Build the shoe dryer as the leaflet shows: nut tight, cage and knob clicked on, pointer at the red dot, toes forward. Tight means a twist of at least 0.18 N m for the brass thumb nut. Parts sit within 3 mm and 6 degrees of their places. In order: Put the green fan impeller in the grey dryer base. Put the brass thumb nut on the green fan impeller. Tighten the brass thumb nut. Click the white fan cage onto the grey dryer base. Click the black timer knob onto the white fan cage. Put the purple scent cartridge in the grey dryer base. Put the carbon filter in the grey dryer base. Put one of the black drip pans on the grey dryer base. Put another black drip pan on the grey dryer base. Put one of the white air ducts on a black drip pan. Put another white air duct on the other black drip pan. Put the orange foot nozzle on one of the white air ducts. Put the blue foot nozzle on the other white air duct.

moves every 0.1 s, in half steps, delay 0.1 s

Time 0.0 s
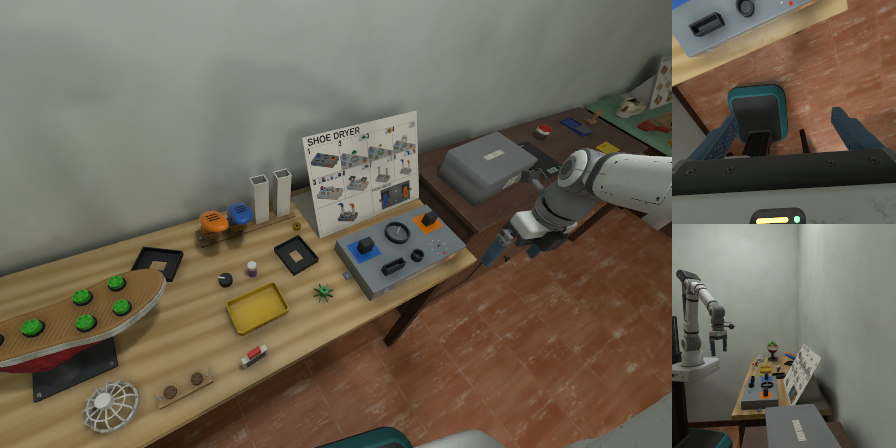C549 R609624343500600500596500526110e583523265

hold
B503500503
B512500509
B523500519
B533501529
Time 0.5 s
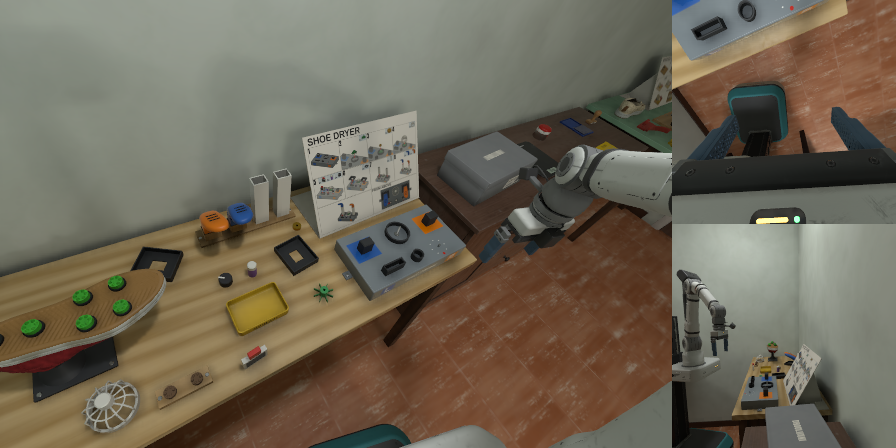C549 R607623347500600500596500527110e583523267

R497502503 B539501537
B542502542
B541502543
B536502540
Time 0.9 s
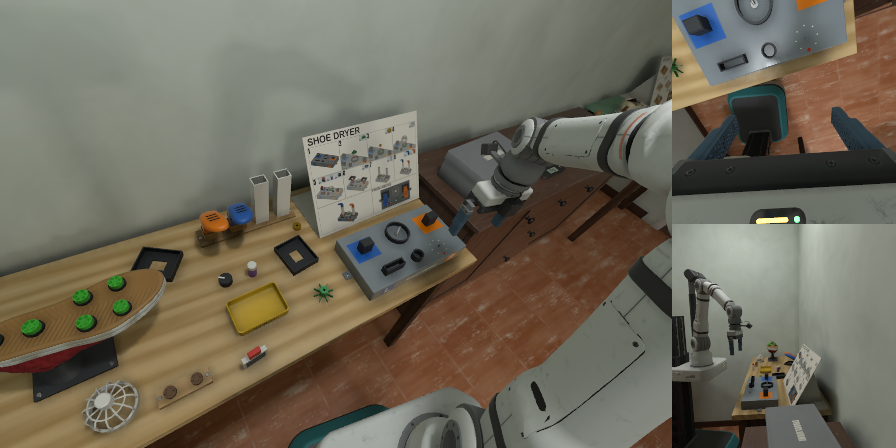C549 R594624365500600500594500534110e575523282

B527503533
B515504520
hold
hold
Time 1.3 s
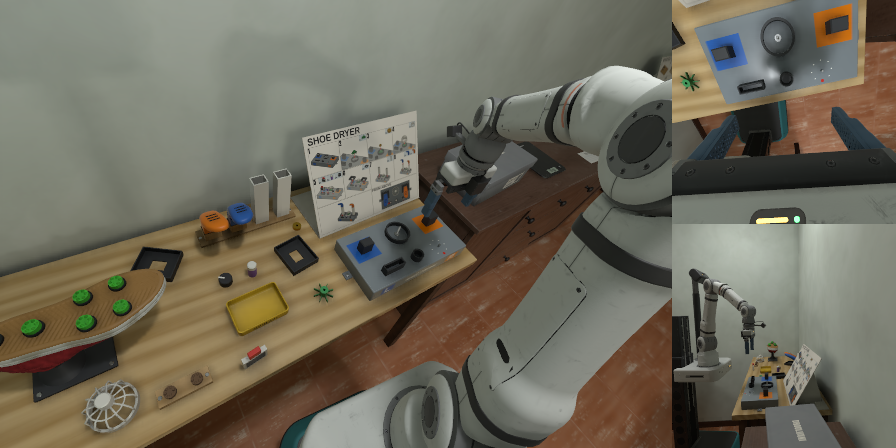C549 R582624376500600500591500541110e569523294

hold
R500500503
hold
hold
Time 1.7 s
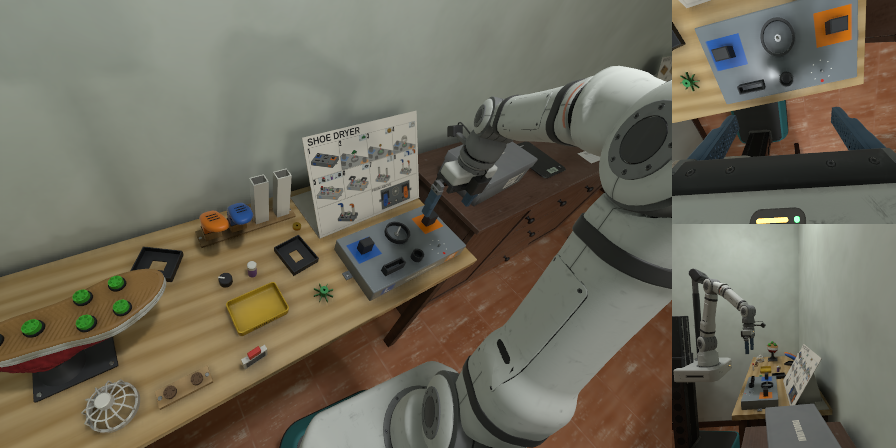C549 R582624376500600500591500541110e569523294

hold
hold
R480516492500500500460 B500500500
R457532481500500500460
R437548476500502500460
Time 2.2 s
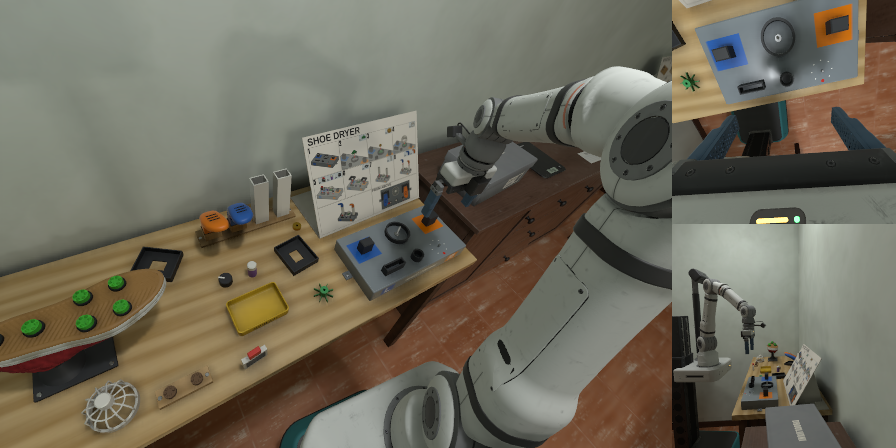C549 R581625375500600500591500540109e568523294

R426558471500504500460
R421564470500504500460
R420564468500504500461
R420562468501504501500
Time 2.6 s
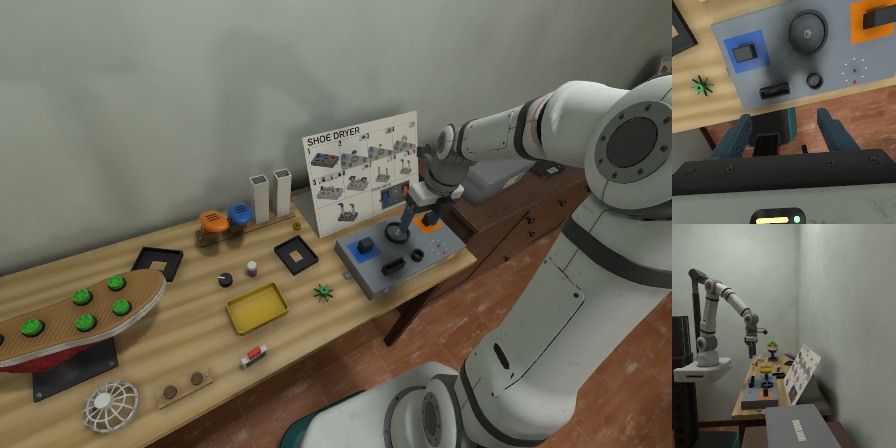C549 R566637369501600500592499539073e565523295

R420560468500504503500
R420562468499504501500
R420564468500504500500
R420564468501504501500
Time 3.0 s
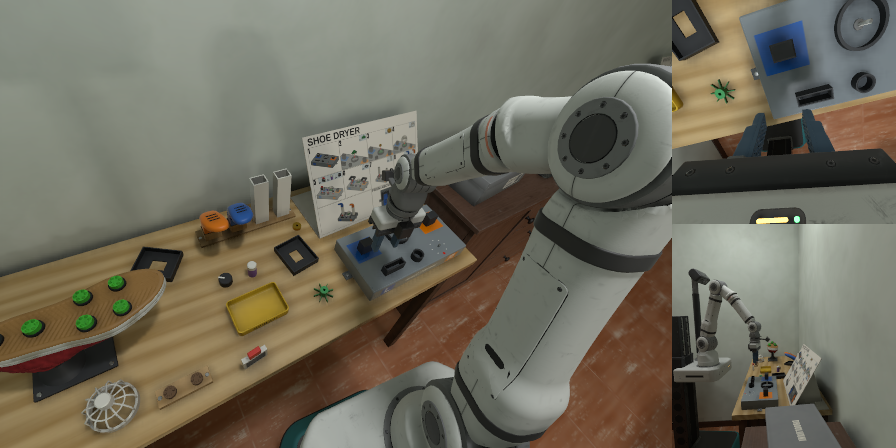C549 R548651362501600500593500536043e559524300

R423564468500504503500
R421562470500504503500
R421562470500504500500
R430558472500504500500
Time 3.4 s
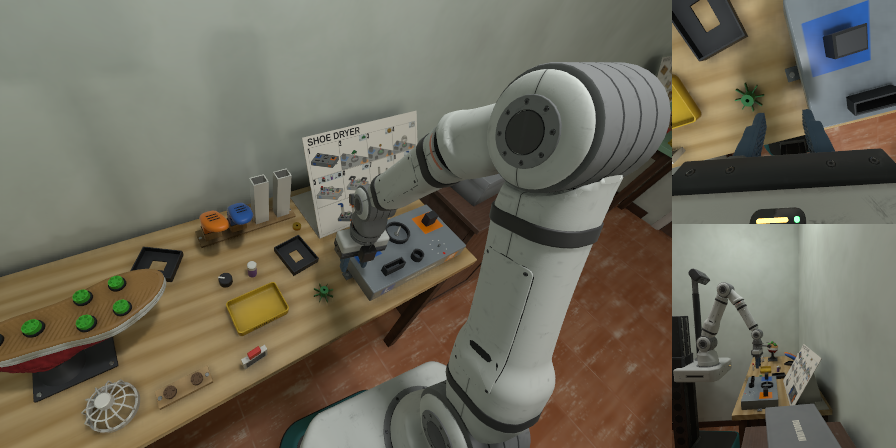C549 R531665355500600500594500533043e549528307

R441556478
R463548487
R481538493
R494520497
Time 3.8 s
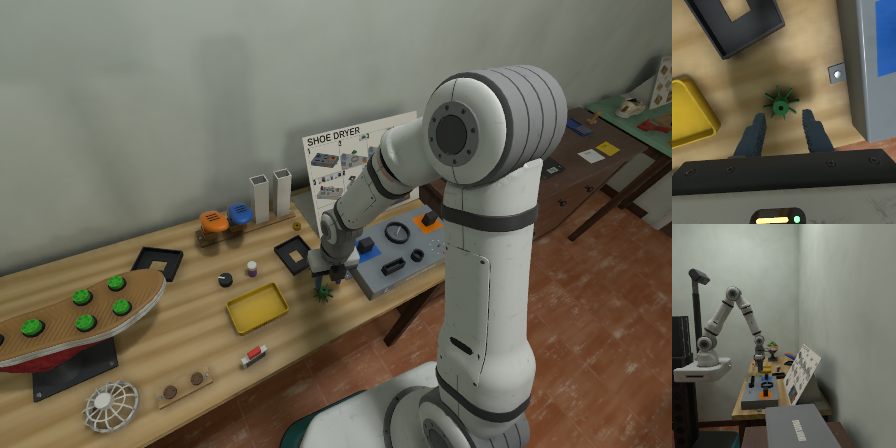C549 R519677350501600500595499531043e538534315

hold
hold
hold
hold
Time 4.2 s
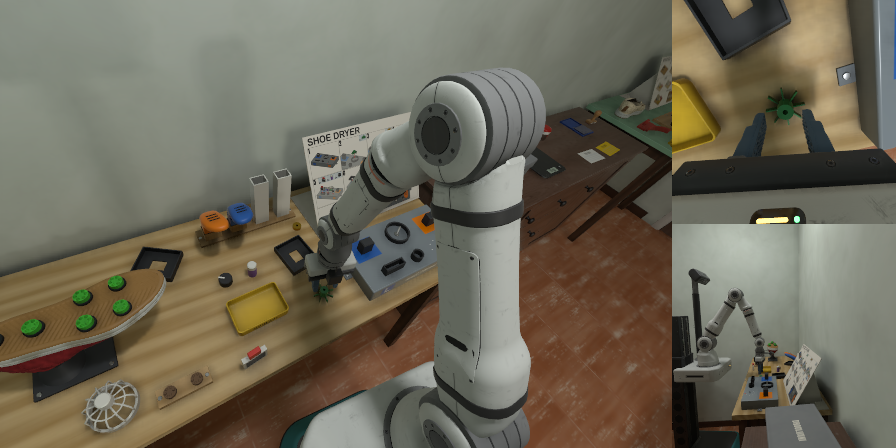C549 R518679349500600500595500531043e537536316

R501516501
R503534503
R503536503
R500528500
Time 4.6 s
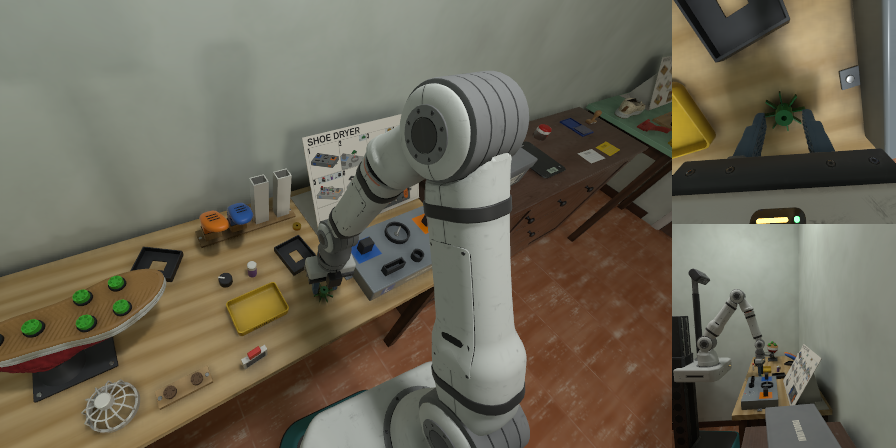C549 R519684350500600500595500531043e536538319

R500514497
R500504500
hold
R500500500500500500460
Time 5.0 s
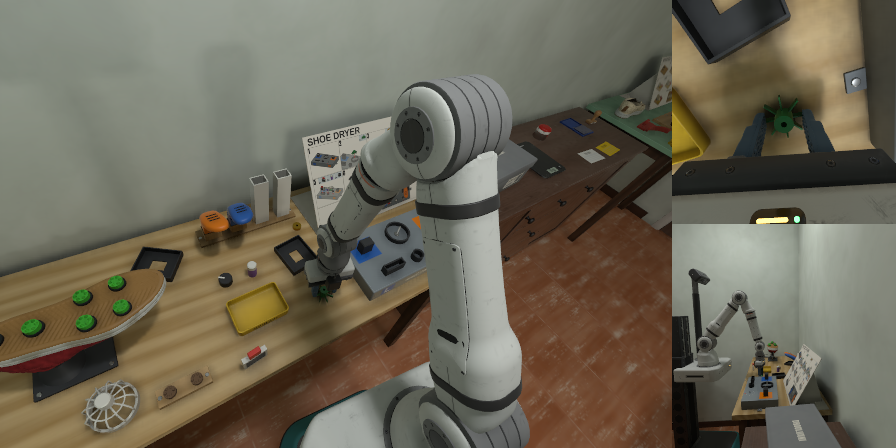C549 R519687350500600500595500531043e534541322

R500500500500500500460
R500500500500500500460
hold
hold
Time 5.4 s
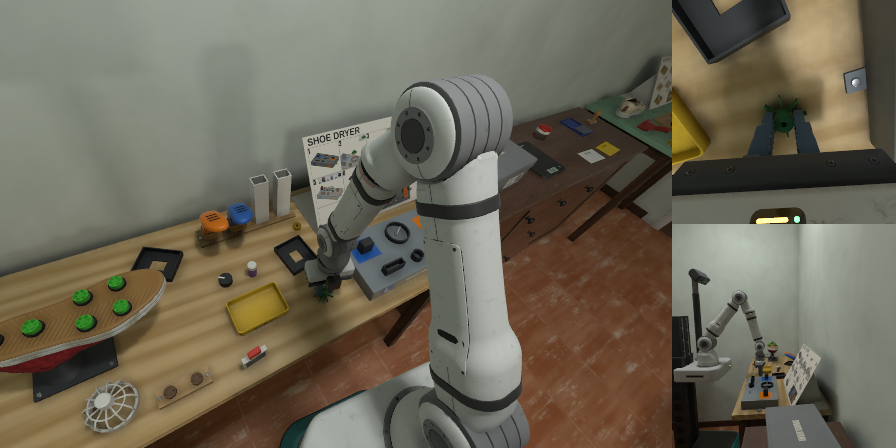C549 R519687350500600500595500531021e534541322

hold
hold
hold
R507474504
R517448511
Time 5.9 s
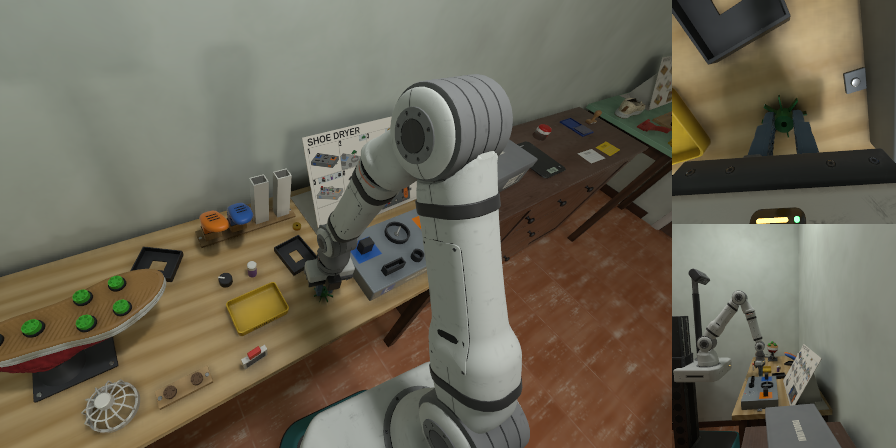C549 R519686350500600500595500531021e534541322

R537432522500498500500
R555430533500496500500
R563430538500496500500
R566430538500496500500
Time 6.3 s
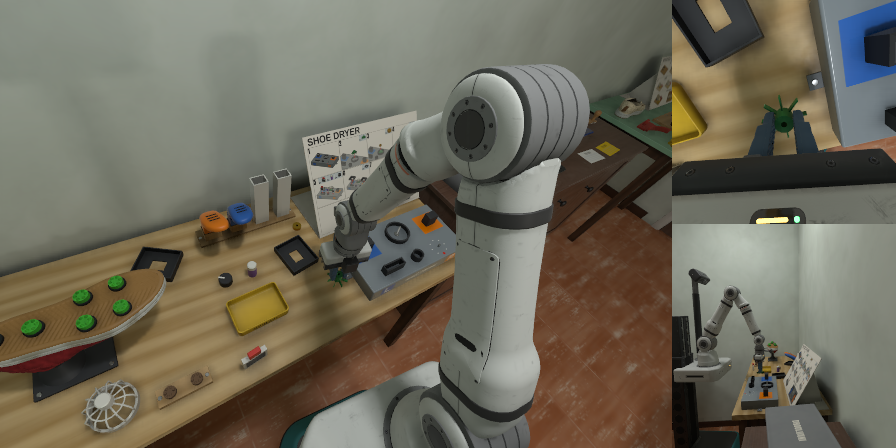C549 R528672355500600500594500533021e544533314

R566434544500496500500
R569444552500496497500
R571462562500496497500
R573478569500494500500
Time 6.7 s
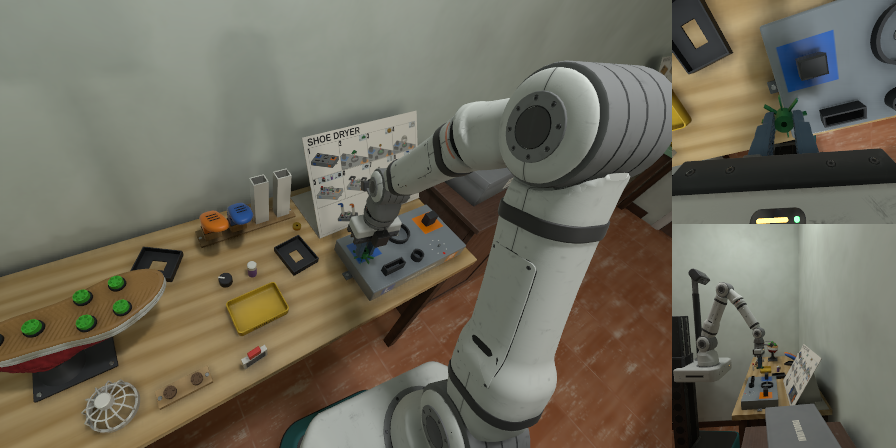C549 R542659366500600500593500536021e554528308

R573492574500494500500
R571500576
R570504575501496499500
R568504573501496499500
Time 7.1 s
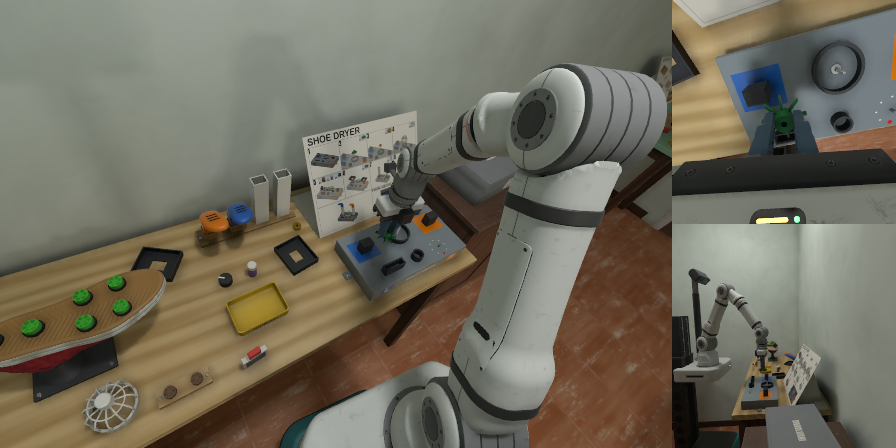C549 R558657382499600500592501539021e561531316

R563506568501496499500
R551510557
R532520536
R516526518
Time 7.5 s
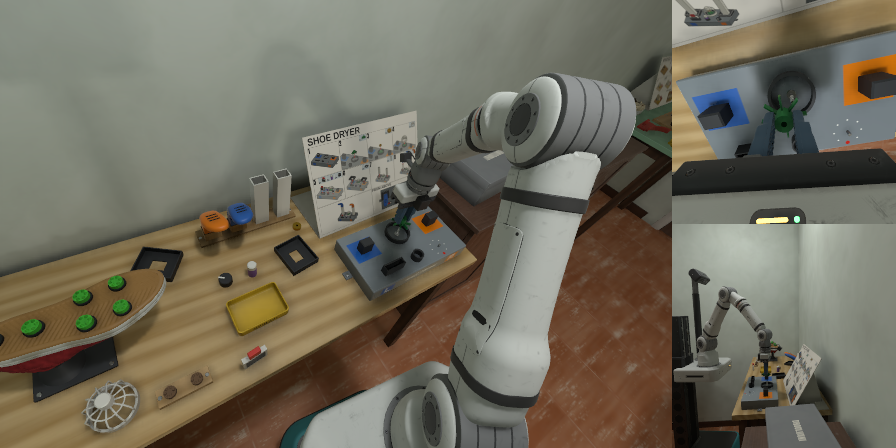C549 R570659396500600500591500541021e567537326

R507518507
R501506501
hold
hold
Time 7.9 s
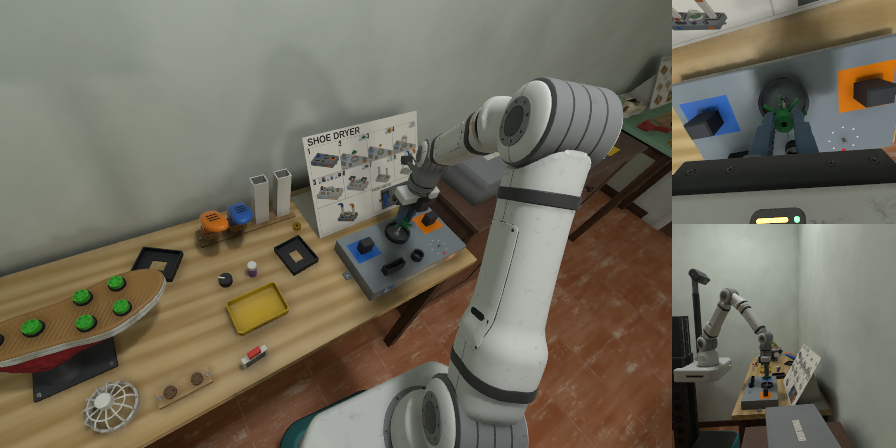C549 R571662397500600500591500541021e568540329

R499508499
R497518500
R499522501
R500522500
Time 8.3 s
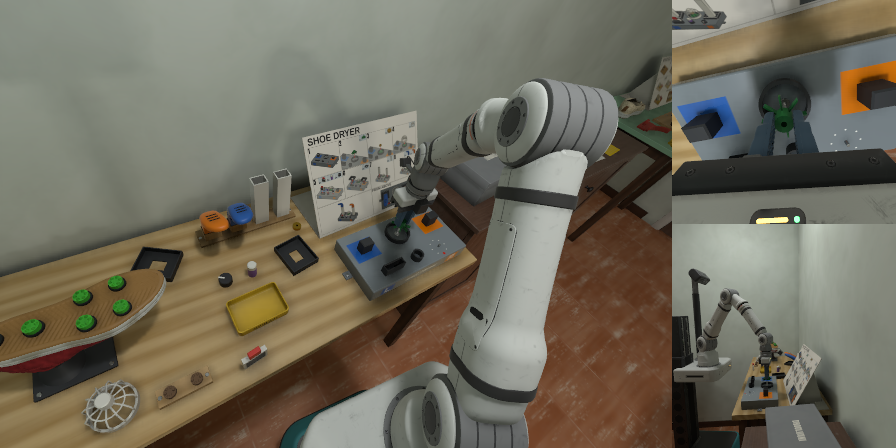C549 R571665397500600500591500541021e568541330

R501528499
R500534500
R500534500
R500528500
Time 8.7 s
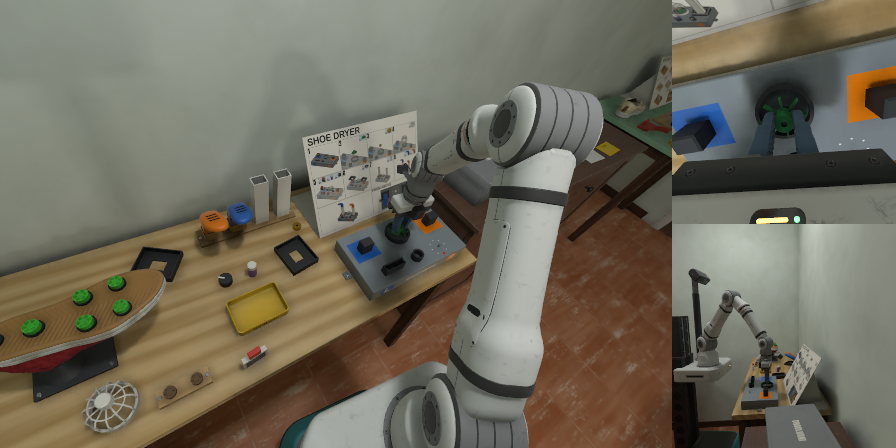C549 R571671397500600500591500541021e568544333

R500514500
R500504500
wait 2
R499502499500500500511
hold
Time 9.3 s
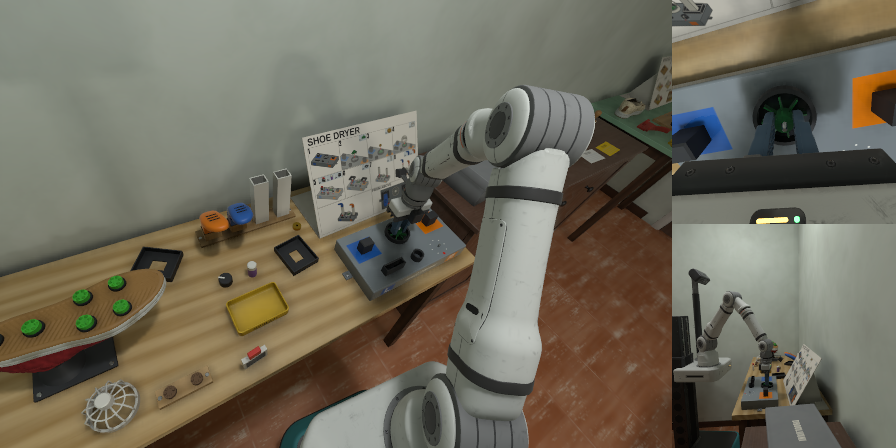C549 R571674397500600501591500541021e568545335

hold
hold
hold
hold
R500486500
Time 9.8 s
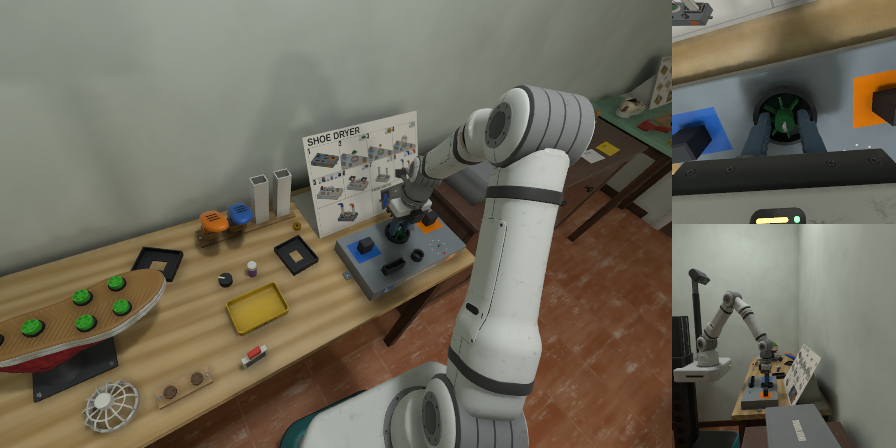C549 R571674397500600501591500541032e568545335

R497460500
R482442499500502500500
R456438497501508501500
R429454496506514503514
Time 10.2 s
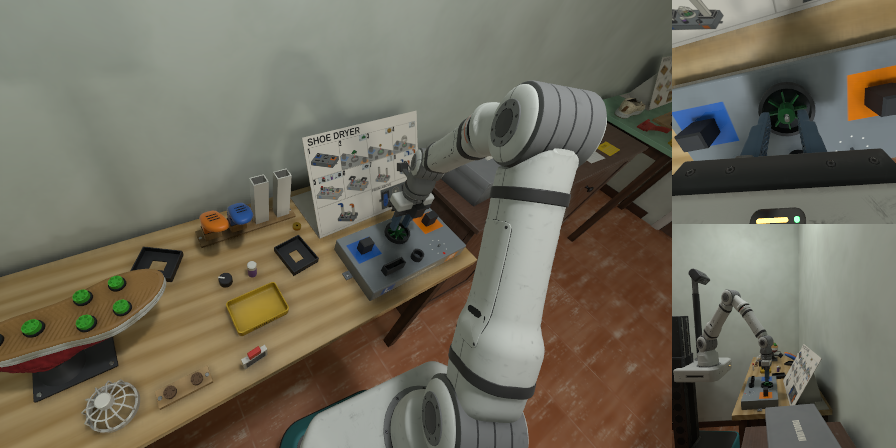C549 R569667397500600501591500541032e567542331

R408474493509518503500
R398496491509520503500
R397514493509522503500
R398522494510522504500
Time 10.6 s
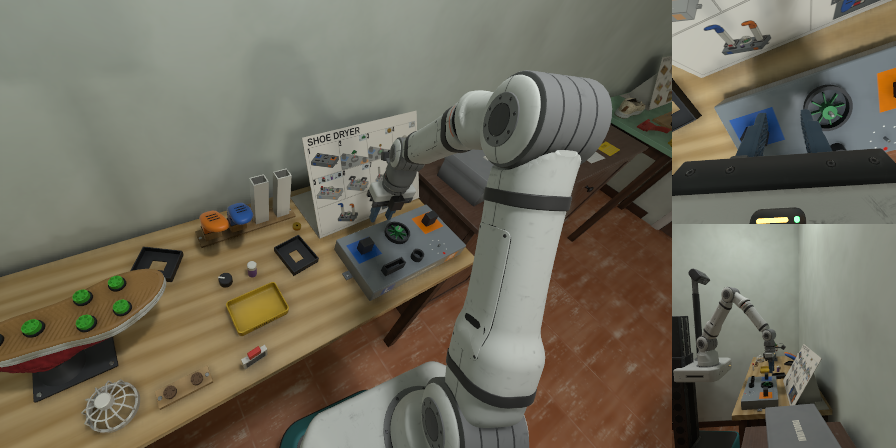C549 R551660395499600506596499529043e559537325

R398524494510522504500
R398522494510522501500
R398520494510522501500
R399520490510522501500
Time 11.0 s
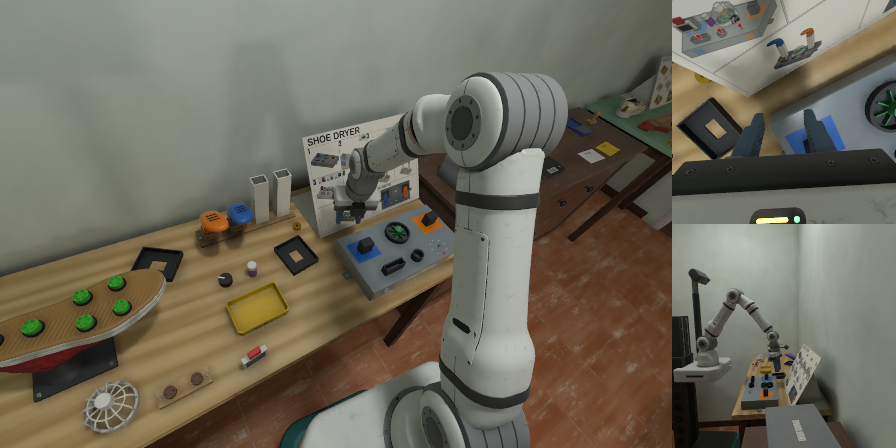C549 R529665394499599514599499512046e547539326

R399520487510522501500
R405520493510522501500
R417524506510520501500
R437530526507516501500
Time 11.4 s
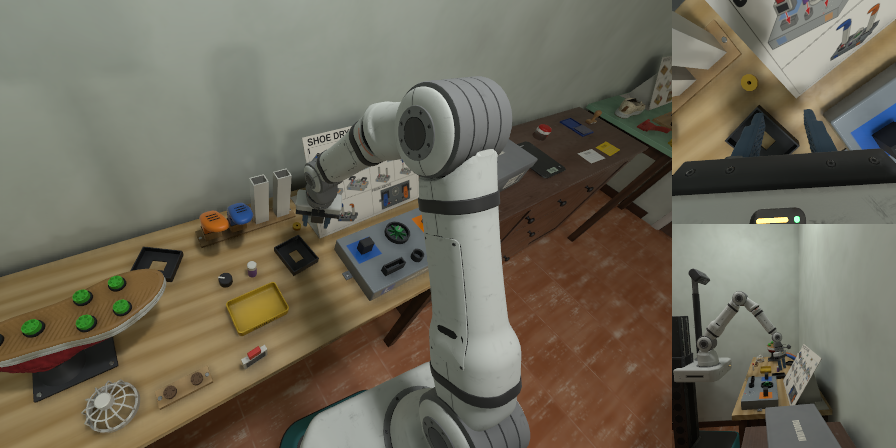C549 R507670392502598521600499496046e535543325

R457538542504510501500
R476540546
R490536531501502501500
R499524516
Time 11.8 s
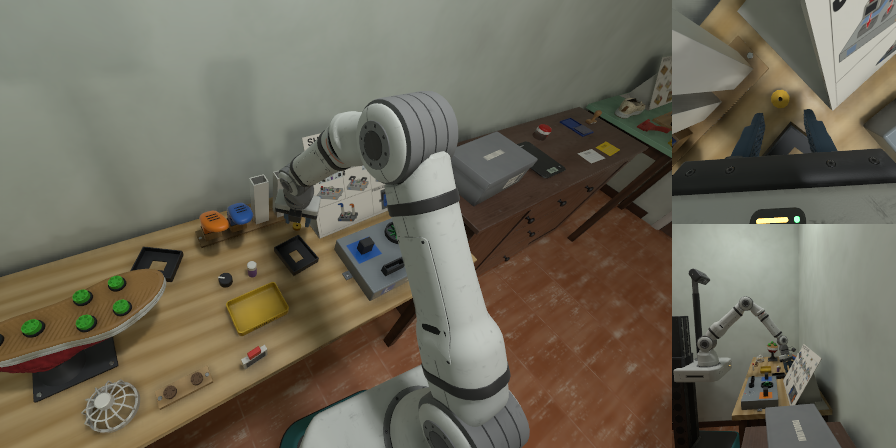C549 R496678400503597524599500487046e527552332

R500510506
hold
hold
R502516504
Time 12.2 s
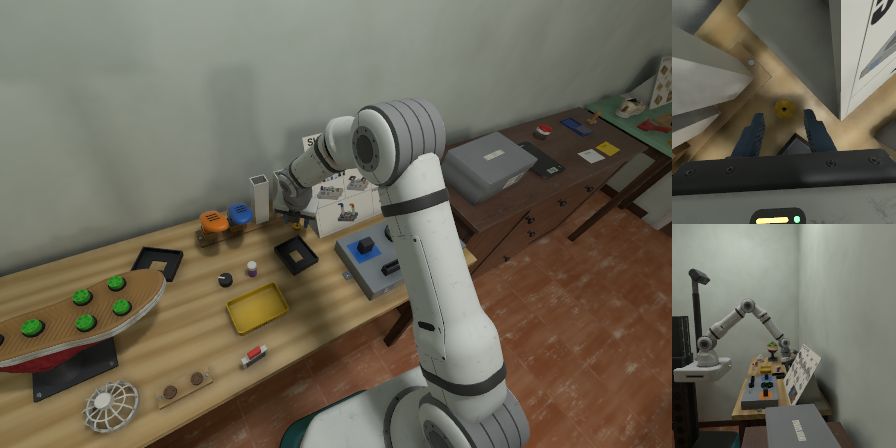C549 R496681402503597524599500487046e526555334

R503530508
R502534510
R502526507
R502512504
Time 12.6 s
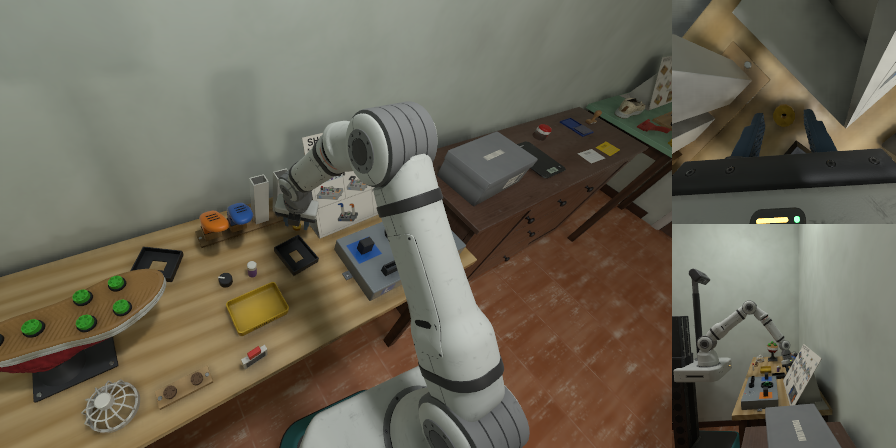C549 R496686403503597524599500487046e525558337

R501504501
hold
R500500500500500500460
R500500500500500500460
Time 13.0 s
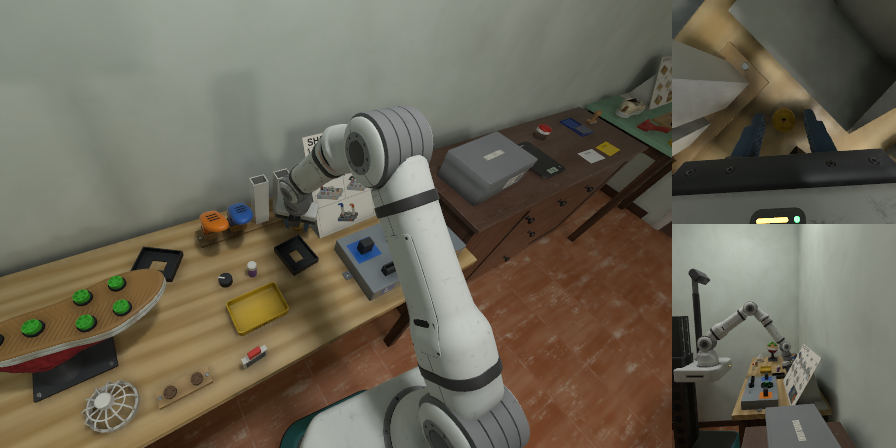C549 R496688404503597525599500487046e525560338

R500500500500500500460
R501498499500500500460
R500498500500500500467
hold
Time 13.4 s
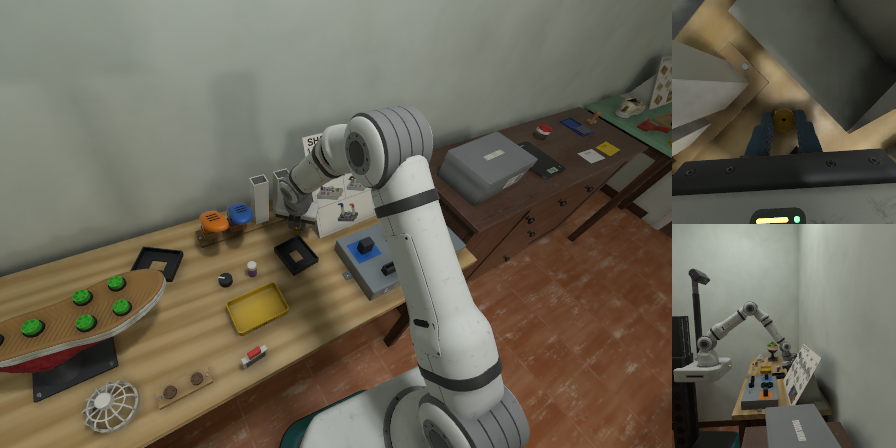C549 R497688404503597524599500487026e525559338

hold
hold
R500474483500498500500
R503450465500494500500
R517438447500482500500
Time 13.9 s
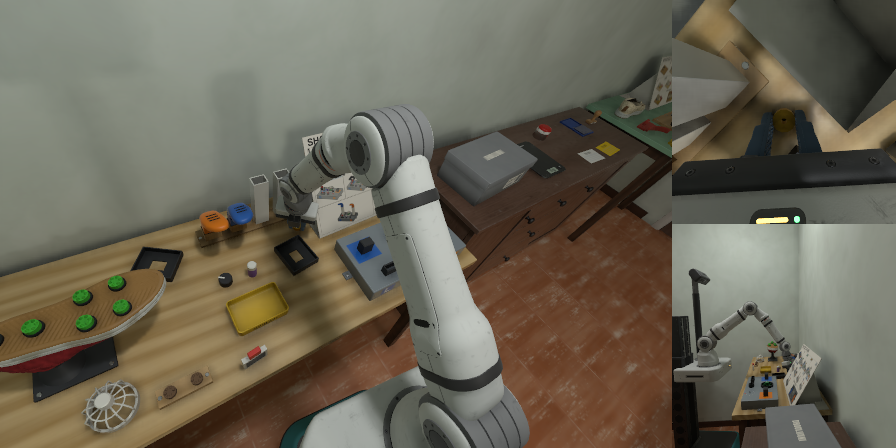C549 R496686403503597524599500487025e525558337

R534444441500470500500
R557454457500464500500
R576462478499464499500
R585470498499462499500
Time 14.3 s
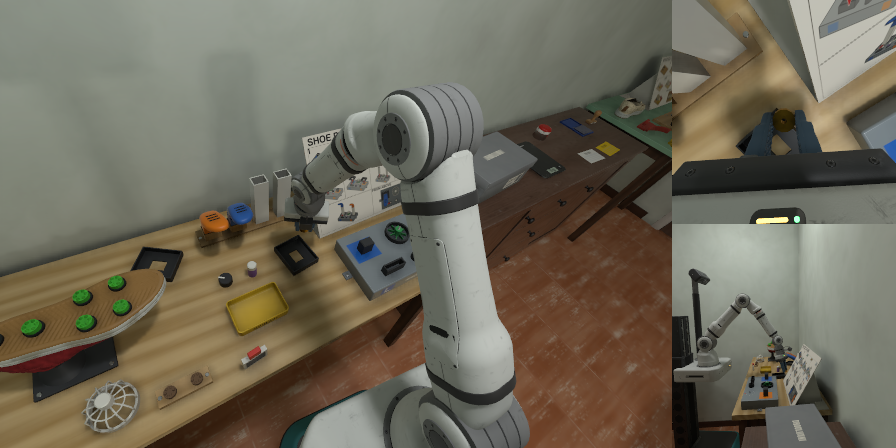C549 R504674392498597525600500507025e533544327

R588472506500462500500
R589474510500462500500
R591476512500460500500
R591478512500460500500
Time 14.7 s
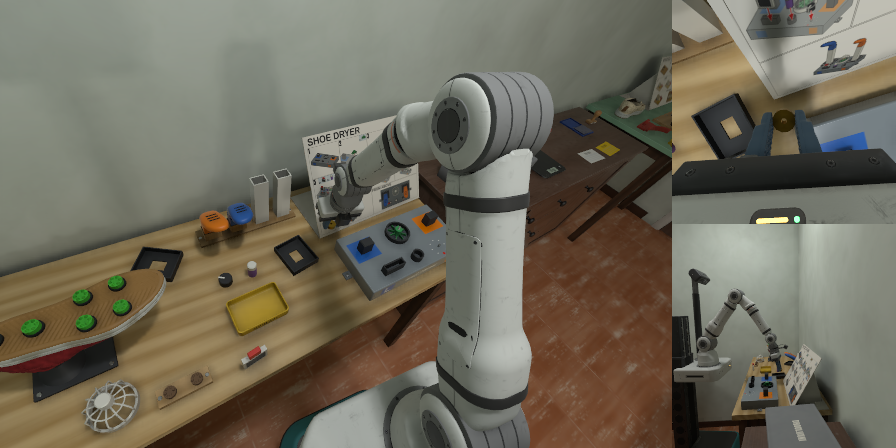C549 R523668392491597523594500534025e546538324

R591480509501460499500
R591480509500460497500
R592480507499462499500
R592482507500462500500
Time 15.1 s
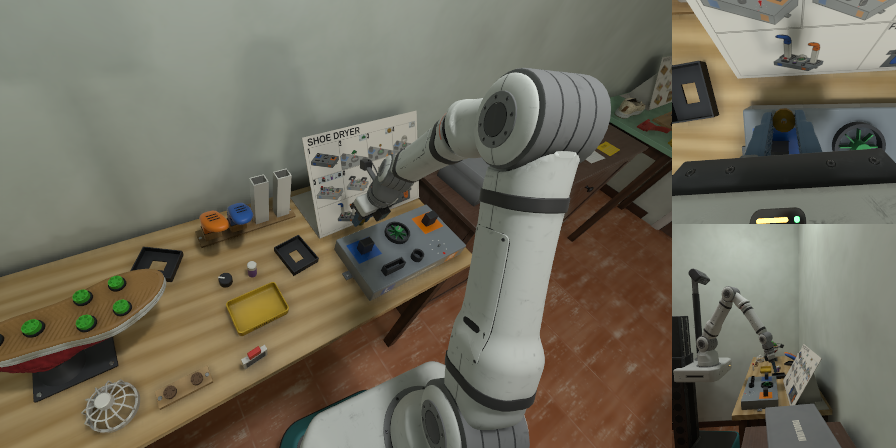C549 R542663395485597520580500560025e558536323

R594486506501462499500
R591492506501470499500
R582500503500480500500
R559514501
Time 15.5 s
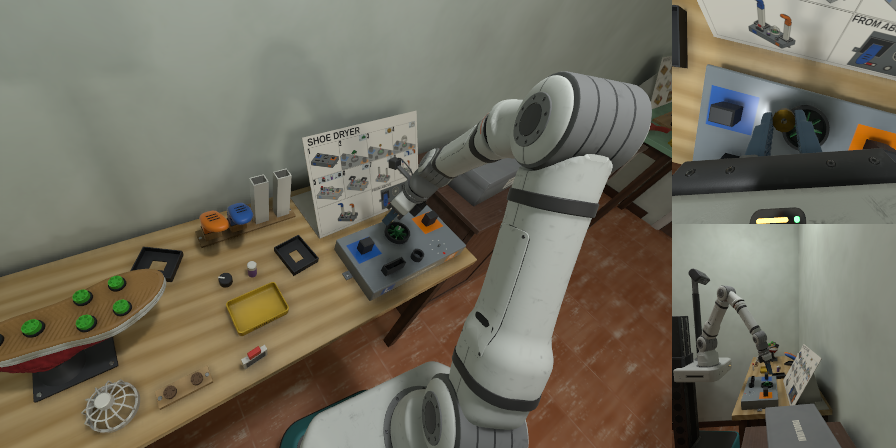C549 R562660396480597516562500579025e569536324

R533522501
R513518501
hold
R500500500
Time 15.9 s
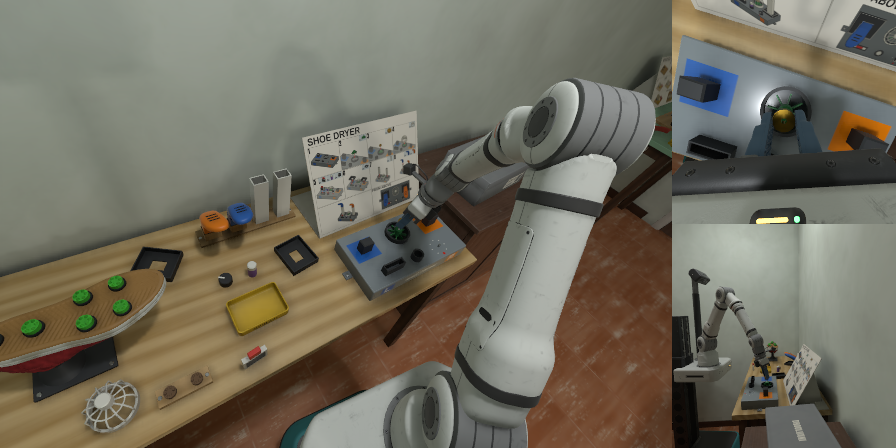C549 R571664397479597514558501581025e574538326

hold
hold
R499508501
R499518501
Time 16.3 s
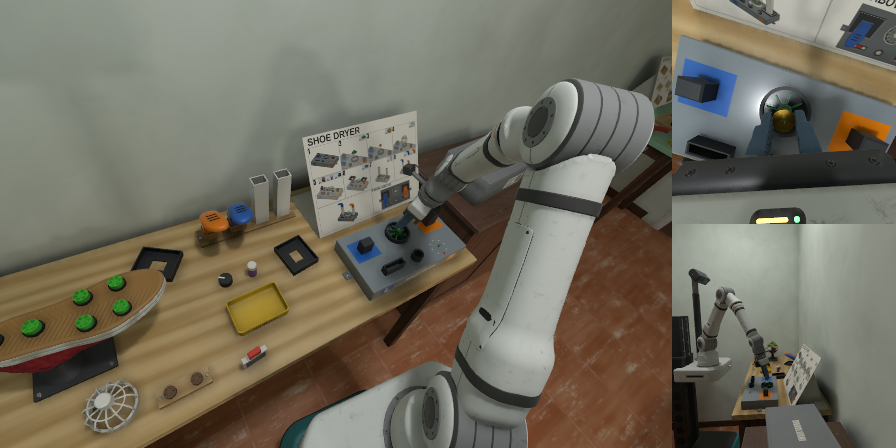C549 R571664397480597514559500581025e574539326

R499522501
R499520499
R499512499
hold
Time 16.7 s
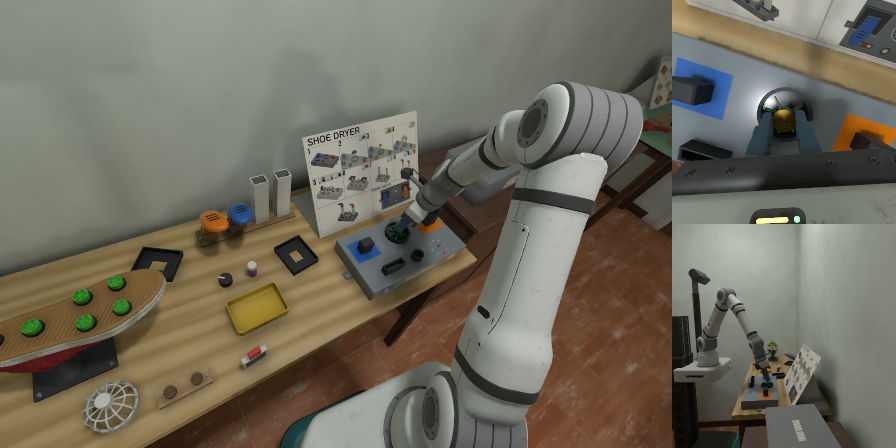C549 R571668397480597514559500581025e574541329

hold
R499504499500500500513
hold
hold
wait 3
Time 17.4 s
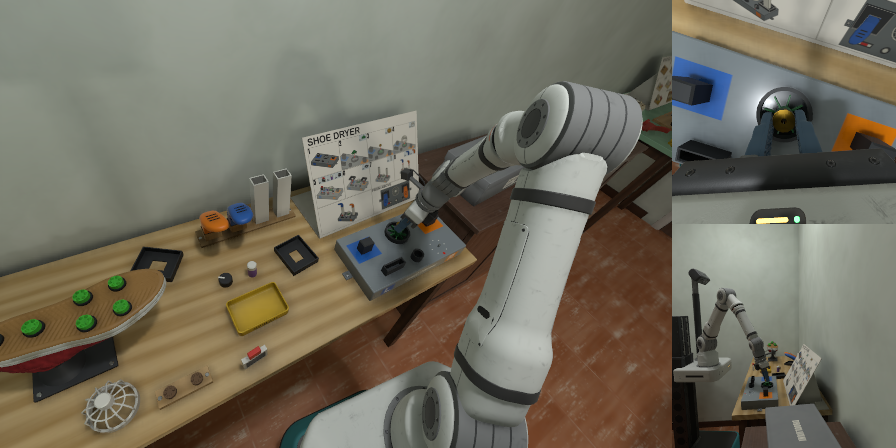C549 R571668397480597515559500581025e574541329

hold
hold
R500500500497500494500
R500500500491500489500
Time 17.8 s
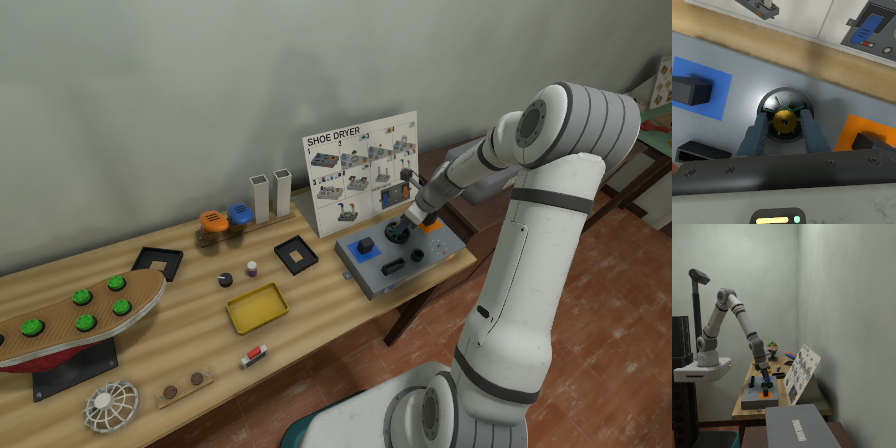C549 R571669397480597515559500581038e574541329

R500502500487500482500
R500504500484500479500
R500502500484500479500
R500502500488500483500
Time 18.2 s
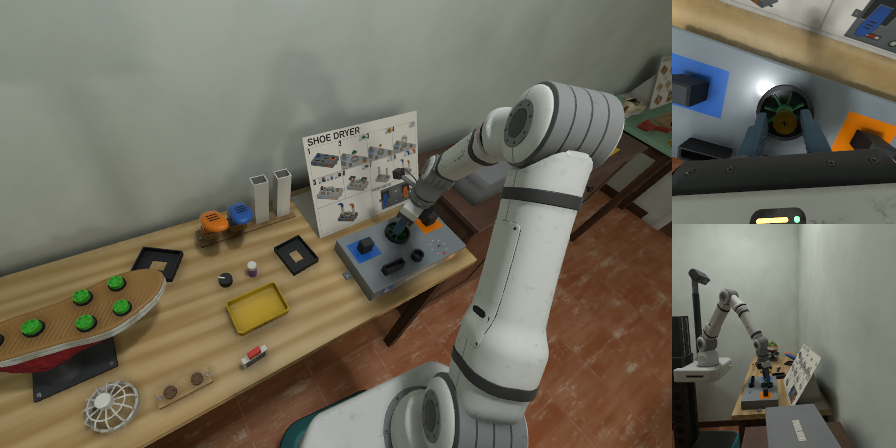C549 R571669397491599506558500581038e570542331

R500500500494500489500
hold
R501500499499500499500
hold
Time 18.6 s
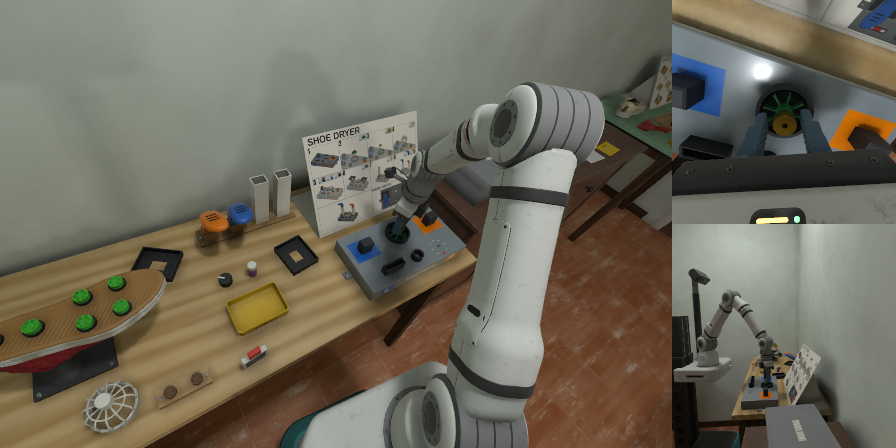C549 R571669397500600500558500581038e568543333

R500500500
R500498500
hold
R503498500500500500462
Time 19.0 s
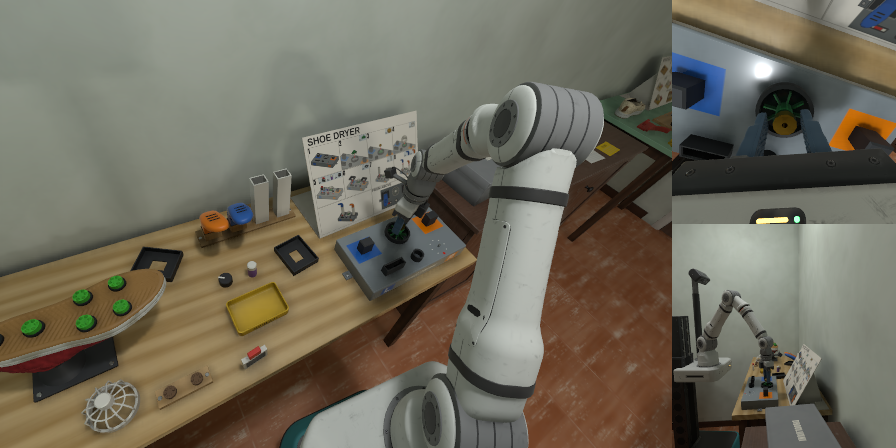C549 R571669397500600500558500581038e568543333

hold
hold
hold
hold
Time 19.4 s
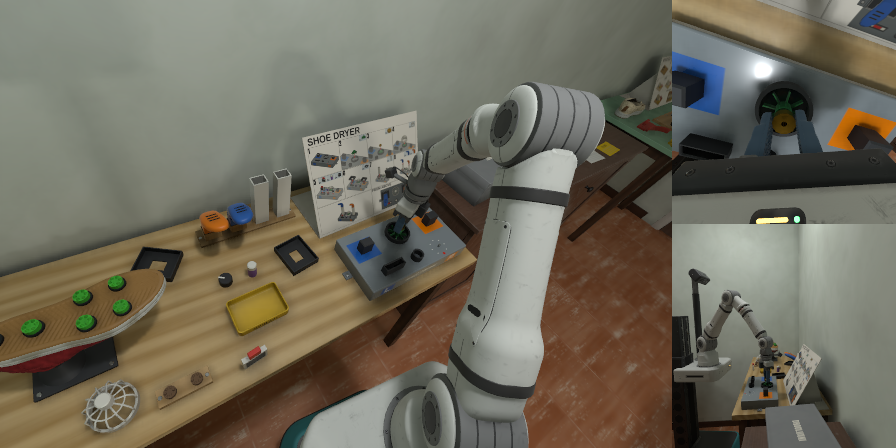C549 R571669397500600500558500581026e568543333

hold
R500500500500524500500
R500500500500564500500
R500500500500594500500
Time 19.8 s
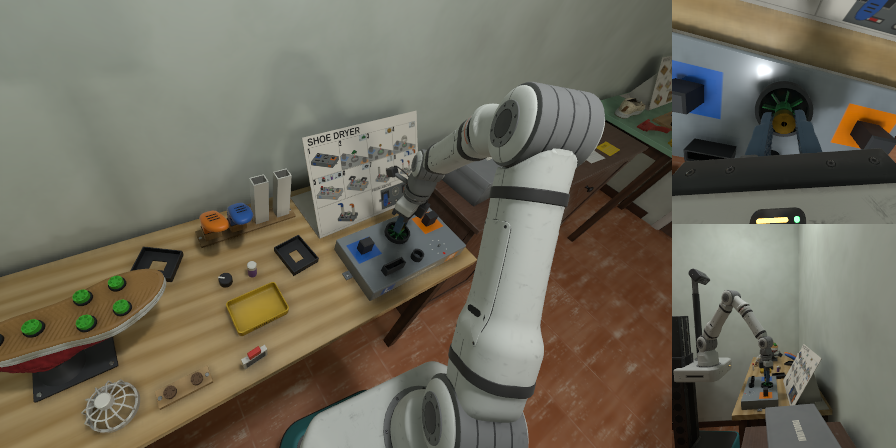C549 R571669397500600500569500572025e568543333

R500500500500602500500
R500500500500604500500
R500500500500604500500
R500500500500604500500
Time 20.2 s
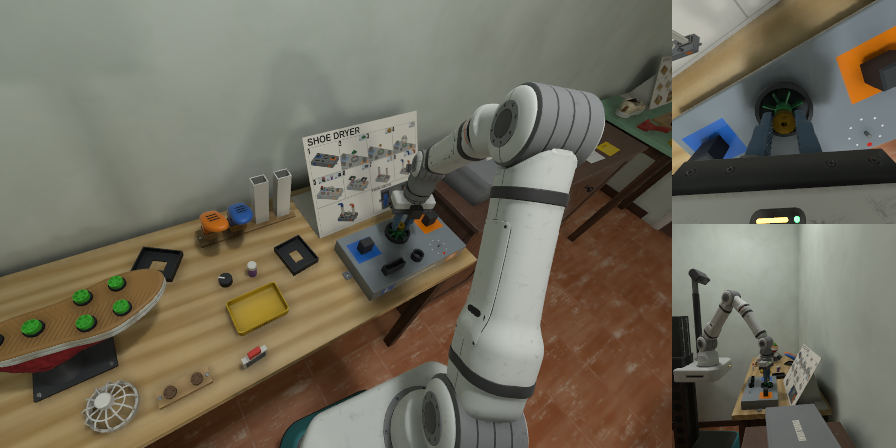C549 R571669397500600500600500504025e568543333

R500500500500604500500
R500500500500604500500
R500500500500604500500
R500500500500604500500
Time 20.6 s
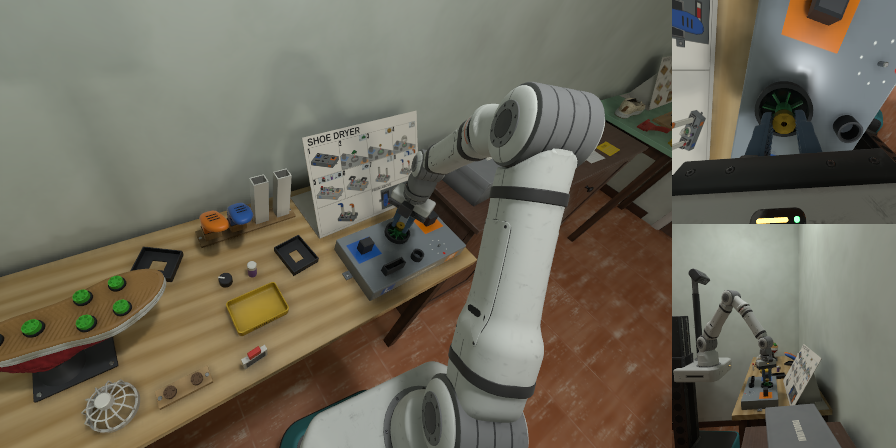C549 R571669397500600500574500433025e568543333

R500500500500604500500
R500500500500604500500
R500500500500604500500
R500500500500604500500
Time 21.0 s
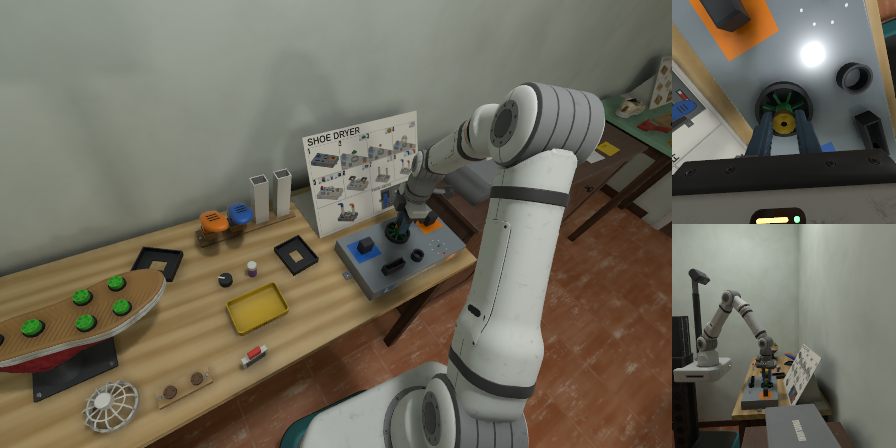C549 R571669397500600500505500400025e568543333

R500500500500604500500
R500500500500604500500
R500500500500604500500
R500500500500604500500
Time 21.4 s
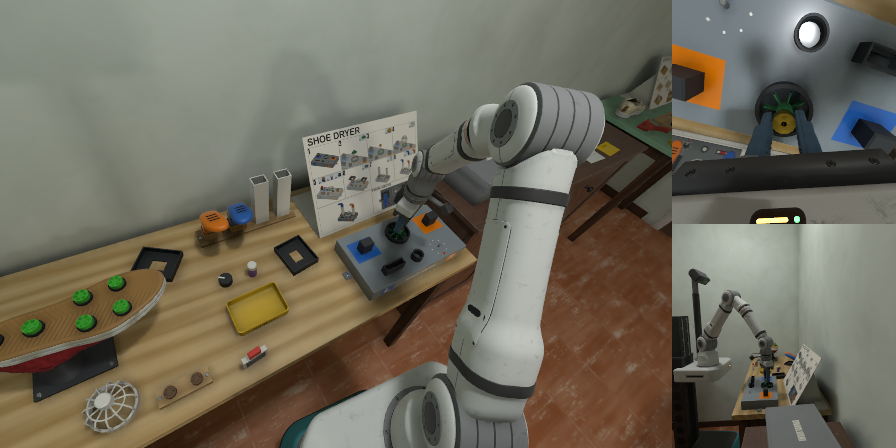C549 R571669397500600500433500426025e568543333

R500500500500604500500
R500500500500580500500
R500500500500538500500
R500498500500510500500
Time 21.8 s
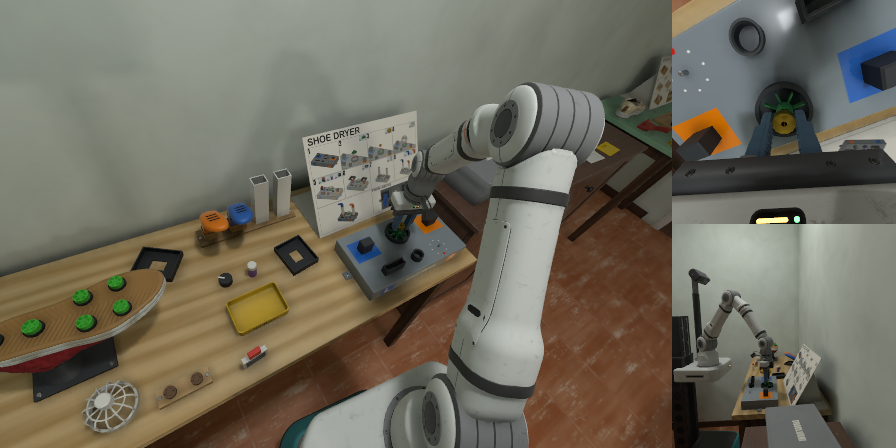C549 R571669397500600500402500481025e568543333

hold
hold
hold
hold
hold
hold
R500496500500500500511
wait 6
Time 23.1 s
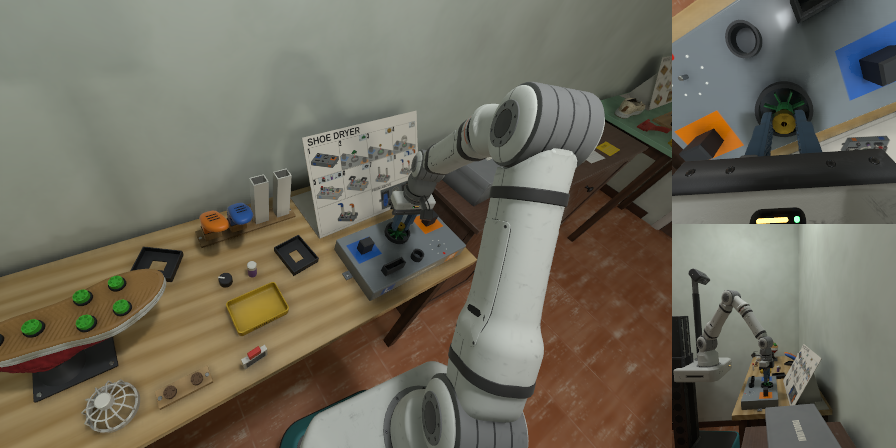C549 R571669397500600500402500483025e568543333

hold
hold
hold
R500502500500476500500
R500502500500432500500
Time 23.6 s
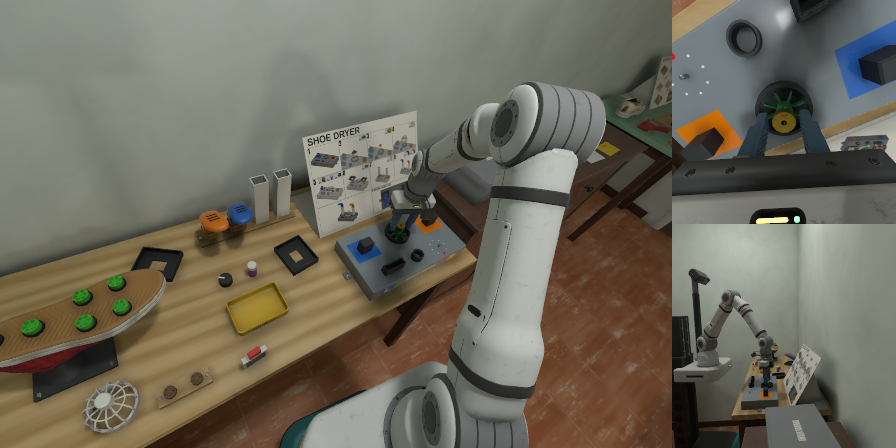C549 R571669397500600500402500483036e568543333

R500500500500402500500
R501498499500392500500
R501498499500390500500
R500500500500392500500
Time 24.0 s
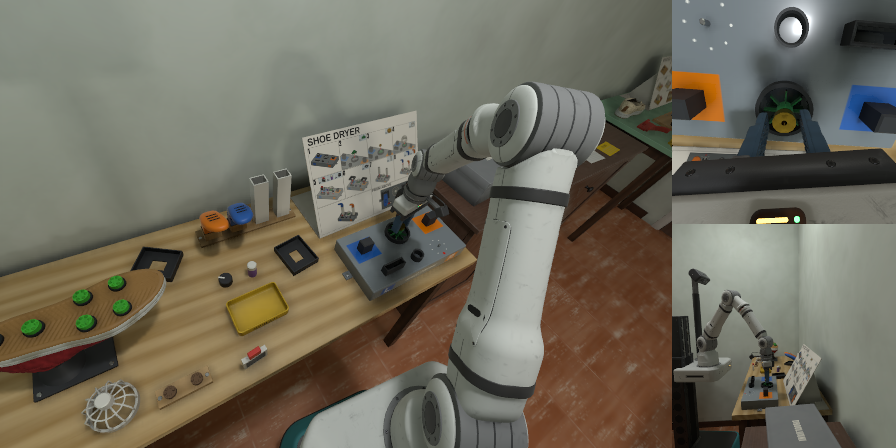C549 R571669397500600500431500427036e568543333

R500500500500392500500
R500500500500390500500
R500500500500390500500
R499500499500392500500
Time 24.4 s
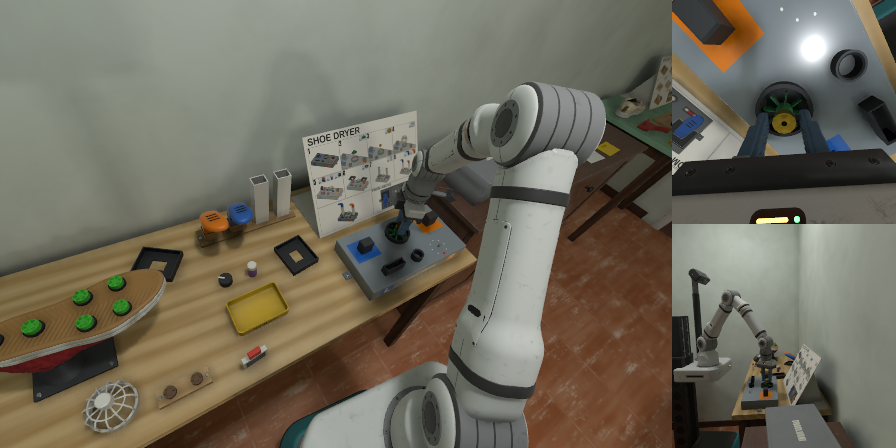C549 R571669397500600500507500400036e568543333

R499500499500392500500
R500498500500392500500
R500498500500392500500
R500500500500392500500
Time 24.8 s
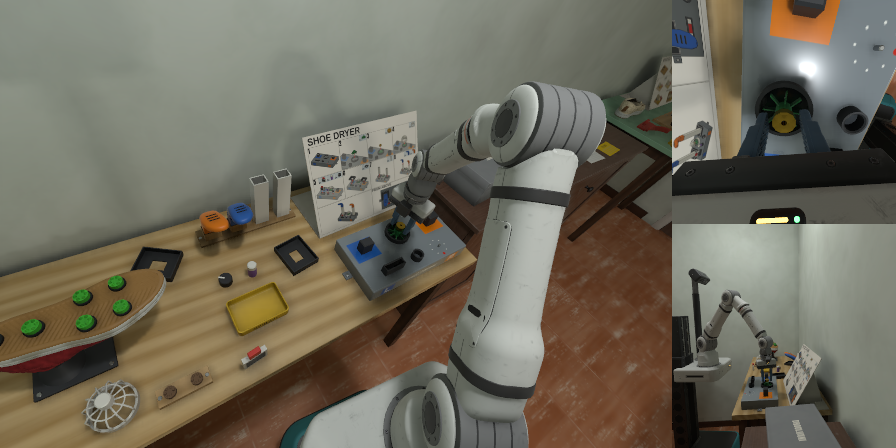C549 R571669397500600500577500436036e568543333

R500500500500390500500
R500500500500390500500
R500500500500392500500
R500500500500392500500
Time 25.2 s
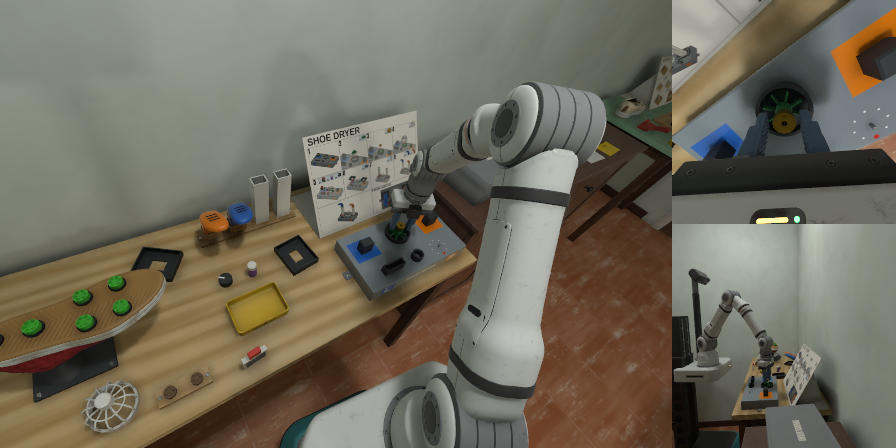C549 R571669397500600500599500513036e568543333

R501500499501390499500
R501500499501390499500
R500498500500392500500
R500498500500392500500
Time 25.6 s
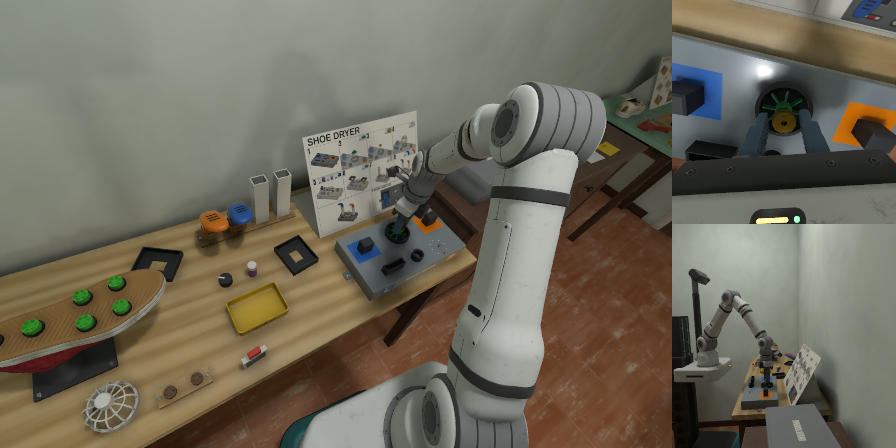C549 R571669397500600500558500582036e568543333

R500500500500392500500
R500500500500392500500
R500500500500390500500
R500500500500390500500
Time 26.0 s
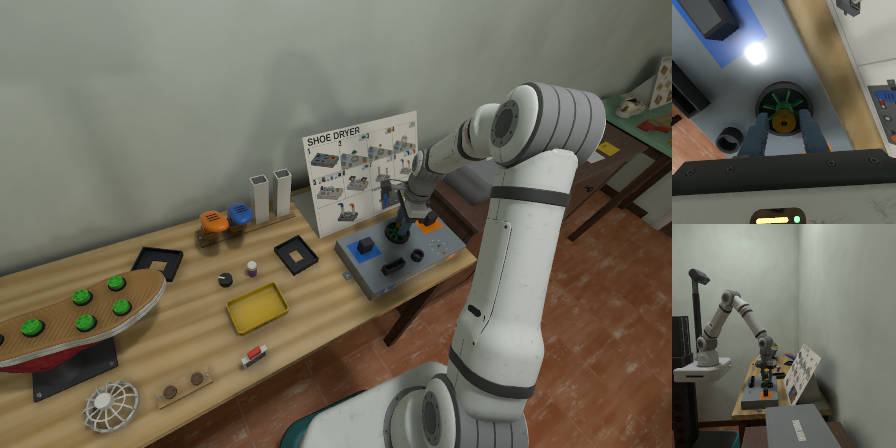C549 R571669397500600500480500598036e568543333

R500500500500392500500
R500500500501392501500
R500500500501416501500
R500498500501460499500
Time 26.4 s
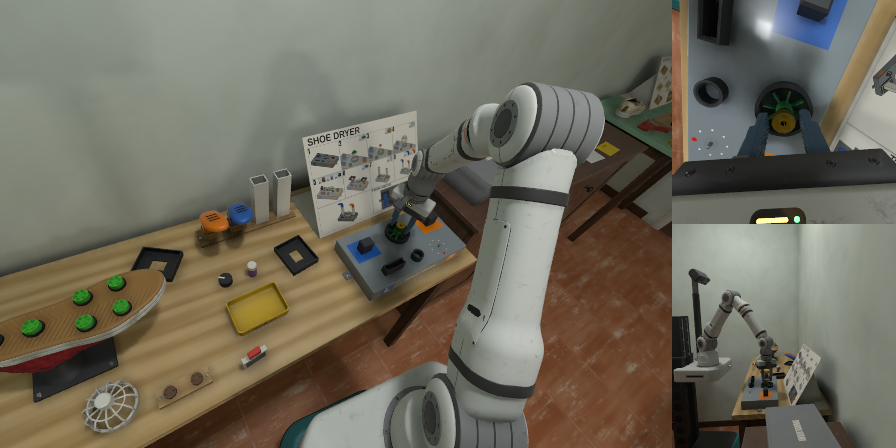C549 R571669397500600500415500552036e568543333

R500498500500490500500
hold
R501500499500500500500
R500500500500500500464
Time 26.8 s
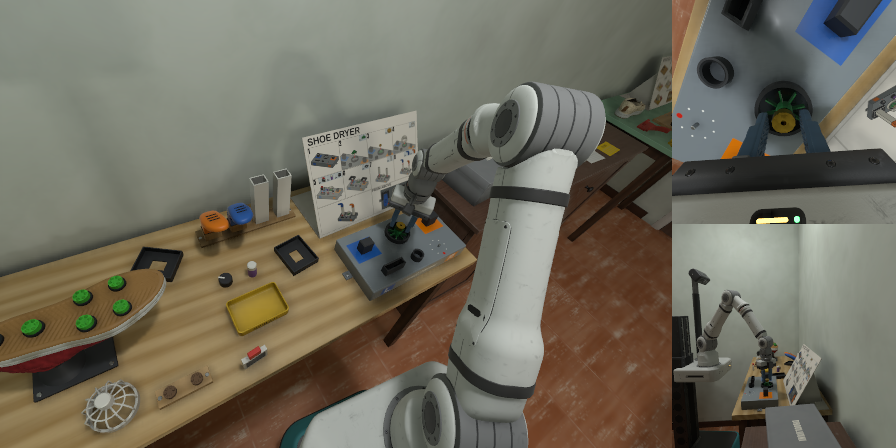C549 R571669397500600500407500536036e568543333

hold
hold
hold
hold
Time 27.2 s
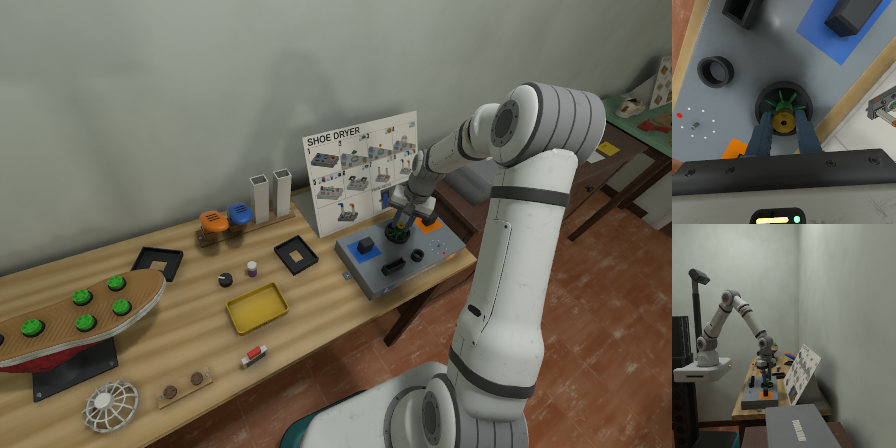C549 R571669397500600500407500536026e568543333

hold
R500500500500524500500
R500500500500568500500
R500500500500598500500
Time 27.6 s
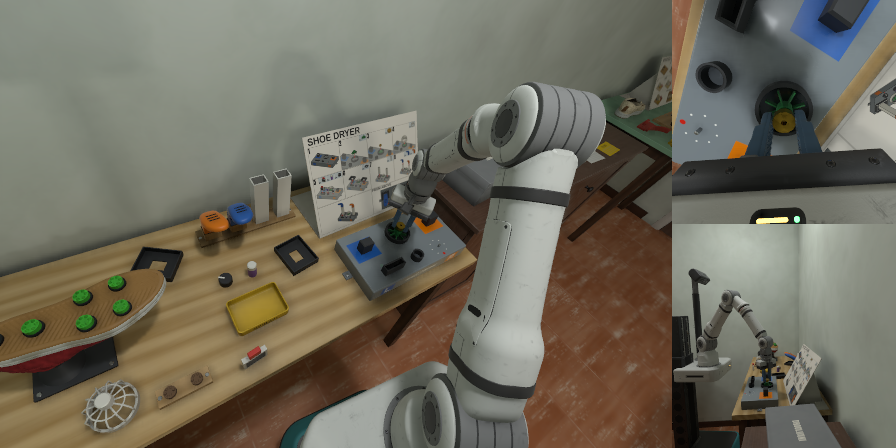C549 R571669397500600500413500549025e568543333

R500500500500608500500
R500500500500610500500
R500500500499610499500
R500500500499608499500
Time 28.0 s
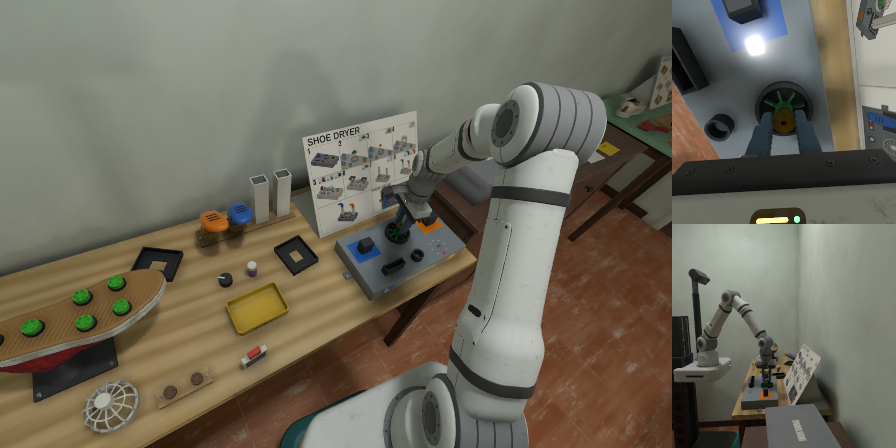C549 R571669397500600500475500597025e568543333

R500500500500608500500
R500500500500610500500
R500500500500610500500
R500500500500608500500
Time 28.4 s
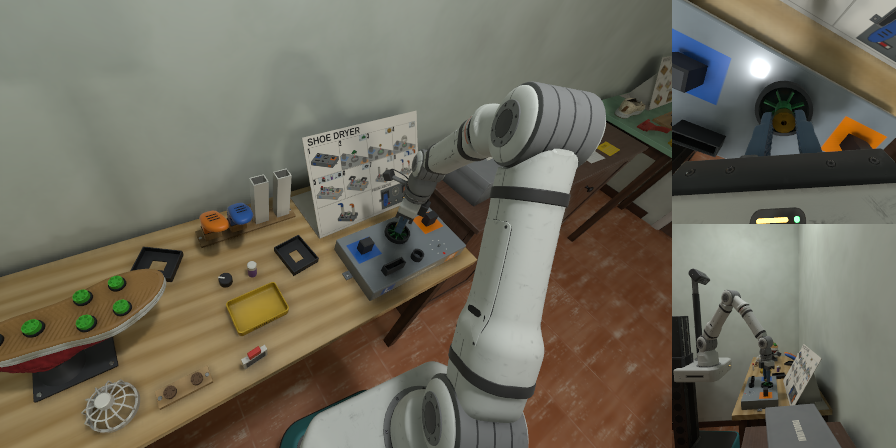C549 R571669397500600500554500584025e568543333

R500500500500608500500
R500500500500610500500
R500500500500610500500
R500500500500610500500
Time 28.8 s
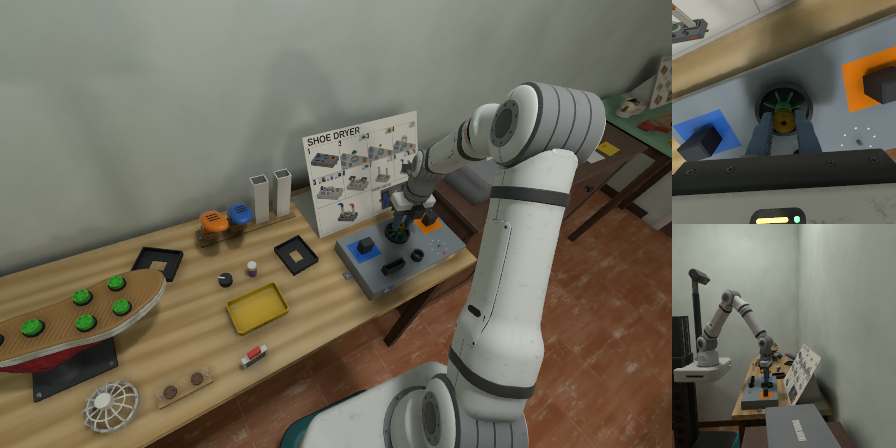C549 R571669397500600500598500518025e568543333

R500500500500610500500
R500500500500608500500
R500500500501608501500
R500500500501610501500
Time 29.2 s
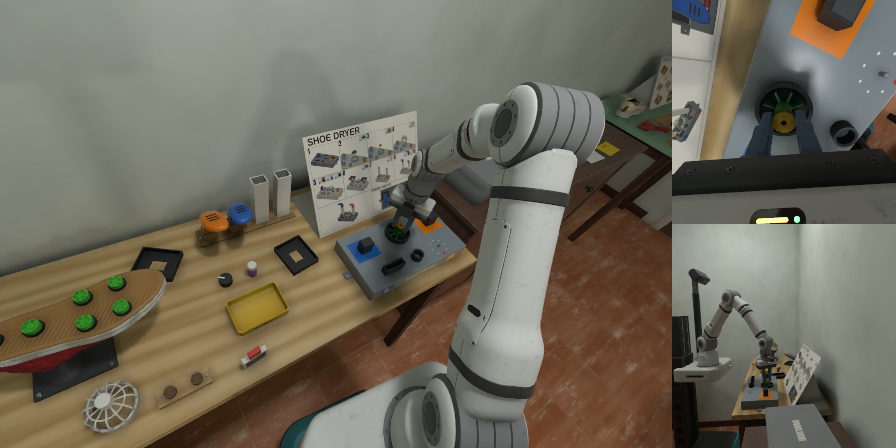C549 R571669397500600500580500441025e568543333

R500500500500610500500
R500500500500608500500
R500500500500608500500
R500500500500610500500
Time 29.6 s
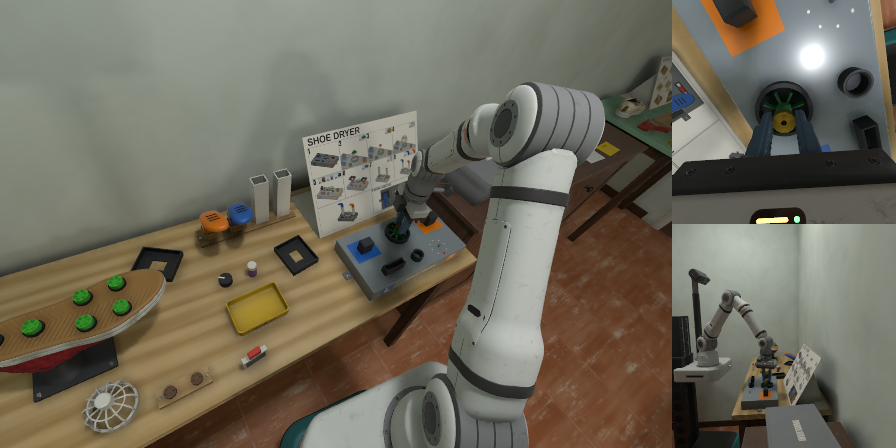C549 R571669397500600500511500401025e568543333

R500500500500610500500
R500500500500610500500
R500500500500608500500
R500500500500608500500
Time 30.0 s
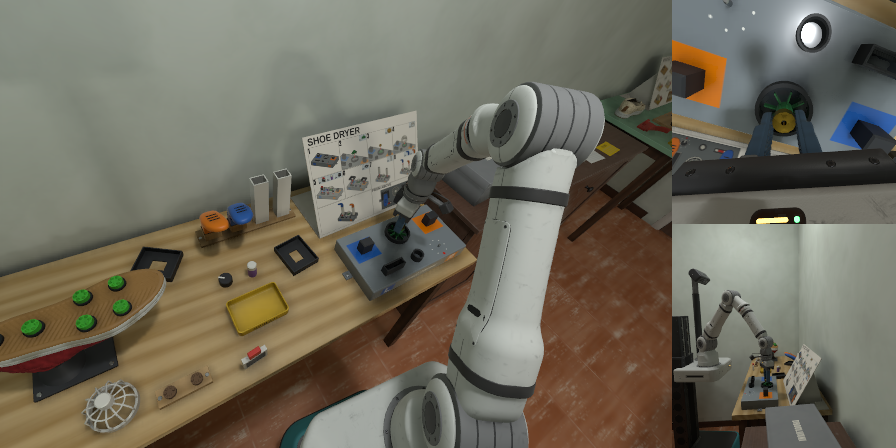C549 R571669397500600500435500424025e568543333

R500500500500610500500
R500500500500586500500
R500500500500540500500
R500500500500510500500
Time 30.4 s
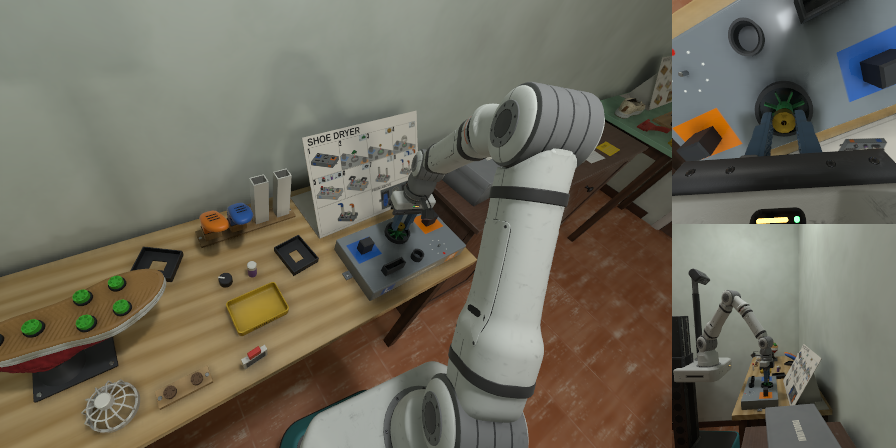C549 R571669397500600500402500482025e568543333

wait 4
R500502500
hold
hold
R500502500500500500511
hold
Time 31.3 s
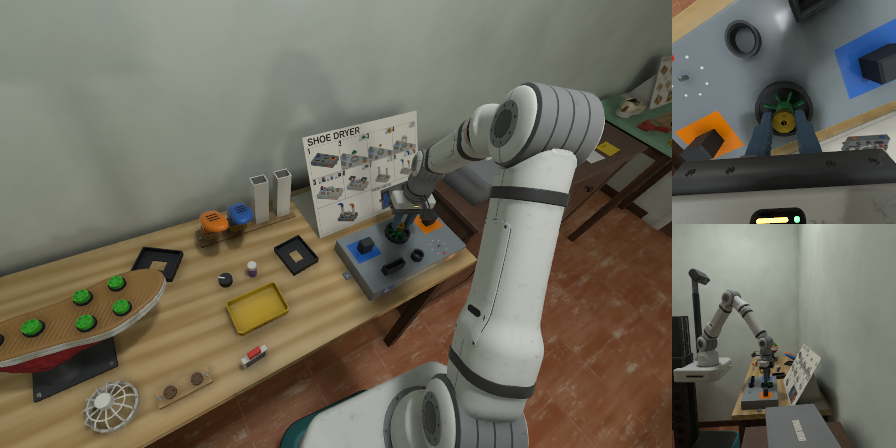C549 R571669397500600500401500484025e568543333

hold
hold
R500500497500476500500
R501500499500432500500
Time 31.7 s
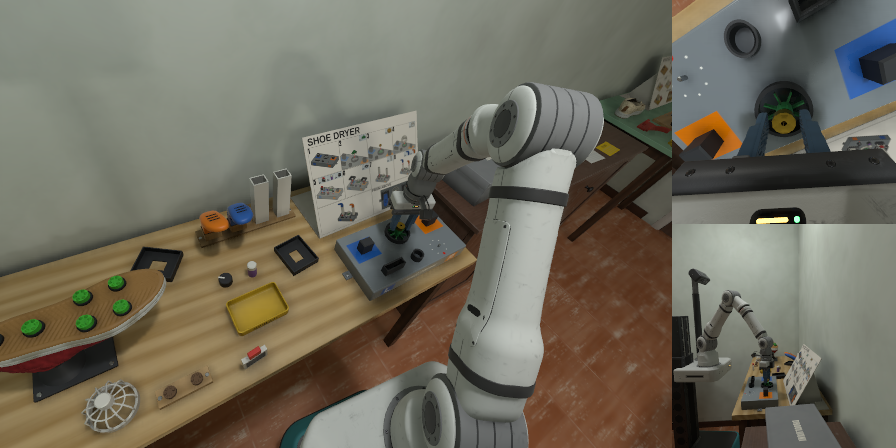C549 R571670397500600500402500482036e568544333

R500498500500402500500
R500498500500392500500
R500500500501390501500
R500500500501390501500
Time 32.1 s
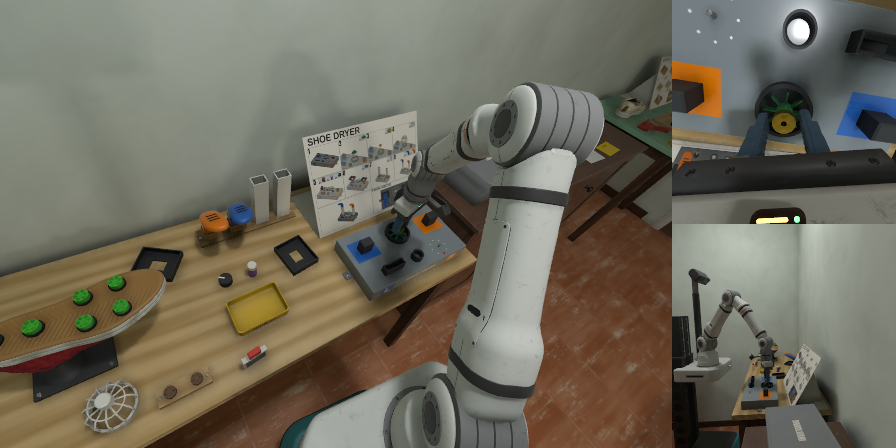C549 R571670397500600500438500421036e568543333

R500500500500392500500
R500500500500392500500
R500500500500392500500
R500498500500390500500
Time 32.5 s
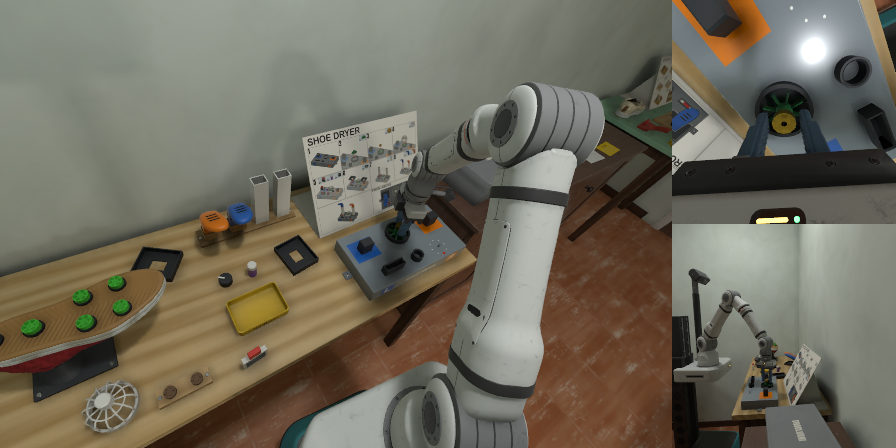C549 R571670397500600500515500401036e568543333

R500498500500390500500
R500500500500392500500
R500500500500392500500
R500500500500392500500
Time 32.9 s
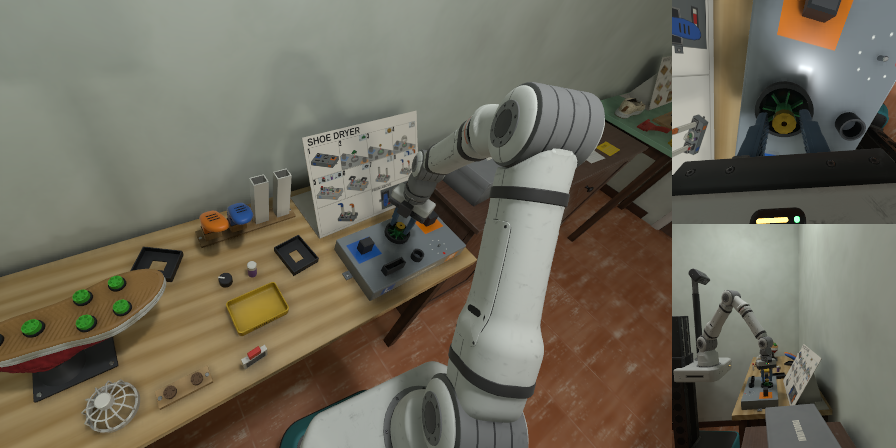C549 R571670397500600500583500444036e568543333

R500500500500390500500
R501500499500390500500
R501500499501392499500
R500500500501392499500
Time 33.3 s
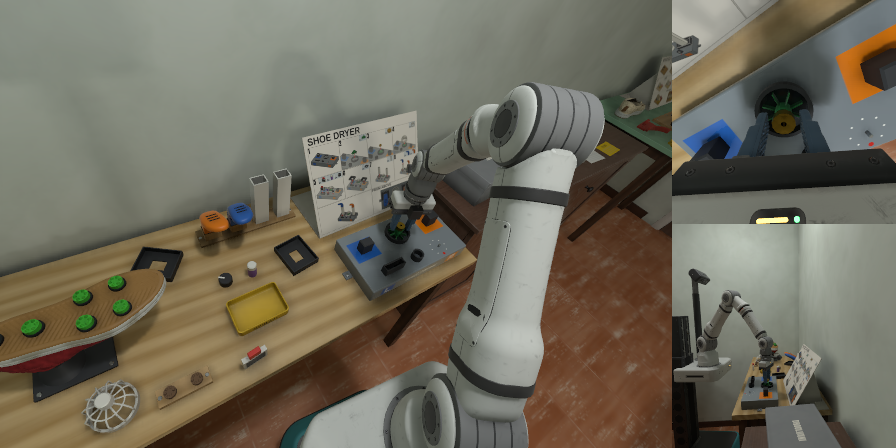C549 R571670397500600500597500523036e568543333

R499500499500392500500
R500500500500392500500
R500498500500390500500
R500498500500390500500
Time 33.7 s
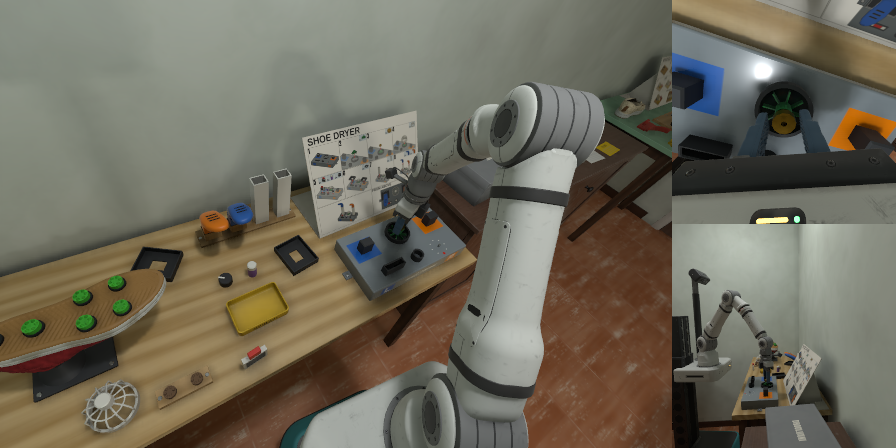C549 R571670397500600500550500586036e568543333

R500500500500392500500
R500500500500392500500
R500500500500392500500
R500500500500390500500
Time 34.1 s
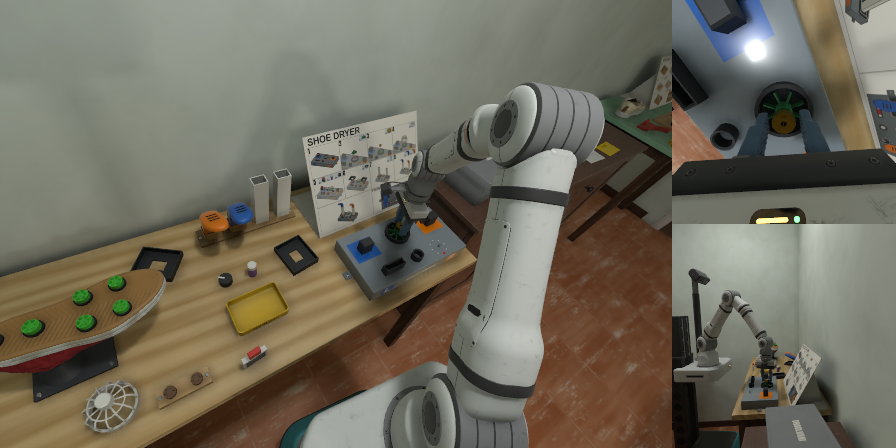C549 R571670397500600500471500596036e568543333

R500500500500390500500
R500500500500392500500
R500498500501416501500
R500498500501460501500
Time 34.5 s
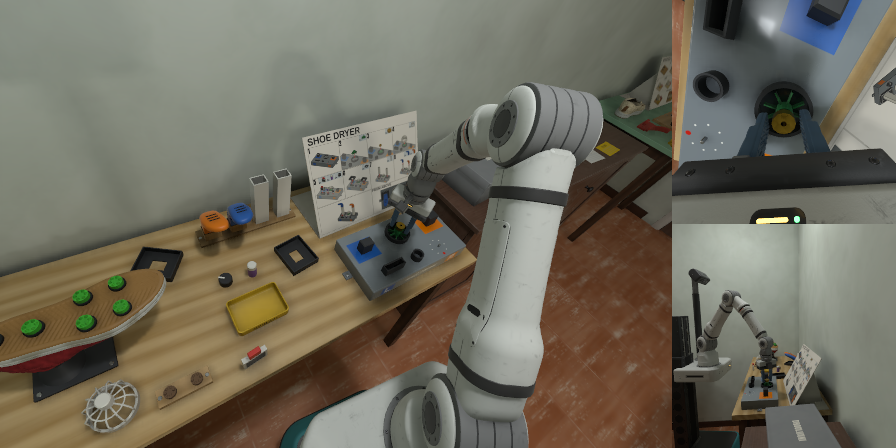C549 R571670397500600499411500546036e568544333

R501500499500490500500
hold
hold
R500498500500500500464
hold
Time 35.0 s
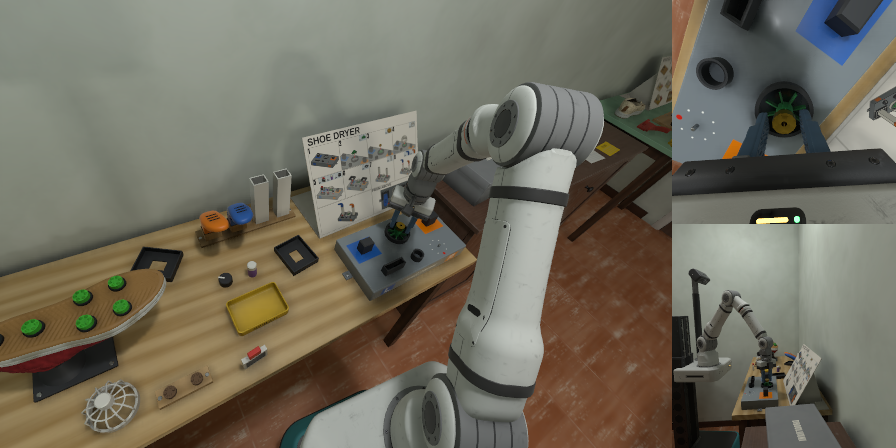C549 R571670397500600500407500537036e568543333

hold
hold
hold
hold
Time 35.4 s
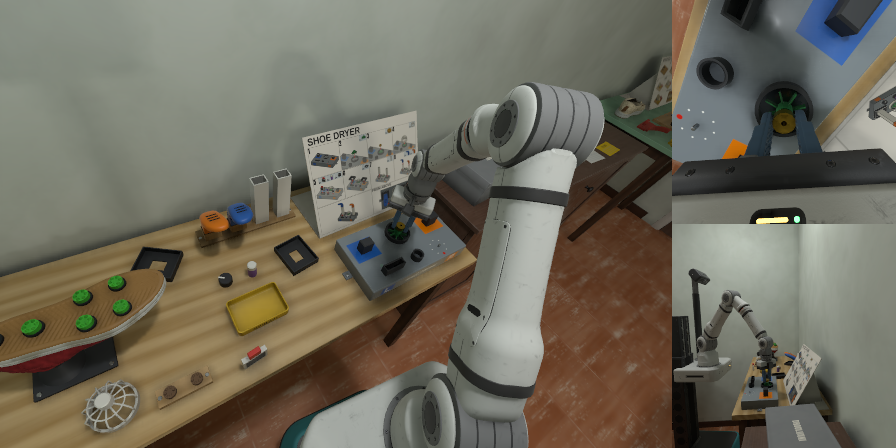C549 R571669397500600500407500537026e568543333

R500500500500526500500
R500500500500568500500
R500500500500598500500
R500500500500608500500
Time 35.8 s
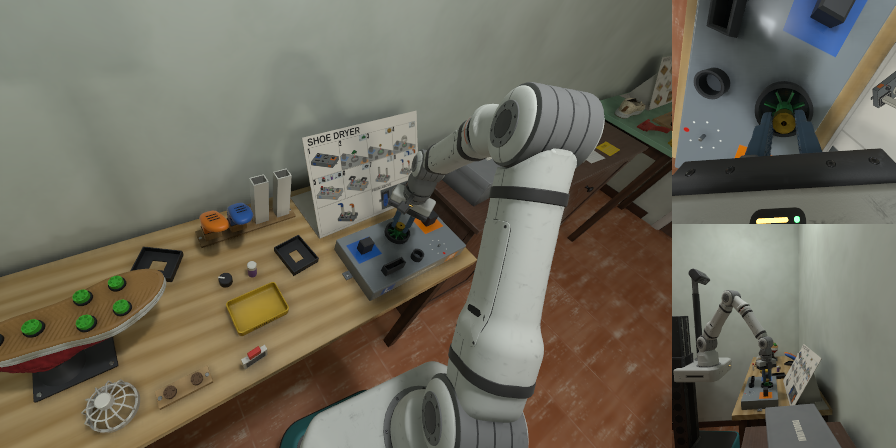C549 R571669397500600500418500557025e568543333

R500500500500608500500
R500500500500608500500
R500500500500610500500
R500500500500610500500
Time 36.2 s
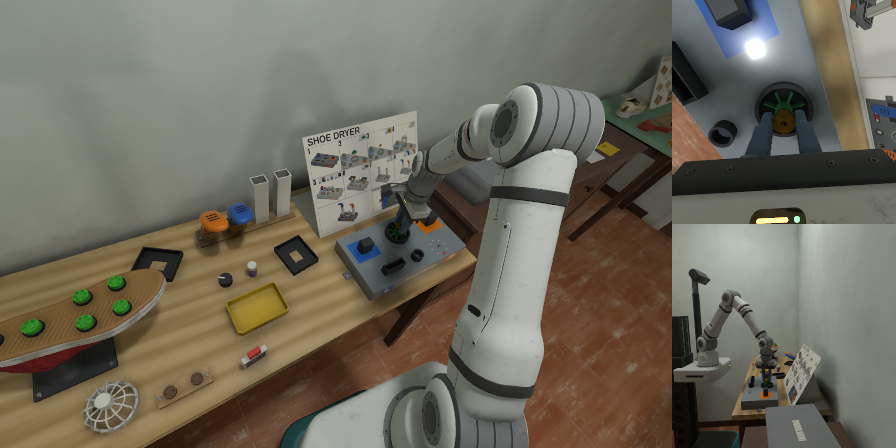C549 R571670397500600500485500599025e568543333

R500500500500608500500
R500500500500608500500
R500500500500610500500
R500500500500610500500
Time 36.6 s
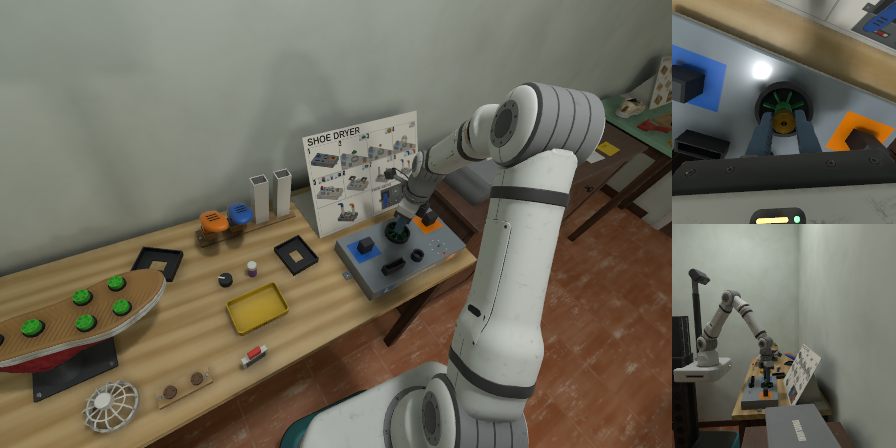C549 R571670397500600500562500578025e568543333

R500500500500608500500
R500500500500608500500
R500500500500610500500
R500500500500610500500
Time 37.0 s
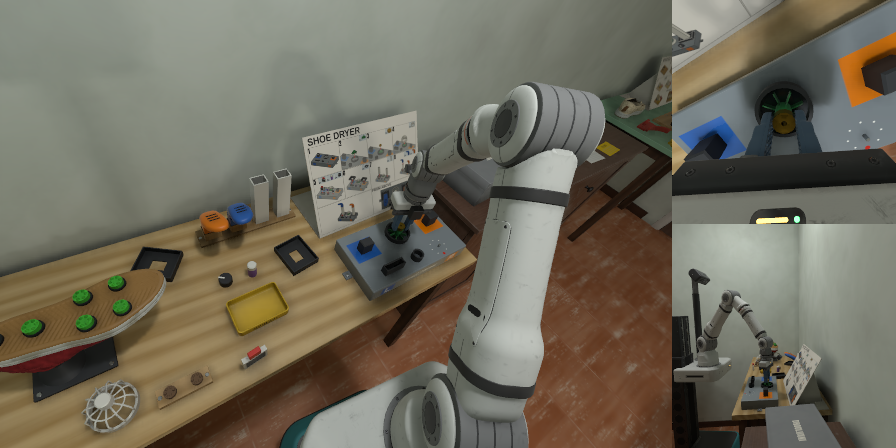C549 R571670397500600500600500508025e568543333

R500500500500608500500
R500500500499608501500
R500500500499610501500
R500500500500610500500
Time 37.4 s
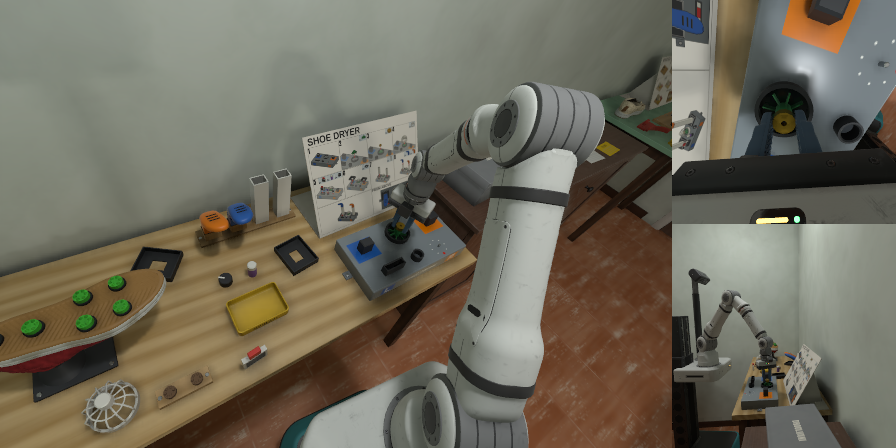C549 R571670397500600500574500432025e568543333

R500500500500608500500
R500500500500608500500
R500500500500610500500
R500500500500610500500
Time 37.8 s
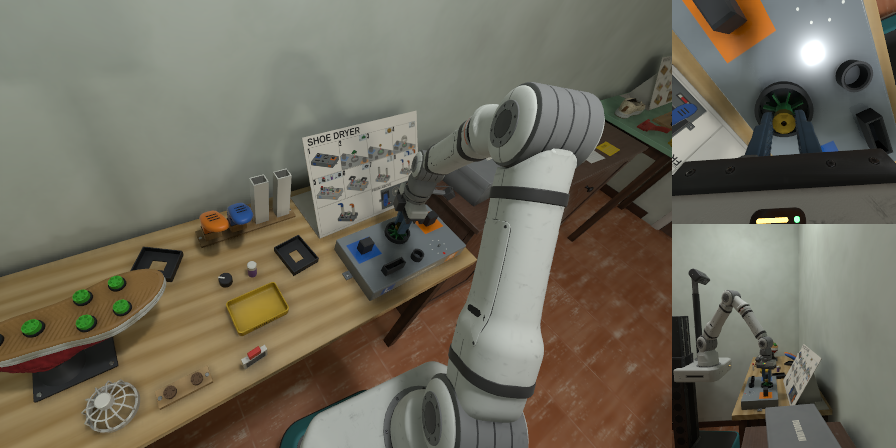C549 R571670397500600500501500400025e568543333

R500500500500608500500
R500500500500608500500
R500500500500610500500
R500500500500610500500
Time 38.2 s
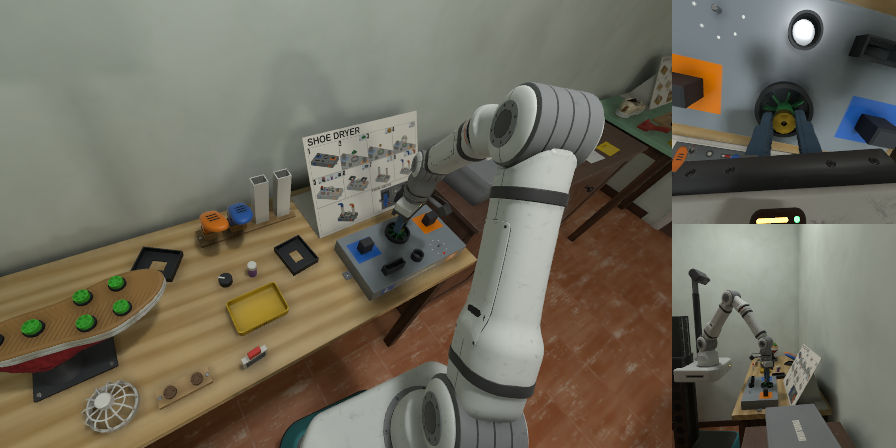C549 R571670397500600500427500431025e568543333

R500500500500584500500
R500500500500540500500
hold
hold
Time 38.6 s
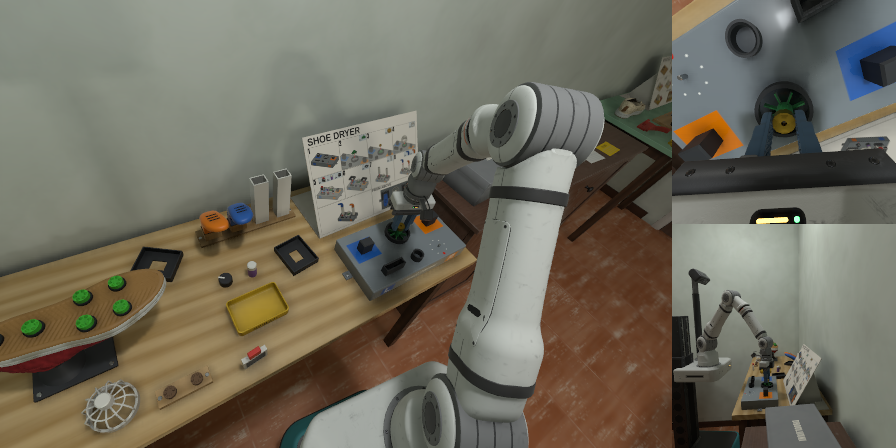C549 R571670397500600500401500483025e568543333

R500500500500500500511
hold
hold
hold
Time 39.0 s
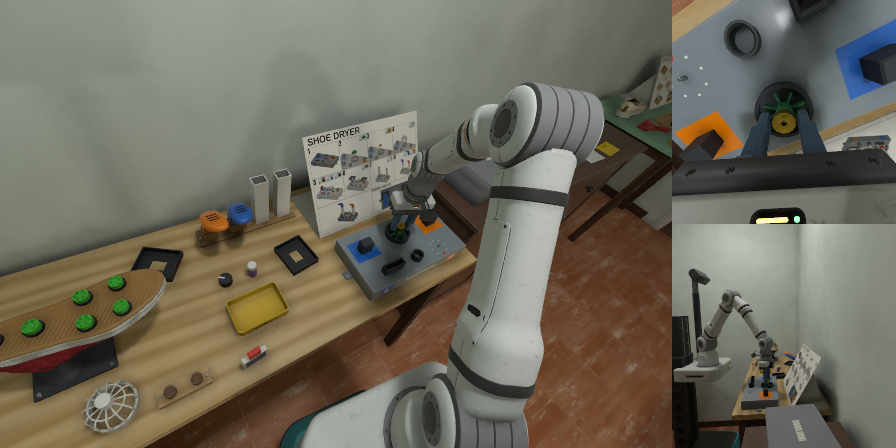C549 R571670397500600500401500484036e568543333

R500500500500492500500
R500500500500454500500
R500500500500414500500
R500500500500396500500
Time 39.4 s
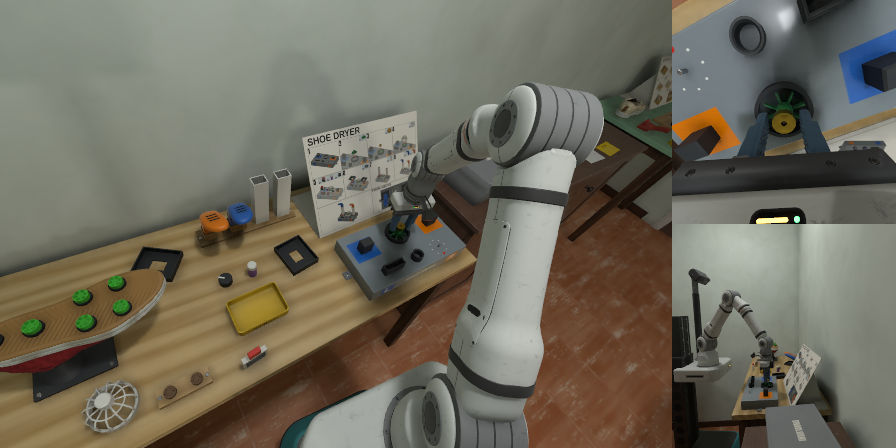C549 R571670397500600500405500469036e568543333

R501500499500392500500
R501498499500392500500
R500498500500392500500
R499500499500390500500
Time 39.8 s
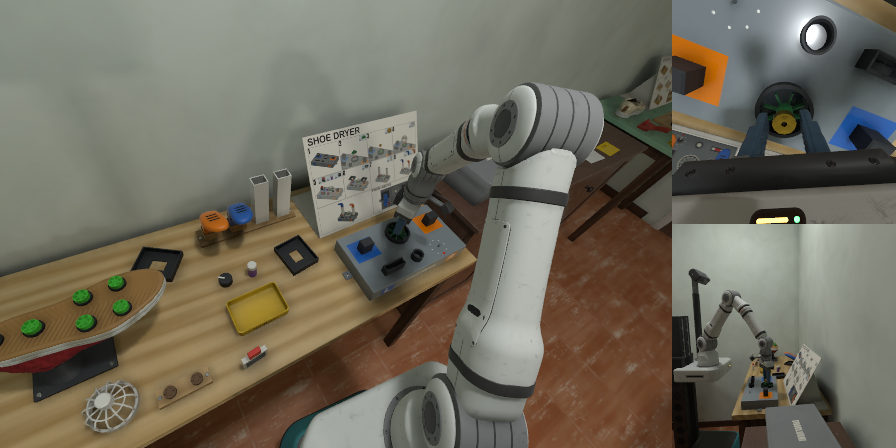C549 R571670397500600500455500410036e568543333

R500500500500390500500
R500500500500392500500
R500500500500392500500
R500500500500392500500
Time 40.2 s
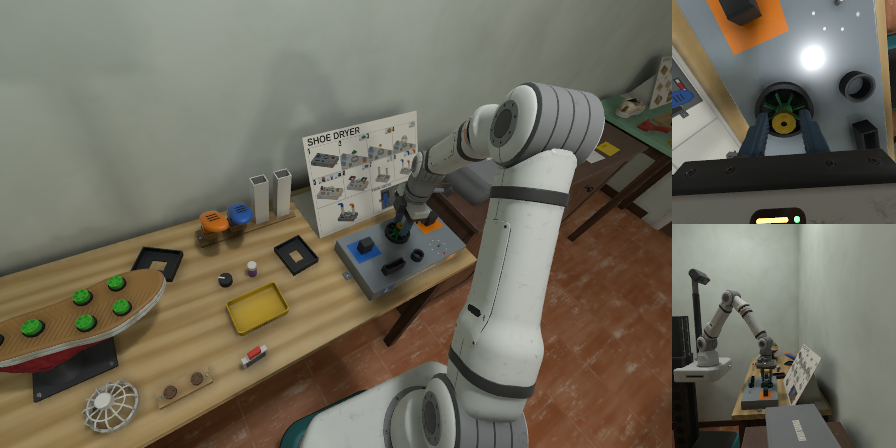C549 R571670397500600500535500406036e568543333

R500500500500392500500
R500500500500390500500
R500500500500390500500
R500498500500392500500
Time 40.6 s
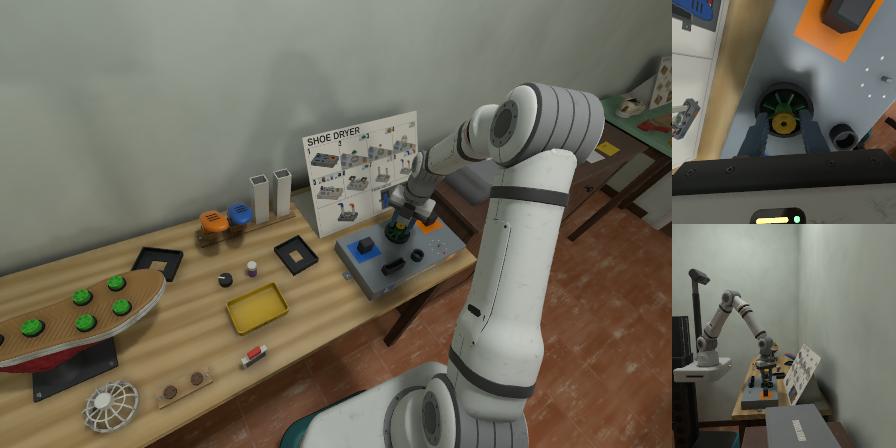C549 R571670397500600500592500462036e568543333

R500498500500392500500
R500500500500390500500
R501500499501390499500
R501500499501392499500
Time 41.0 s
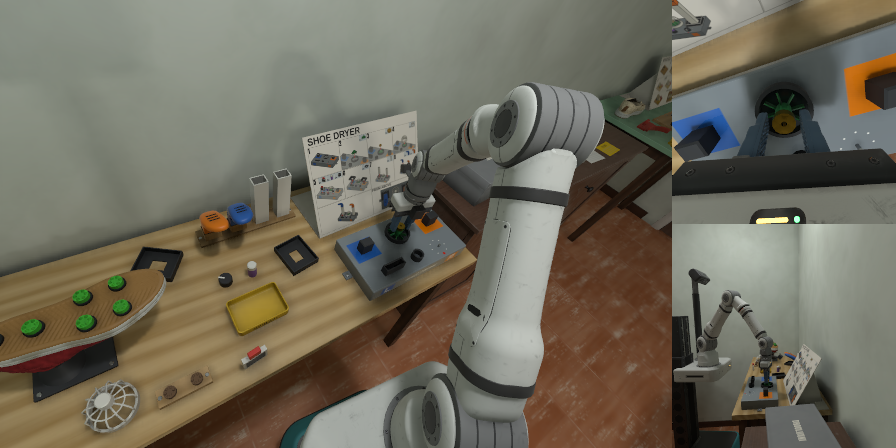C549 R571670397499600500591501542036e568544333

R499498499500392500500
R499500501500392500500
R500500500500392500500
R501500499500390500500
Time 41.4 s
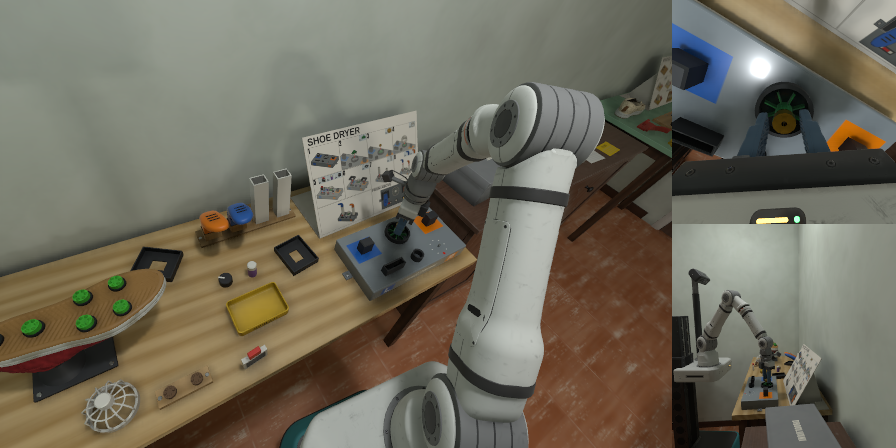C549 R571670397500600500532500595036e568543333

R500500500500390500500
R500500500500392500500
R500500500500392500500
R500498500500392500500
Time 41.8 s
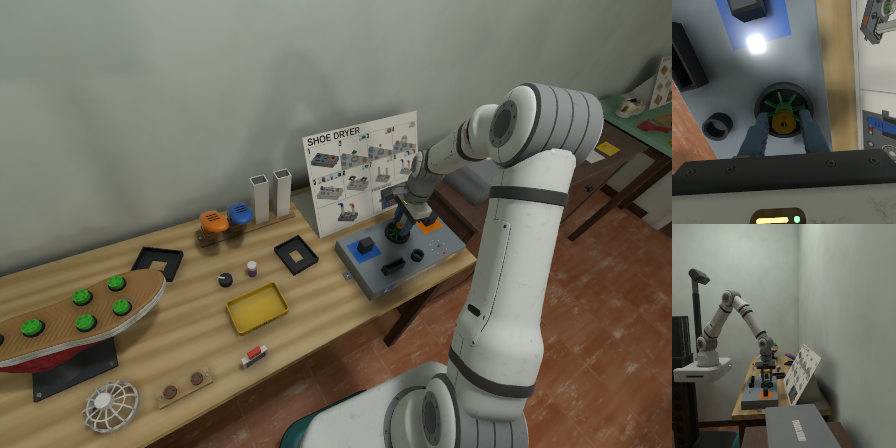C549 R571670397500600499452500588036e568544334

R500498500501398501500
R500500500501436501500
R501500499500478500500
hold
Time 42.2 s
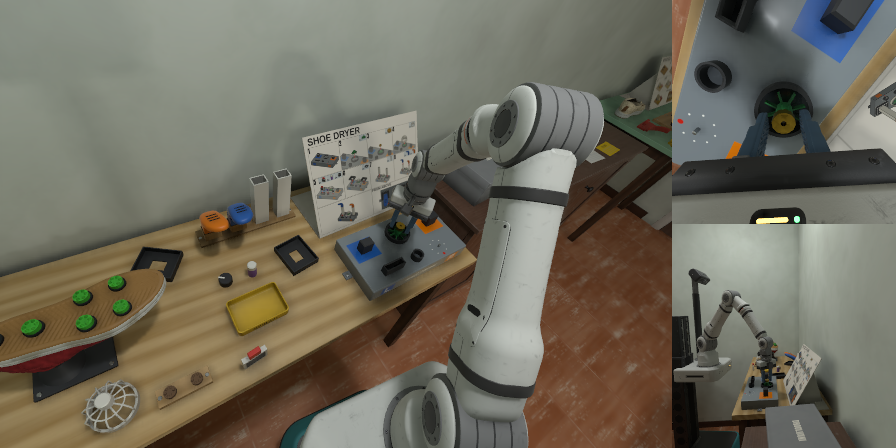C549 R571670397500600500408500538036e568544333

hold
R500500500500500500464
hold
hold
hold
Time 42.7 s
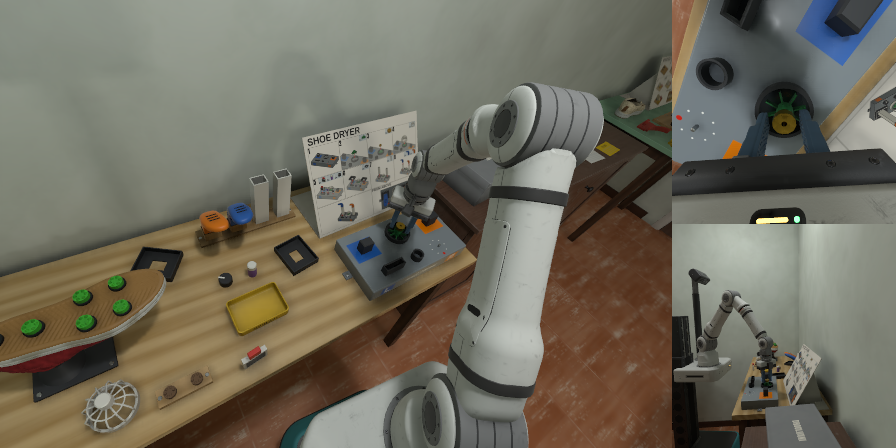C549 R571670397500600499407500537031e568544333

hold
hold
R500498500500508500500
R500498500500546500500
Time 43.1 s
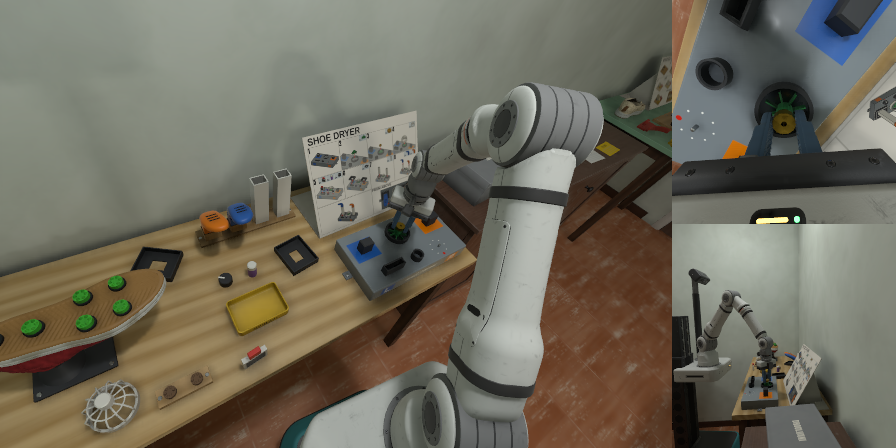C549 R571670397500600500407500538025e568544334

R500500500500586500500
R500500500500604500500
R500500500500608500500
R500500500500610500500
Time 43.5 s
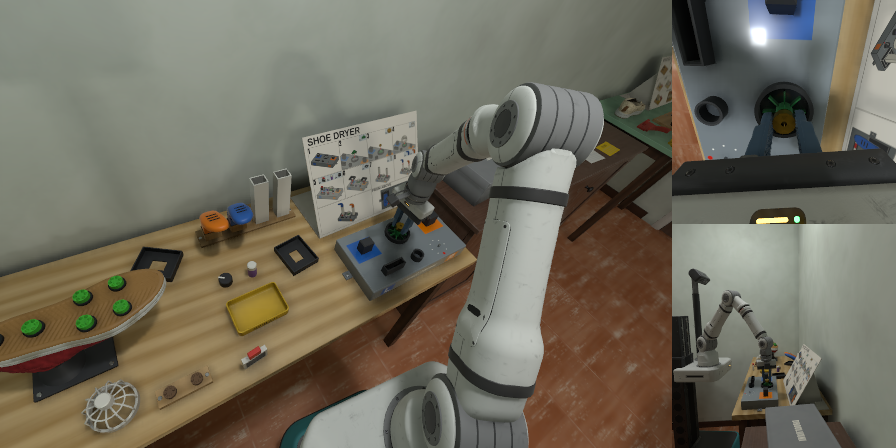C549 R571670397500600500447500585025e568544333

R500500500500610500500
R500500500500608500500
R500500500500608500500
R500500500500610500500
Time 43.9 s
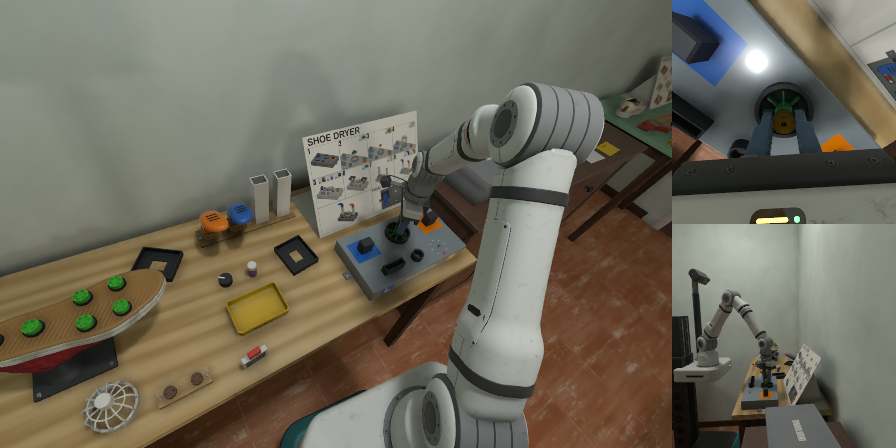C549 R571670397500600500526500597025e568543333

R500500500500610500500
R500500500500608500500
R500500500500608500500
R500500500500608500500
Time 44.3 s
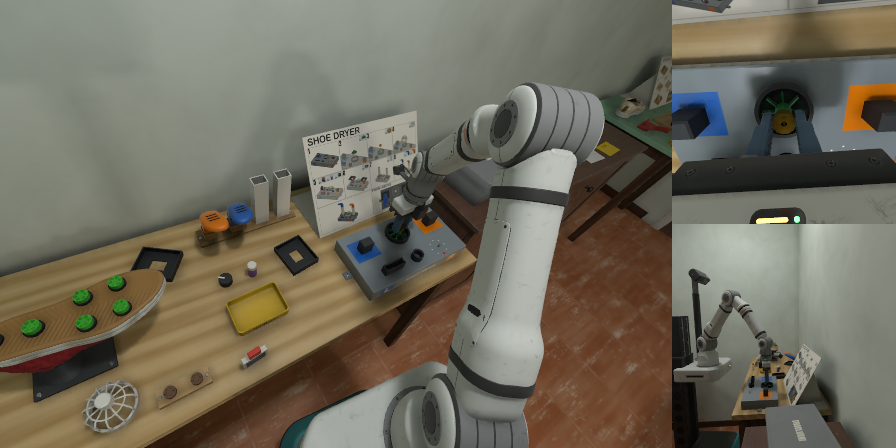C549 R571670397500600500588500547025e568543333

R500500500499610501500
R500500500499610501500
R500500500500608500500
R500500500500608500500
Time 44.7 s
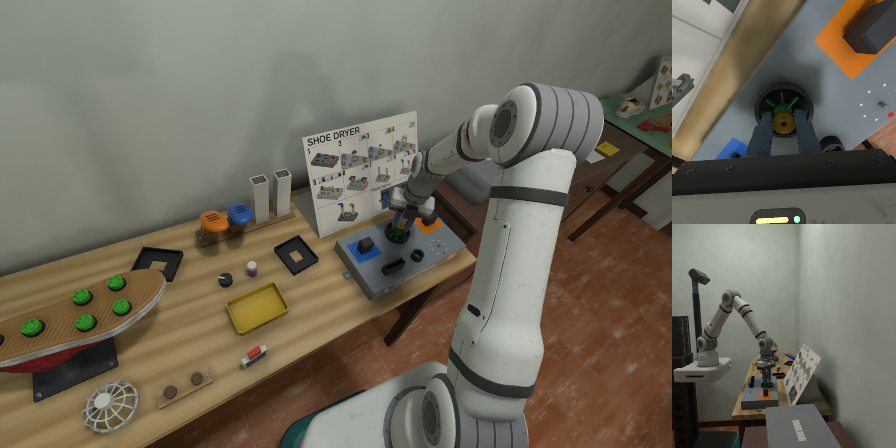C549 R571670397500600500594500467025e568544333

R500500500500610500500
R500500500500610500500
R500500500500608500500
R500500500500608500500
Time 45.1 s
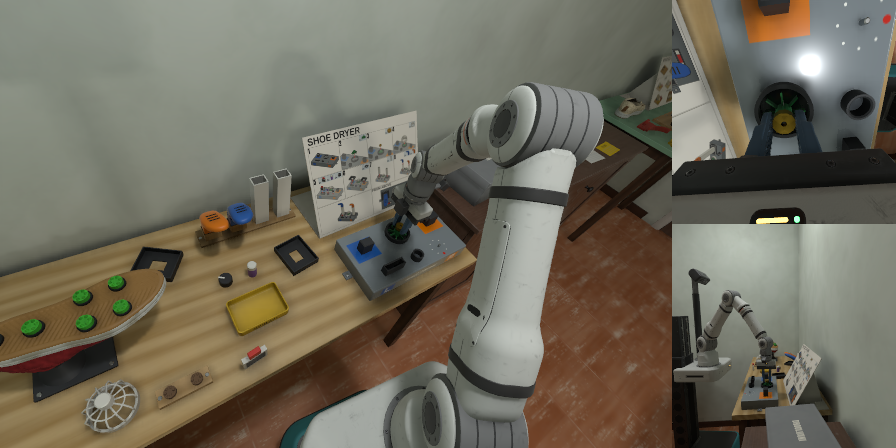C549 R571670397500600500540500408025e568544333

R500500500500610500500
R500500500500610500500
R500500500500608500500
R500500500500608500500
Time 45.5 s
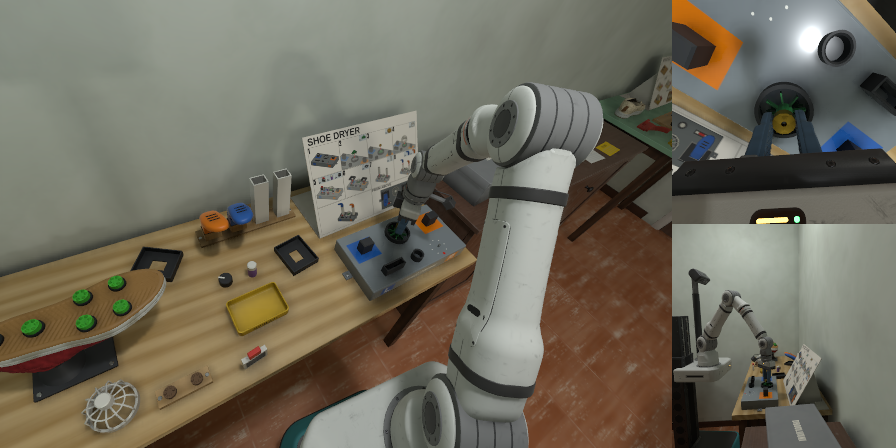C549 R571670397500600500461500408025e568544333

R500498500500610500500
R500498500500610500500
R500500500500602500500
R500498500500562500500
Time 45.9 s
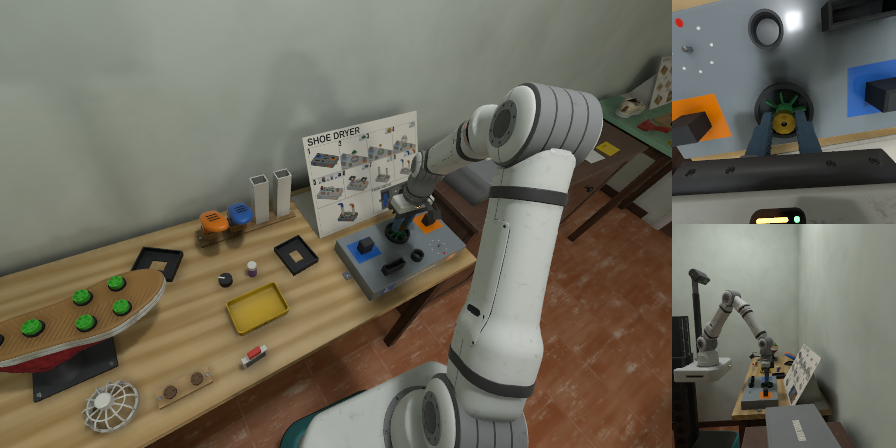C549 R571670397500600500406500466025e568544333

R500498500500522500500
hold
hold
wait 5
R500496500500500500511
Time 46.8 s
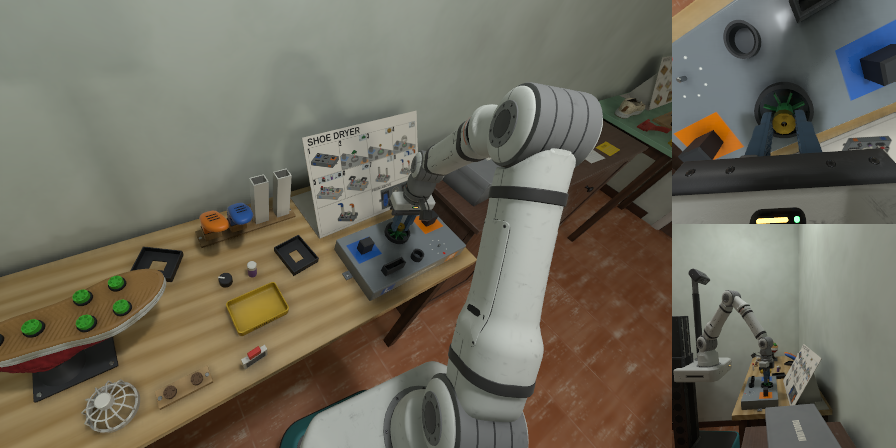C549 R571670397500600500401500484025e568544334

hold
hold
hold
R500502500500476500500
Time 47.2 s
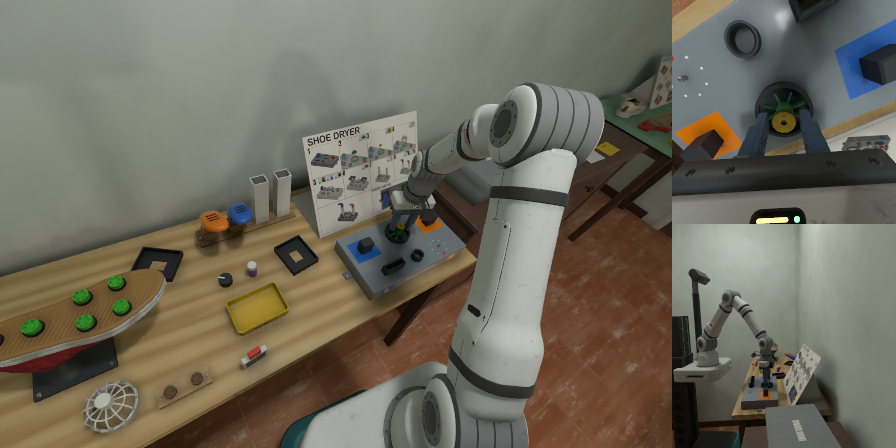C549 R571670397500600500401500484036e568543333

R500502500500432500500
R500500500500402500500
R500498500500392500500
R501498499500390500500
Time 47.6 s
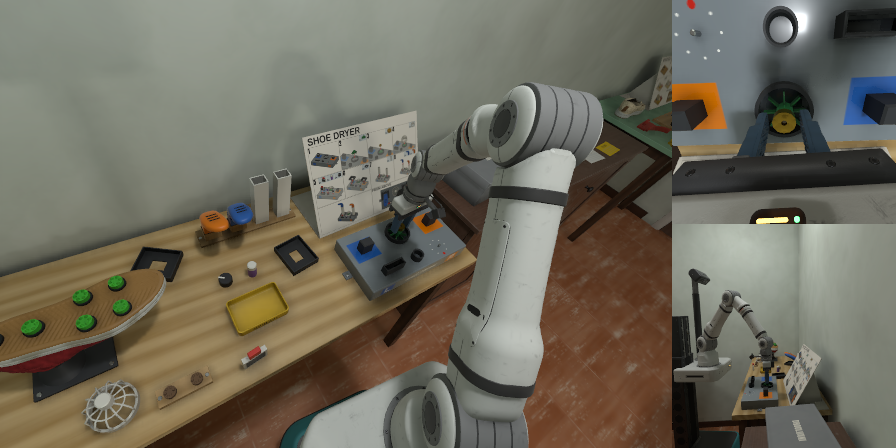C549 R571670397500600500423500436036e568544333

R500500497500392500500
R500500500500392500500
R500500500500390500500
R500500500500390500500
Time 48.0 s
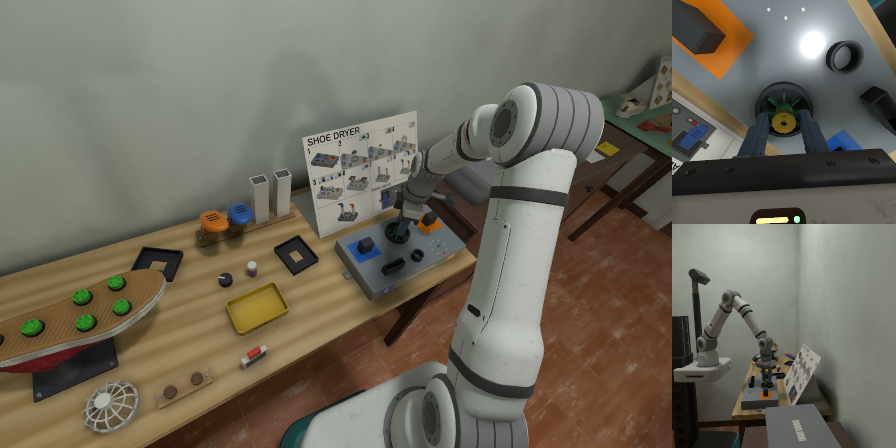C549 R571670397500600500495500400036e568543333

R500500500500392500500
R500500500500392500500
R500500500500392500500
R500500500500392500500
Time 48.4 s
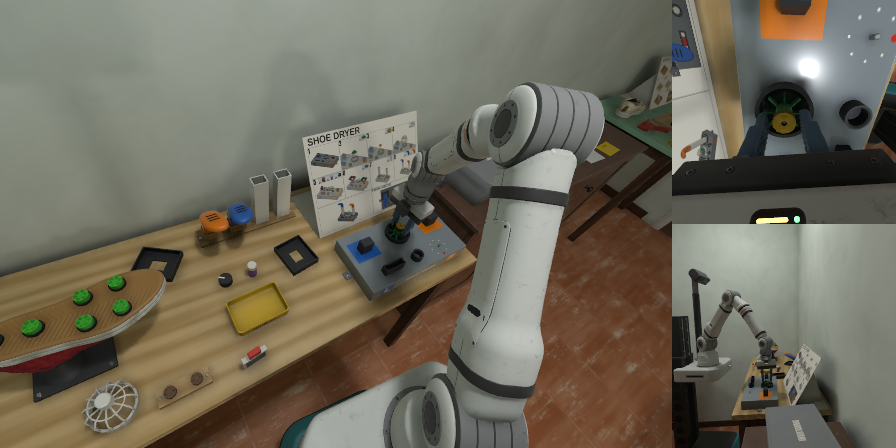C549 R571670397500600501570500428036e568543333

R500498500500390500500
R500498500500390500500
R500500500500392500500
R500500500499392499500
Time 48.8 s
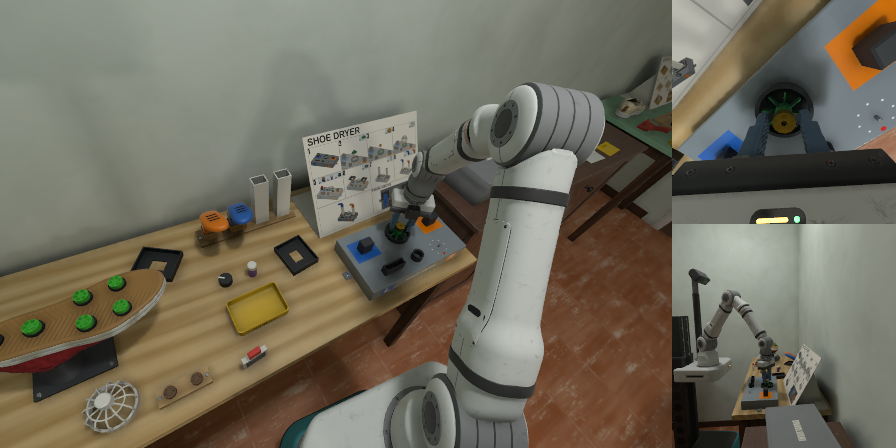C549 R571670397500600500600500502036e568543333

R501500499499392499500
R500500500500390500500
R500500500501390501500
R500500500500392500500
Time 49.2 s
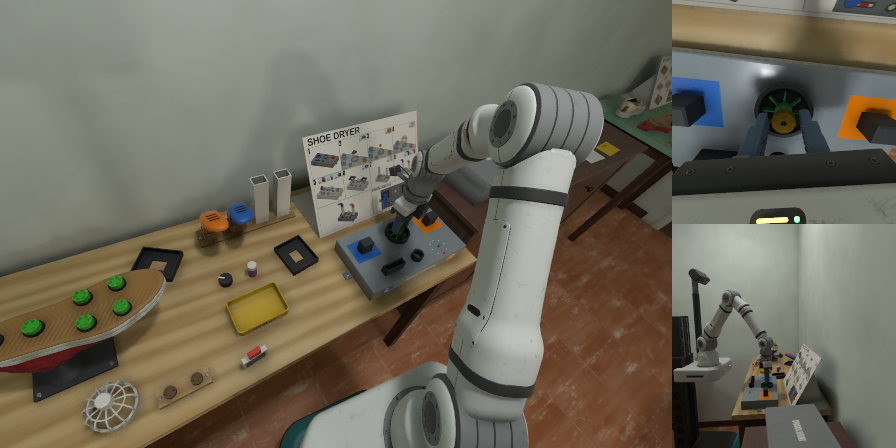C549 R571670397500600500566500575036e568544333

R501498499500392500500
R500498500500392500500
R500500500500392500500
R499500499500390500500
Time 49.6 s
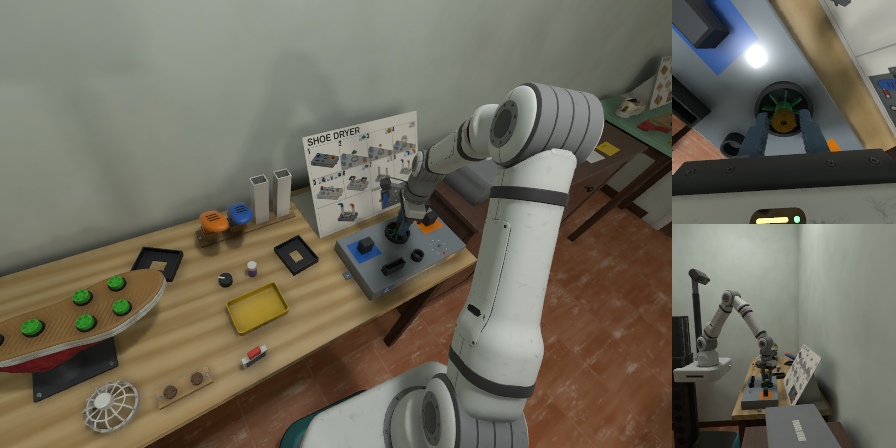C549 R571670397500600499491501600036e568544333

R500500500501390501500
R500500500501392501500
R500500500500392500500
R500500500500416500500
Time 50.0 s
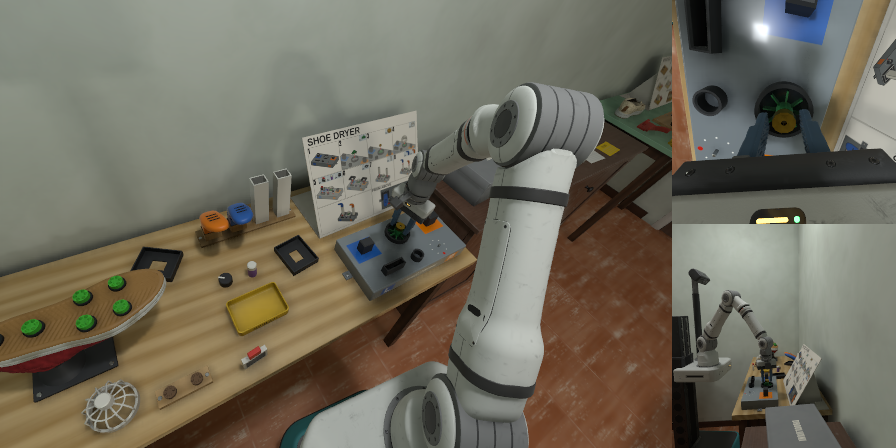C549 R571670397500600500421500562036e568544333

R500498500500458500500
hold
hold
hold
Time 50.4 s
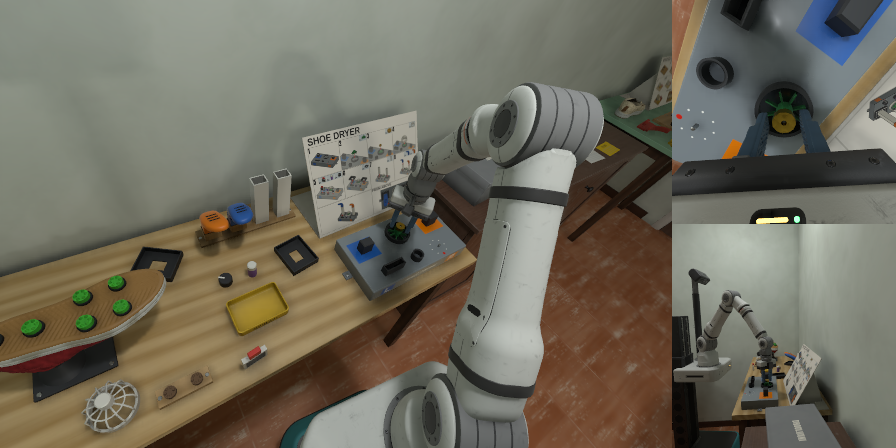C549 R571670397500600499407500537036e568544333

hold
hold
R501502499
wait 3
R500500500500500500464
hold
hold
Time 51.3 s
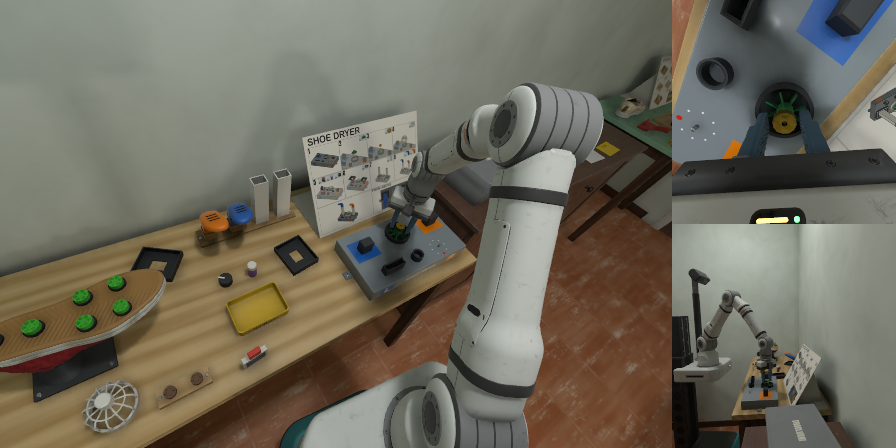C549 R571670397500600499407500537036e568544334

hold
hold
hold
R500498500500526500500
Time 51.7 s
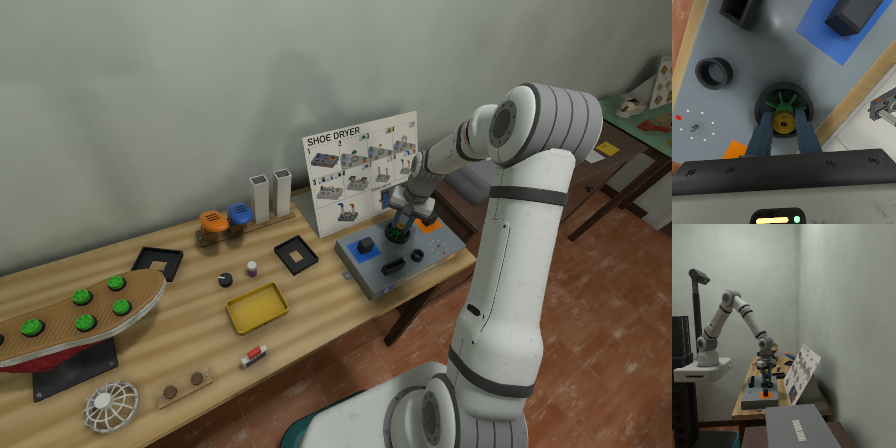C549 R571670397500600499407500537025e568544334

R500498500500568500500
R500498500500598500500
R500498500500608500500
R500498500500610500500
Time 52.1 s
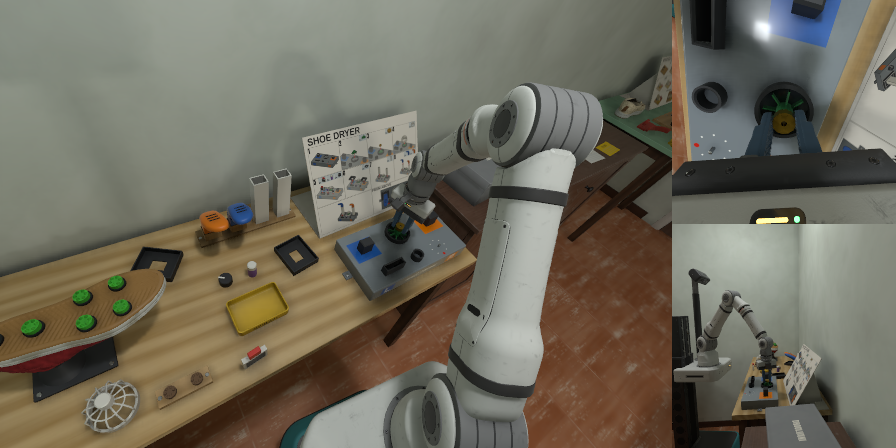C549 R571670397500600500431500573025e568544334

R500498500500610500500
R500498500500610500500
R500500500500610500500
R500498500500610500500
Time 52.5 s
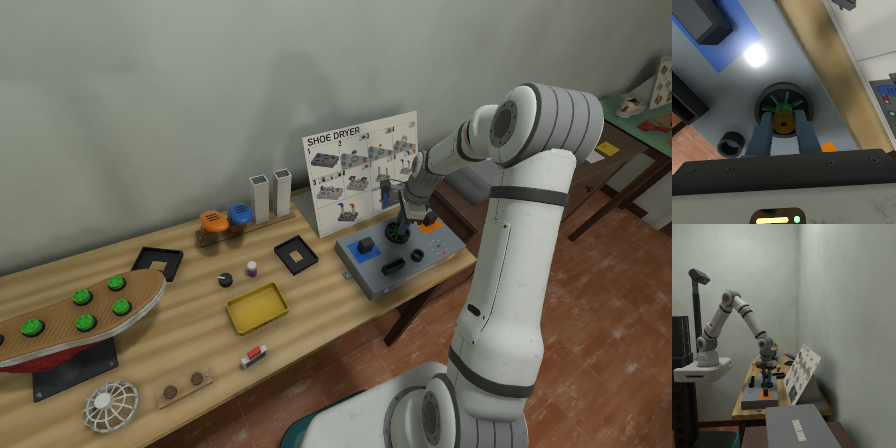C549 R571670397500600500507500600025e568544333

R500498500500610500500
R500498500500610500500
R500498500500610500500
R500498500500610500500
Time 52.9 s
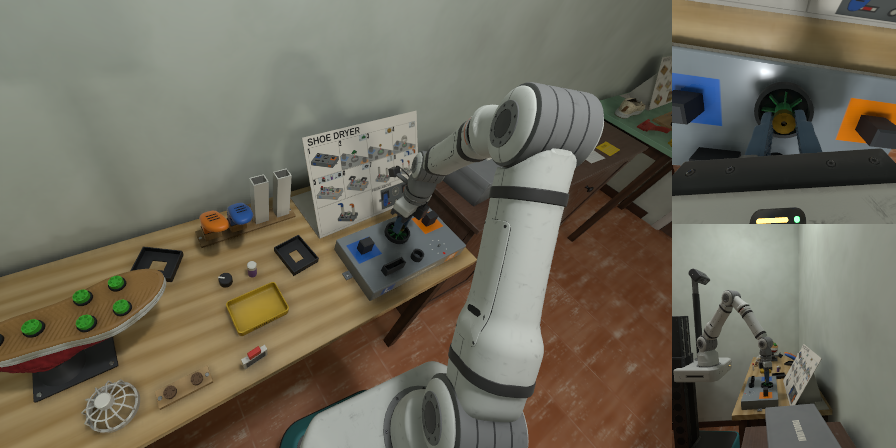C549 R571670397500600500578500562025e568544333

R500500500500610500500
R500498500500608500500
R500498500499608501500
R500498500499610501500
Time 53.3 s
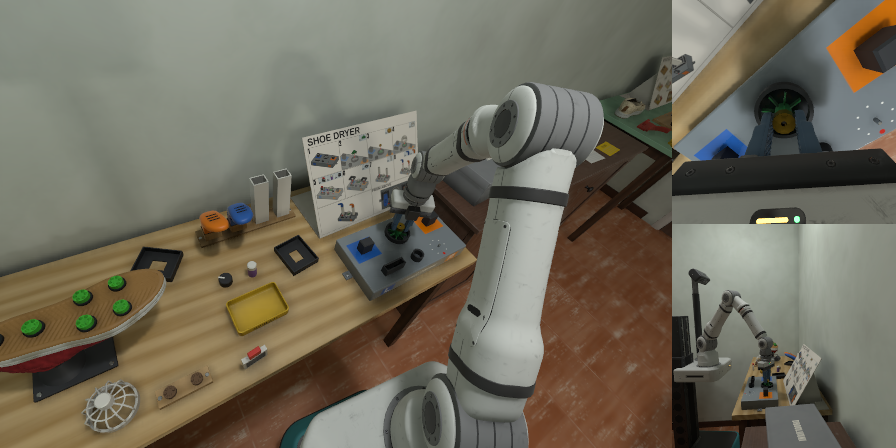C549 R571670397500600500599500485025e568543333

R500498500500610500500
R500498500500610500500
R500500500500610500500
R500500500500610500500
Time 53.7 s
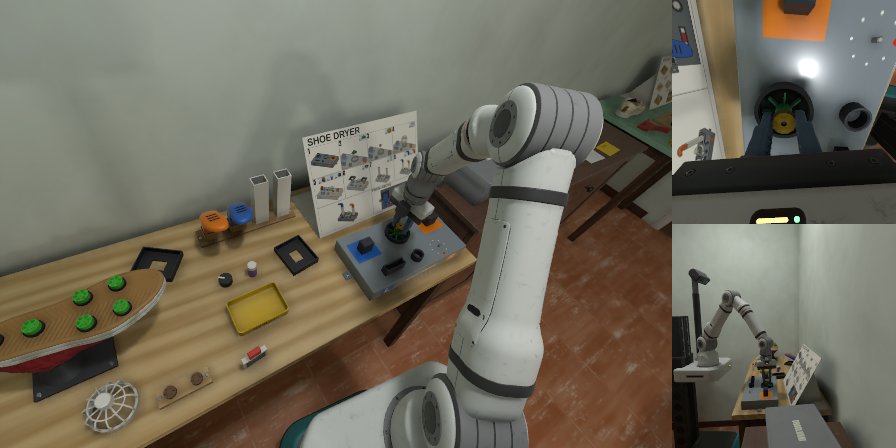C549 R571670397500600500556500417025e568544334

R500498500500610500500
R500498500500610500500
R500500500500612500500
R500500500500588500500
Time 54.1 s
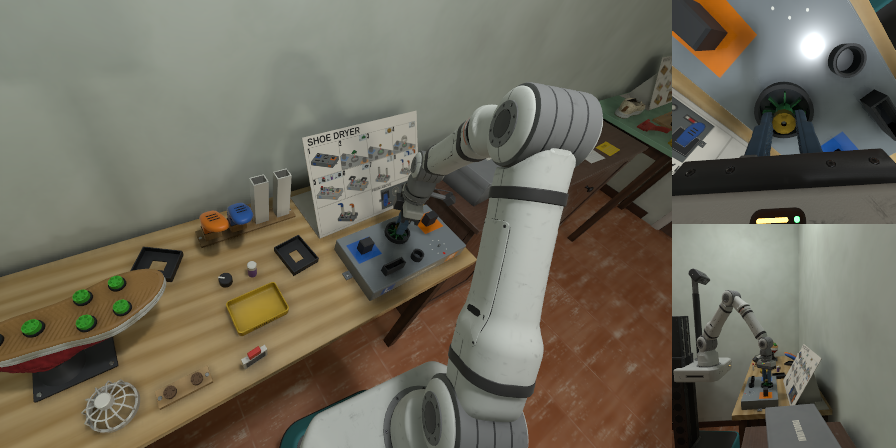C549 R571670397500600500479500402026e568544334

R500500500500544500500
hold
hold
R501500499500528500500
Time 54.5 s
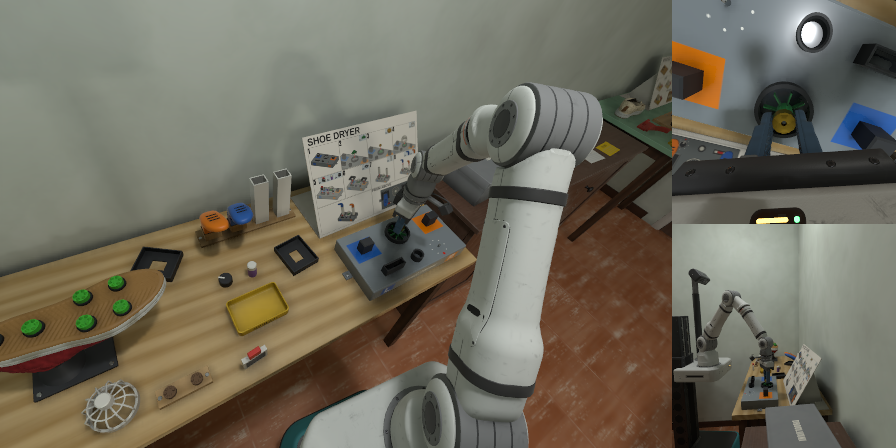C549 R571670397500600500442500418025e568544334

R501500499500548500500
R500500500500536500500
R500500500500514500500
R500500500500504500500
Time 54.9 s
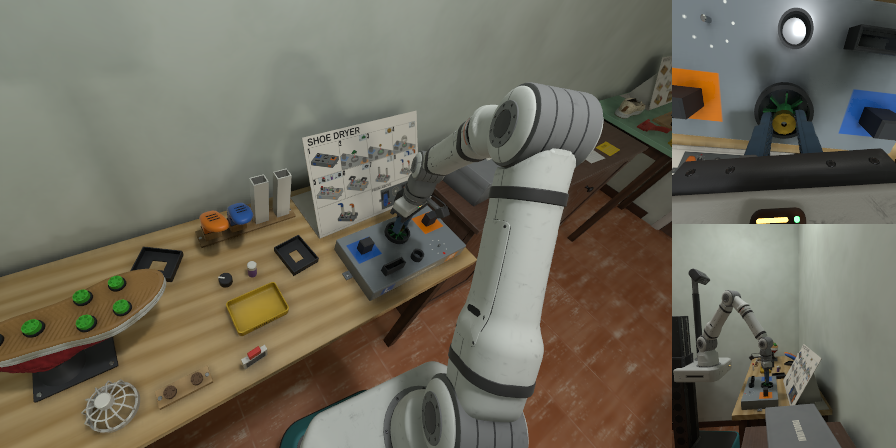C549 R571670397500600500426500433026e568544334

hold
R500500500500502500510
hold
hold
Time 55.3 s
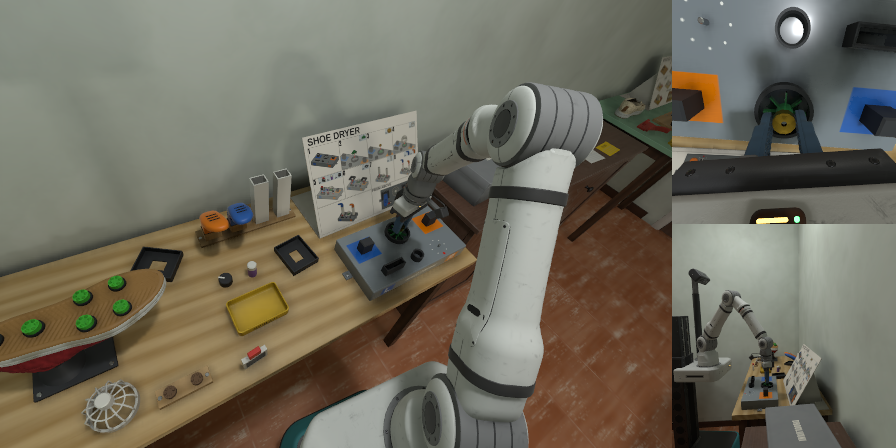C549 R571670397500600500425500434027e568544334

hold
R499494499
R497472497
R491452492
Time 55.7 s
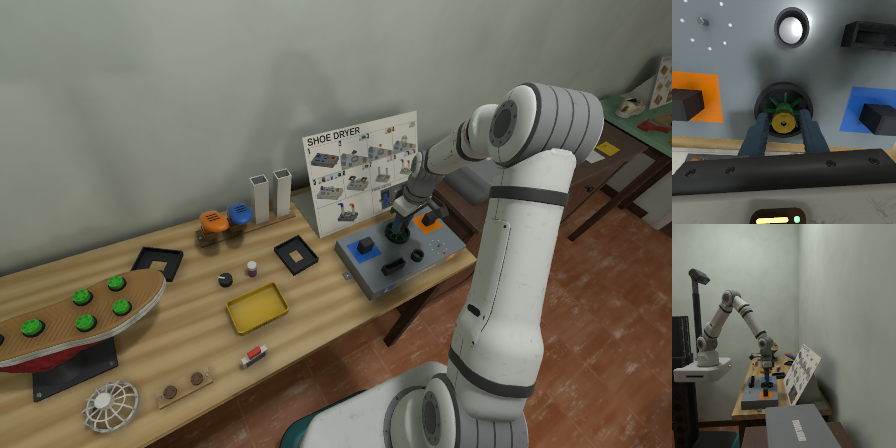C549 R571669397500600500425500434036e568543333

R467448474500496500500
R444458455500490500510
R425476443500482500500
R416492434500474500500
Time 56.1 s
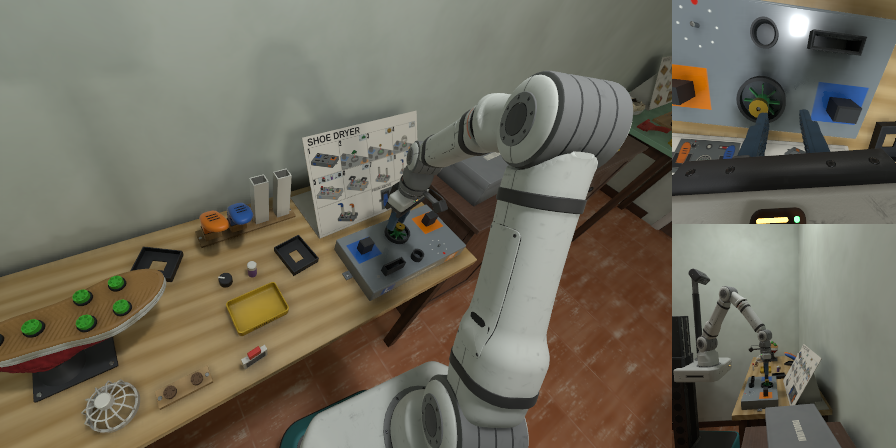C549 R562659390500600500428500430036e564537325

R415500433500468500500
R416502434499464501500
R419504434499462501500
R419504434499462501500
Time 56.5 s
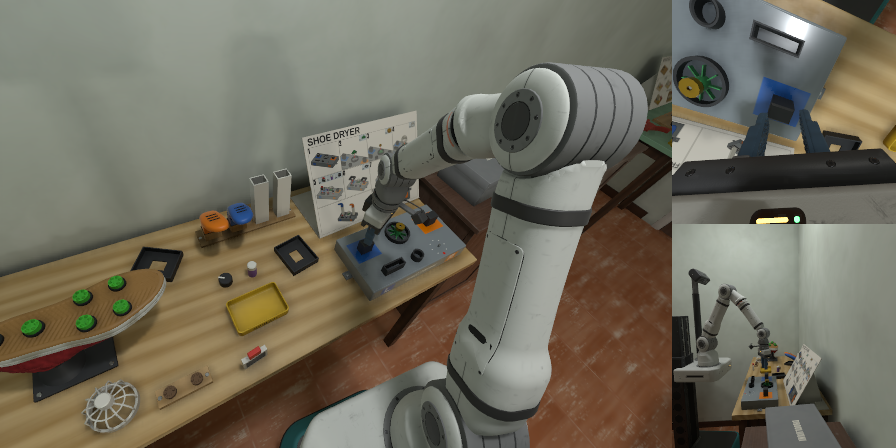C549 R544659375500600500447500415036e556532316

R418502433499462501500
R418500436500462500500
R418500436500462500500
R416500434499460501500
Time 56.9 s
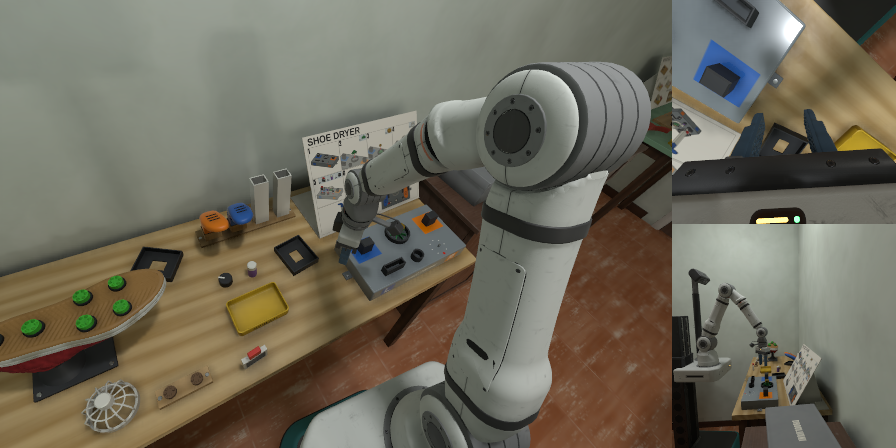C549 R527660361501600501474501403046e549529308

R416498434499460501500
R418498436499462501500
R418498436499462501500
R418496436499462501500
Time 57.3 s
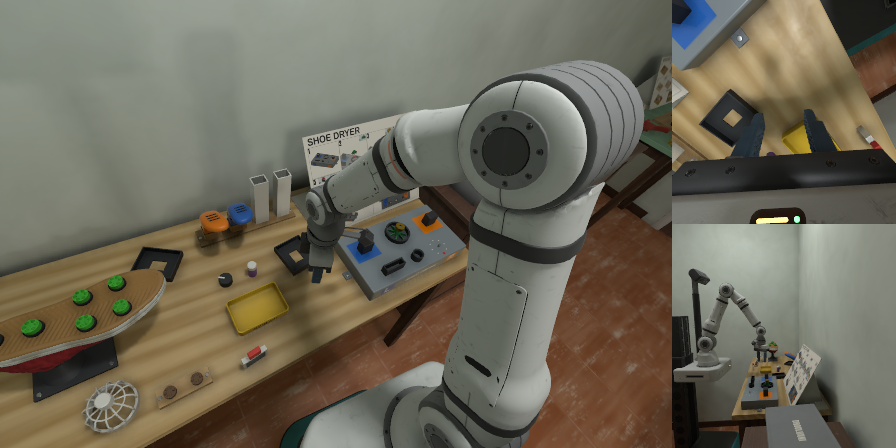C549 R509660347501600500503500400046e542527301

R415496436499462501500
R415496436499462501500
R416496434499462501500
R416494434499462501500
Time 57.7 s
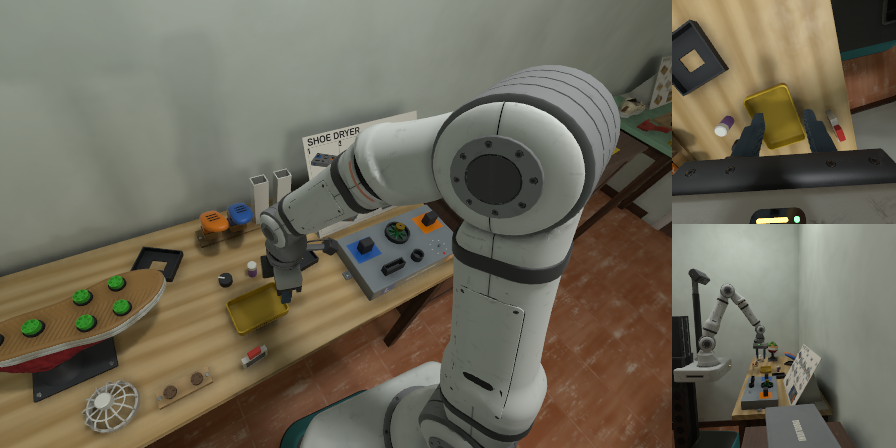C549 R491659332501600500531500405046e535527295

R416494434499460501500
R418496433499462501500
R418496433499462501500
R418496433500462500500
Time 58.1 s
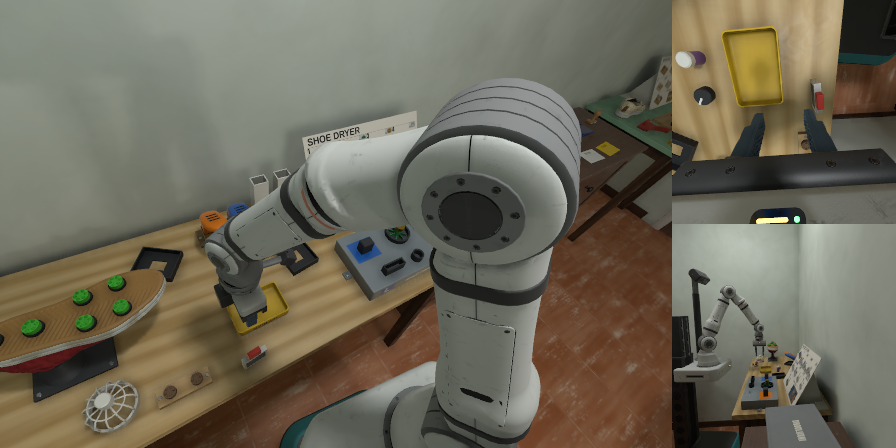C549 R473658318500600500557500418046e528528289

R419496431500462500500
R418498433499460501500
R418498436499462501500
R415498439499462501500
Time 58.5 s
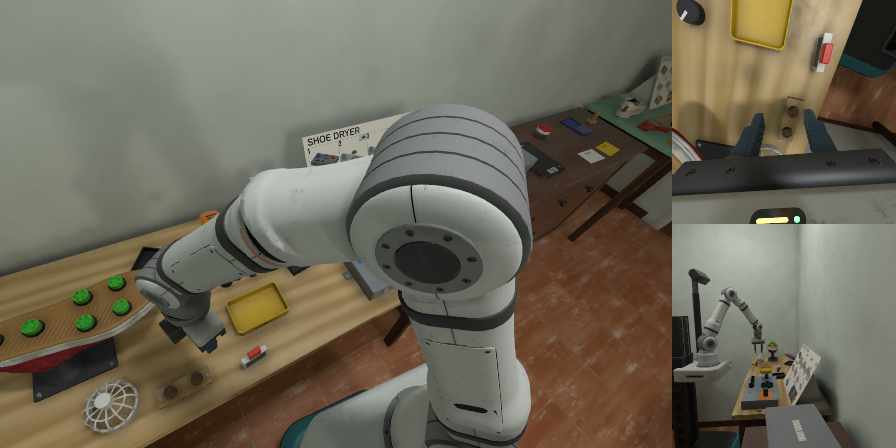C549 R456657303500600501579500438046e519531284

R411500440497462500500
R408502443499464501500
R405506446499470501500
R407512447500478500500
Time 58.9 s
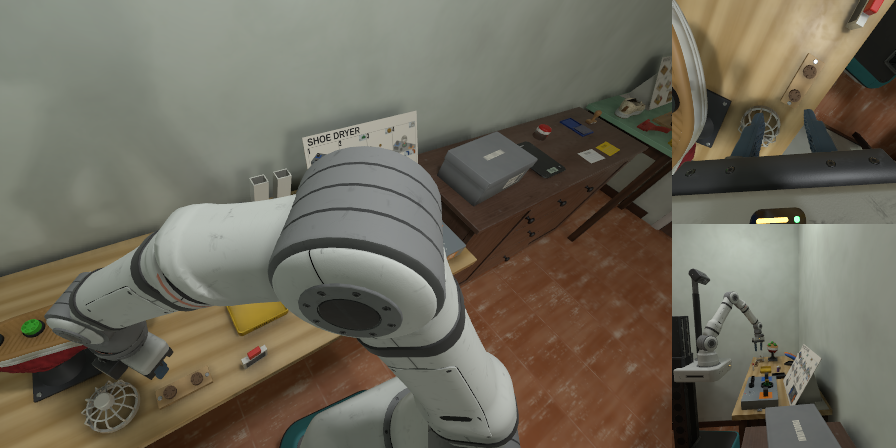C549 R436657290500600500592500462046e508537279

R415528456500488500500
R428540465
R454542479
R479538491499500501500
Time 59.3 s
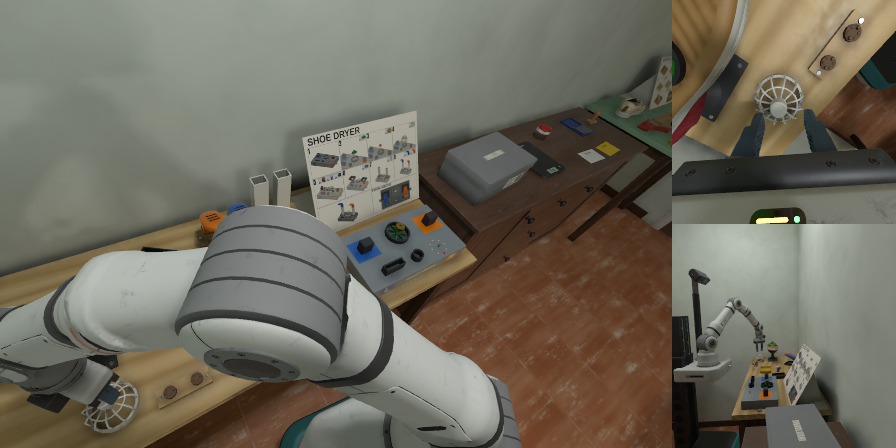C549 R419664281501600500595499469046e494548275

R494524497
hold
hold
hold
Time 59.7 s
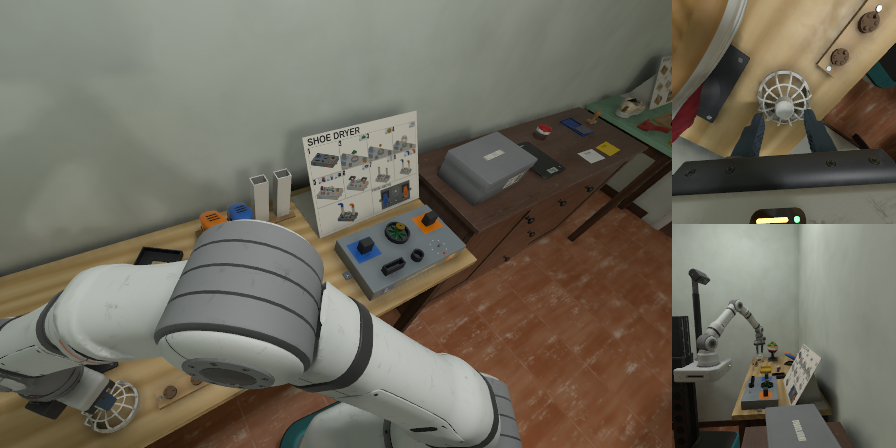C549 R418668280500600500595500470046e490552274

R500500500
R500504500
R501520501
R503536503
R501542501
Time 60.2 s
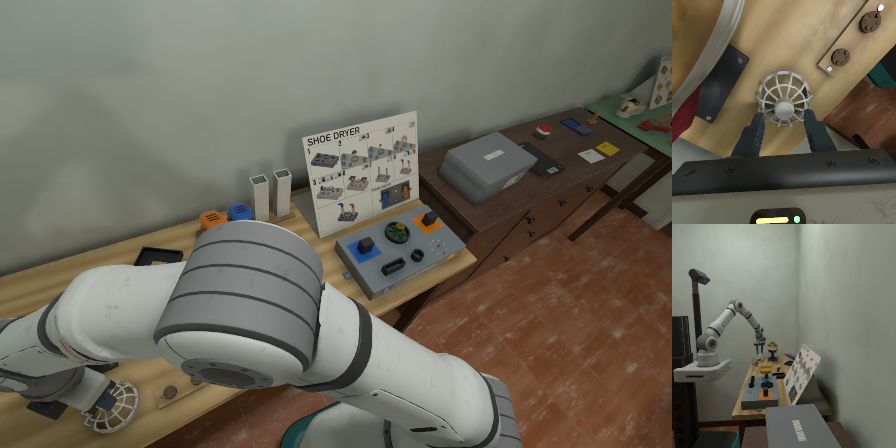C549 R418670280500600500595500470046e490553275

R501534501
R500520500
hold
hold
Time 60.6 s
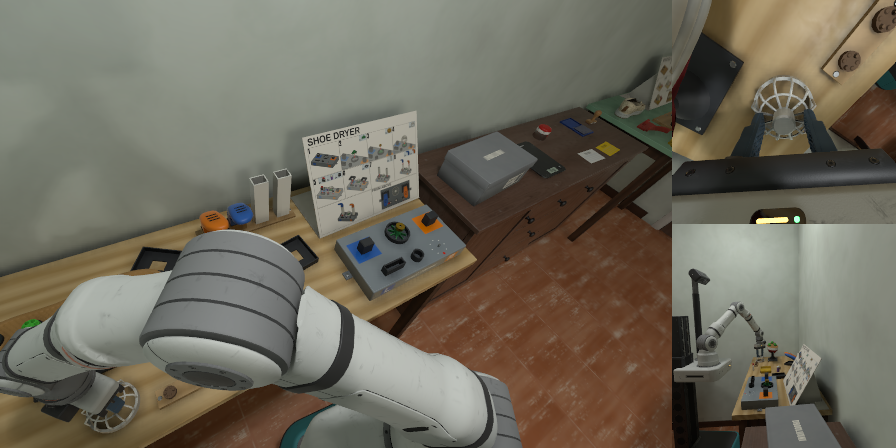C549 R418677281500600500595500470046e487556275

R500498500500500500460
R500498500500500500460
R500500500500500500460
R500500500500500500460
R500500500500500500465
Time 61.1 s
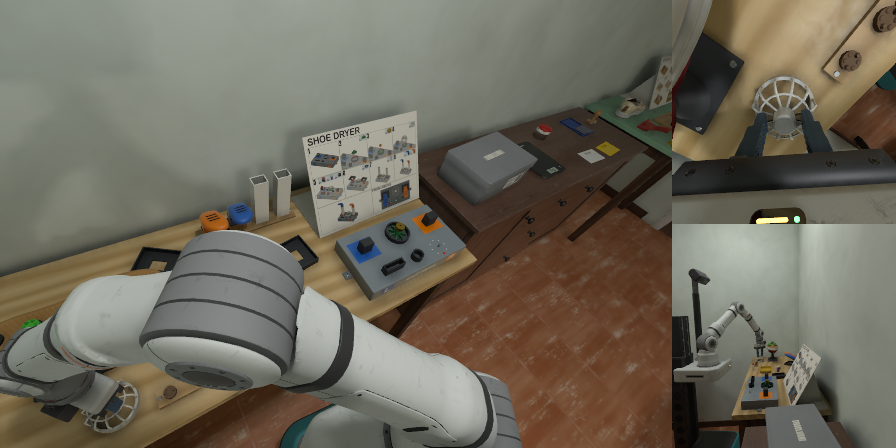C549 R418677281500600500595500470035e487556275

hold
hold
hold
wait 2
R507470501
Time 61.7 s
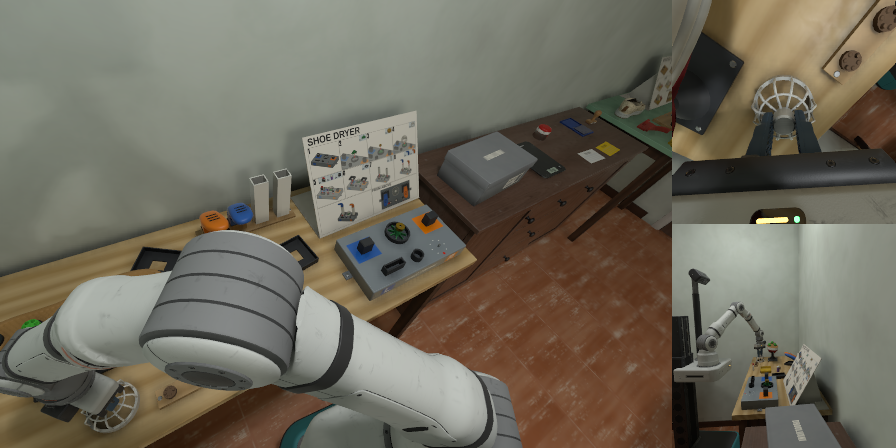C549 R418677281500600500595500470024e487556275

R518442504
R544426509
R567430517500498500500
R584442525
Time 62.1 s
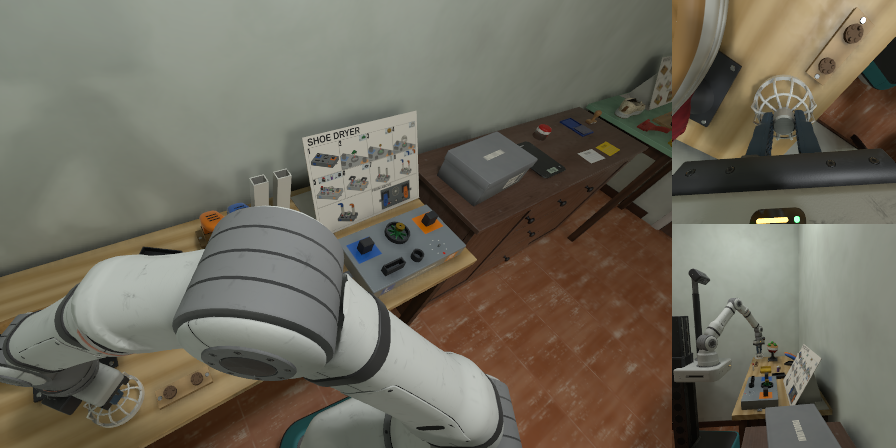C549 R425665282500600500595500470024e494549275

R593454530500498500500
R596466536501498499500
R597474543501498499500
R593480553
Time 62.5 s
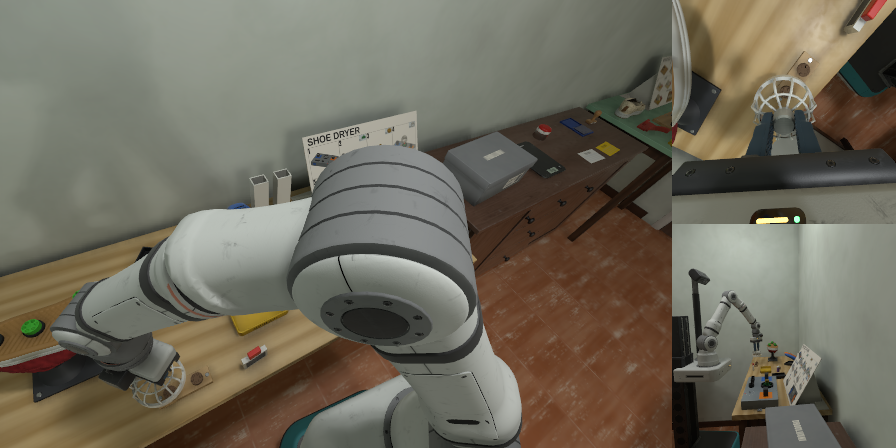C549 R445656289499600500596501471024e510535277

R589484560500498497500
R585486567500496497500
R583490573
R578492577500498500500
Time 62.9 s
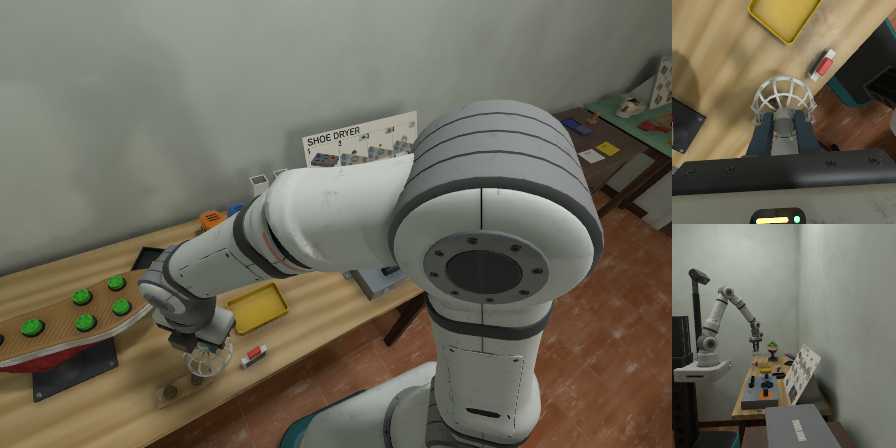C549 R464653302500600500596500473024e524528281

R577494579
R577494579501498499500
R578492577501496499500
R580494576
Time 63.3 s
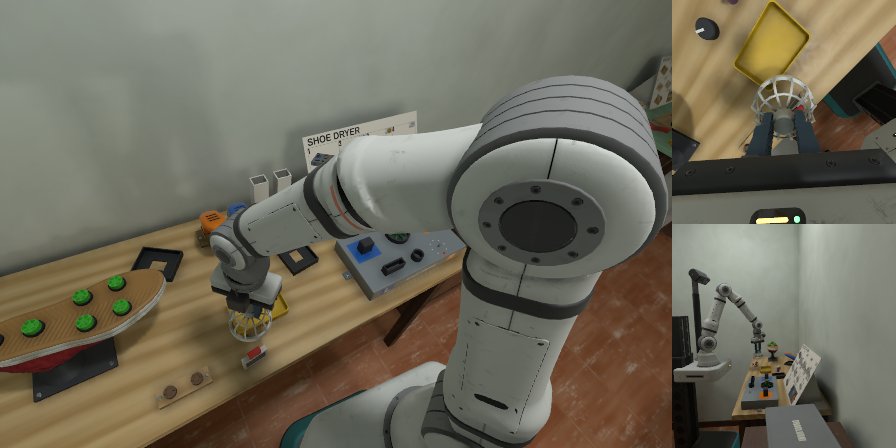C549 R480651319500600499597500475024e534525285

R581492574501498499500
R584492571501498499500
R585492570503496500500
R587492571
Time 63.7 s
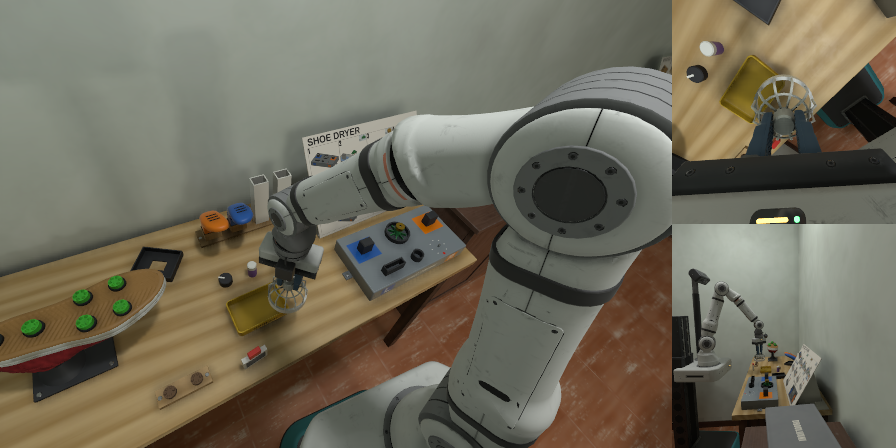C549 R498649334499600499597500477024e542524289

R587490571501498499500
R584490571500498497500
R584490571501498499500
R584490571501496499500
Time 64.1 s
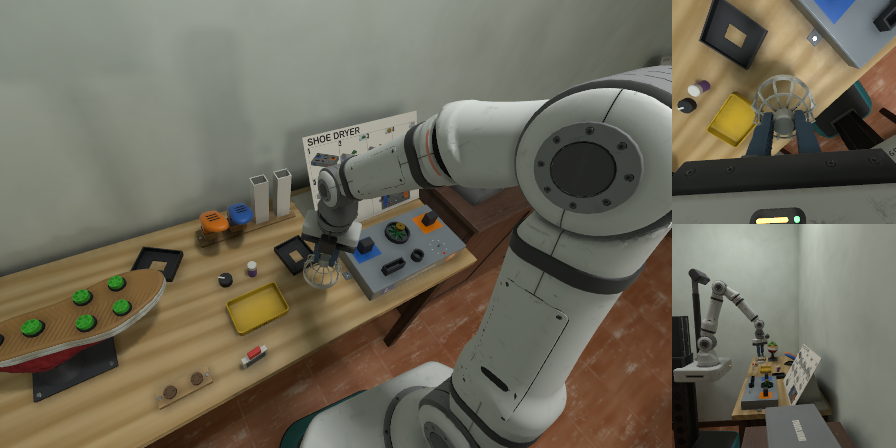C549 R516647349499600499598500478024e549523292

R584488574
R584490574
R584492574501498499500
R584496574501496499500
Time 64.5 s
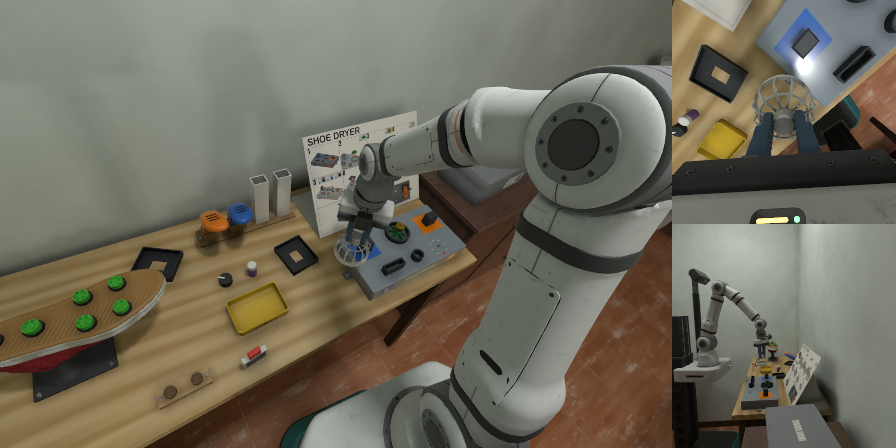C549 R534645365499600500598501480024e554524298

R584498574
R584502574501498499500
R585506573501498499500
R584514571
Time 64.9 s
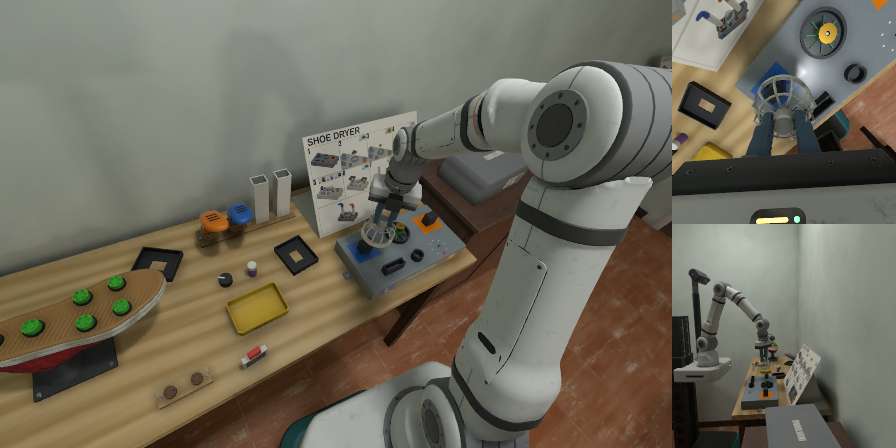C549 R552645380499600500598501482024e559527307

R581524569
R571538559
R556548548
R535548530501498499500
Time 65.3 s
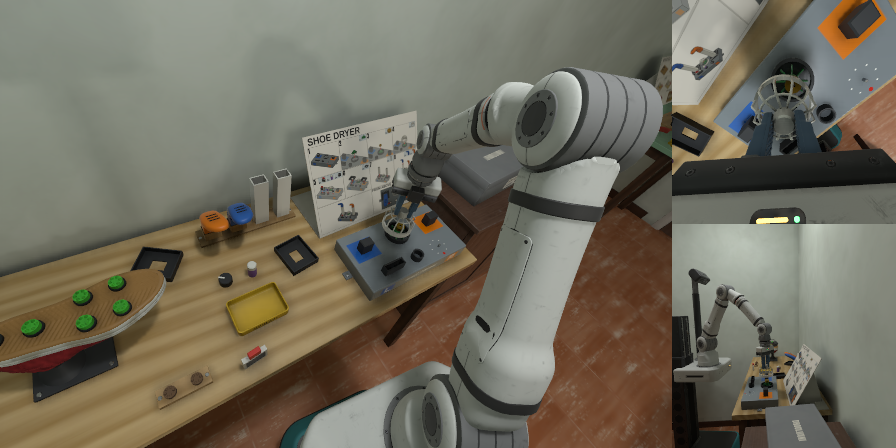C549 R568651394499600500598500482024e566534320

R516542515
R506524503
hold
hold
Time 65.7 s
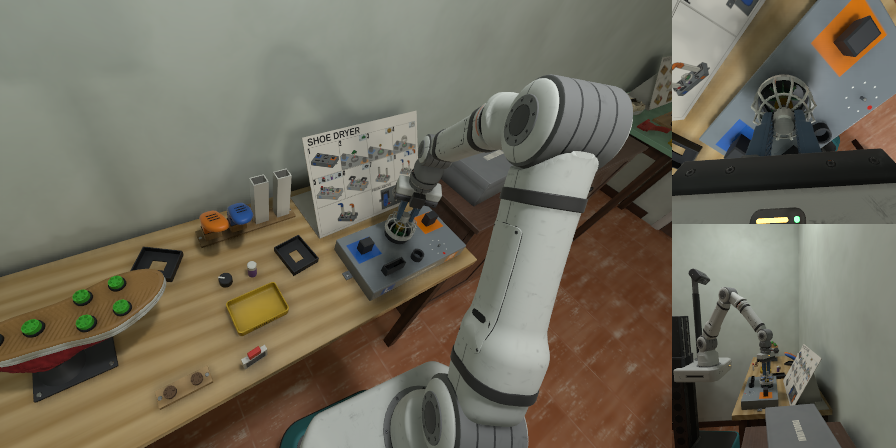C549 R571659397500600500599500483024e568538327

hold
R499508501
R499518501500502500500
R499522501
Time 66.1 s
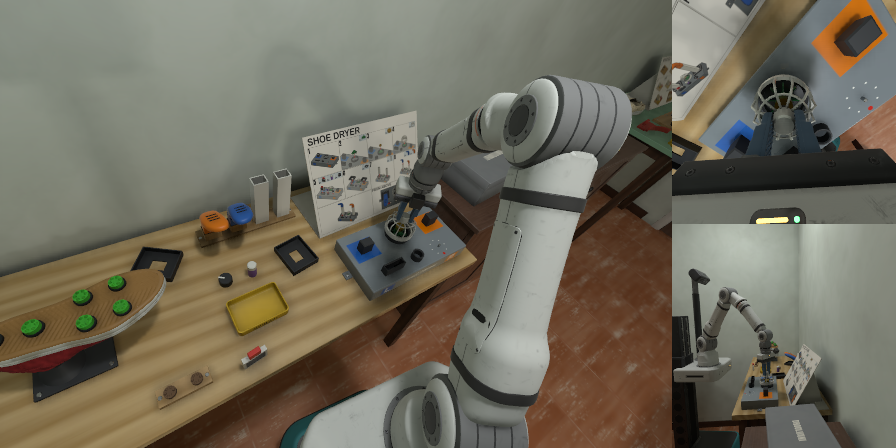C549 R571660397500600500599500483024e568539327

R500522500
R500520500
R500520500
R500520500
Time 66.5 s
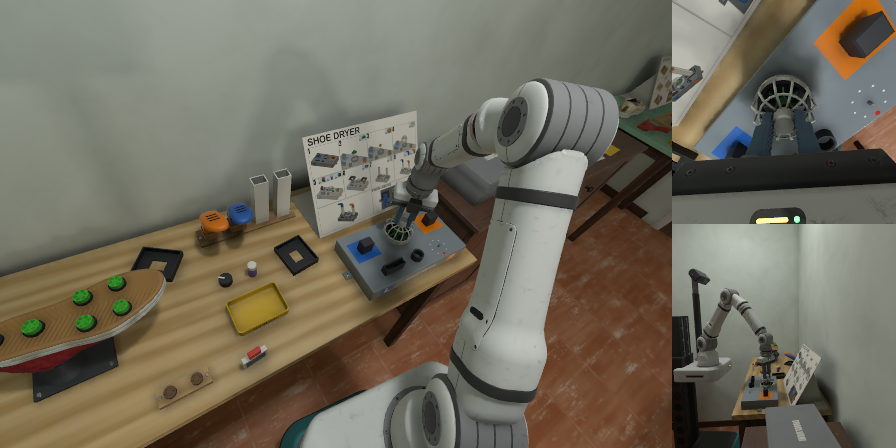C549 R571664397500600500598500482024e568541330

R500524500
R500526500
hold
hold
R499516499
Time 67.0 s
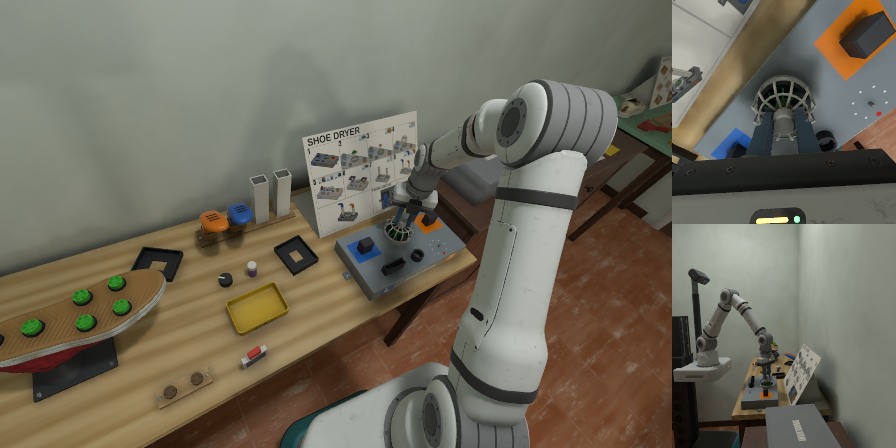C549 R571665397500600501598500482024e568541331

R499510499
R499502499
R499496499
hold
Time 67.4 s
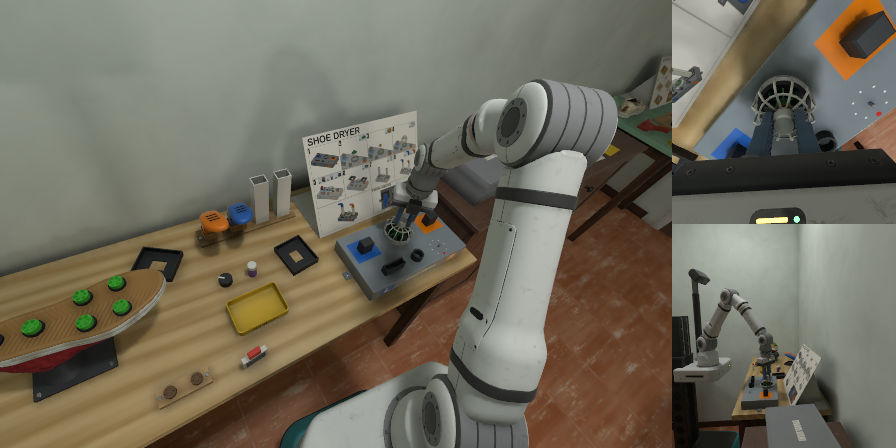C549 R571665397500600501598500482024e568541330

hold
R499496499497500500512
hold
hold
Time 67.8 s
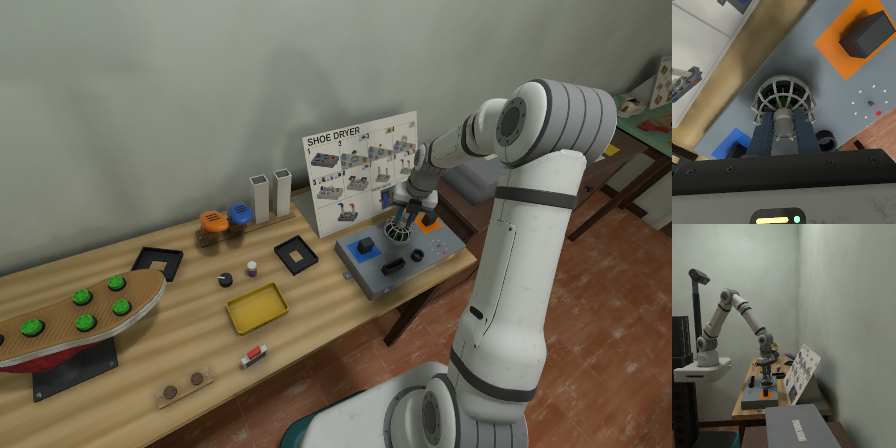C549 R571665397500600500598500482024e568541330

hold
hold
hold
R500486500
R499462499
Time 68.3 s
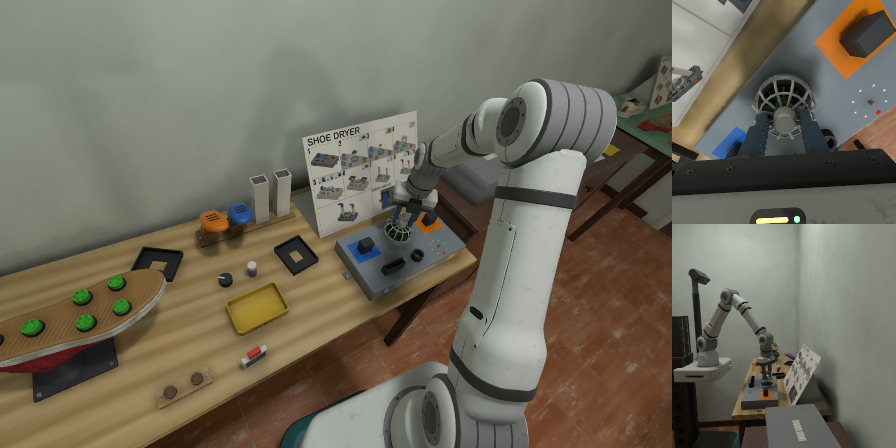C549 R571664397500600500598500482036e568541330

R484450491
R463452478
R438466466500500500518
R420482457500502500500
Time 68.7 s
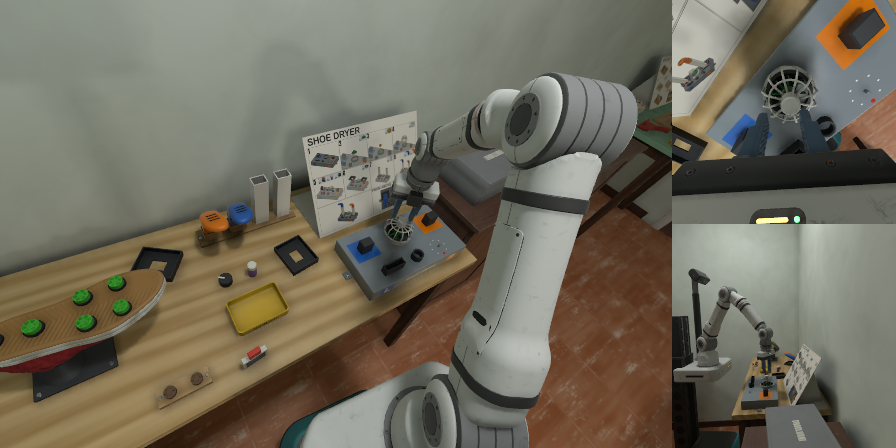C549 R567655395500600500598500482036e566536324

R408494452
R405500452500502500500
R405506454
R404510456499504501500
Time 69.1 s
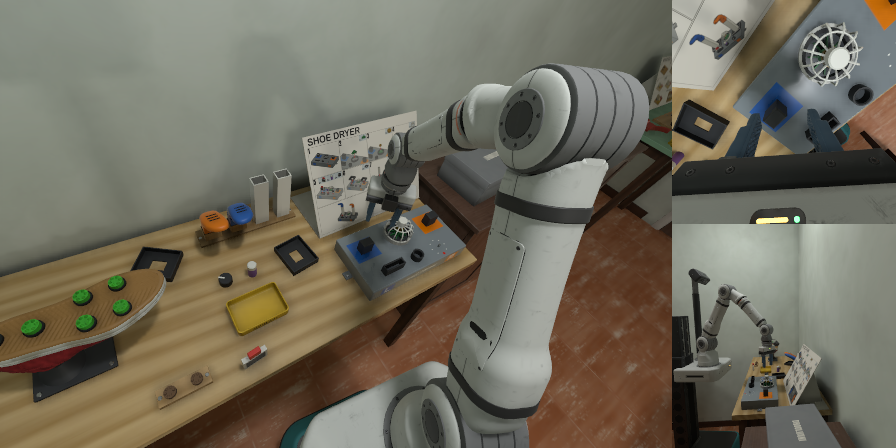C549 R548653385501600500598499481054e558532316

R403510457
R403510457500502503500
R403510457501502501500
R403512460500504500500
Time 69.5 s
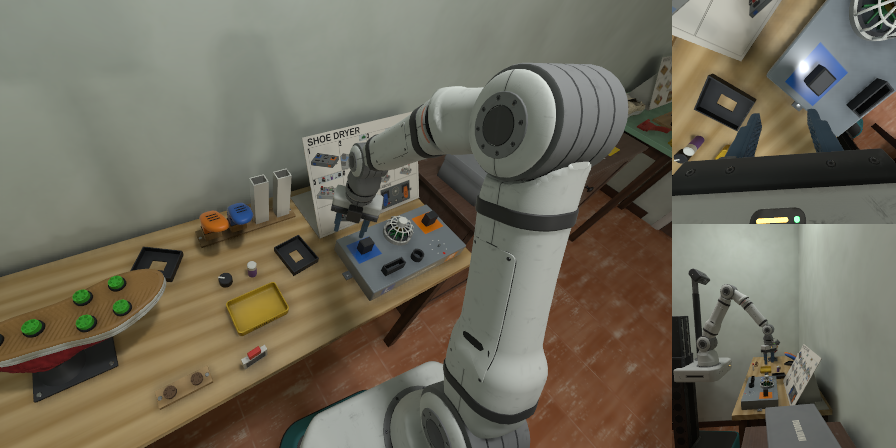C549 R527655375500600500598500479054e549531313

R403512460499504501500
R403512457
R404510453499502501500
R407510450
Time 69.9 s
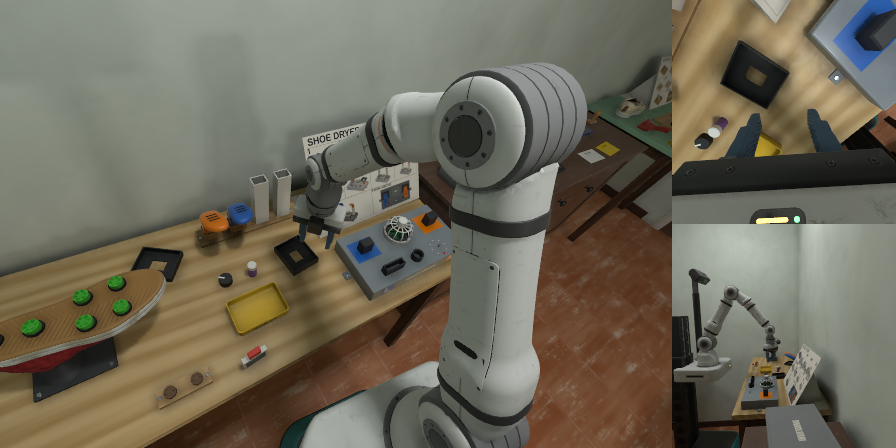C549 R506658366500600500597500477054e539532310

R408512449499504501500
R407512450
R404514456501502501500
R403518466501502501500
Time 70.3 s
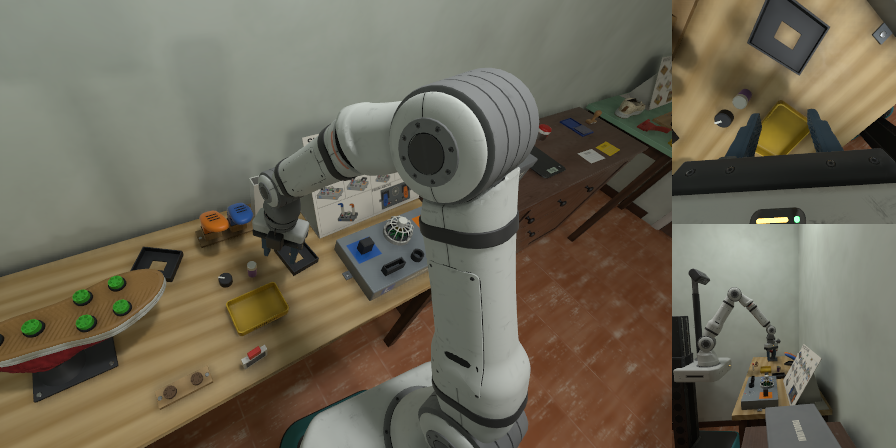C549 R486660355501600500597499474054e529534307

R401524483499504501500
R402534501
R417548512
R438558516
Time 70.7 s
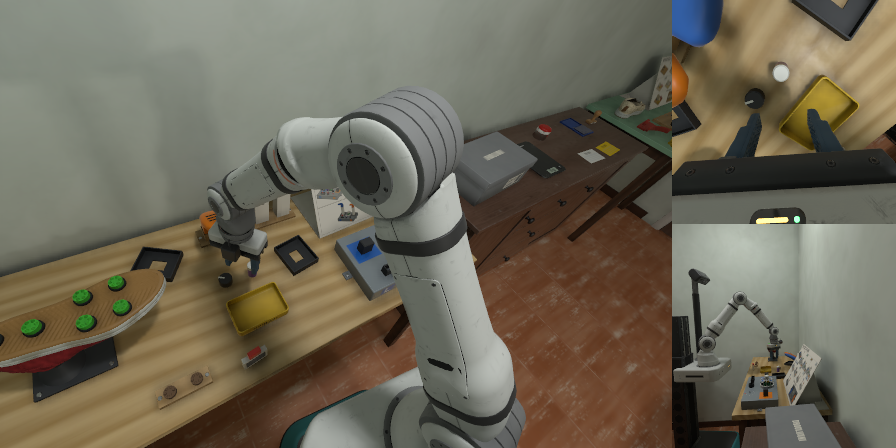C549 R465665350501600500596499472054e516542309

R461558512
R480552509
R493534504
R500514500
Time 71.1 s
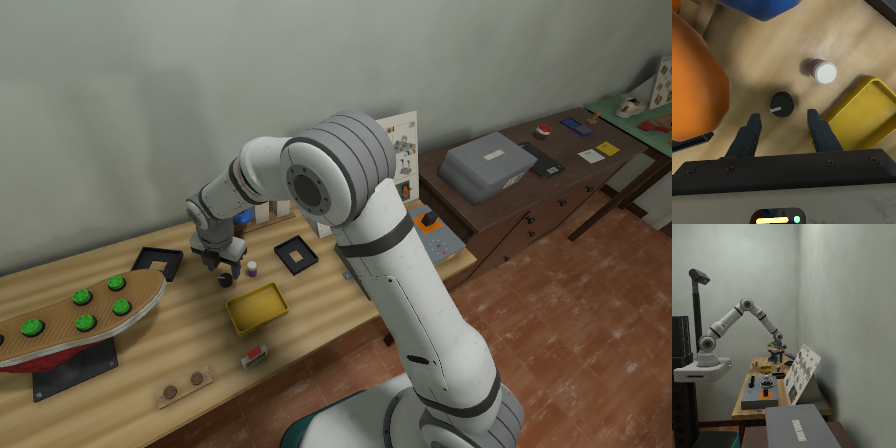C549 R455678353501600500596499472054e506552314

hold
hold
hold
R500518503500502500500
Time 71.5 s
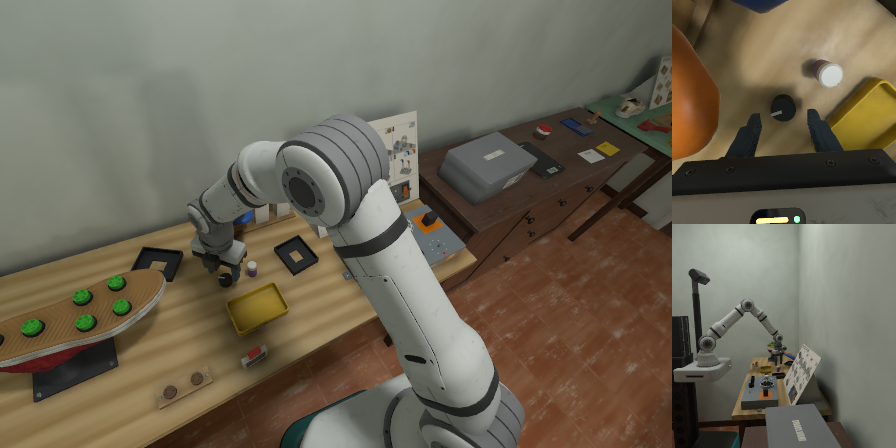C549 R455680353500600500596500472054e505553314

R500536503
R499540501
R500532500
R501518499
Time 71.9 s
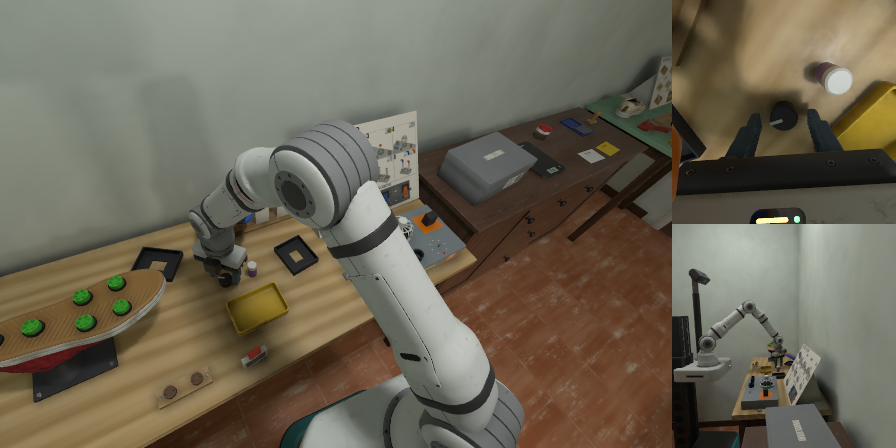C549 R455685353500600500596500471054e503556316

hold
hold
R500498500500500500460
R500498500500500500460
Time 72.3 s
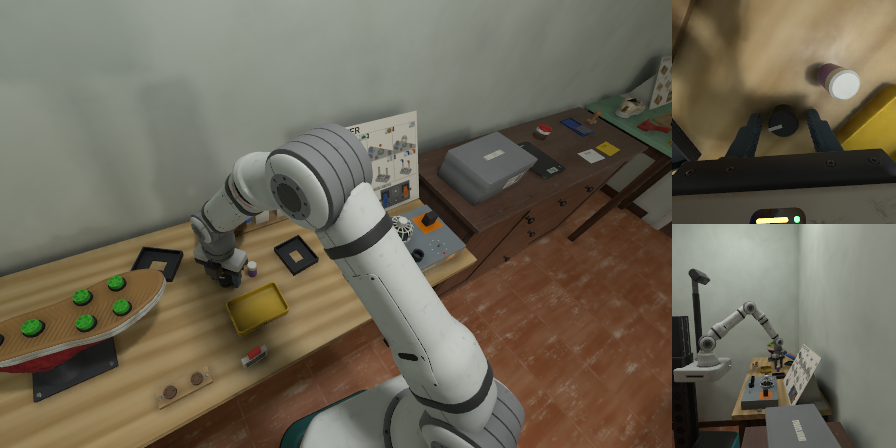C549 R455688353500600500596500472054e502558317

R500500500500500500460
R500500500501500501460
R500500500501500501462
R500498500500500500500
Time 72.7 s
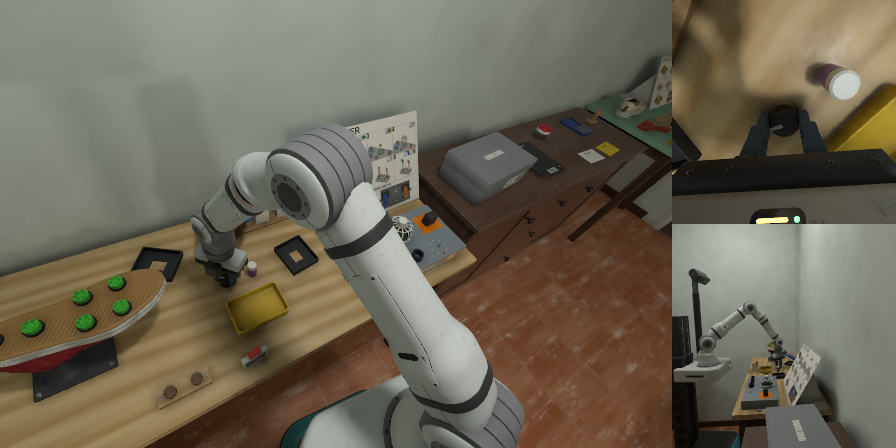C549 R455688353500600500596501471033e502558317

hold
hold
hold
R510472493
R524444487500496500500
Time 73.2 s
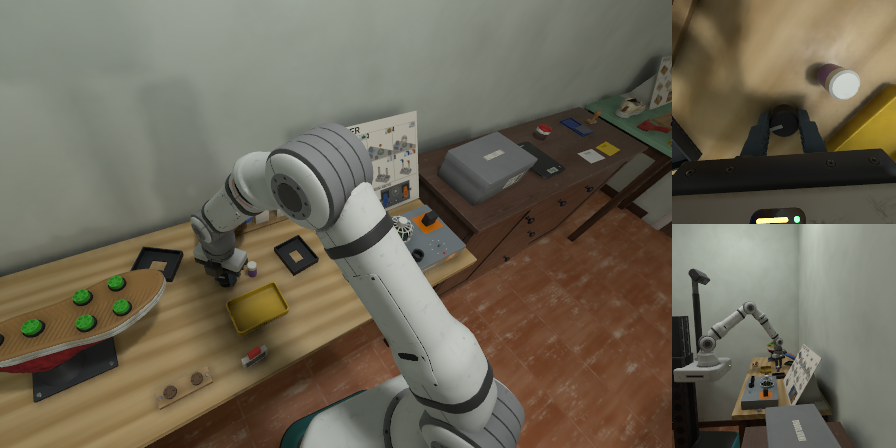C549 R455688353500600500596500471032e502558317

R550432473500486500500
R573440464500476500500
R580454465500468500500
R580464471500464497500
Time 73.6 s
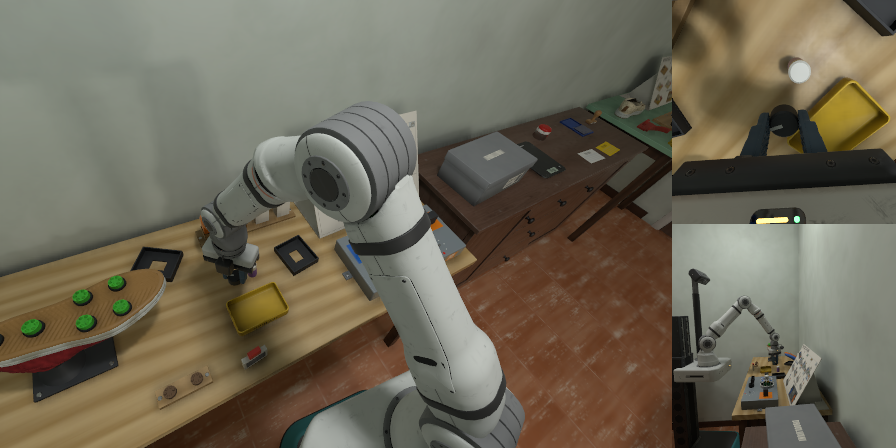C549 R465675348499600500598501481032e512545311

R582474481500462497500
R583478491499462499500
R584482502499462499500
R582484515500460500500
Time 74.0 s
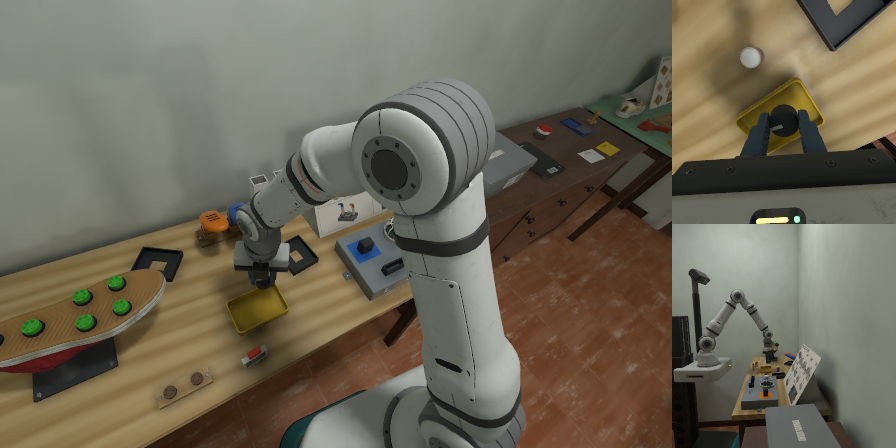C549 R483669344500600500600500509032e524536306

R581486525501460499500
R581488530501462499500
R579492533500462497500
R580492535499462499500
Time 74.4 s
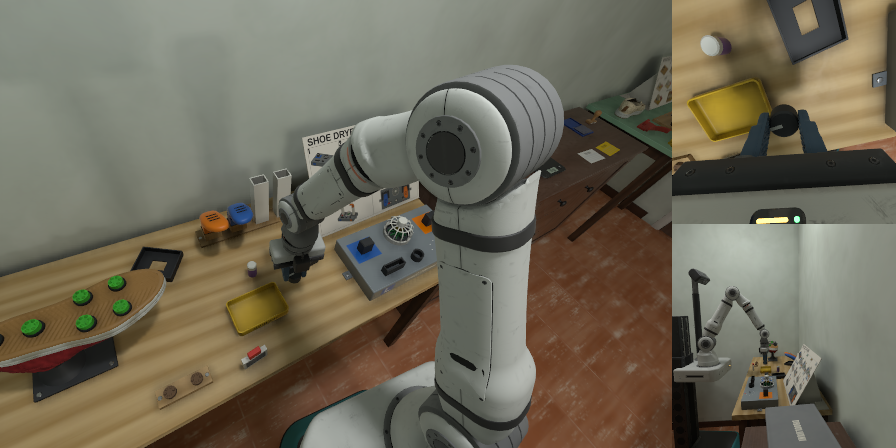C549 R500666349499600500593501538032e534532306

R580492535500460500500
R580492532501460499500
R580492529501462499500
R581492528501462499500
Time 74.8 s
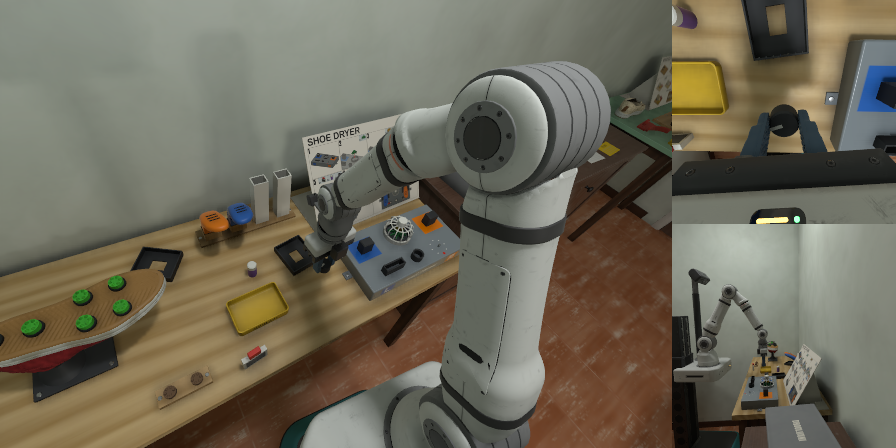C549 R518664356499600500577501563032e543530308

R583492526501460499500
R584494525501460499500
R583494523500462500500
R583494523499462499500
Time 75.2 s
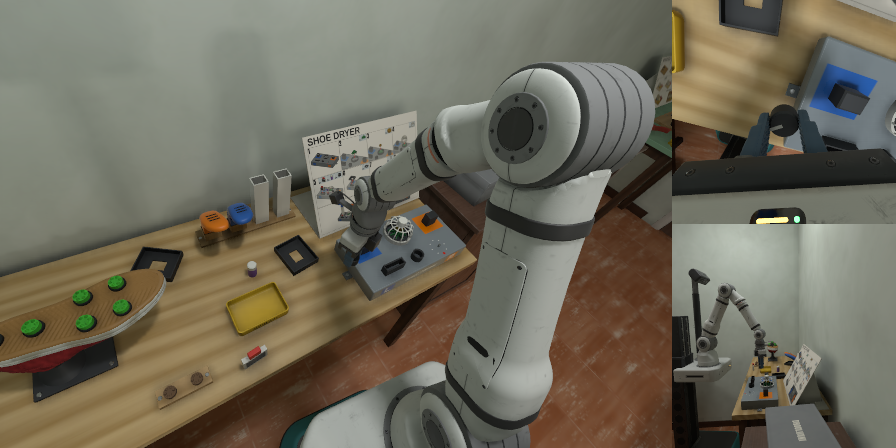C549 R535663362499600500556500583032e552529309

R583496523500460497500
R583498526501460499500
R583498526501462499500
R583498526501462499500
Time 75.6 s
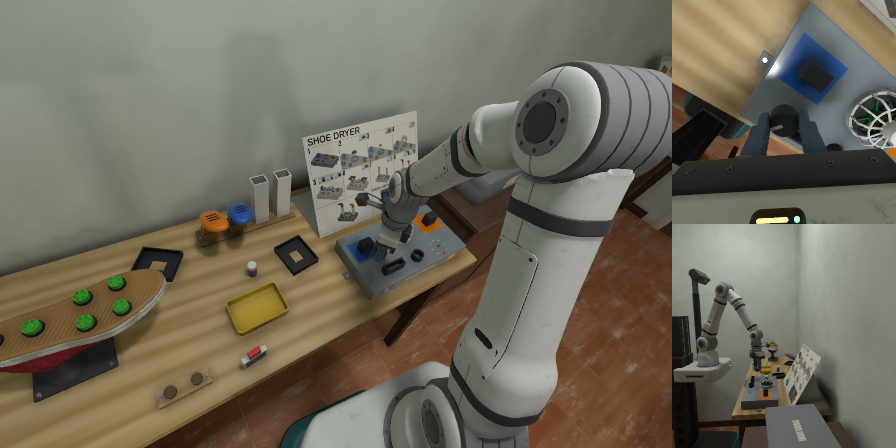C549 R553662367499600500529500596032e560529311

R581500530501460499500
R581502530500460500500
R582504533500462500500
R580504535501462499500
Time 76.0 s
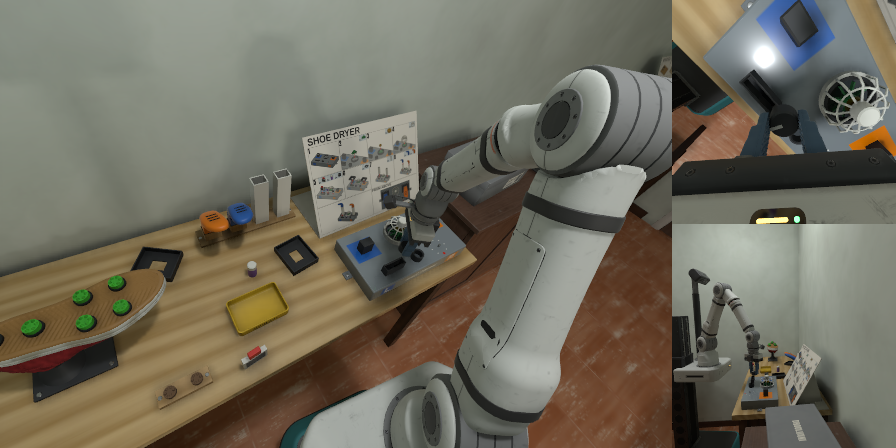C549 R571662373499600500500500600032e568531315

R586506540501464499500
R593510544500470497500
R590518544500480497500
R577524540501490499500
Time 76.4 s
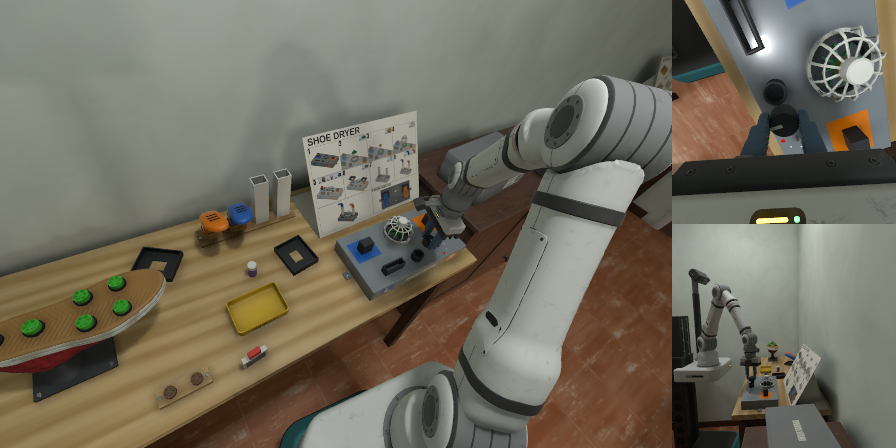C549 R590663382500600500474500597032e577536322

R552530527
R529530516
R511518505
R503506503500500500500
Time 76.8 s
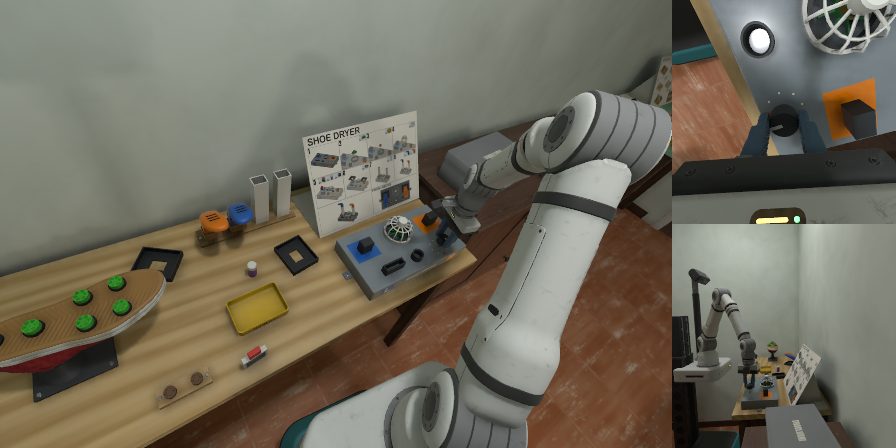C549 R602669389500600500470500595032e584542329

R500500500
hold
R499500499
R496508499
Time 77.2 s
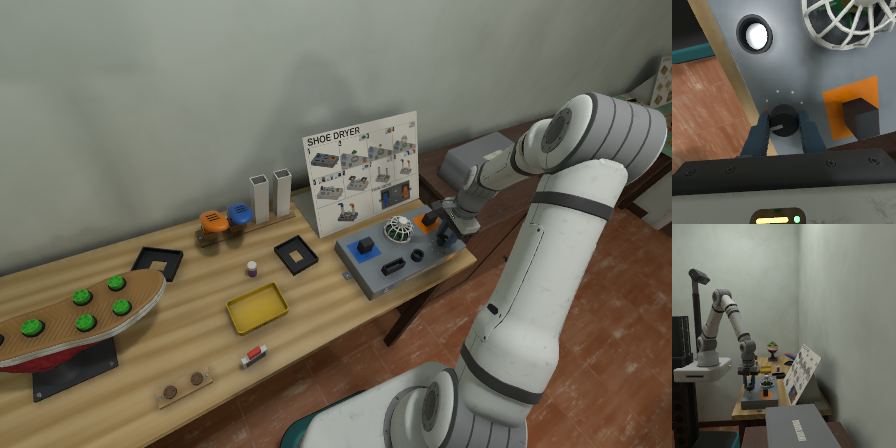C549 R603670389500600500470500595032e584543329

R496518499500498500500
R497524500
R500524500
R500522500
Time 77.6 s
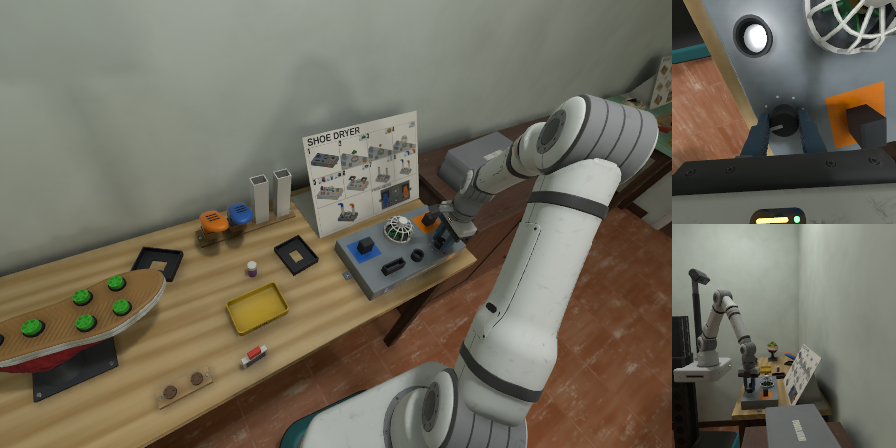C549 R602674389500600500469500595032e584544331

R500520500
R500518500
hold
hold
R500508500
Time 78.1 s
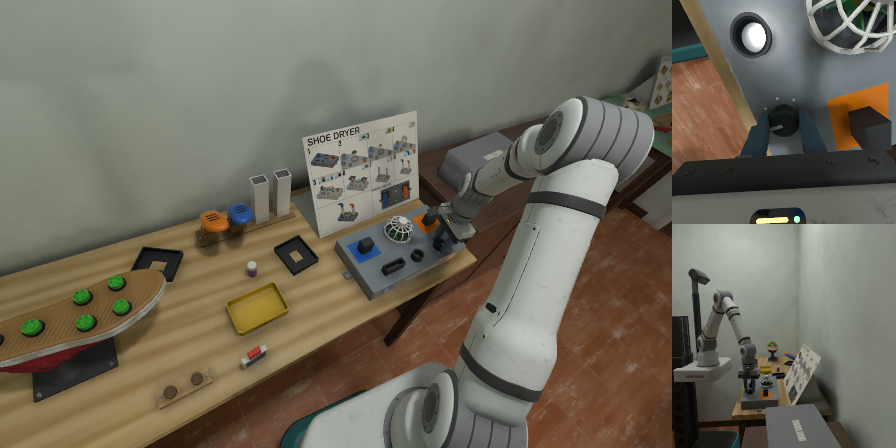C549 R602675389500600500469500595032e585545332

R500498500
R500496500
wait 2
R500496500500500500512
hold
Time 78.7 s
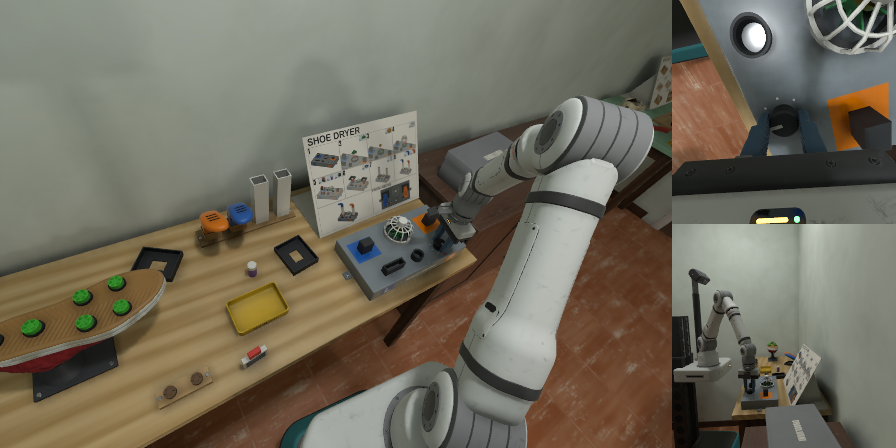C549 R602675389500600500469500595032e585545332

hold
hold
hold
hold
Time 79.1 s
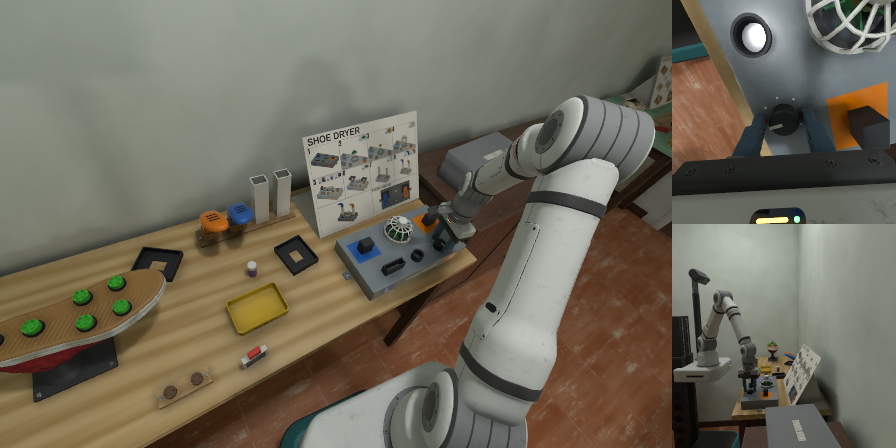C549 R602675389500600500469500595044e585545332

R499488499
R497466497
R483454486500502500500
R460456470500504500500
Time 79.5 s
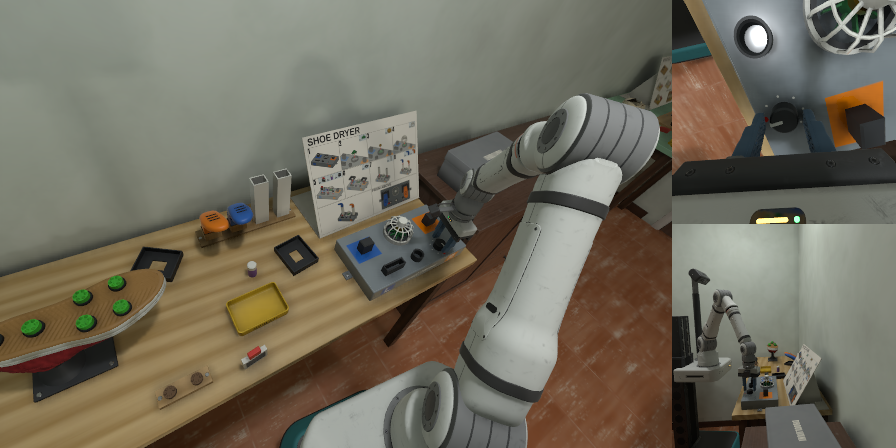C549 R602672389500600500469500595044e584543330

R437466456500510500503
R421478447500516500500
R414488443499522501500
R411494443499528501500
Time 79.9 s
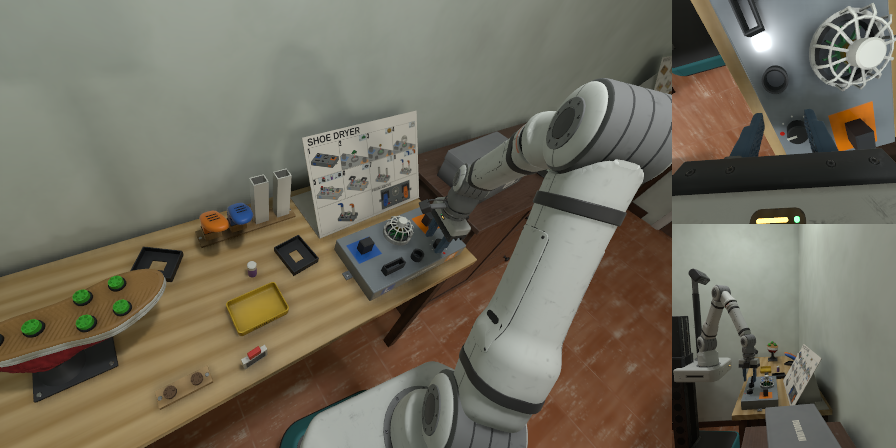C549 R589664380501600500476500597047e576535321

R408498446500530500500
R407500447500530500500
R405502449499528501500
R404502453500528503500
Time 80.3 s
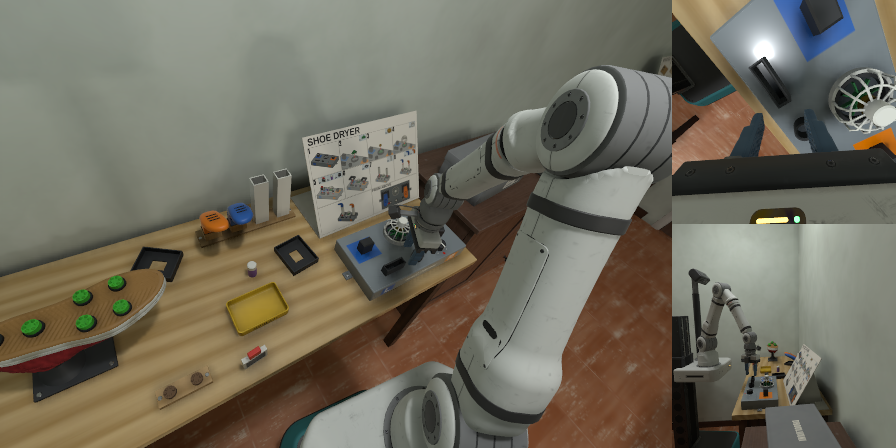C549 R570663368501600500497500600047e567530313

R403500454500530503500
R403498454499530501500
R403500454499530501500
R401500453499528501500
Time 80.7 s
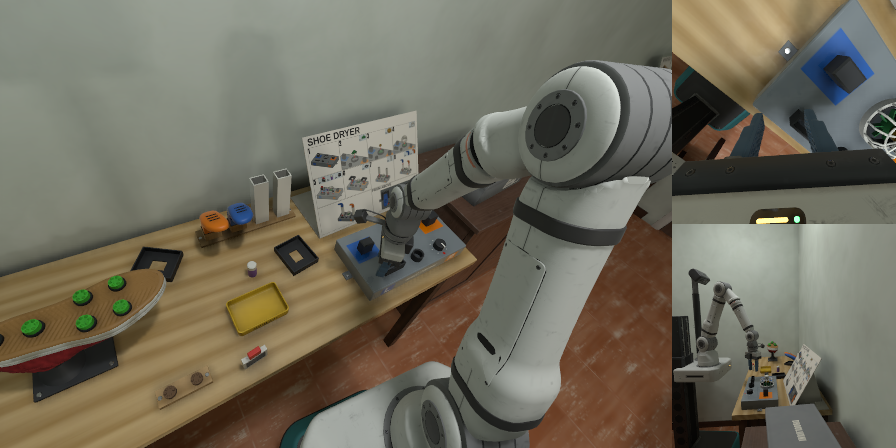C549 R549663357500600500519500598047e558527307

R403498452499528501500
R404498450499530501500
R405500449500530503500
R405502446501528501500
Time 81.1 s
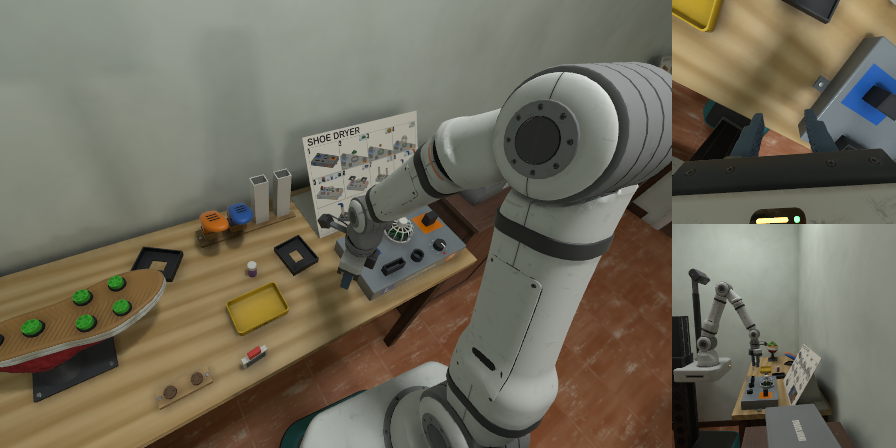C549 R528663346501600500541500591047e549526301

R409504442499528501500
R411504437499530501500
R413504434499530501500
R418504430499530501500
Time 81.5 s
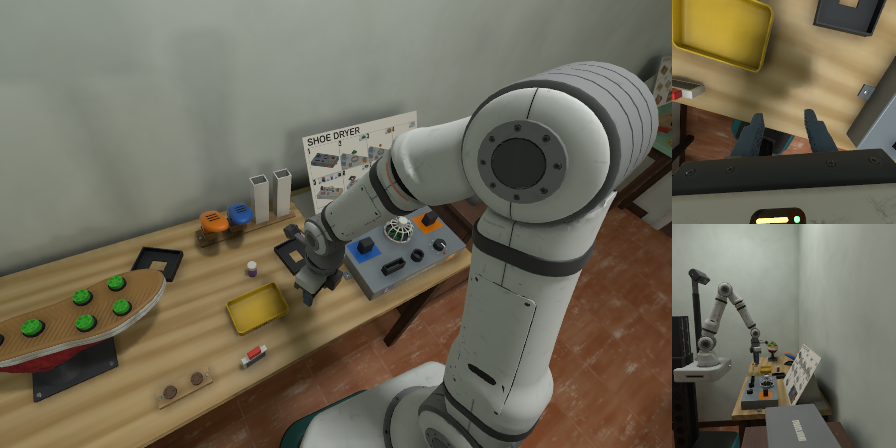C549 R509664334501600501560499580047e540526296

R422504426499526501500
R423504424499522501500
R427506426499516501500
R437512432499510501500
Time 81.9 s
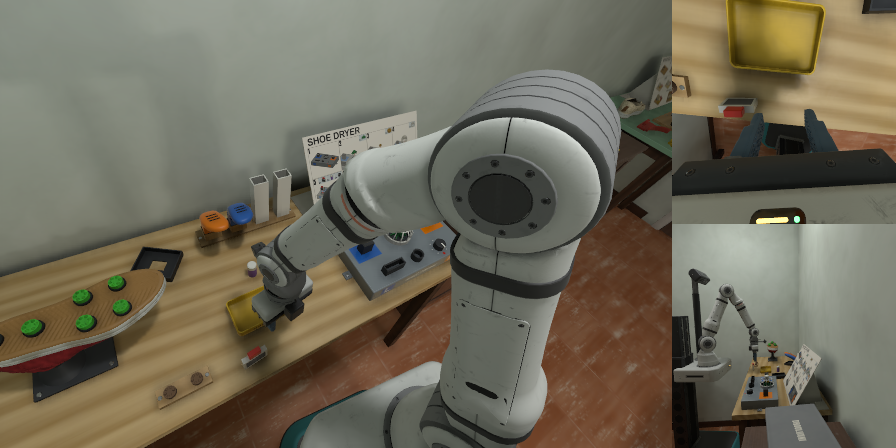C549 R492665318501600501574499567047e532527290

R452520449
R468526467
R483522483
hold
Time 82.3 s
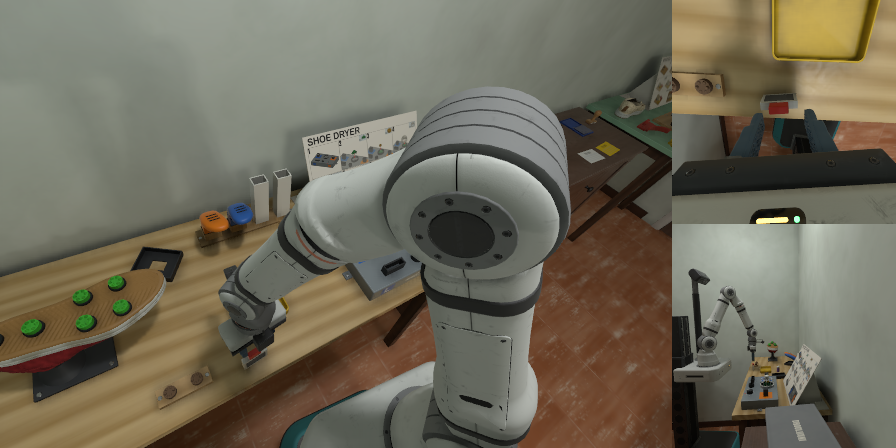C549 R482669306500600500577499563047e524530287

hold
R500500500
hold
R502498510500496500500
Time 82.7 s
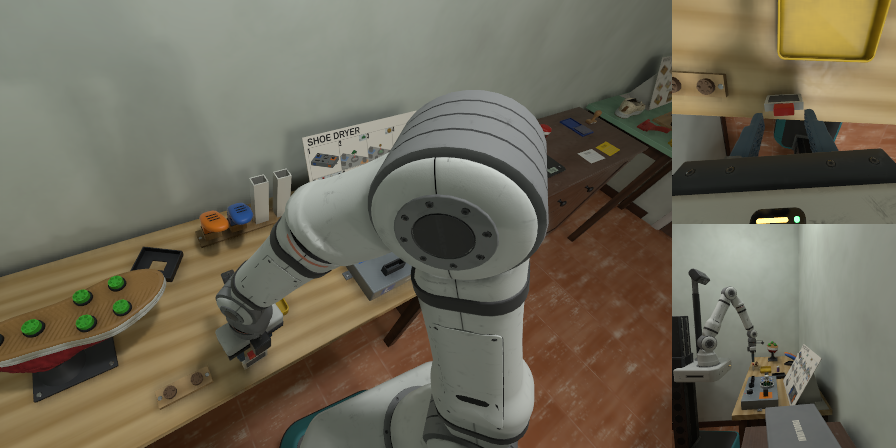C549 R481670305500600500577500564047e522530287

R505494527500488500500
R507492539500476500500
R508494541500468500500
R508494538500464500500
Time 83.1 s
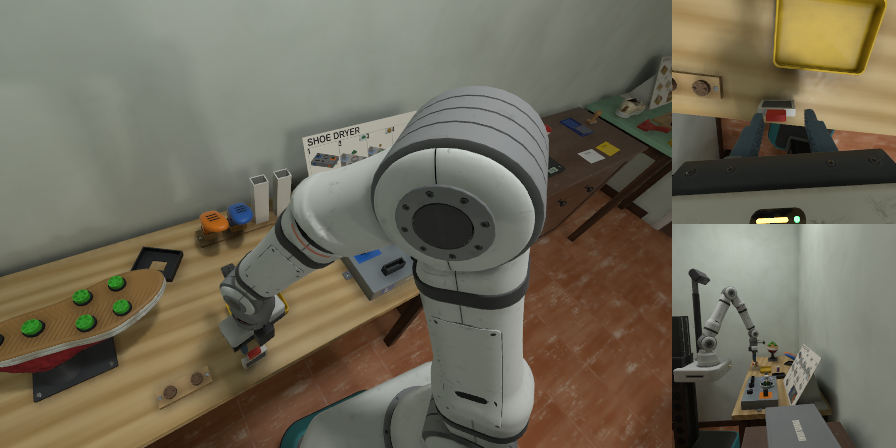C549 R482669310500600500571500571047e524530289

R508494538500462500500
R507494539500460500500
R508494538500460500500
R508494538501462499500
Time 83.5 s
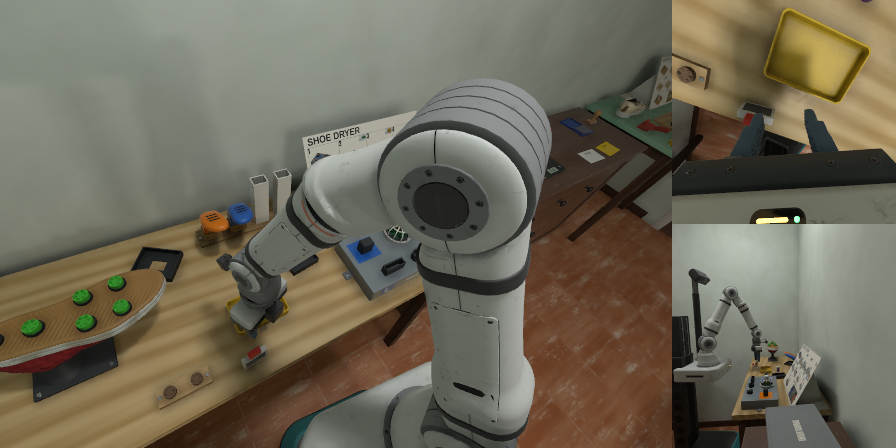C549 R483668319500600499548501588047e525530293

R508494538503462500500
R508496538501462501500
R508496538500462500500
R507496537500462500500
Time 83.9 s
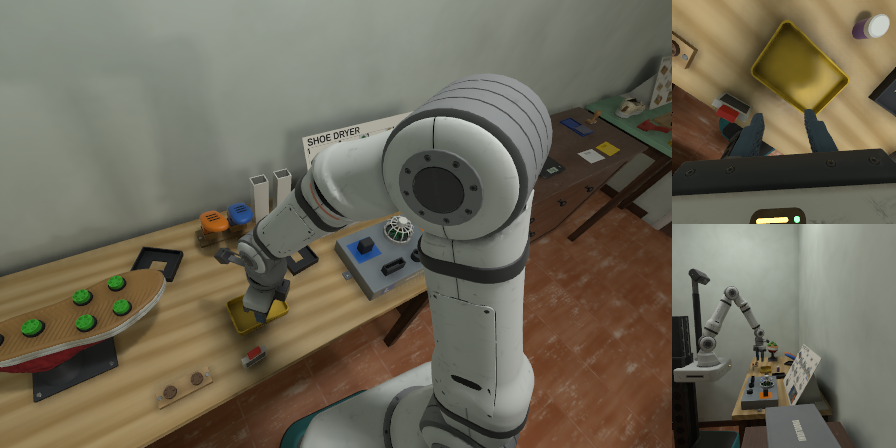C549 R485667327500600500521500598047e527531296

R507496534500466500500
R505506527500474500500
R502522518501484499500
R502524510
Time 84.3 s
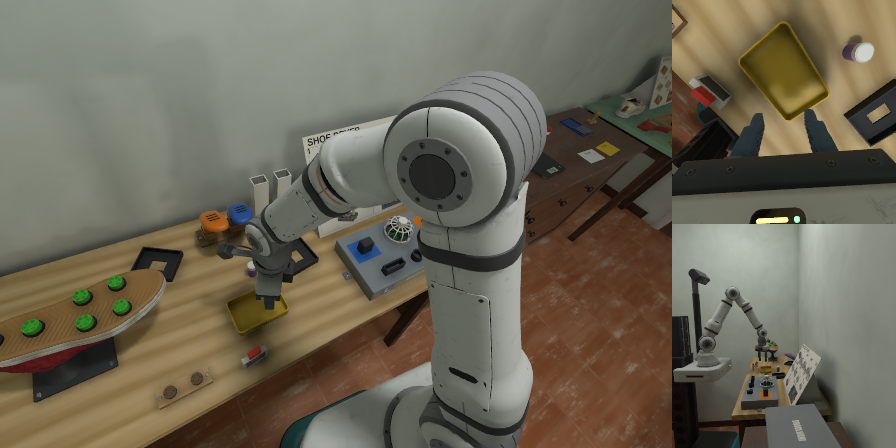C549 R486667334500600499496501600047e527532300

R500512503500498500500
R501502499
hold
R500500500
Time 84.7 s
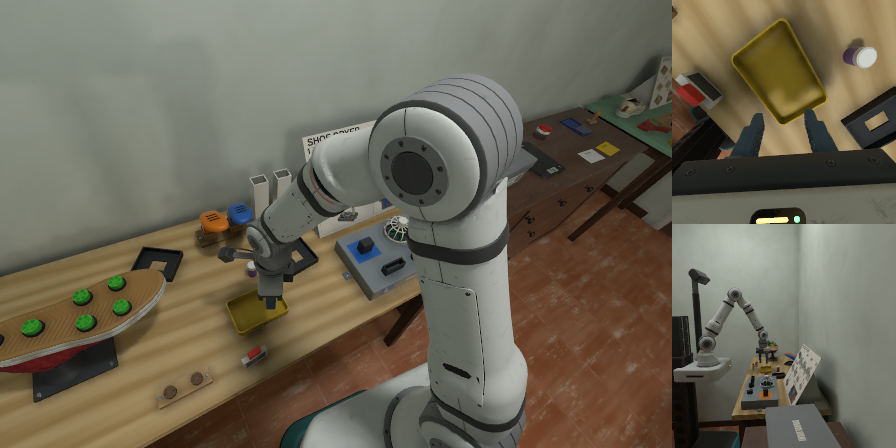C549 R487670335500600500492500600047e525534302

R496500504501494499500
R489498509501486496500
R481500515501476493500
R475500523501468493500
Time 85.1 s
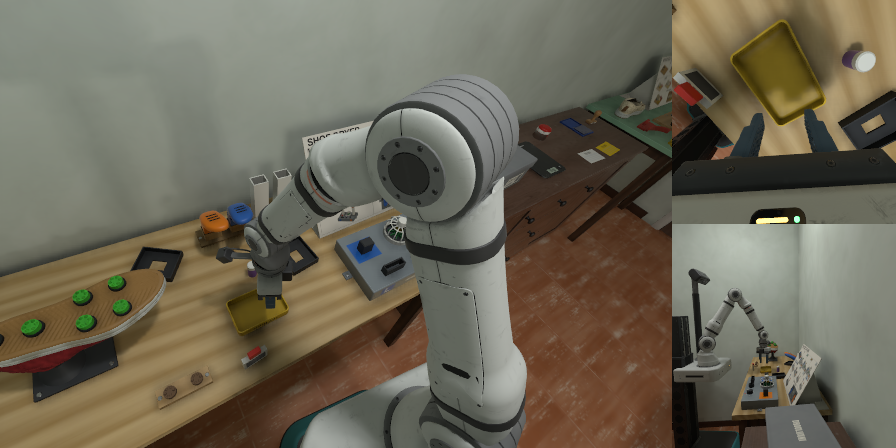C549 R485670336502600500487500599047e524534303

R472498526503464491500
R471498525503464491500
R471500525505464491500
R472500526505462491500
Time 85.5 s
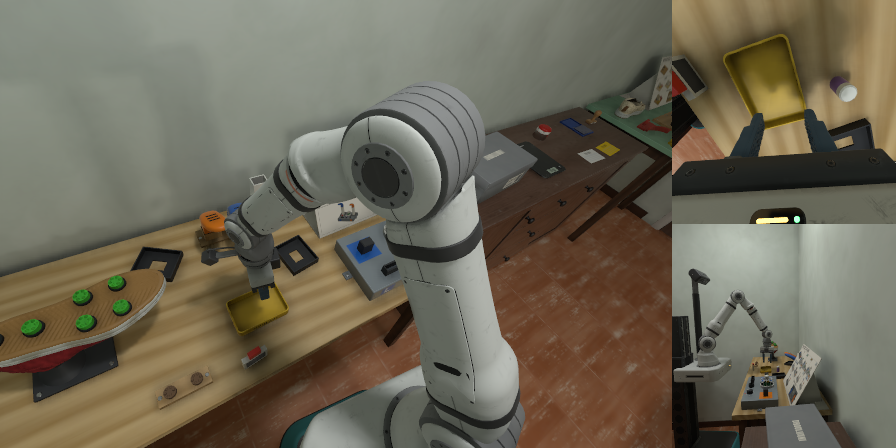C549 R480670342507600503463500593047e519538305

R471498525505462491500
R471500525505464491500
R470500526507464493500
R471498528507464493500
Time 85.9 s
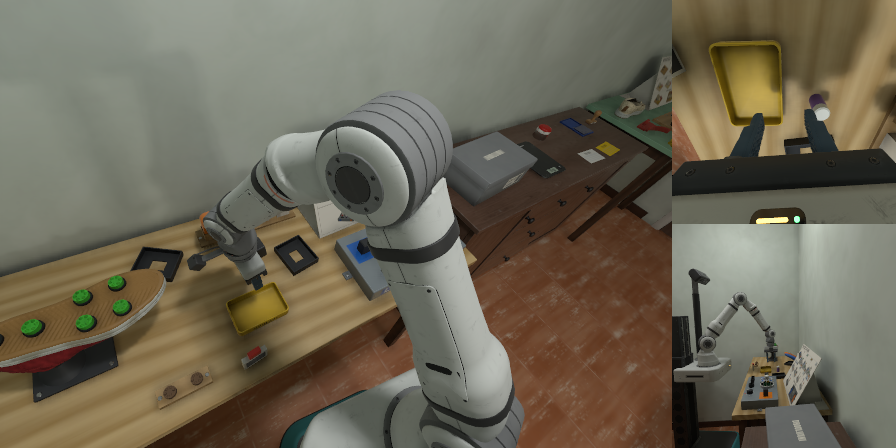C549 R473670347512599509438500579047e514541306

R471498528506464494500
R472498523507468496500
R478500518507474496500
R483498515506480497500
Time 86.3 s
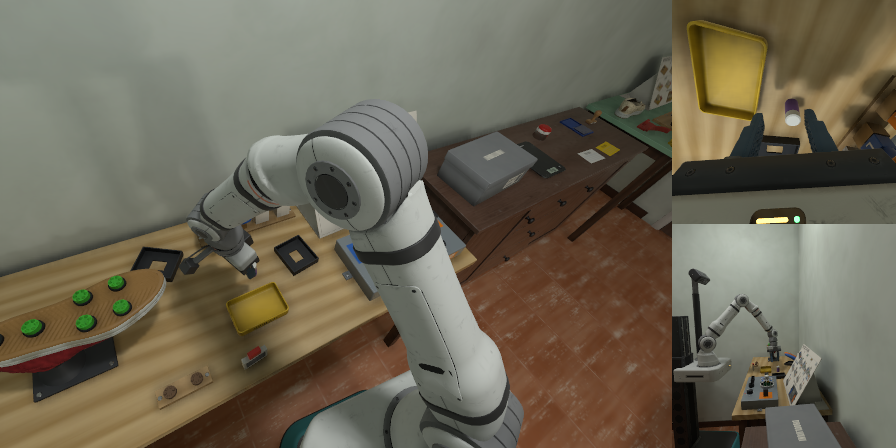C549 R467670353513598517420500560047e510544306

R492500509503488500500
R496500504
hold
hold
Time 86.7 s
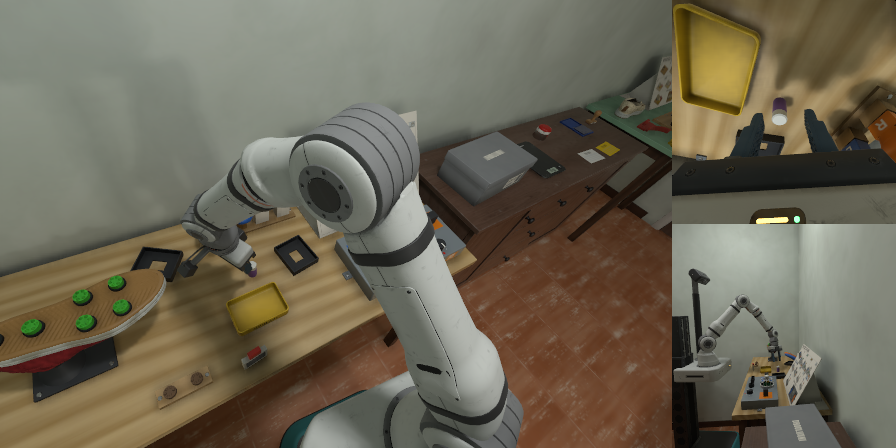C549 R464670355513597521414500551047e509545306

hold
R506502503500490500497
R511504505500480500500
R517506508500470500500
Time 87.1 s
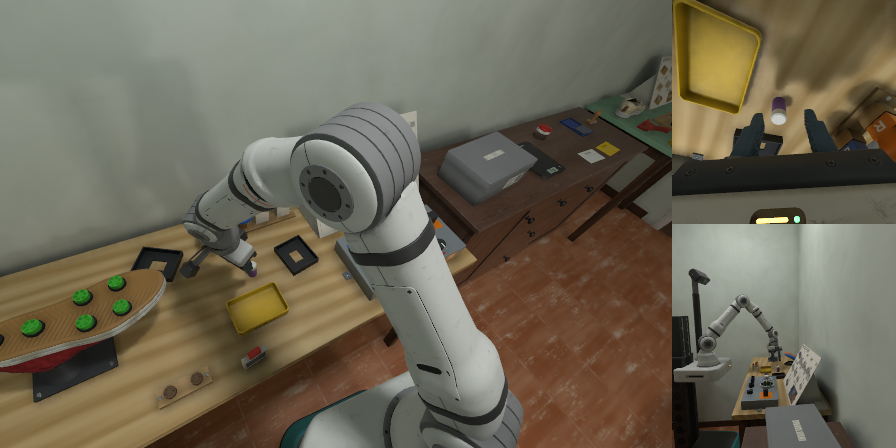C549 R465670355511597522412500547044e509545307

R519508509500464500500
R519508509500464500500
R516512509500466500500
R513528512500476500500
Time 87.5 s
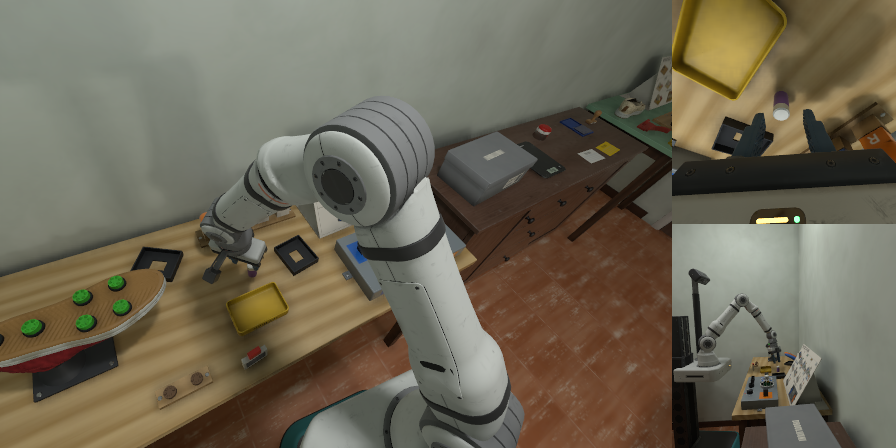C549 R469672357506597524403500523044e512543308

R509546514500488500500
R505548513
R502538510
R502520504
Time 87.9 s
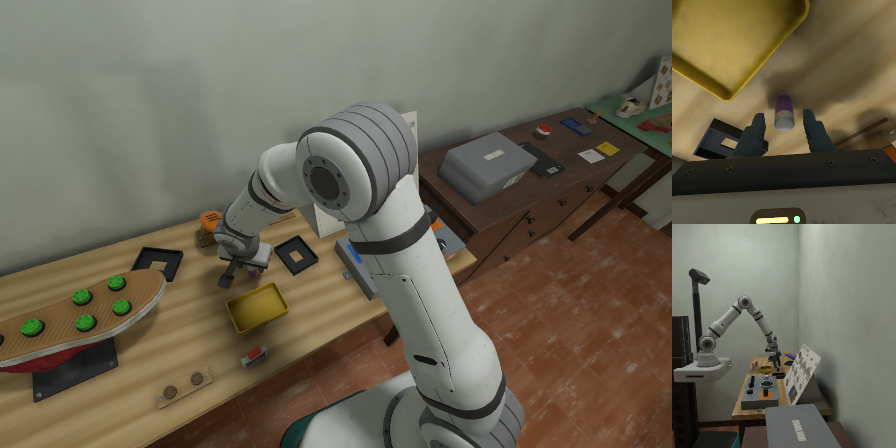C549 R470681360504597524401500515044e510547312

hold
hold
R499498499500500500460
R499500499500500500460
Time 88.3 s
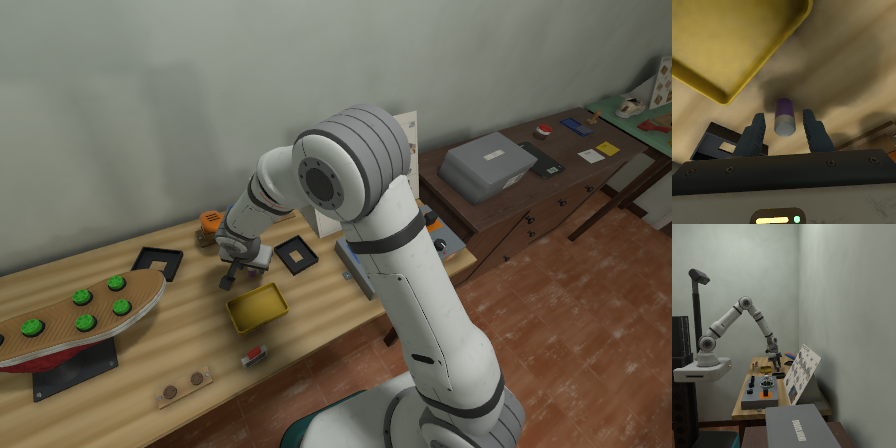C549 R471682360503597524401500515044e509549313

R500500500501500499460
R500500500501500499467
R500500500500500500500
hold
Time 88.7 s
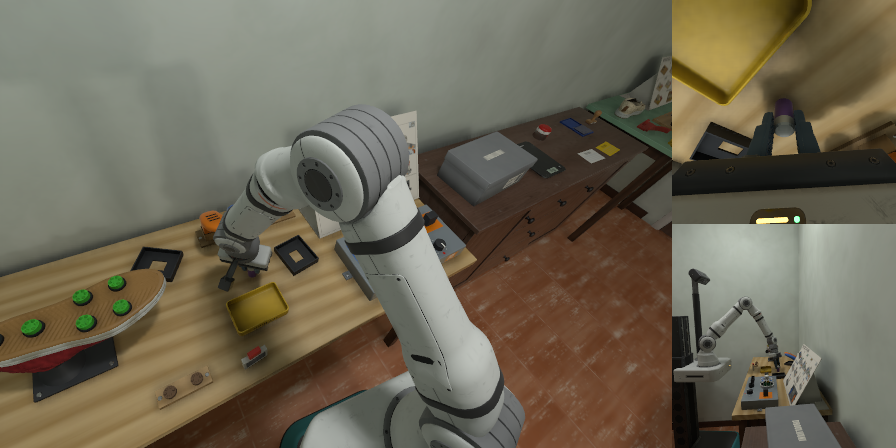C549 R470682360504597525401500515023e509549313

hold
hold
R510478498
R524456498500502500500
R554448504500510500500
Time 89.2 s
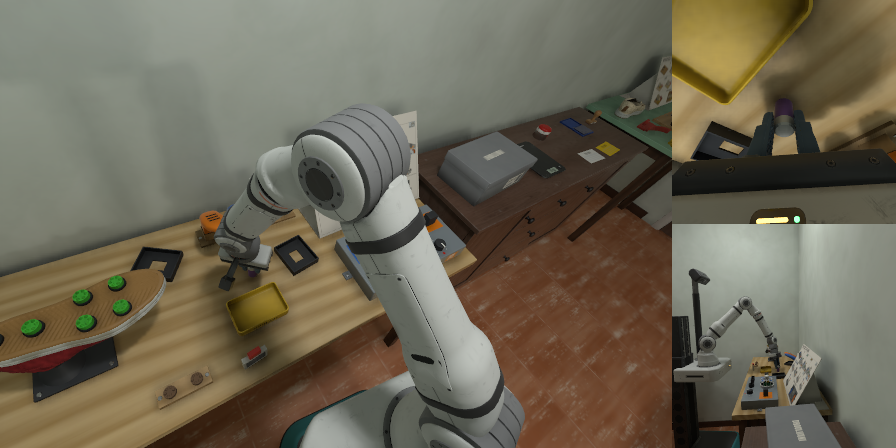C549 R471681360504597524401500515023e510548313

R581454513500518500500
R597462517500522500500
R602468514500526500500
R603472507500530500500
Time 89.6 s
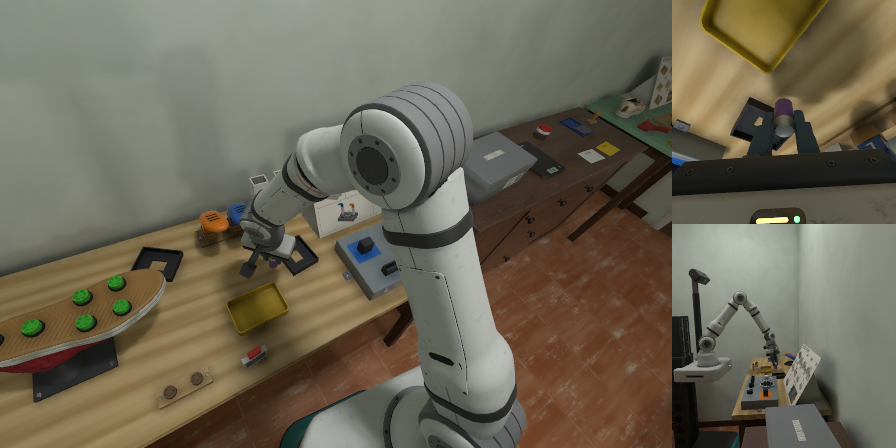C549 R487671363506597524403500526023e522539310

R605474503500530497500
R605474500500530497500
R603476499500530500500
R605476500500528500500
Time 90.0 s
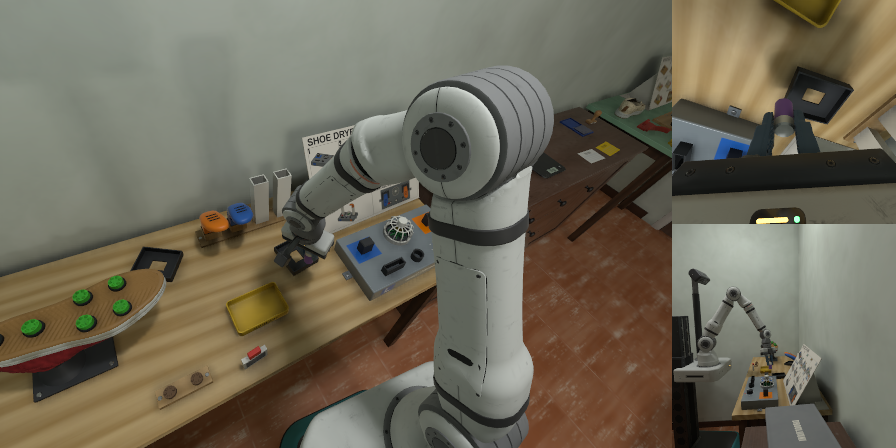C549 R509665364511597522411500546023e535532308

R606474501500528497500
R605476503500530497500
R605478506500530500500
R605482514500528500500
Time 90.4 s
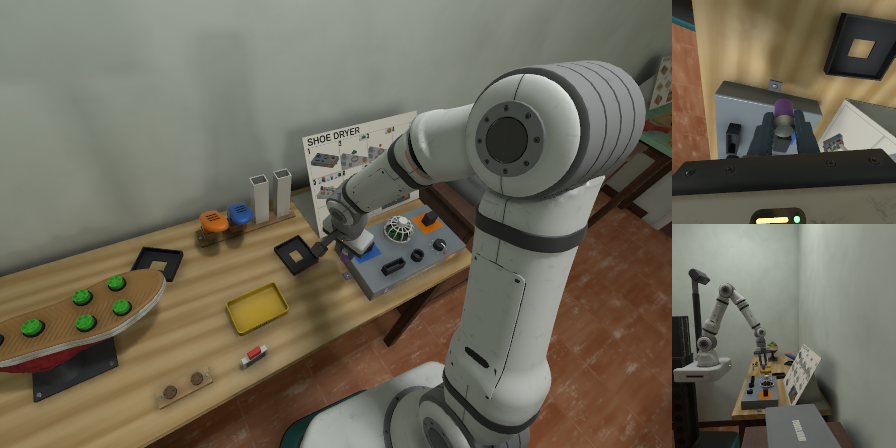C549 R532660364516597519424500565023e547528304

R605484520500528497500
R603488526500530497500
R603492528500530497500
R603498531501528499500
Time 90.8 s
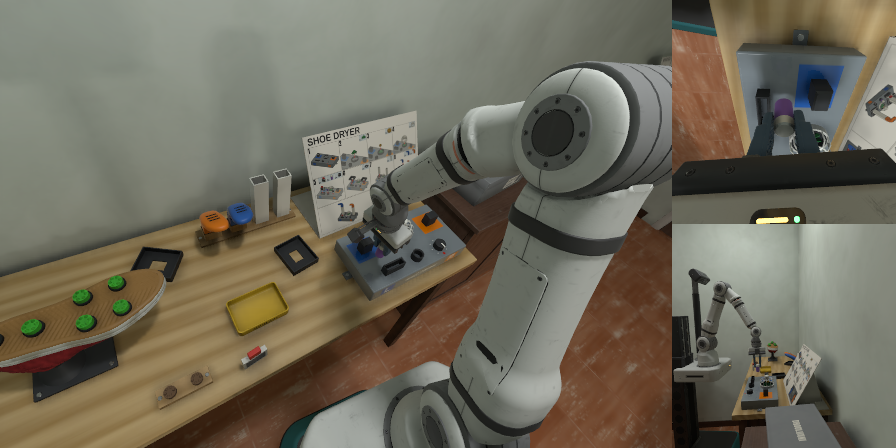C549 R554657368519597515440500580023e556526304

R600502534501524499500
R591512532499516499500
R576520528499508499500
R551526518
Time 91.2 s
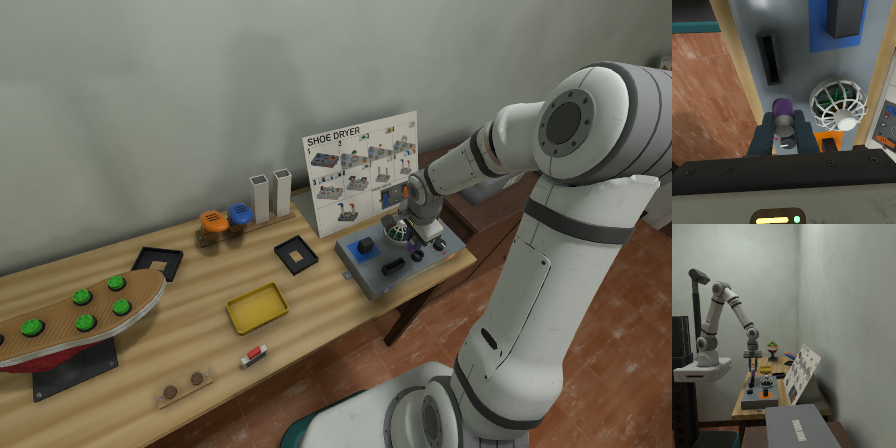C549 R576657374521597511454500589023e564528310

R526526511501500499500
R510518504
hold
hold
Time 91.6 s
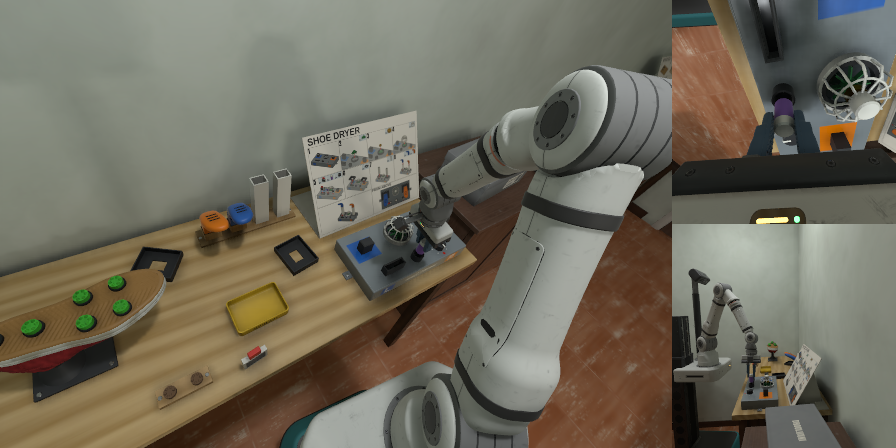C549 R583663377522597511456500590023e567531315

hold
R500508500
R500518500
R500522500
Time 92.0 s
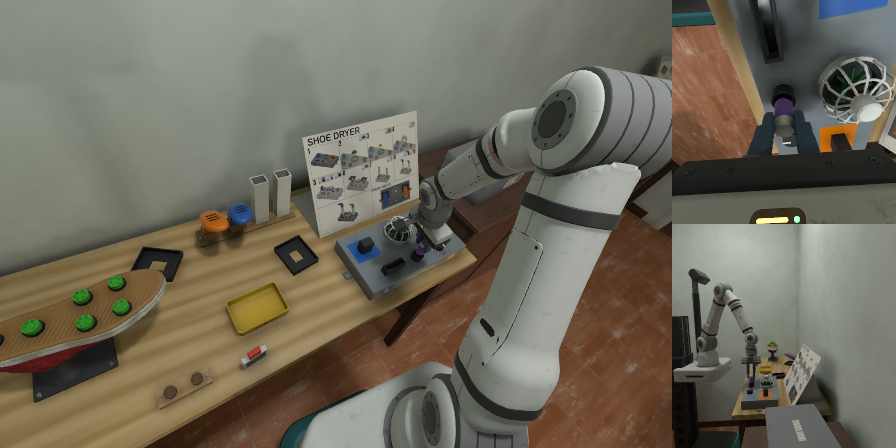C549 R583664377522597511455500590023e567531316

R500522500
R500524500
R500524500
R500516500
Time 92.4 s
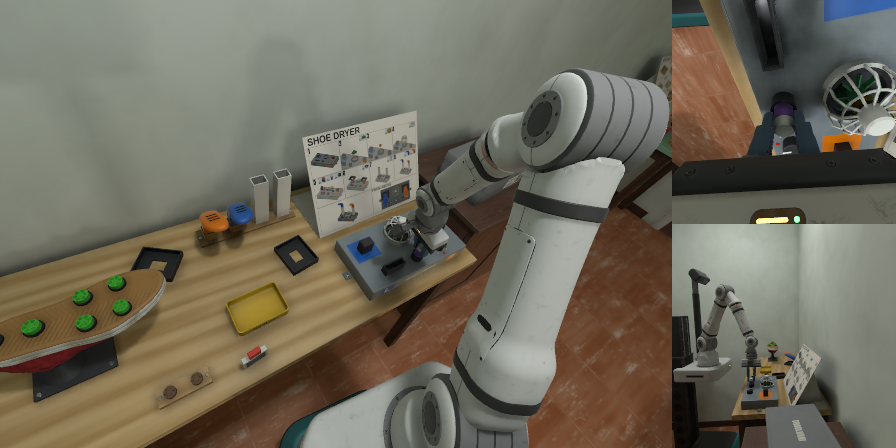C549 R583669377522597511455500590023e567534320

hold
hold
R500504500500500500512
hold
hold
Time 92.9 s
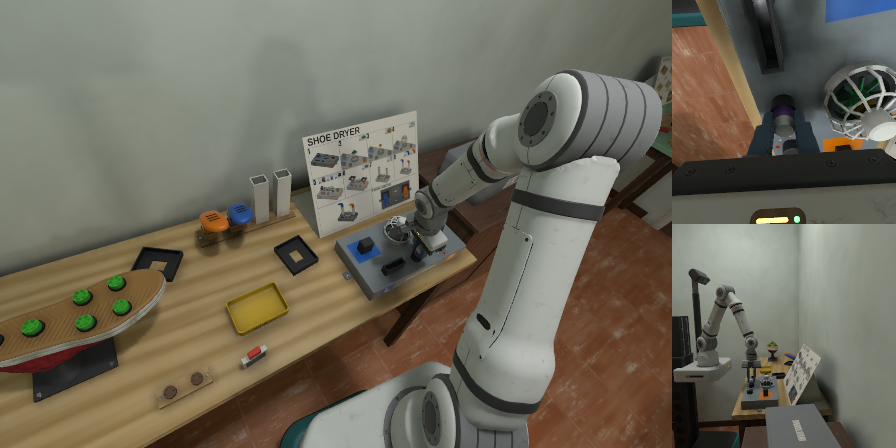C549 R583670377522597511455500590023e567535321

R500502500
hold
hold
R500486500
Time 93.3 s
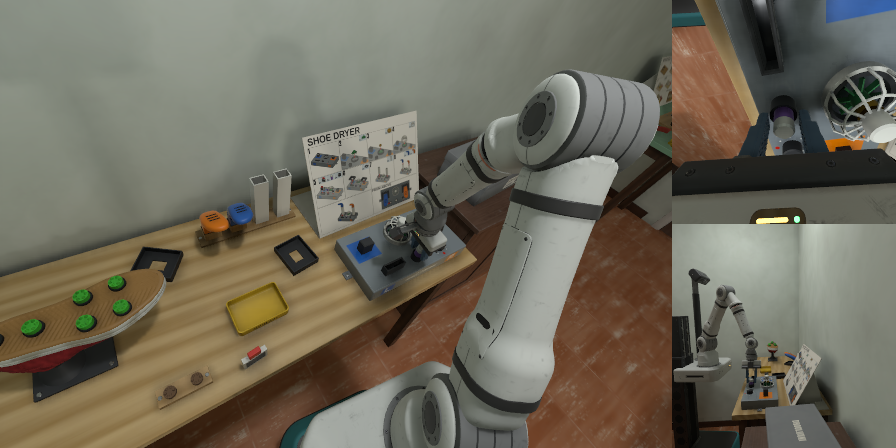C549 R583670377522597511455500590035e567535322

R500462500
R490450493
R474456481500502500500
R451472467499510501500
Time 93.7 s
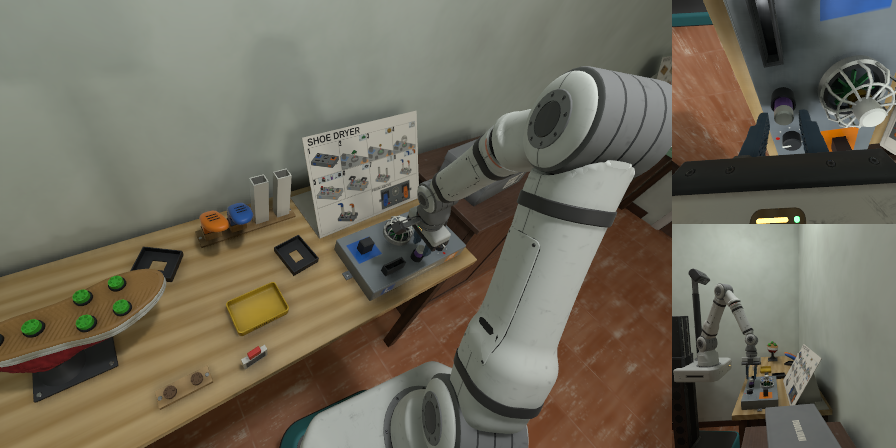C549 R582664377522597511455500590035e567531316

R429488452499520504500
R418500444497530506513
R418504441497534506500
R418506441499536507500
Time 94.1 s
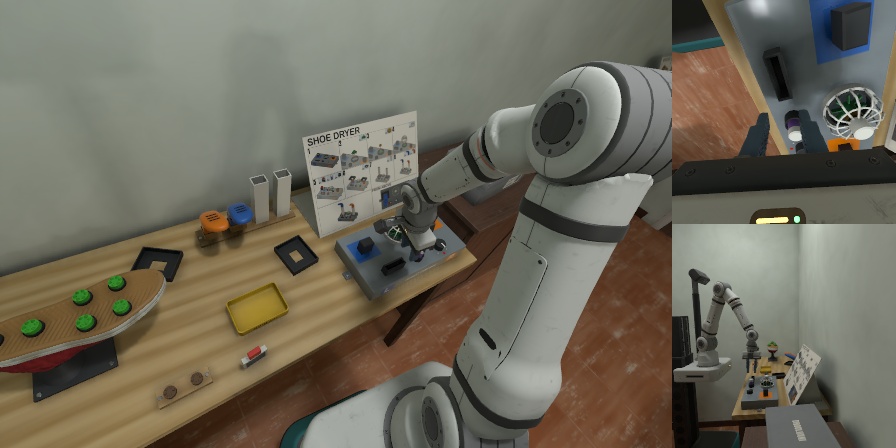C549 R569660367522597507468500595035e561528309

R418506441497536509500
R418504444497536509500
R418504444500538508500
R417502446500538508500
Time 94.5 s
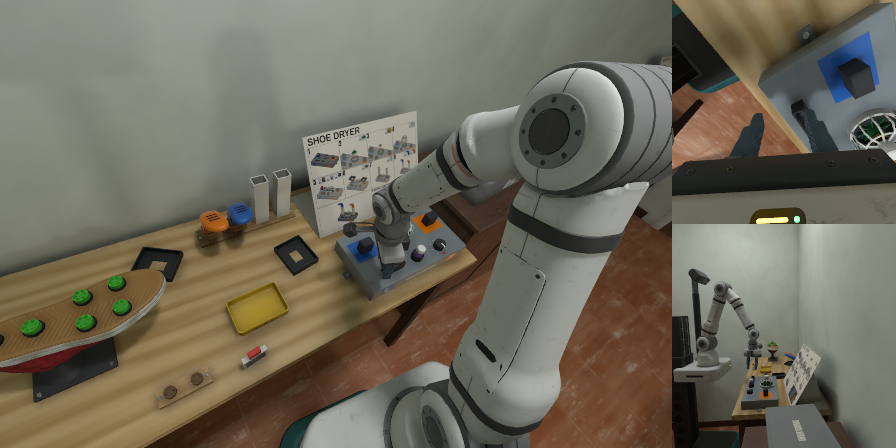C549 R551661354518598501494500600048e554526304

R414502449500536508500
R412502453500536508500
R411504454500538508500
R412504453500538508500
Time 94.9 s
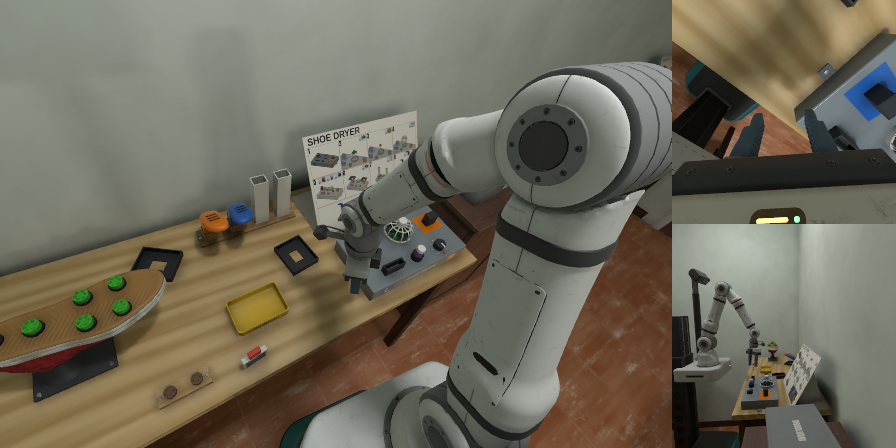C549 R533662343513599498522499598048e548525299

R412504453502536507500
R412506450502536507500
R415508447502536507500
R418508444503536508500
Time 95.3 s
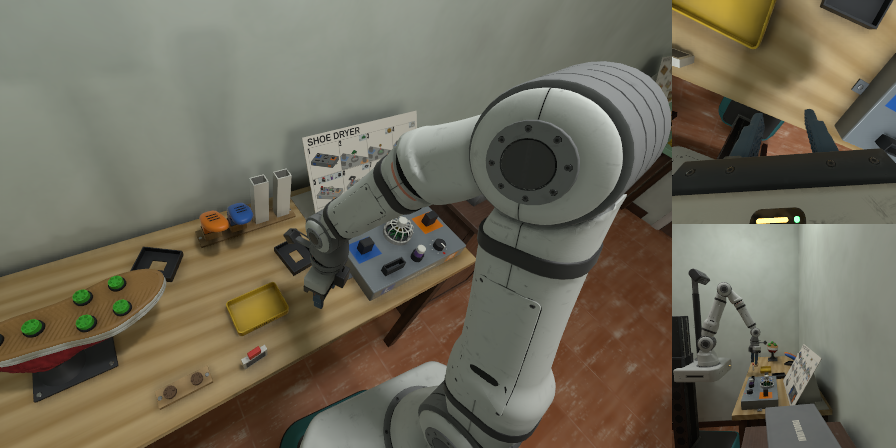C549 R514663333508600497548499588048e542526296

R421506441503538508500
R421506438504536507500
R420506436503534506500
R423508436502528504500
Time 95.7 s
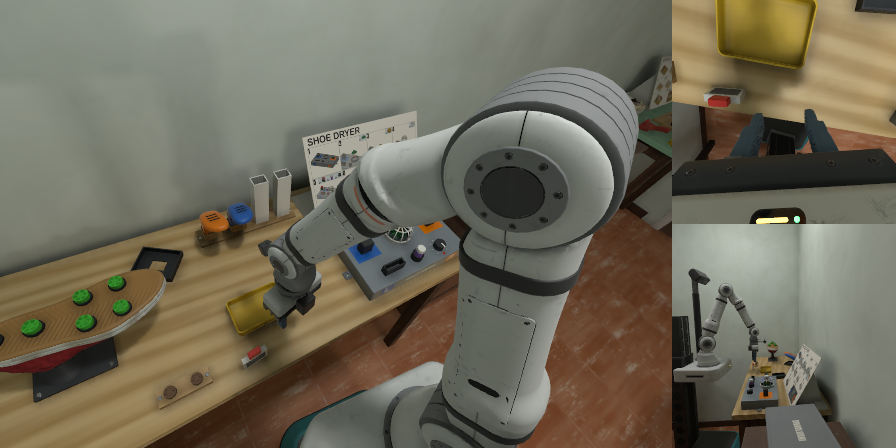C549 R497664320502600499570499572048e535526291

R432514441502516504500
R448522453500508503500
R468528470
R483524486
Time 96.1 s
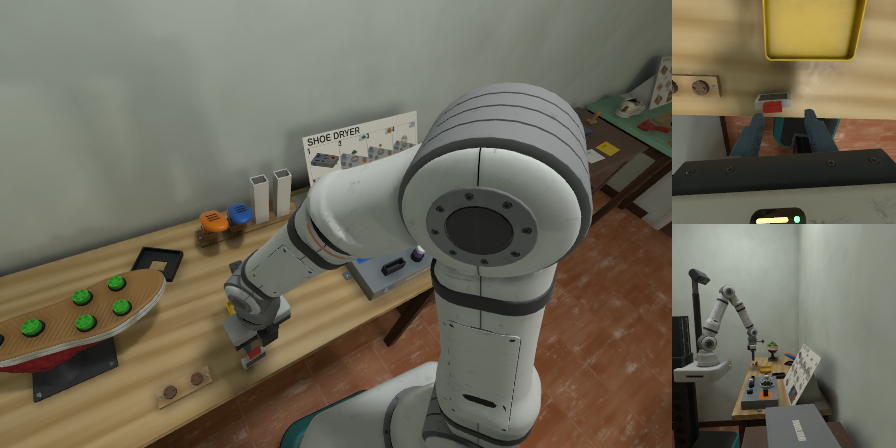C549 R483667307501600500579499561048e526529287

hold
hold
hold
R499520499
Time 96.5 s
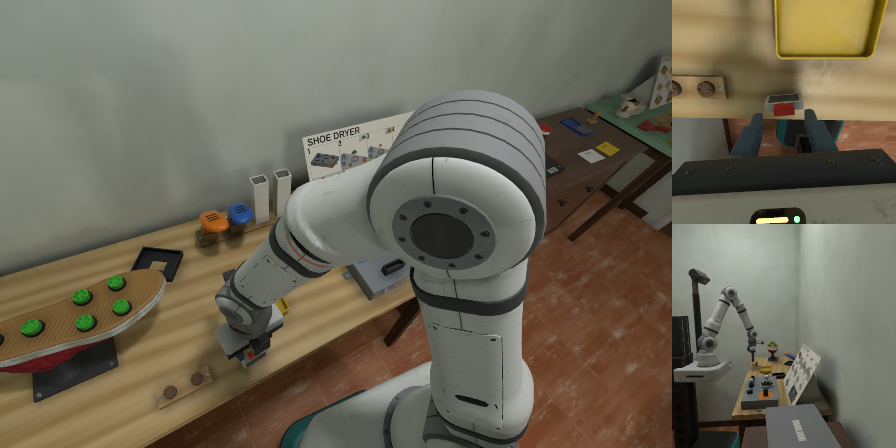C549 R481670305500600500579500561048e522530287

R499540499
R499544499
R500536500
R500520500
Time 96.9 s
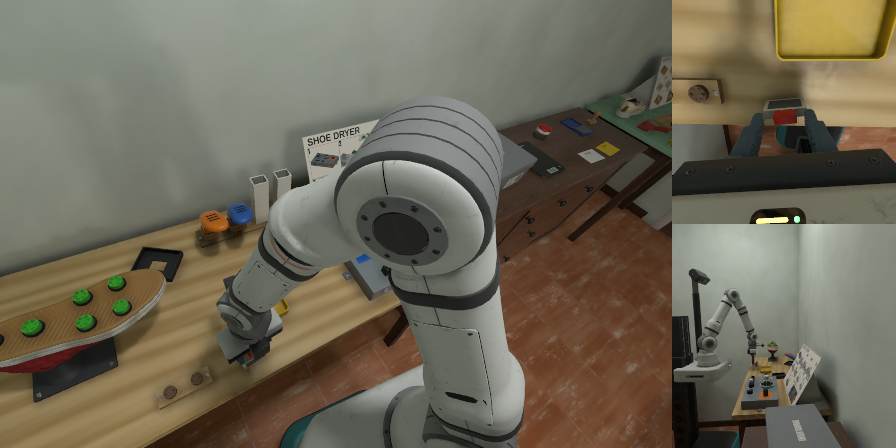C549 R481677305500600500579500561048e517534289

hold
R500500500501500501460
R500500500500500500460
R500500500500500500460
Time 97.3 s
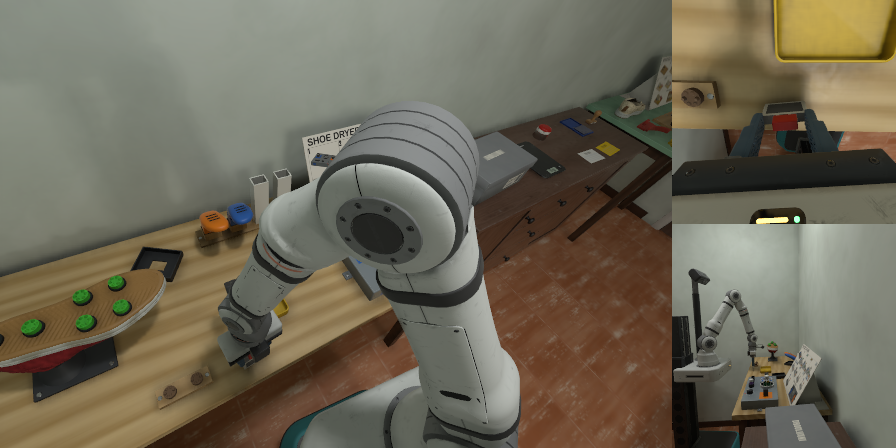C549 R481679305500600500579500561044e515535290

R500500500500500500465
hold
hold
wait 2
R509480508
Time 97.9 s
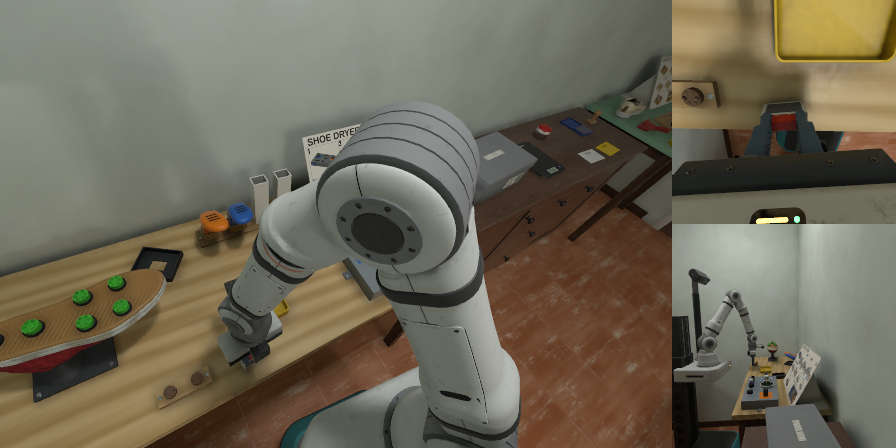C549 R481679305500600500579500561027e515535290

R519458521
R539454543
R558462561500502500500
R567470572500504500500
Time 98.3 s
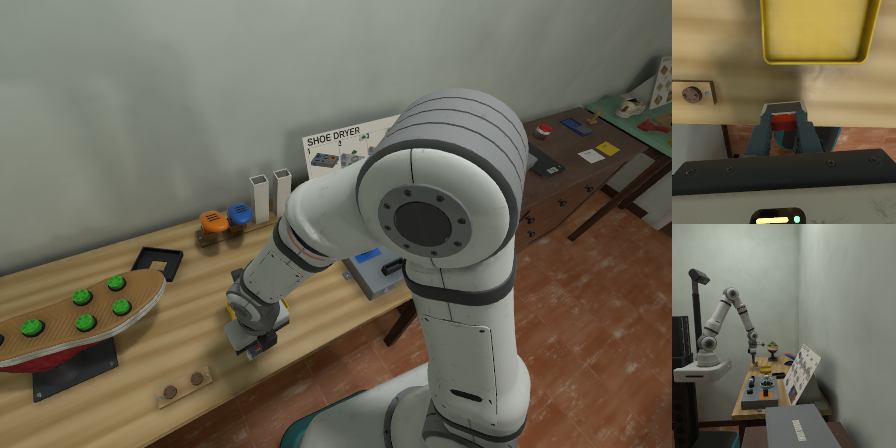C549 R485672310500600500579500561027e523531290

R571472576501504499500
R574472573501504499500
R575470572501504499500
R580470567
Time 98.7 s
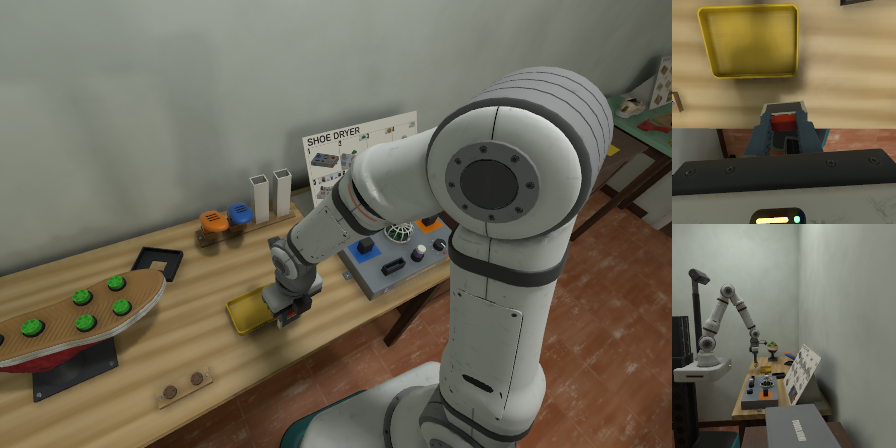C549 R500666326499600500581501559027e535527295

R584472563501504499500
R588474556
R591476553501504499500
R595478548
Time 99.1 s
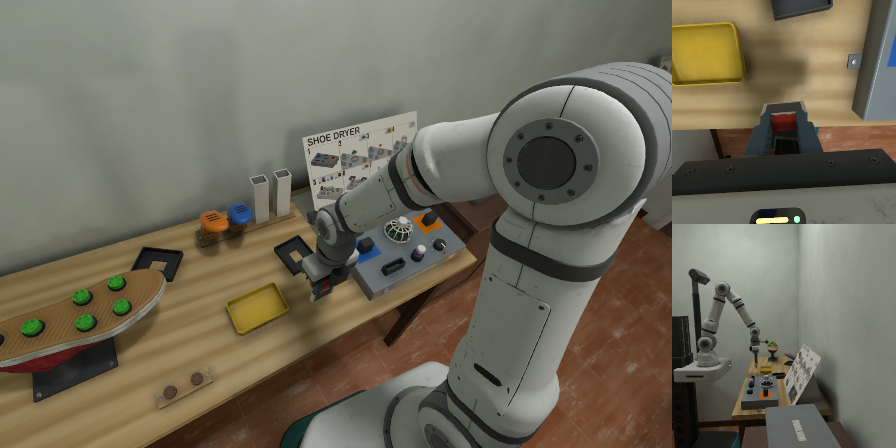C549 R518660339499600500582501557027e547524295

R596478547500504497500
R596480547500504497500
R596484547501504499500
R593486550
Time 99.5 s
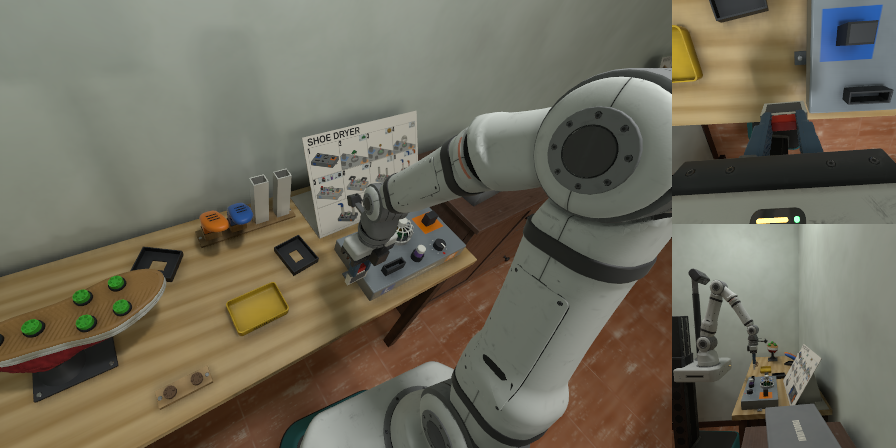C549 R538655350499600500584501554027e556523295

R592492551500502497500
R583502552500502497500
R571512545
R548520531
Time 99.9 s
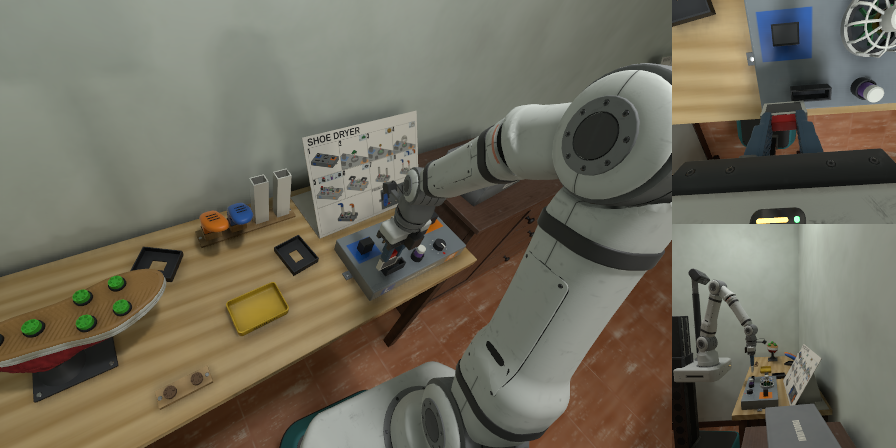C549 R557654361499600500585501553027e562524300

R526526516
R510518507
R503506503
hold
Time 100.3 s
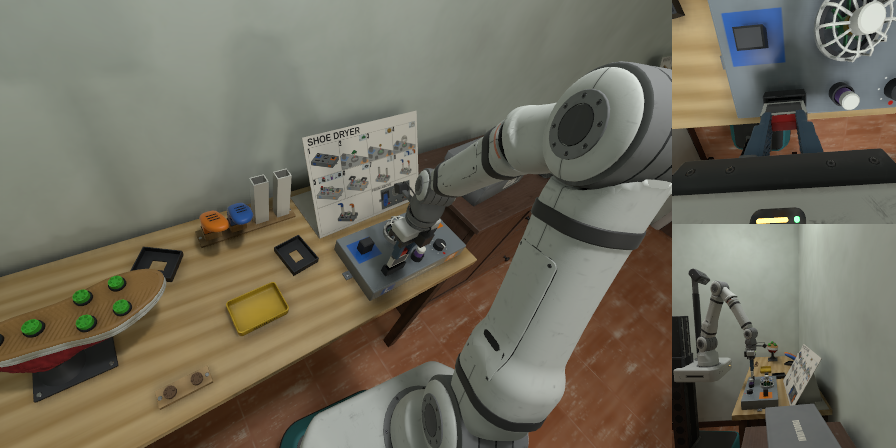C549 R564658365500600500585500552027e564527307

hold
R499510501500502500500
R499520501
R500526503
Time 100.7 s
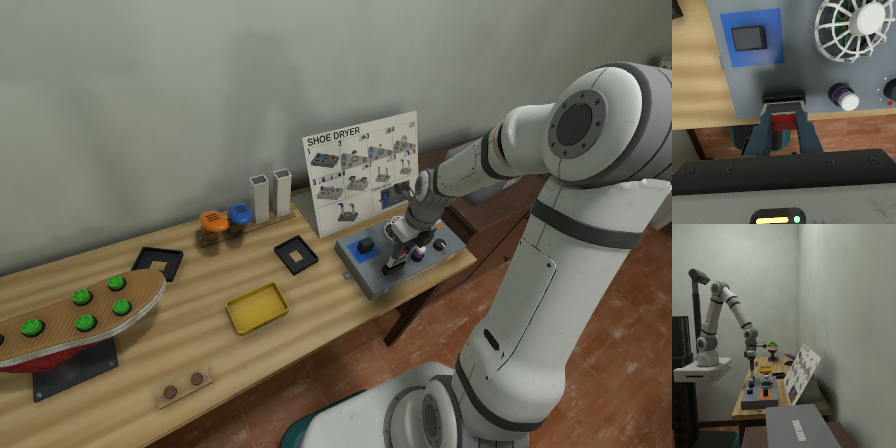C549 R564659365500600500585500552027e564527308

R500528500
R500530500
R500528500
R500516500
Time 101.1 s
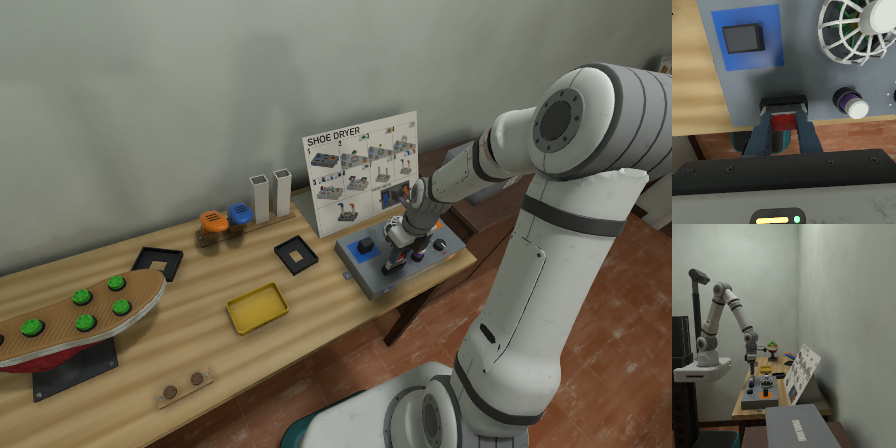C549 R564665365500600500586500552027e564530313

hold
hold
R500502500500500500510
hold
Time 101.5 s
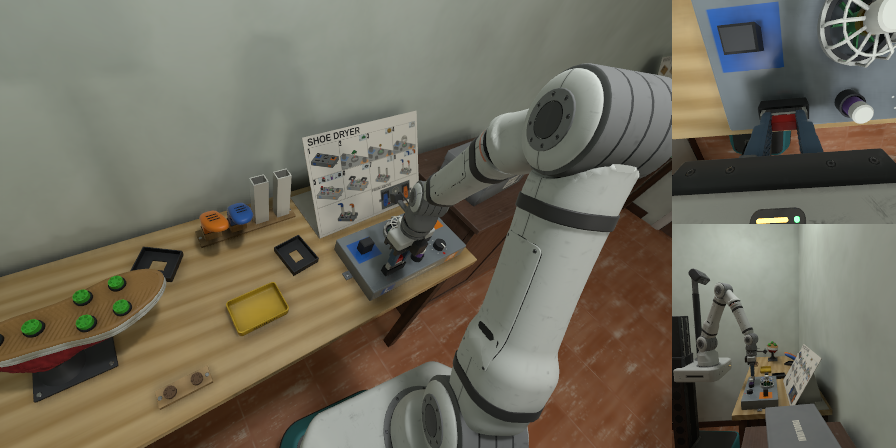C549 R564667366500600500586500552027e564530314

hold
hold
R500490500
R499466499
R487452502
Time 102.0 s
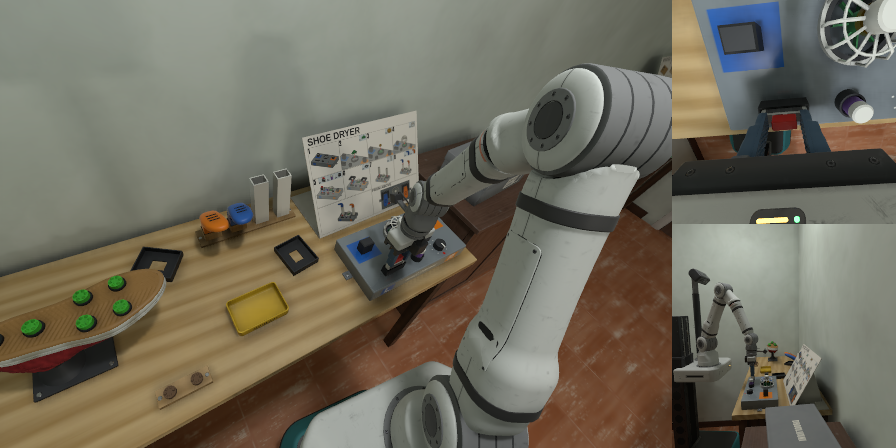C549 R564666366500600500586500552037e564530314

R469456506
R444472516500496500540
R418490519500494500540
R401502517500494500540
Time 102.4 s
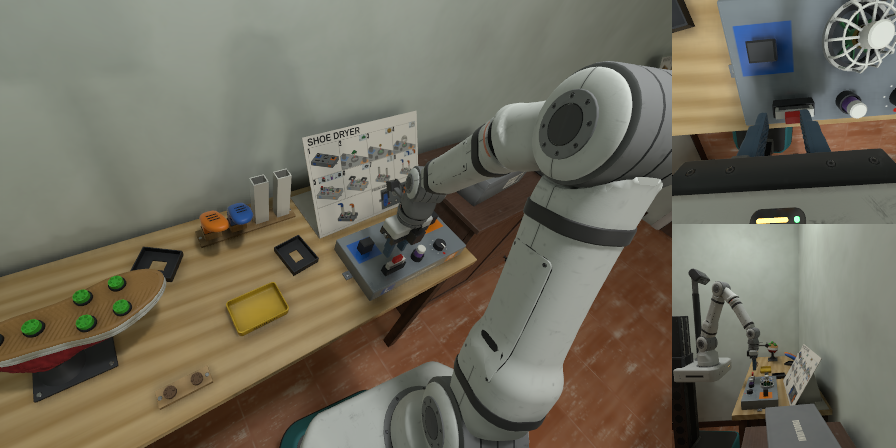C549 R557657367500600500585500553037e562527308

R397508515499494501540
R399510514499494501540
R399514514500494500540
R400522515501494501536
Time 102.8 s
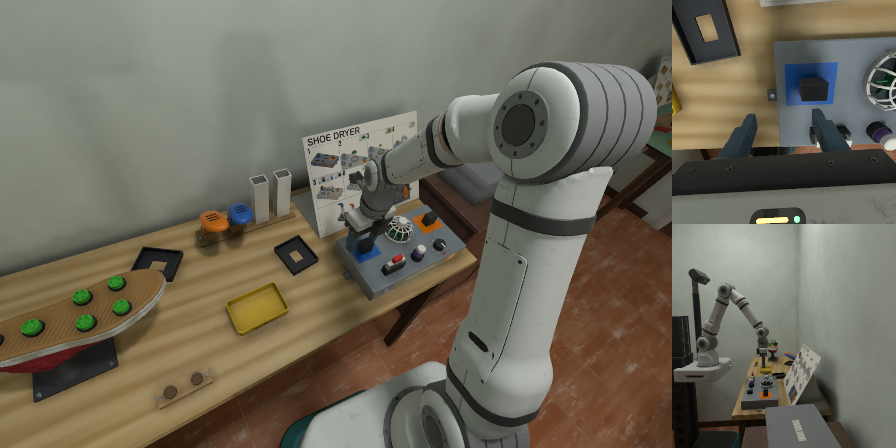C549 R536659370501600500583500556069e552530312

R404534517500494503500
R409544518500492503500
R410550519500492500500
R418550519500494500500
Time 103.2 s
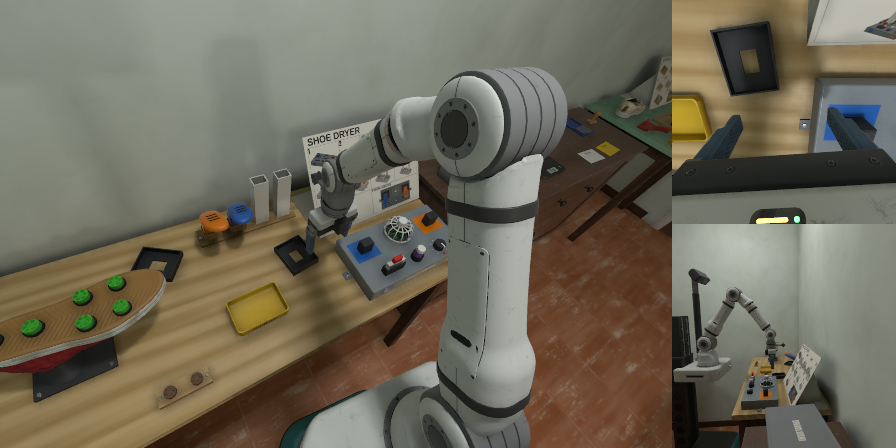C549 R515665374500600500580500561105e541536319

R431550517
R451546511
R472540506
R489526503
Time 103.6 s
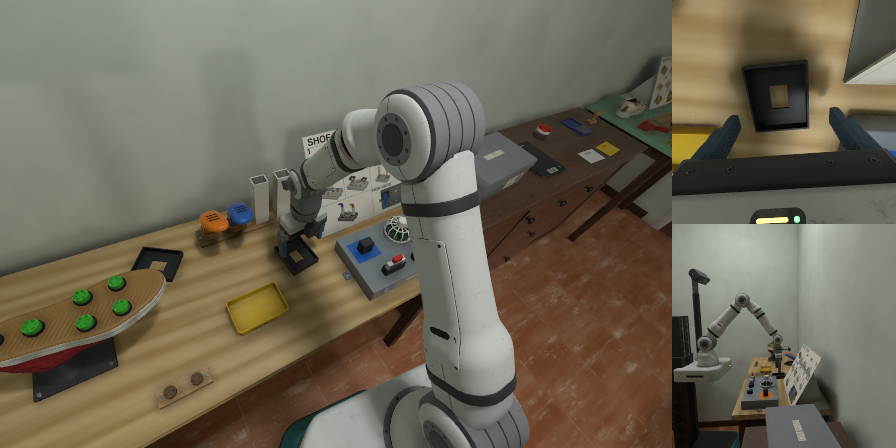C549 R500676377501600500578500563105e530546327

R499512501
R500502500501498501500
hold
hold
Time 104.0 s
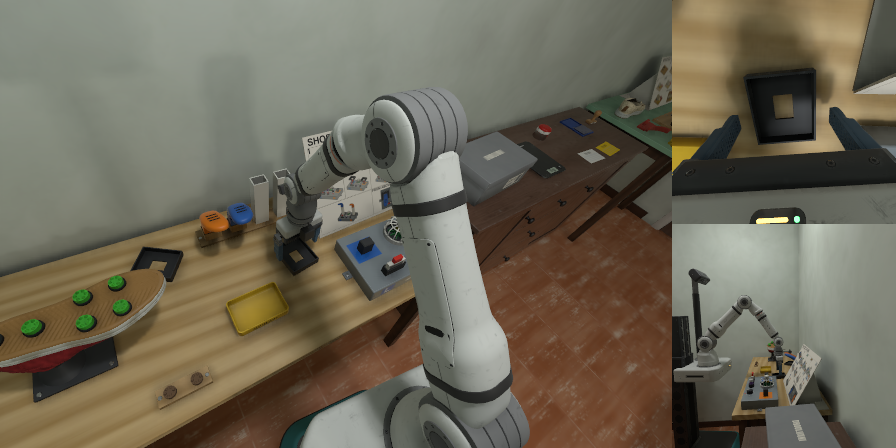C549 R498680378500600500578500563105e528548329

R500518500
R500538500
R500542500500498500500
R500532500
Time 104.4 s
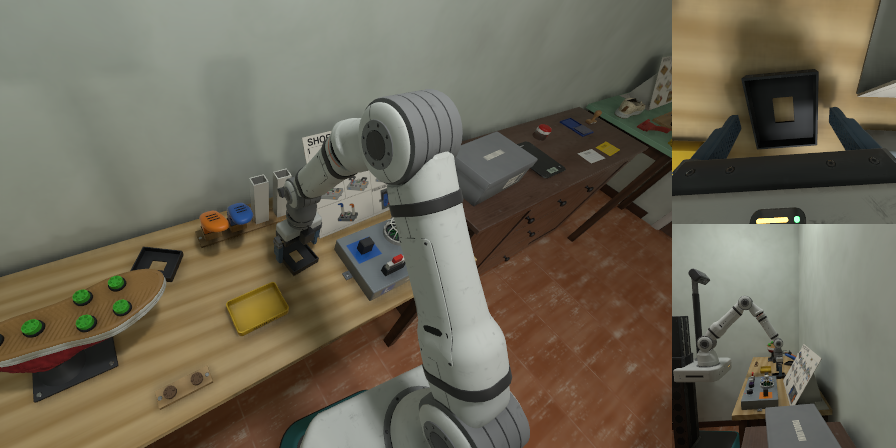C549 R498684378500600500577500563105e527550330

R499518499
hold
R500500500
R501498499500500500460
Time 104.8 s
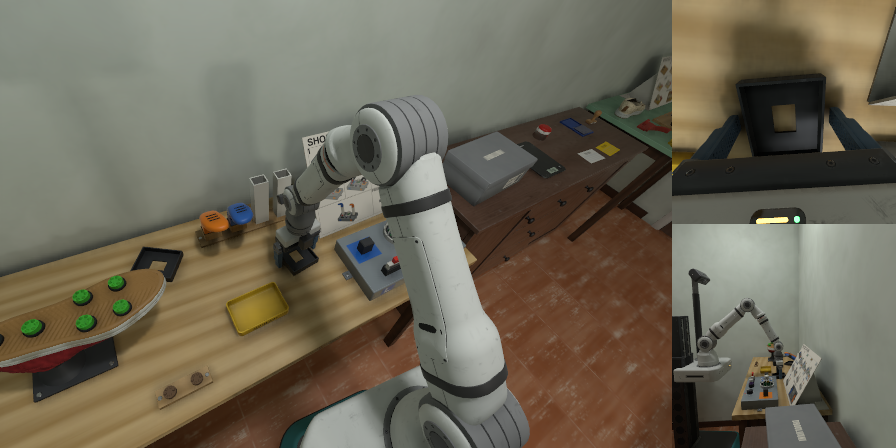C549 R498688378500600500577500564105e525553332

R501498499500500500460
R500498500500500500460
R500500500500500500460
R500500500500500500460
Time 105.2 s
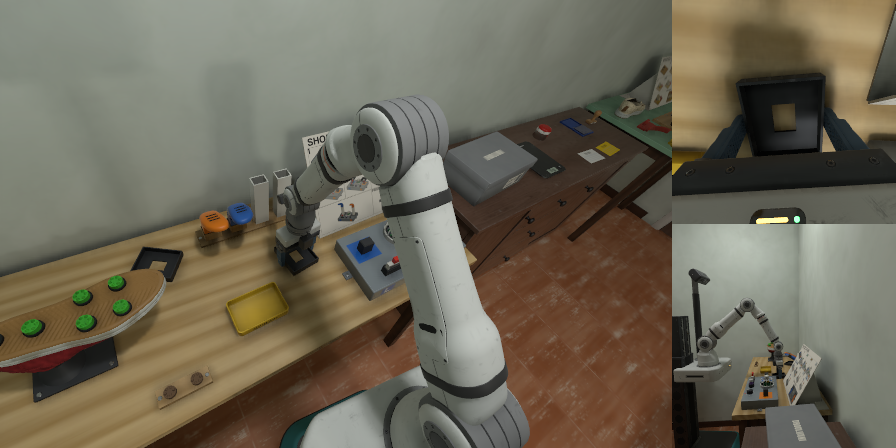C549 R498688377500600500577500564085e526553332

R500500500500500500490
R500500500500500500490
R500500500500500500490
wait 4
R508472500500502500500
R520444499500506500500
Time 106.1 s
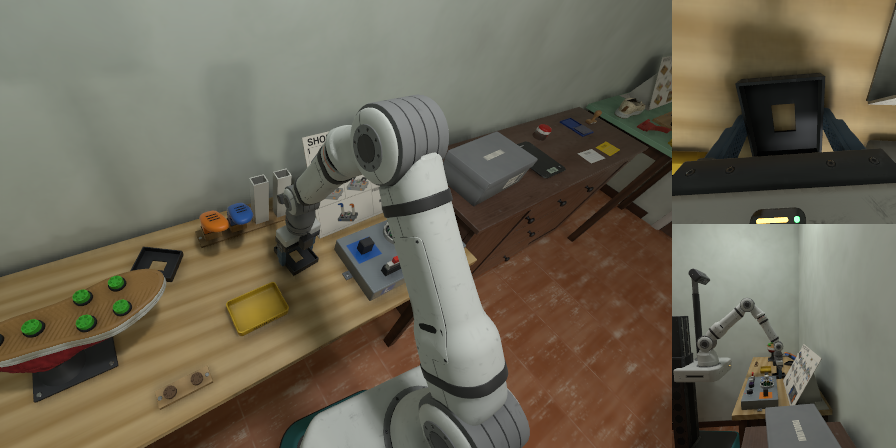C549 R498688377500600500577500564084e526553332

R538428500500516500500
R554428504500526500500
R560438510499534499500
R560448515499536499500
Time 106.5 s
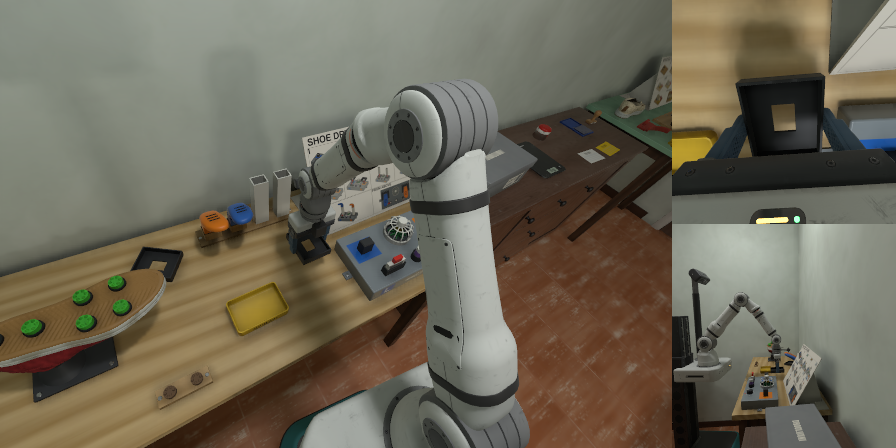C549 R507673378500600501585500552084e534544326

R559454522500536500500
R559458525500538500500
R560462530500538500500
R562466534500536500500
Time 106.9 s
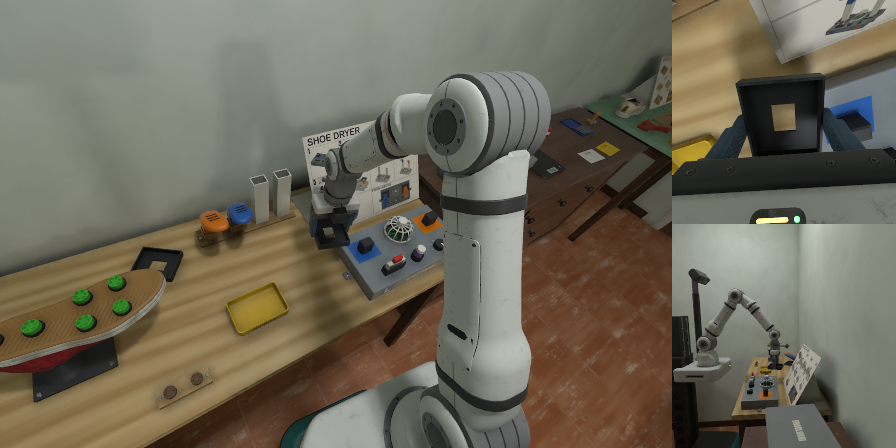C549 R520663383500600500597500526084e543538323

R563470535500536500500
R565474534499536499500
R566478532499536499500
R569482529501538499500
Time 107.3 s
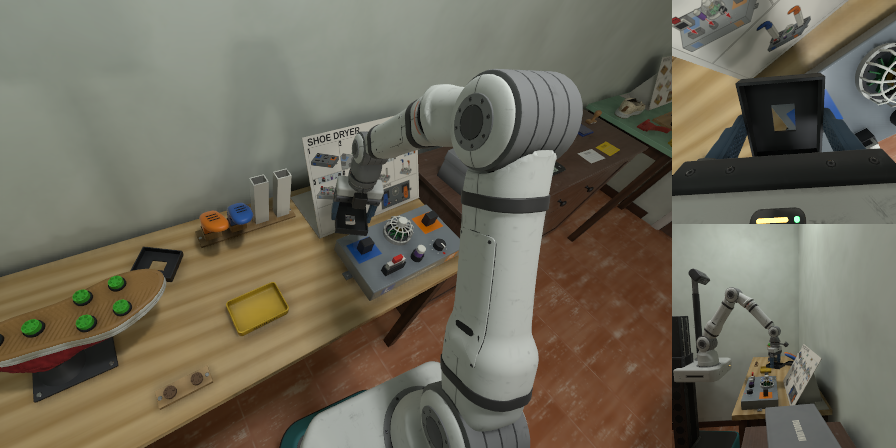C549 R534657391500600500600500499084e550537323

R571484526501538499500
R571486524500536500500
R573490525500536500500
R573490525500536500500
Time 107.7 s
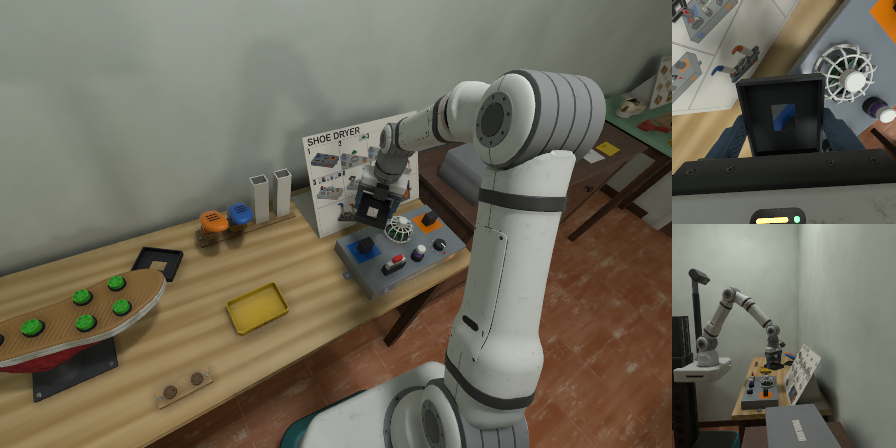C549 R549654397500600500596500471084e557537324

R573490525500536500500
R573490525501538499500
R573494525500538497500
R573496525499536499500
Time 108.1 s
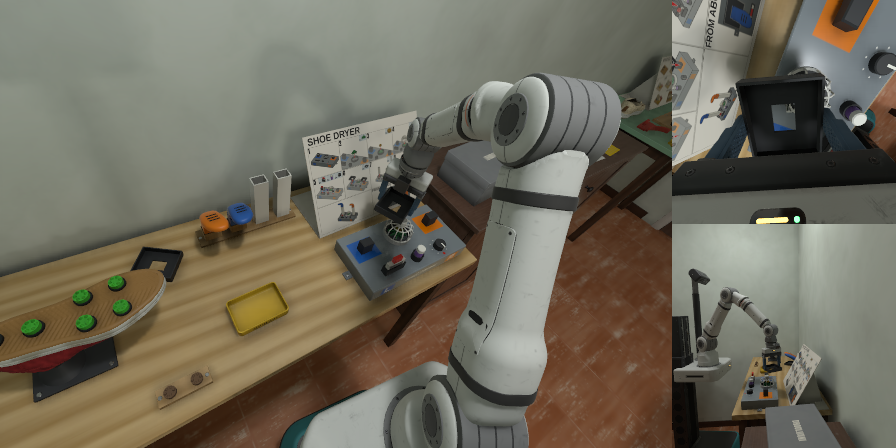C549 R565652402500600500583500445084e564538327

R573500525500536500500
R574504523500536500500
R577512521501536499500
R580522521501534499500
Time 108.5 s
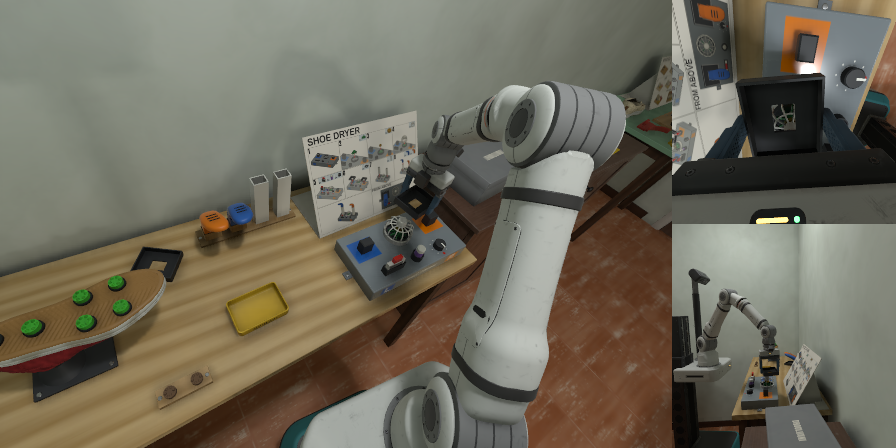C549 R581652408500600500565500424084e571542331

R578532519500524500500
R568540515500514500500
R546542510
R523534505
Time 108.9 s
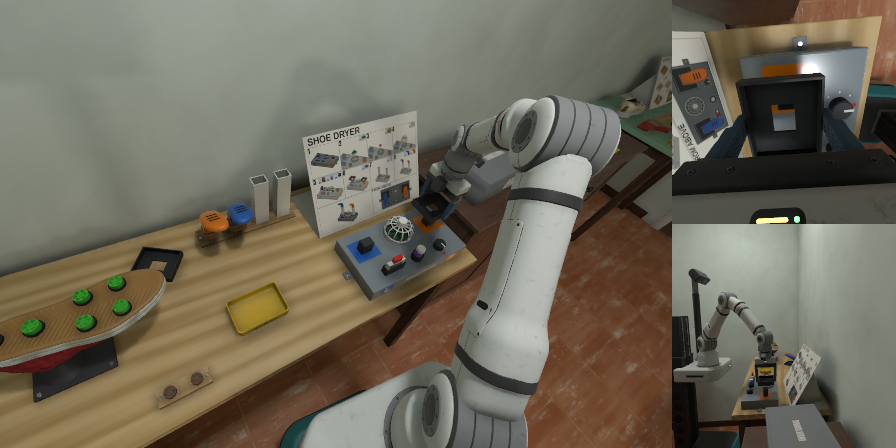C549 R597660412500600500552500415084e580548336

R509518503
R503506500
hold
hold
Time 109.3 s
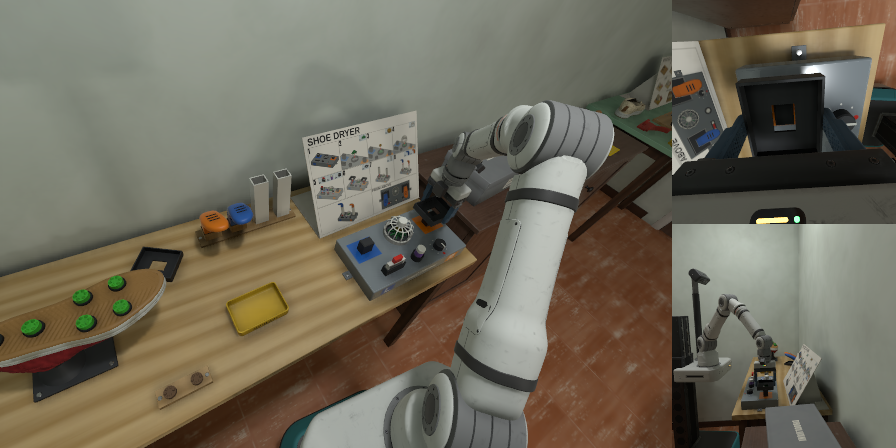C549 R599664412500600500552500415084e581551339

R500508500
R500518500
R500524500
R499526499
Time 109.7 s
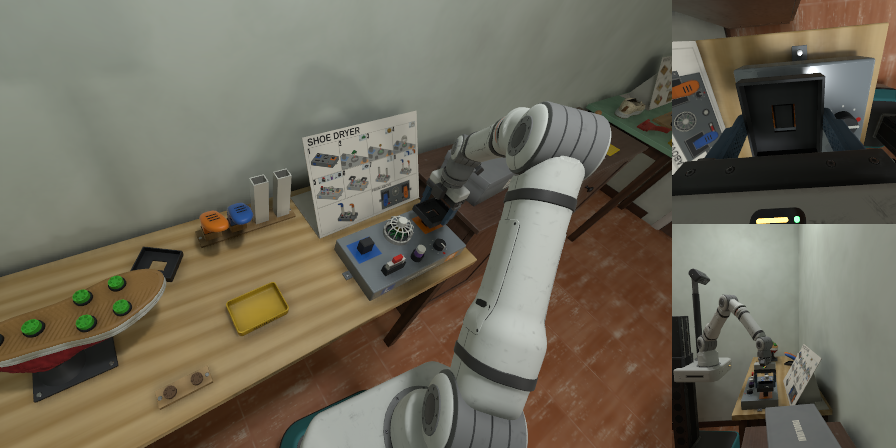C549 R599666412500600500552500415084e582551340

R499530499
R500534500
R500534500
R501528499
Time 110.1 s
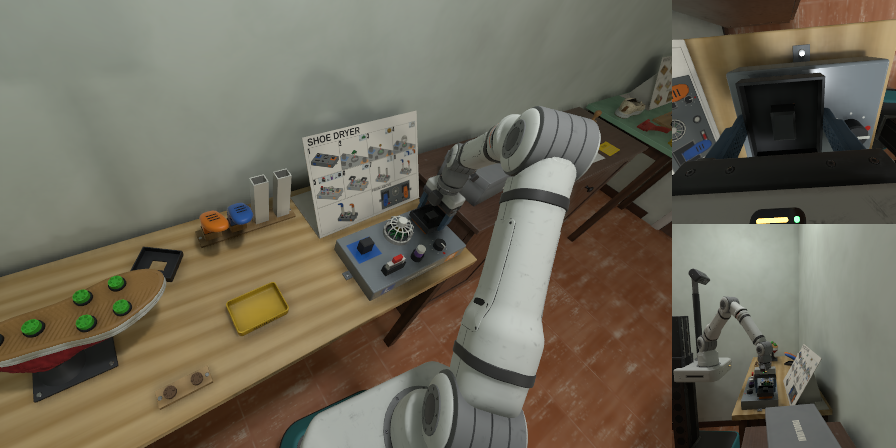C549 R598673412500600500552500415084e582554342

R501514499
R500504500
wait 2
R500502500500500500511
hold
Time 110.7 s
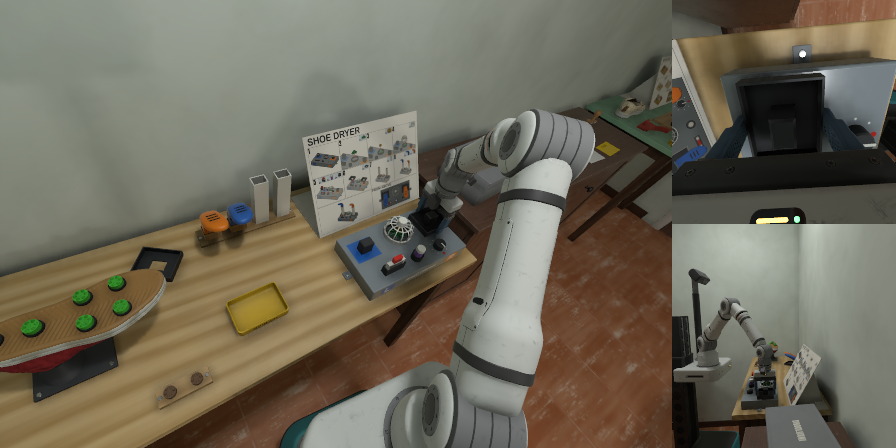C549 R598676412500600500552500415084e583556344

hold
hold
hold
hold
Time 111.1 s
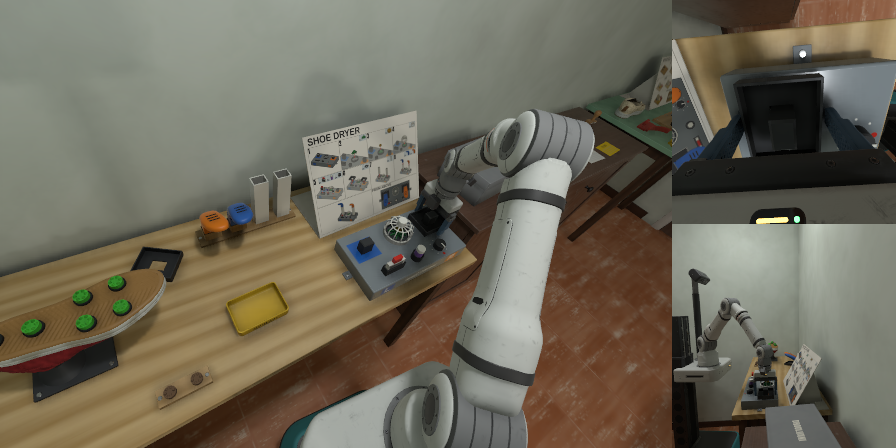C549 R598676412500600500552500415095e583556344

R500486500
R497466500
R480448492
R454444479
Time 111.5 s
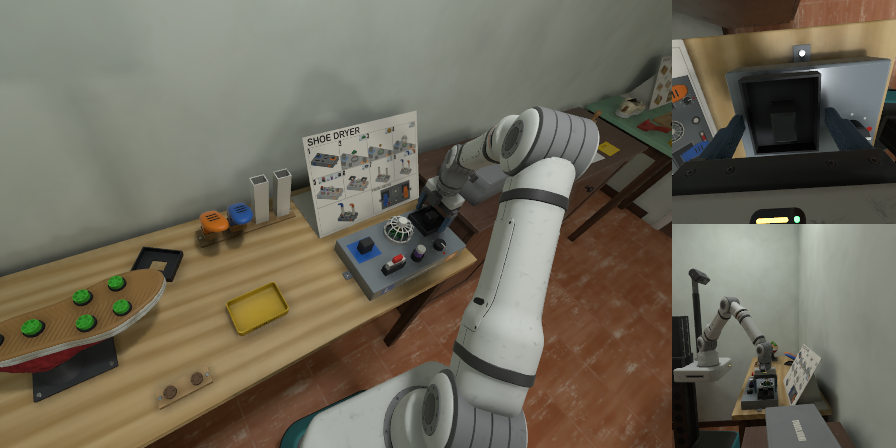C549 R598671412500600500552500415095e582555342

R430448469500502500510
R413456467500504500500
R404464464500506500500
R400470463499508501500
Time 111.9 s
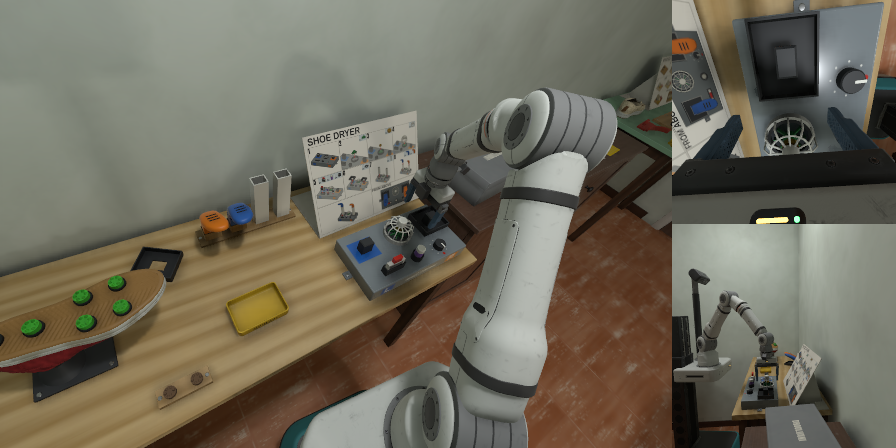C549 R582661405501600500551500414105e574545334

R399472464499510501500
R397476469499510501500
R396478470500510500500
R396480473500510500500
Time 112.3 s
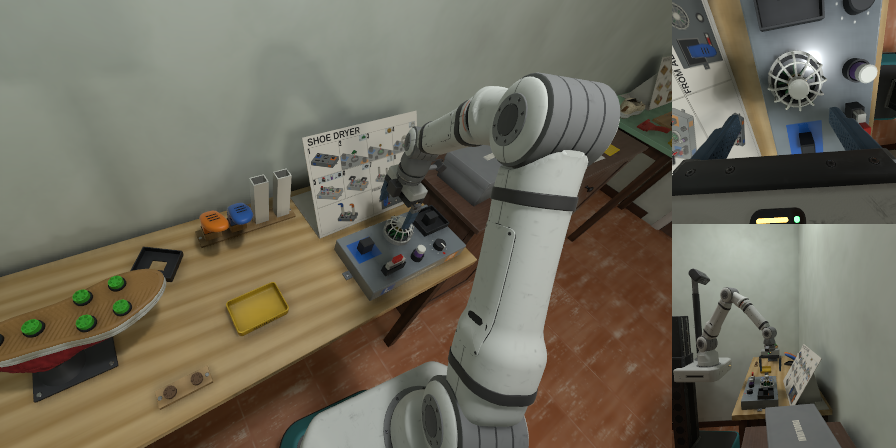C549 R560655398500600500544500410105e564538327

R395482475499510501500
R395484477499510501500
R395486477500510503500
R392486477500510503500
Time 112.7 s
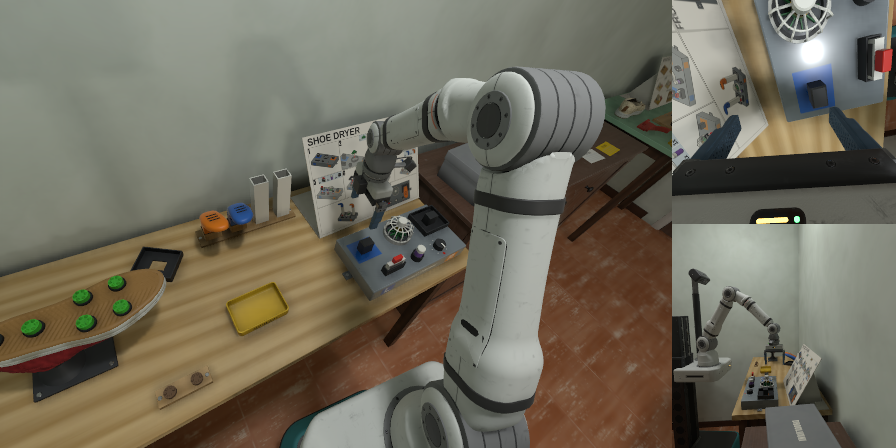C549 R537652392501600500537500407105e554535322

R392486477500510500500
R395486477500510500500
R395486477499510501500
R395486475499510501500
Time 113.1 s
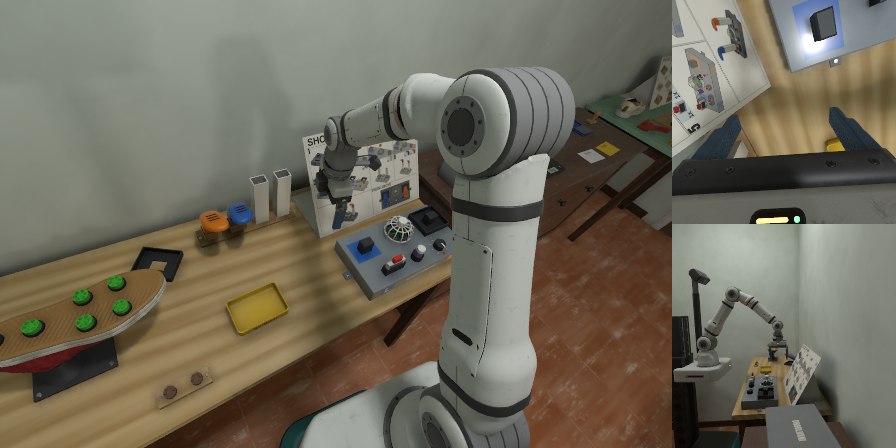C549 R514649387501600500530500405105e544535318

R393488476501510501500
R393488476501510501500
R393488476499510501500
R393488479499510501500
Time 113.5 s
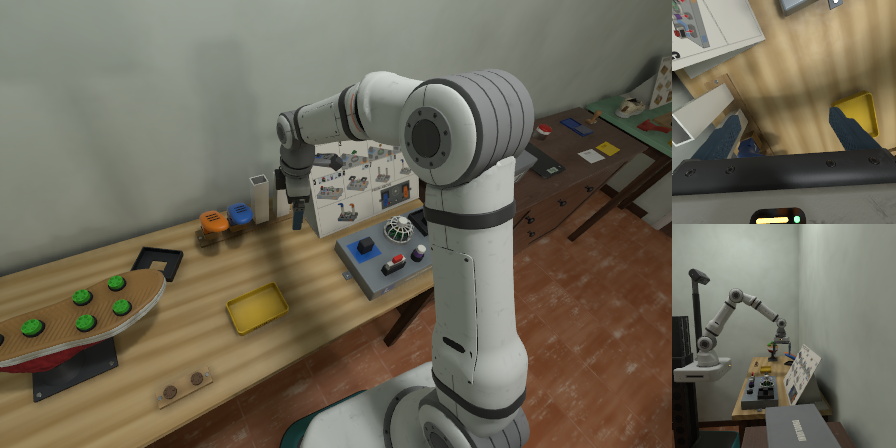C549 R490646382500600501522500402105e534537316

R393490479500510500500
R393492479500510500500
R392496480499510501500
R392498483500510503500
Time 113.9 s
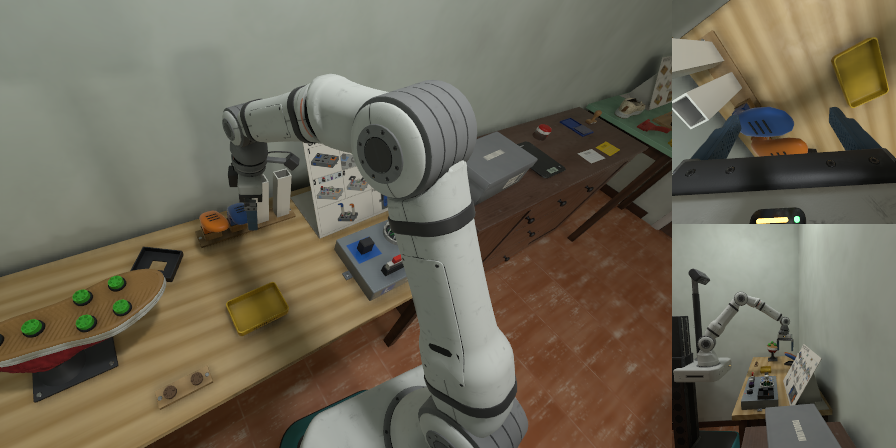C549 R467644377501600500514500401105e523541316

R393504482501510501500
R393510479500510500500
R395522480499510501500
R399532479500510503500
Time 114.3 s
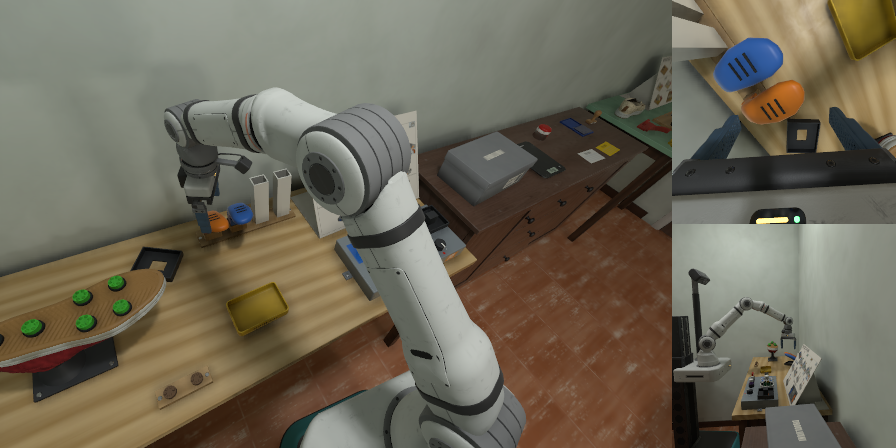C549 R444645373501600500507500400105e510550316

R406542474501510501500
R410554470501508501500
R419568470500506500500
R430576472500506500500
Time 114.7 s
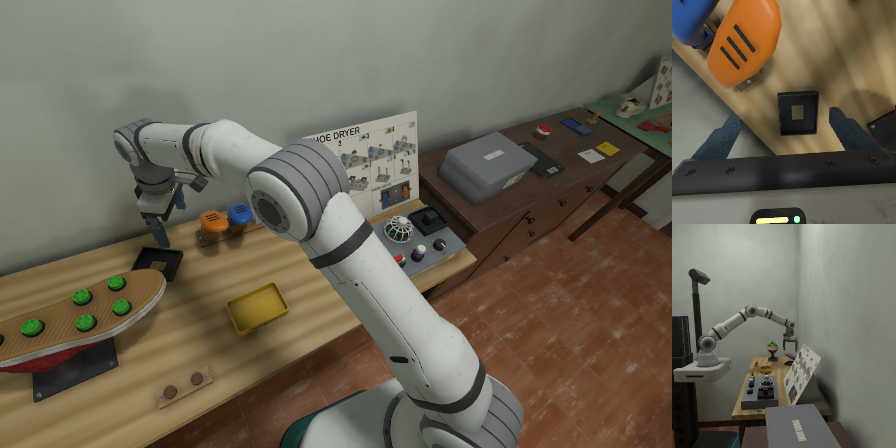C549 R423656367501600500500500400105e497564317

R443582476
R457582479500502503500
R473574485
R486558492
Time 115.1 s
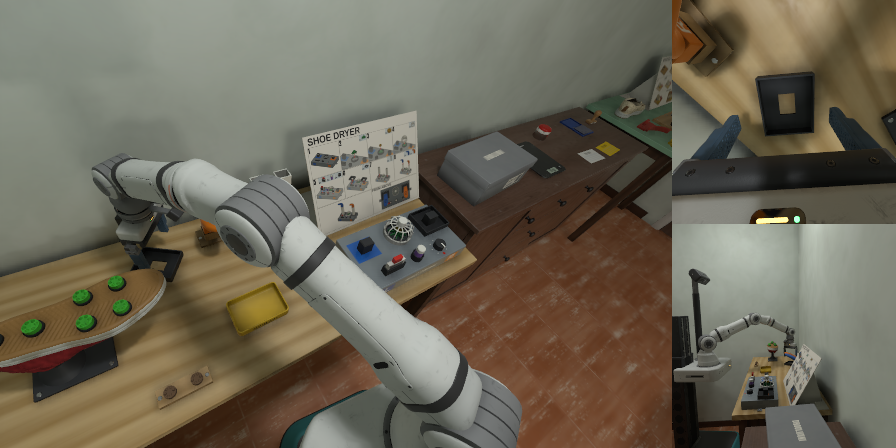C549 R412673362501600500497500400105e486579317

R494536497
hold
hold
hold
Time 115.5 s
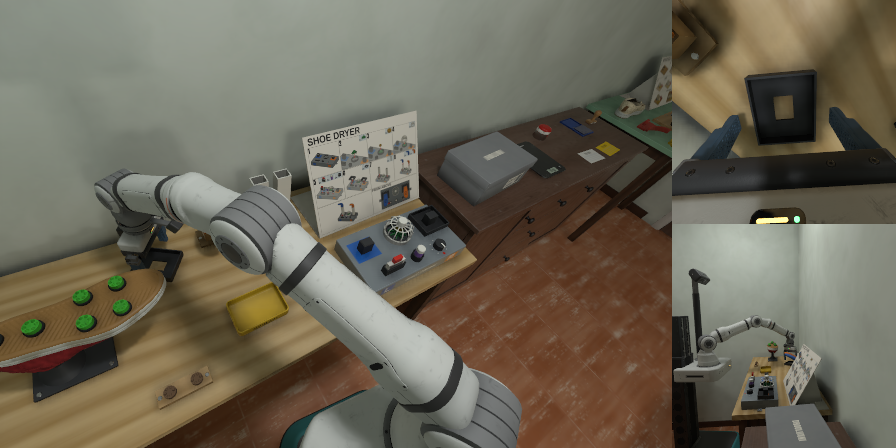C549 R411680361500600500497500400105e484585317

R500500500
R500504500
R500520500
R497536500
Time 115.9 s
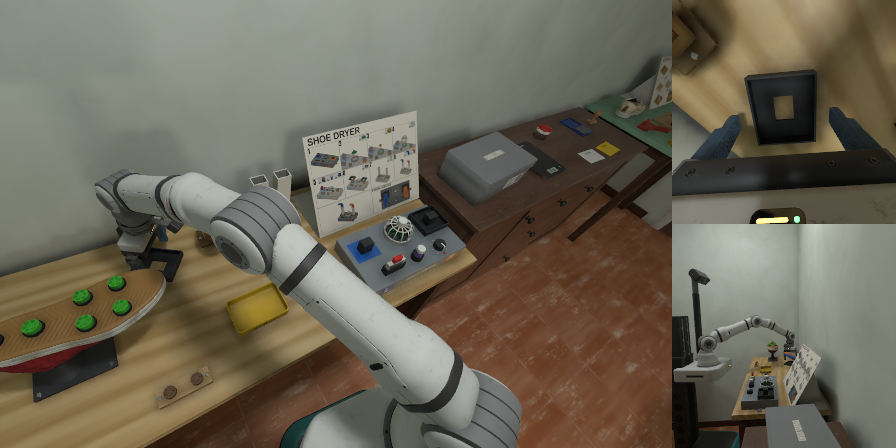C549 R411681361500600500497500400105e484585317

R497540500
R500532500
R500516500
hold
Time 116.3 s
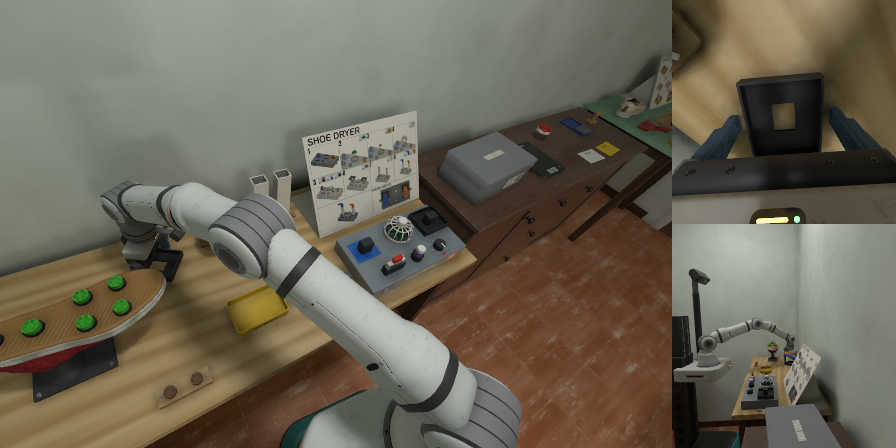C549 R410688361500600500497500400105e483589318

hold
R501500499500500500460
R501500499500500500460
R500500500500500500460
hold
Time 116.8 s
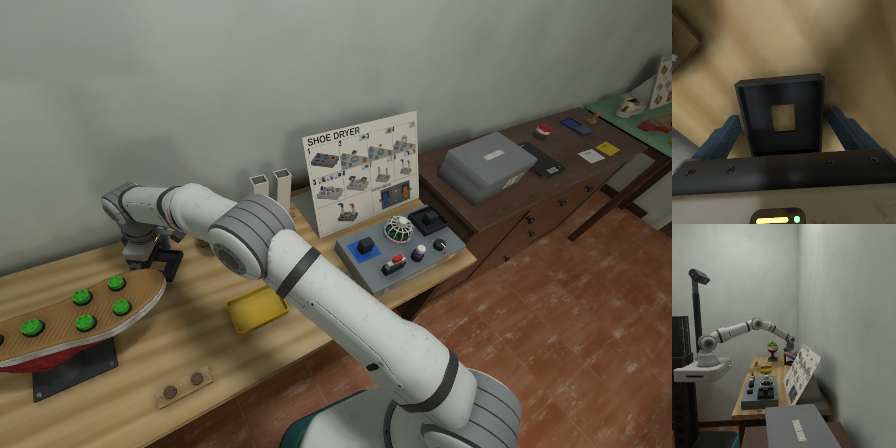C549 R410688361500600500497500400100e482590318

R500500500500500500460
R500498500500500500460
R500498500500500500490
R500500500500500500490
R500500500500500500490
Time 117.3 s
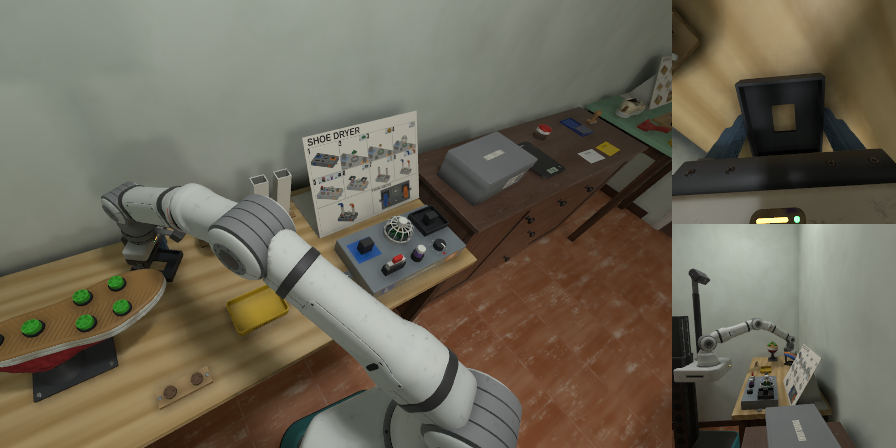C549 R410689361500600500497500400084e482590318

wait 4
R503468497
R504436496
R510410490500496500500
R517402483500494500500
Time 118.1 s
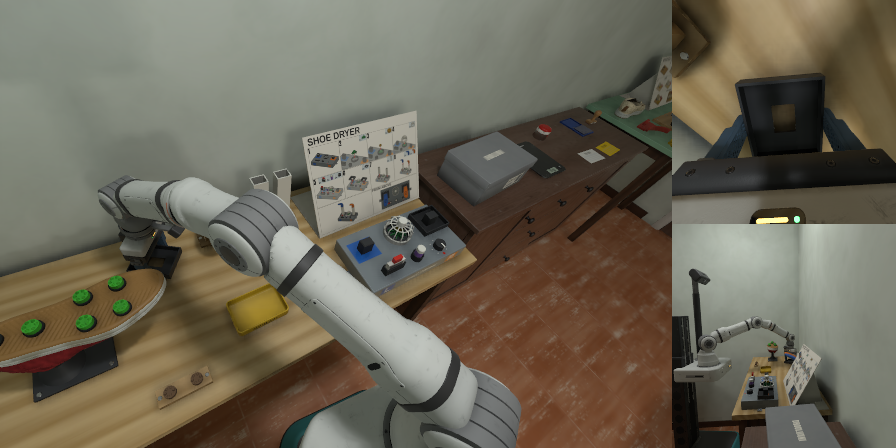C549 R411682361500600500497500400084e484585317

R525396480500492500500
R532396478500490500500
R543402480499488499500
R556410484499488499500
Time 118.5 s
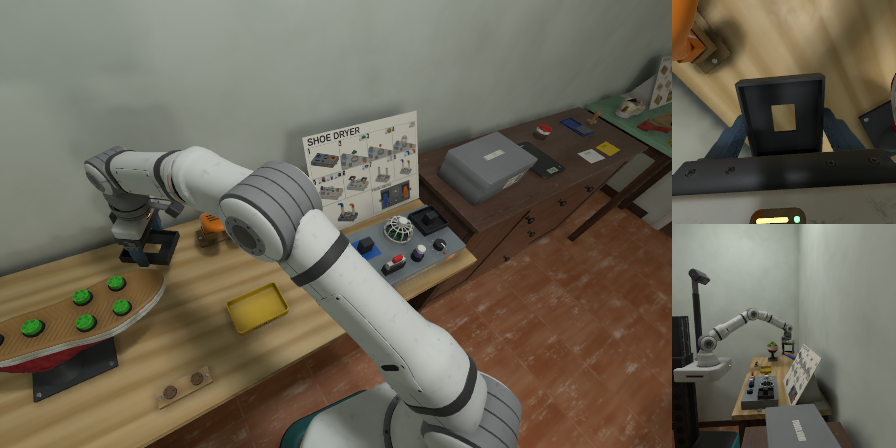C549 R416660357499600500503500400084e491568312

R572424491499488499500
R588440498501486499500
R598460504501486499500
R604476510499488499500
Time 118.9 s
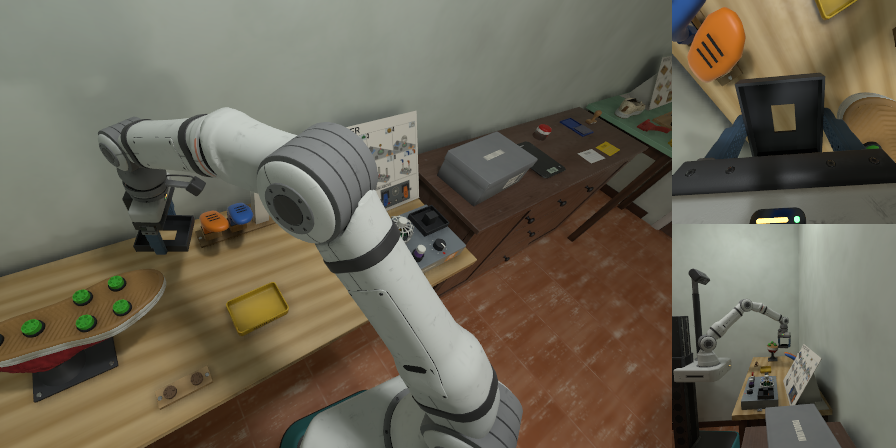C549 R431644355500600500513500401084e503550308

R607490516499488499500
R607498518500488500500
R607504518500488500500
R607510518500488497500
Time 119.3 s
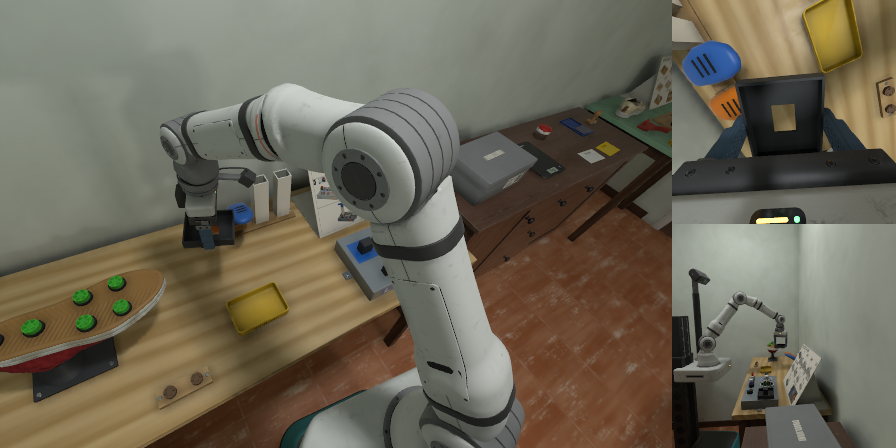C549 R454641358499600500522500403084e518539306

R605516520500488497500
R604518521500488500500
R605518523500488500500
R605520523501488499500
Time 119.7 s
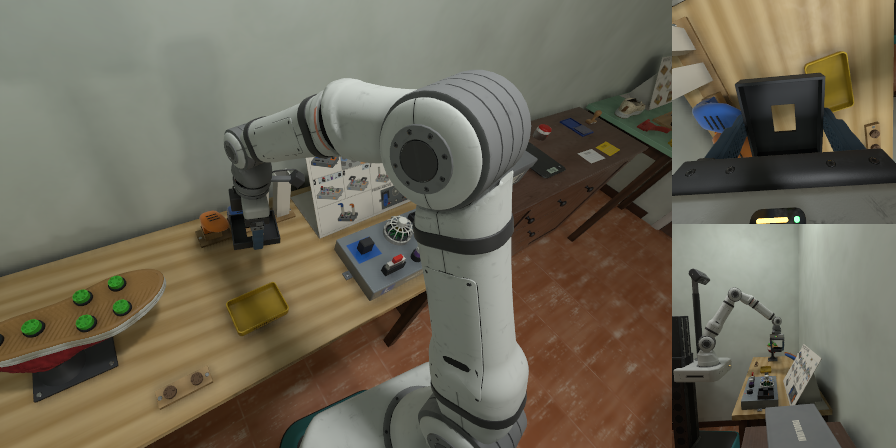C549 R477644362499600500531500405084e529533306

R603522526501488499500
R603524526501488499500
R603524526499488499500
R603522526499488499500
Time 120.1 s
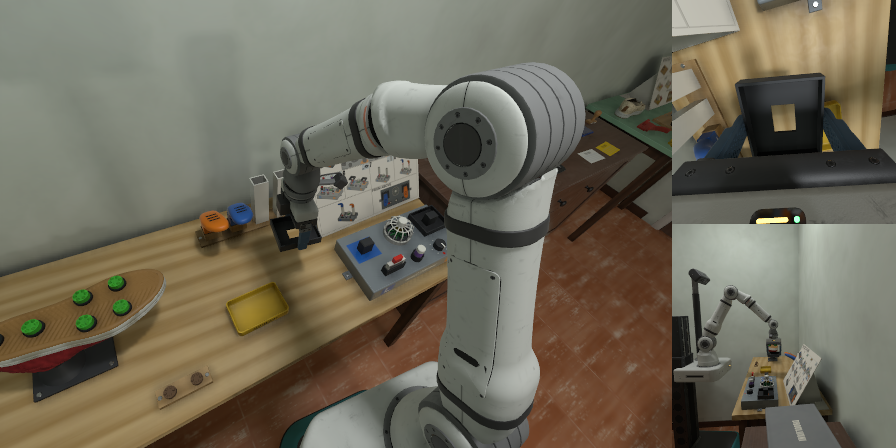C549 R499649368499600500540501408084e539531308

R601522527501488499500
R603522526501488499500
R603522526501490499500
R601522527500492500500
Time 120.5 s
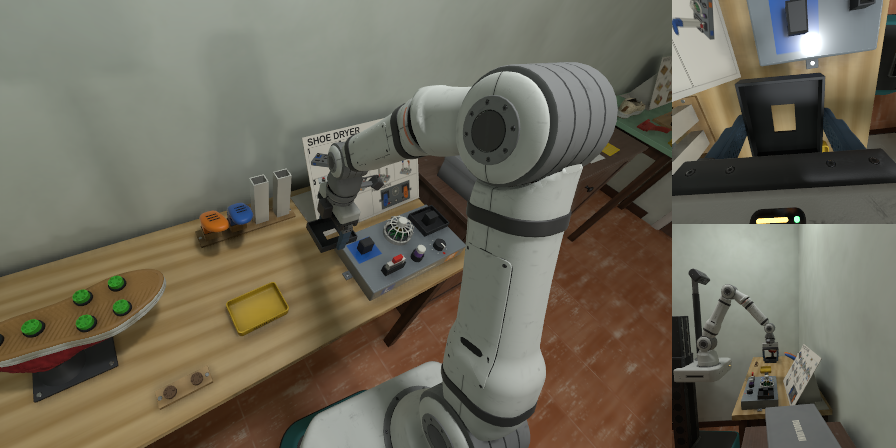C549 R521654373500600500549500413084e547531311

R593526524
R580530521
R553532514
R528530508
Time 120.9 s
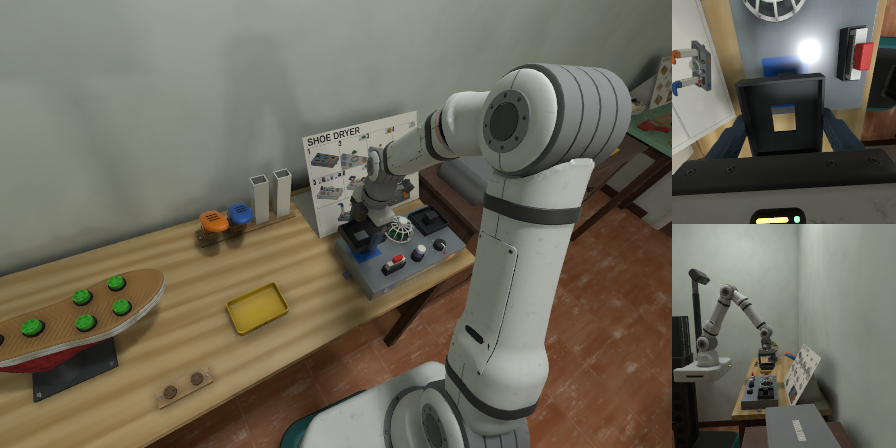C549 R541660379499600500552500414084e555533317

R513516504
hold
hold
R497500500
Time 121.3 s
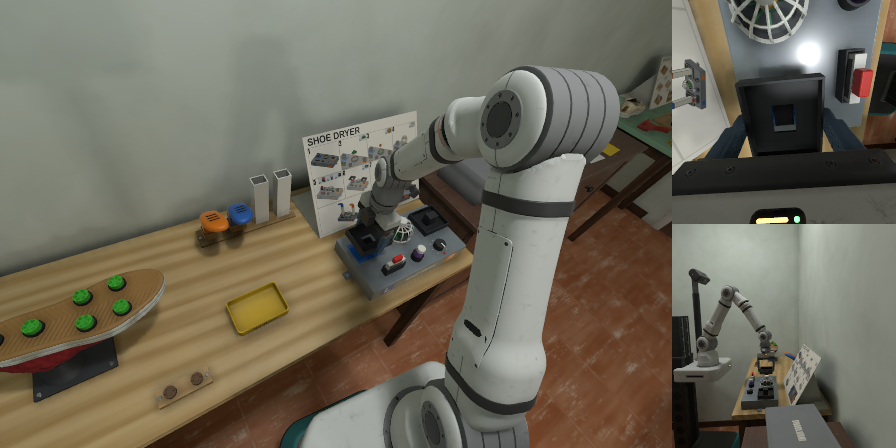C549 R545664380500600500552500414084e556534320

R497502500
R500508500500498500500
R500516500
R500524500
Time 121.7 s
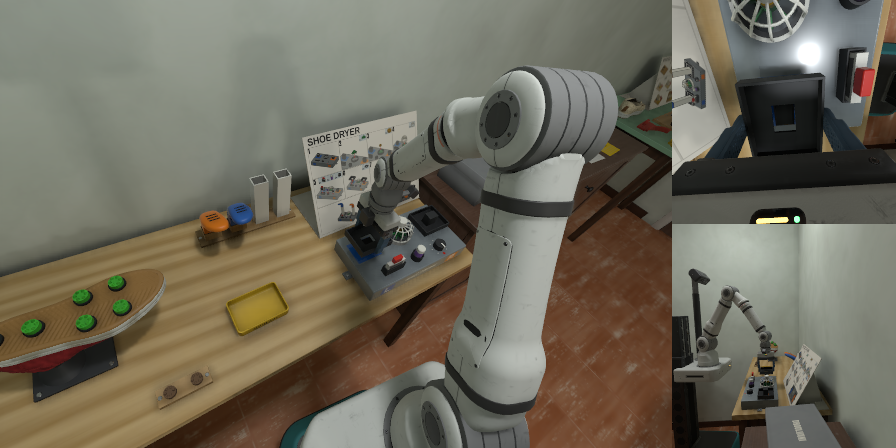C549 R545664380500600500552500415084e556535321

R499528499
R499532499
R500534500
R500534500
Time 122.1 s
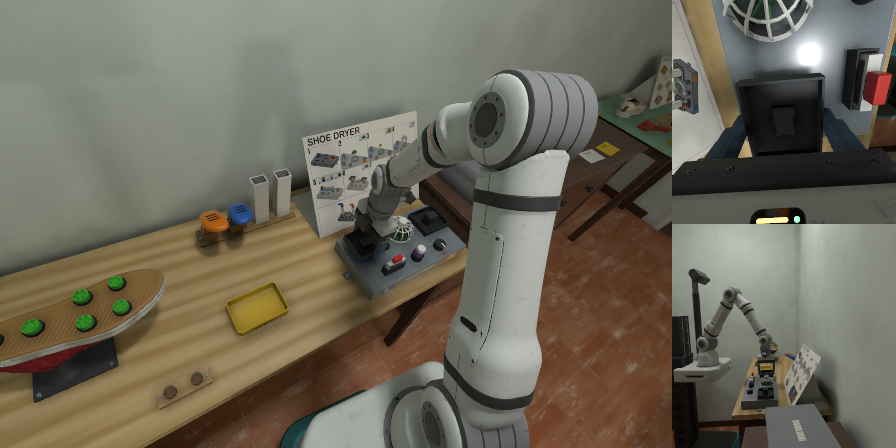C549 R545670380500600500552500415084e555537325

R500528500
R501516499
hold
hold
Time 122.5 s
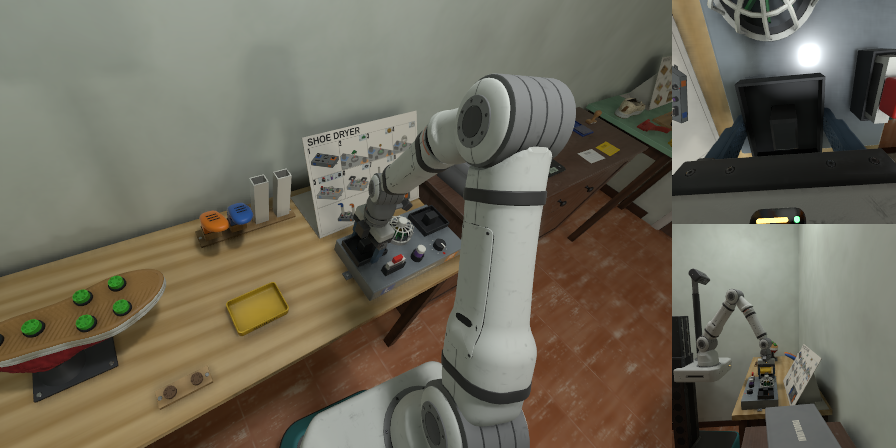C549 R545676380500600500552500415084e554540329

hold
R500504500501500499511
hold
hold
hold
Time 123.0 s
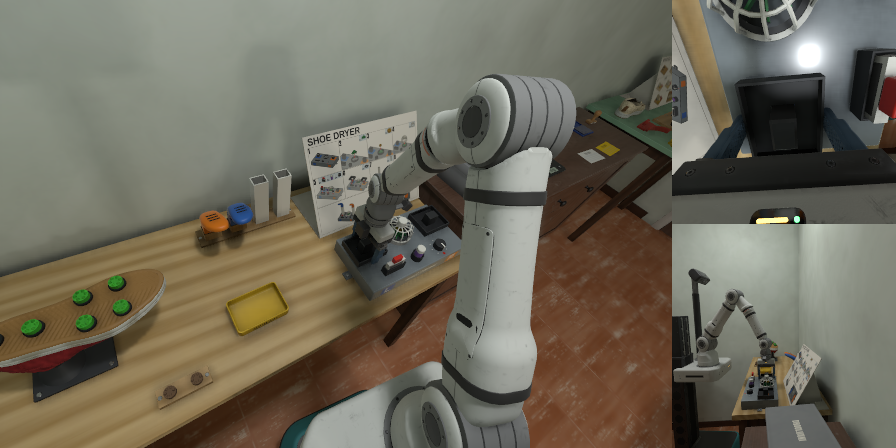C549 R545676380500600500552500415091e554540329

R499482499
R497456500
R483436506
R458428518501500499500
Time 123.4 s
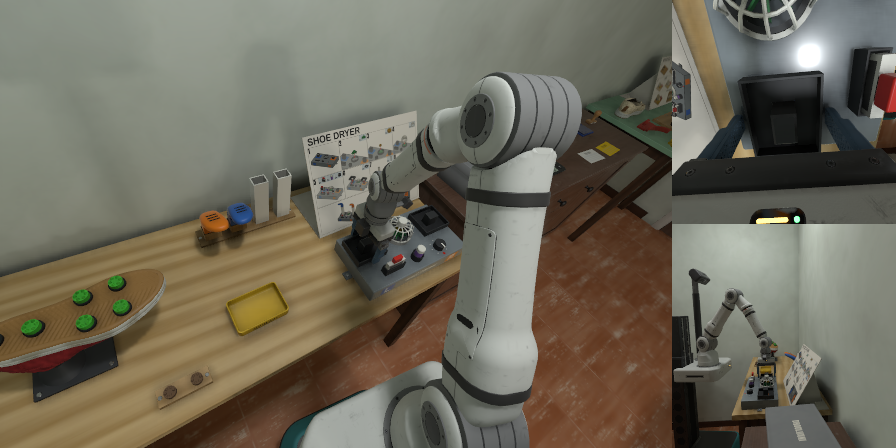C549 R545672380500600500552500415095e554538326

R436432530501500496460
R420442537501500496460
R413452539501500496460
R411456542504500496460
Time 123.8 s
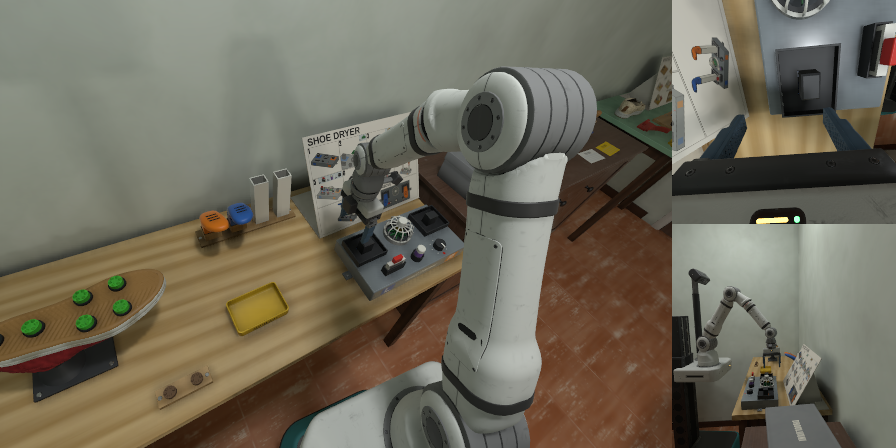C549 R532658385503600501552500415086e549535320

R409458543504500496500
R409458543503500497500
R411462545503500497500
R411464548503500494500
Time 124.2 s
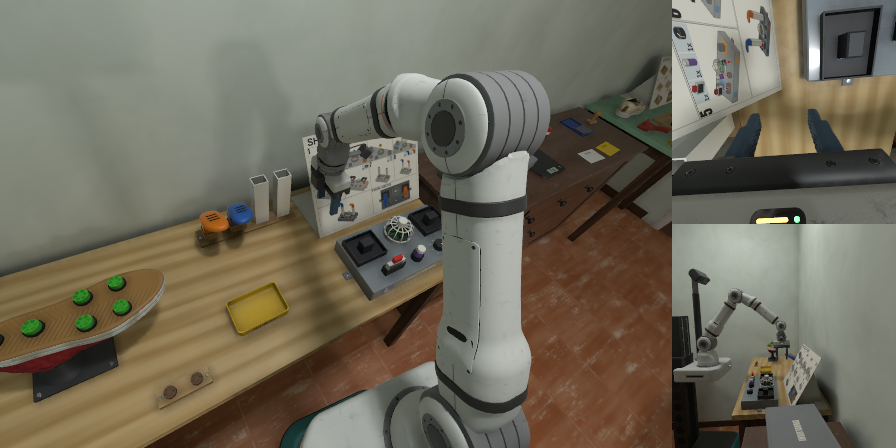C549 R512649395506600504552500415050e540538322

R412466552503500494500
R415470557504500496500
R424476557
R433486553501500499500
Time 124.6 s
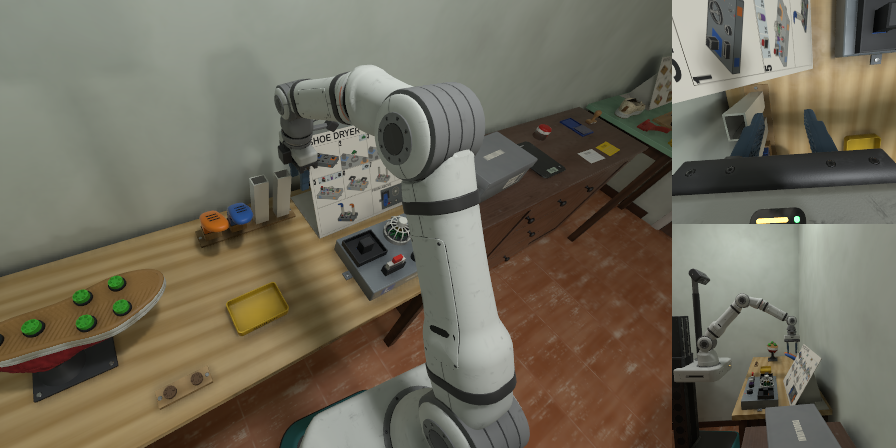C549 R493641406510599506552500415046e530547328

R452502542
R471518528
R489520514
hold
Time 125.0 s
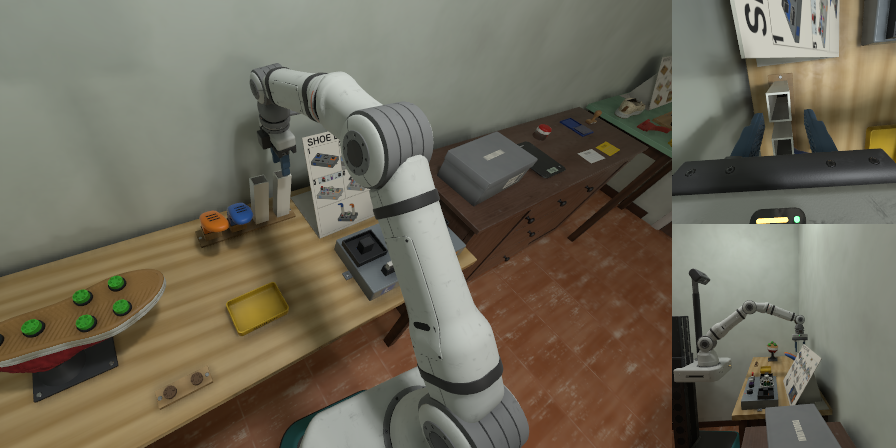C549 R482641415511599506552499415046e523558336

R500502500
hold
hold
R503518503
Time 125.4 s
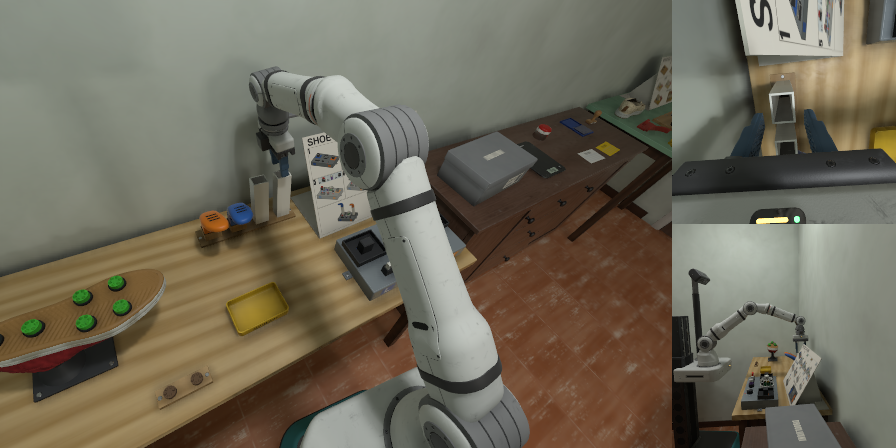C549 R482643416511599506552500415046e522559336

R504534504500502500500
R507542504
R506540503
R504534501
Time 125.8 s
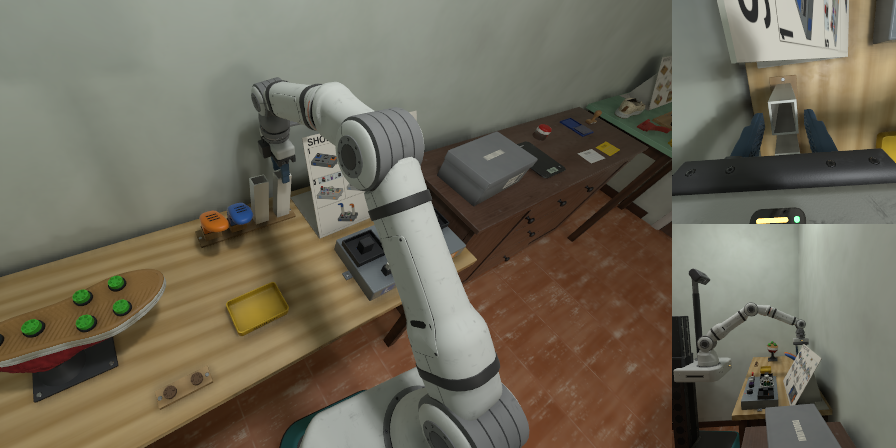C549 R483650417511599506551500414046e522561338

R501528501
R501514501
hold
R501498499
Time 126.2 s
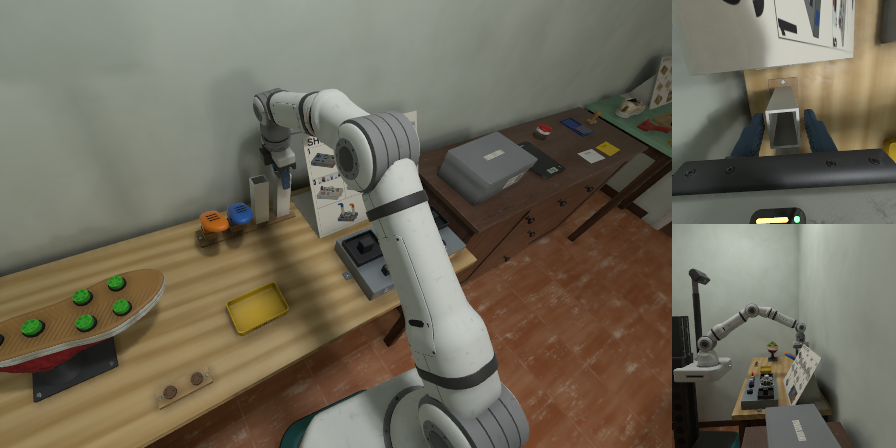C549 R483655417511599506551499414046e522563339

R500500500500500500460
R500500500500500500460
R500500500500500500460
R500498500501500501460
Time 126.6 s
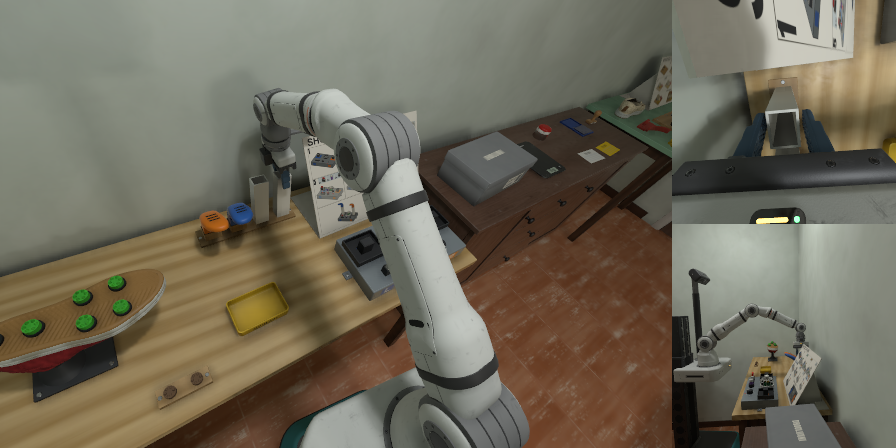C549 R483655417511599506551499414038e522563339

R500498500500500500467
hold
hold
hold
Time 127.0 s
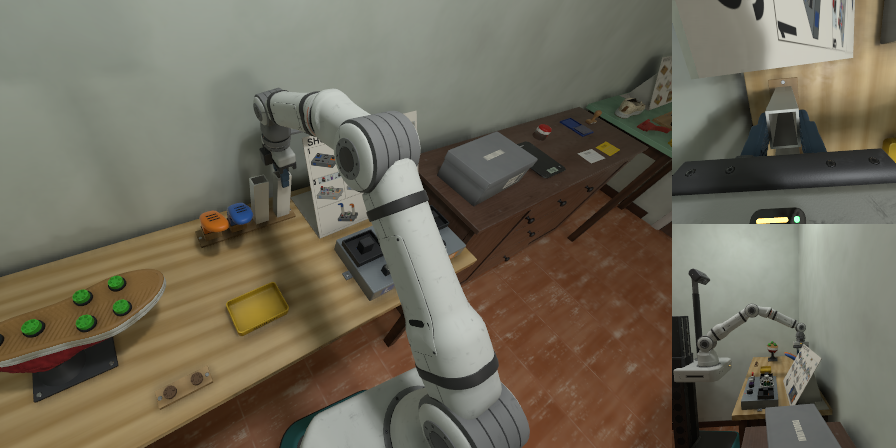C549 R483655417511599506551499414031e522563339

R500472497
R501446496
R509432484
R519436468
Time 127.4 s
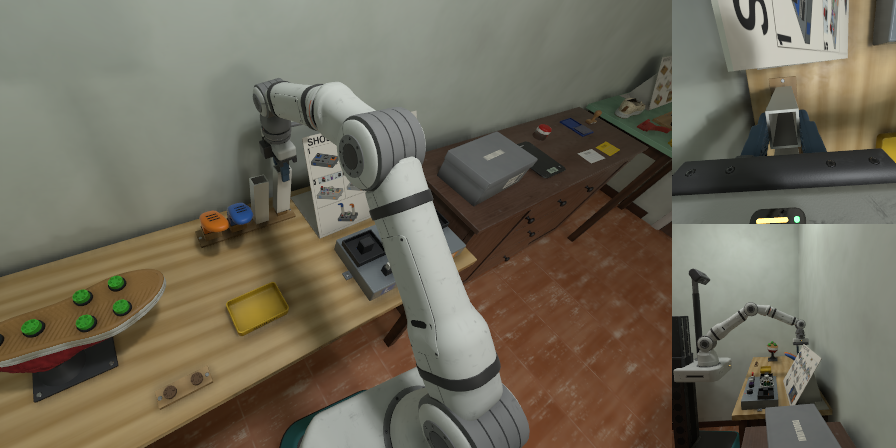C549 R483647416511599506551500414031e523561338

R534440447
R548444429
R557448422500500500500
R565456426
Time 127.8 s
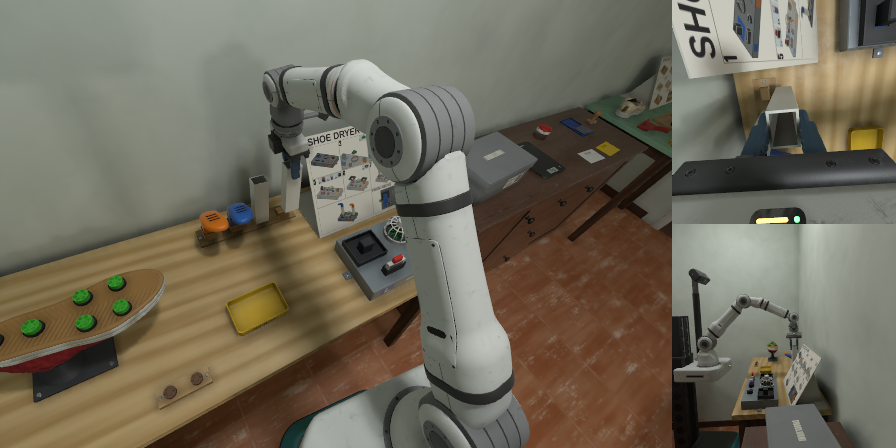C549 R492635404511599507551500414031e529547327

R576462443
R588466462
R599476489
R605484511
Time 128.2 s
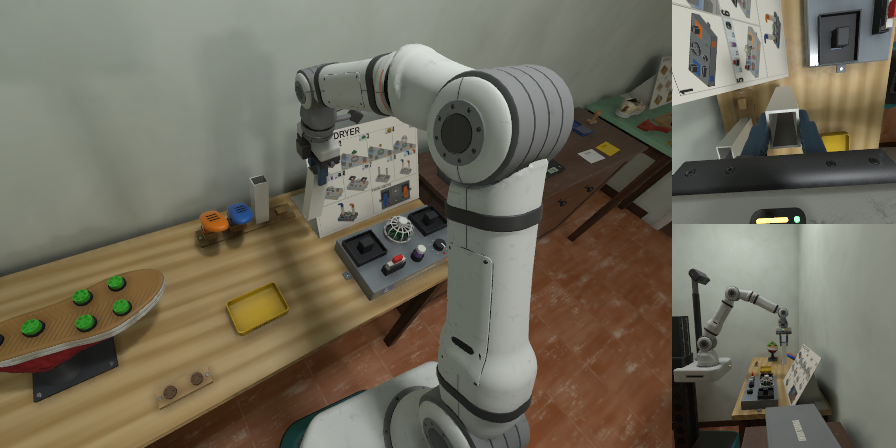C549 R509627393511599507551500414031e540533314

R607490527
R604492533
R603496534
R601496536
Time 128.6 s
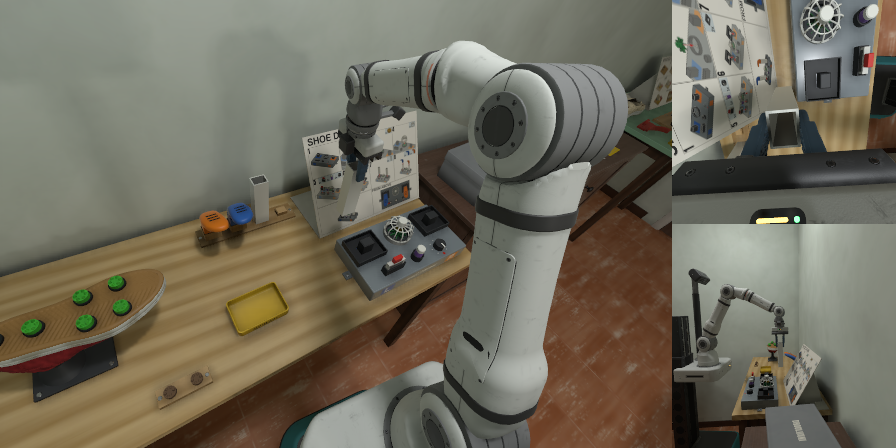C549 R532625399511599506551500414031e550531313

R603496537
R603496537
R601496533501498499500
R603498531
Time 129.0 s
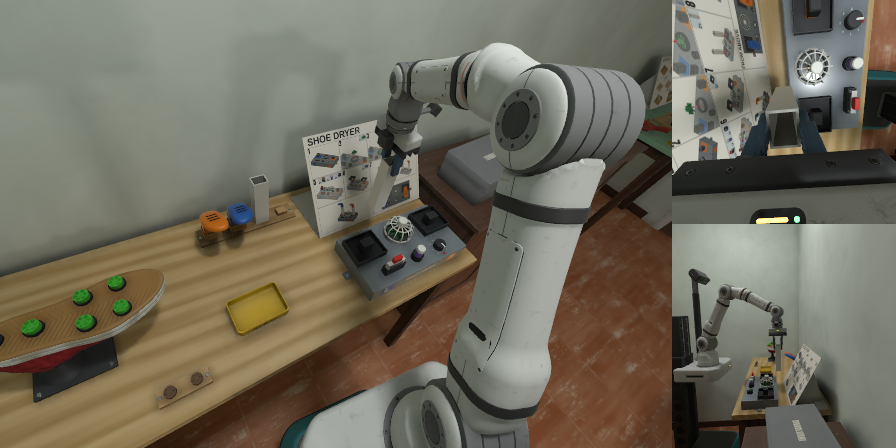C549 R554624407511599506552500414031e558532317

R605500523
R607502518
R606504510
R606508504
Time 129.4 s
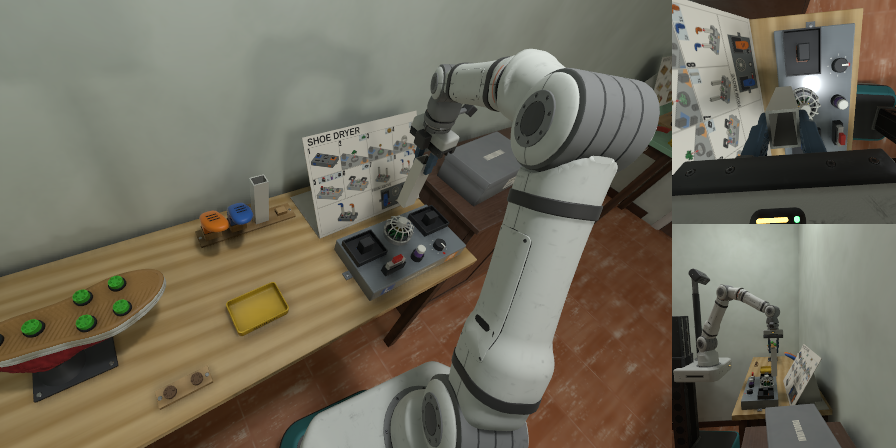C549 R577624412511599507552500415031e566534321

R598516499
R581522496
R554528496
R530528498
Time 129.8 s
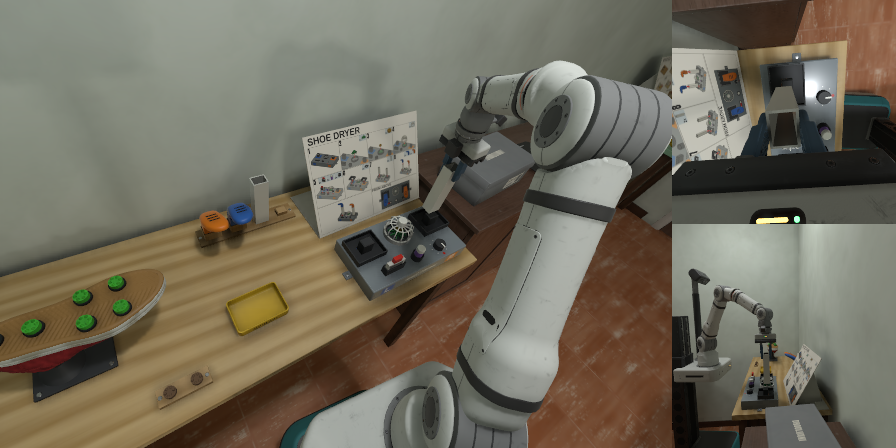C549 R596628412511599507552500415031e574536323

R511516500
R503504500
hold
hold
R500508500
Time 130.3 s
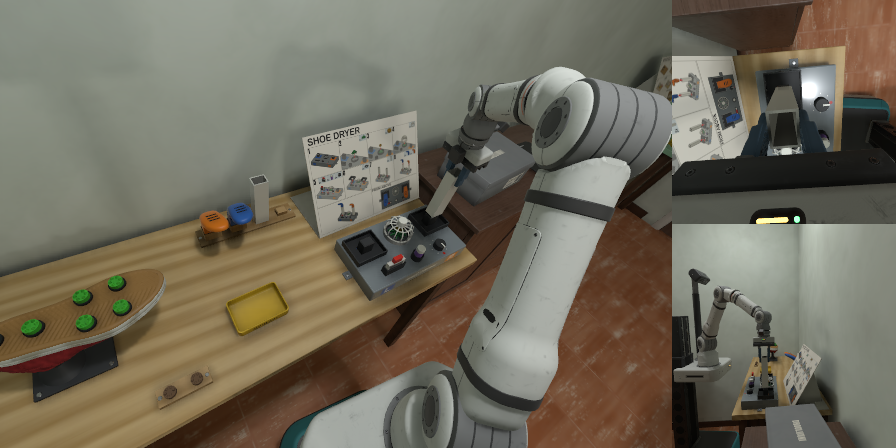C549 R599632412511599507552500415031e576537324

R499518501
R499522501
R500524500
R500528500
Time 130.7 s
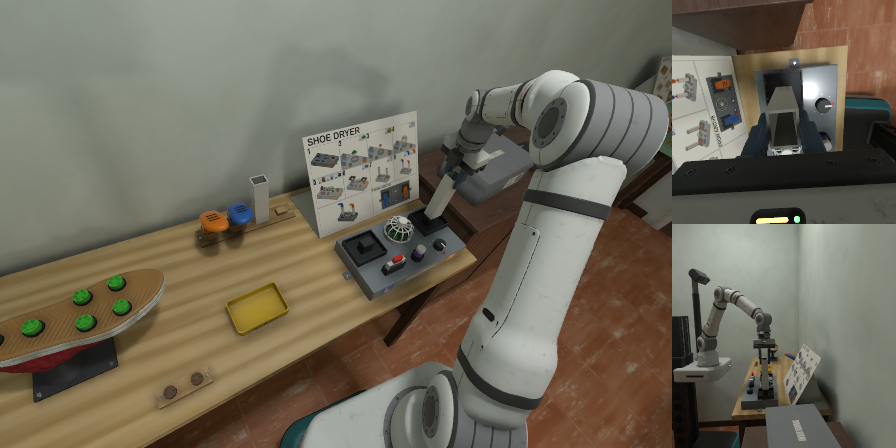C549 R599635412511599507552500415031e576538325

R500530500499500499500
R500530500
R500526500
R501514499
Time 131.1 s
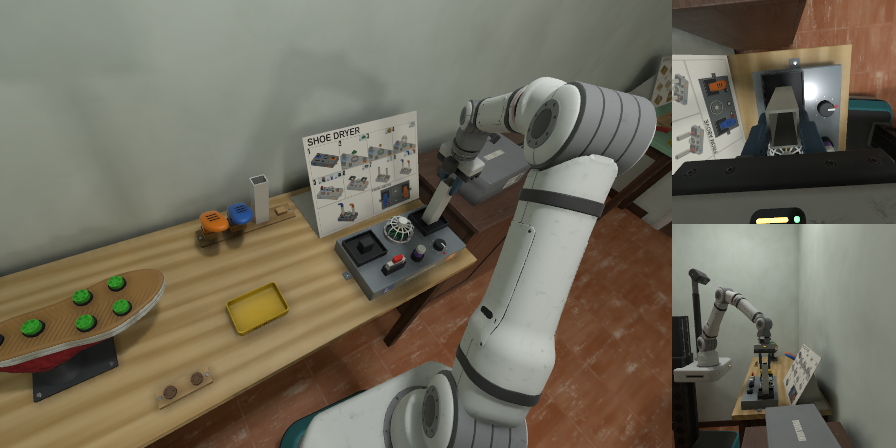C549 R598641412512599506552499415031e576540328

hold
hold
hold
R500500500499500499513
hold
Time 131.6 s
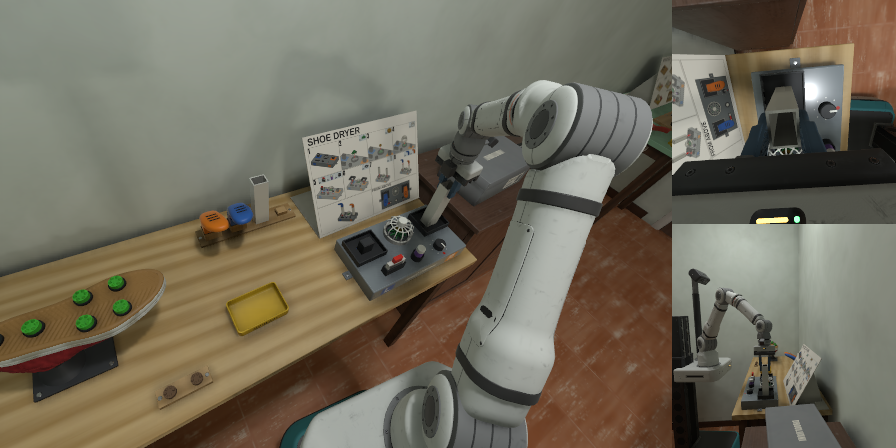C549 R599643412512599506552499415031e576540328

hold
hold
hold
hold
R500486500
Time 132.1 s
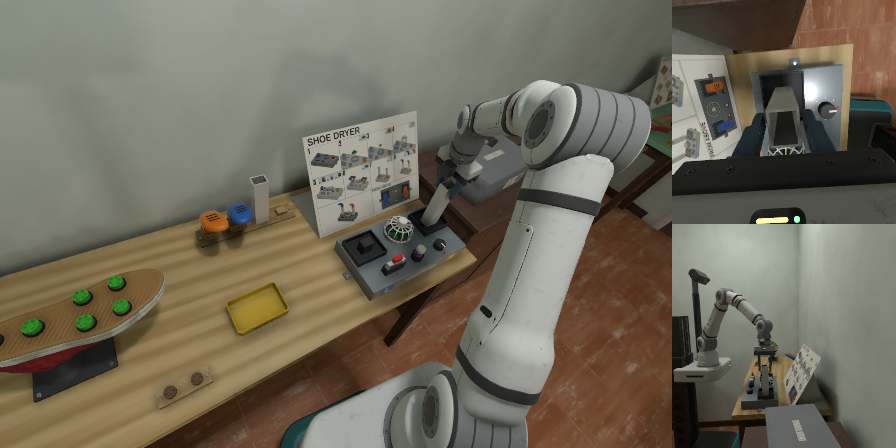C549 R599643412512599506552499415044e576540329

R500458500
R491440497
R474442495499498501500
R447456491499492501500
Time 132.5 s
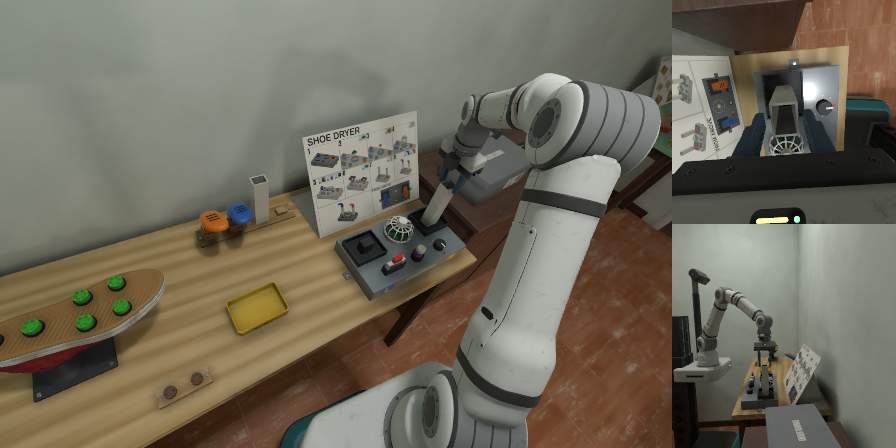C549 R598636412512599506552499415044e575538326

R418472491499480501500
R403486488499470501512
R402498490499466504500
R406502494499464504500
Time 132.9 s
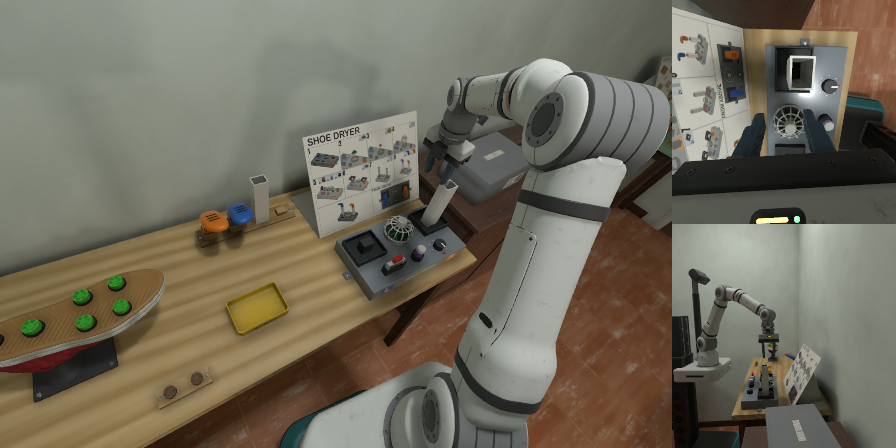C549 R582629410510599507563498423044e569534321

R407504497497462503500
R405506498497462503500
R405508498497462503500
R407508500497462503500
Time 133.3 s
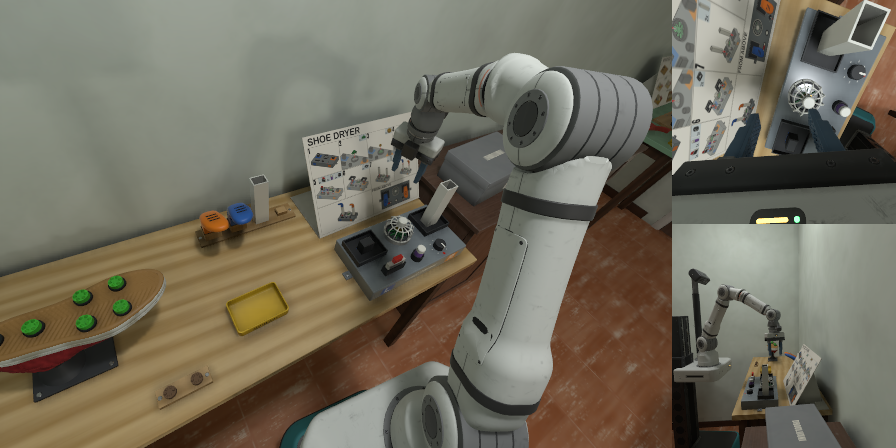C549 R562630409506600507582499443056e562534320

R407506500497462503500
R405506498497462503500
R407506497499464501500
R408506495497464500500
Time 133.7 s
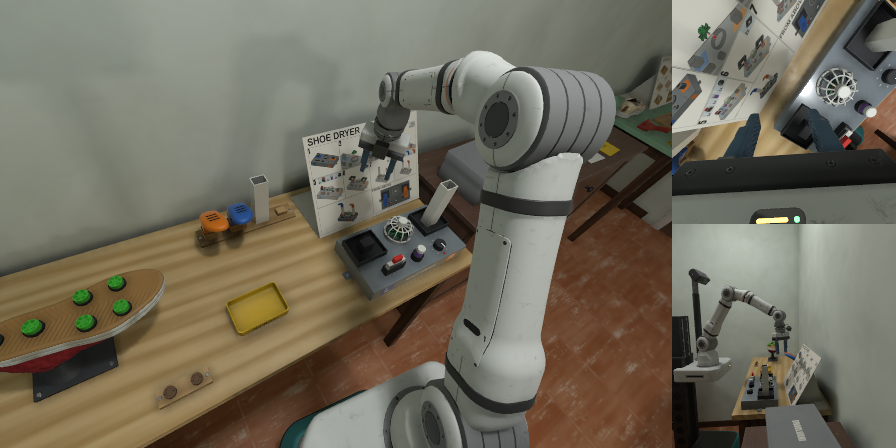C549 R541631409503600507595499469056e555535321

R408506495496462502500
R407506497497462503500
R407508497497462503500
R406508494497462500500
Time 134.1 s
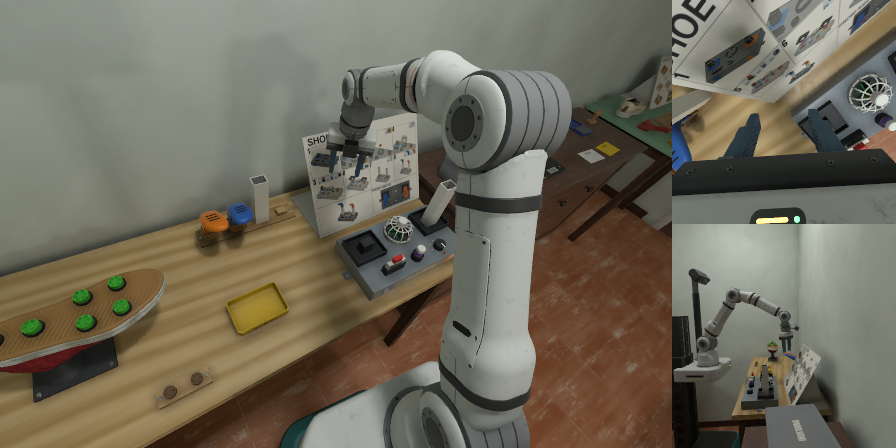C549 R521633408501600505600499497056e547538323

R408508495497464500500
R408508498497464500500
R409508500497462500500
R405510501497462500500
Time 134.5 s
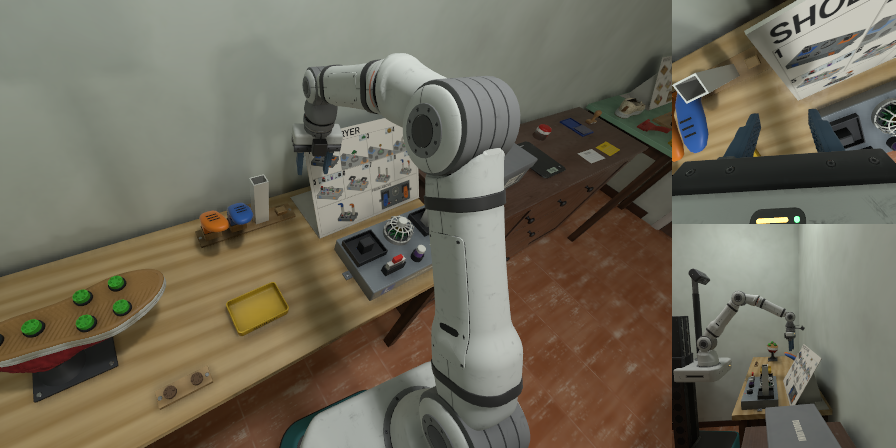C549 R501635407500600503597499525056e537543327

R401510503497466500500
R402512504497472500500
R410518505499482501500
R429524505
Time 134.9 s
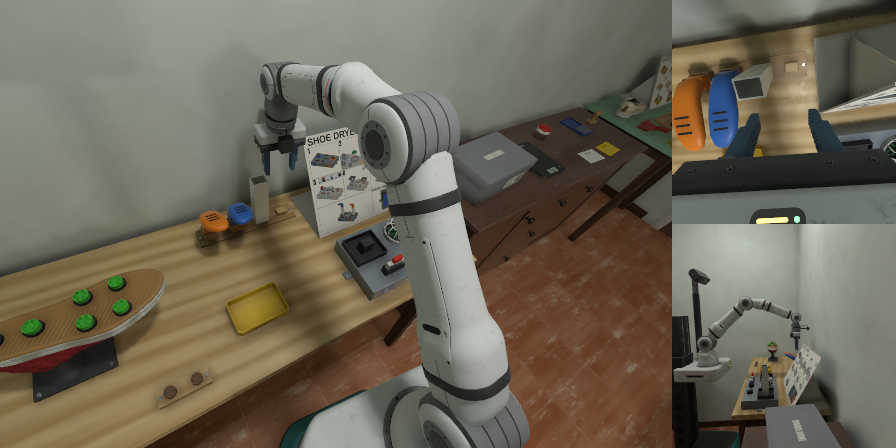C549 R479637407501600500587499549056e526552331

R456528503
R479524502500500500500
hold
hold
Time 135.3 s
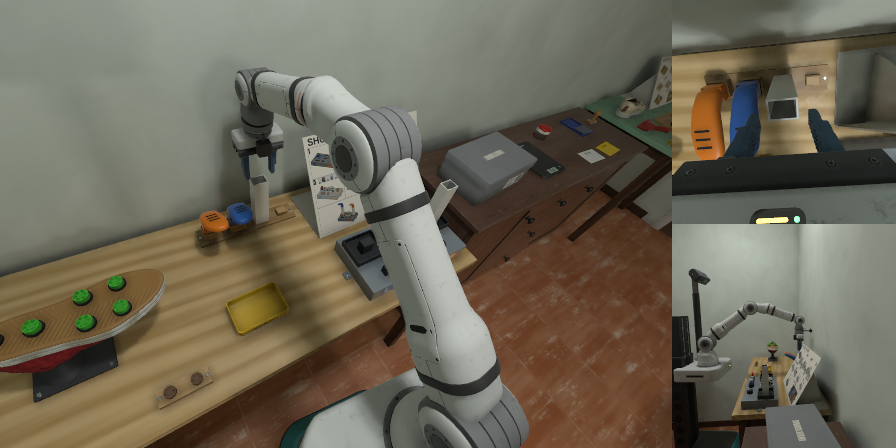C549 R469642408500600500586500552056e519559334

hold
hold
R500518500
R500536500
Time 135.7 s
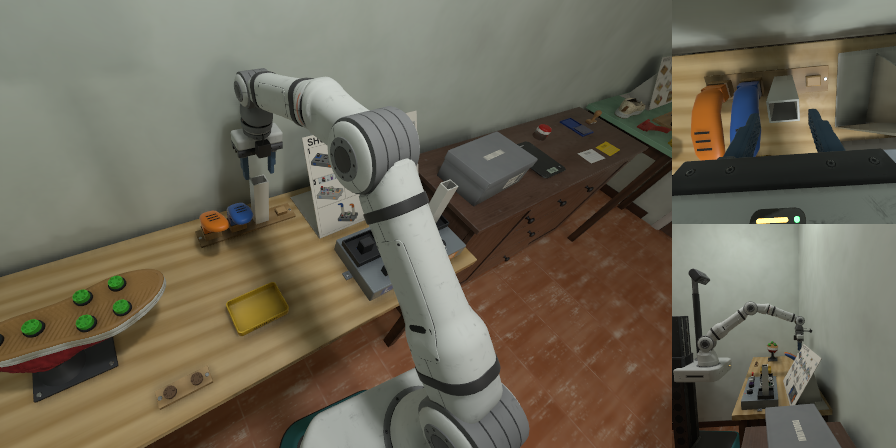C549 R468643408500600500586500552056e519559334

R500544500
R500540500
R501534499
R500526500
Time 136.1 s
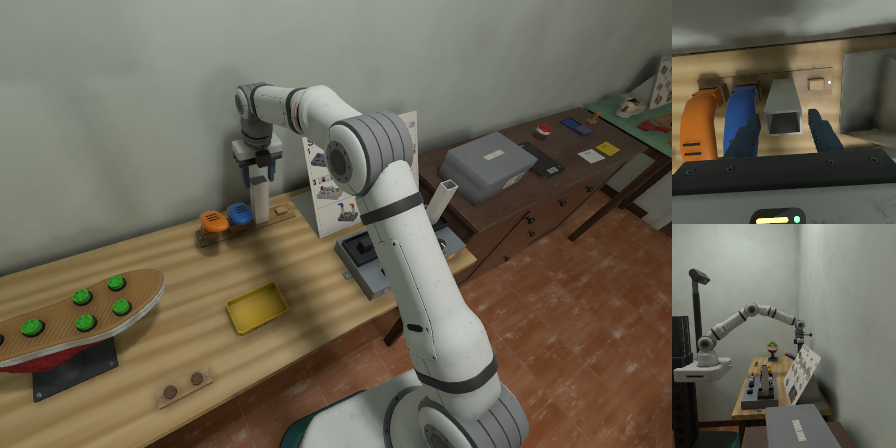C549 R468651408500600500586500552056e518562336

R500514500
hold
hold
R500498500500500500460
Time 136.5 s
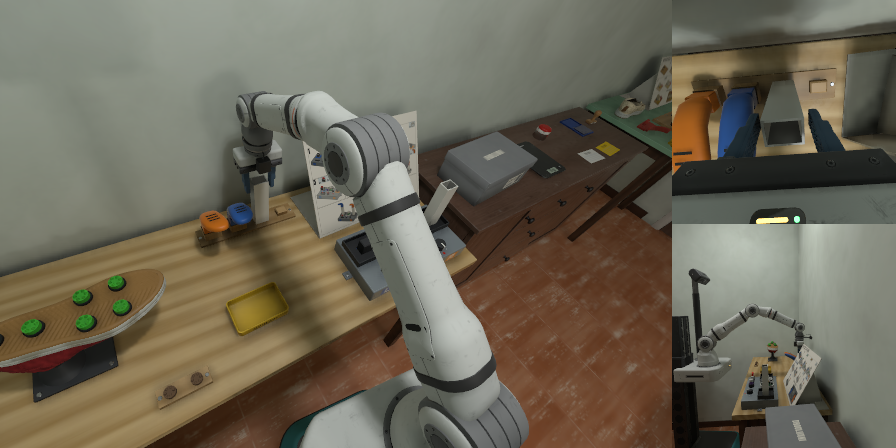C549 R469655408500600500586500552056e518563337

R500498500500500500460
R500500500500500500460
R500500500500500500460
R500500500500500500490
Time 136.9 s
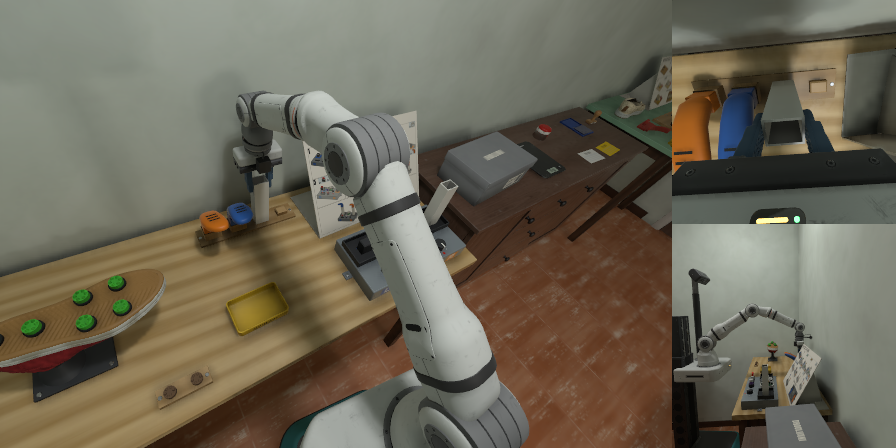C549 R468655408500600500586500552042e518563337

R500500500500500500490
R500500500501500501490
hold
hold
R500500500
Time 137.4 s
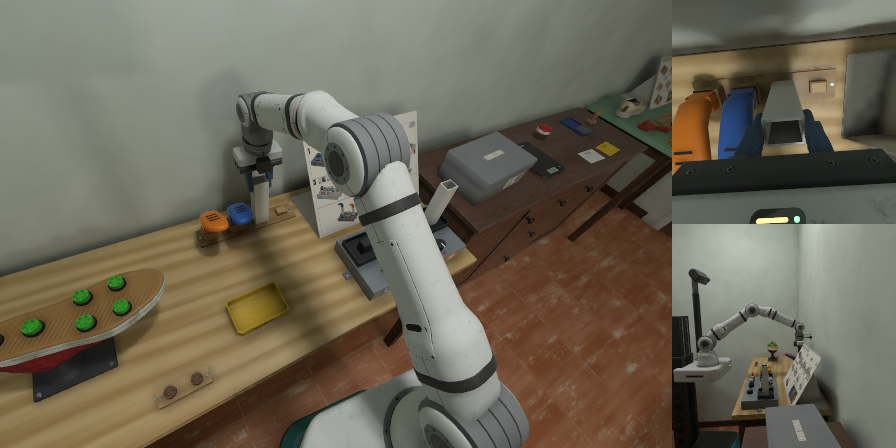C549 R469655408500600500586500552041e518563336

hold
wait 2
R500472500
R501446499
R514434491
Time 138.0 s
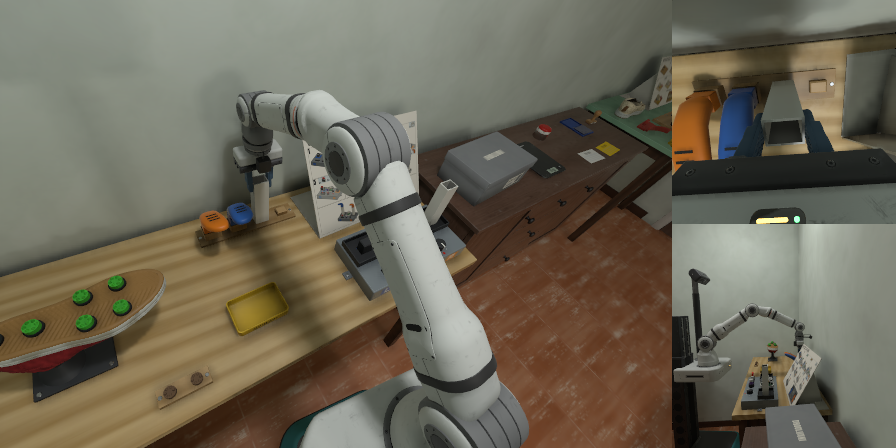C549 R468653408500600500586500552041e518562336

R531442485
R557454472
R580466460
R591470454
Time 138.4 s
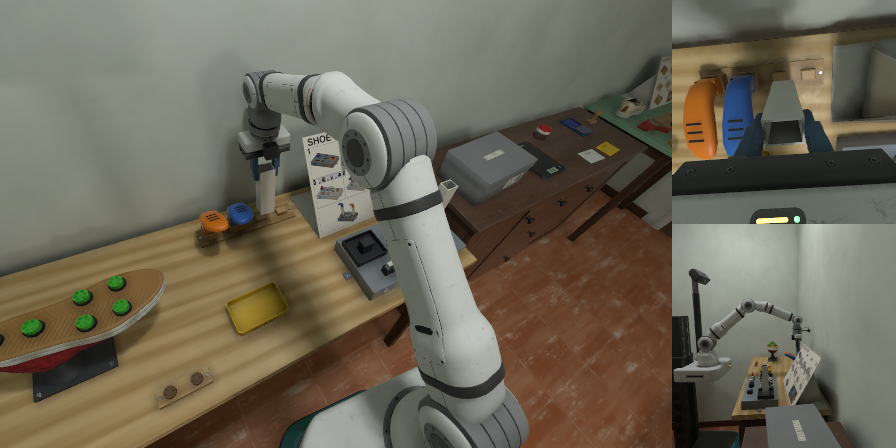C549 R475641405500600501586500552041e524552331

R592472452499500499500
R592472455
R595472458
R597474462
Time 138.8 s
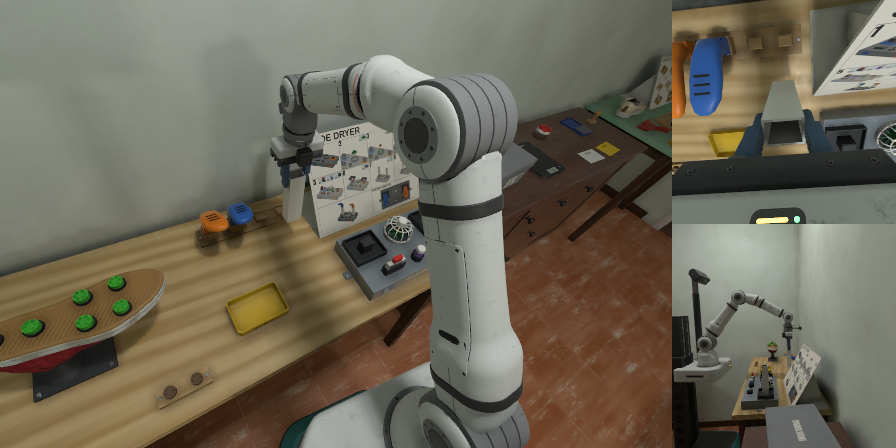C549 R495635395500600500586500552041e536538320

R600478465
R601480469
R601482472
R601484472499498499500
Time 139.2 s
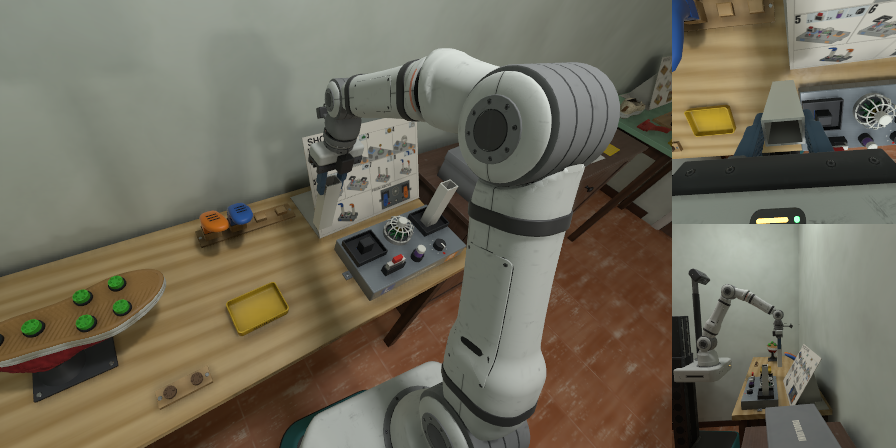C549 R517630387500600500586500552041e548530310

R601486472
R593494475
R579506478
R551520487
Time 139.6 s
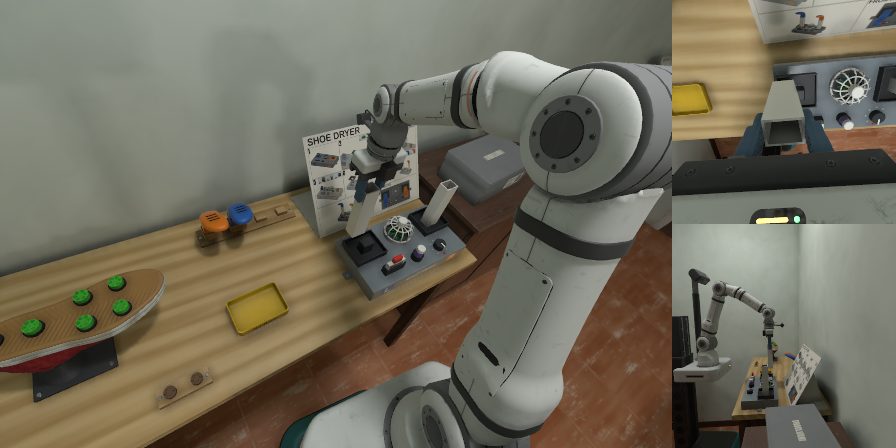C549 R538627381499600500585501552041e557525301

R525526494
R510518498
hold
hold
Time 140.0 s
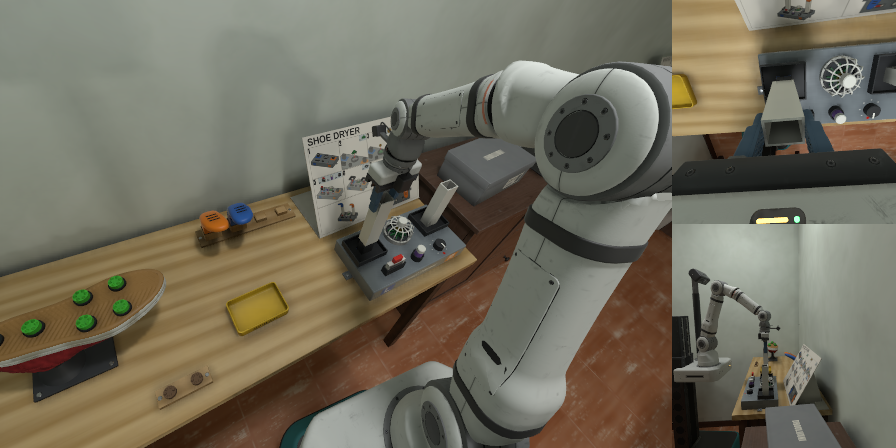C549 R545632379500600500585500552041e559525301

hold
R499508501
R499516501
R499522501
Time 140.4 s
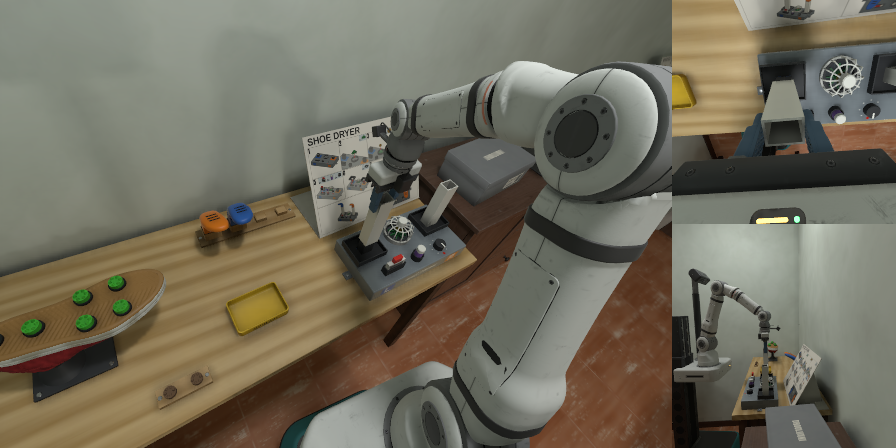C549 R545632380500600500585500552041e559525302

R499524501
R499528499500502500500
R499532499
R500530500
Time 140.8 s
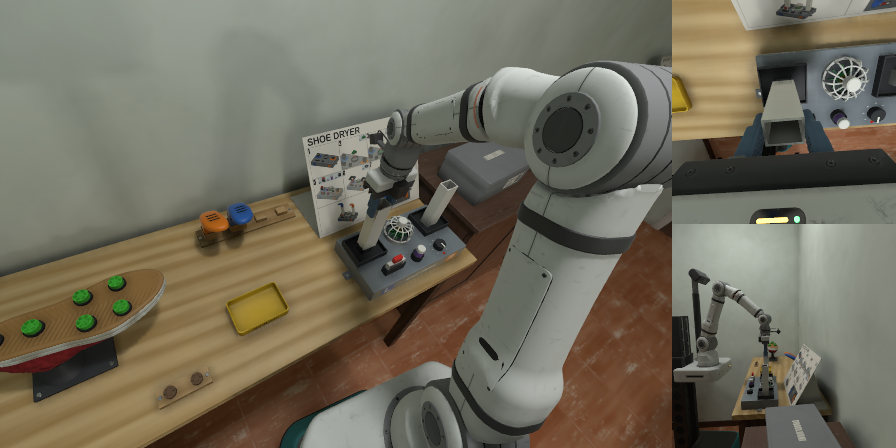C549 R545638380500600500585500552041e558526305

R500526500497500500500
R500514500
hold
R500500497
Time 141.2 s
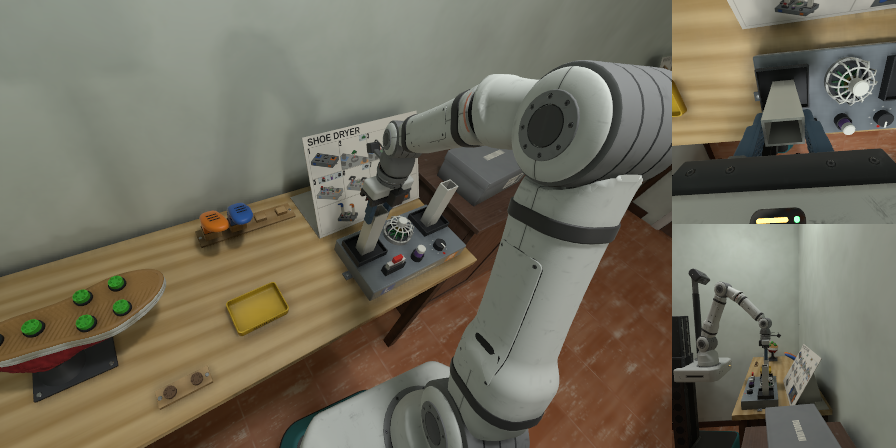C549 R545643380501600499586500552041e557528308

hold
R500500497500500500513
hold
R500500500
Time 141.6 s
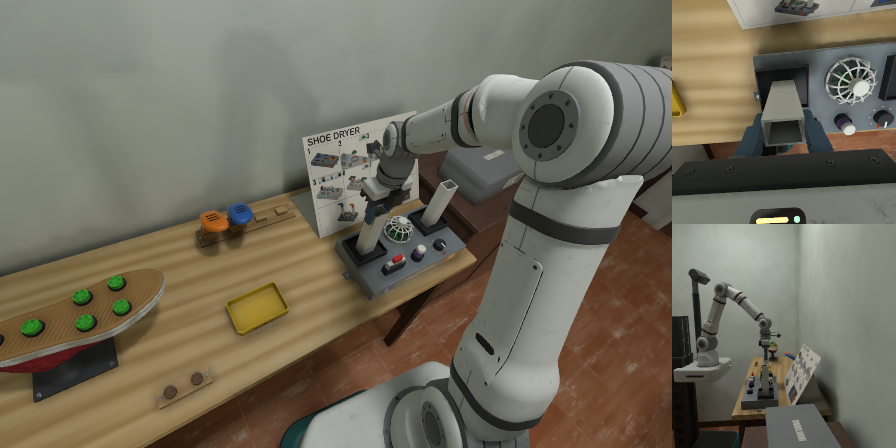C549 R545643380501600500586499552041e557527308

hold
R500494500
R500470500
R497446500
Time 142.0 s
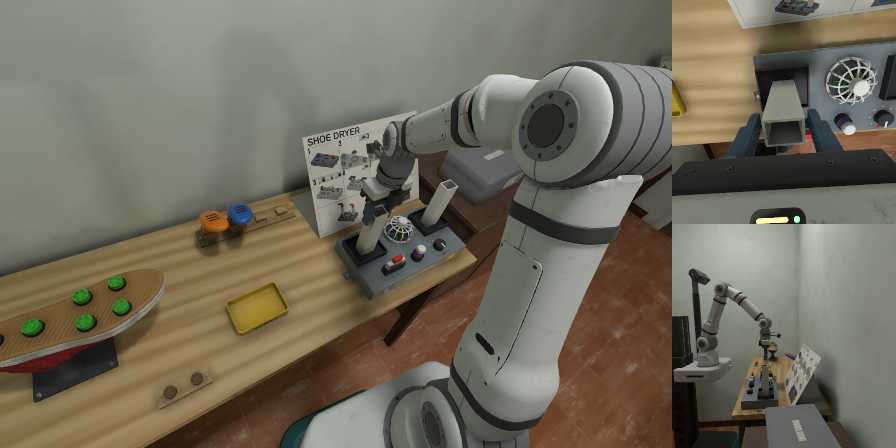C549 R545643380501600499586500552054e558527308

R486440500
R467448499
R436466503
R410484505499498501503
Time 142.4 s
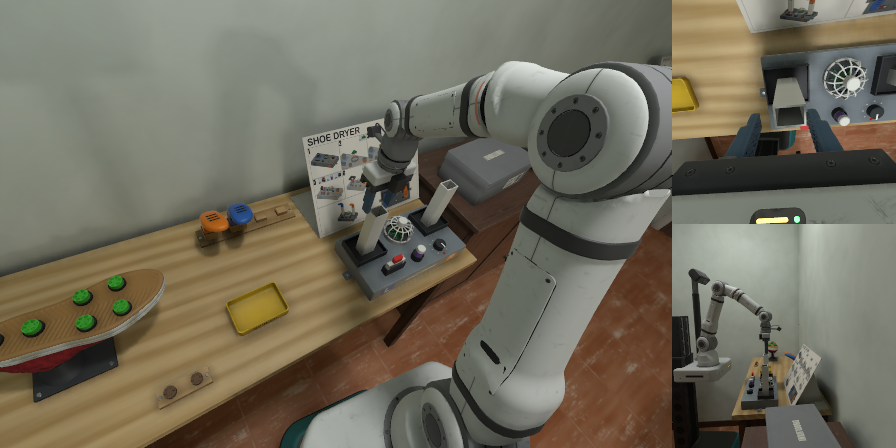C549 R542631380501600500586500552054e557525302

R396502508
R393514509501500501500
R394518510
R394520510
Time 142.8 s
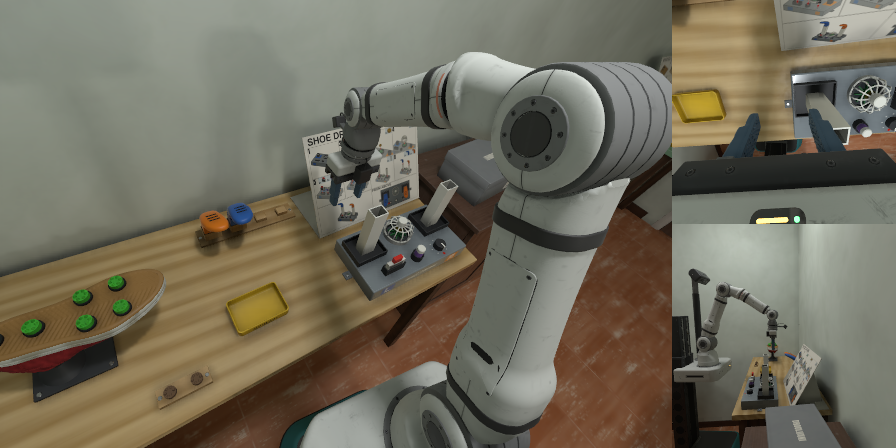C549 R520631381501600499585500552057e550528305

R393522511501500501500
R393522511503500503500
R394520510
R396518511
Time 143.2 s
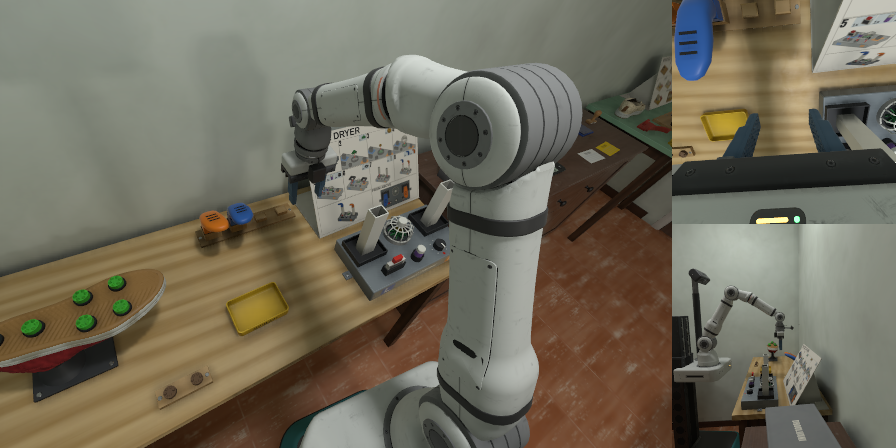C549 R497635383500600501585499552057e539533312

R394518513
R394520513501500501500
R396520511503500503500
R396520511
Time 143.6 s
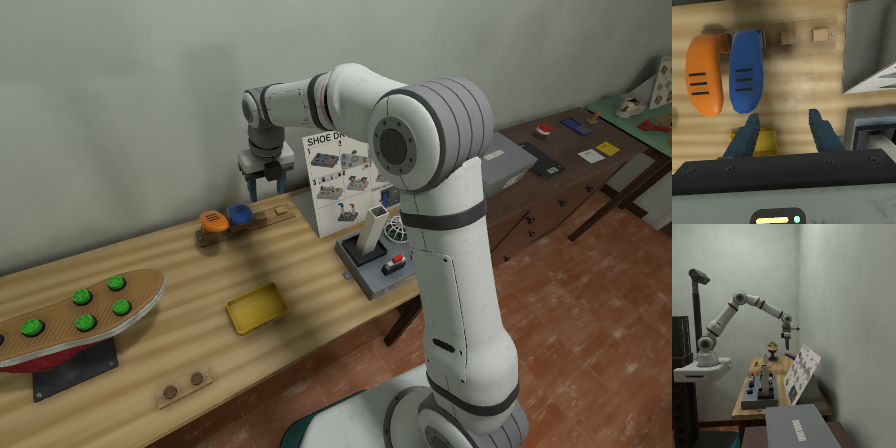C549 R474639386500600501585499552057e526542318

R396520508
R395522506501500501500
R405524504
R422528503
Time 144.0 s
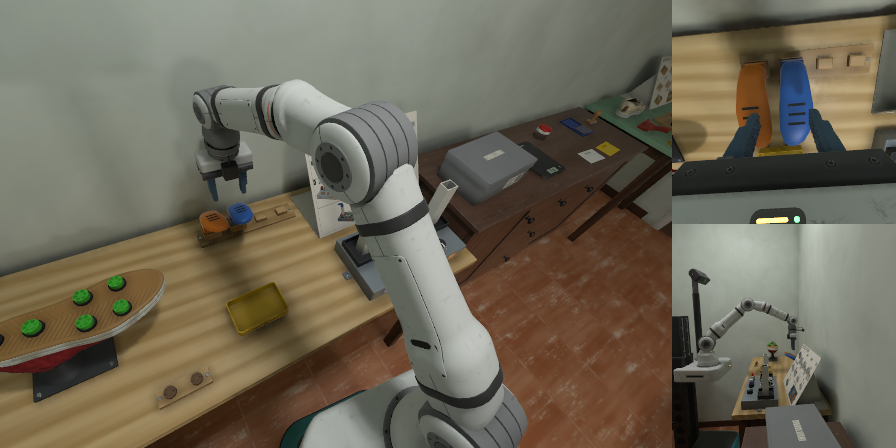C549 R451644388499600502585499552057e512554323

R451532503
R475532501
R492518500
R497504500
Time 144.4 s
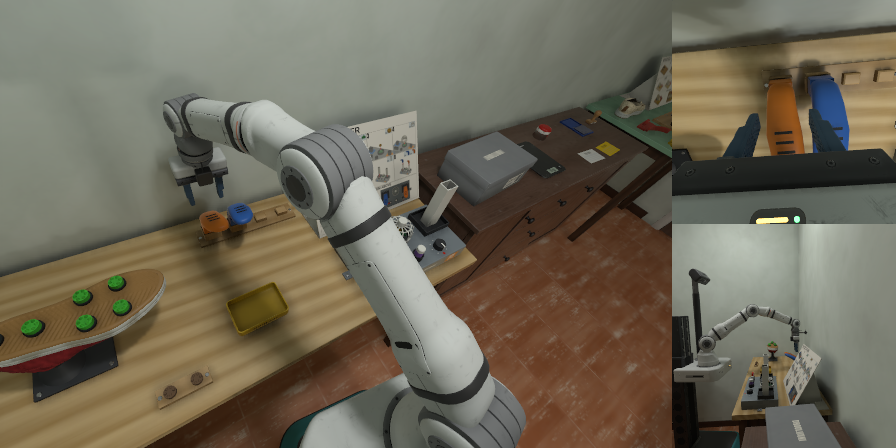C549 R439651388499600502585499552057e504564326

hold
hold
R499524501
R494550503
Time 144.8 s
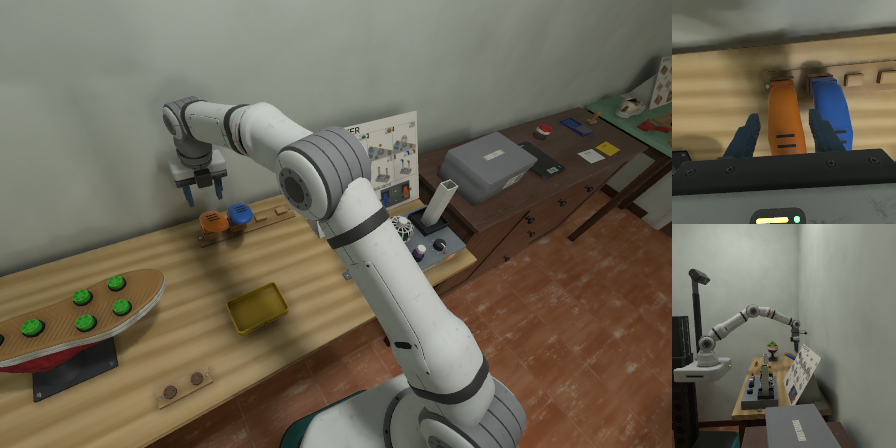C549 R439652388499600503585500552057e504564326

R494570503
R497576503
R500572500
R499564501
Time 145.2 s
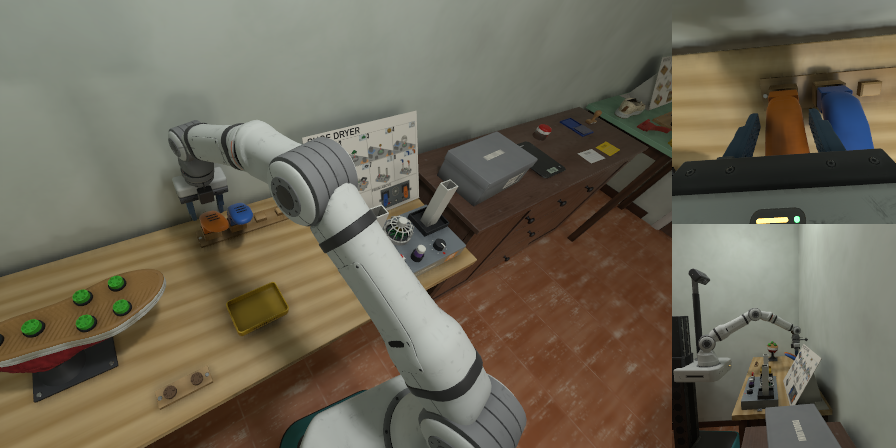C549 R438667388499600502585500552057e501570328

R499550501
R500536500
R501518499
hold
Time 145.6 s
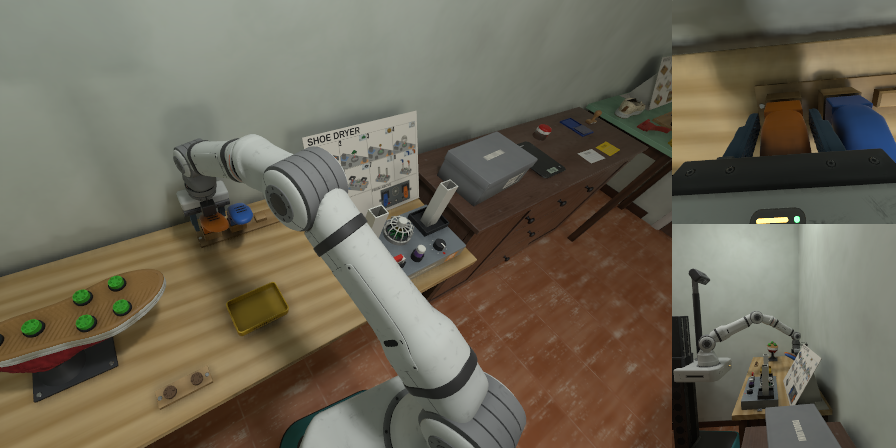C549 R438677389499600502585500552057e499576330

hold
R500498500501500501460
R500500500501500501460
R500500500500500500460
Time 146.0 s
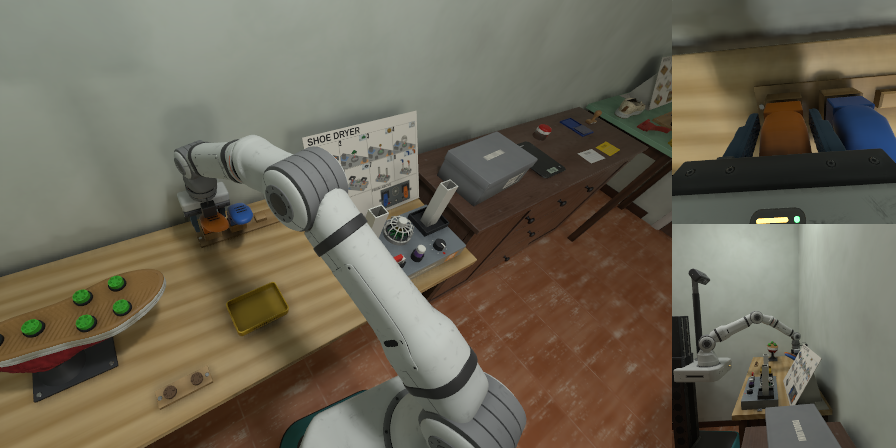C549 R438677389498600503585500552057e499576330

R500500500500500500460
R500500500500500500460
R500498500500500500490
R500498500500500500490
R500498500500500500490
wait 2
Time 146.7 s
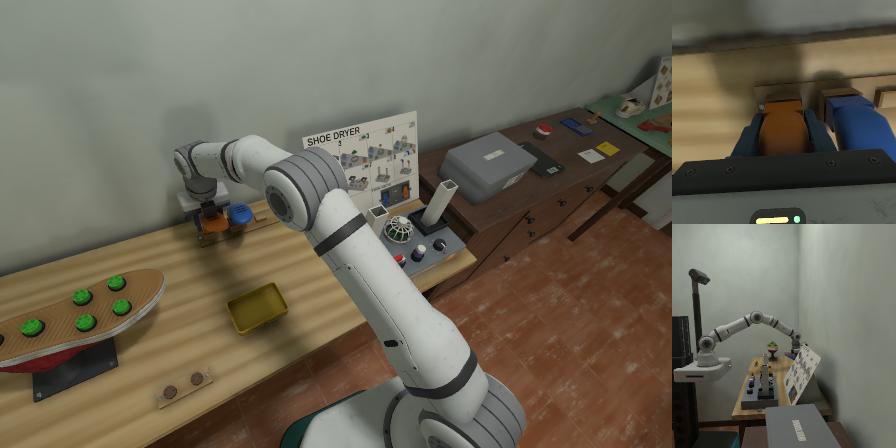C549 R438677389498600503585500552046e499576330

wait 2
R501470499
R501438499
R504408498
R506396503
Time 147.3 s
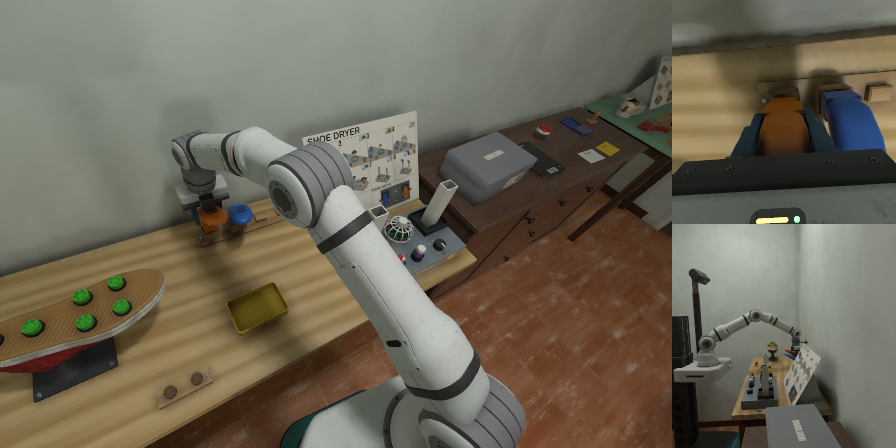C549 R438668388498600503585500552046e500572329

R513392510
R522396515
R539402523
R554414527
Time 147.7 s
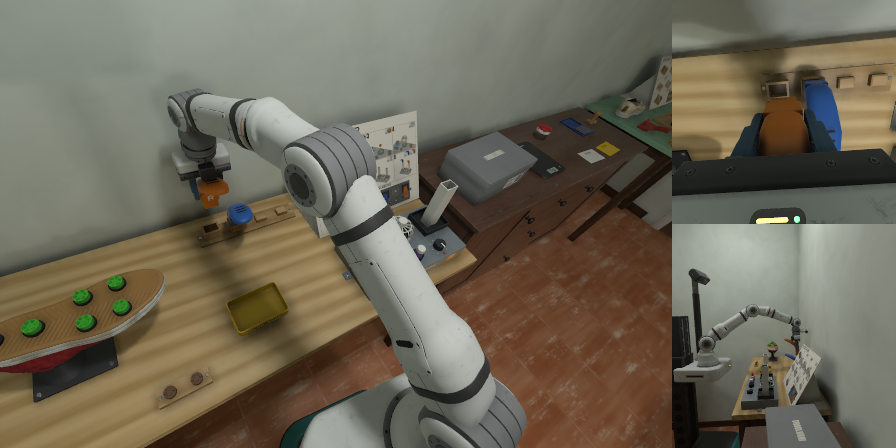C549 R441645391498600503585500552046e505563326

R576434525
R593452522499500499500
R602468517
R605478514
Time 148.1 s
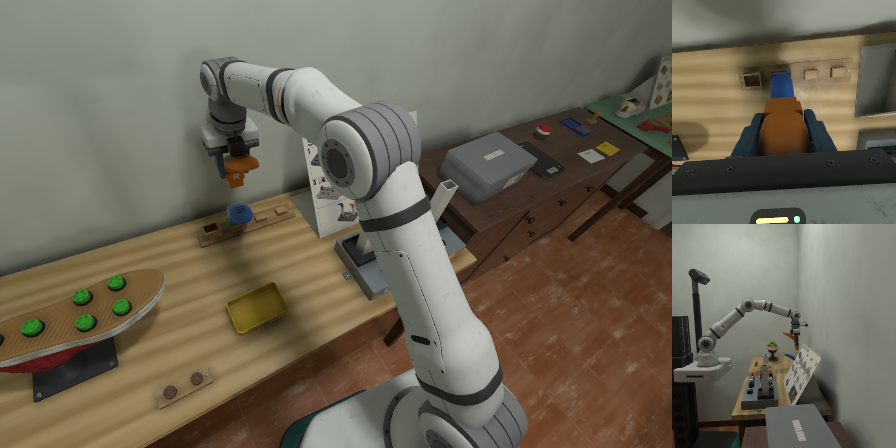C549 R459632397498600503585500552046e516553326

R608484511
R609488510
R608490508
R608490508
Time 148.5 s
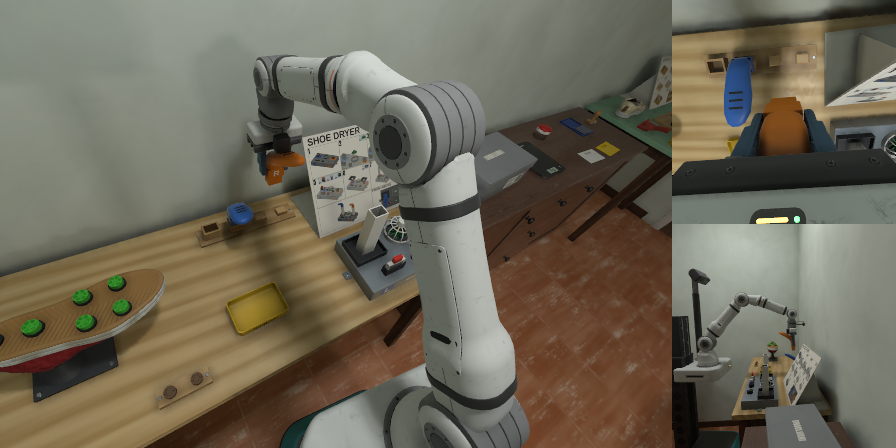C549 R482629399498600503585500552046e529543323

R609488510499502499500
R609486510
R608486511
R606484510
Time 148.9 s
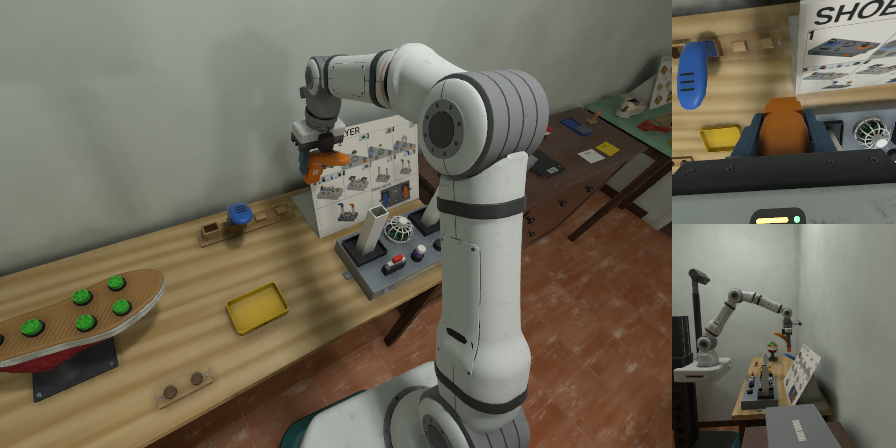C549 R506627401498600502586501551046e541537321

R608484511
R608482511
R608482511
R606484510
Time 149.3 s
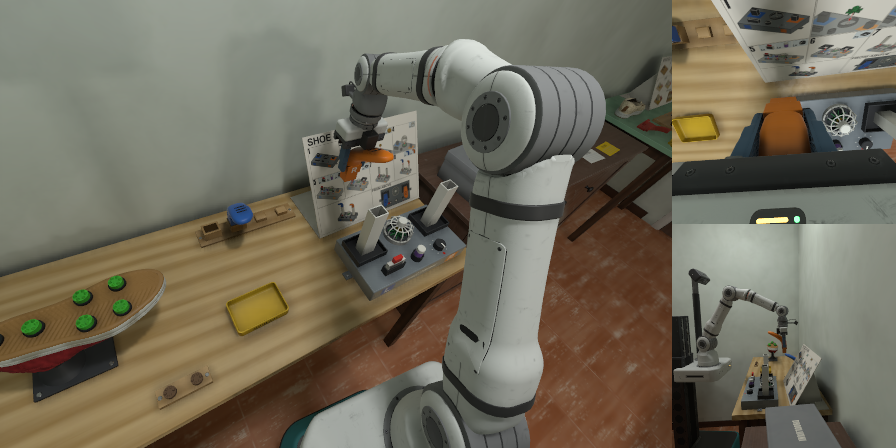C549 R529623404498600502586501551046e551534318

R608486511
R608486511500500497500
R609486510
R608488508
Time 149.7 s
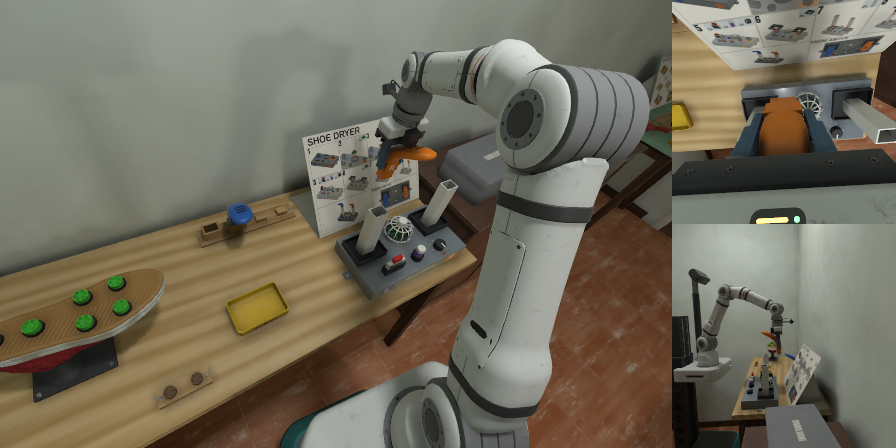C549 R553621407499600502586500551046e560532318

R606490510
R608492511499500499500
R609496510
R606500510
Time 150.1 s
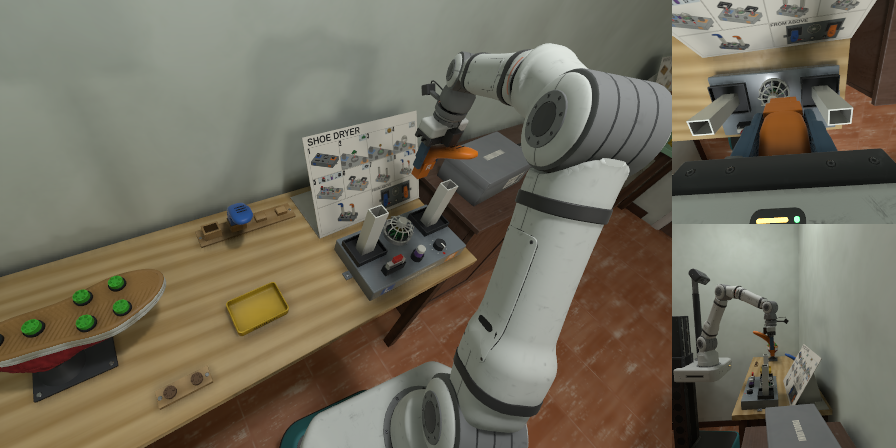C549 R576619409499600501586500551046e568533319

R598506510
R585512509
R561520505
R534524502
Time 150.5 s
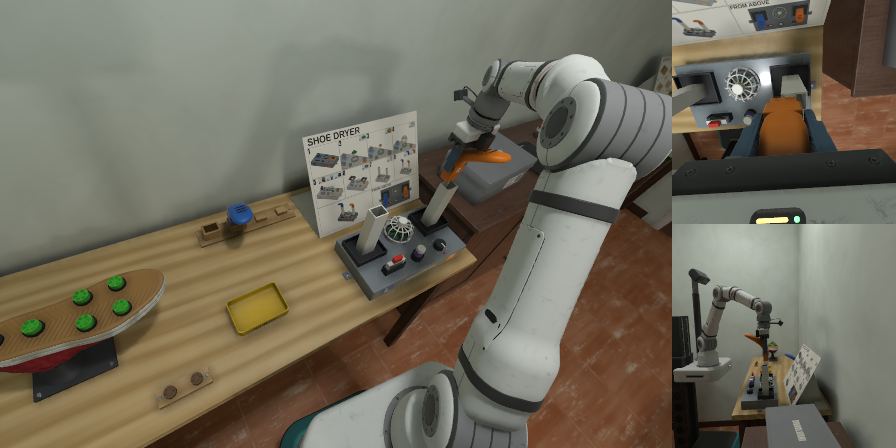C549 R596621411499600501586500551046e576536323

R513516501
hold
hold
hold
hold
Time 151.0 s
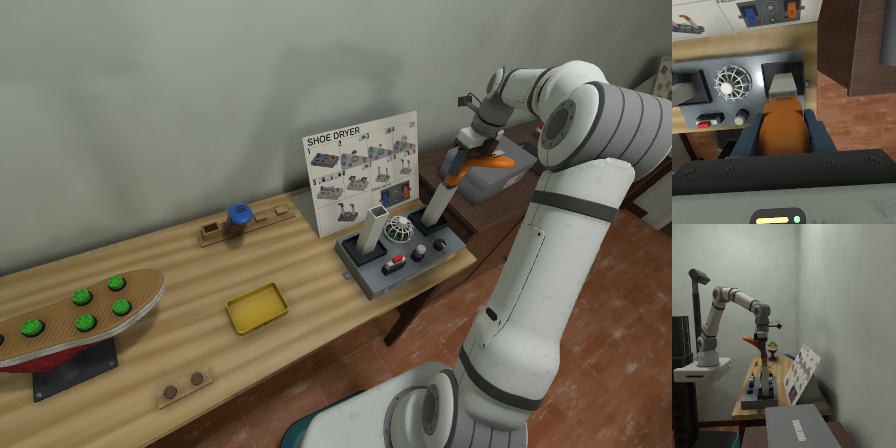C549 R599623412500600501586500551046e578538325

R499510499
R499522499
R497528500500498500500
R499528501
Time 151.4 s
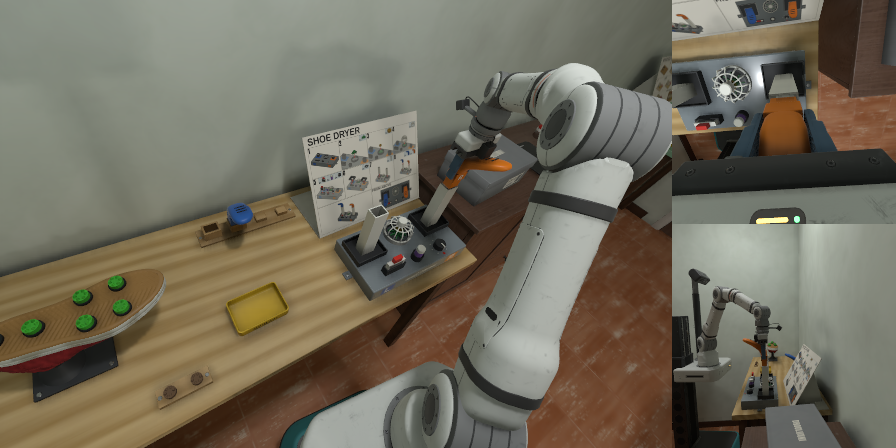C549 R599627412500600501586500552046e579538325

R496526507499500499500
R495522511494500497500
R495514509
hold
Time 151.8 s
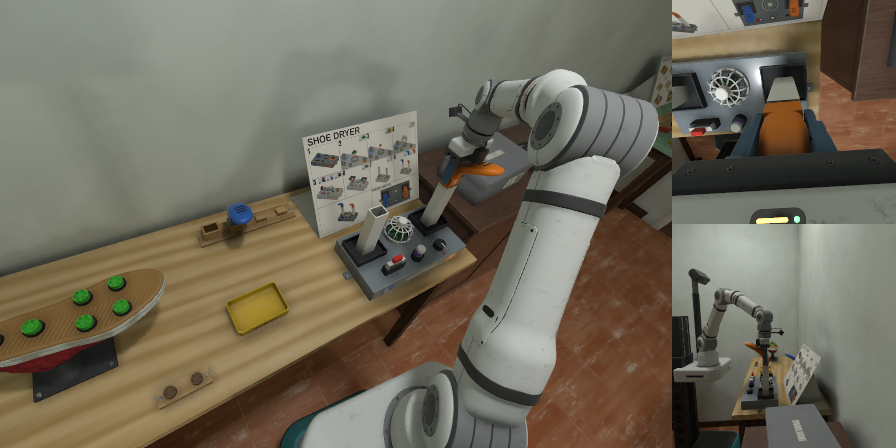C549 R598632413501600499585500552046e578541328

R501502496506500503500
R504506493510500504500
R505506491509500505500
R504506493507500504500
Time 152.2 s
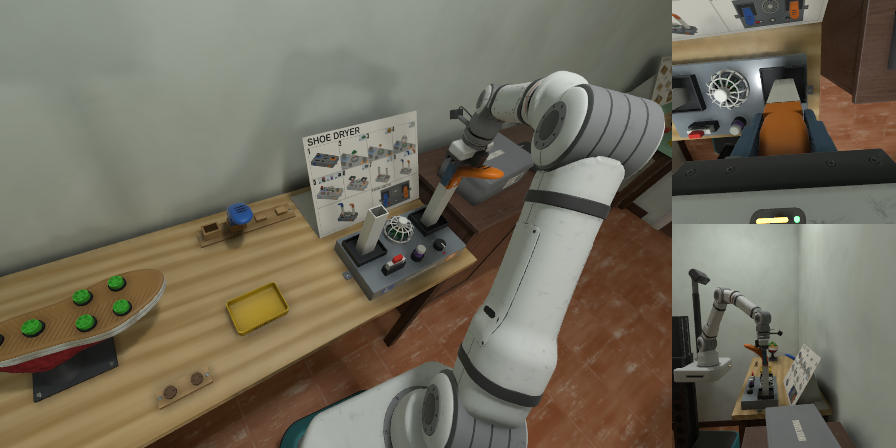C549 R598633412499600503585500552046e579540327

hold
hold
hold
R500506500500500500513
hold
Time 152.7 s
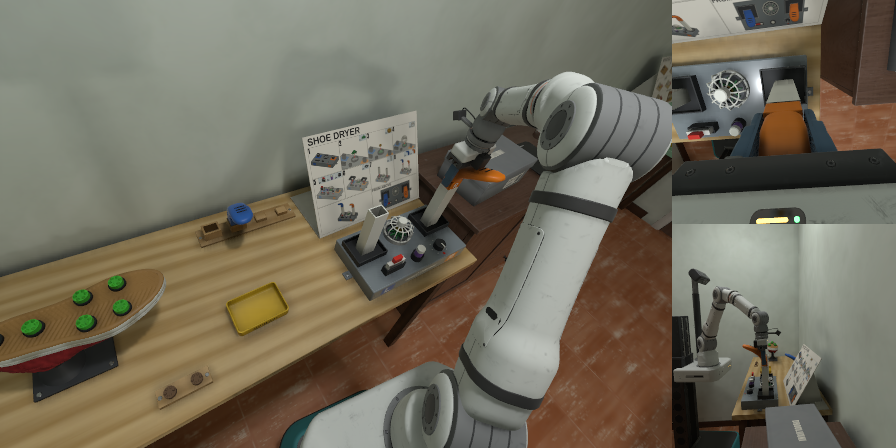C549 R599633412497600505585500552046e579539326

hold
hold
R500484500
R500456500
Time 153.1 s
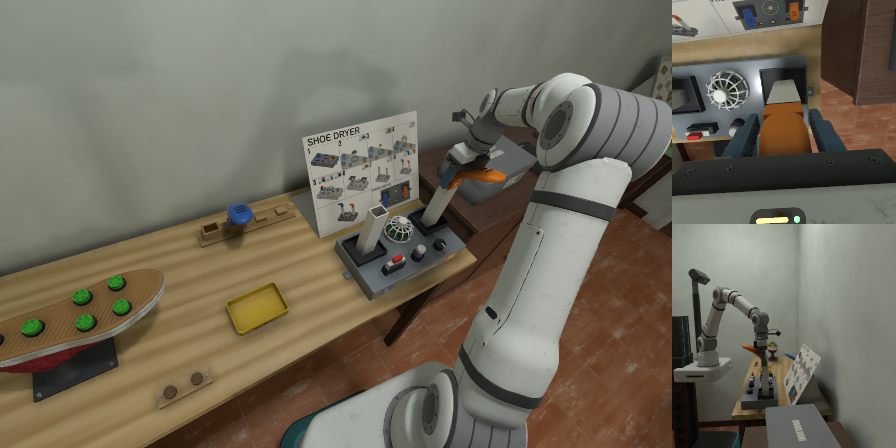C549 R599634412497600505585500552059e579539326

R500432500
R500418497
R500426500
R500442500
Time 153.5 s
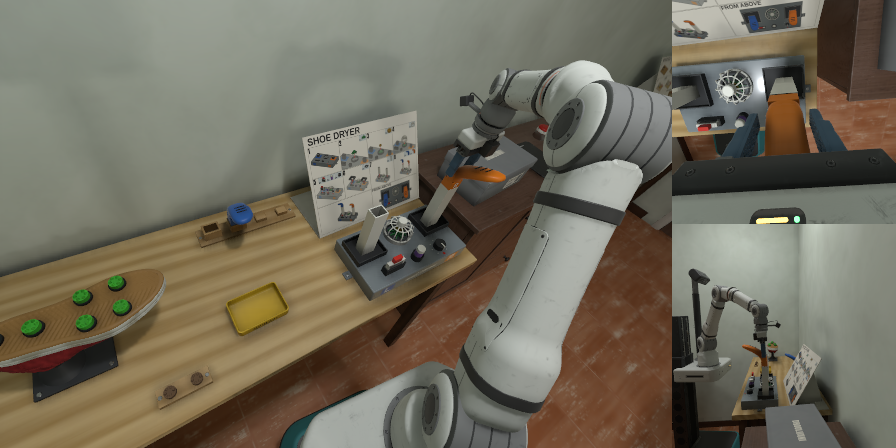C549 R599621411497600505585499552059e578536322

R500466500
R500486500
hold
hold
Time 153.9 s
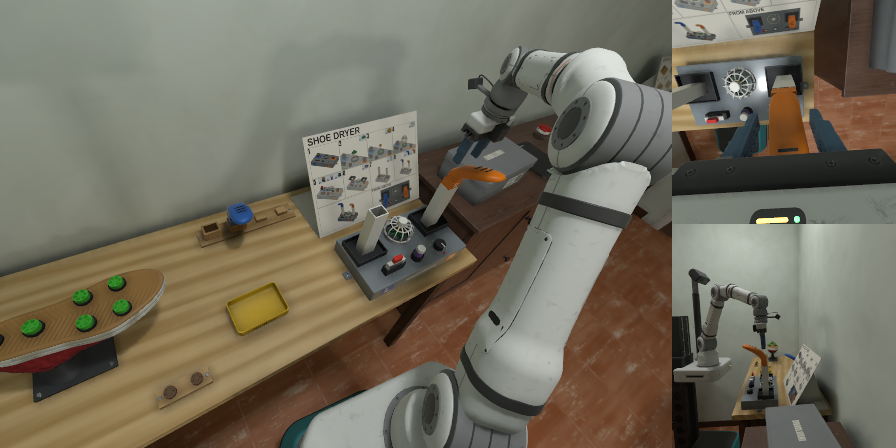C549 R599612412498600505585499552059e578535320

R489482500
R475466501
R443470502
R414486501500500500497
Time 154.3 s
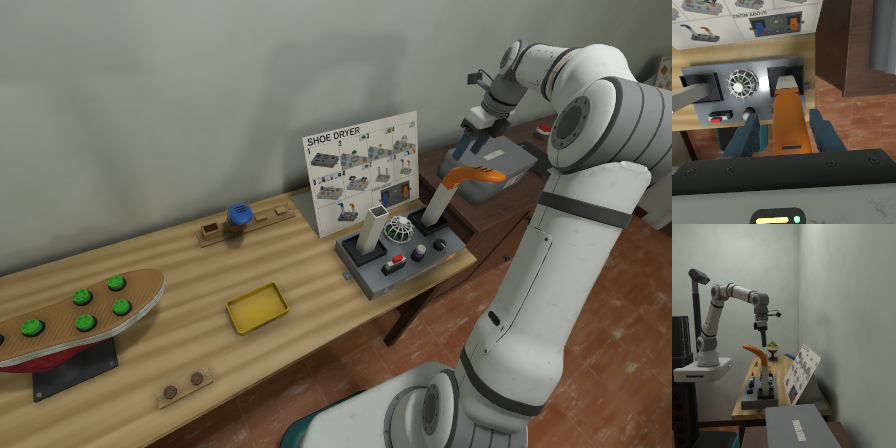C549 R596609412497600505585499552059e577534320

R398500500
R397512499
R397520496
R397526493
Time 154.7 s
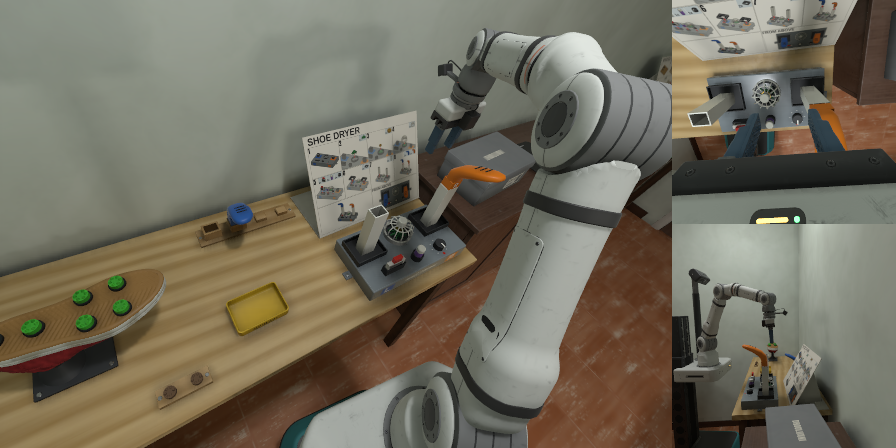C549 R576608412498600505585499552056e569532318

R398528489499500501500
R401532488
R402534487
R401534486
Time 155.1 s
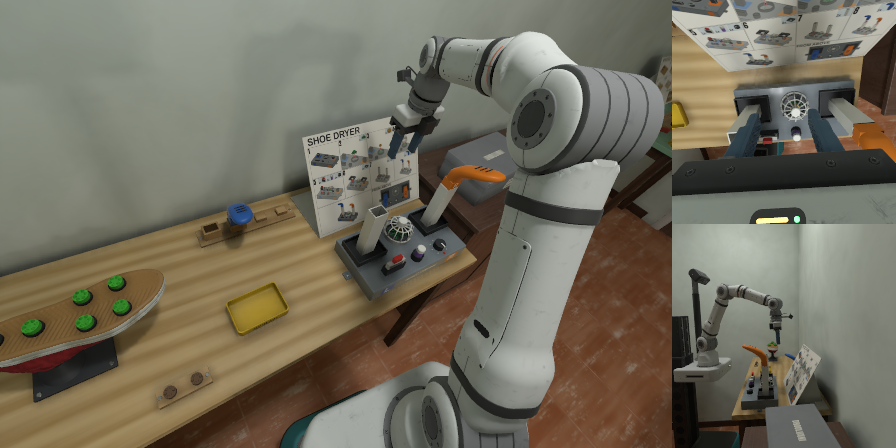C549 R554615409498600505585500552056e561532317

R401532486
R399532487
R399532490499500501500
R399530490
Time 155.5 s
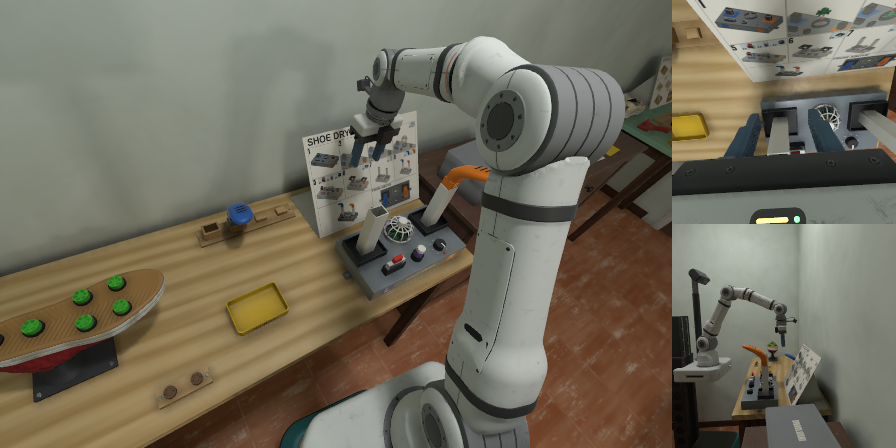C549 R532622406498600505585500552056e553533318

R401530488500500500500
R401530488500500500500
R399532490
R399534490
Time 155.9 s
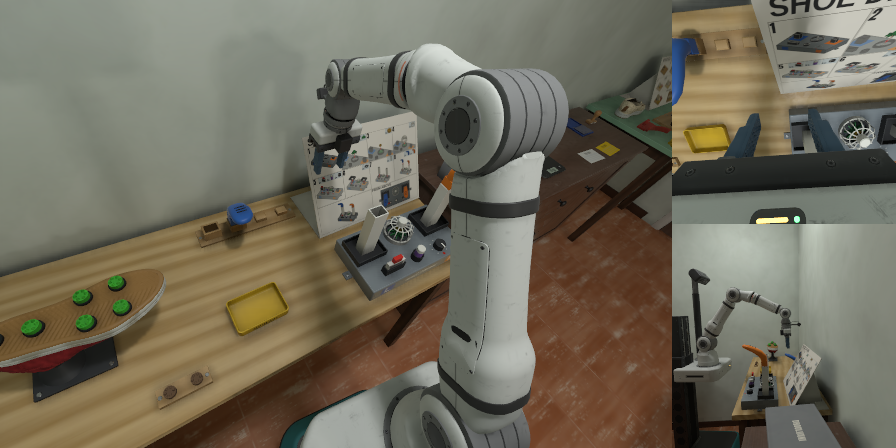C549 R510629404498600504585499552056e543537321

R399534487499500501500
R399532487
R401532488500500500500
R401532488
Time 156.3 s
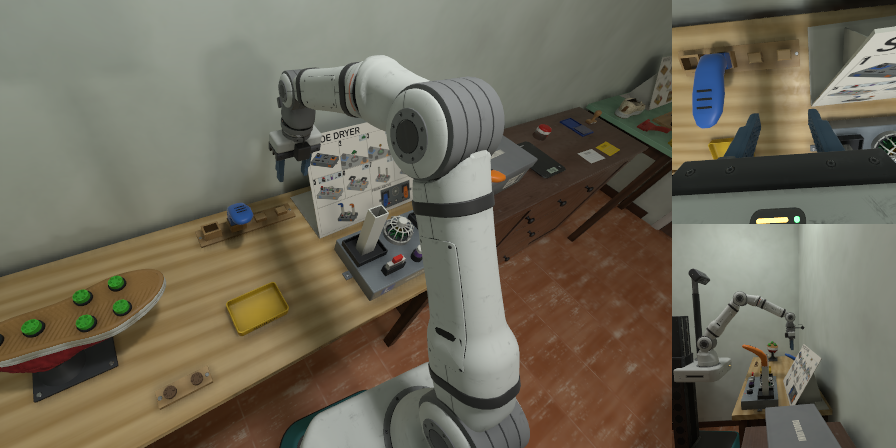C549 R488636401498600503585500552056e532543325

R399532487
R402532487499500501500
R411532490
R425534492
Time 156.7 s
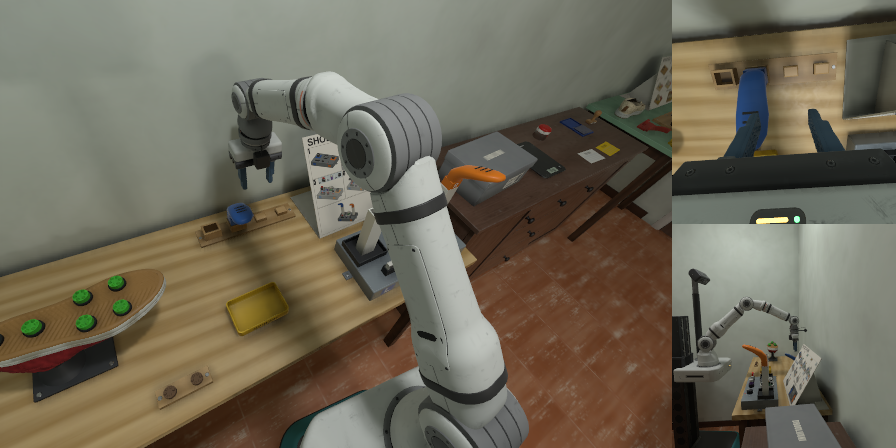C549 R466643398499600503586500552056e520552328

R450534494
R474532498
R490518499
hold
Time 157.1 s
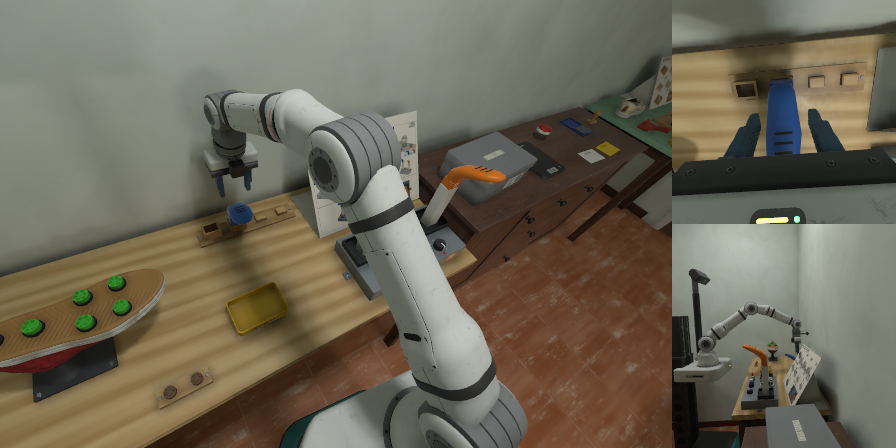C549 R454651397498600503586500552056e512560330

R500498500
hold
hold
hold
R499524501
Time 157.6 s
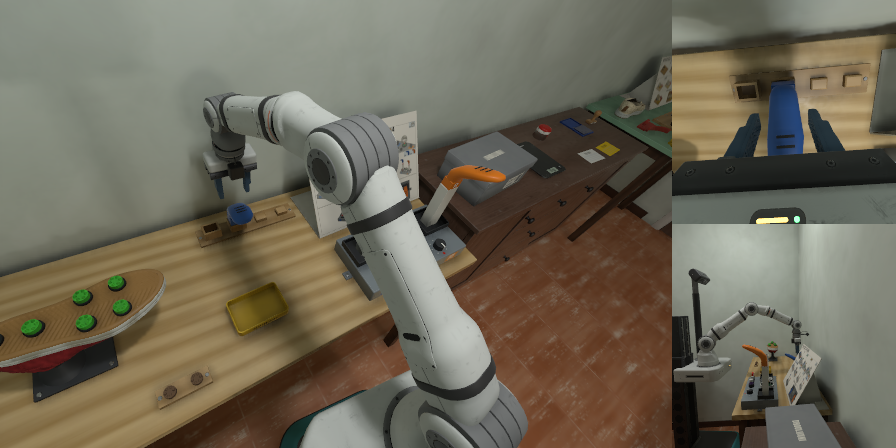C549 R454651397498600503586500552056e512560330

R496550504
R496570504
R497576503
R500572500
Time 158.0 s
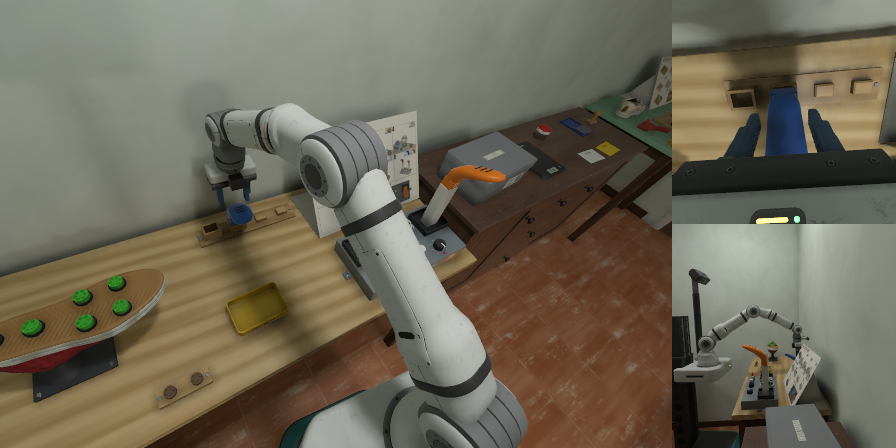C549 R453663398498600503586500552056e510564332

R499562501
R499548501
R500536500
R501520499
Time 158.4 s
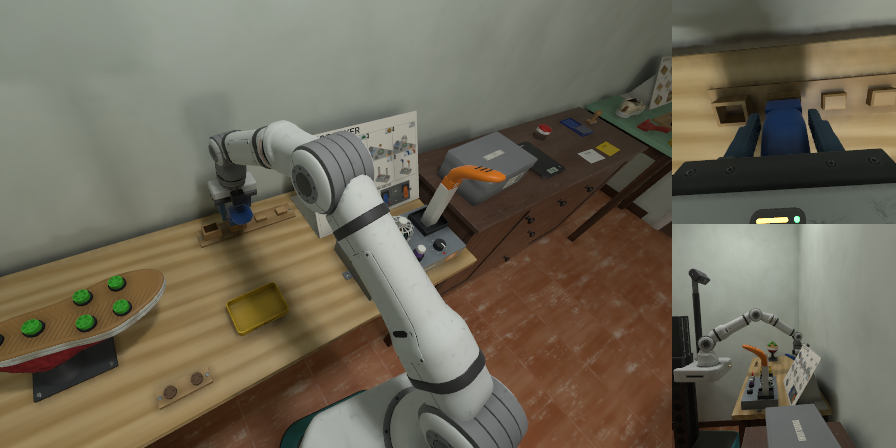C549 R453675398498600503585500552056e507571335

hold
hold
R500498500500500500460
R500500500500500500460
R500500500500500500460
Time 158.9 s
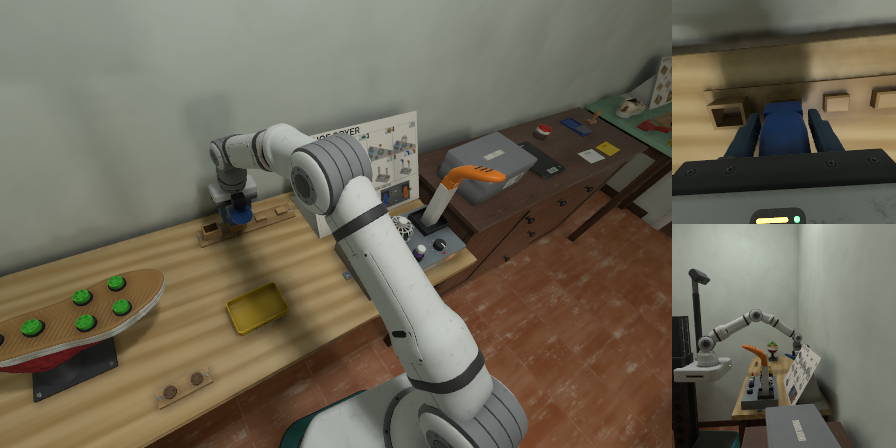C549 R453677398498600503585500552056e507572335

R500500500500500500460
R500500500500500500490
R500500500500500500490
R500500500500500500490
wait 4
R500472500
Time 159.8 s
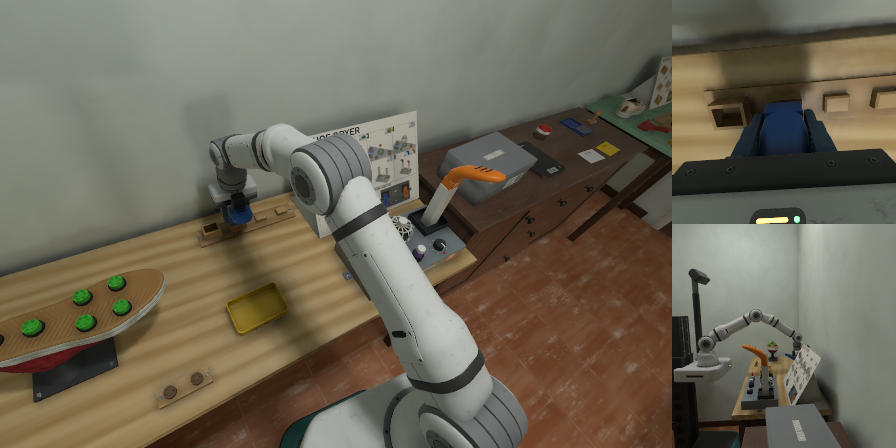C549 R453677398498600503585500552046e507572336

R503442497
R513426495
R528428494
R552432489
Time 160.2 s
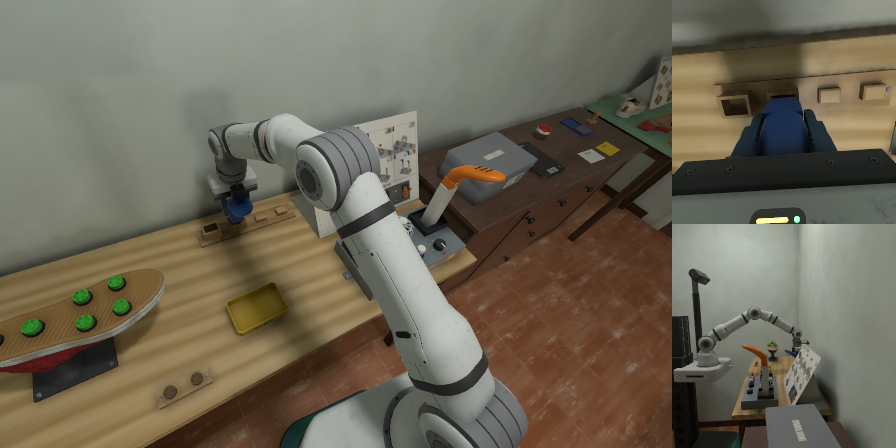C549 R454667398498600503585500552046e509567333

R576438484
R589442482
R589446482499500499500
R589446482
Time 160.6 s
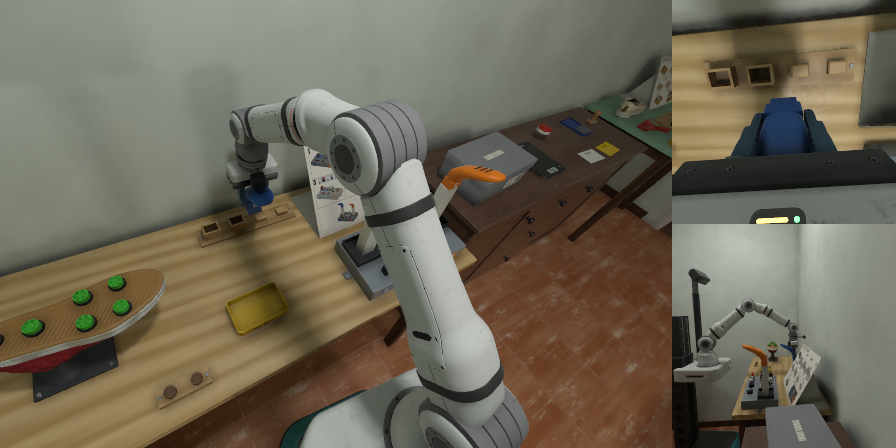C549 R469654395498600503585501552046e520552328

R589444482
R590444483
R590446483
R589446482497500497500
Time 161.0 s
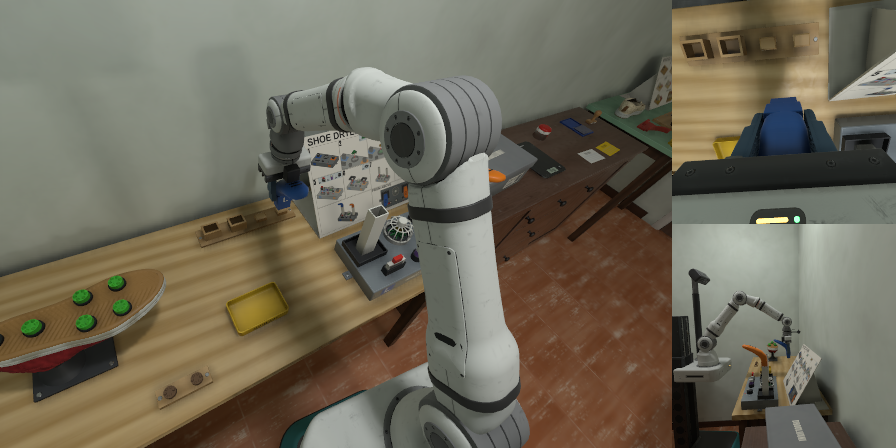C549 R488642391498600503585501552046e533540320

R590446481
R591448482
R590448483
R590448483
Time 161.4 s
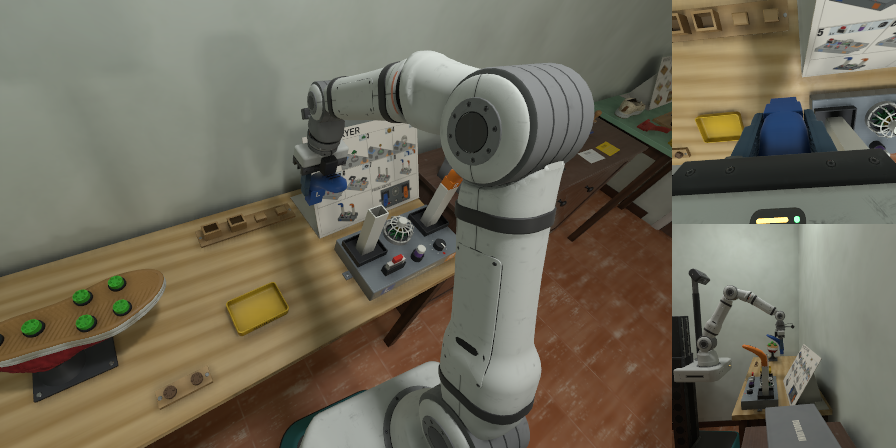C549 R508631387498600502585500552046e544531311

R591450482
R594460479
R596470478
R590488478
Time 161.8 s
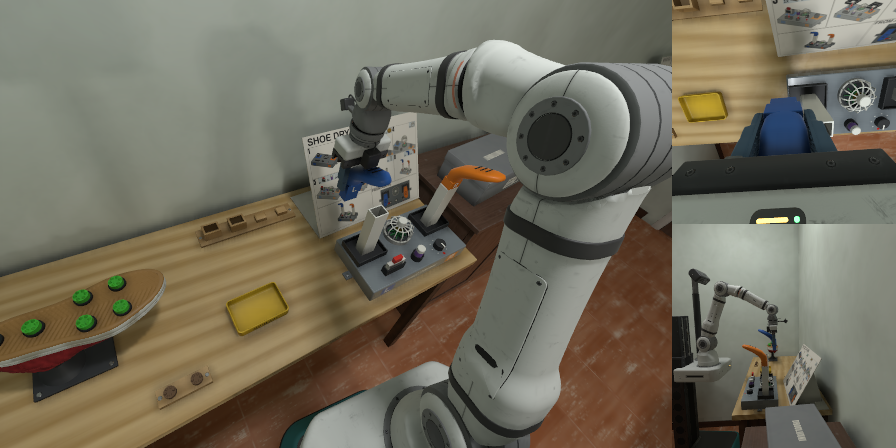C549 R528621383498600502585501552046e554525301

R577504480
R552518489500500497500
R527526495
R510518498
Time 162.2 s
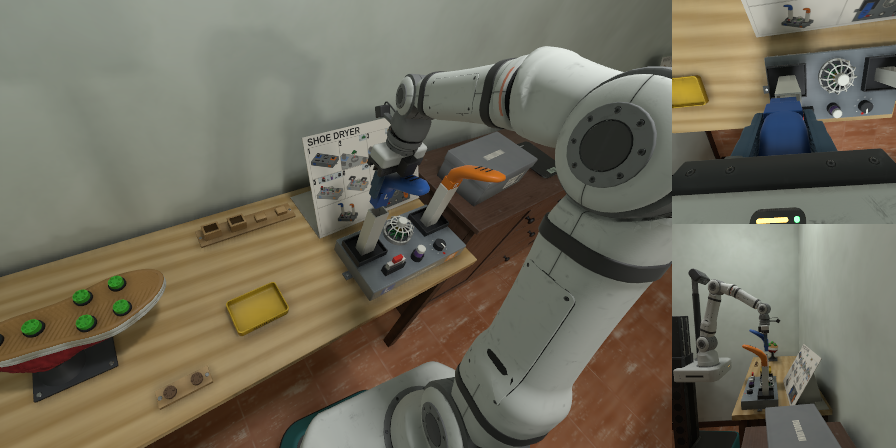C549 R544621379499600502585500552046e559523296

hold
hold
hold
hold
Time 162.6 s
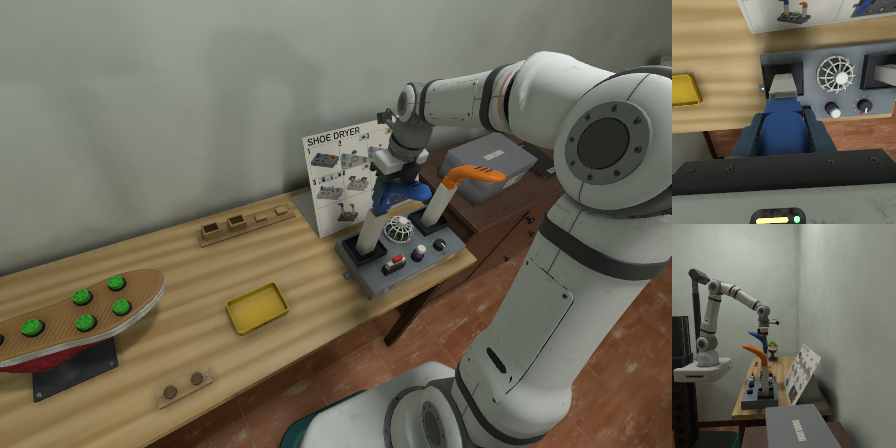C549 R545623379500600502585500552046e560523296

hold
R500508500497500500500
R500516500
R500518500
R500518500
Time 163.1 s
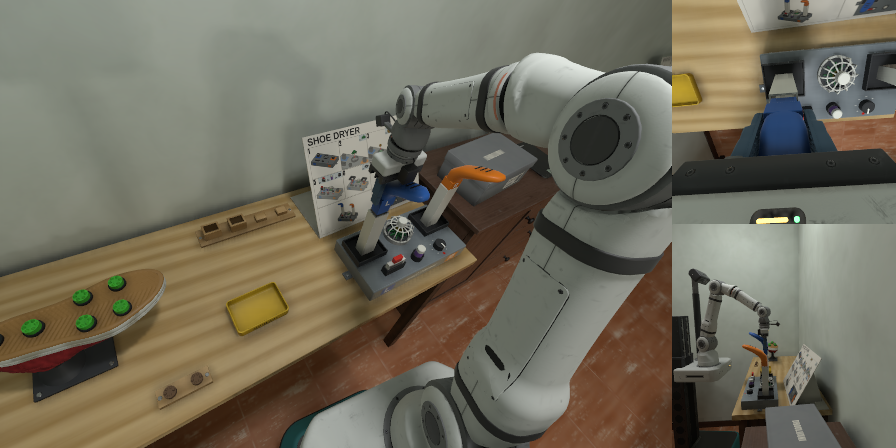C549 R545626379500600500585500552046e559524298

R500518500
R499520501
R494522506497500497500
R493522510494500497500
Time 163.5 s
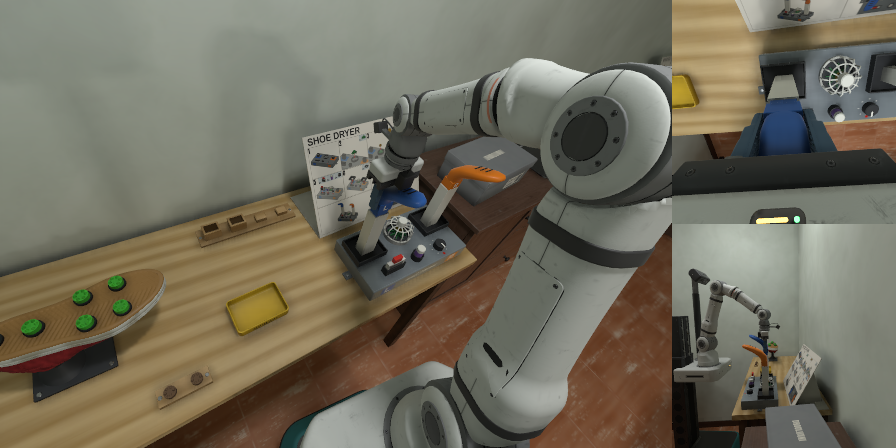C549 R545630379500600500585500552046e559524300

R496514510
hold
R501500496506500503500
R504504493509500503500
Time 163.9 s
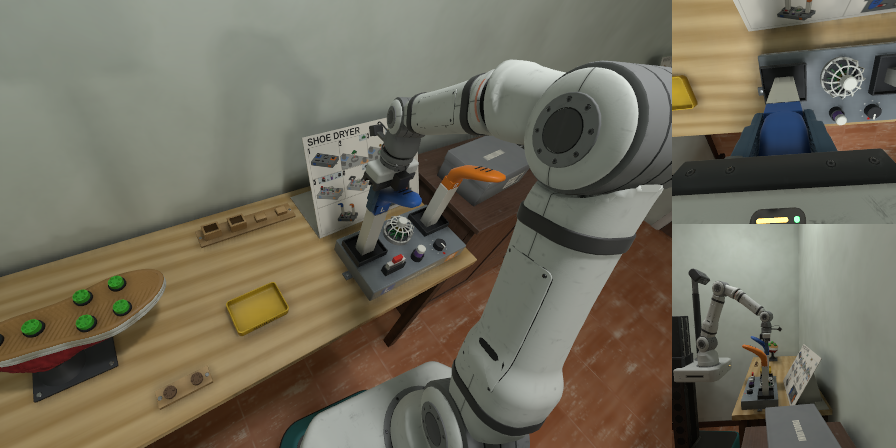C549 R544632381501600498585501552046e558526304

R504506493509500505500
R504506493507500504500
R503506497506500503500
hold
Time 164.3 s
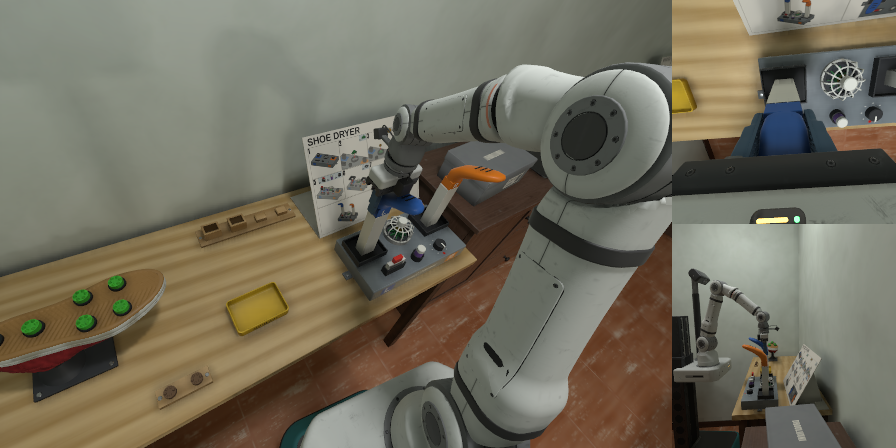C549 R545633379498600504585500552046e559525300

hold
R500506500500500500513
hold
hold
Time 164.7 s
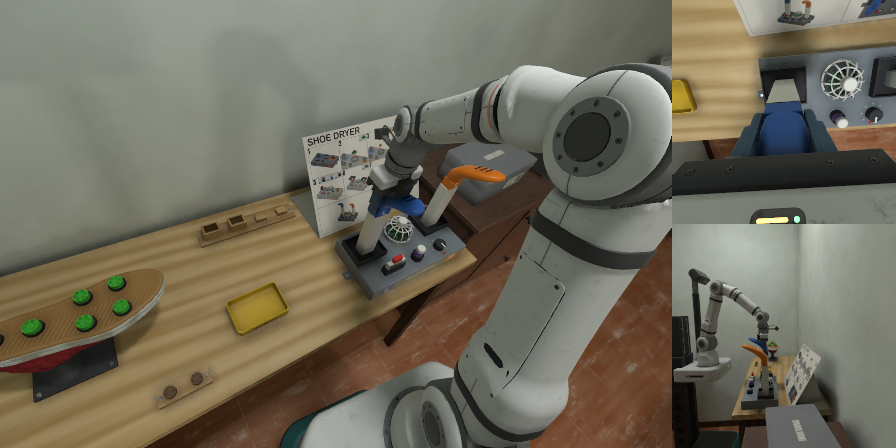C549 R545633379497600504585500552051e559524300

hold
R500496500
R500472500
R500444500
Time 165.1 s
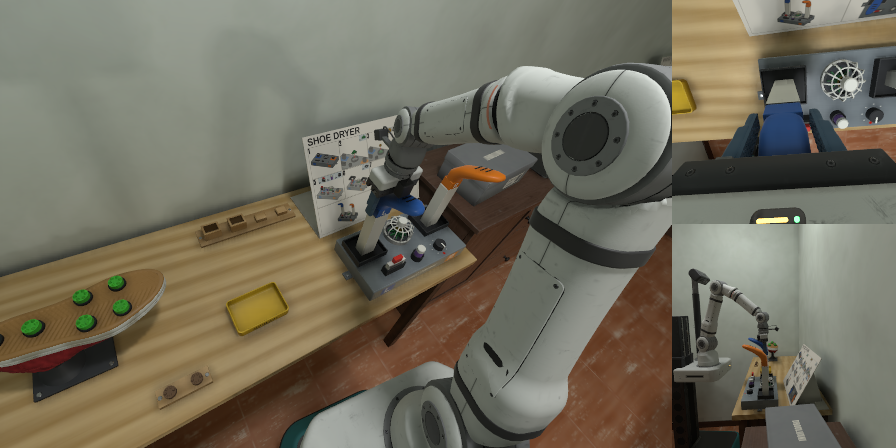C549 R545633379497600504585500552059e559524300

R499422499
R499418499
R500434500
R501454499
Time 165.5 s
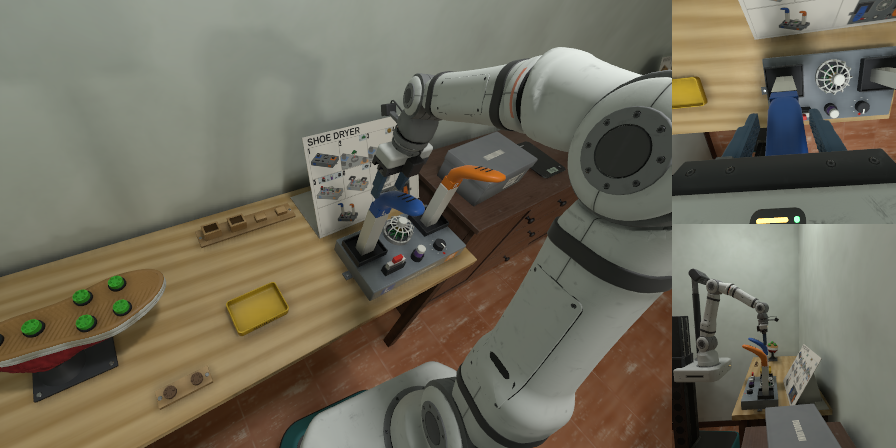C549 R545617379497600505585500552059e560522293

R500476500
hold
hold
hold
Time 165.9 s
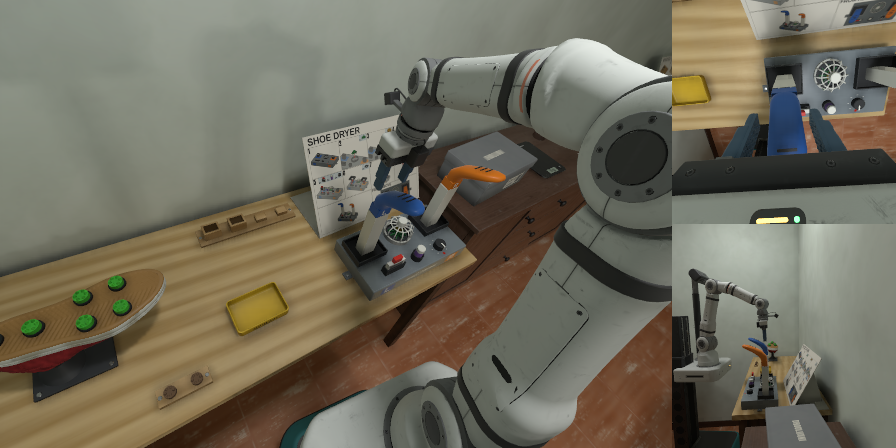C549 R545613379497600504585500552059e561522291

R501472499
R506444494500500500521
R519432468
R534438444
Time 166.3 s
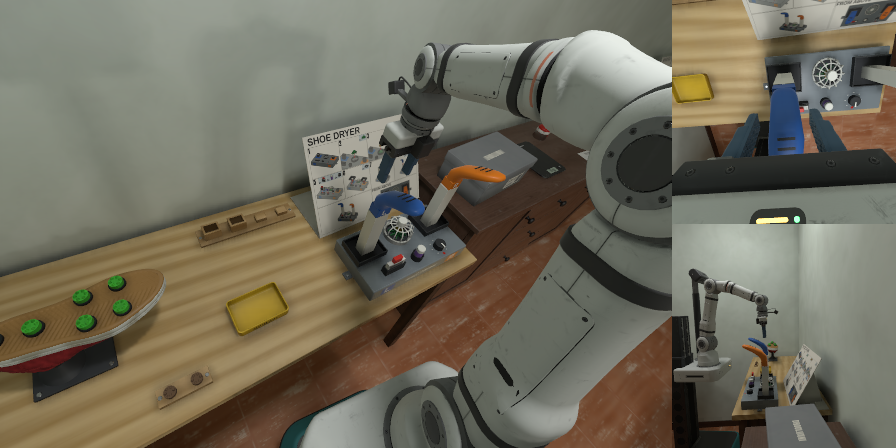C549 R546605378497600504585500552059e561521288

R542458430
R542480430
R534492444
R523496461
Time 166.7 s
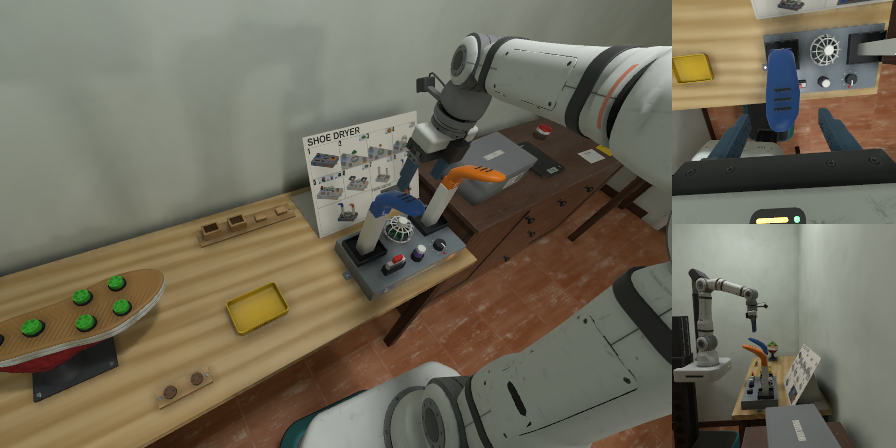C549 R555597364497600505585500552080e564519272

R511498480
hold
R500500500
hold
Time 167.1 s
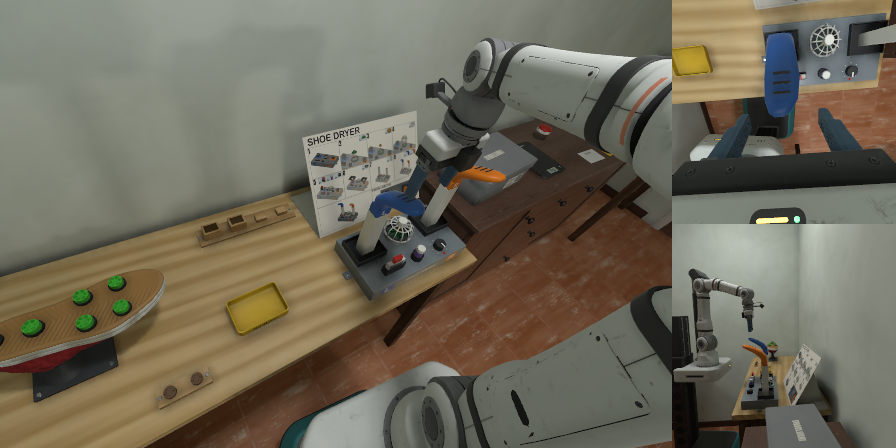C549 R557597360497600504585500552080e564519267

hold
hold
hold
hold
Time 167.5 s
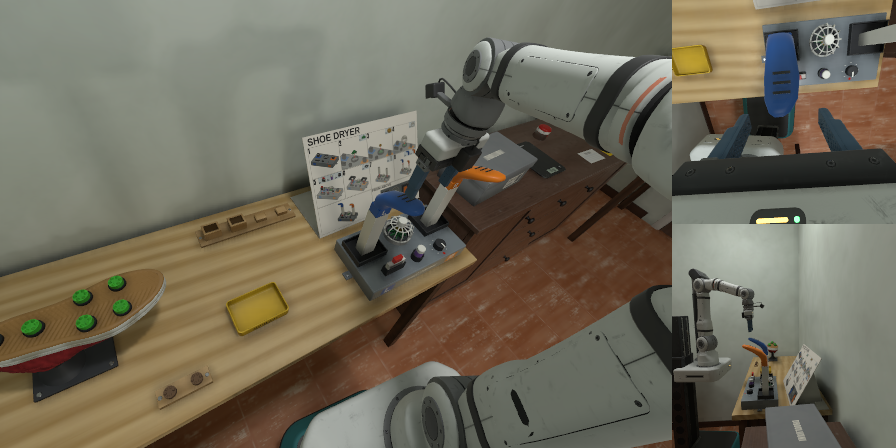C549 R557597360497600504585500552080e564519267

hold
hold
hold
hold
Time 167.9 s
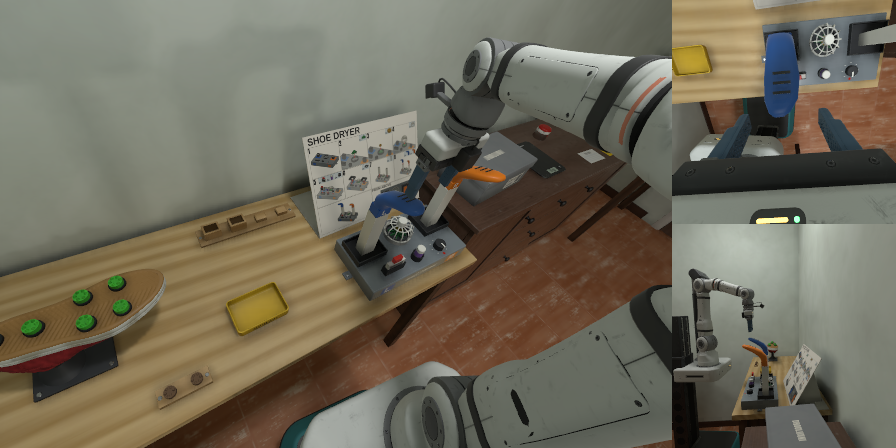C549 R557597360497600504585500552080e564519267

done
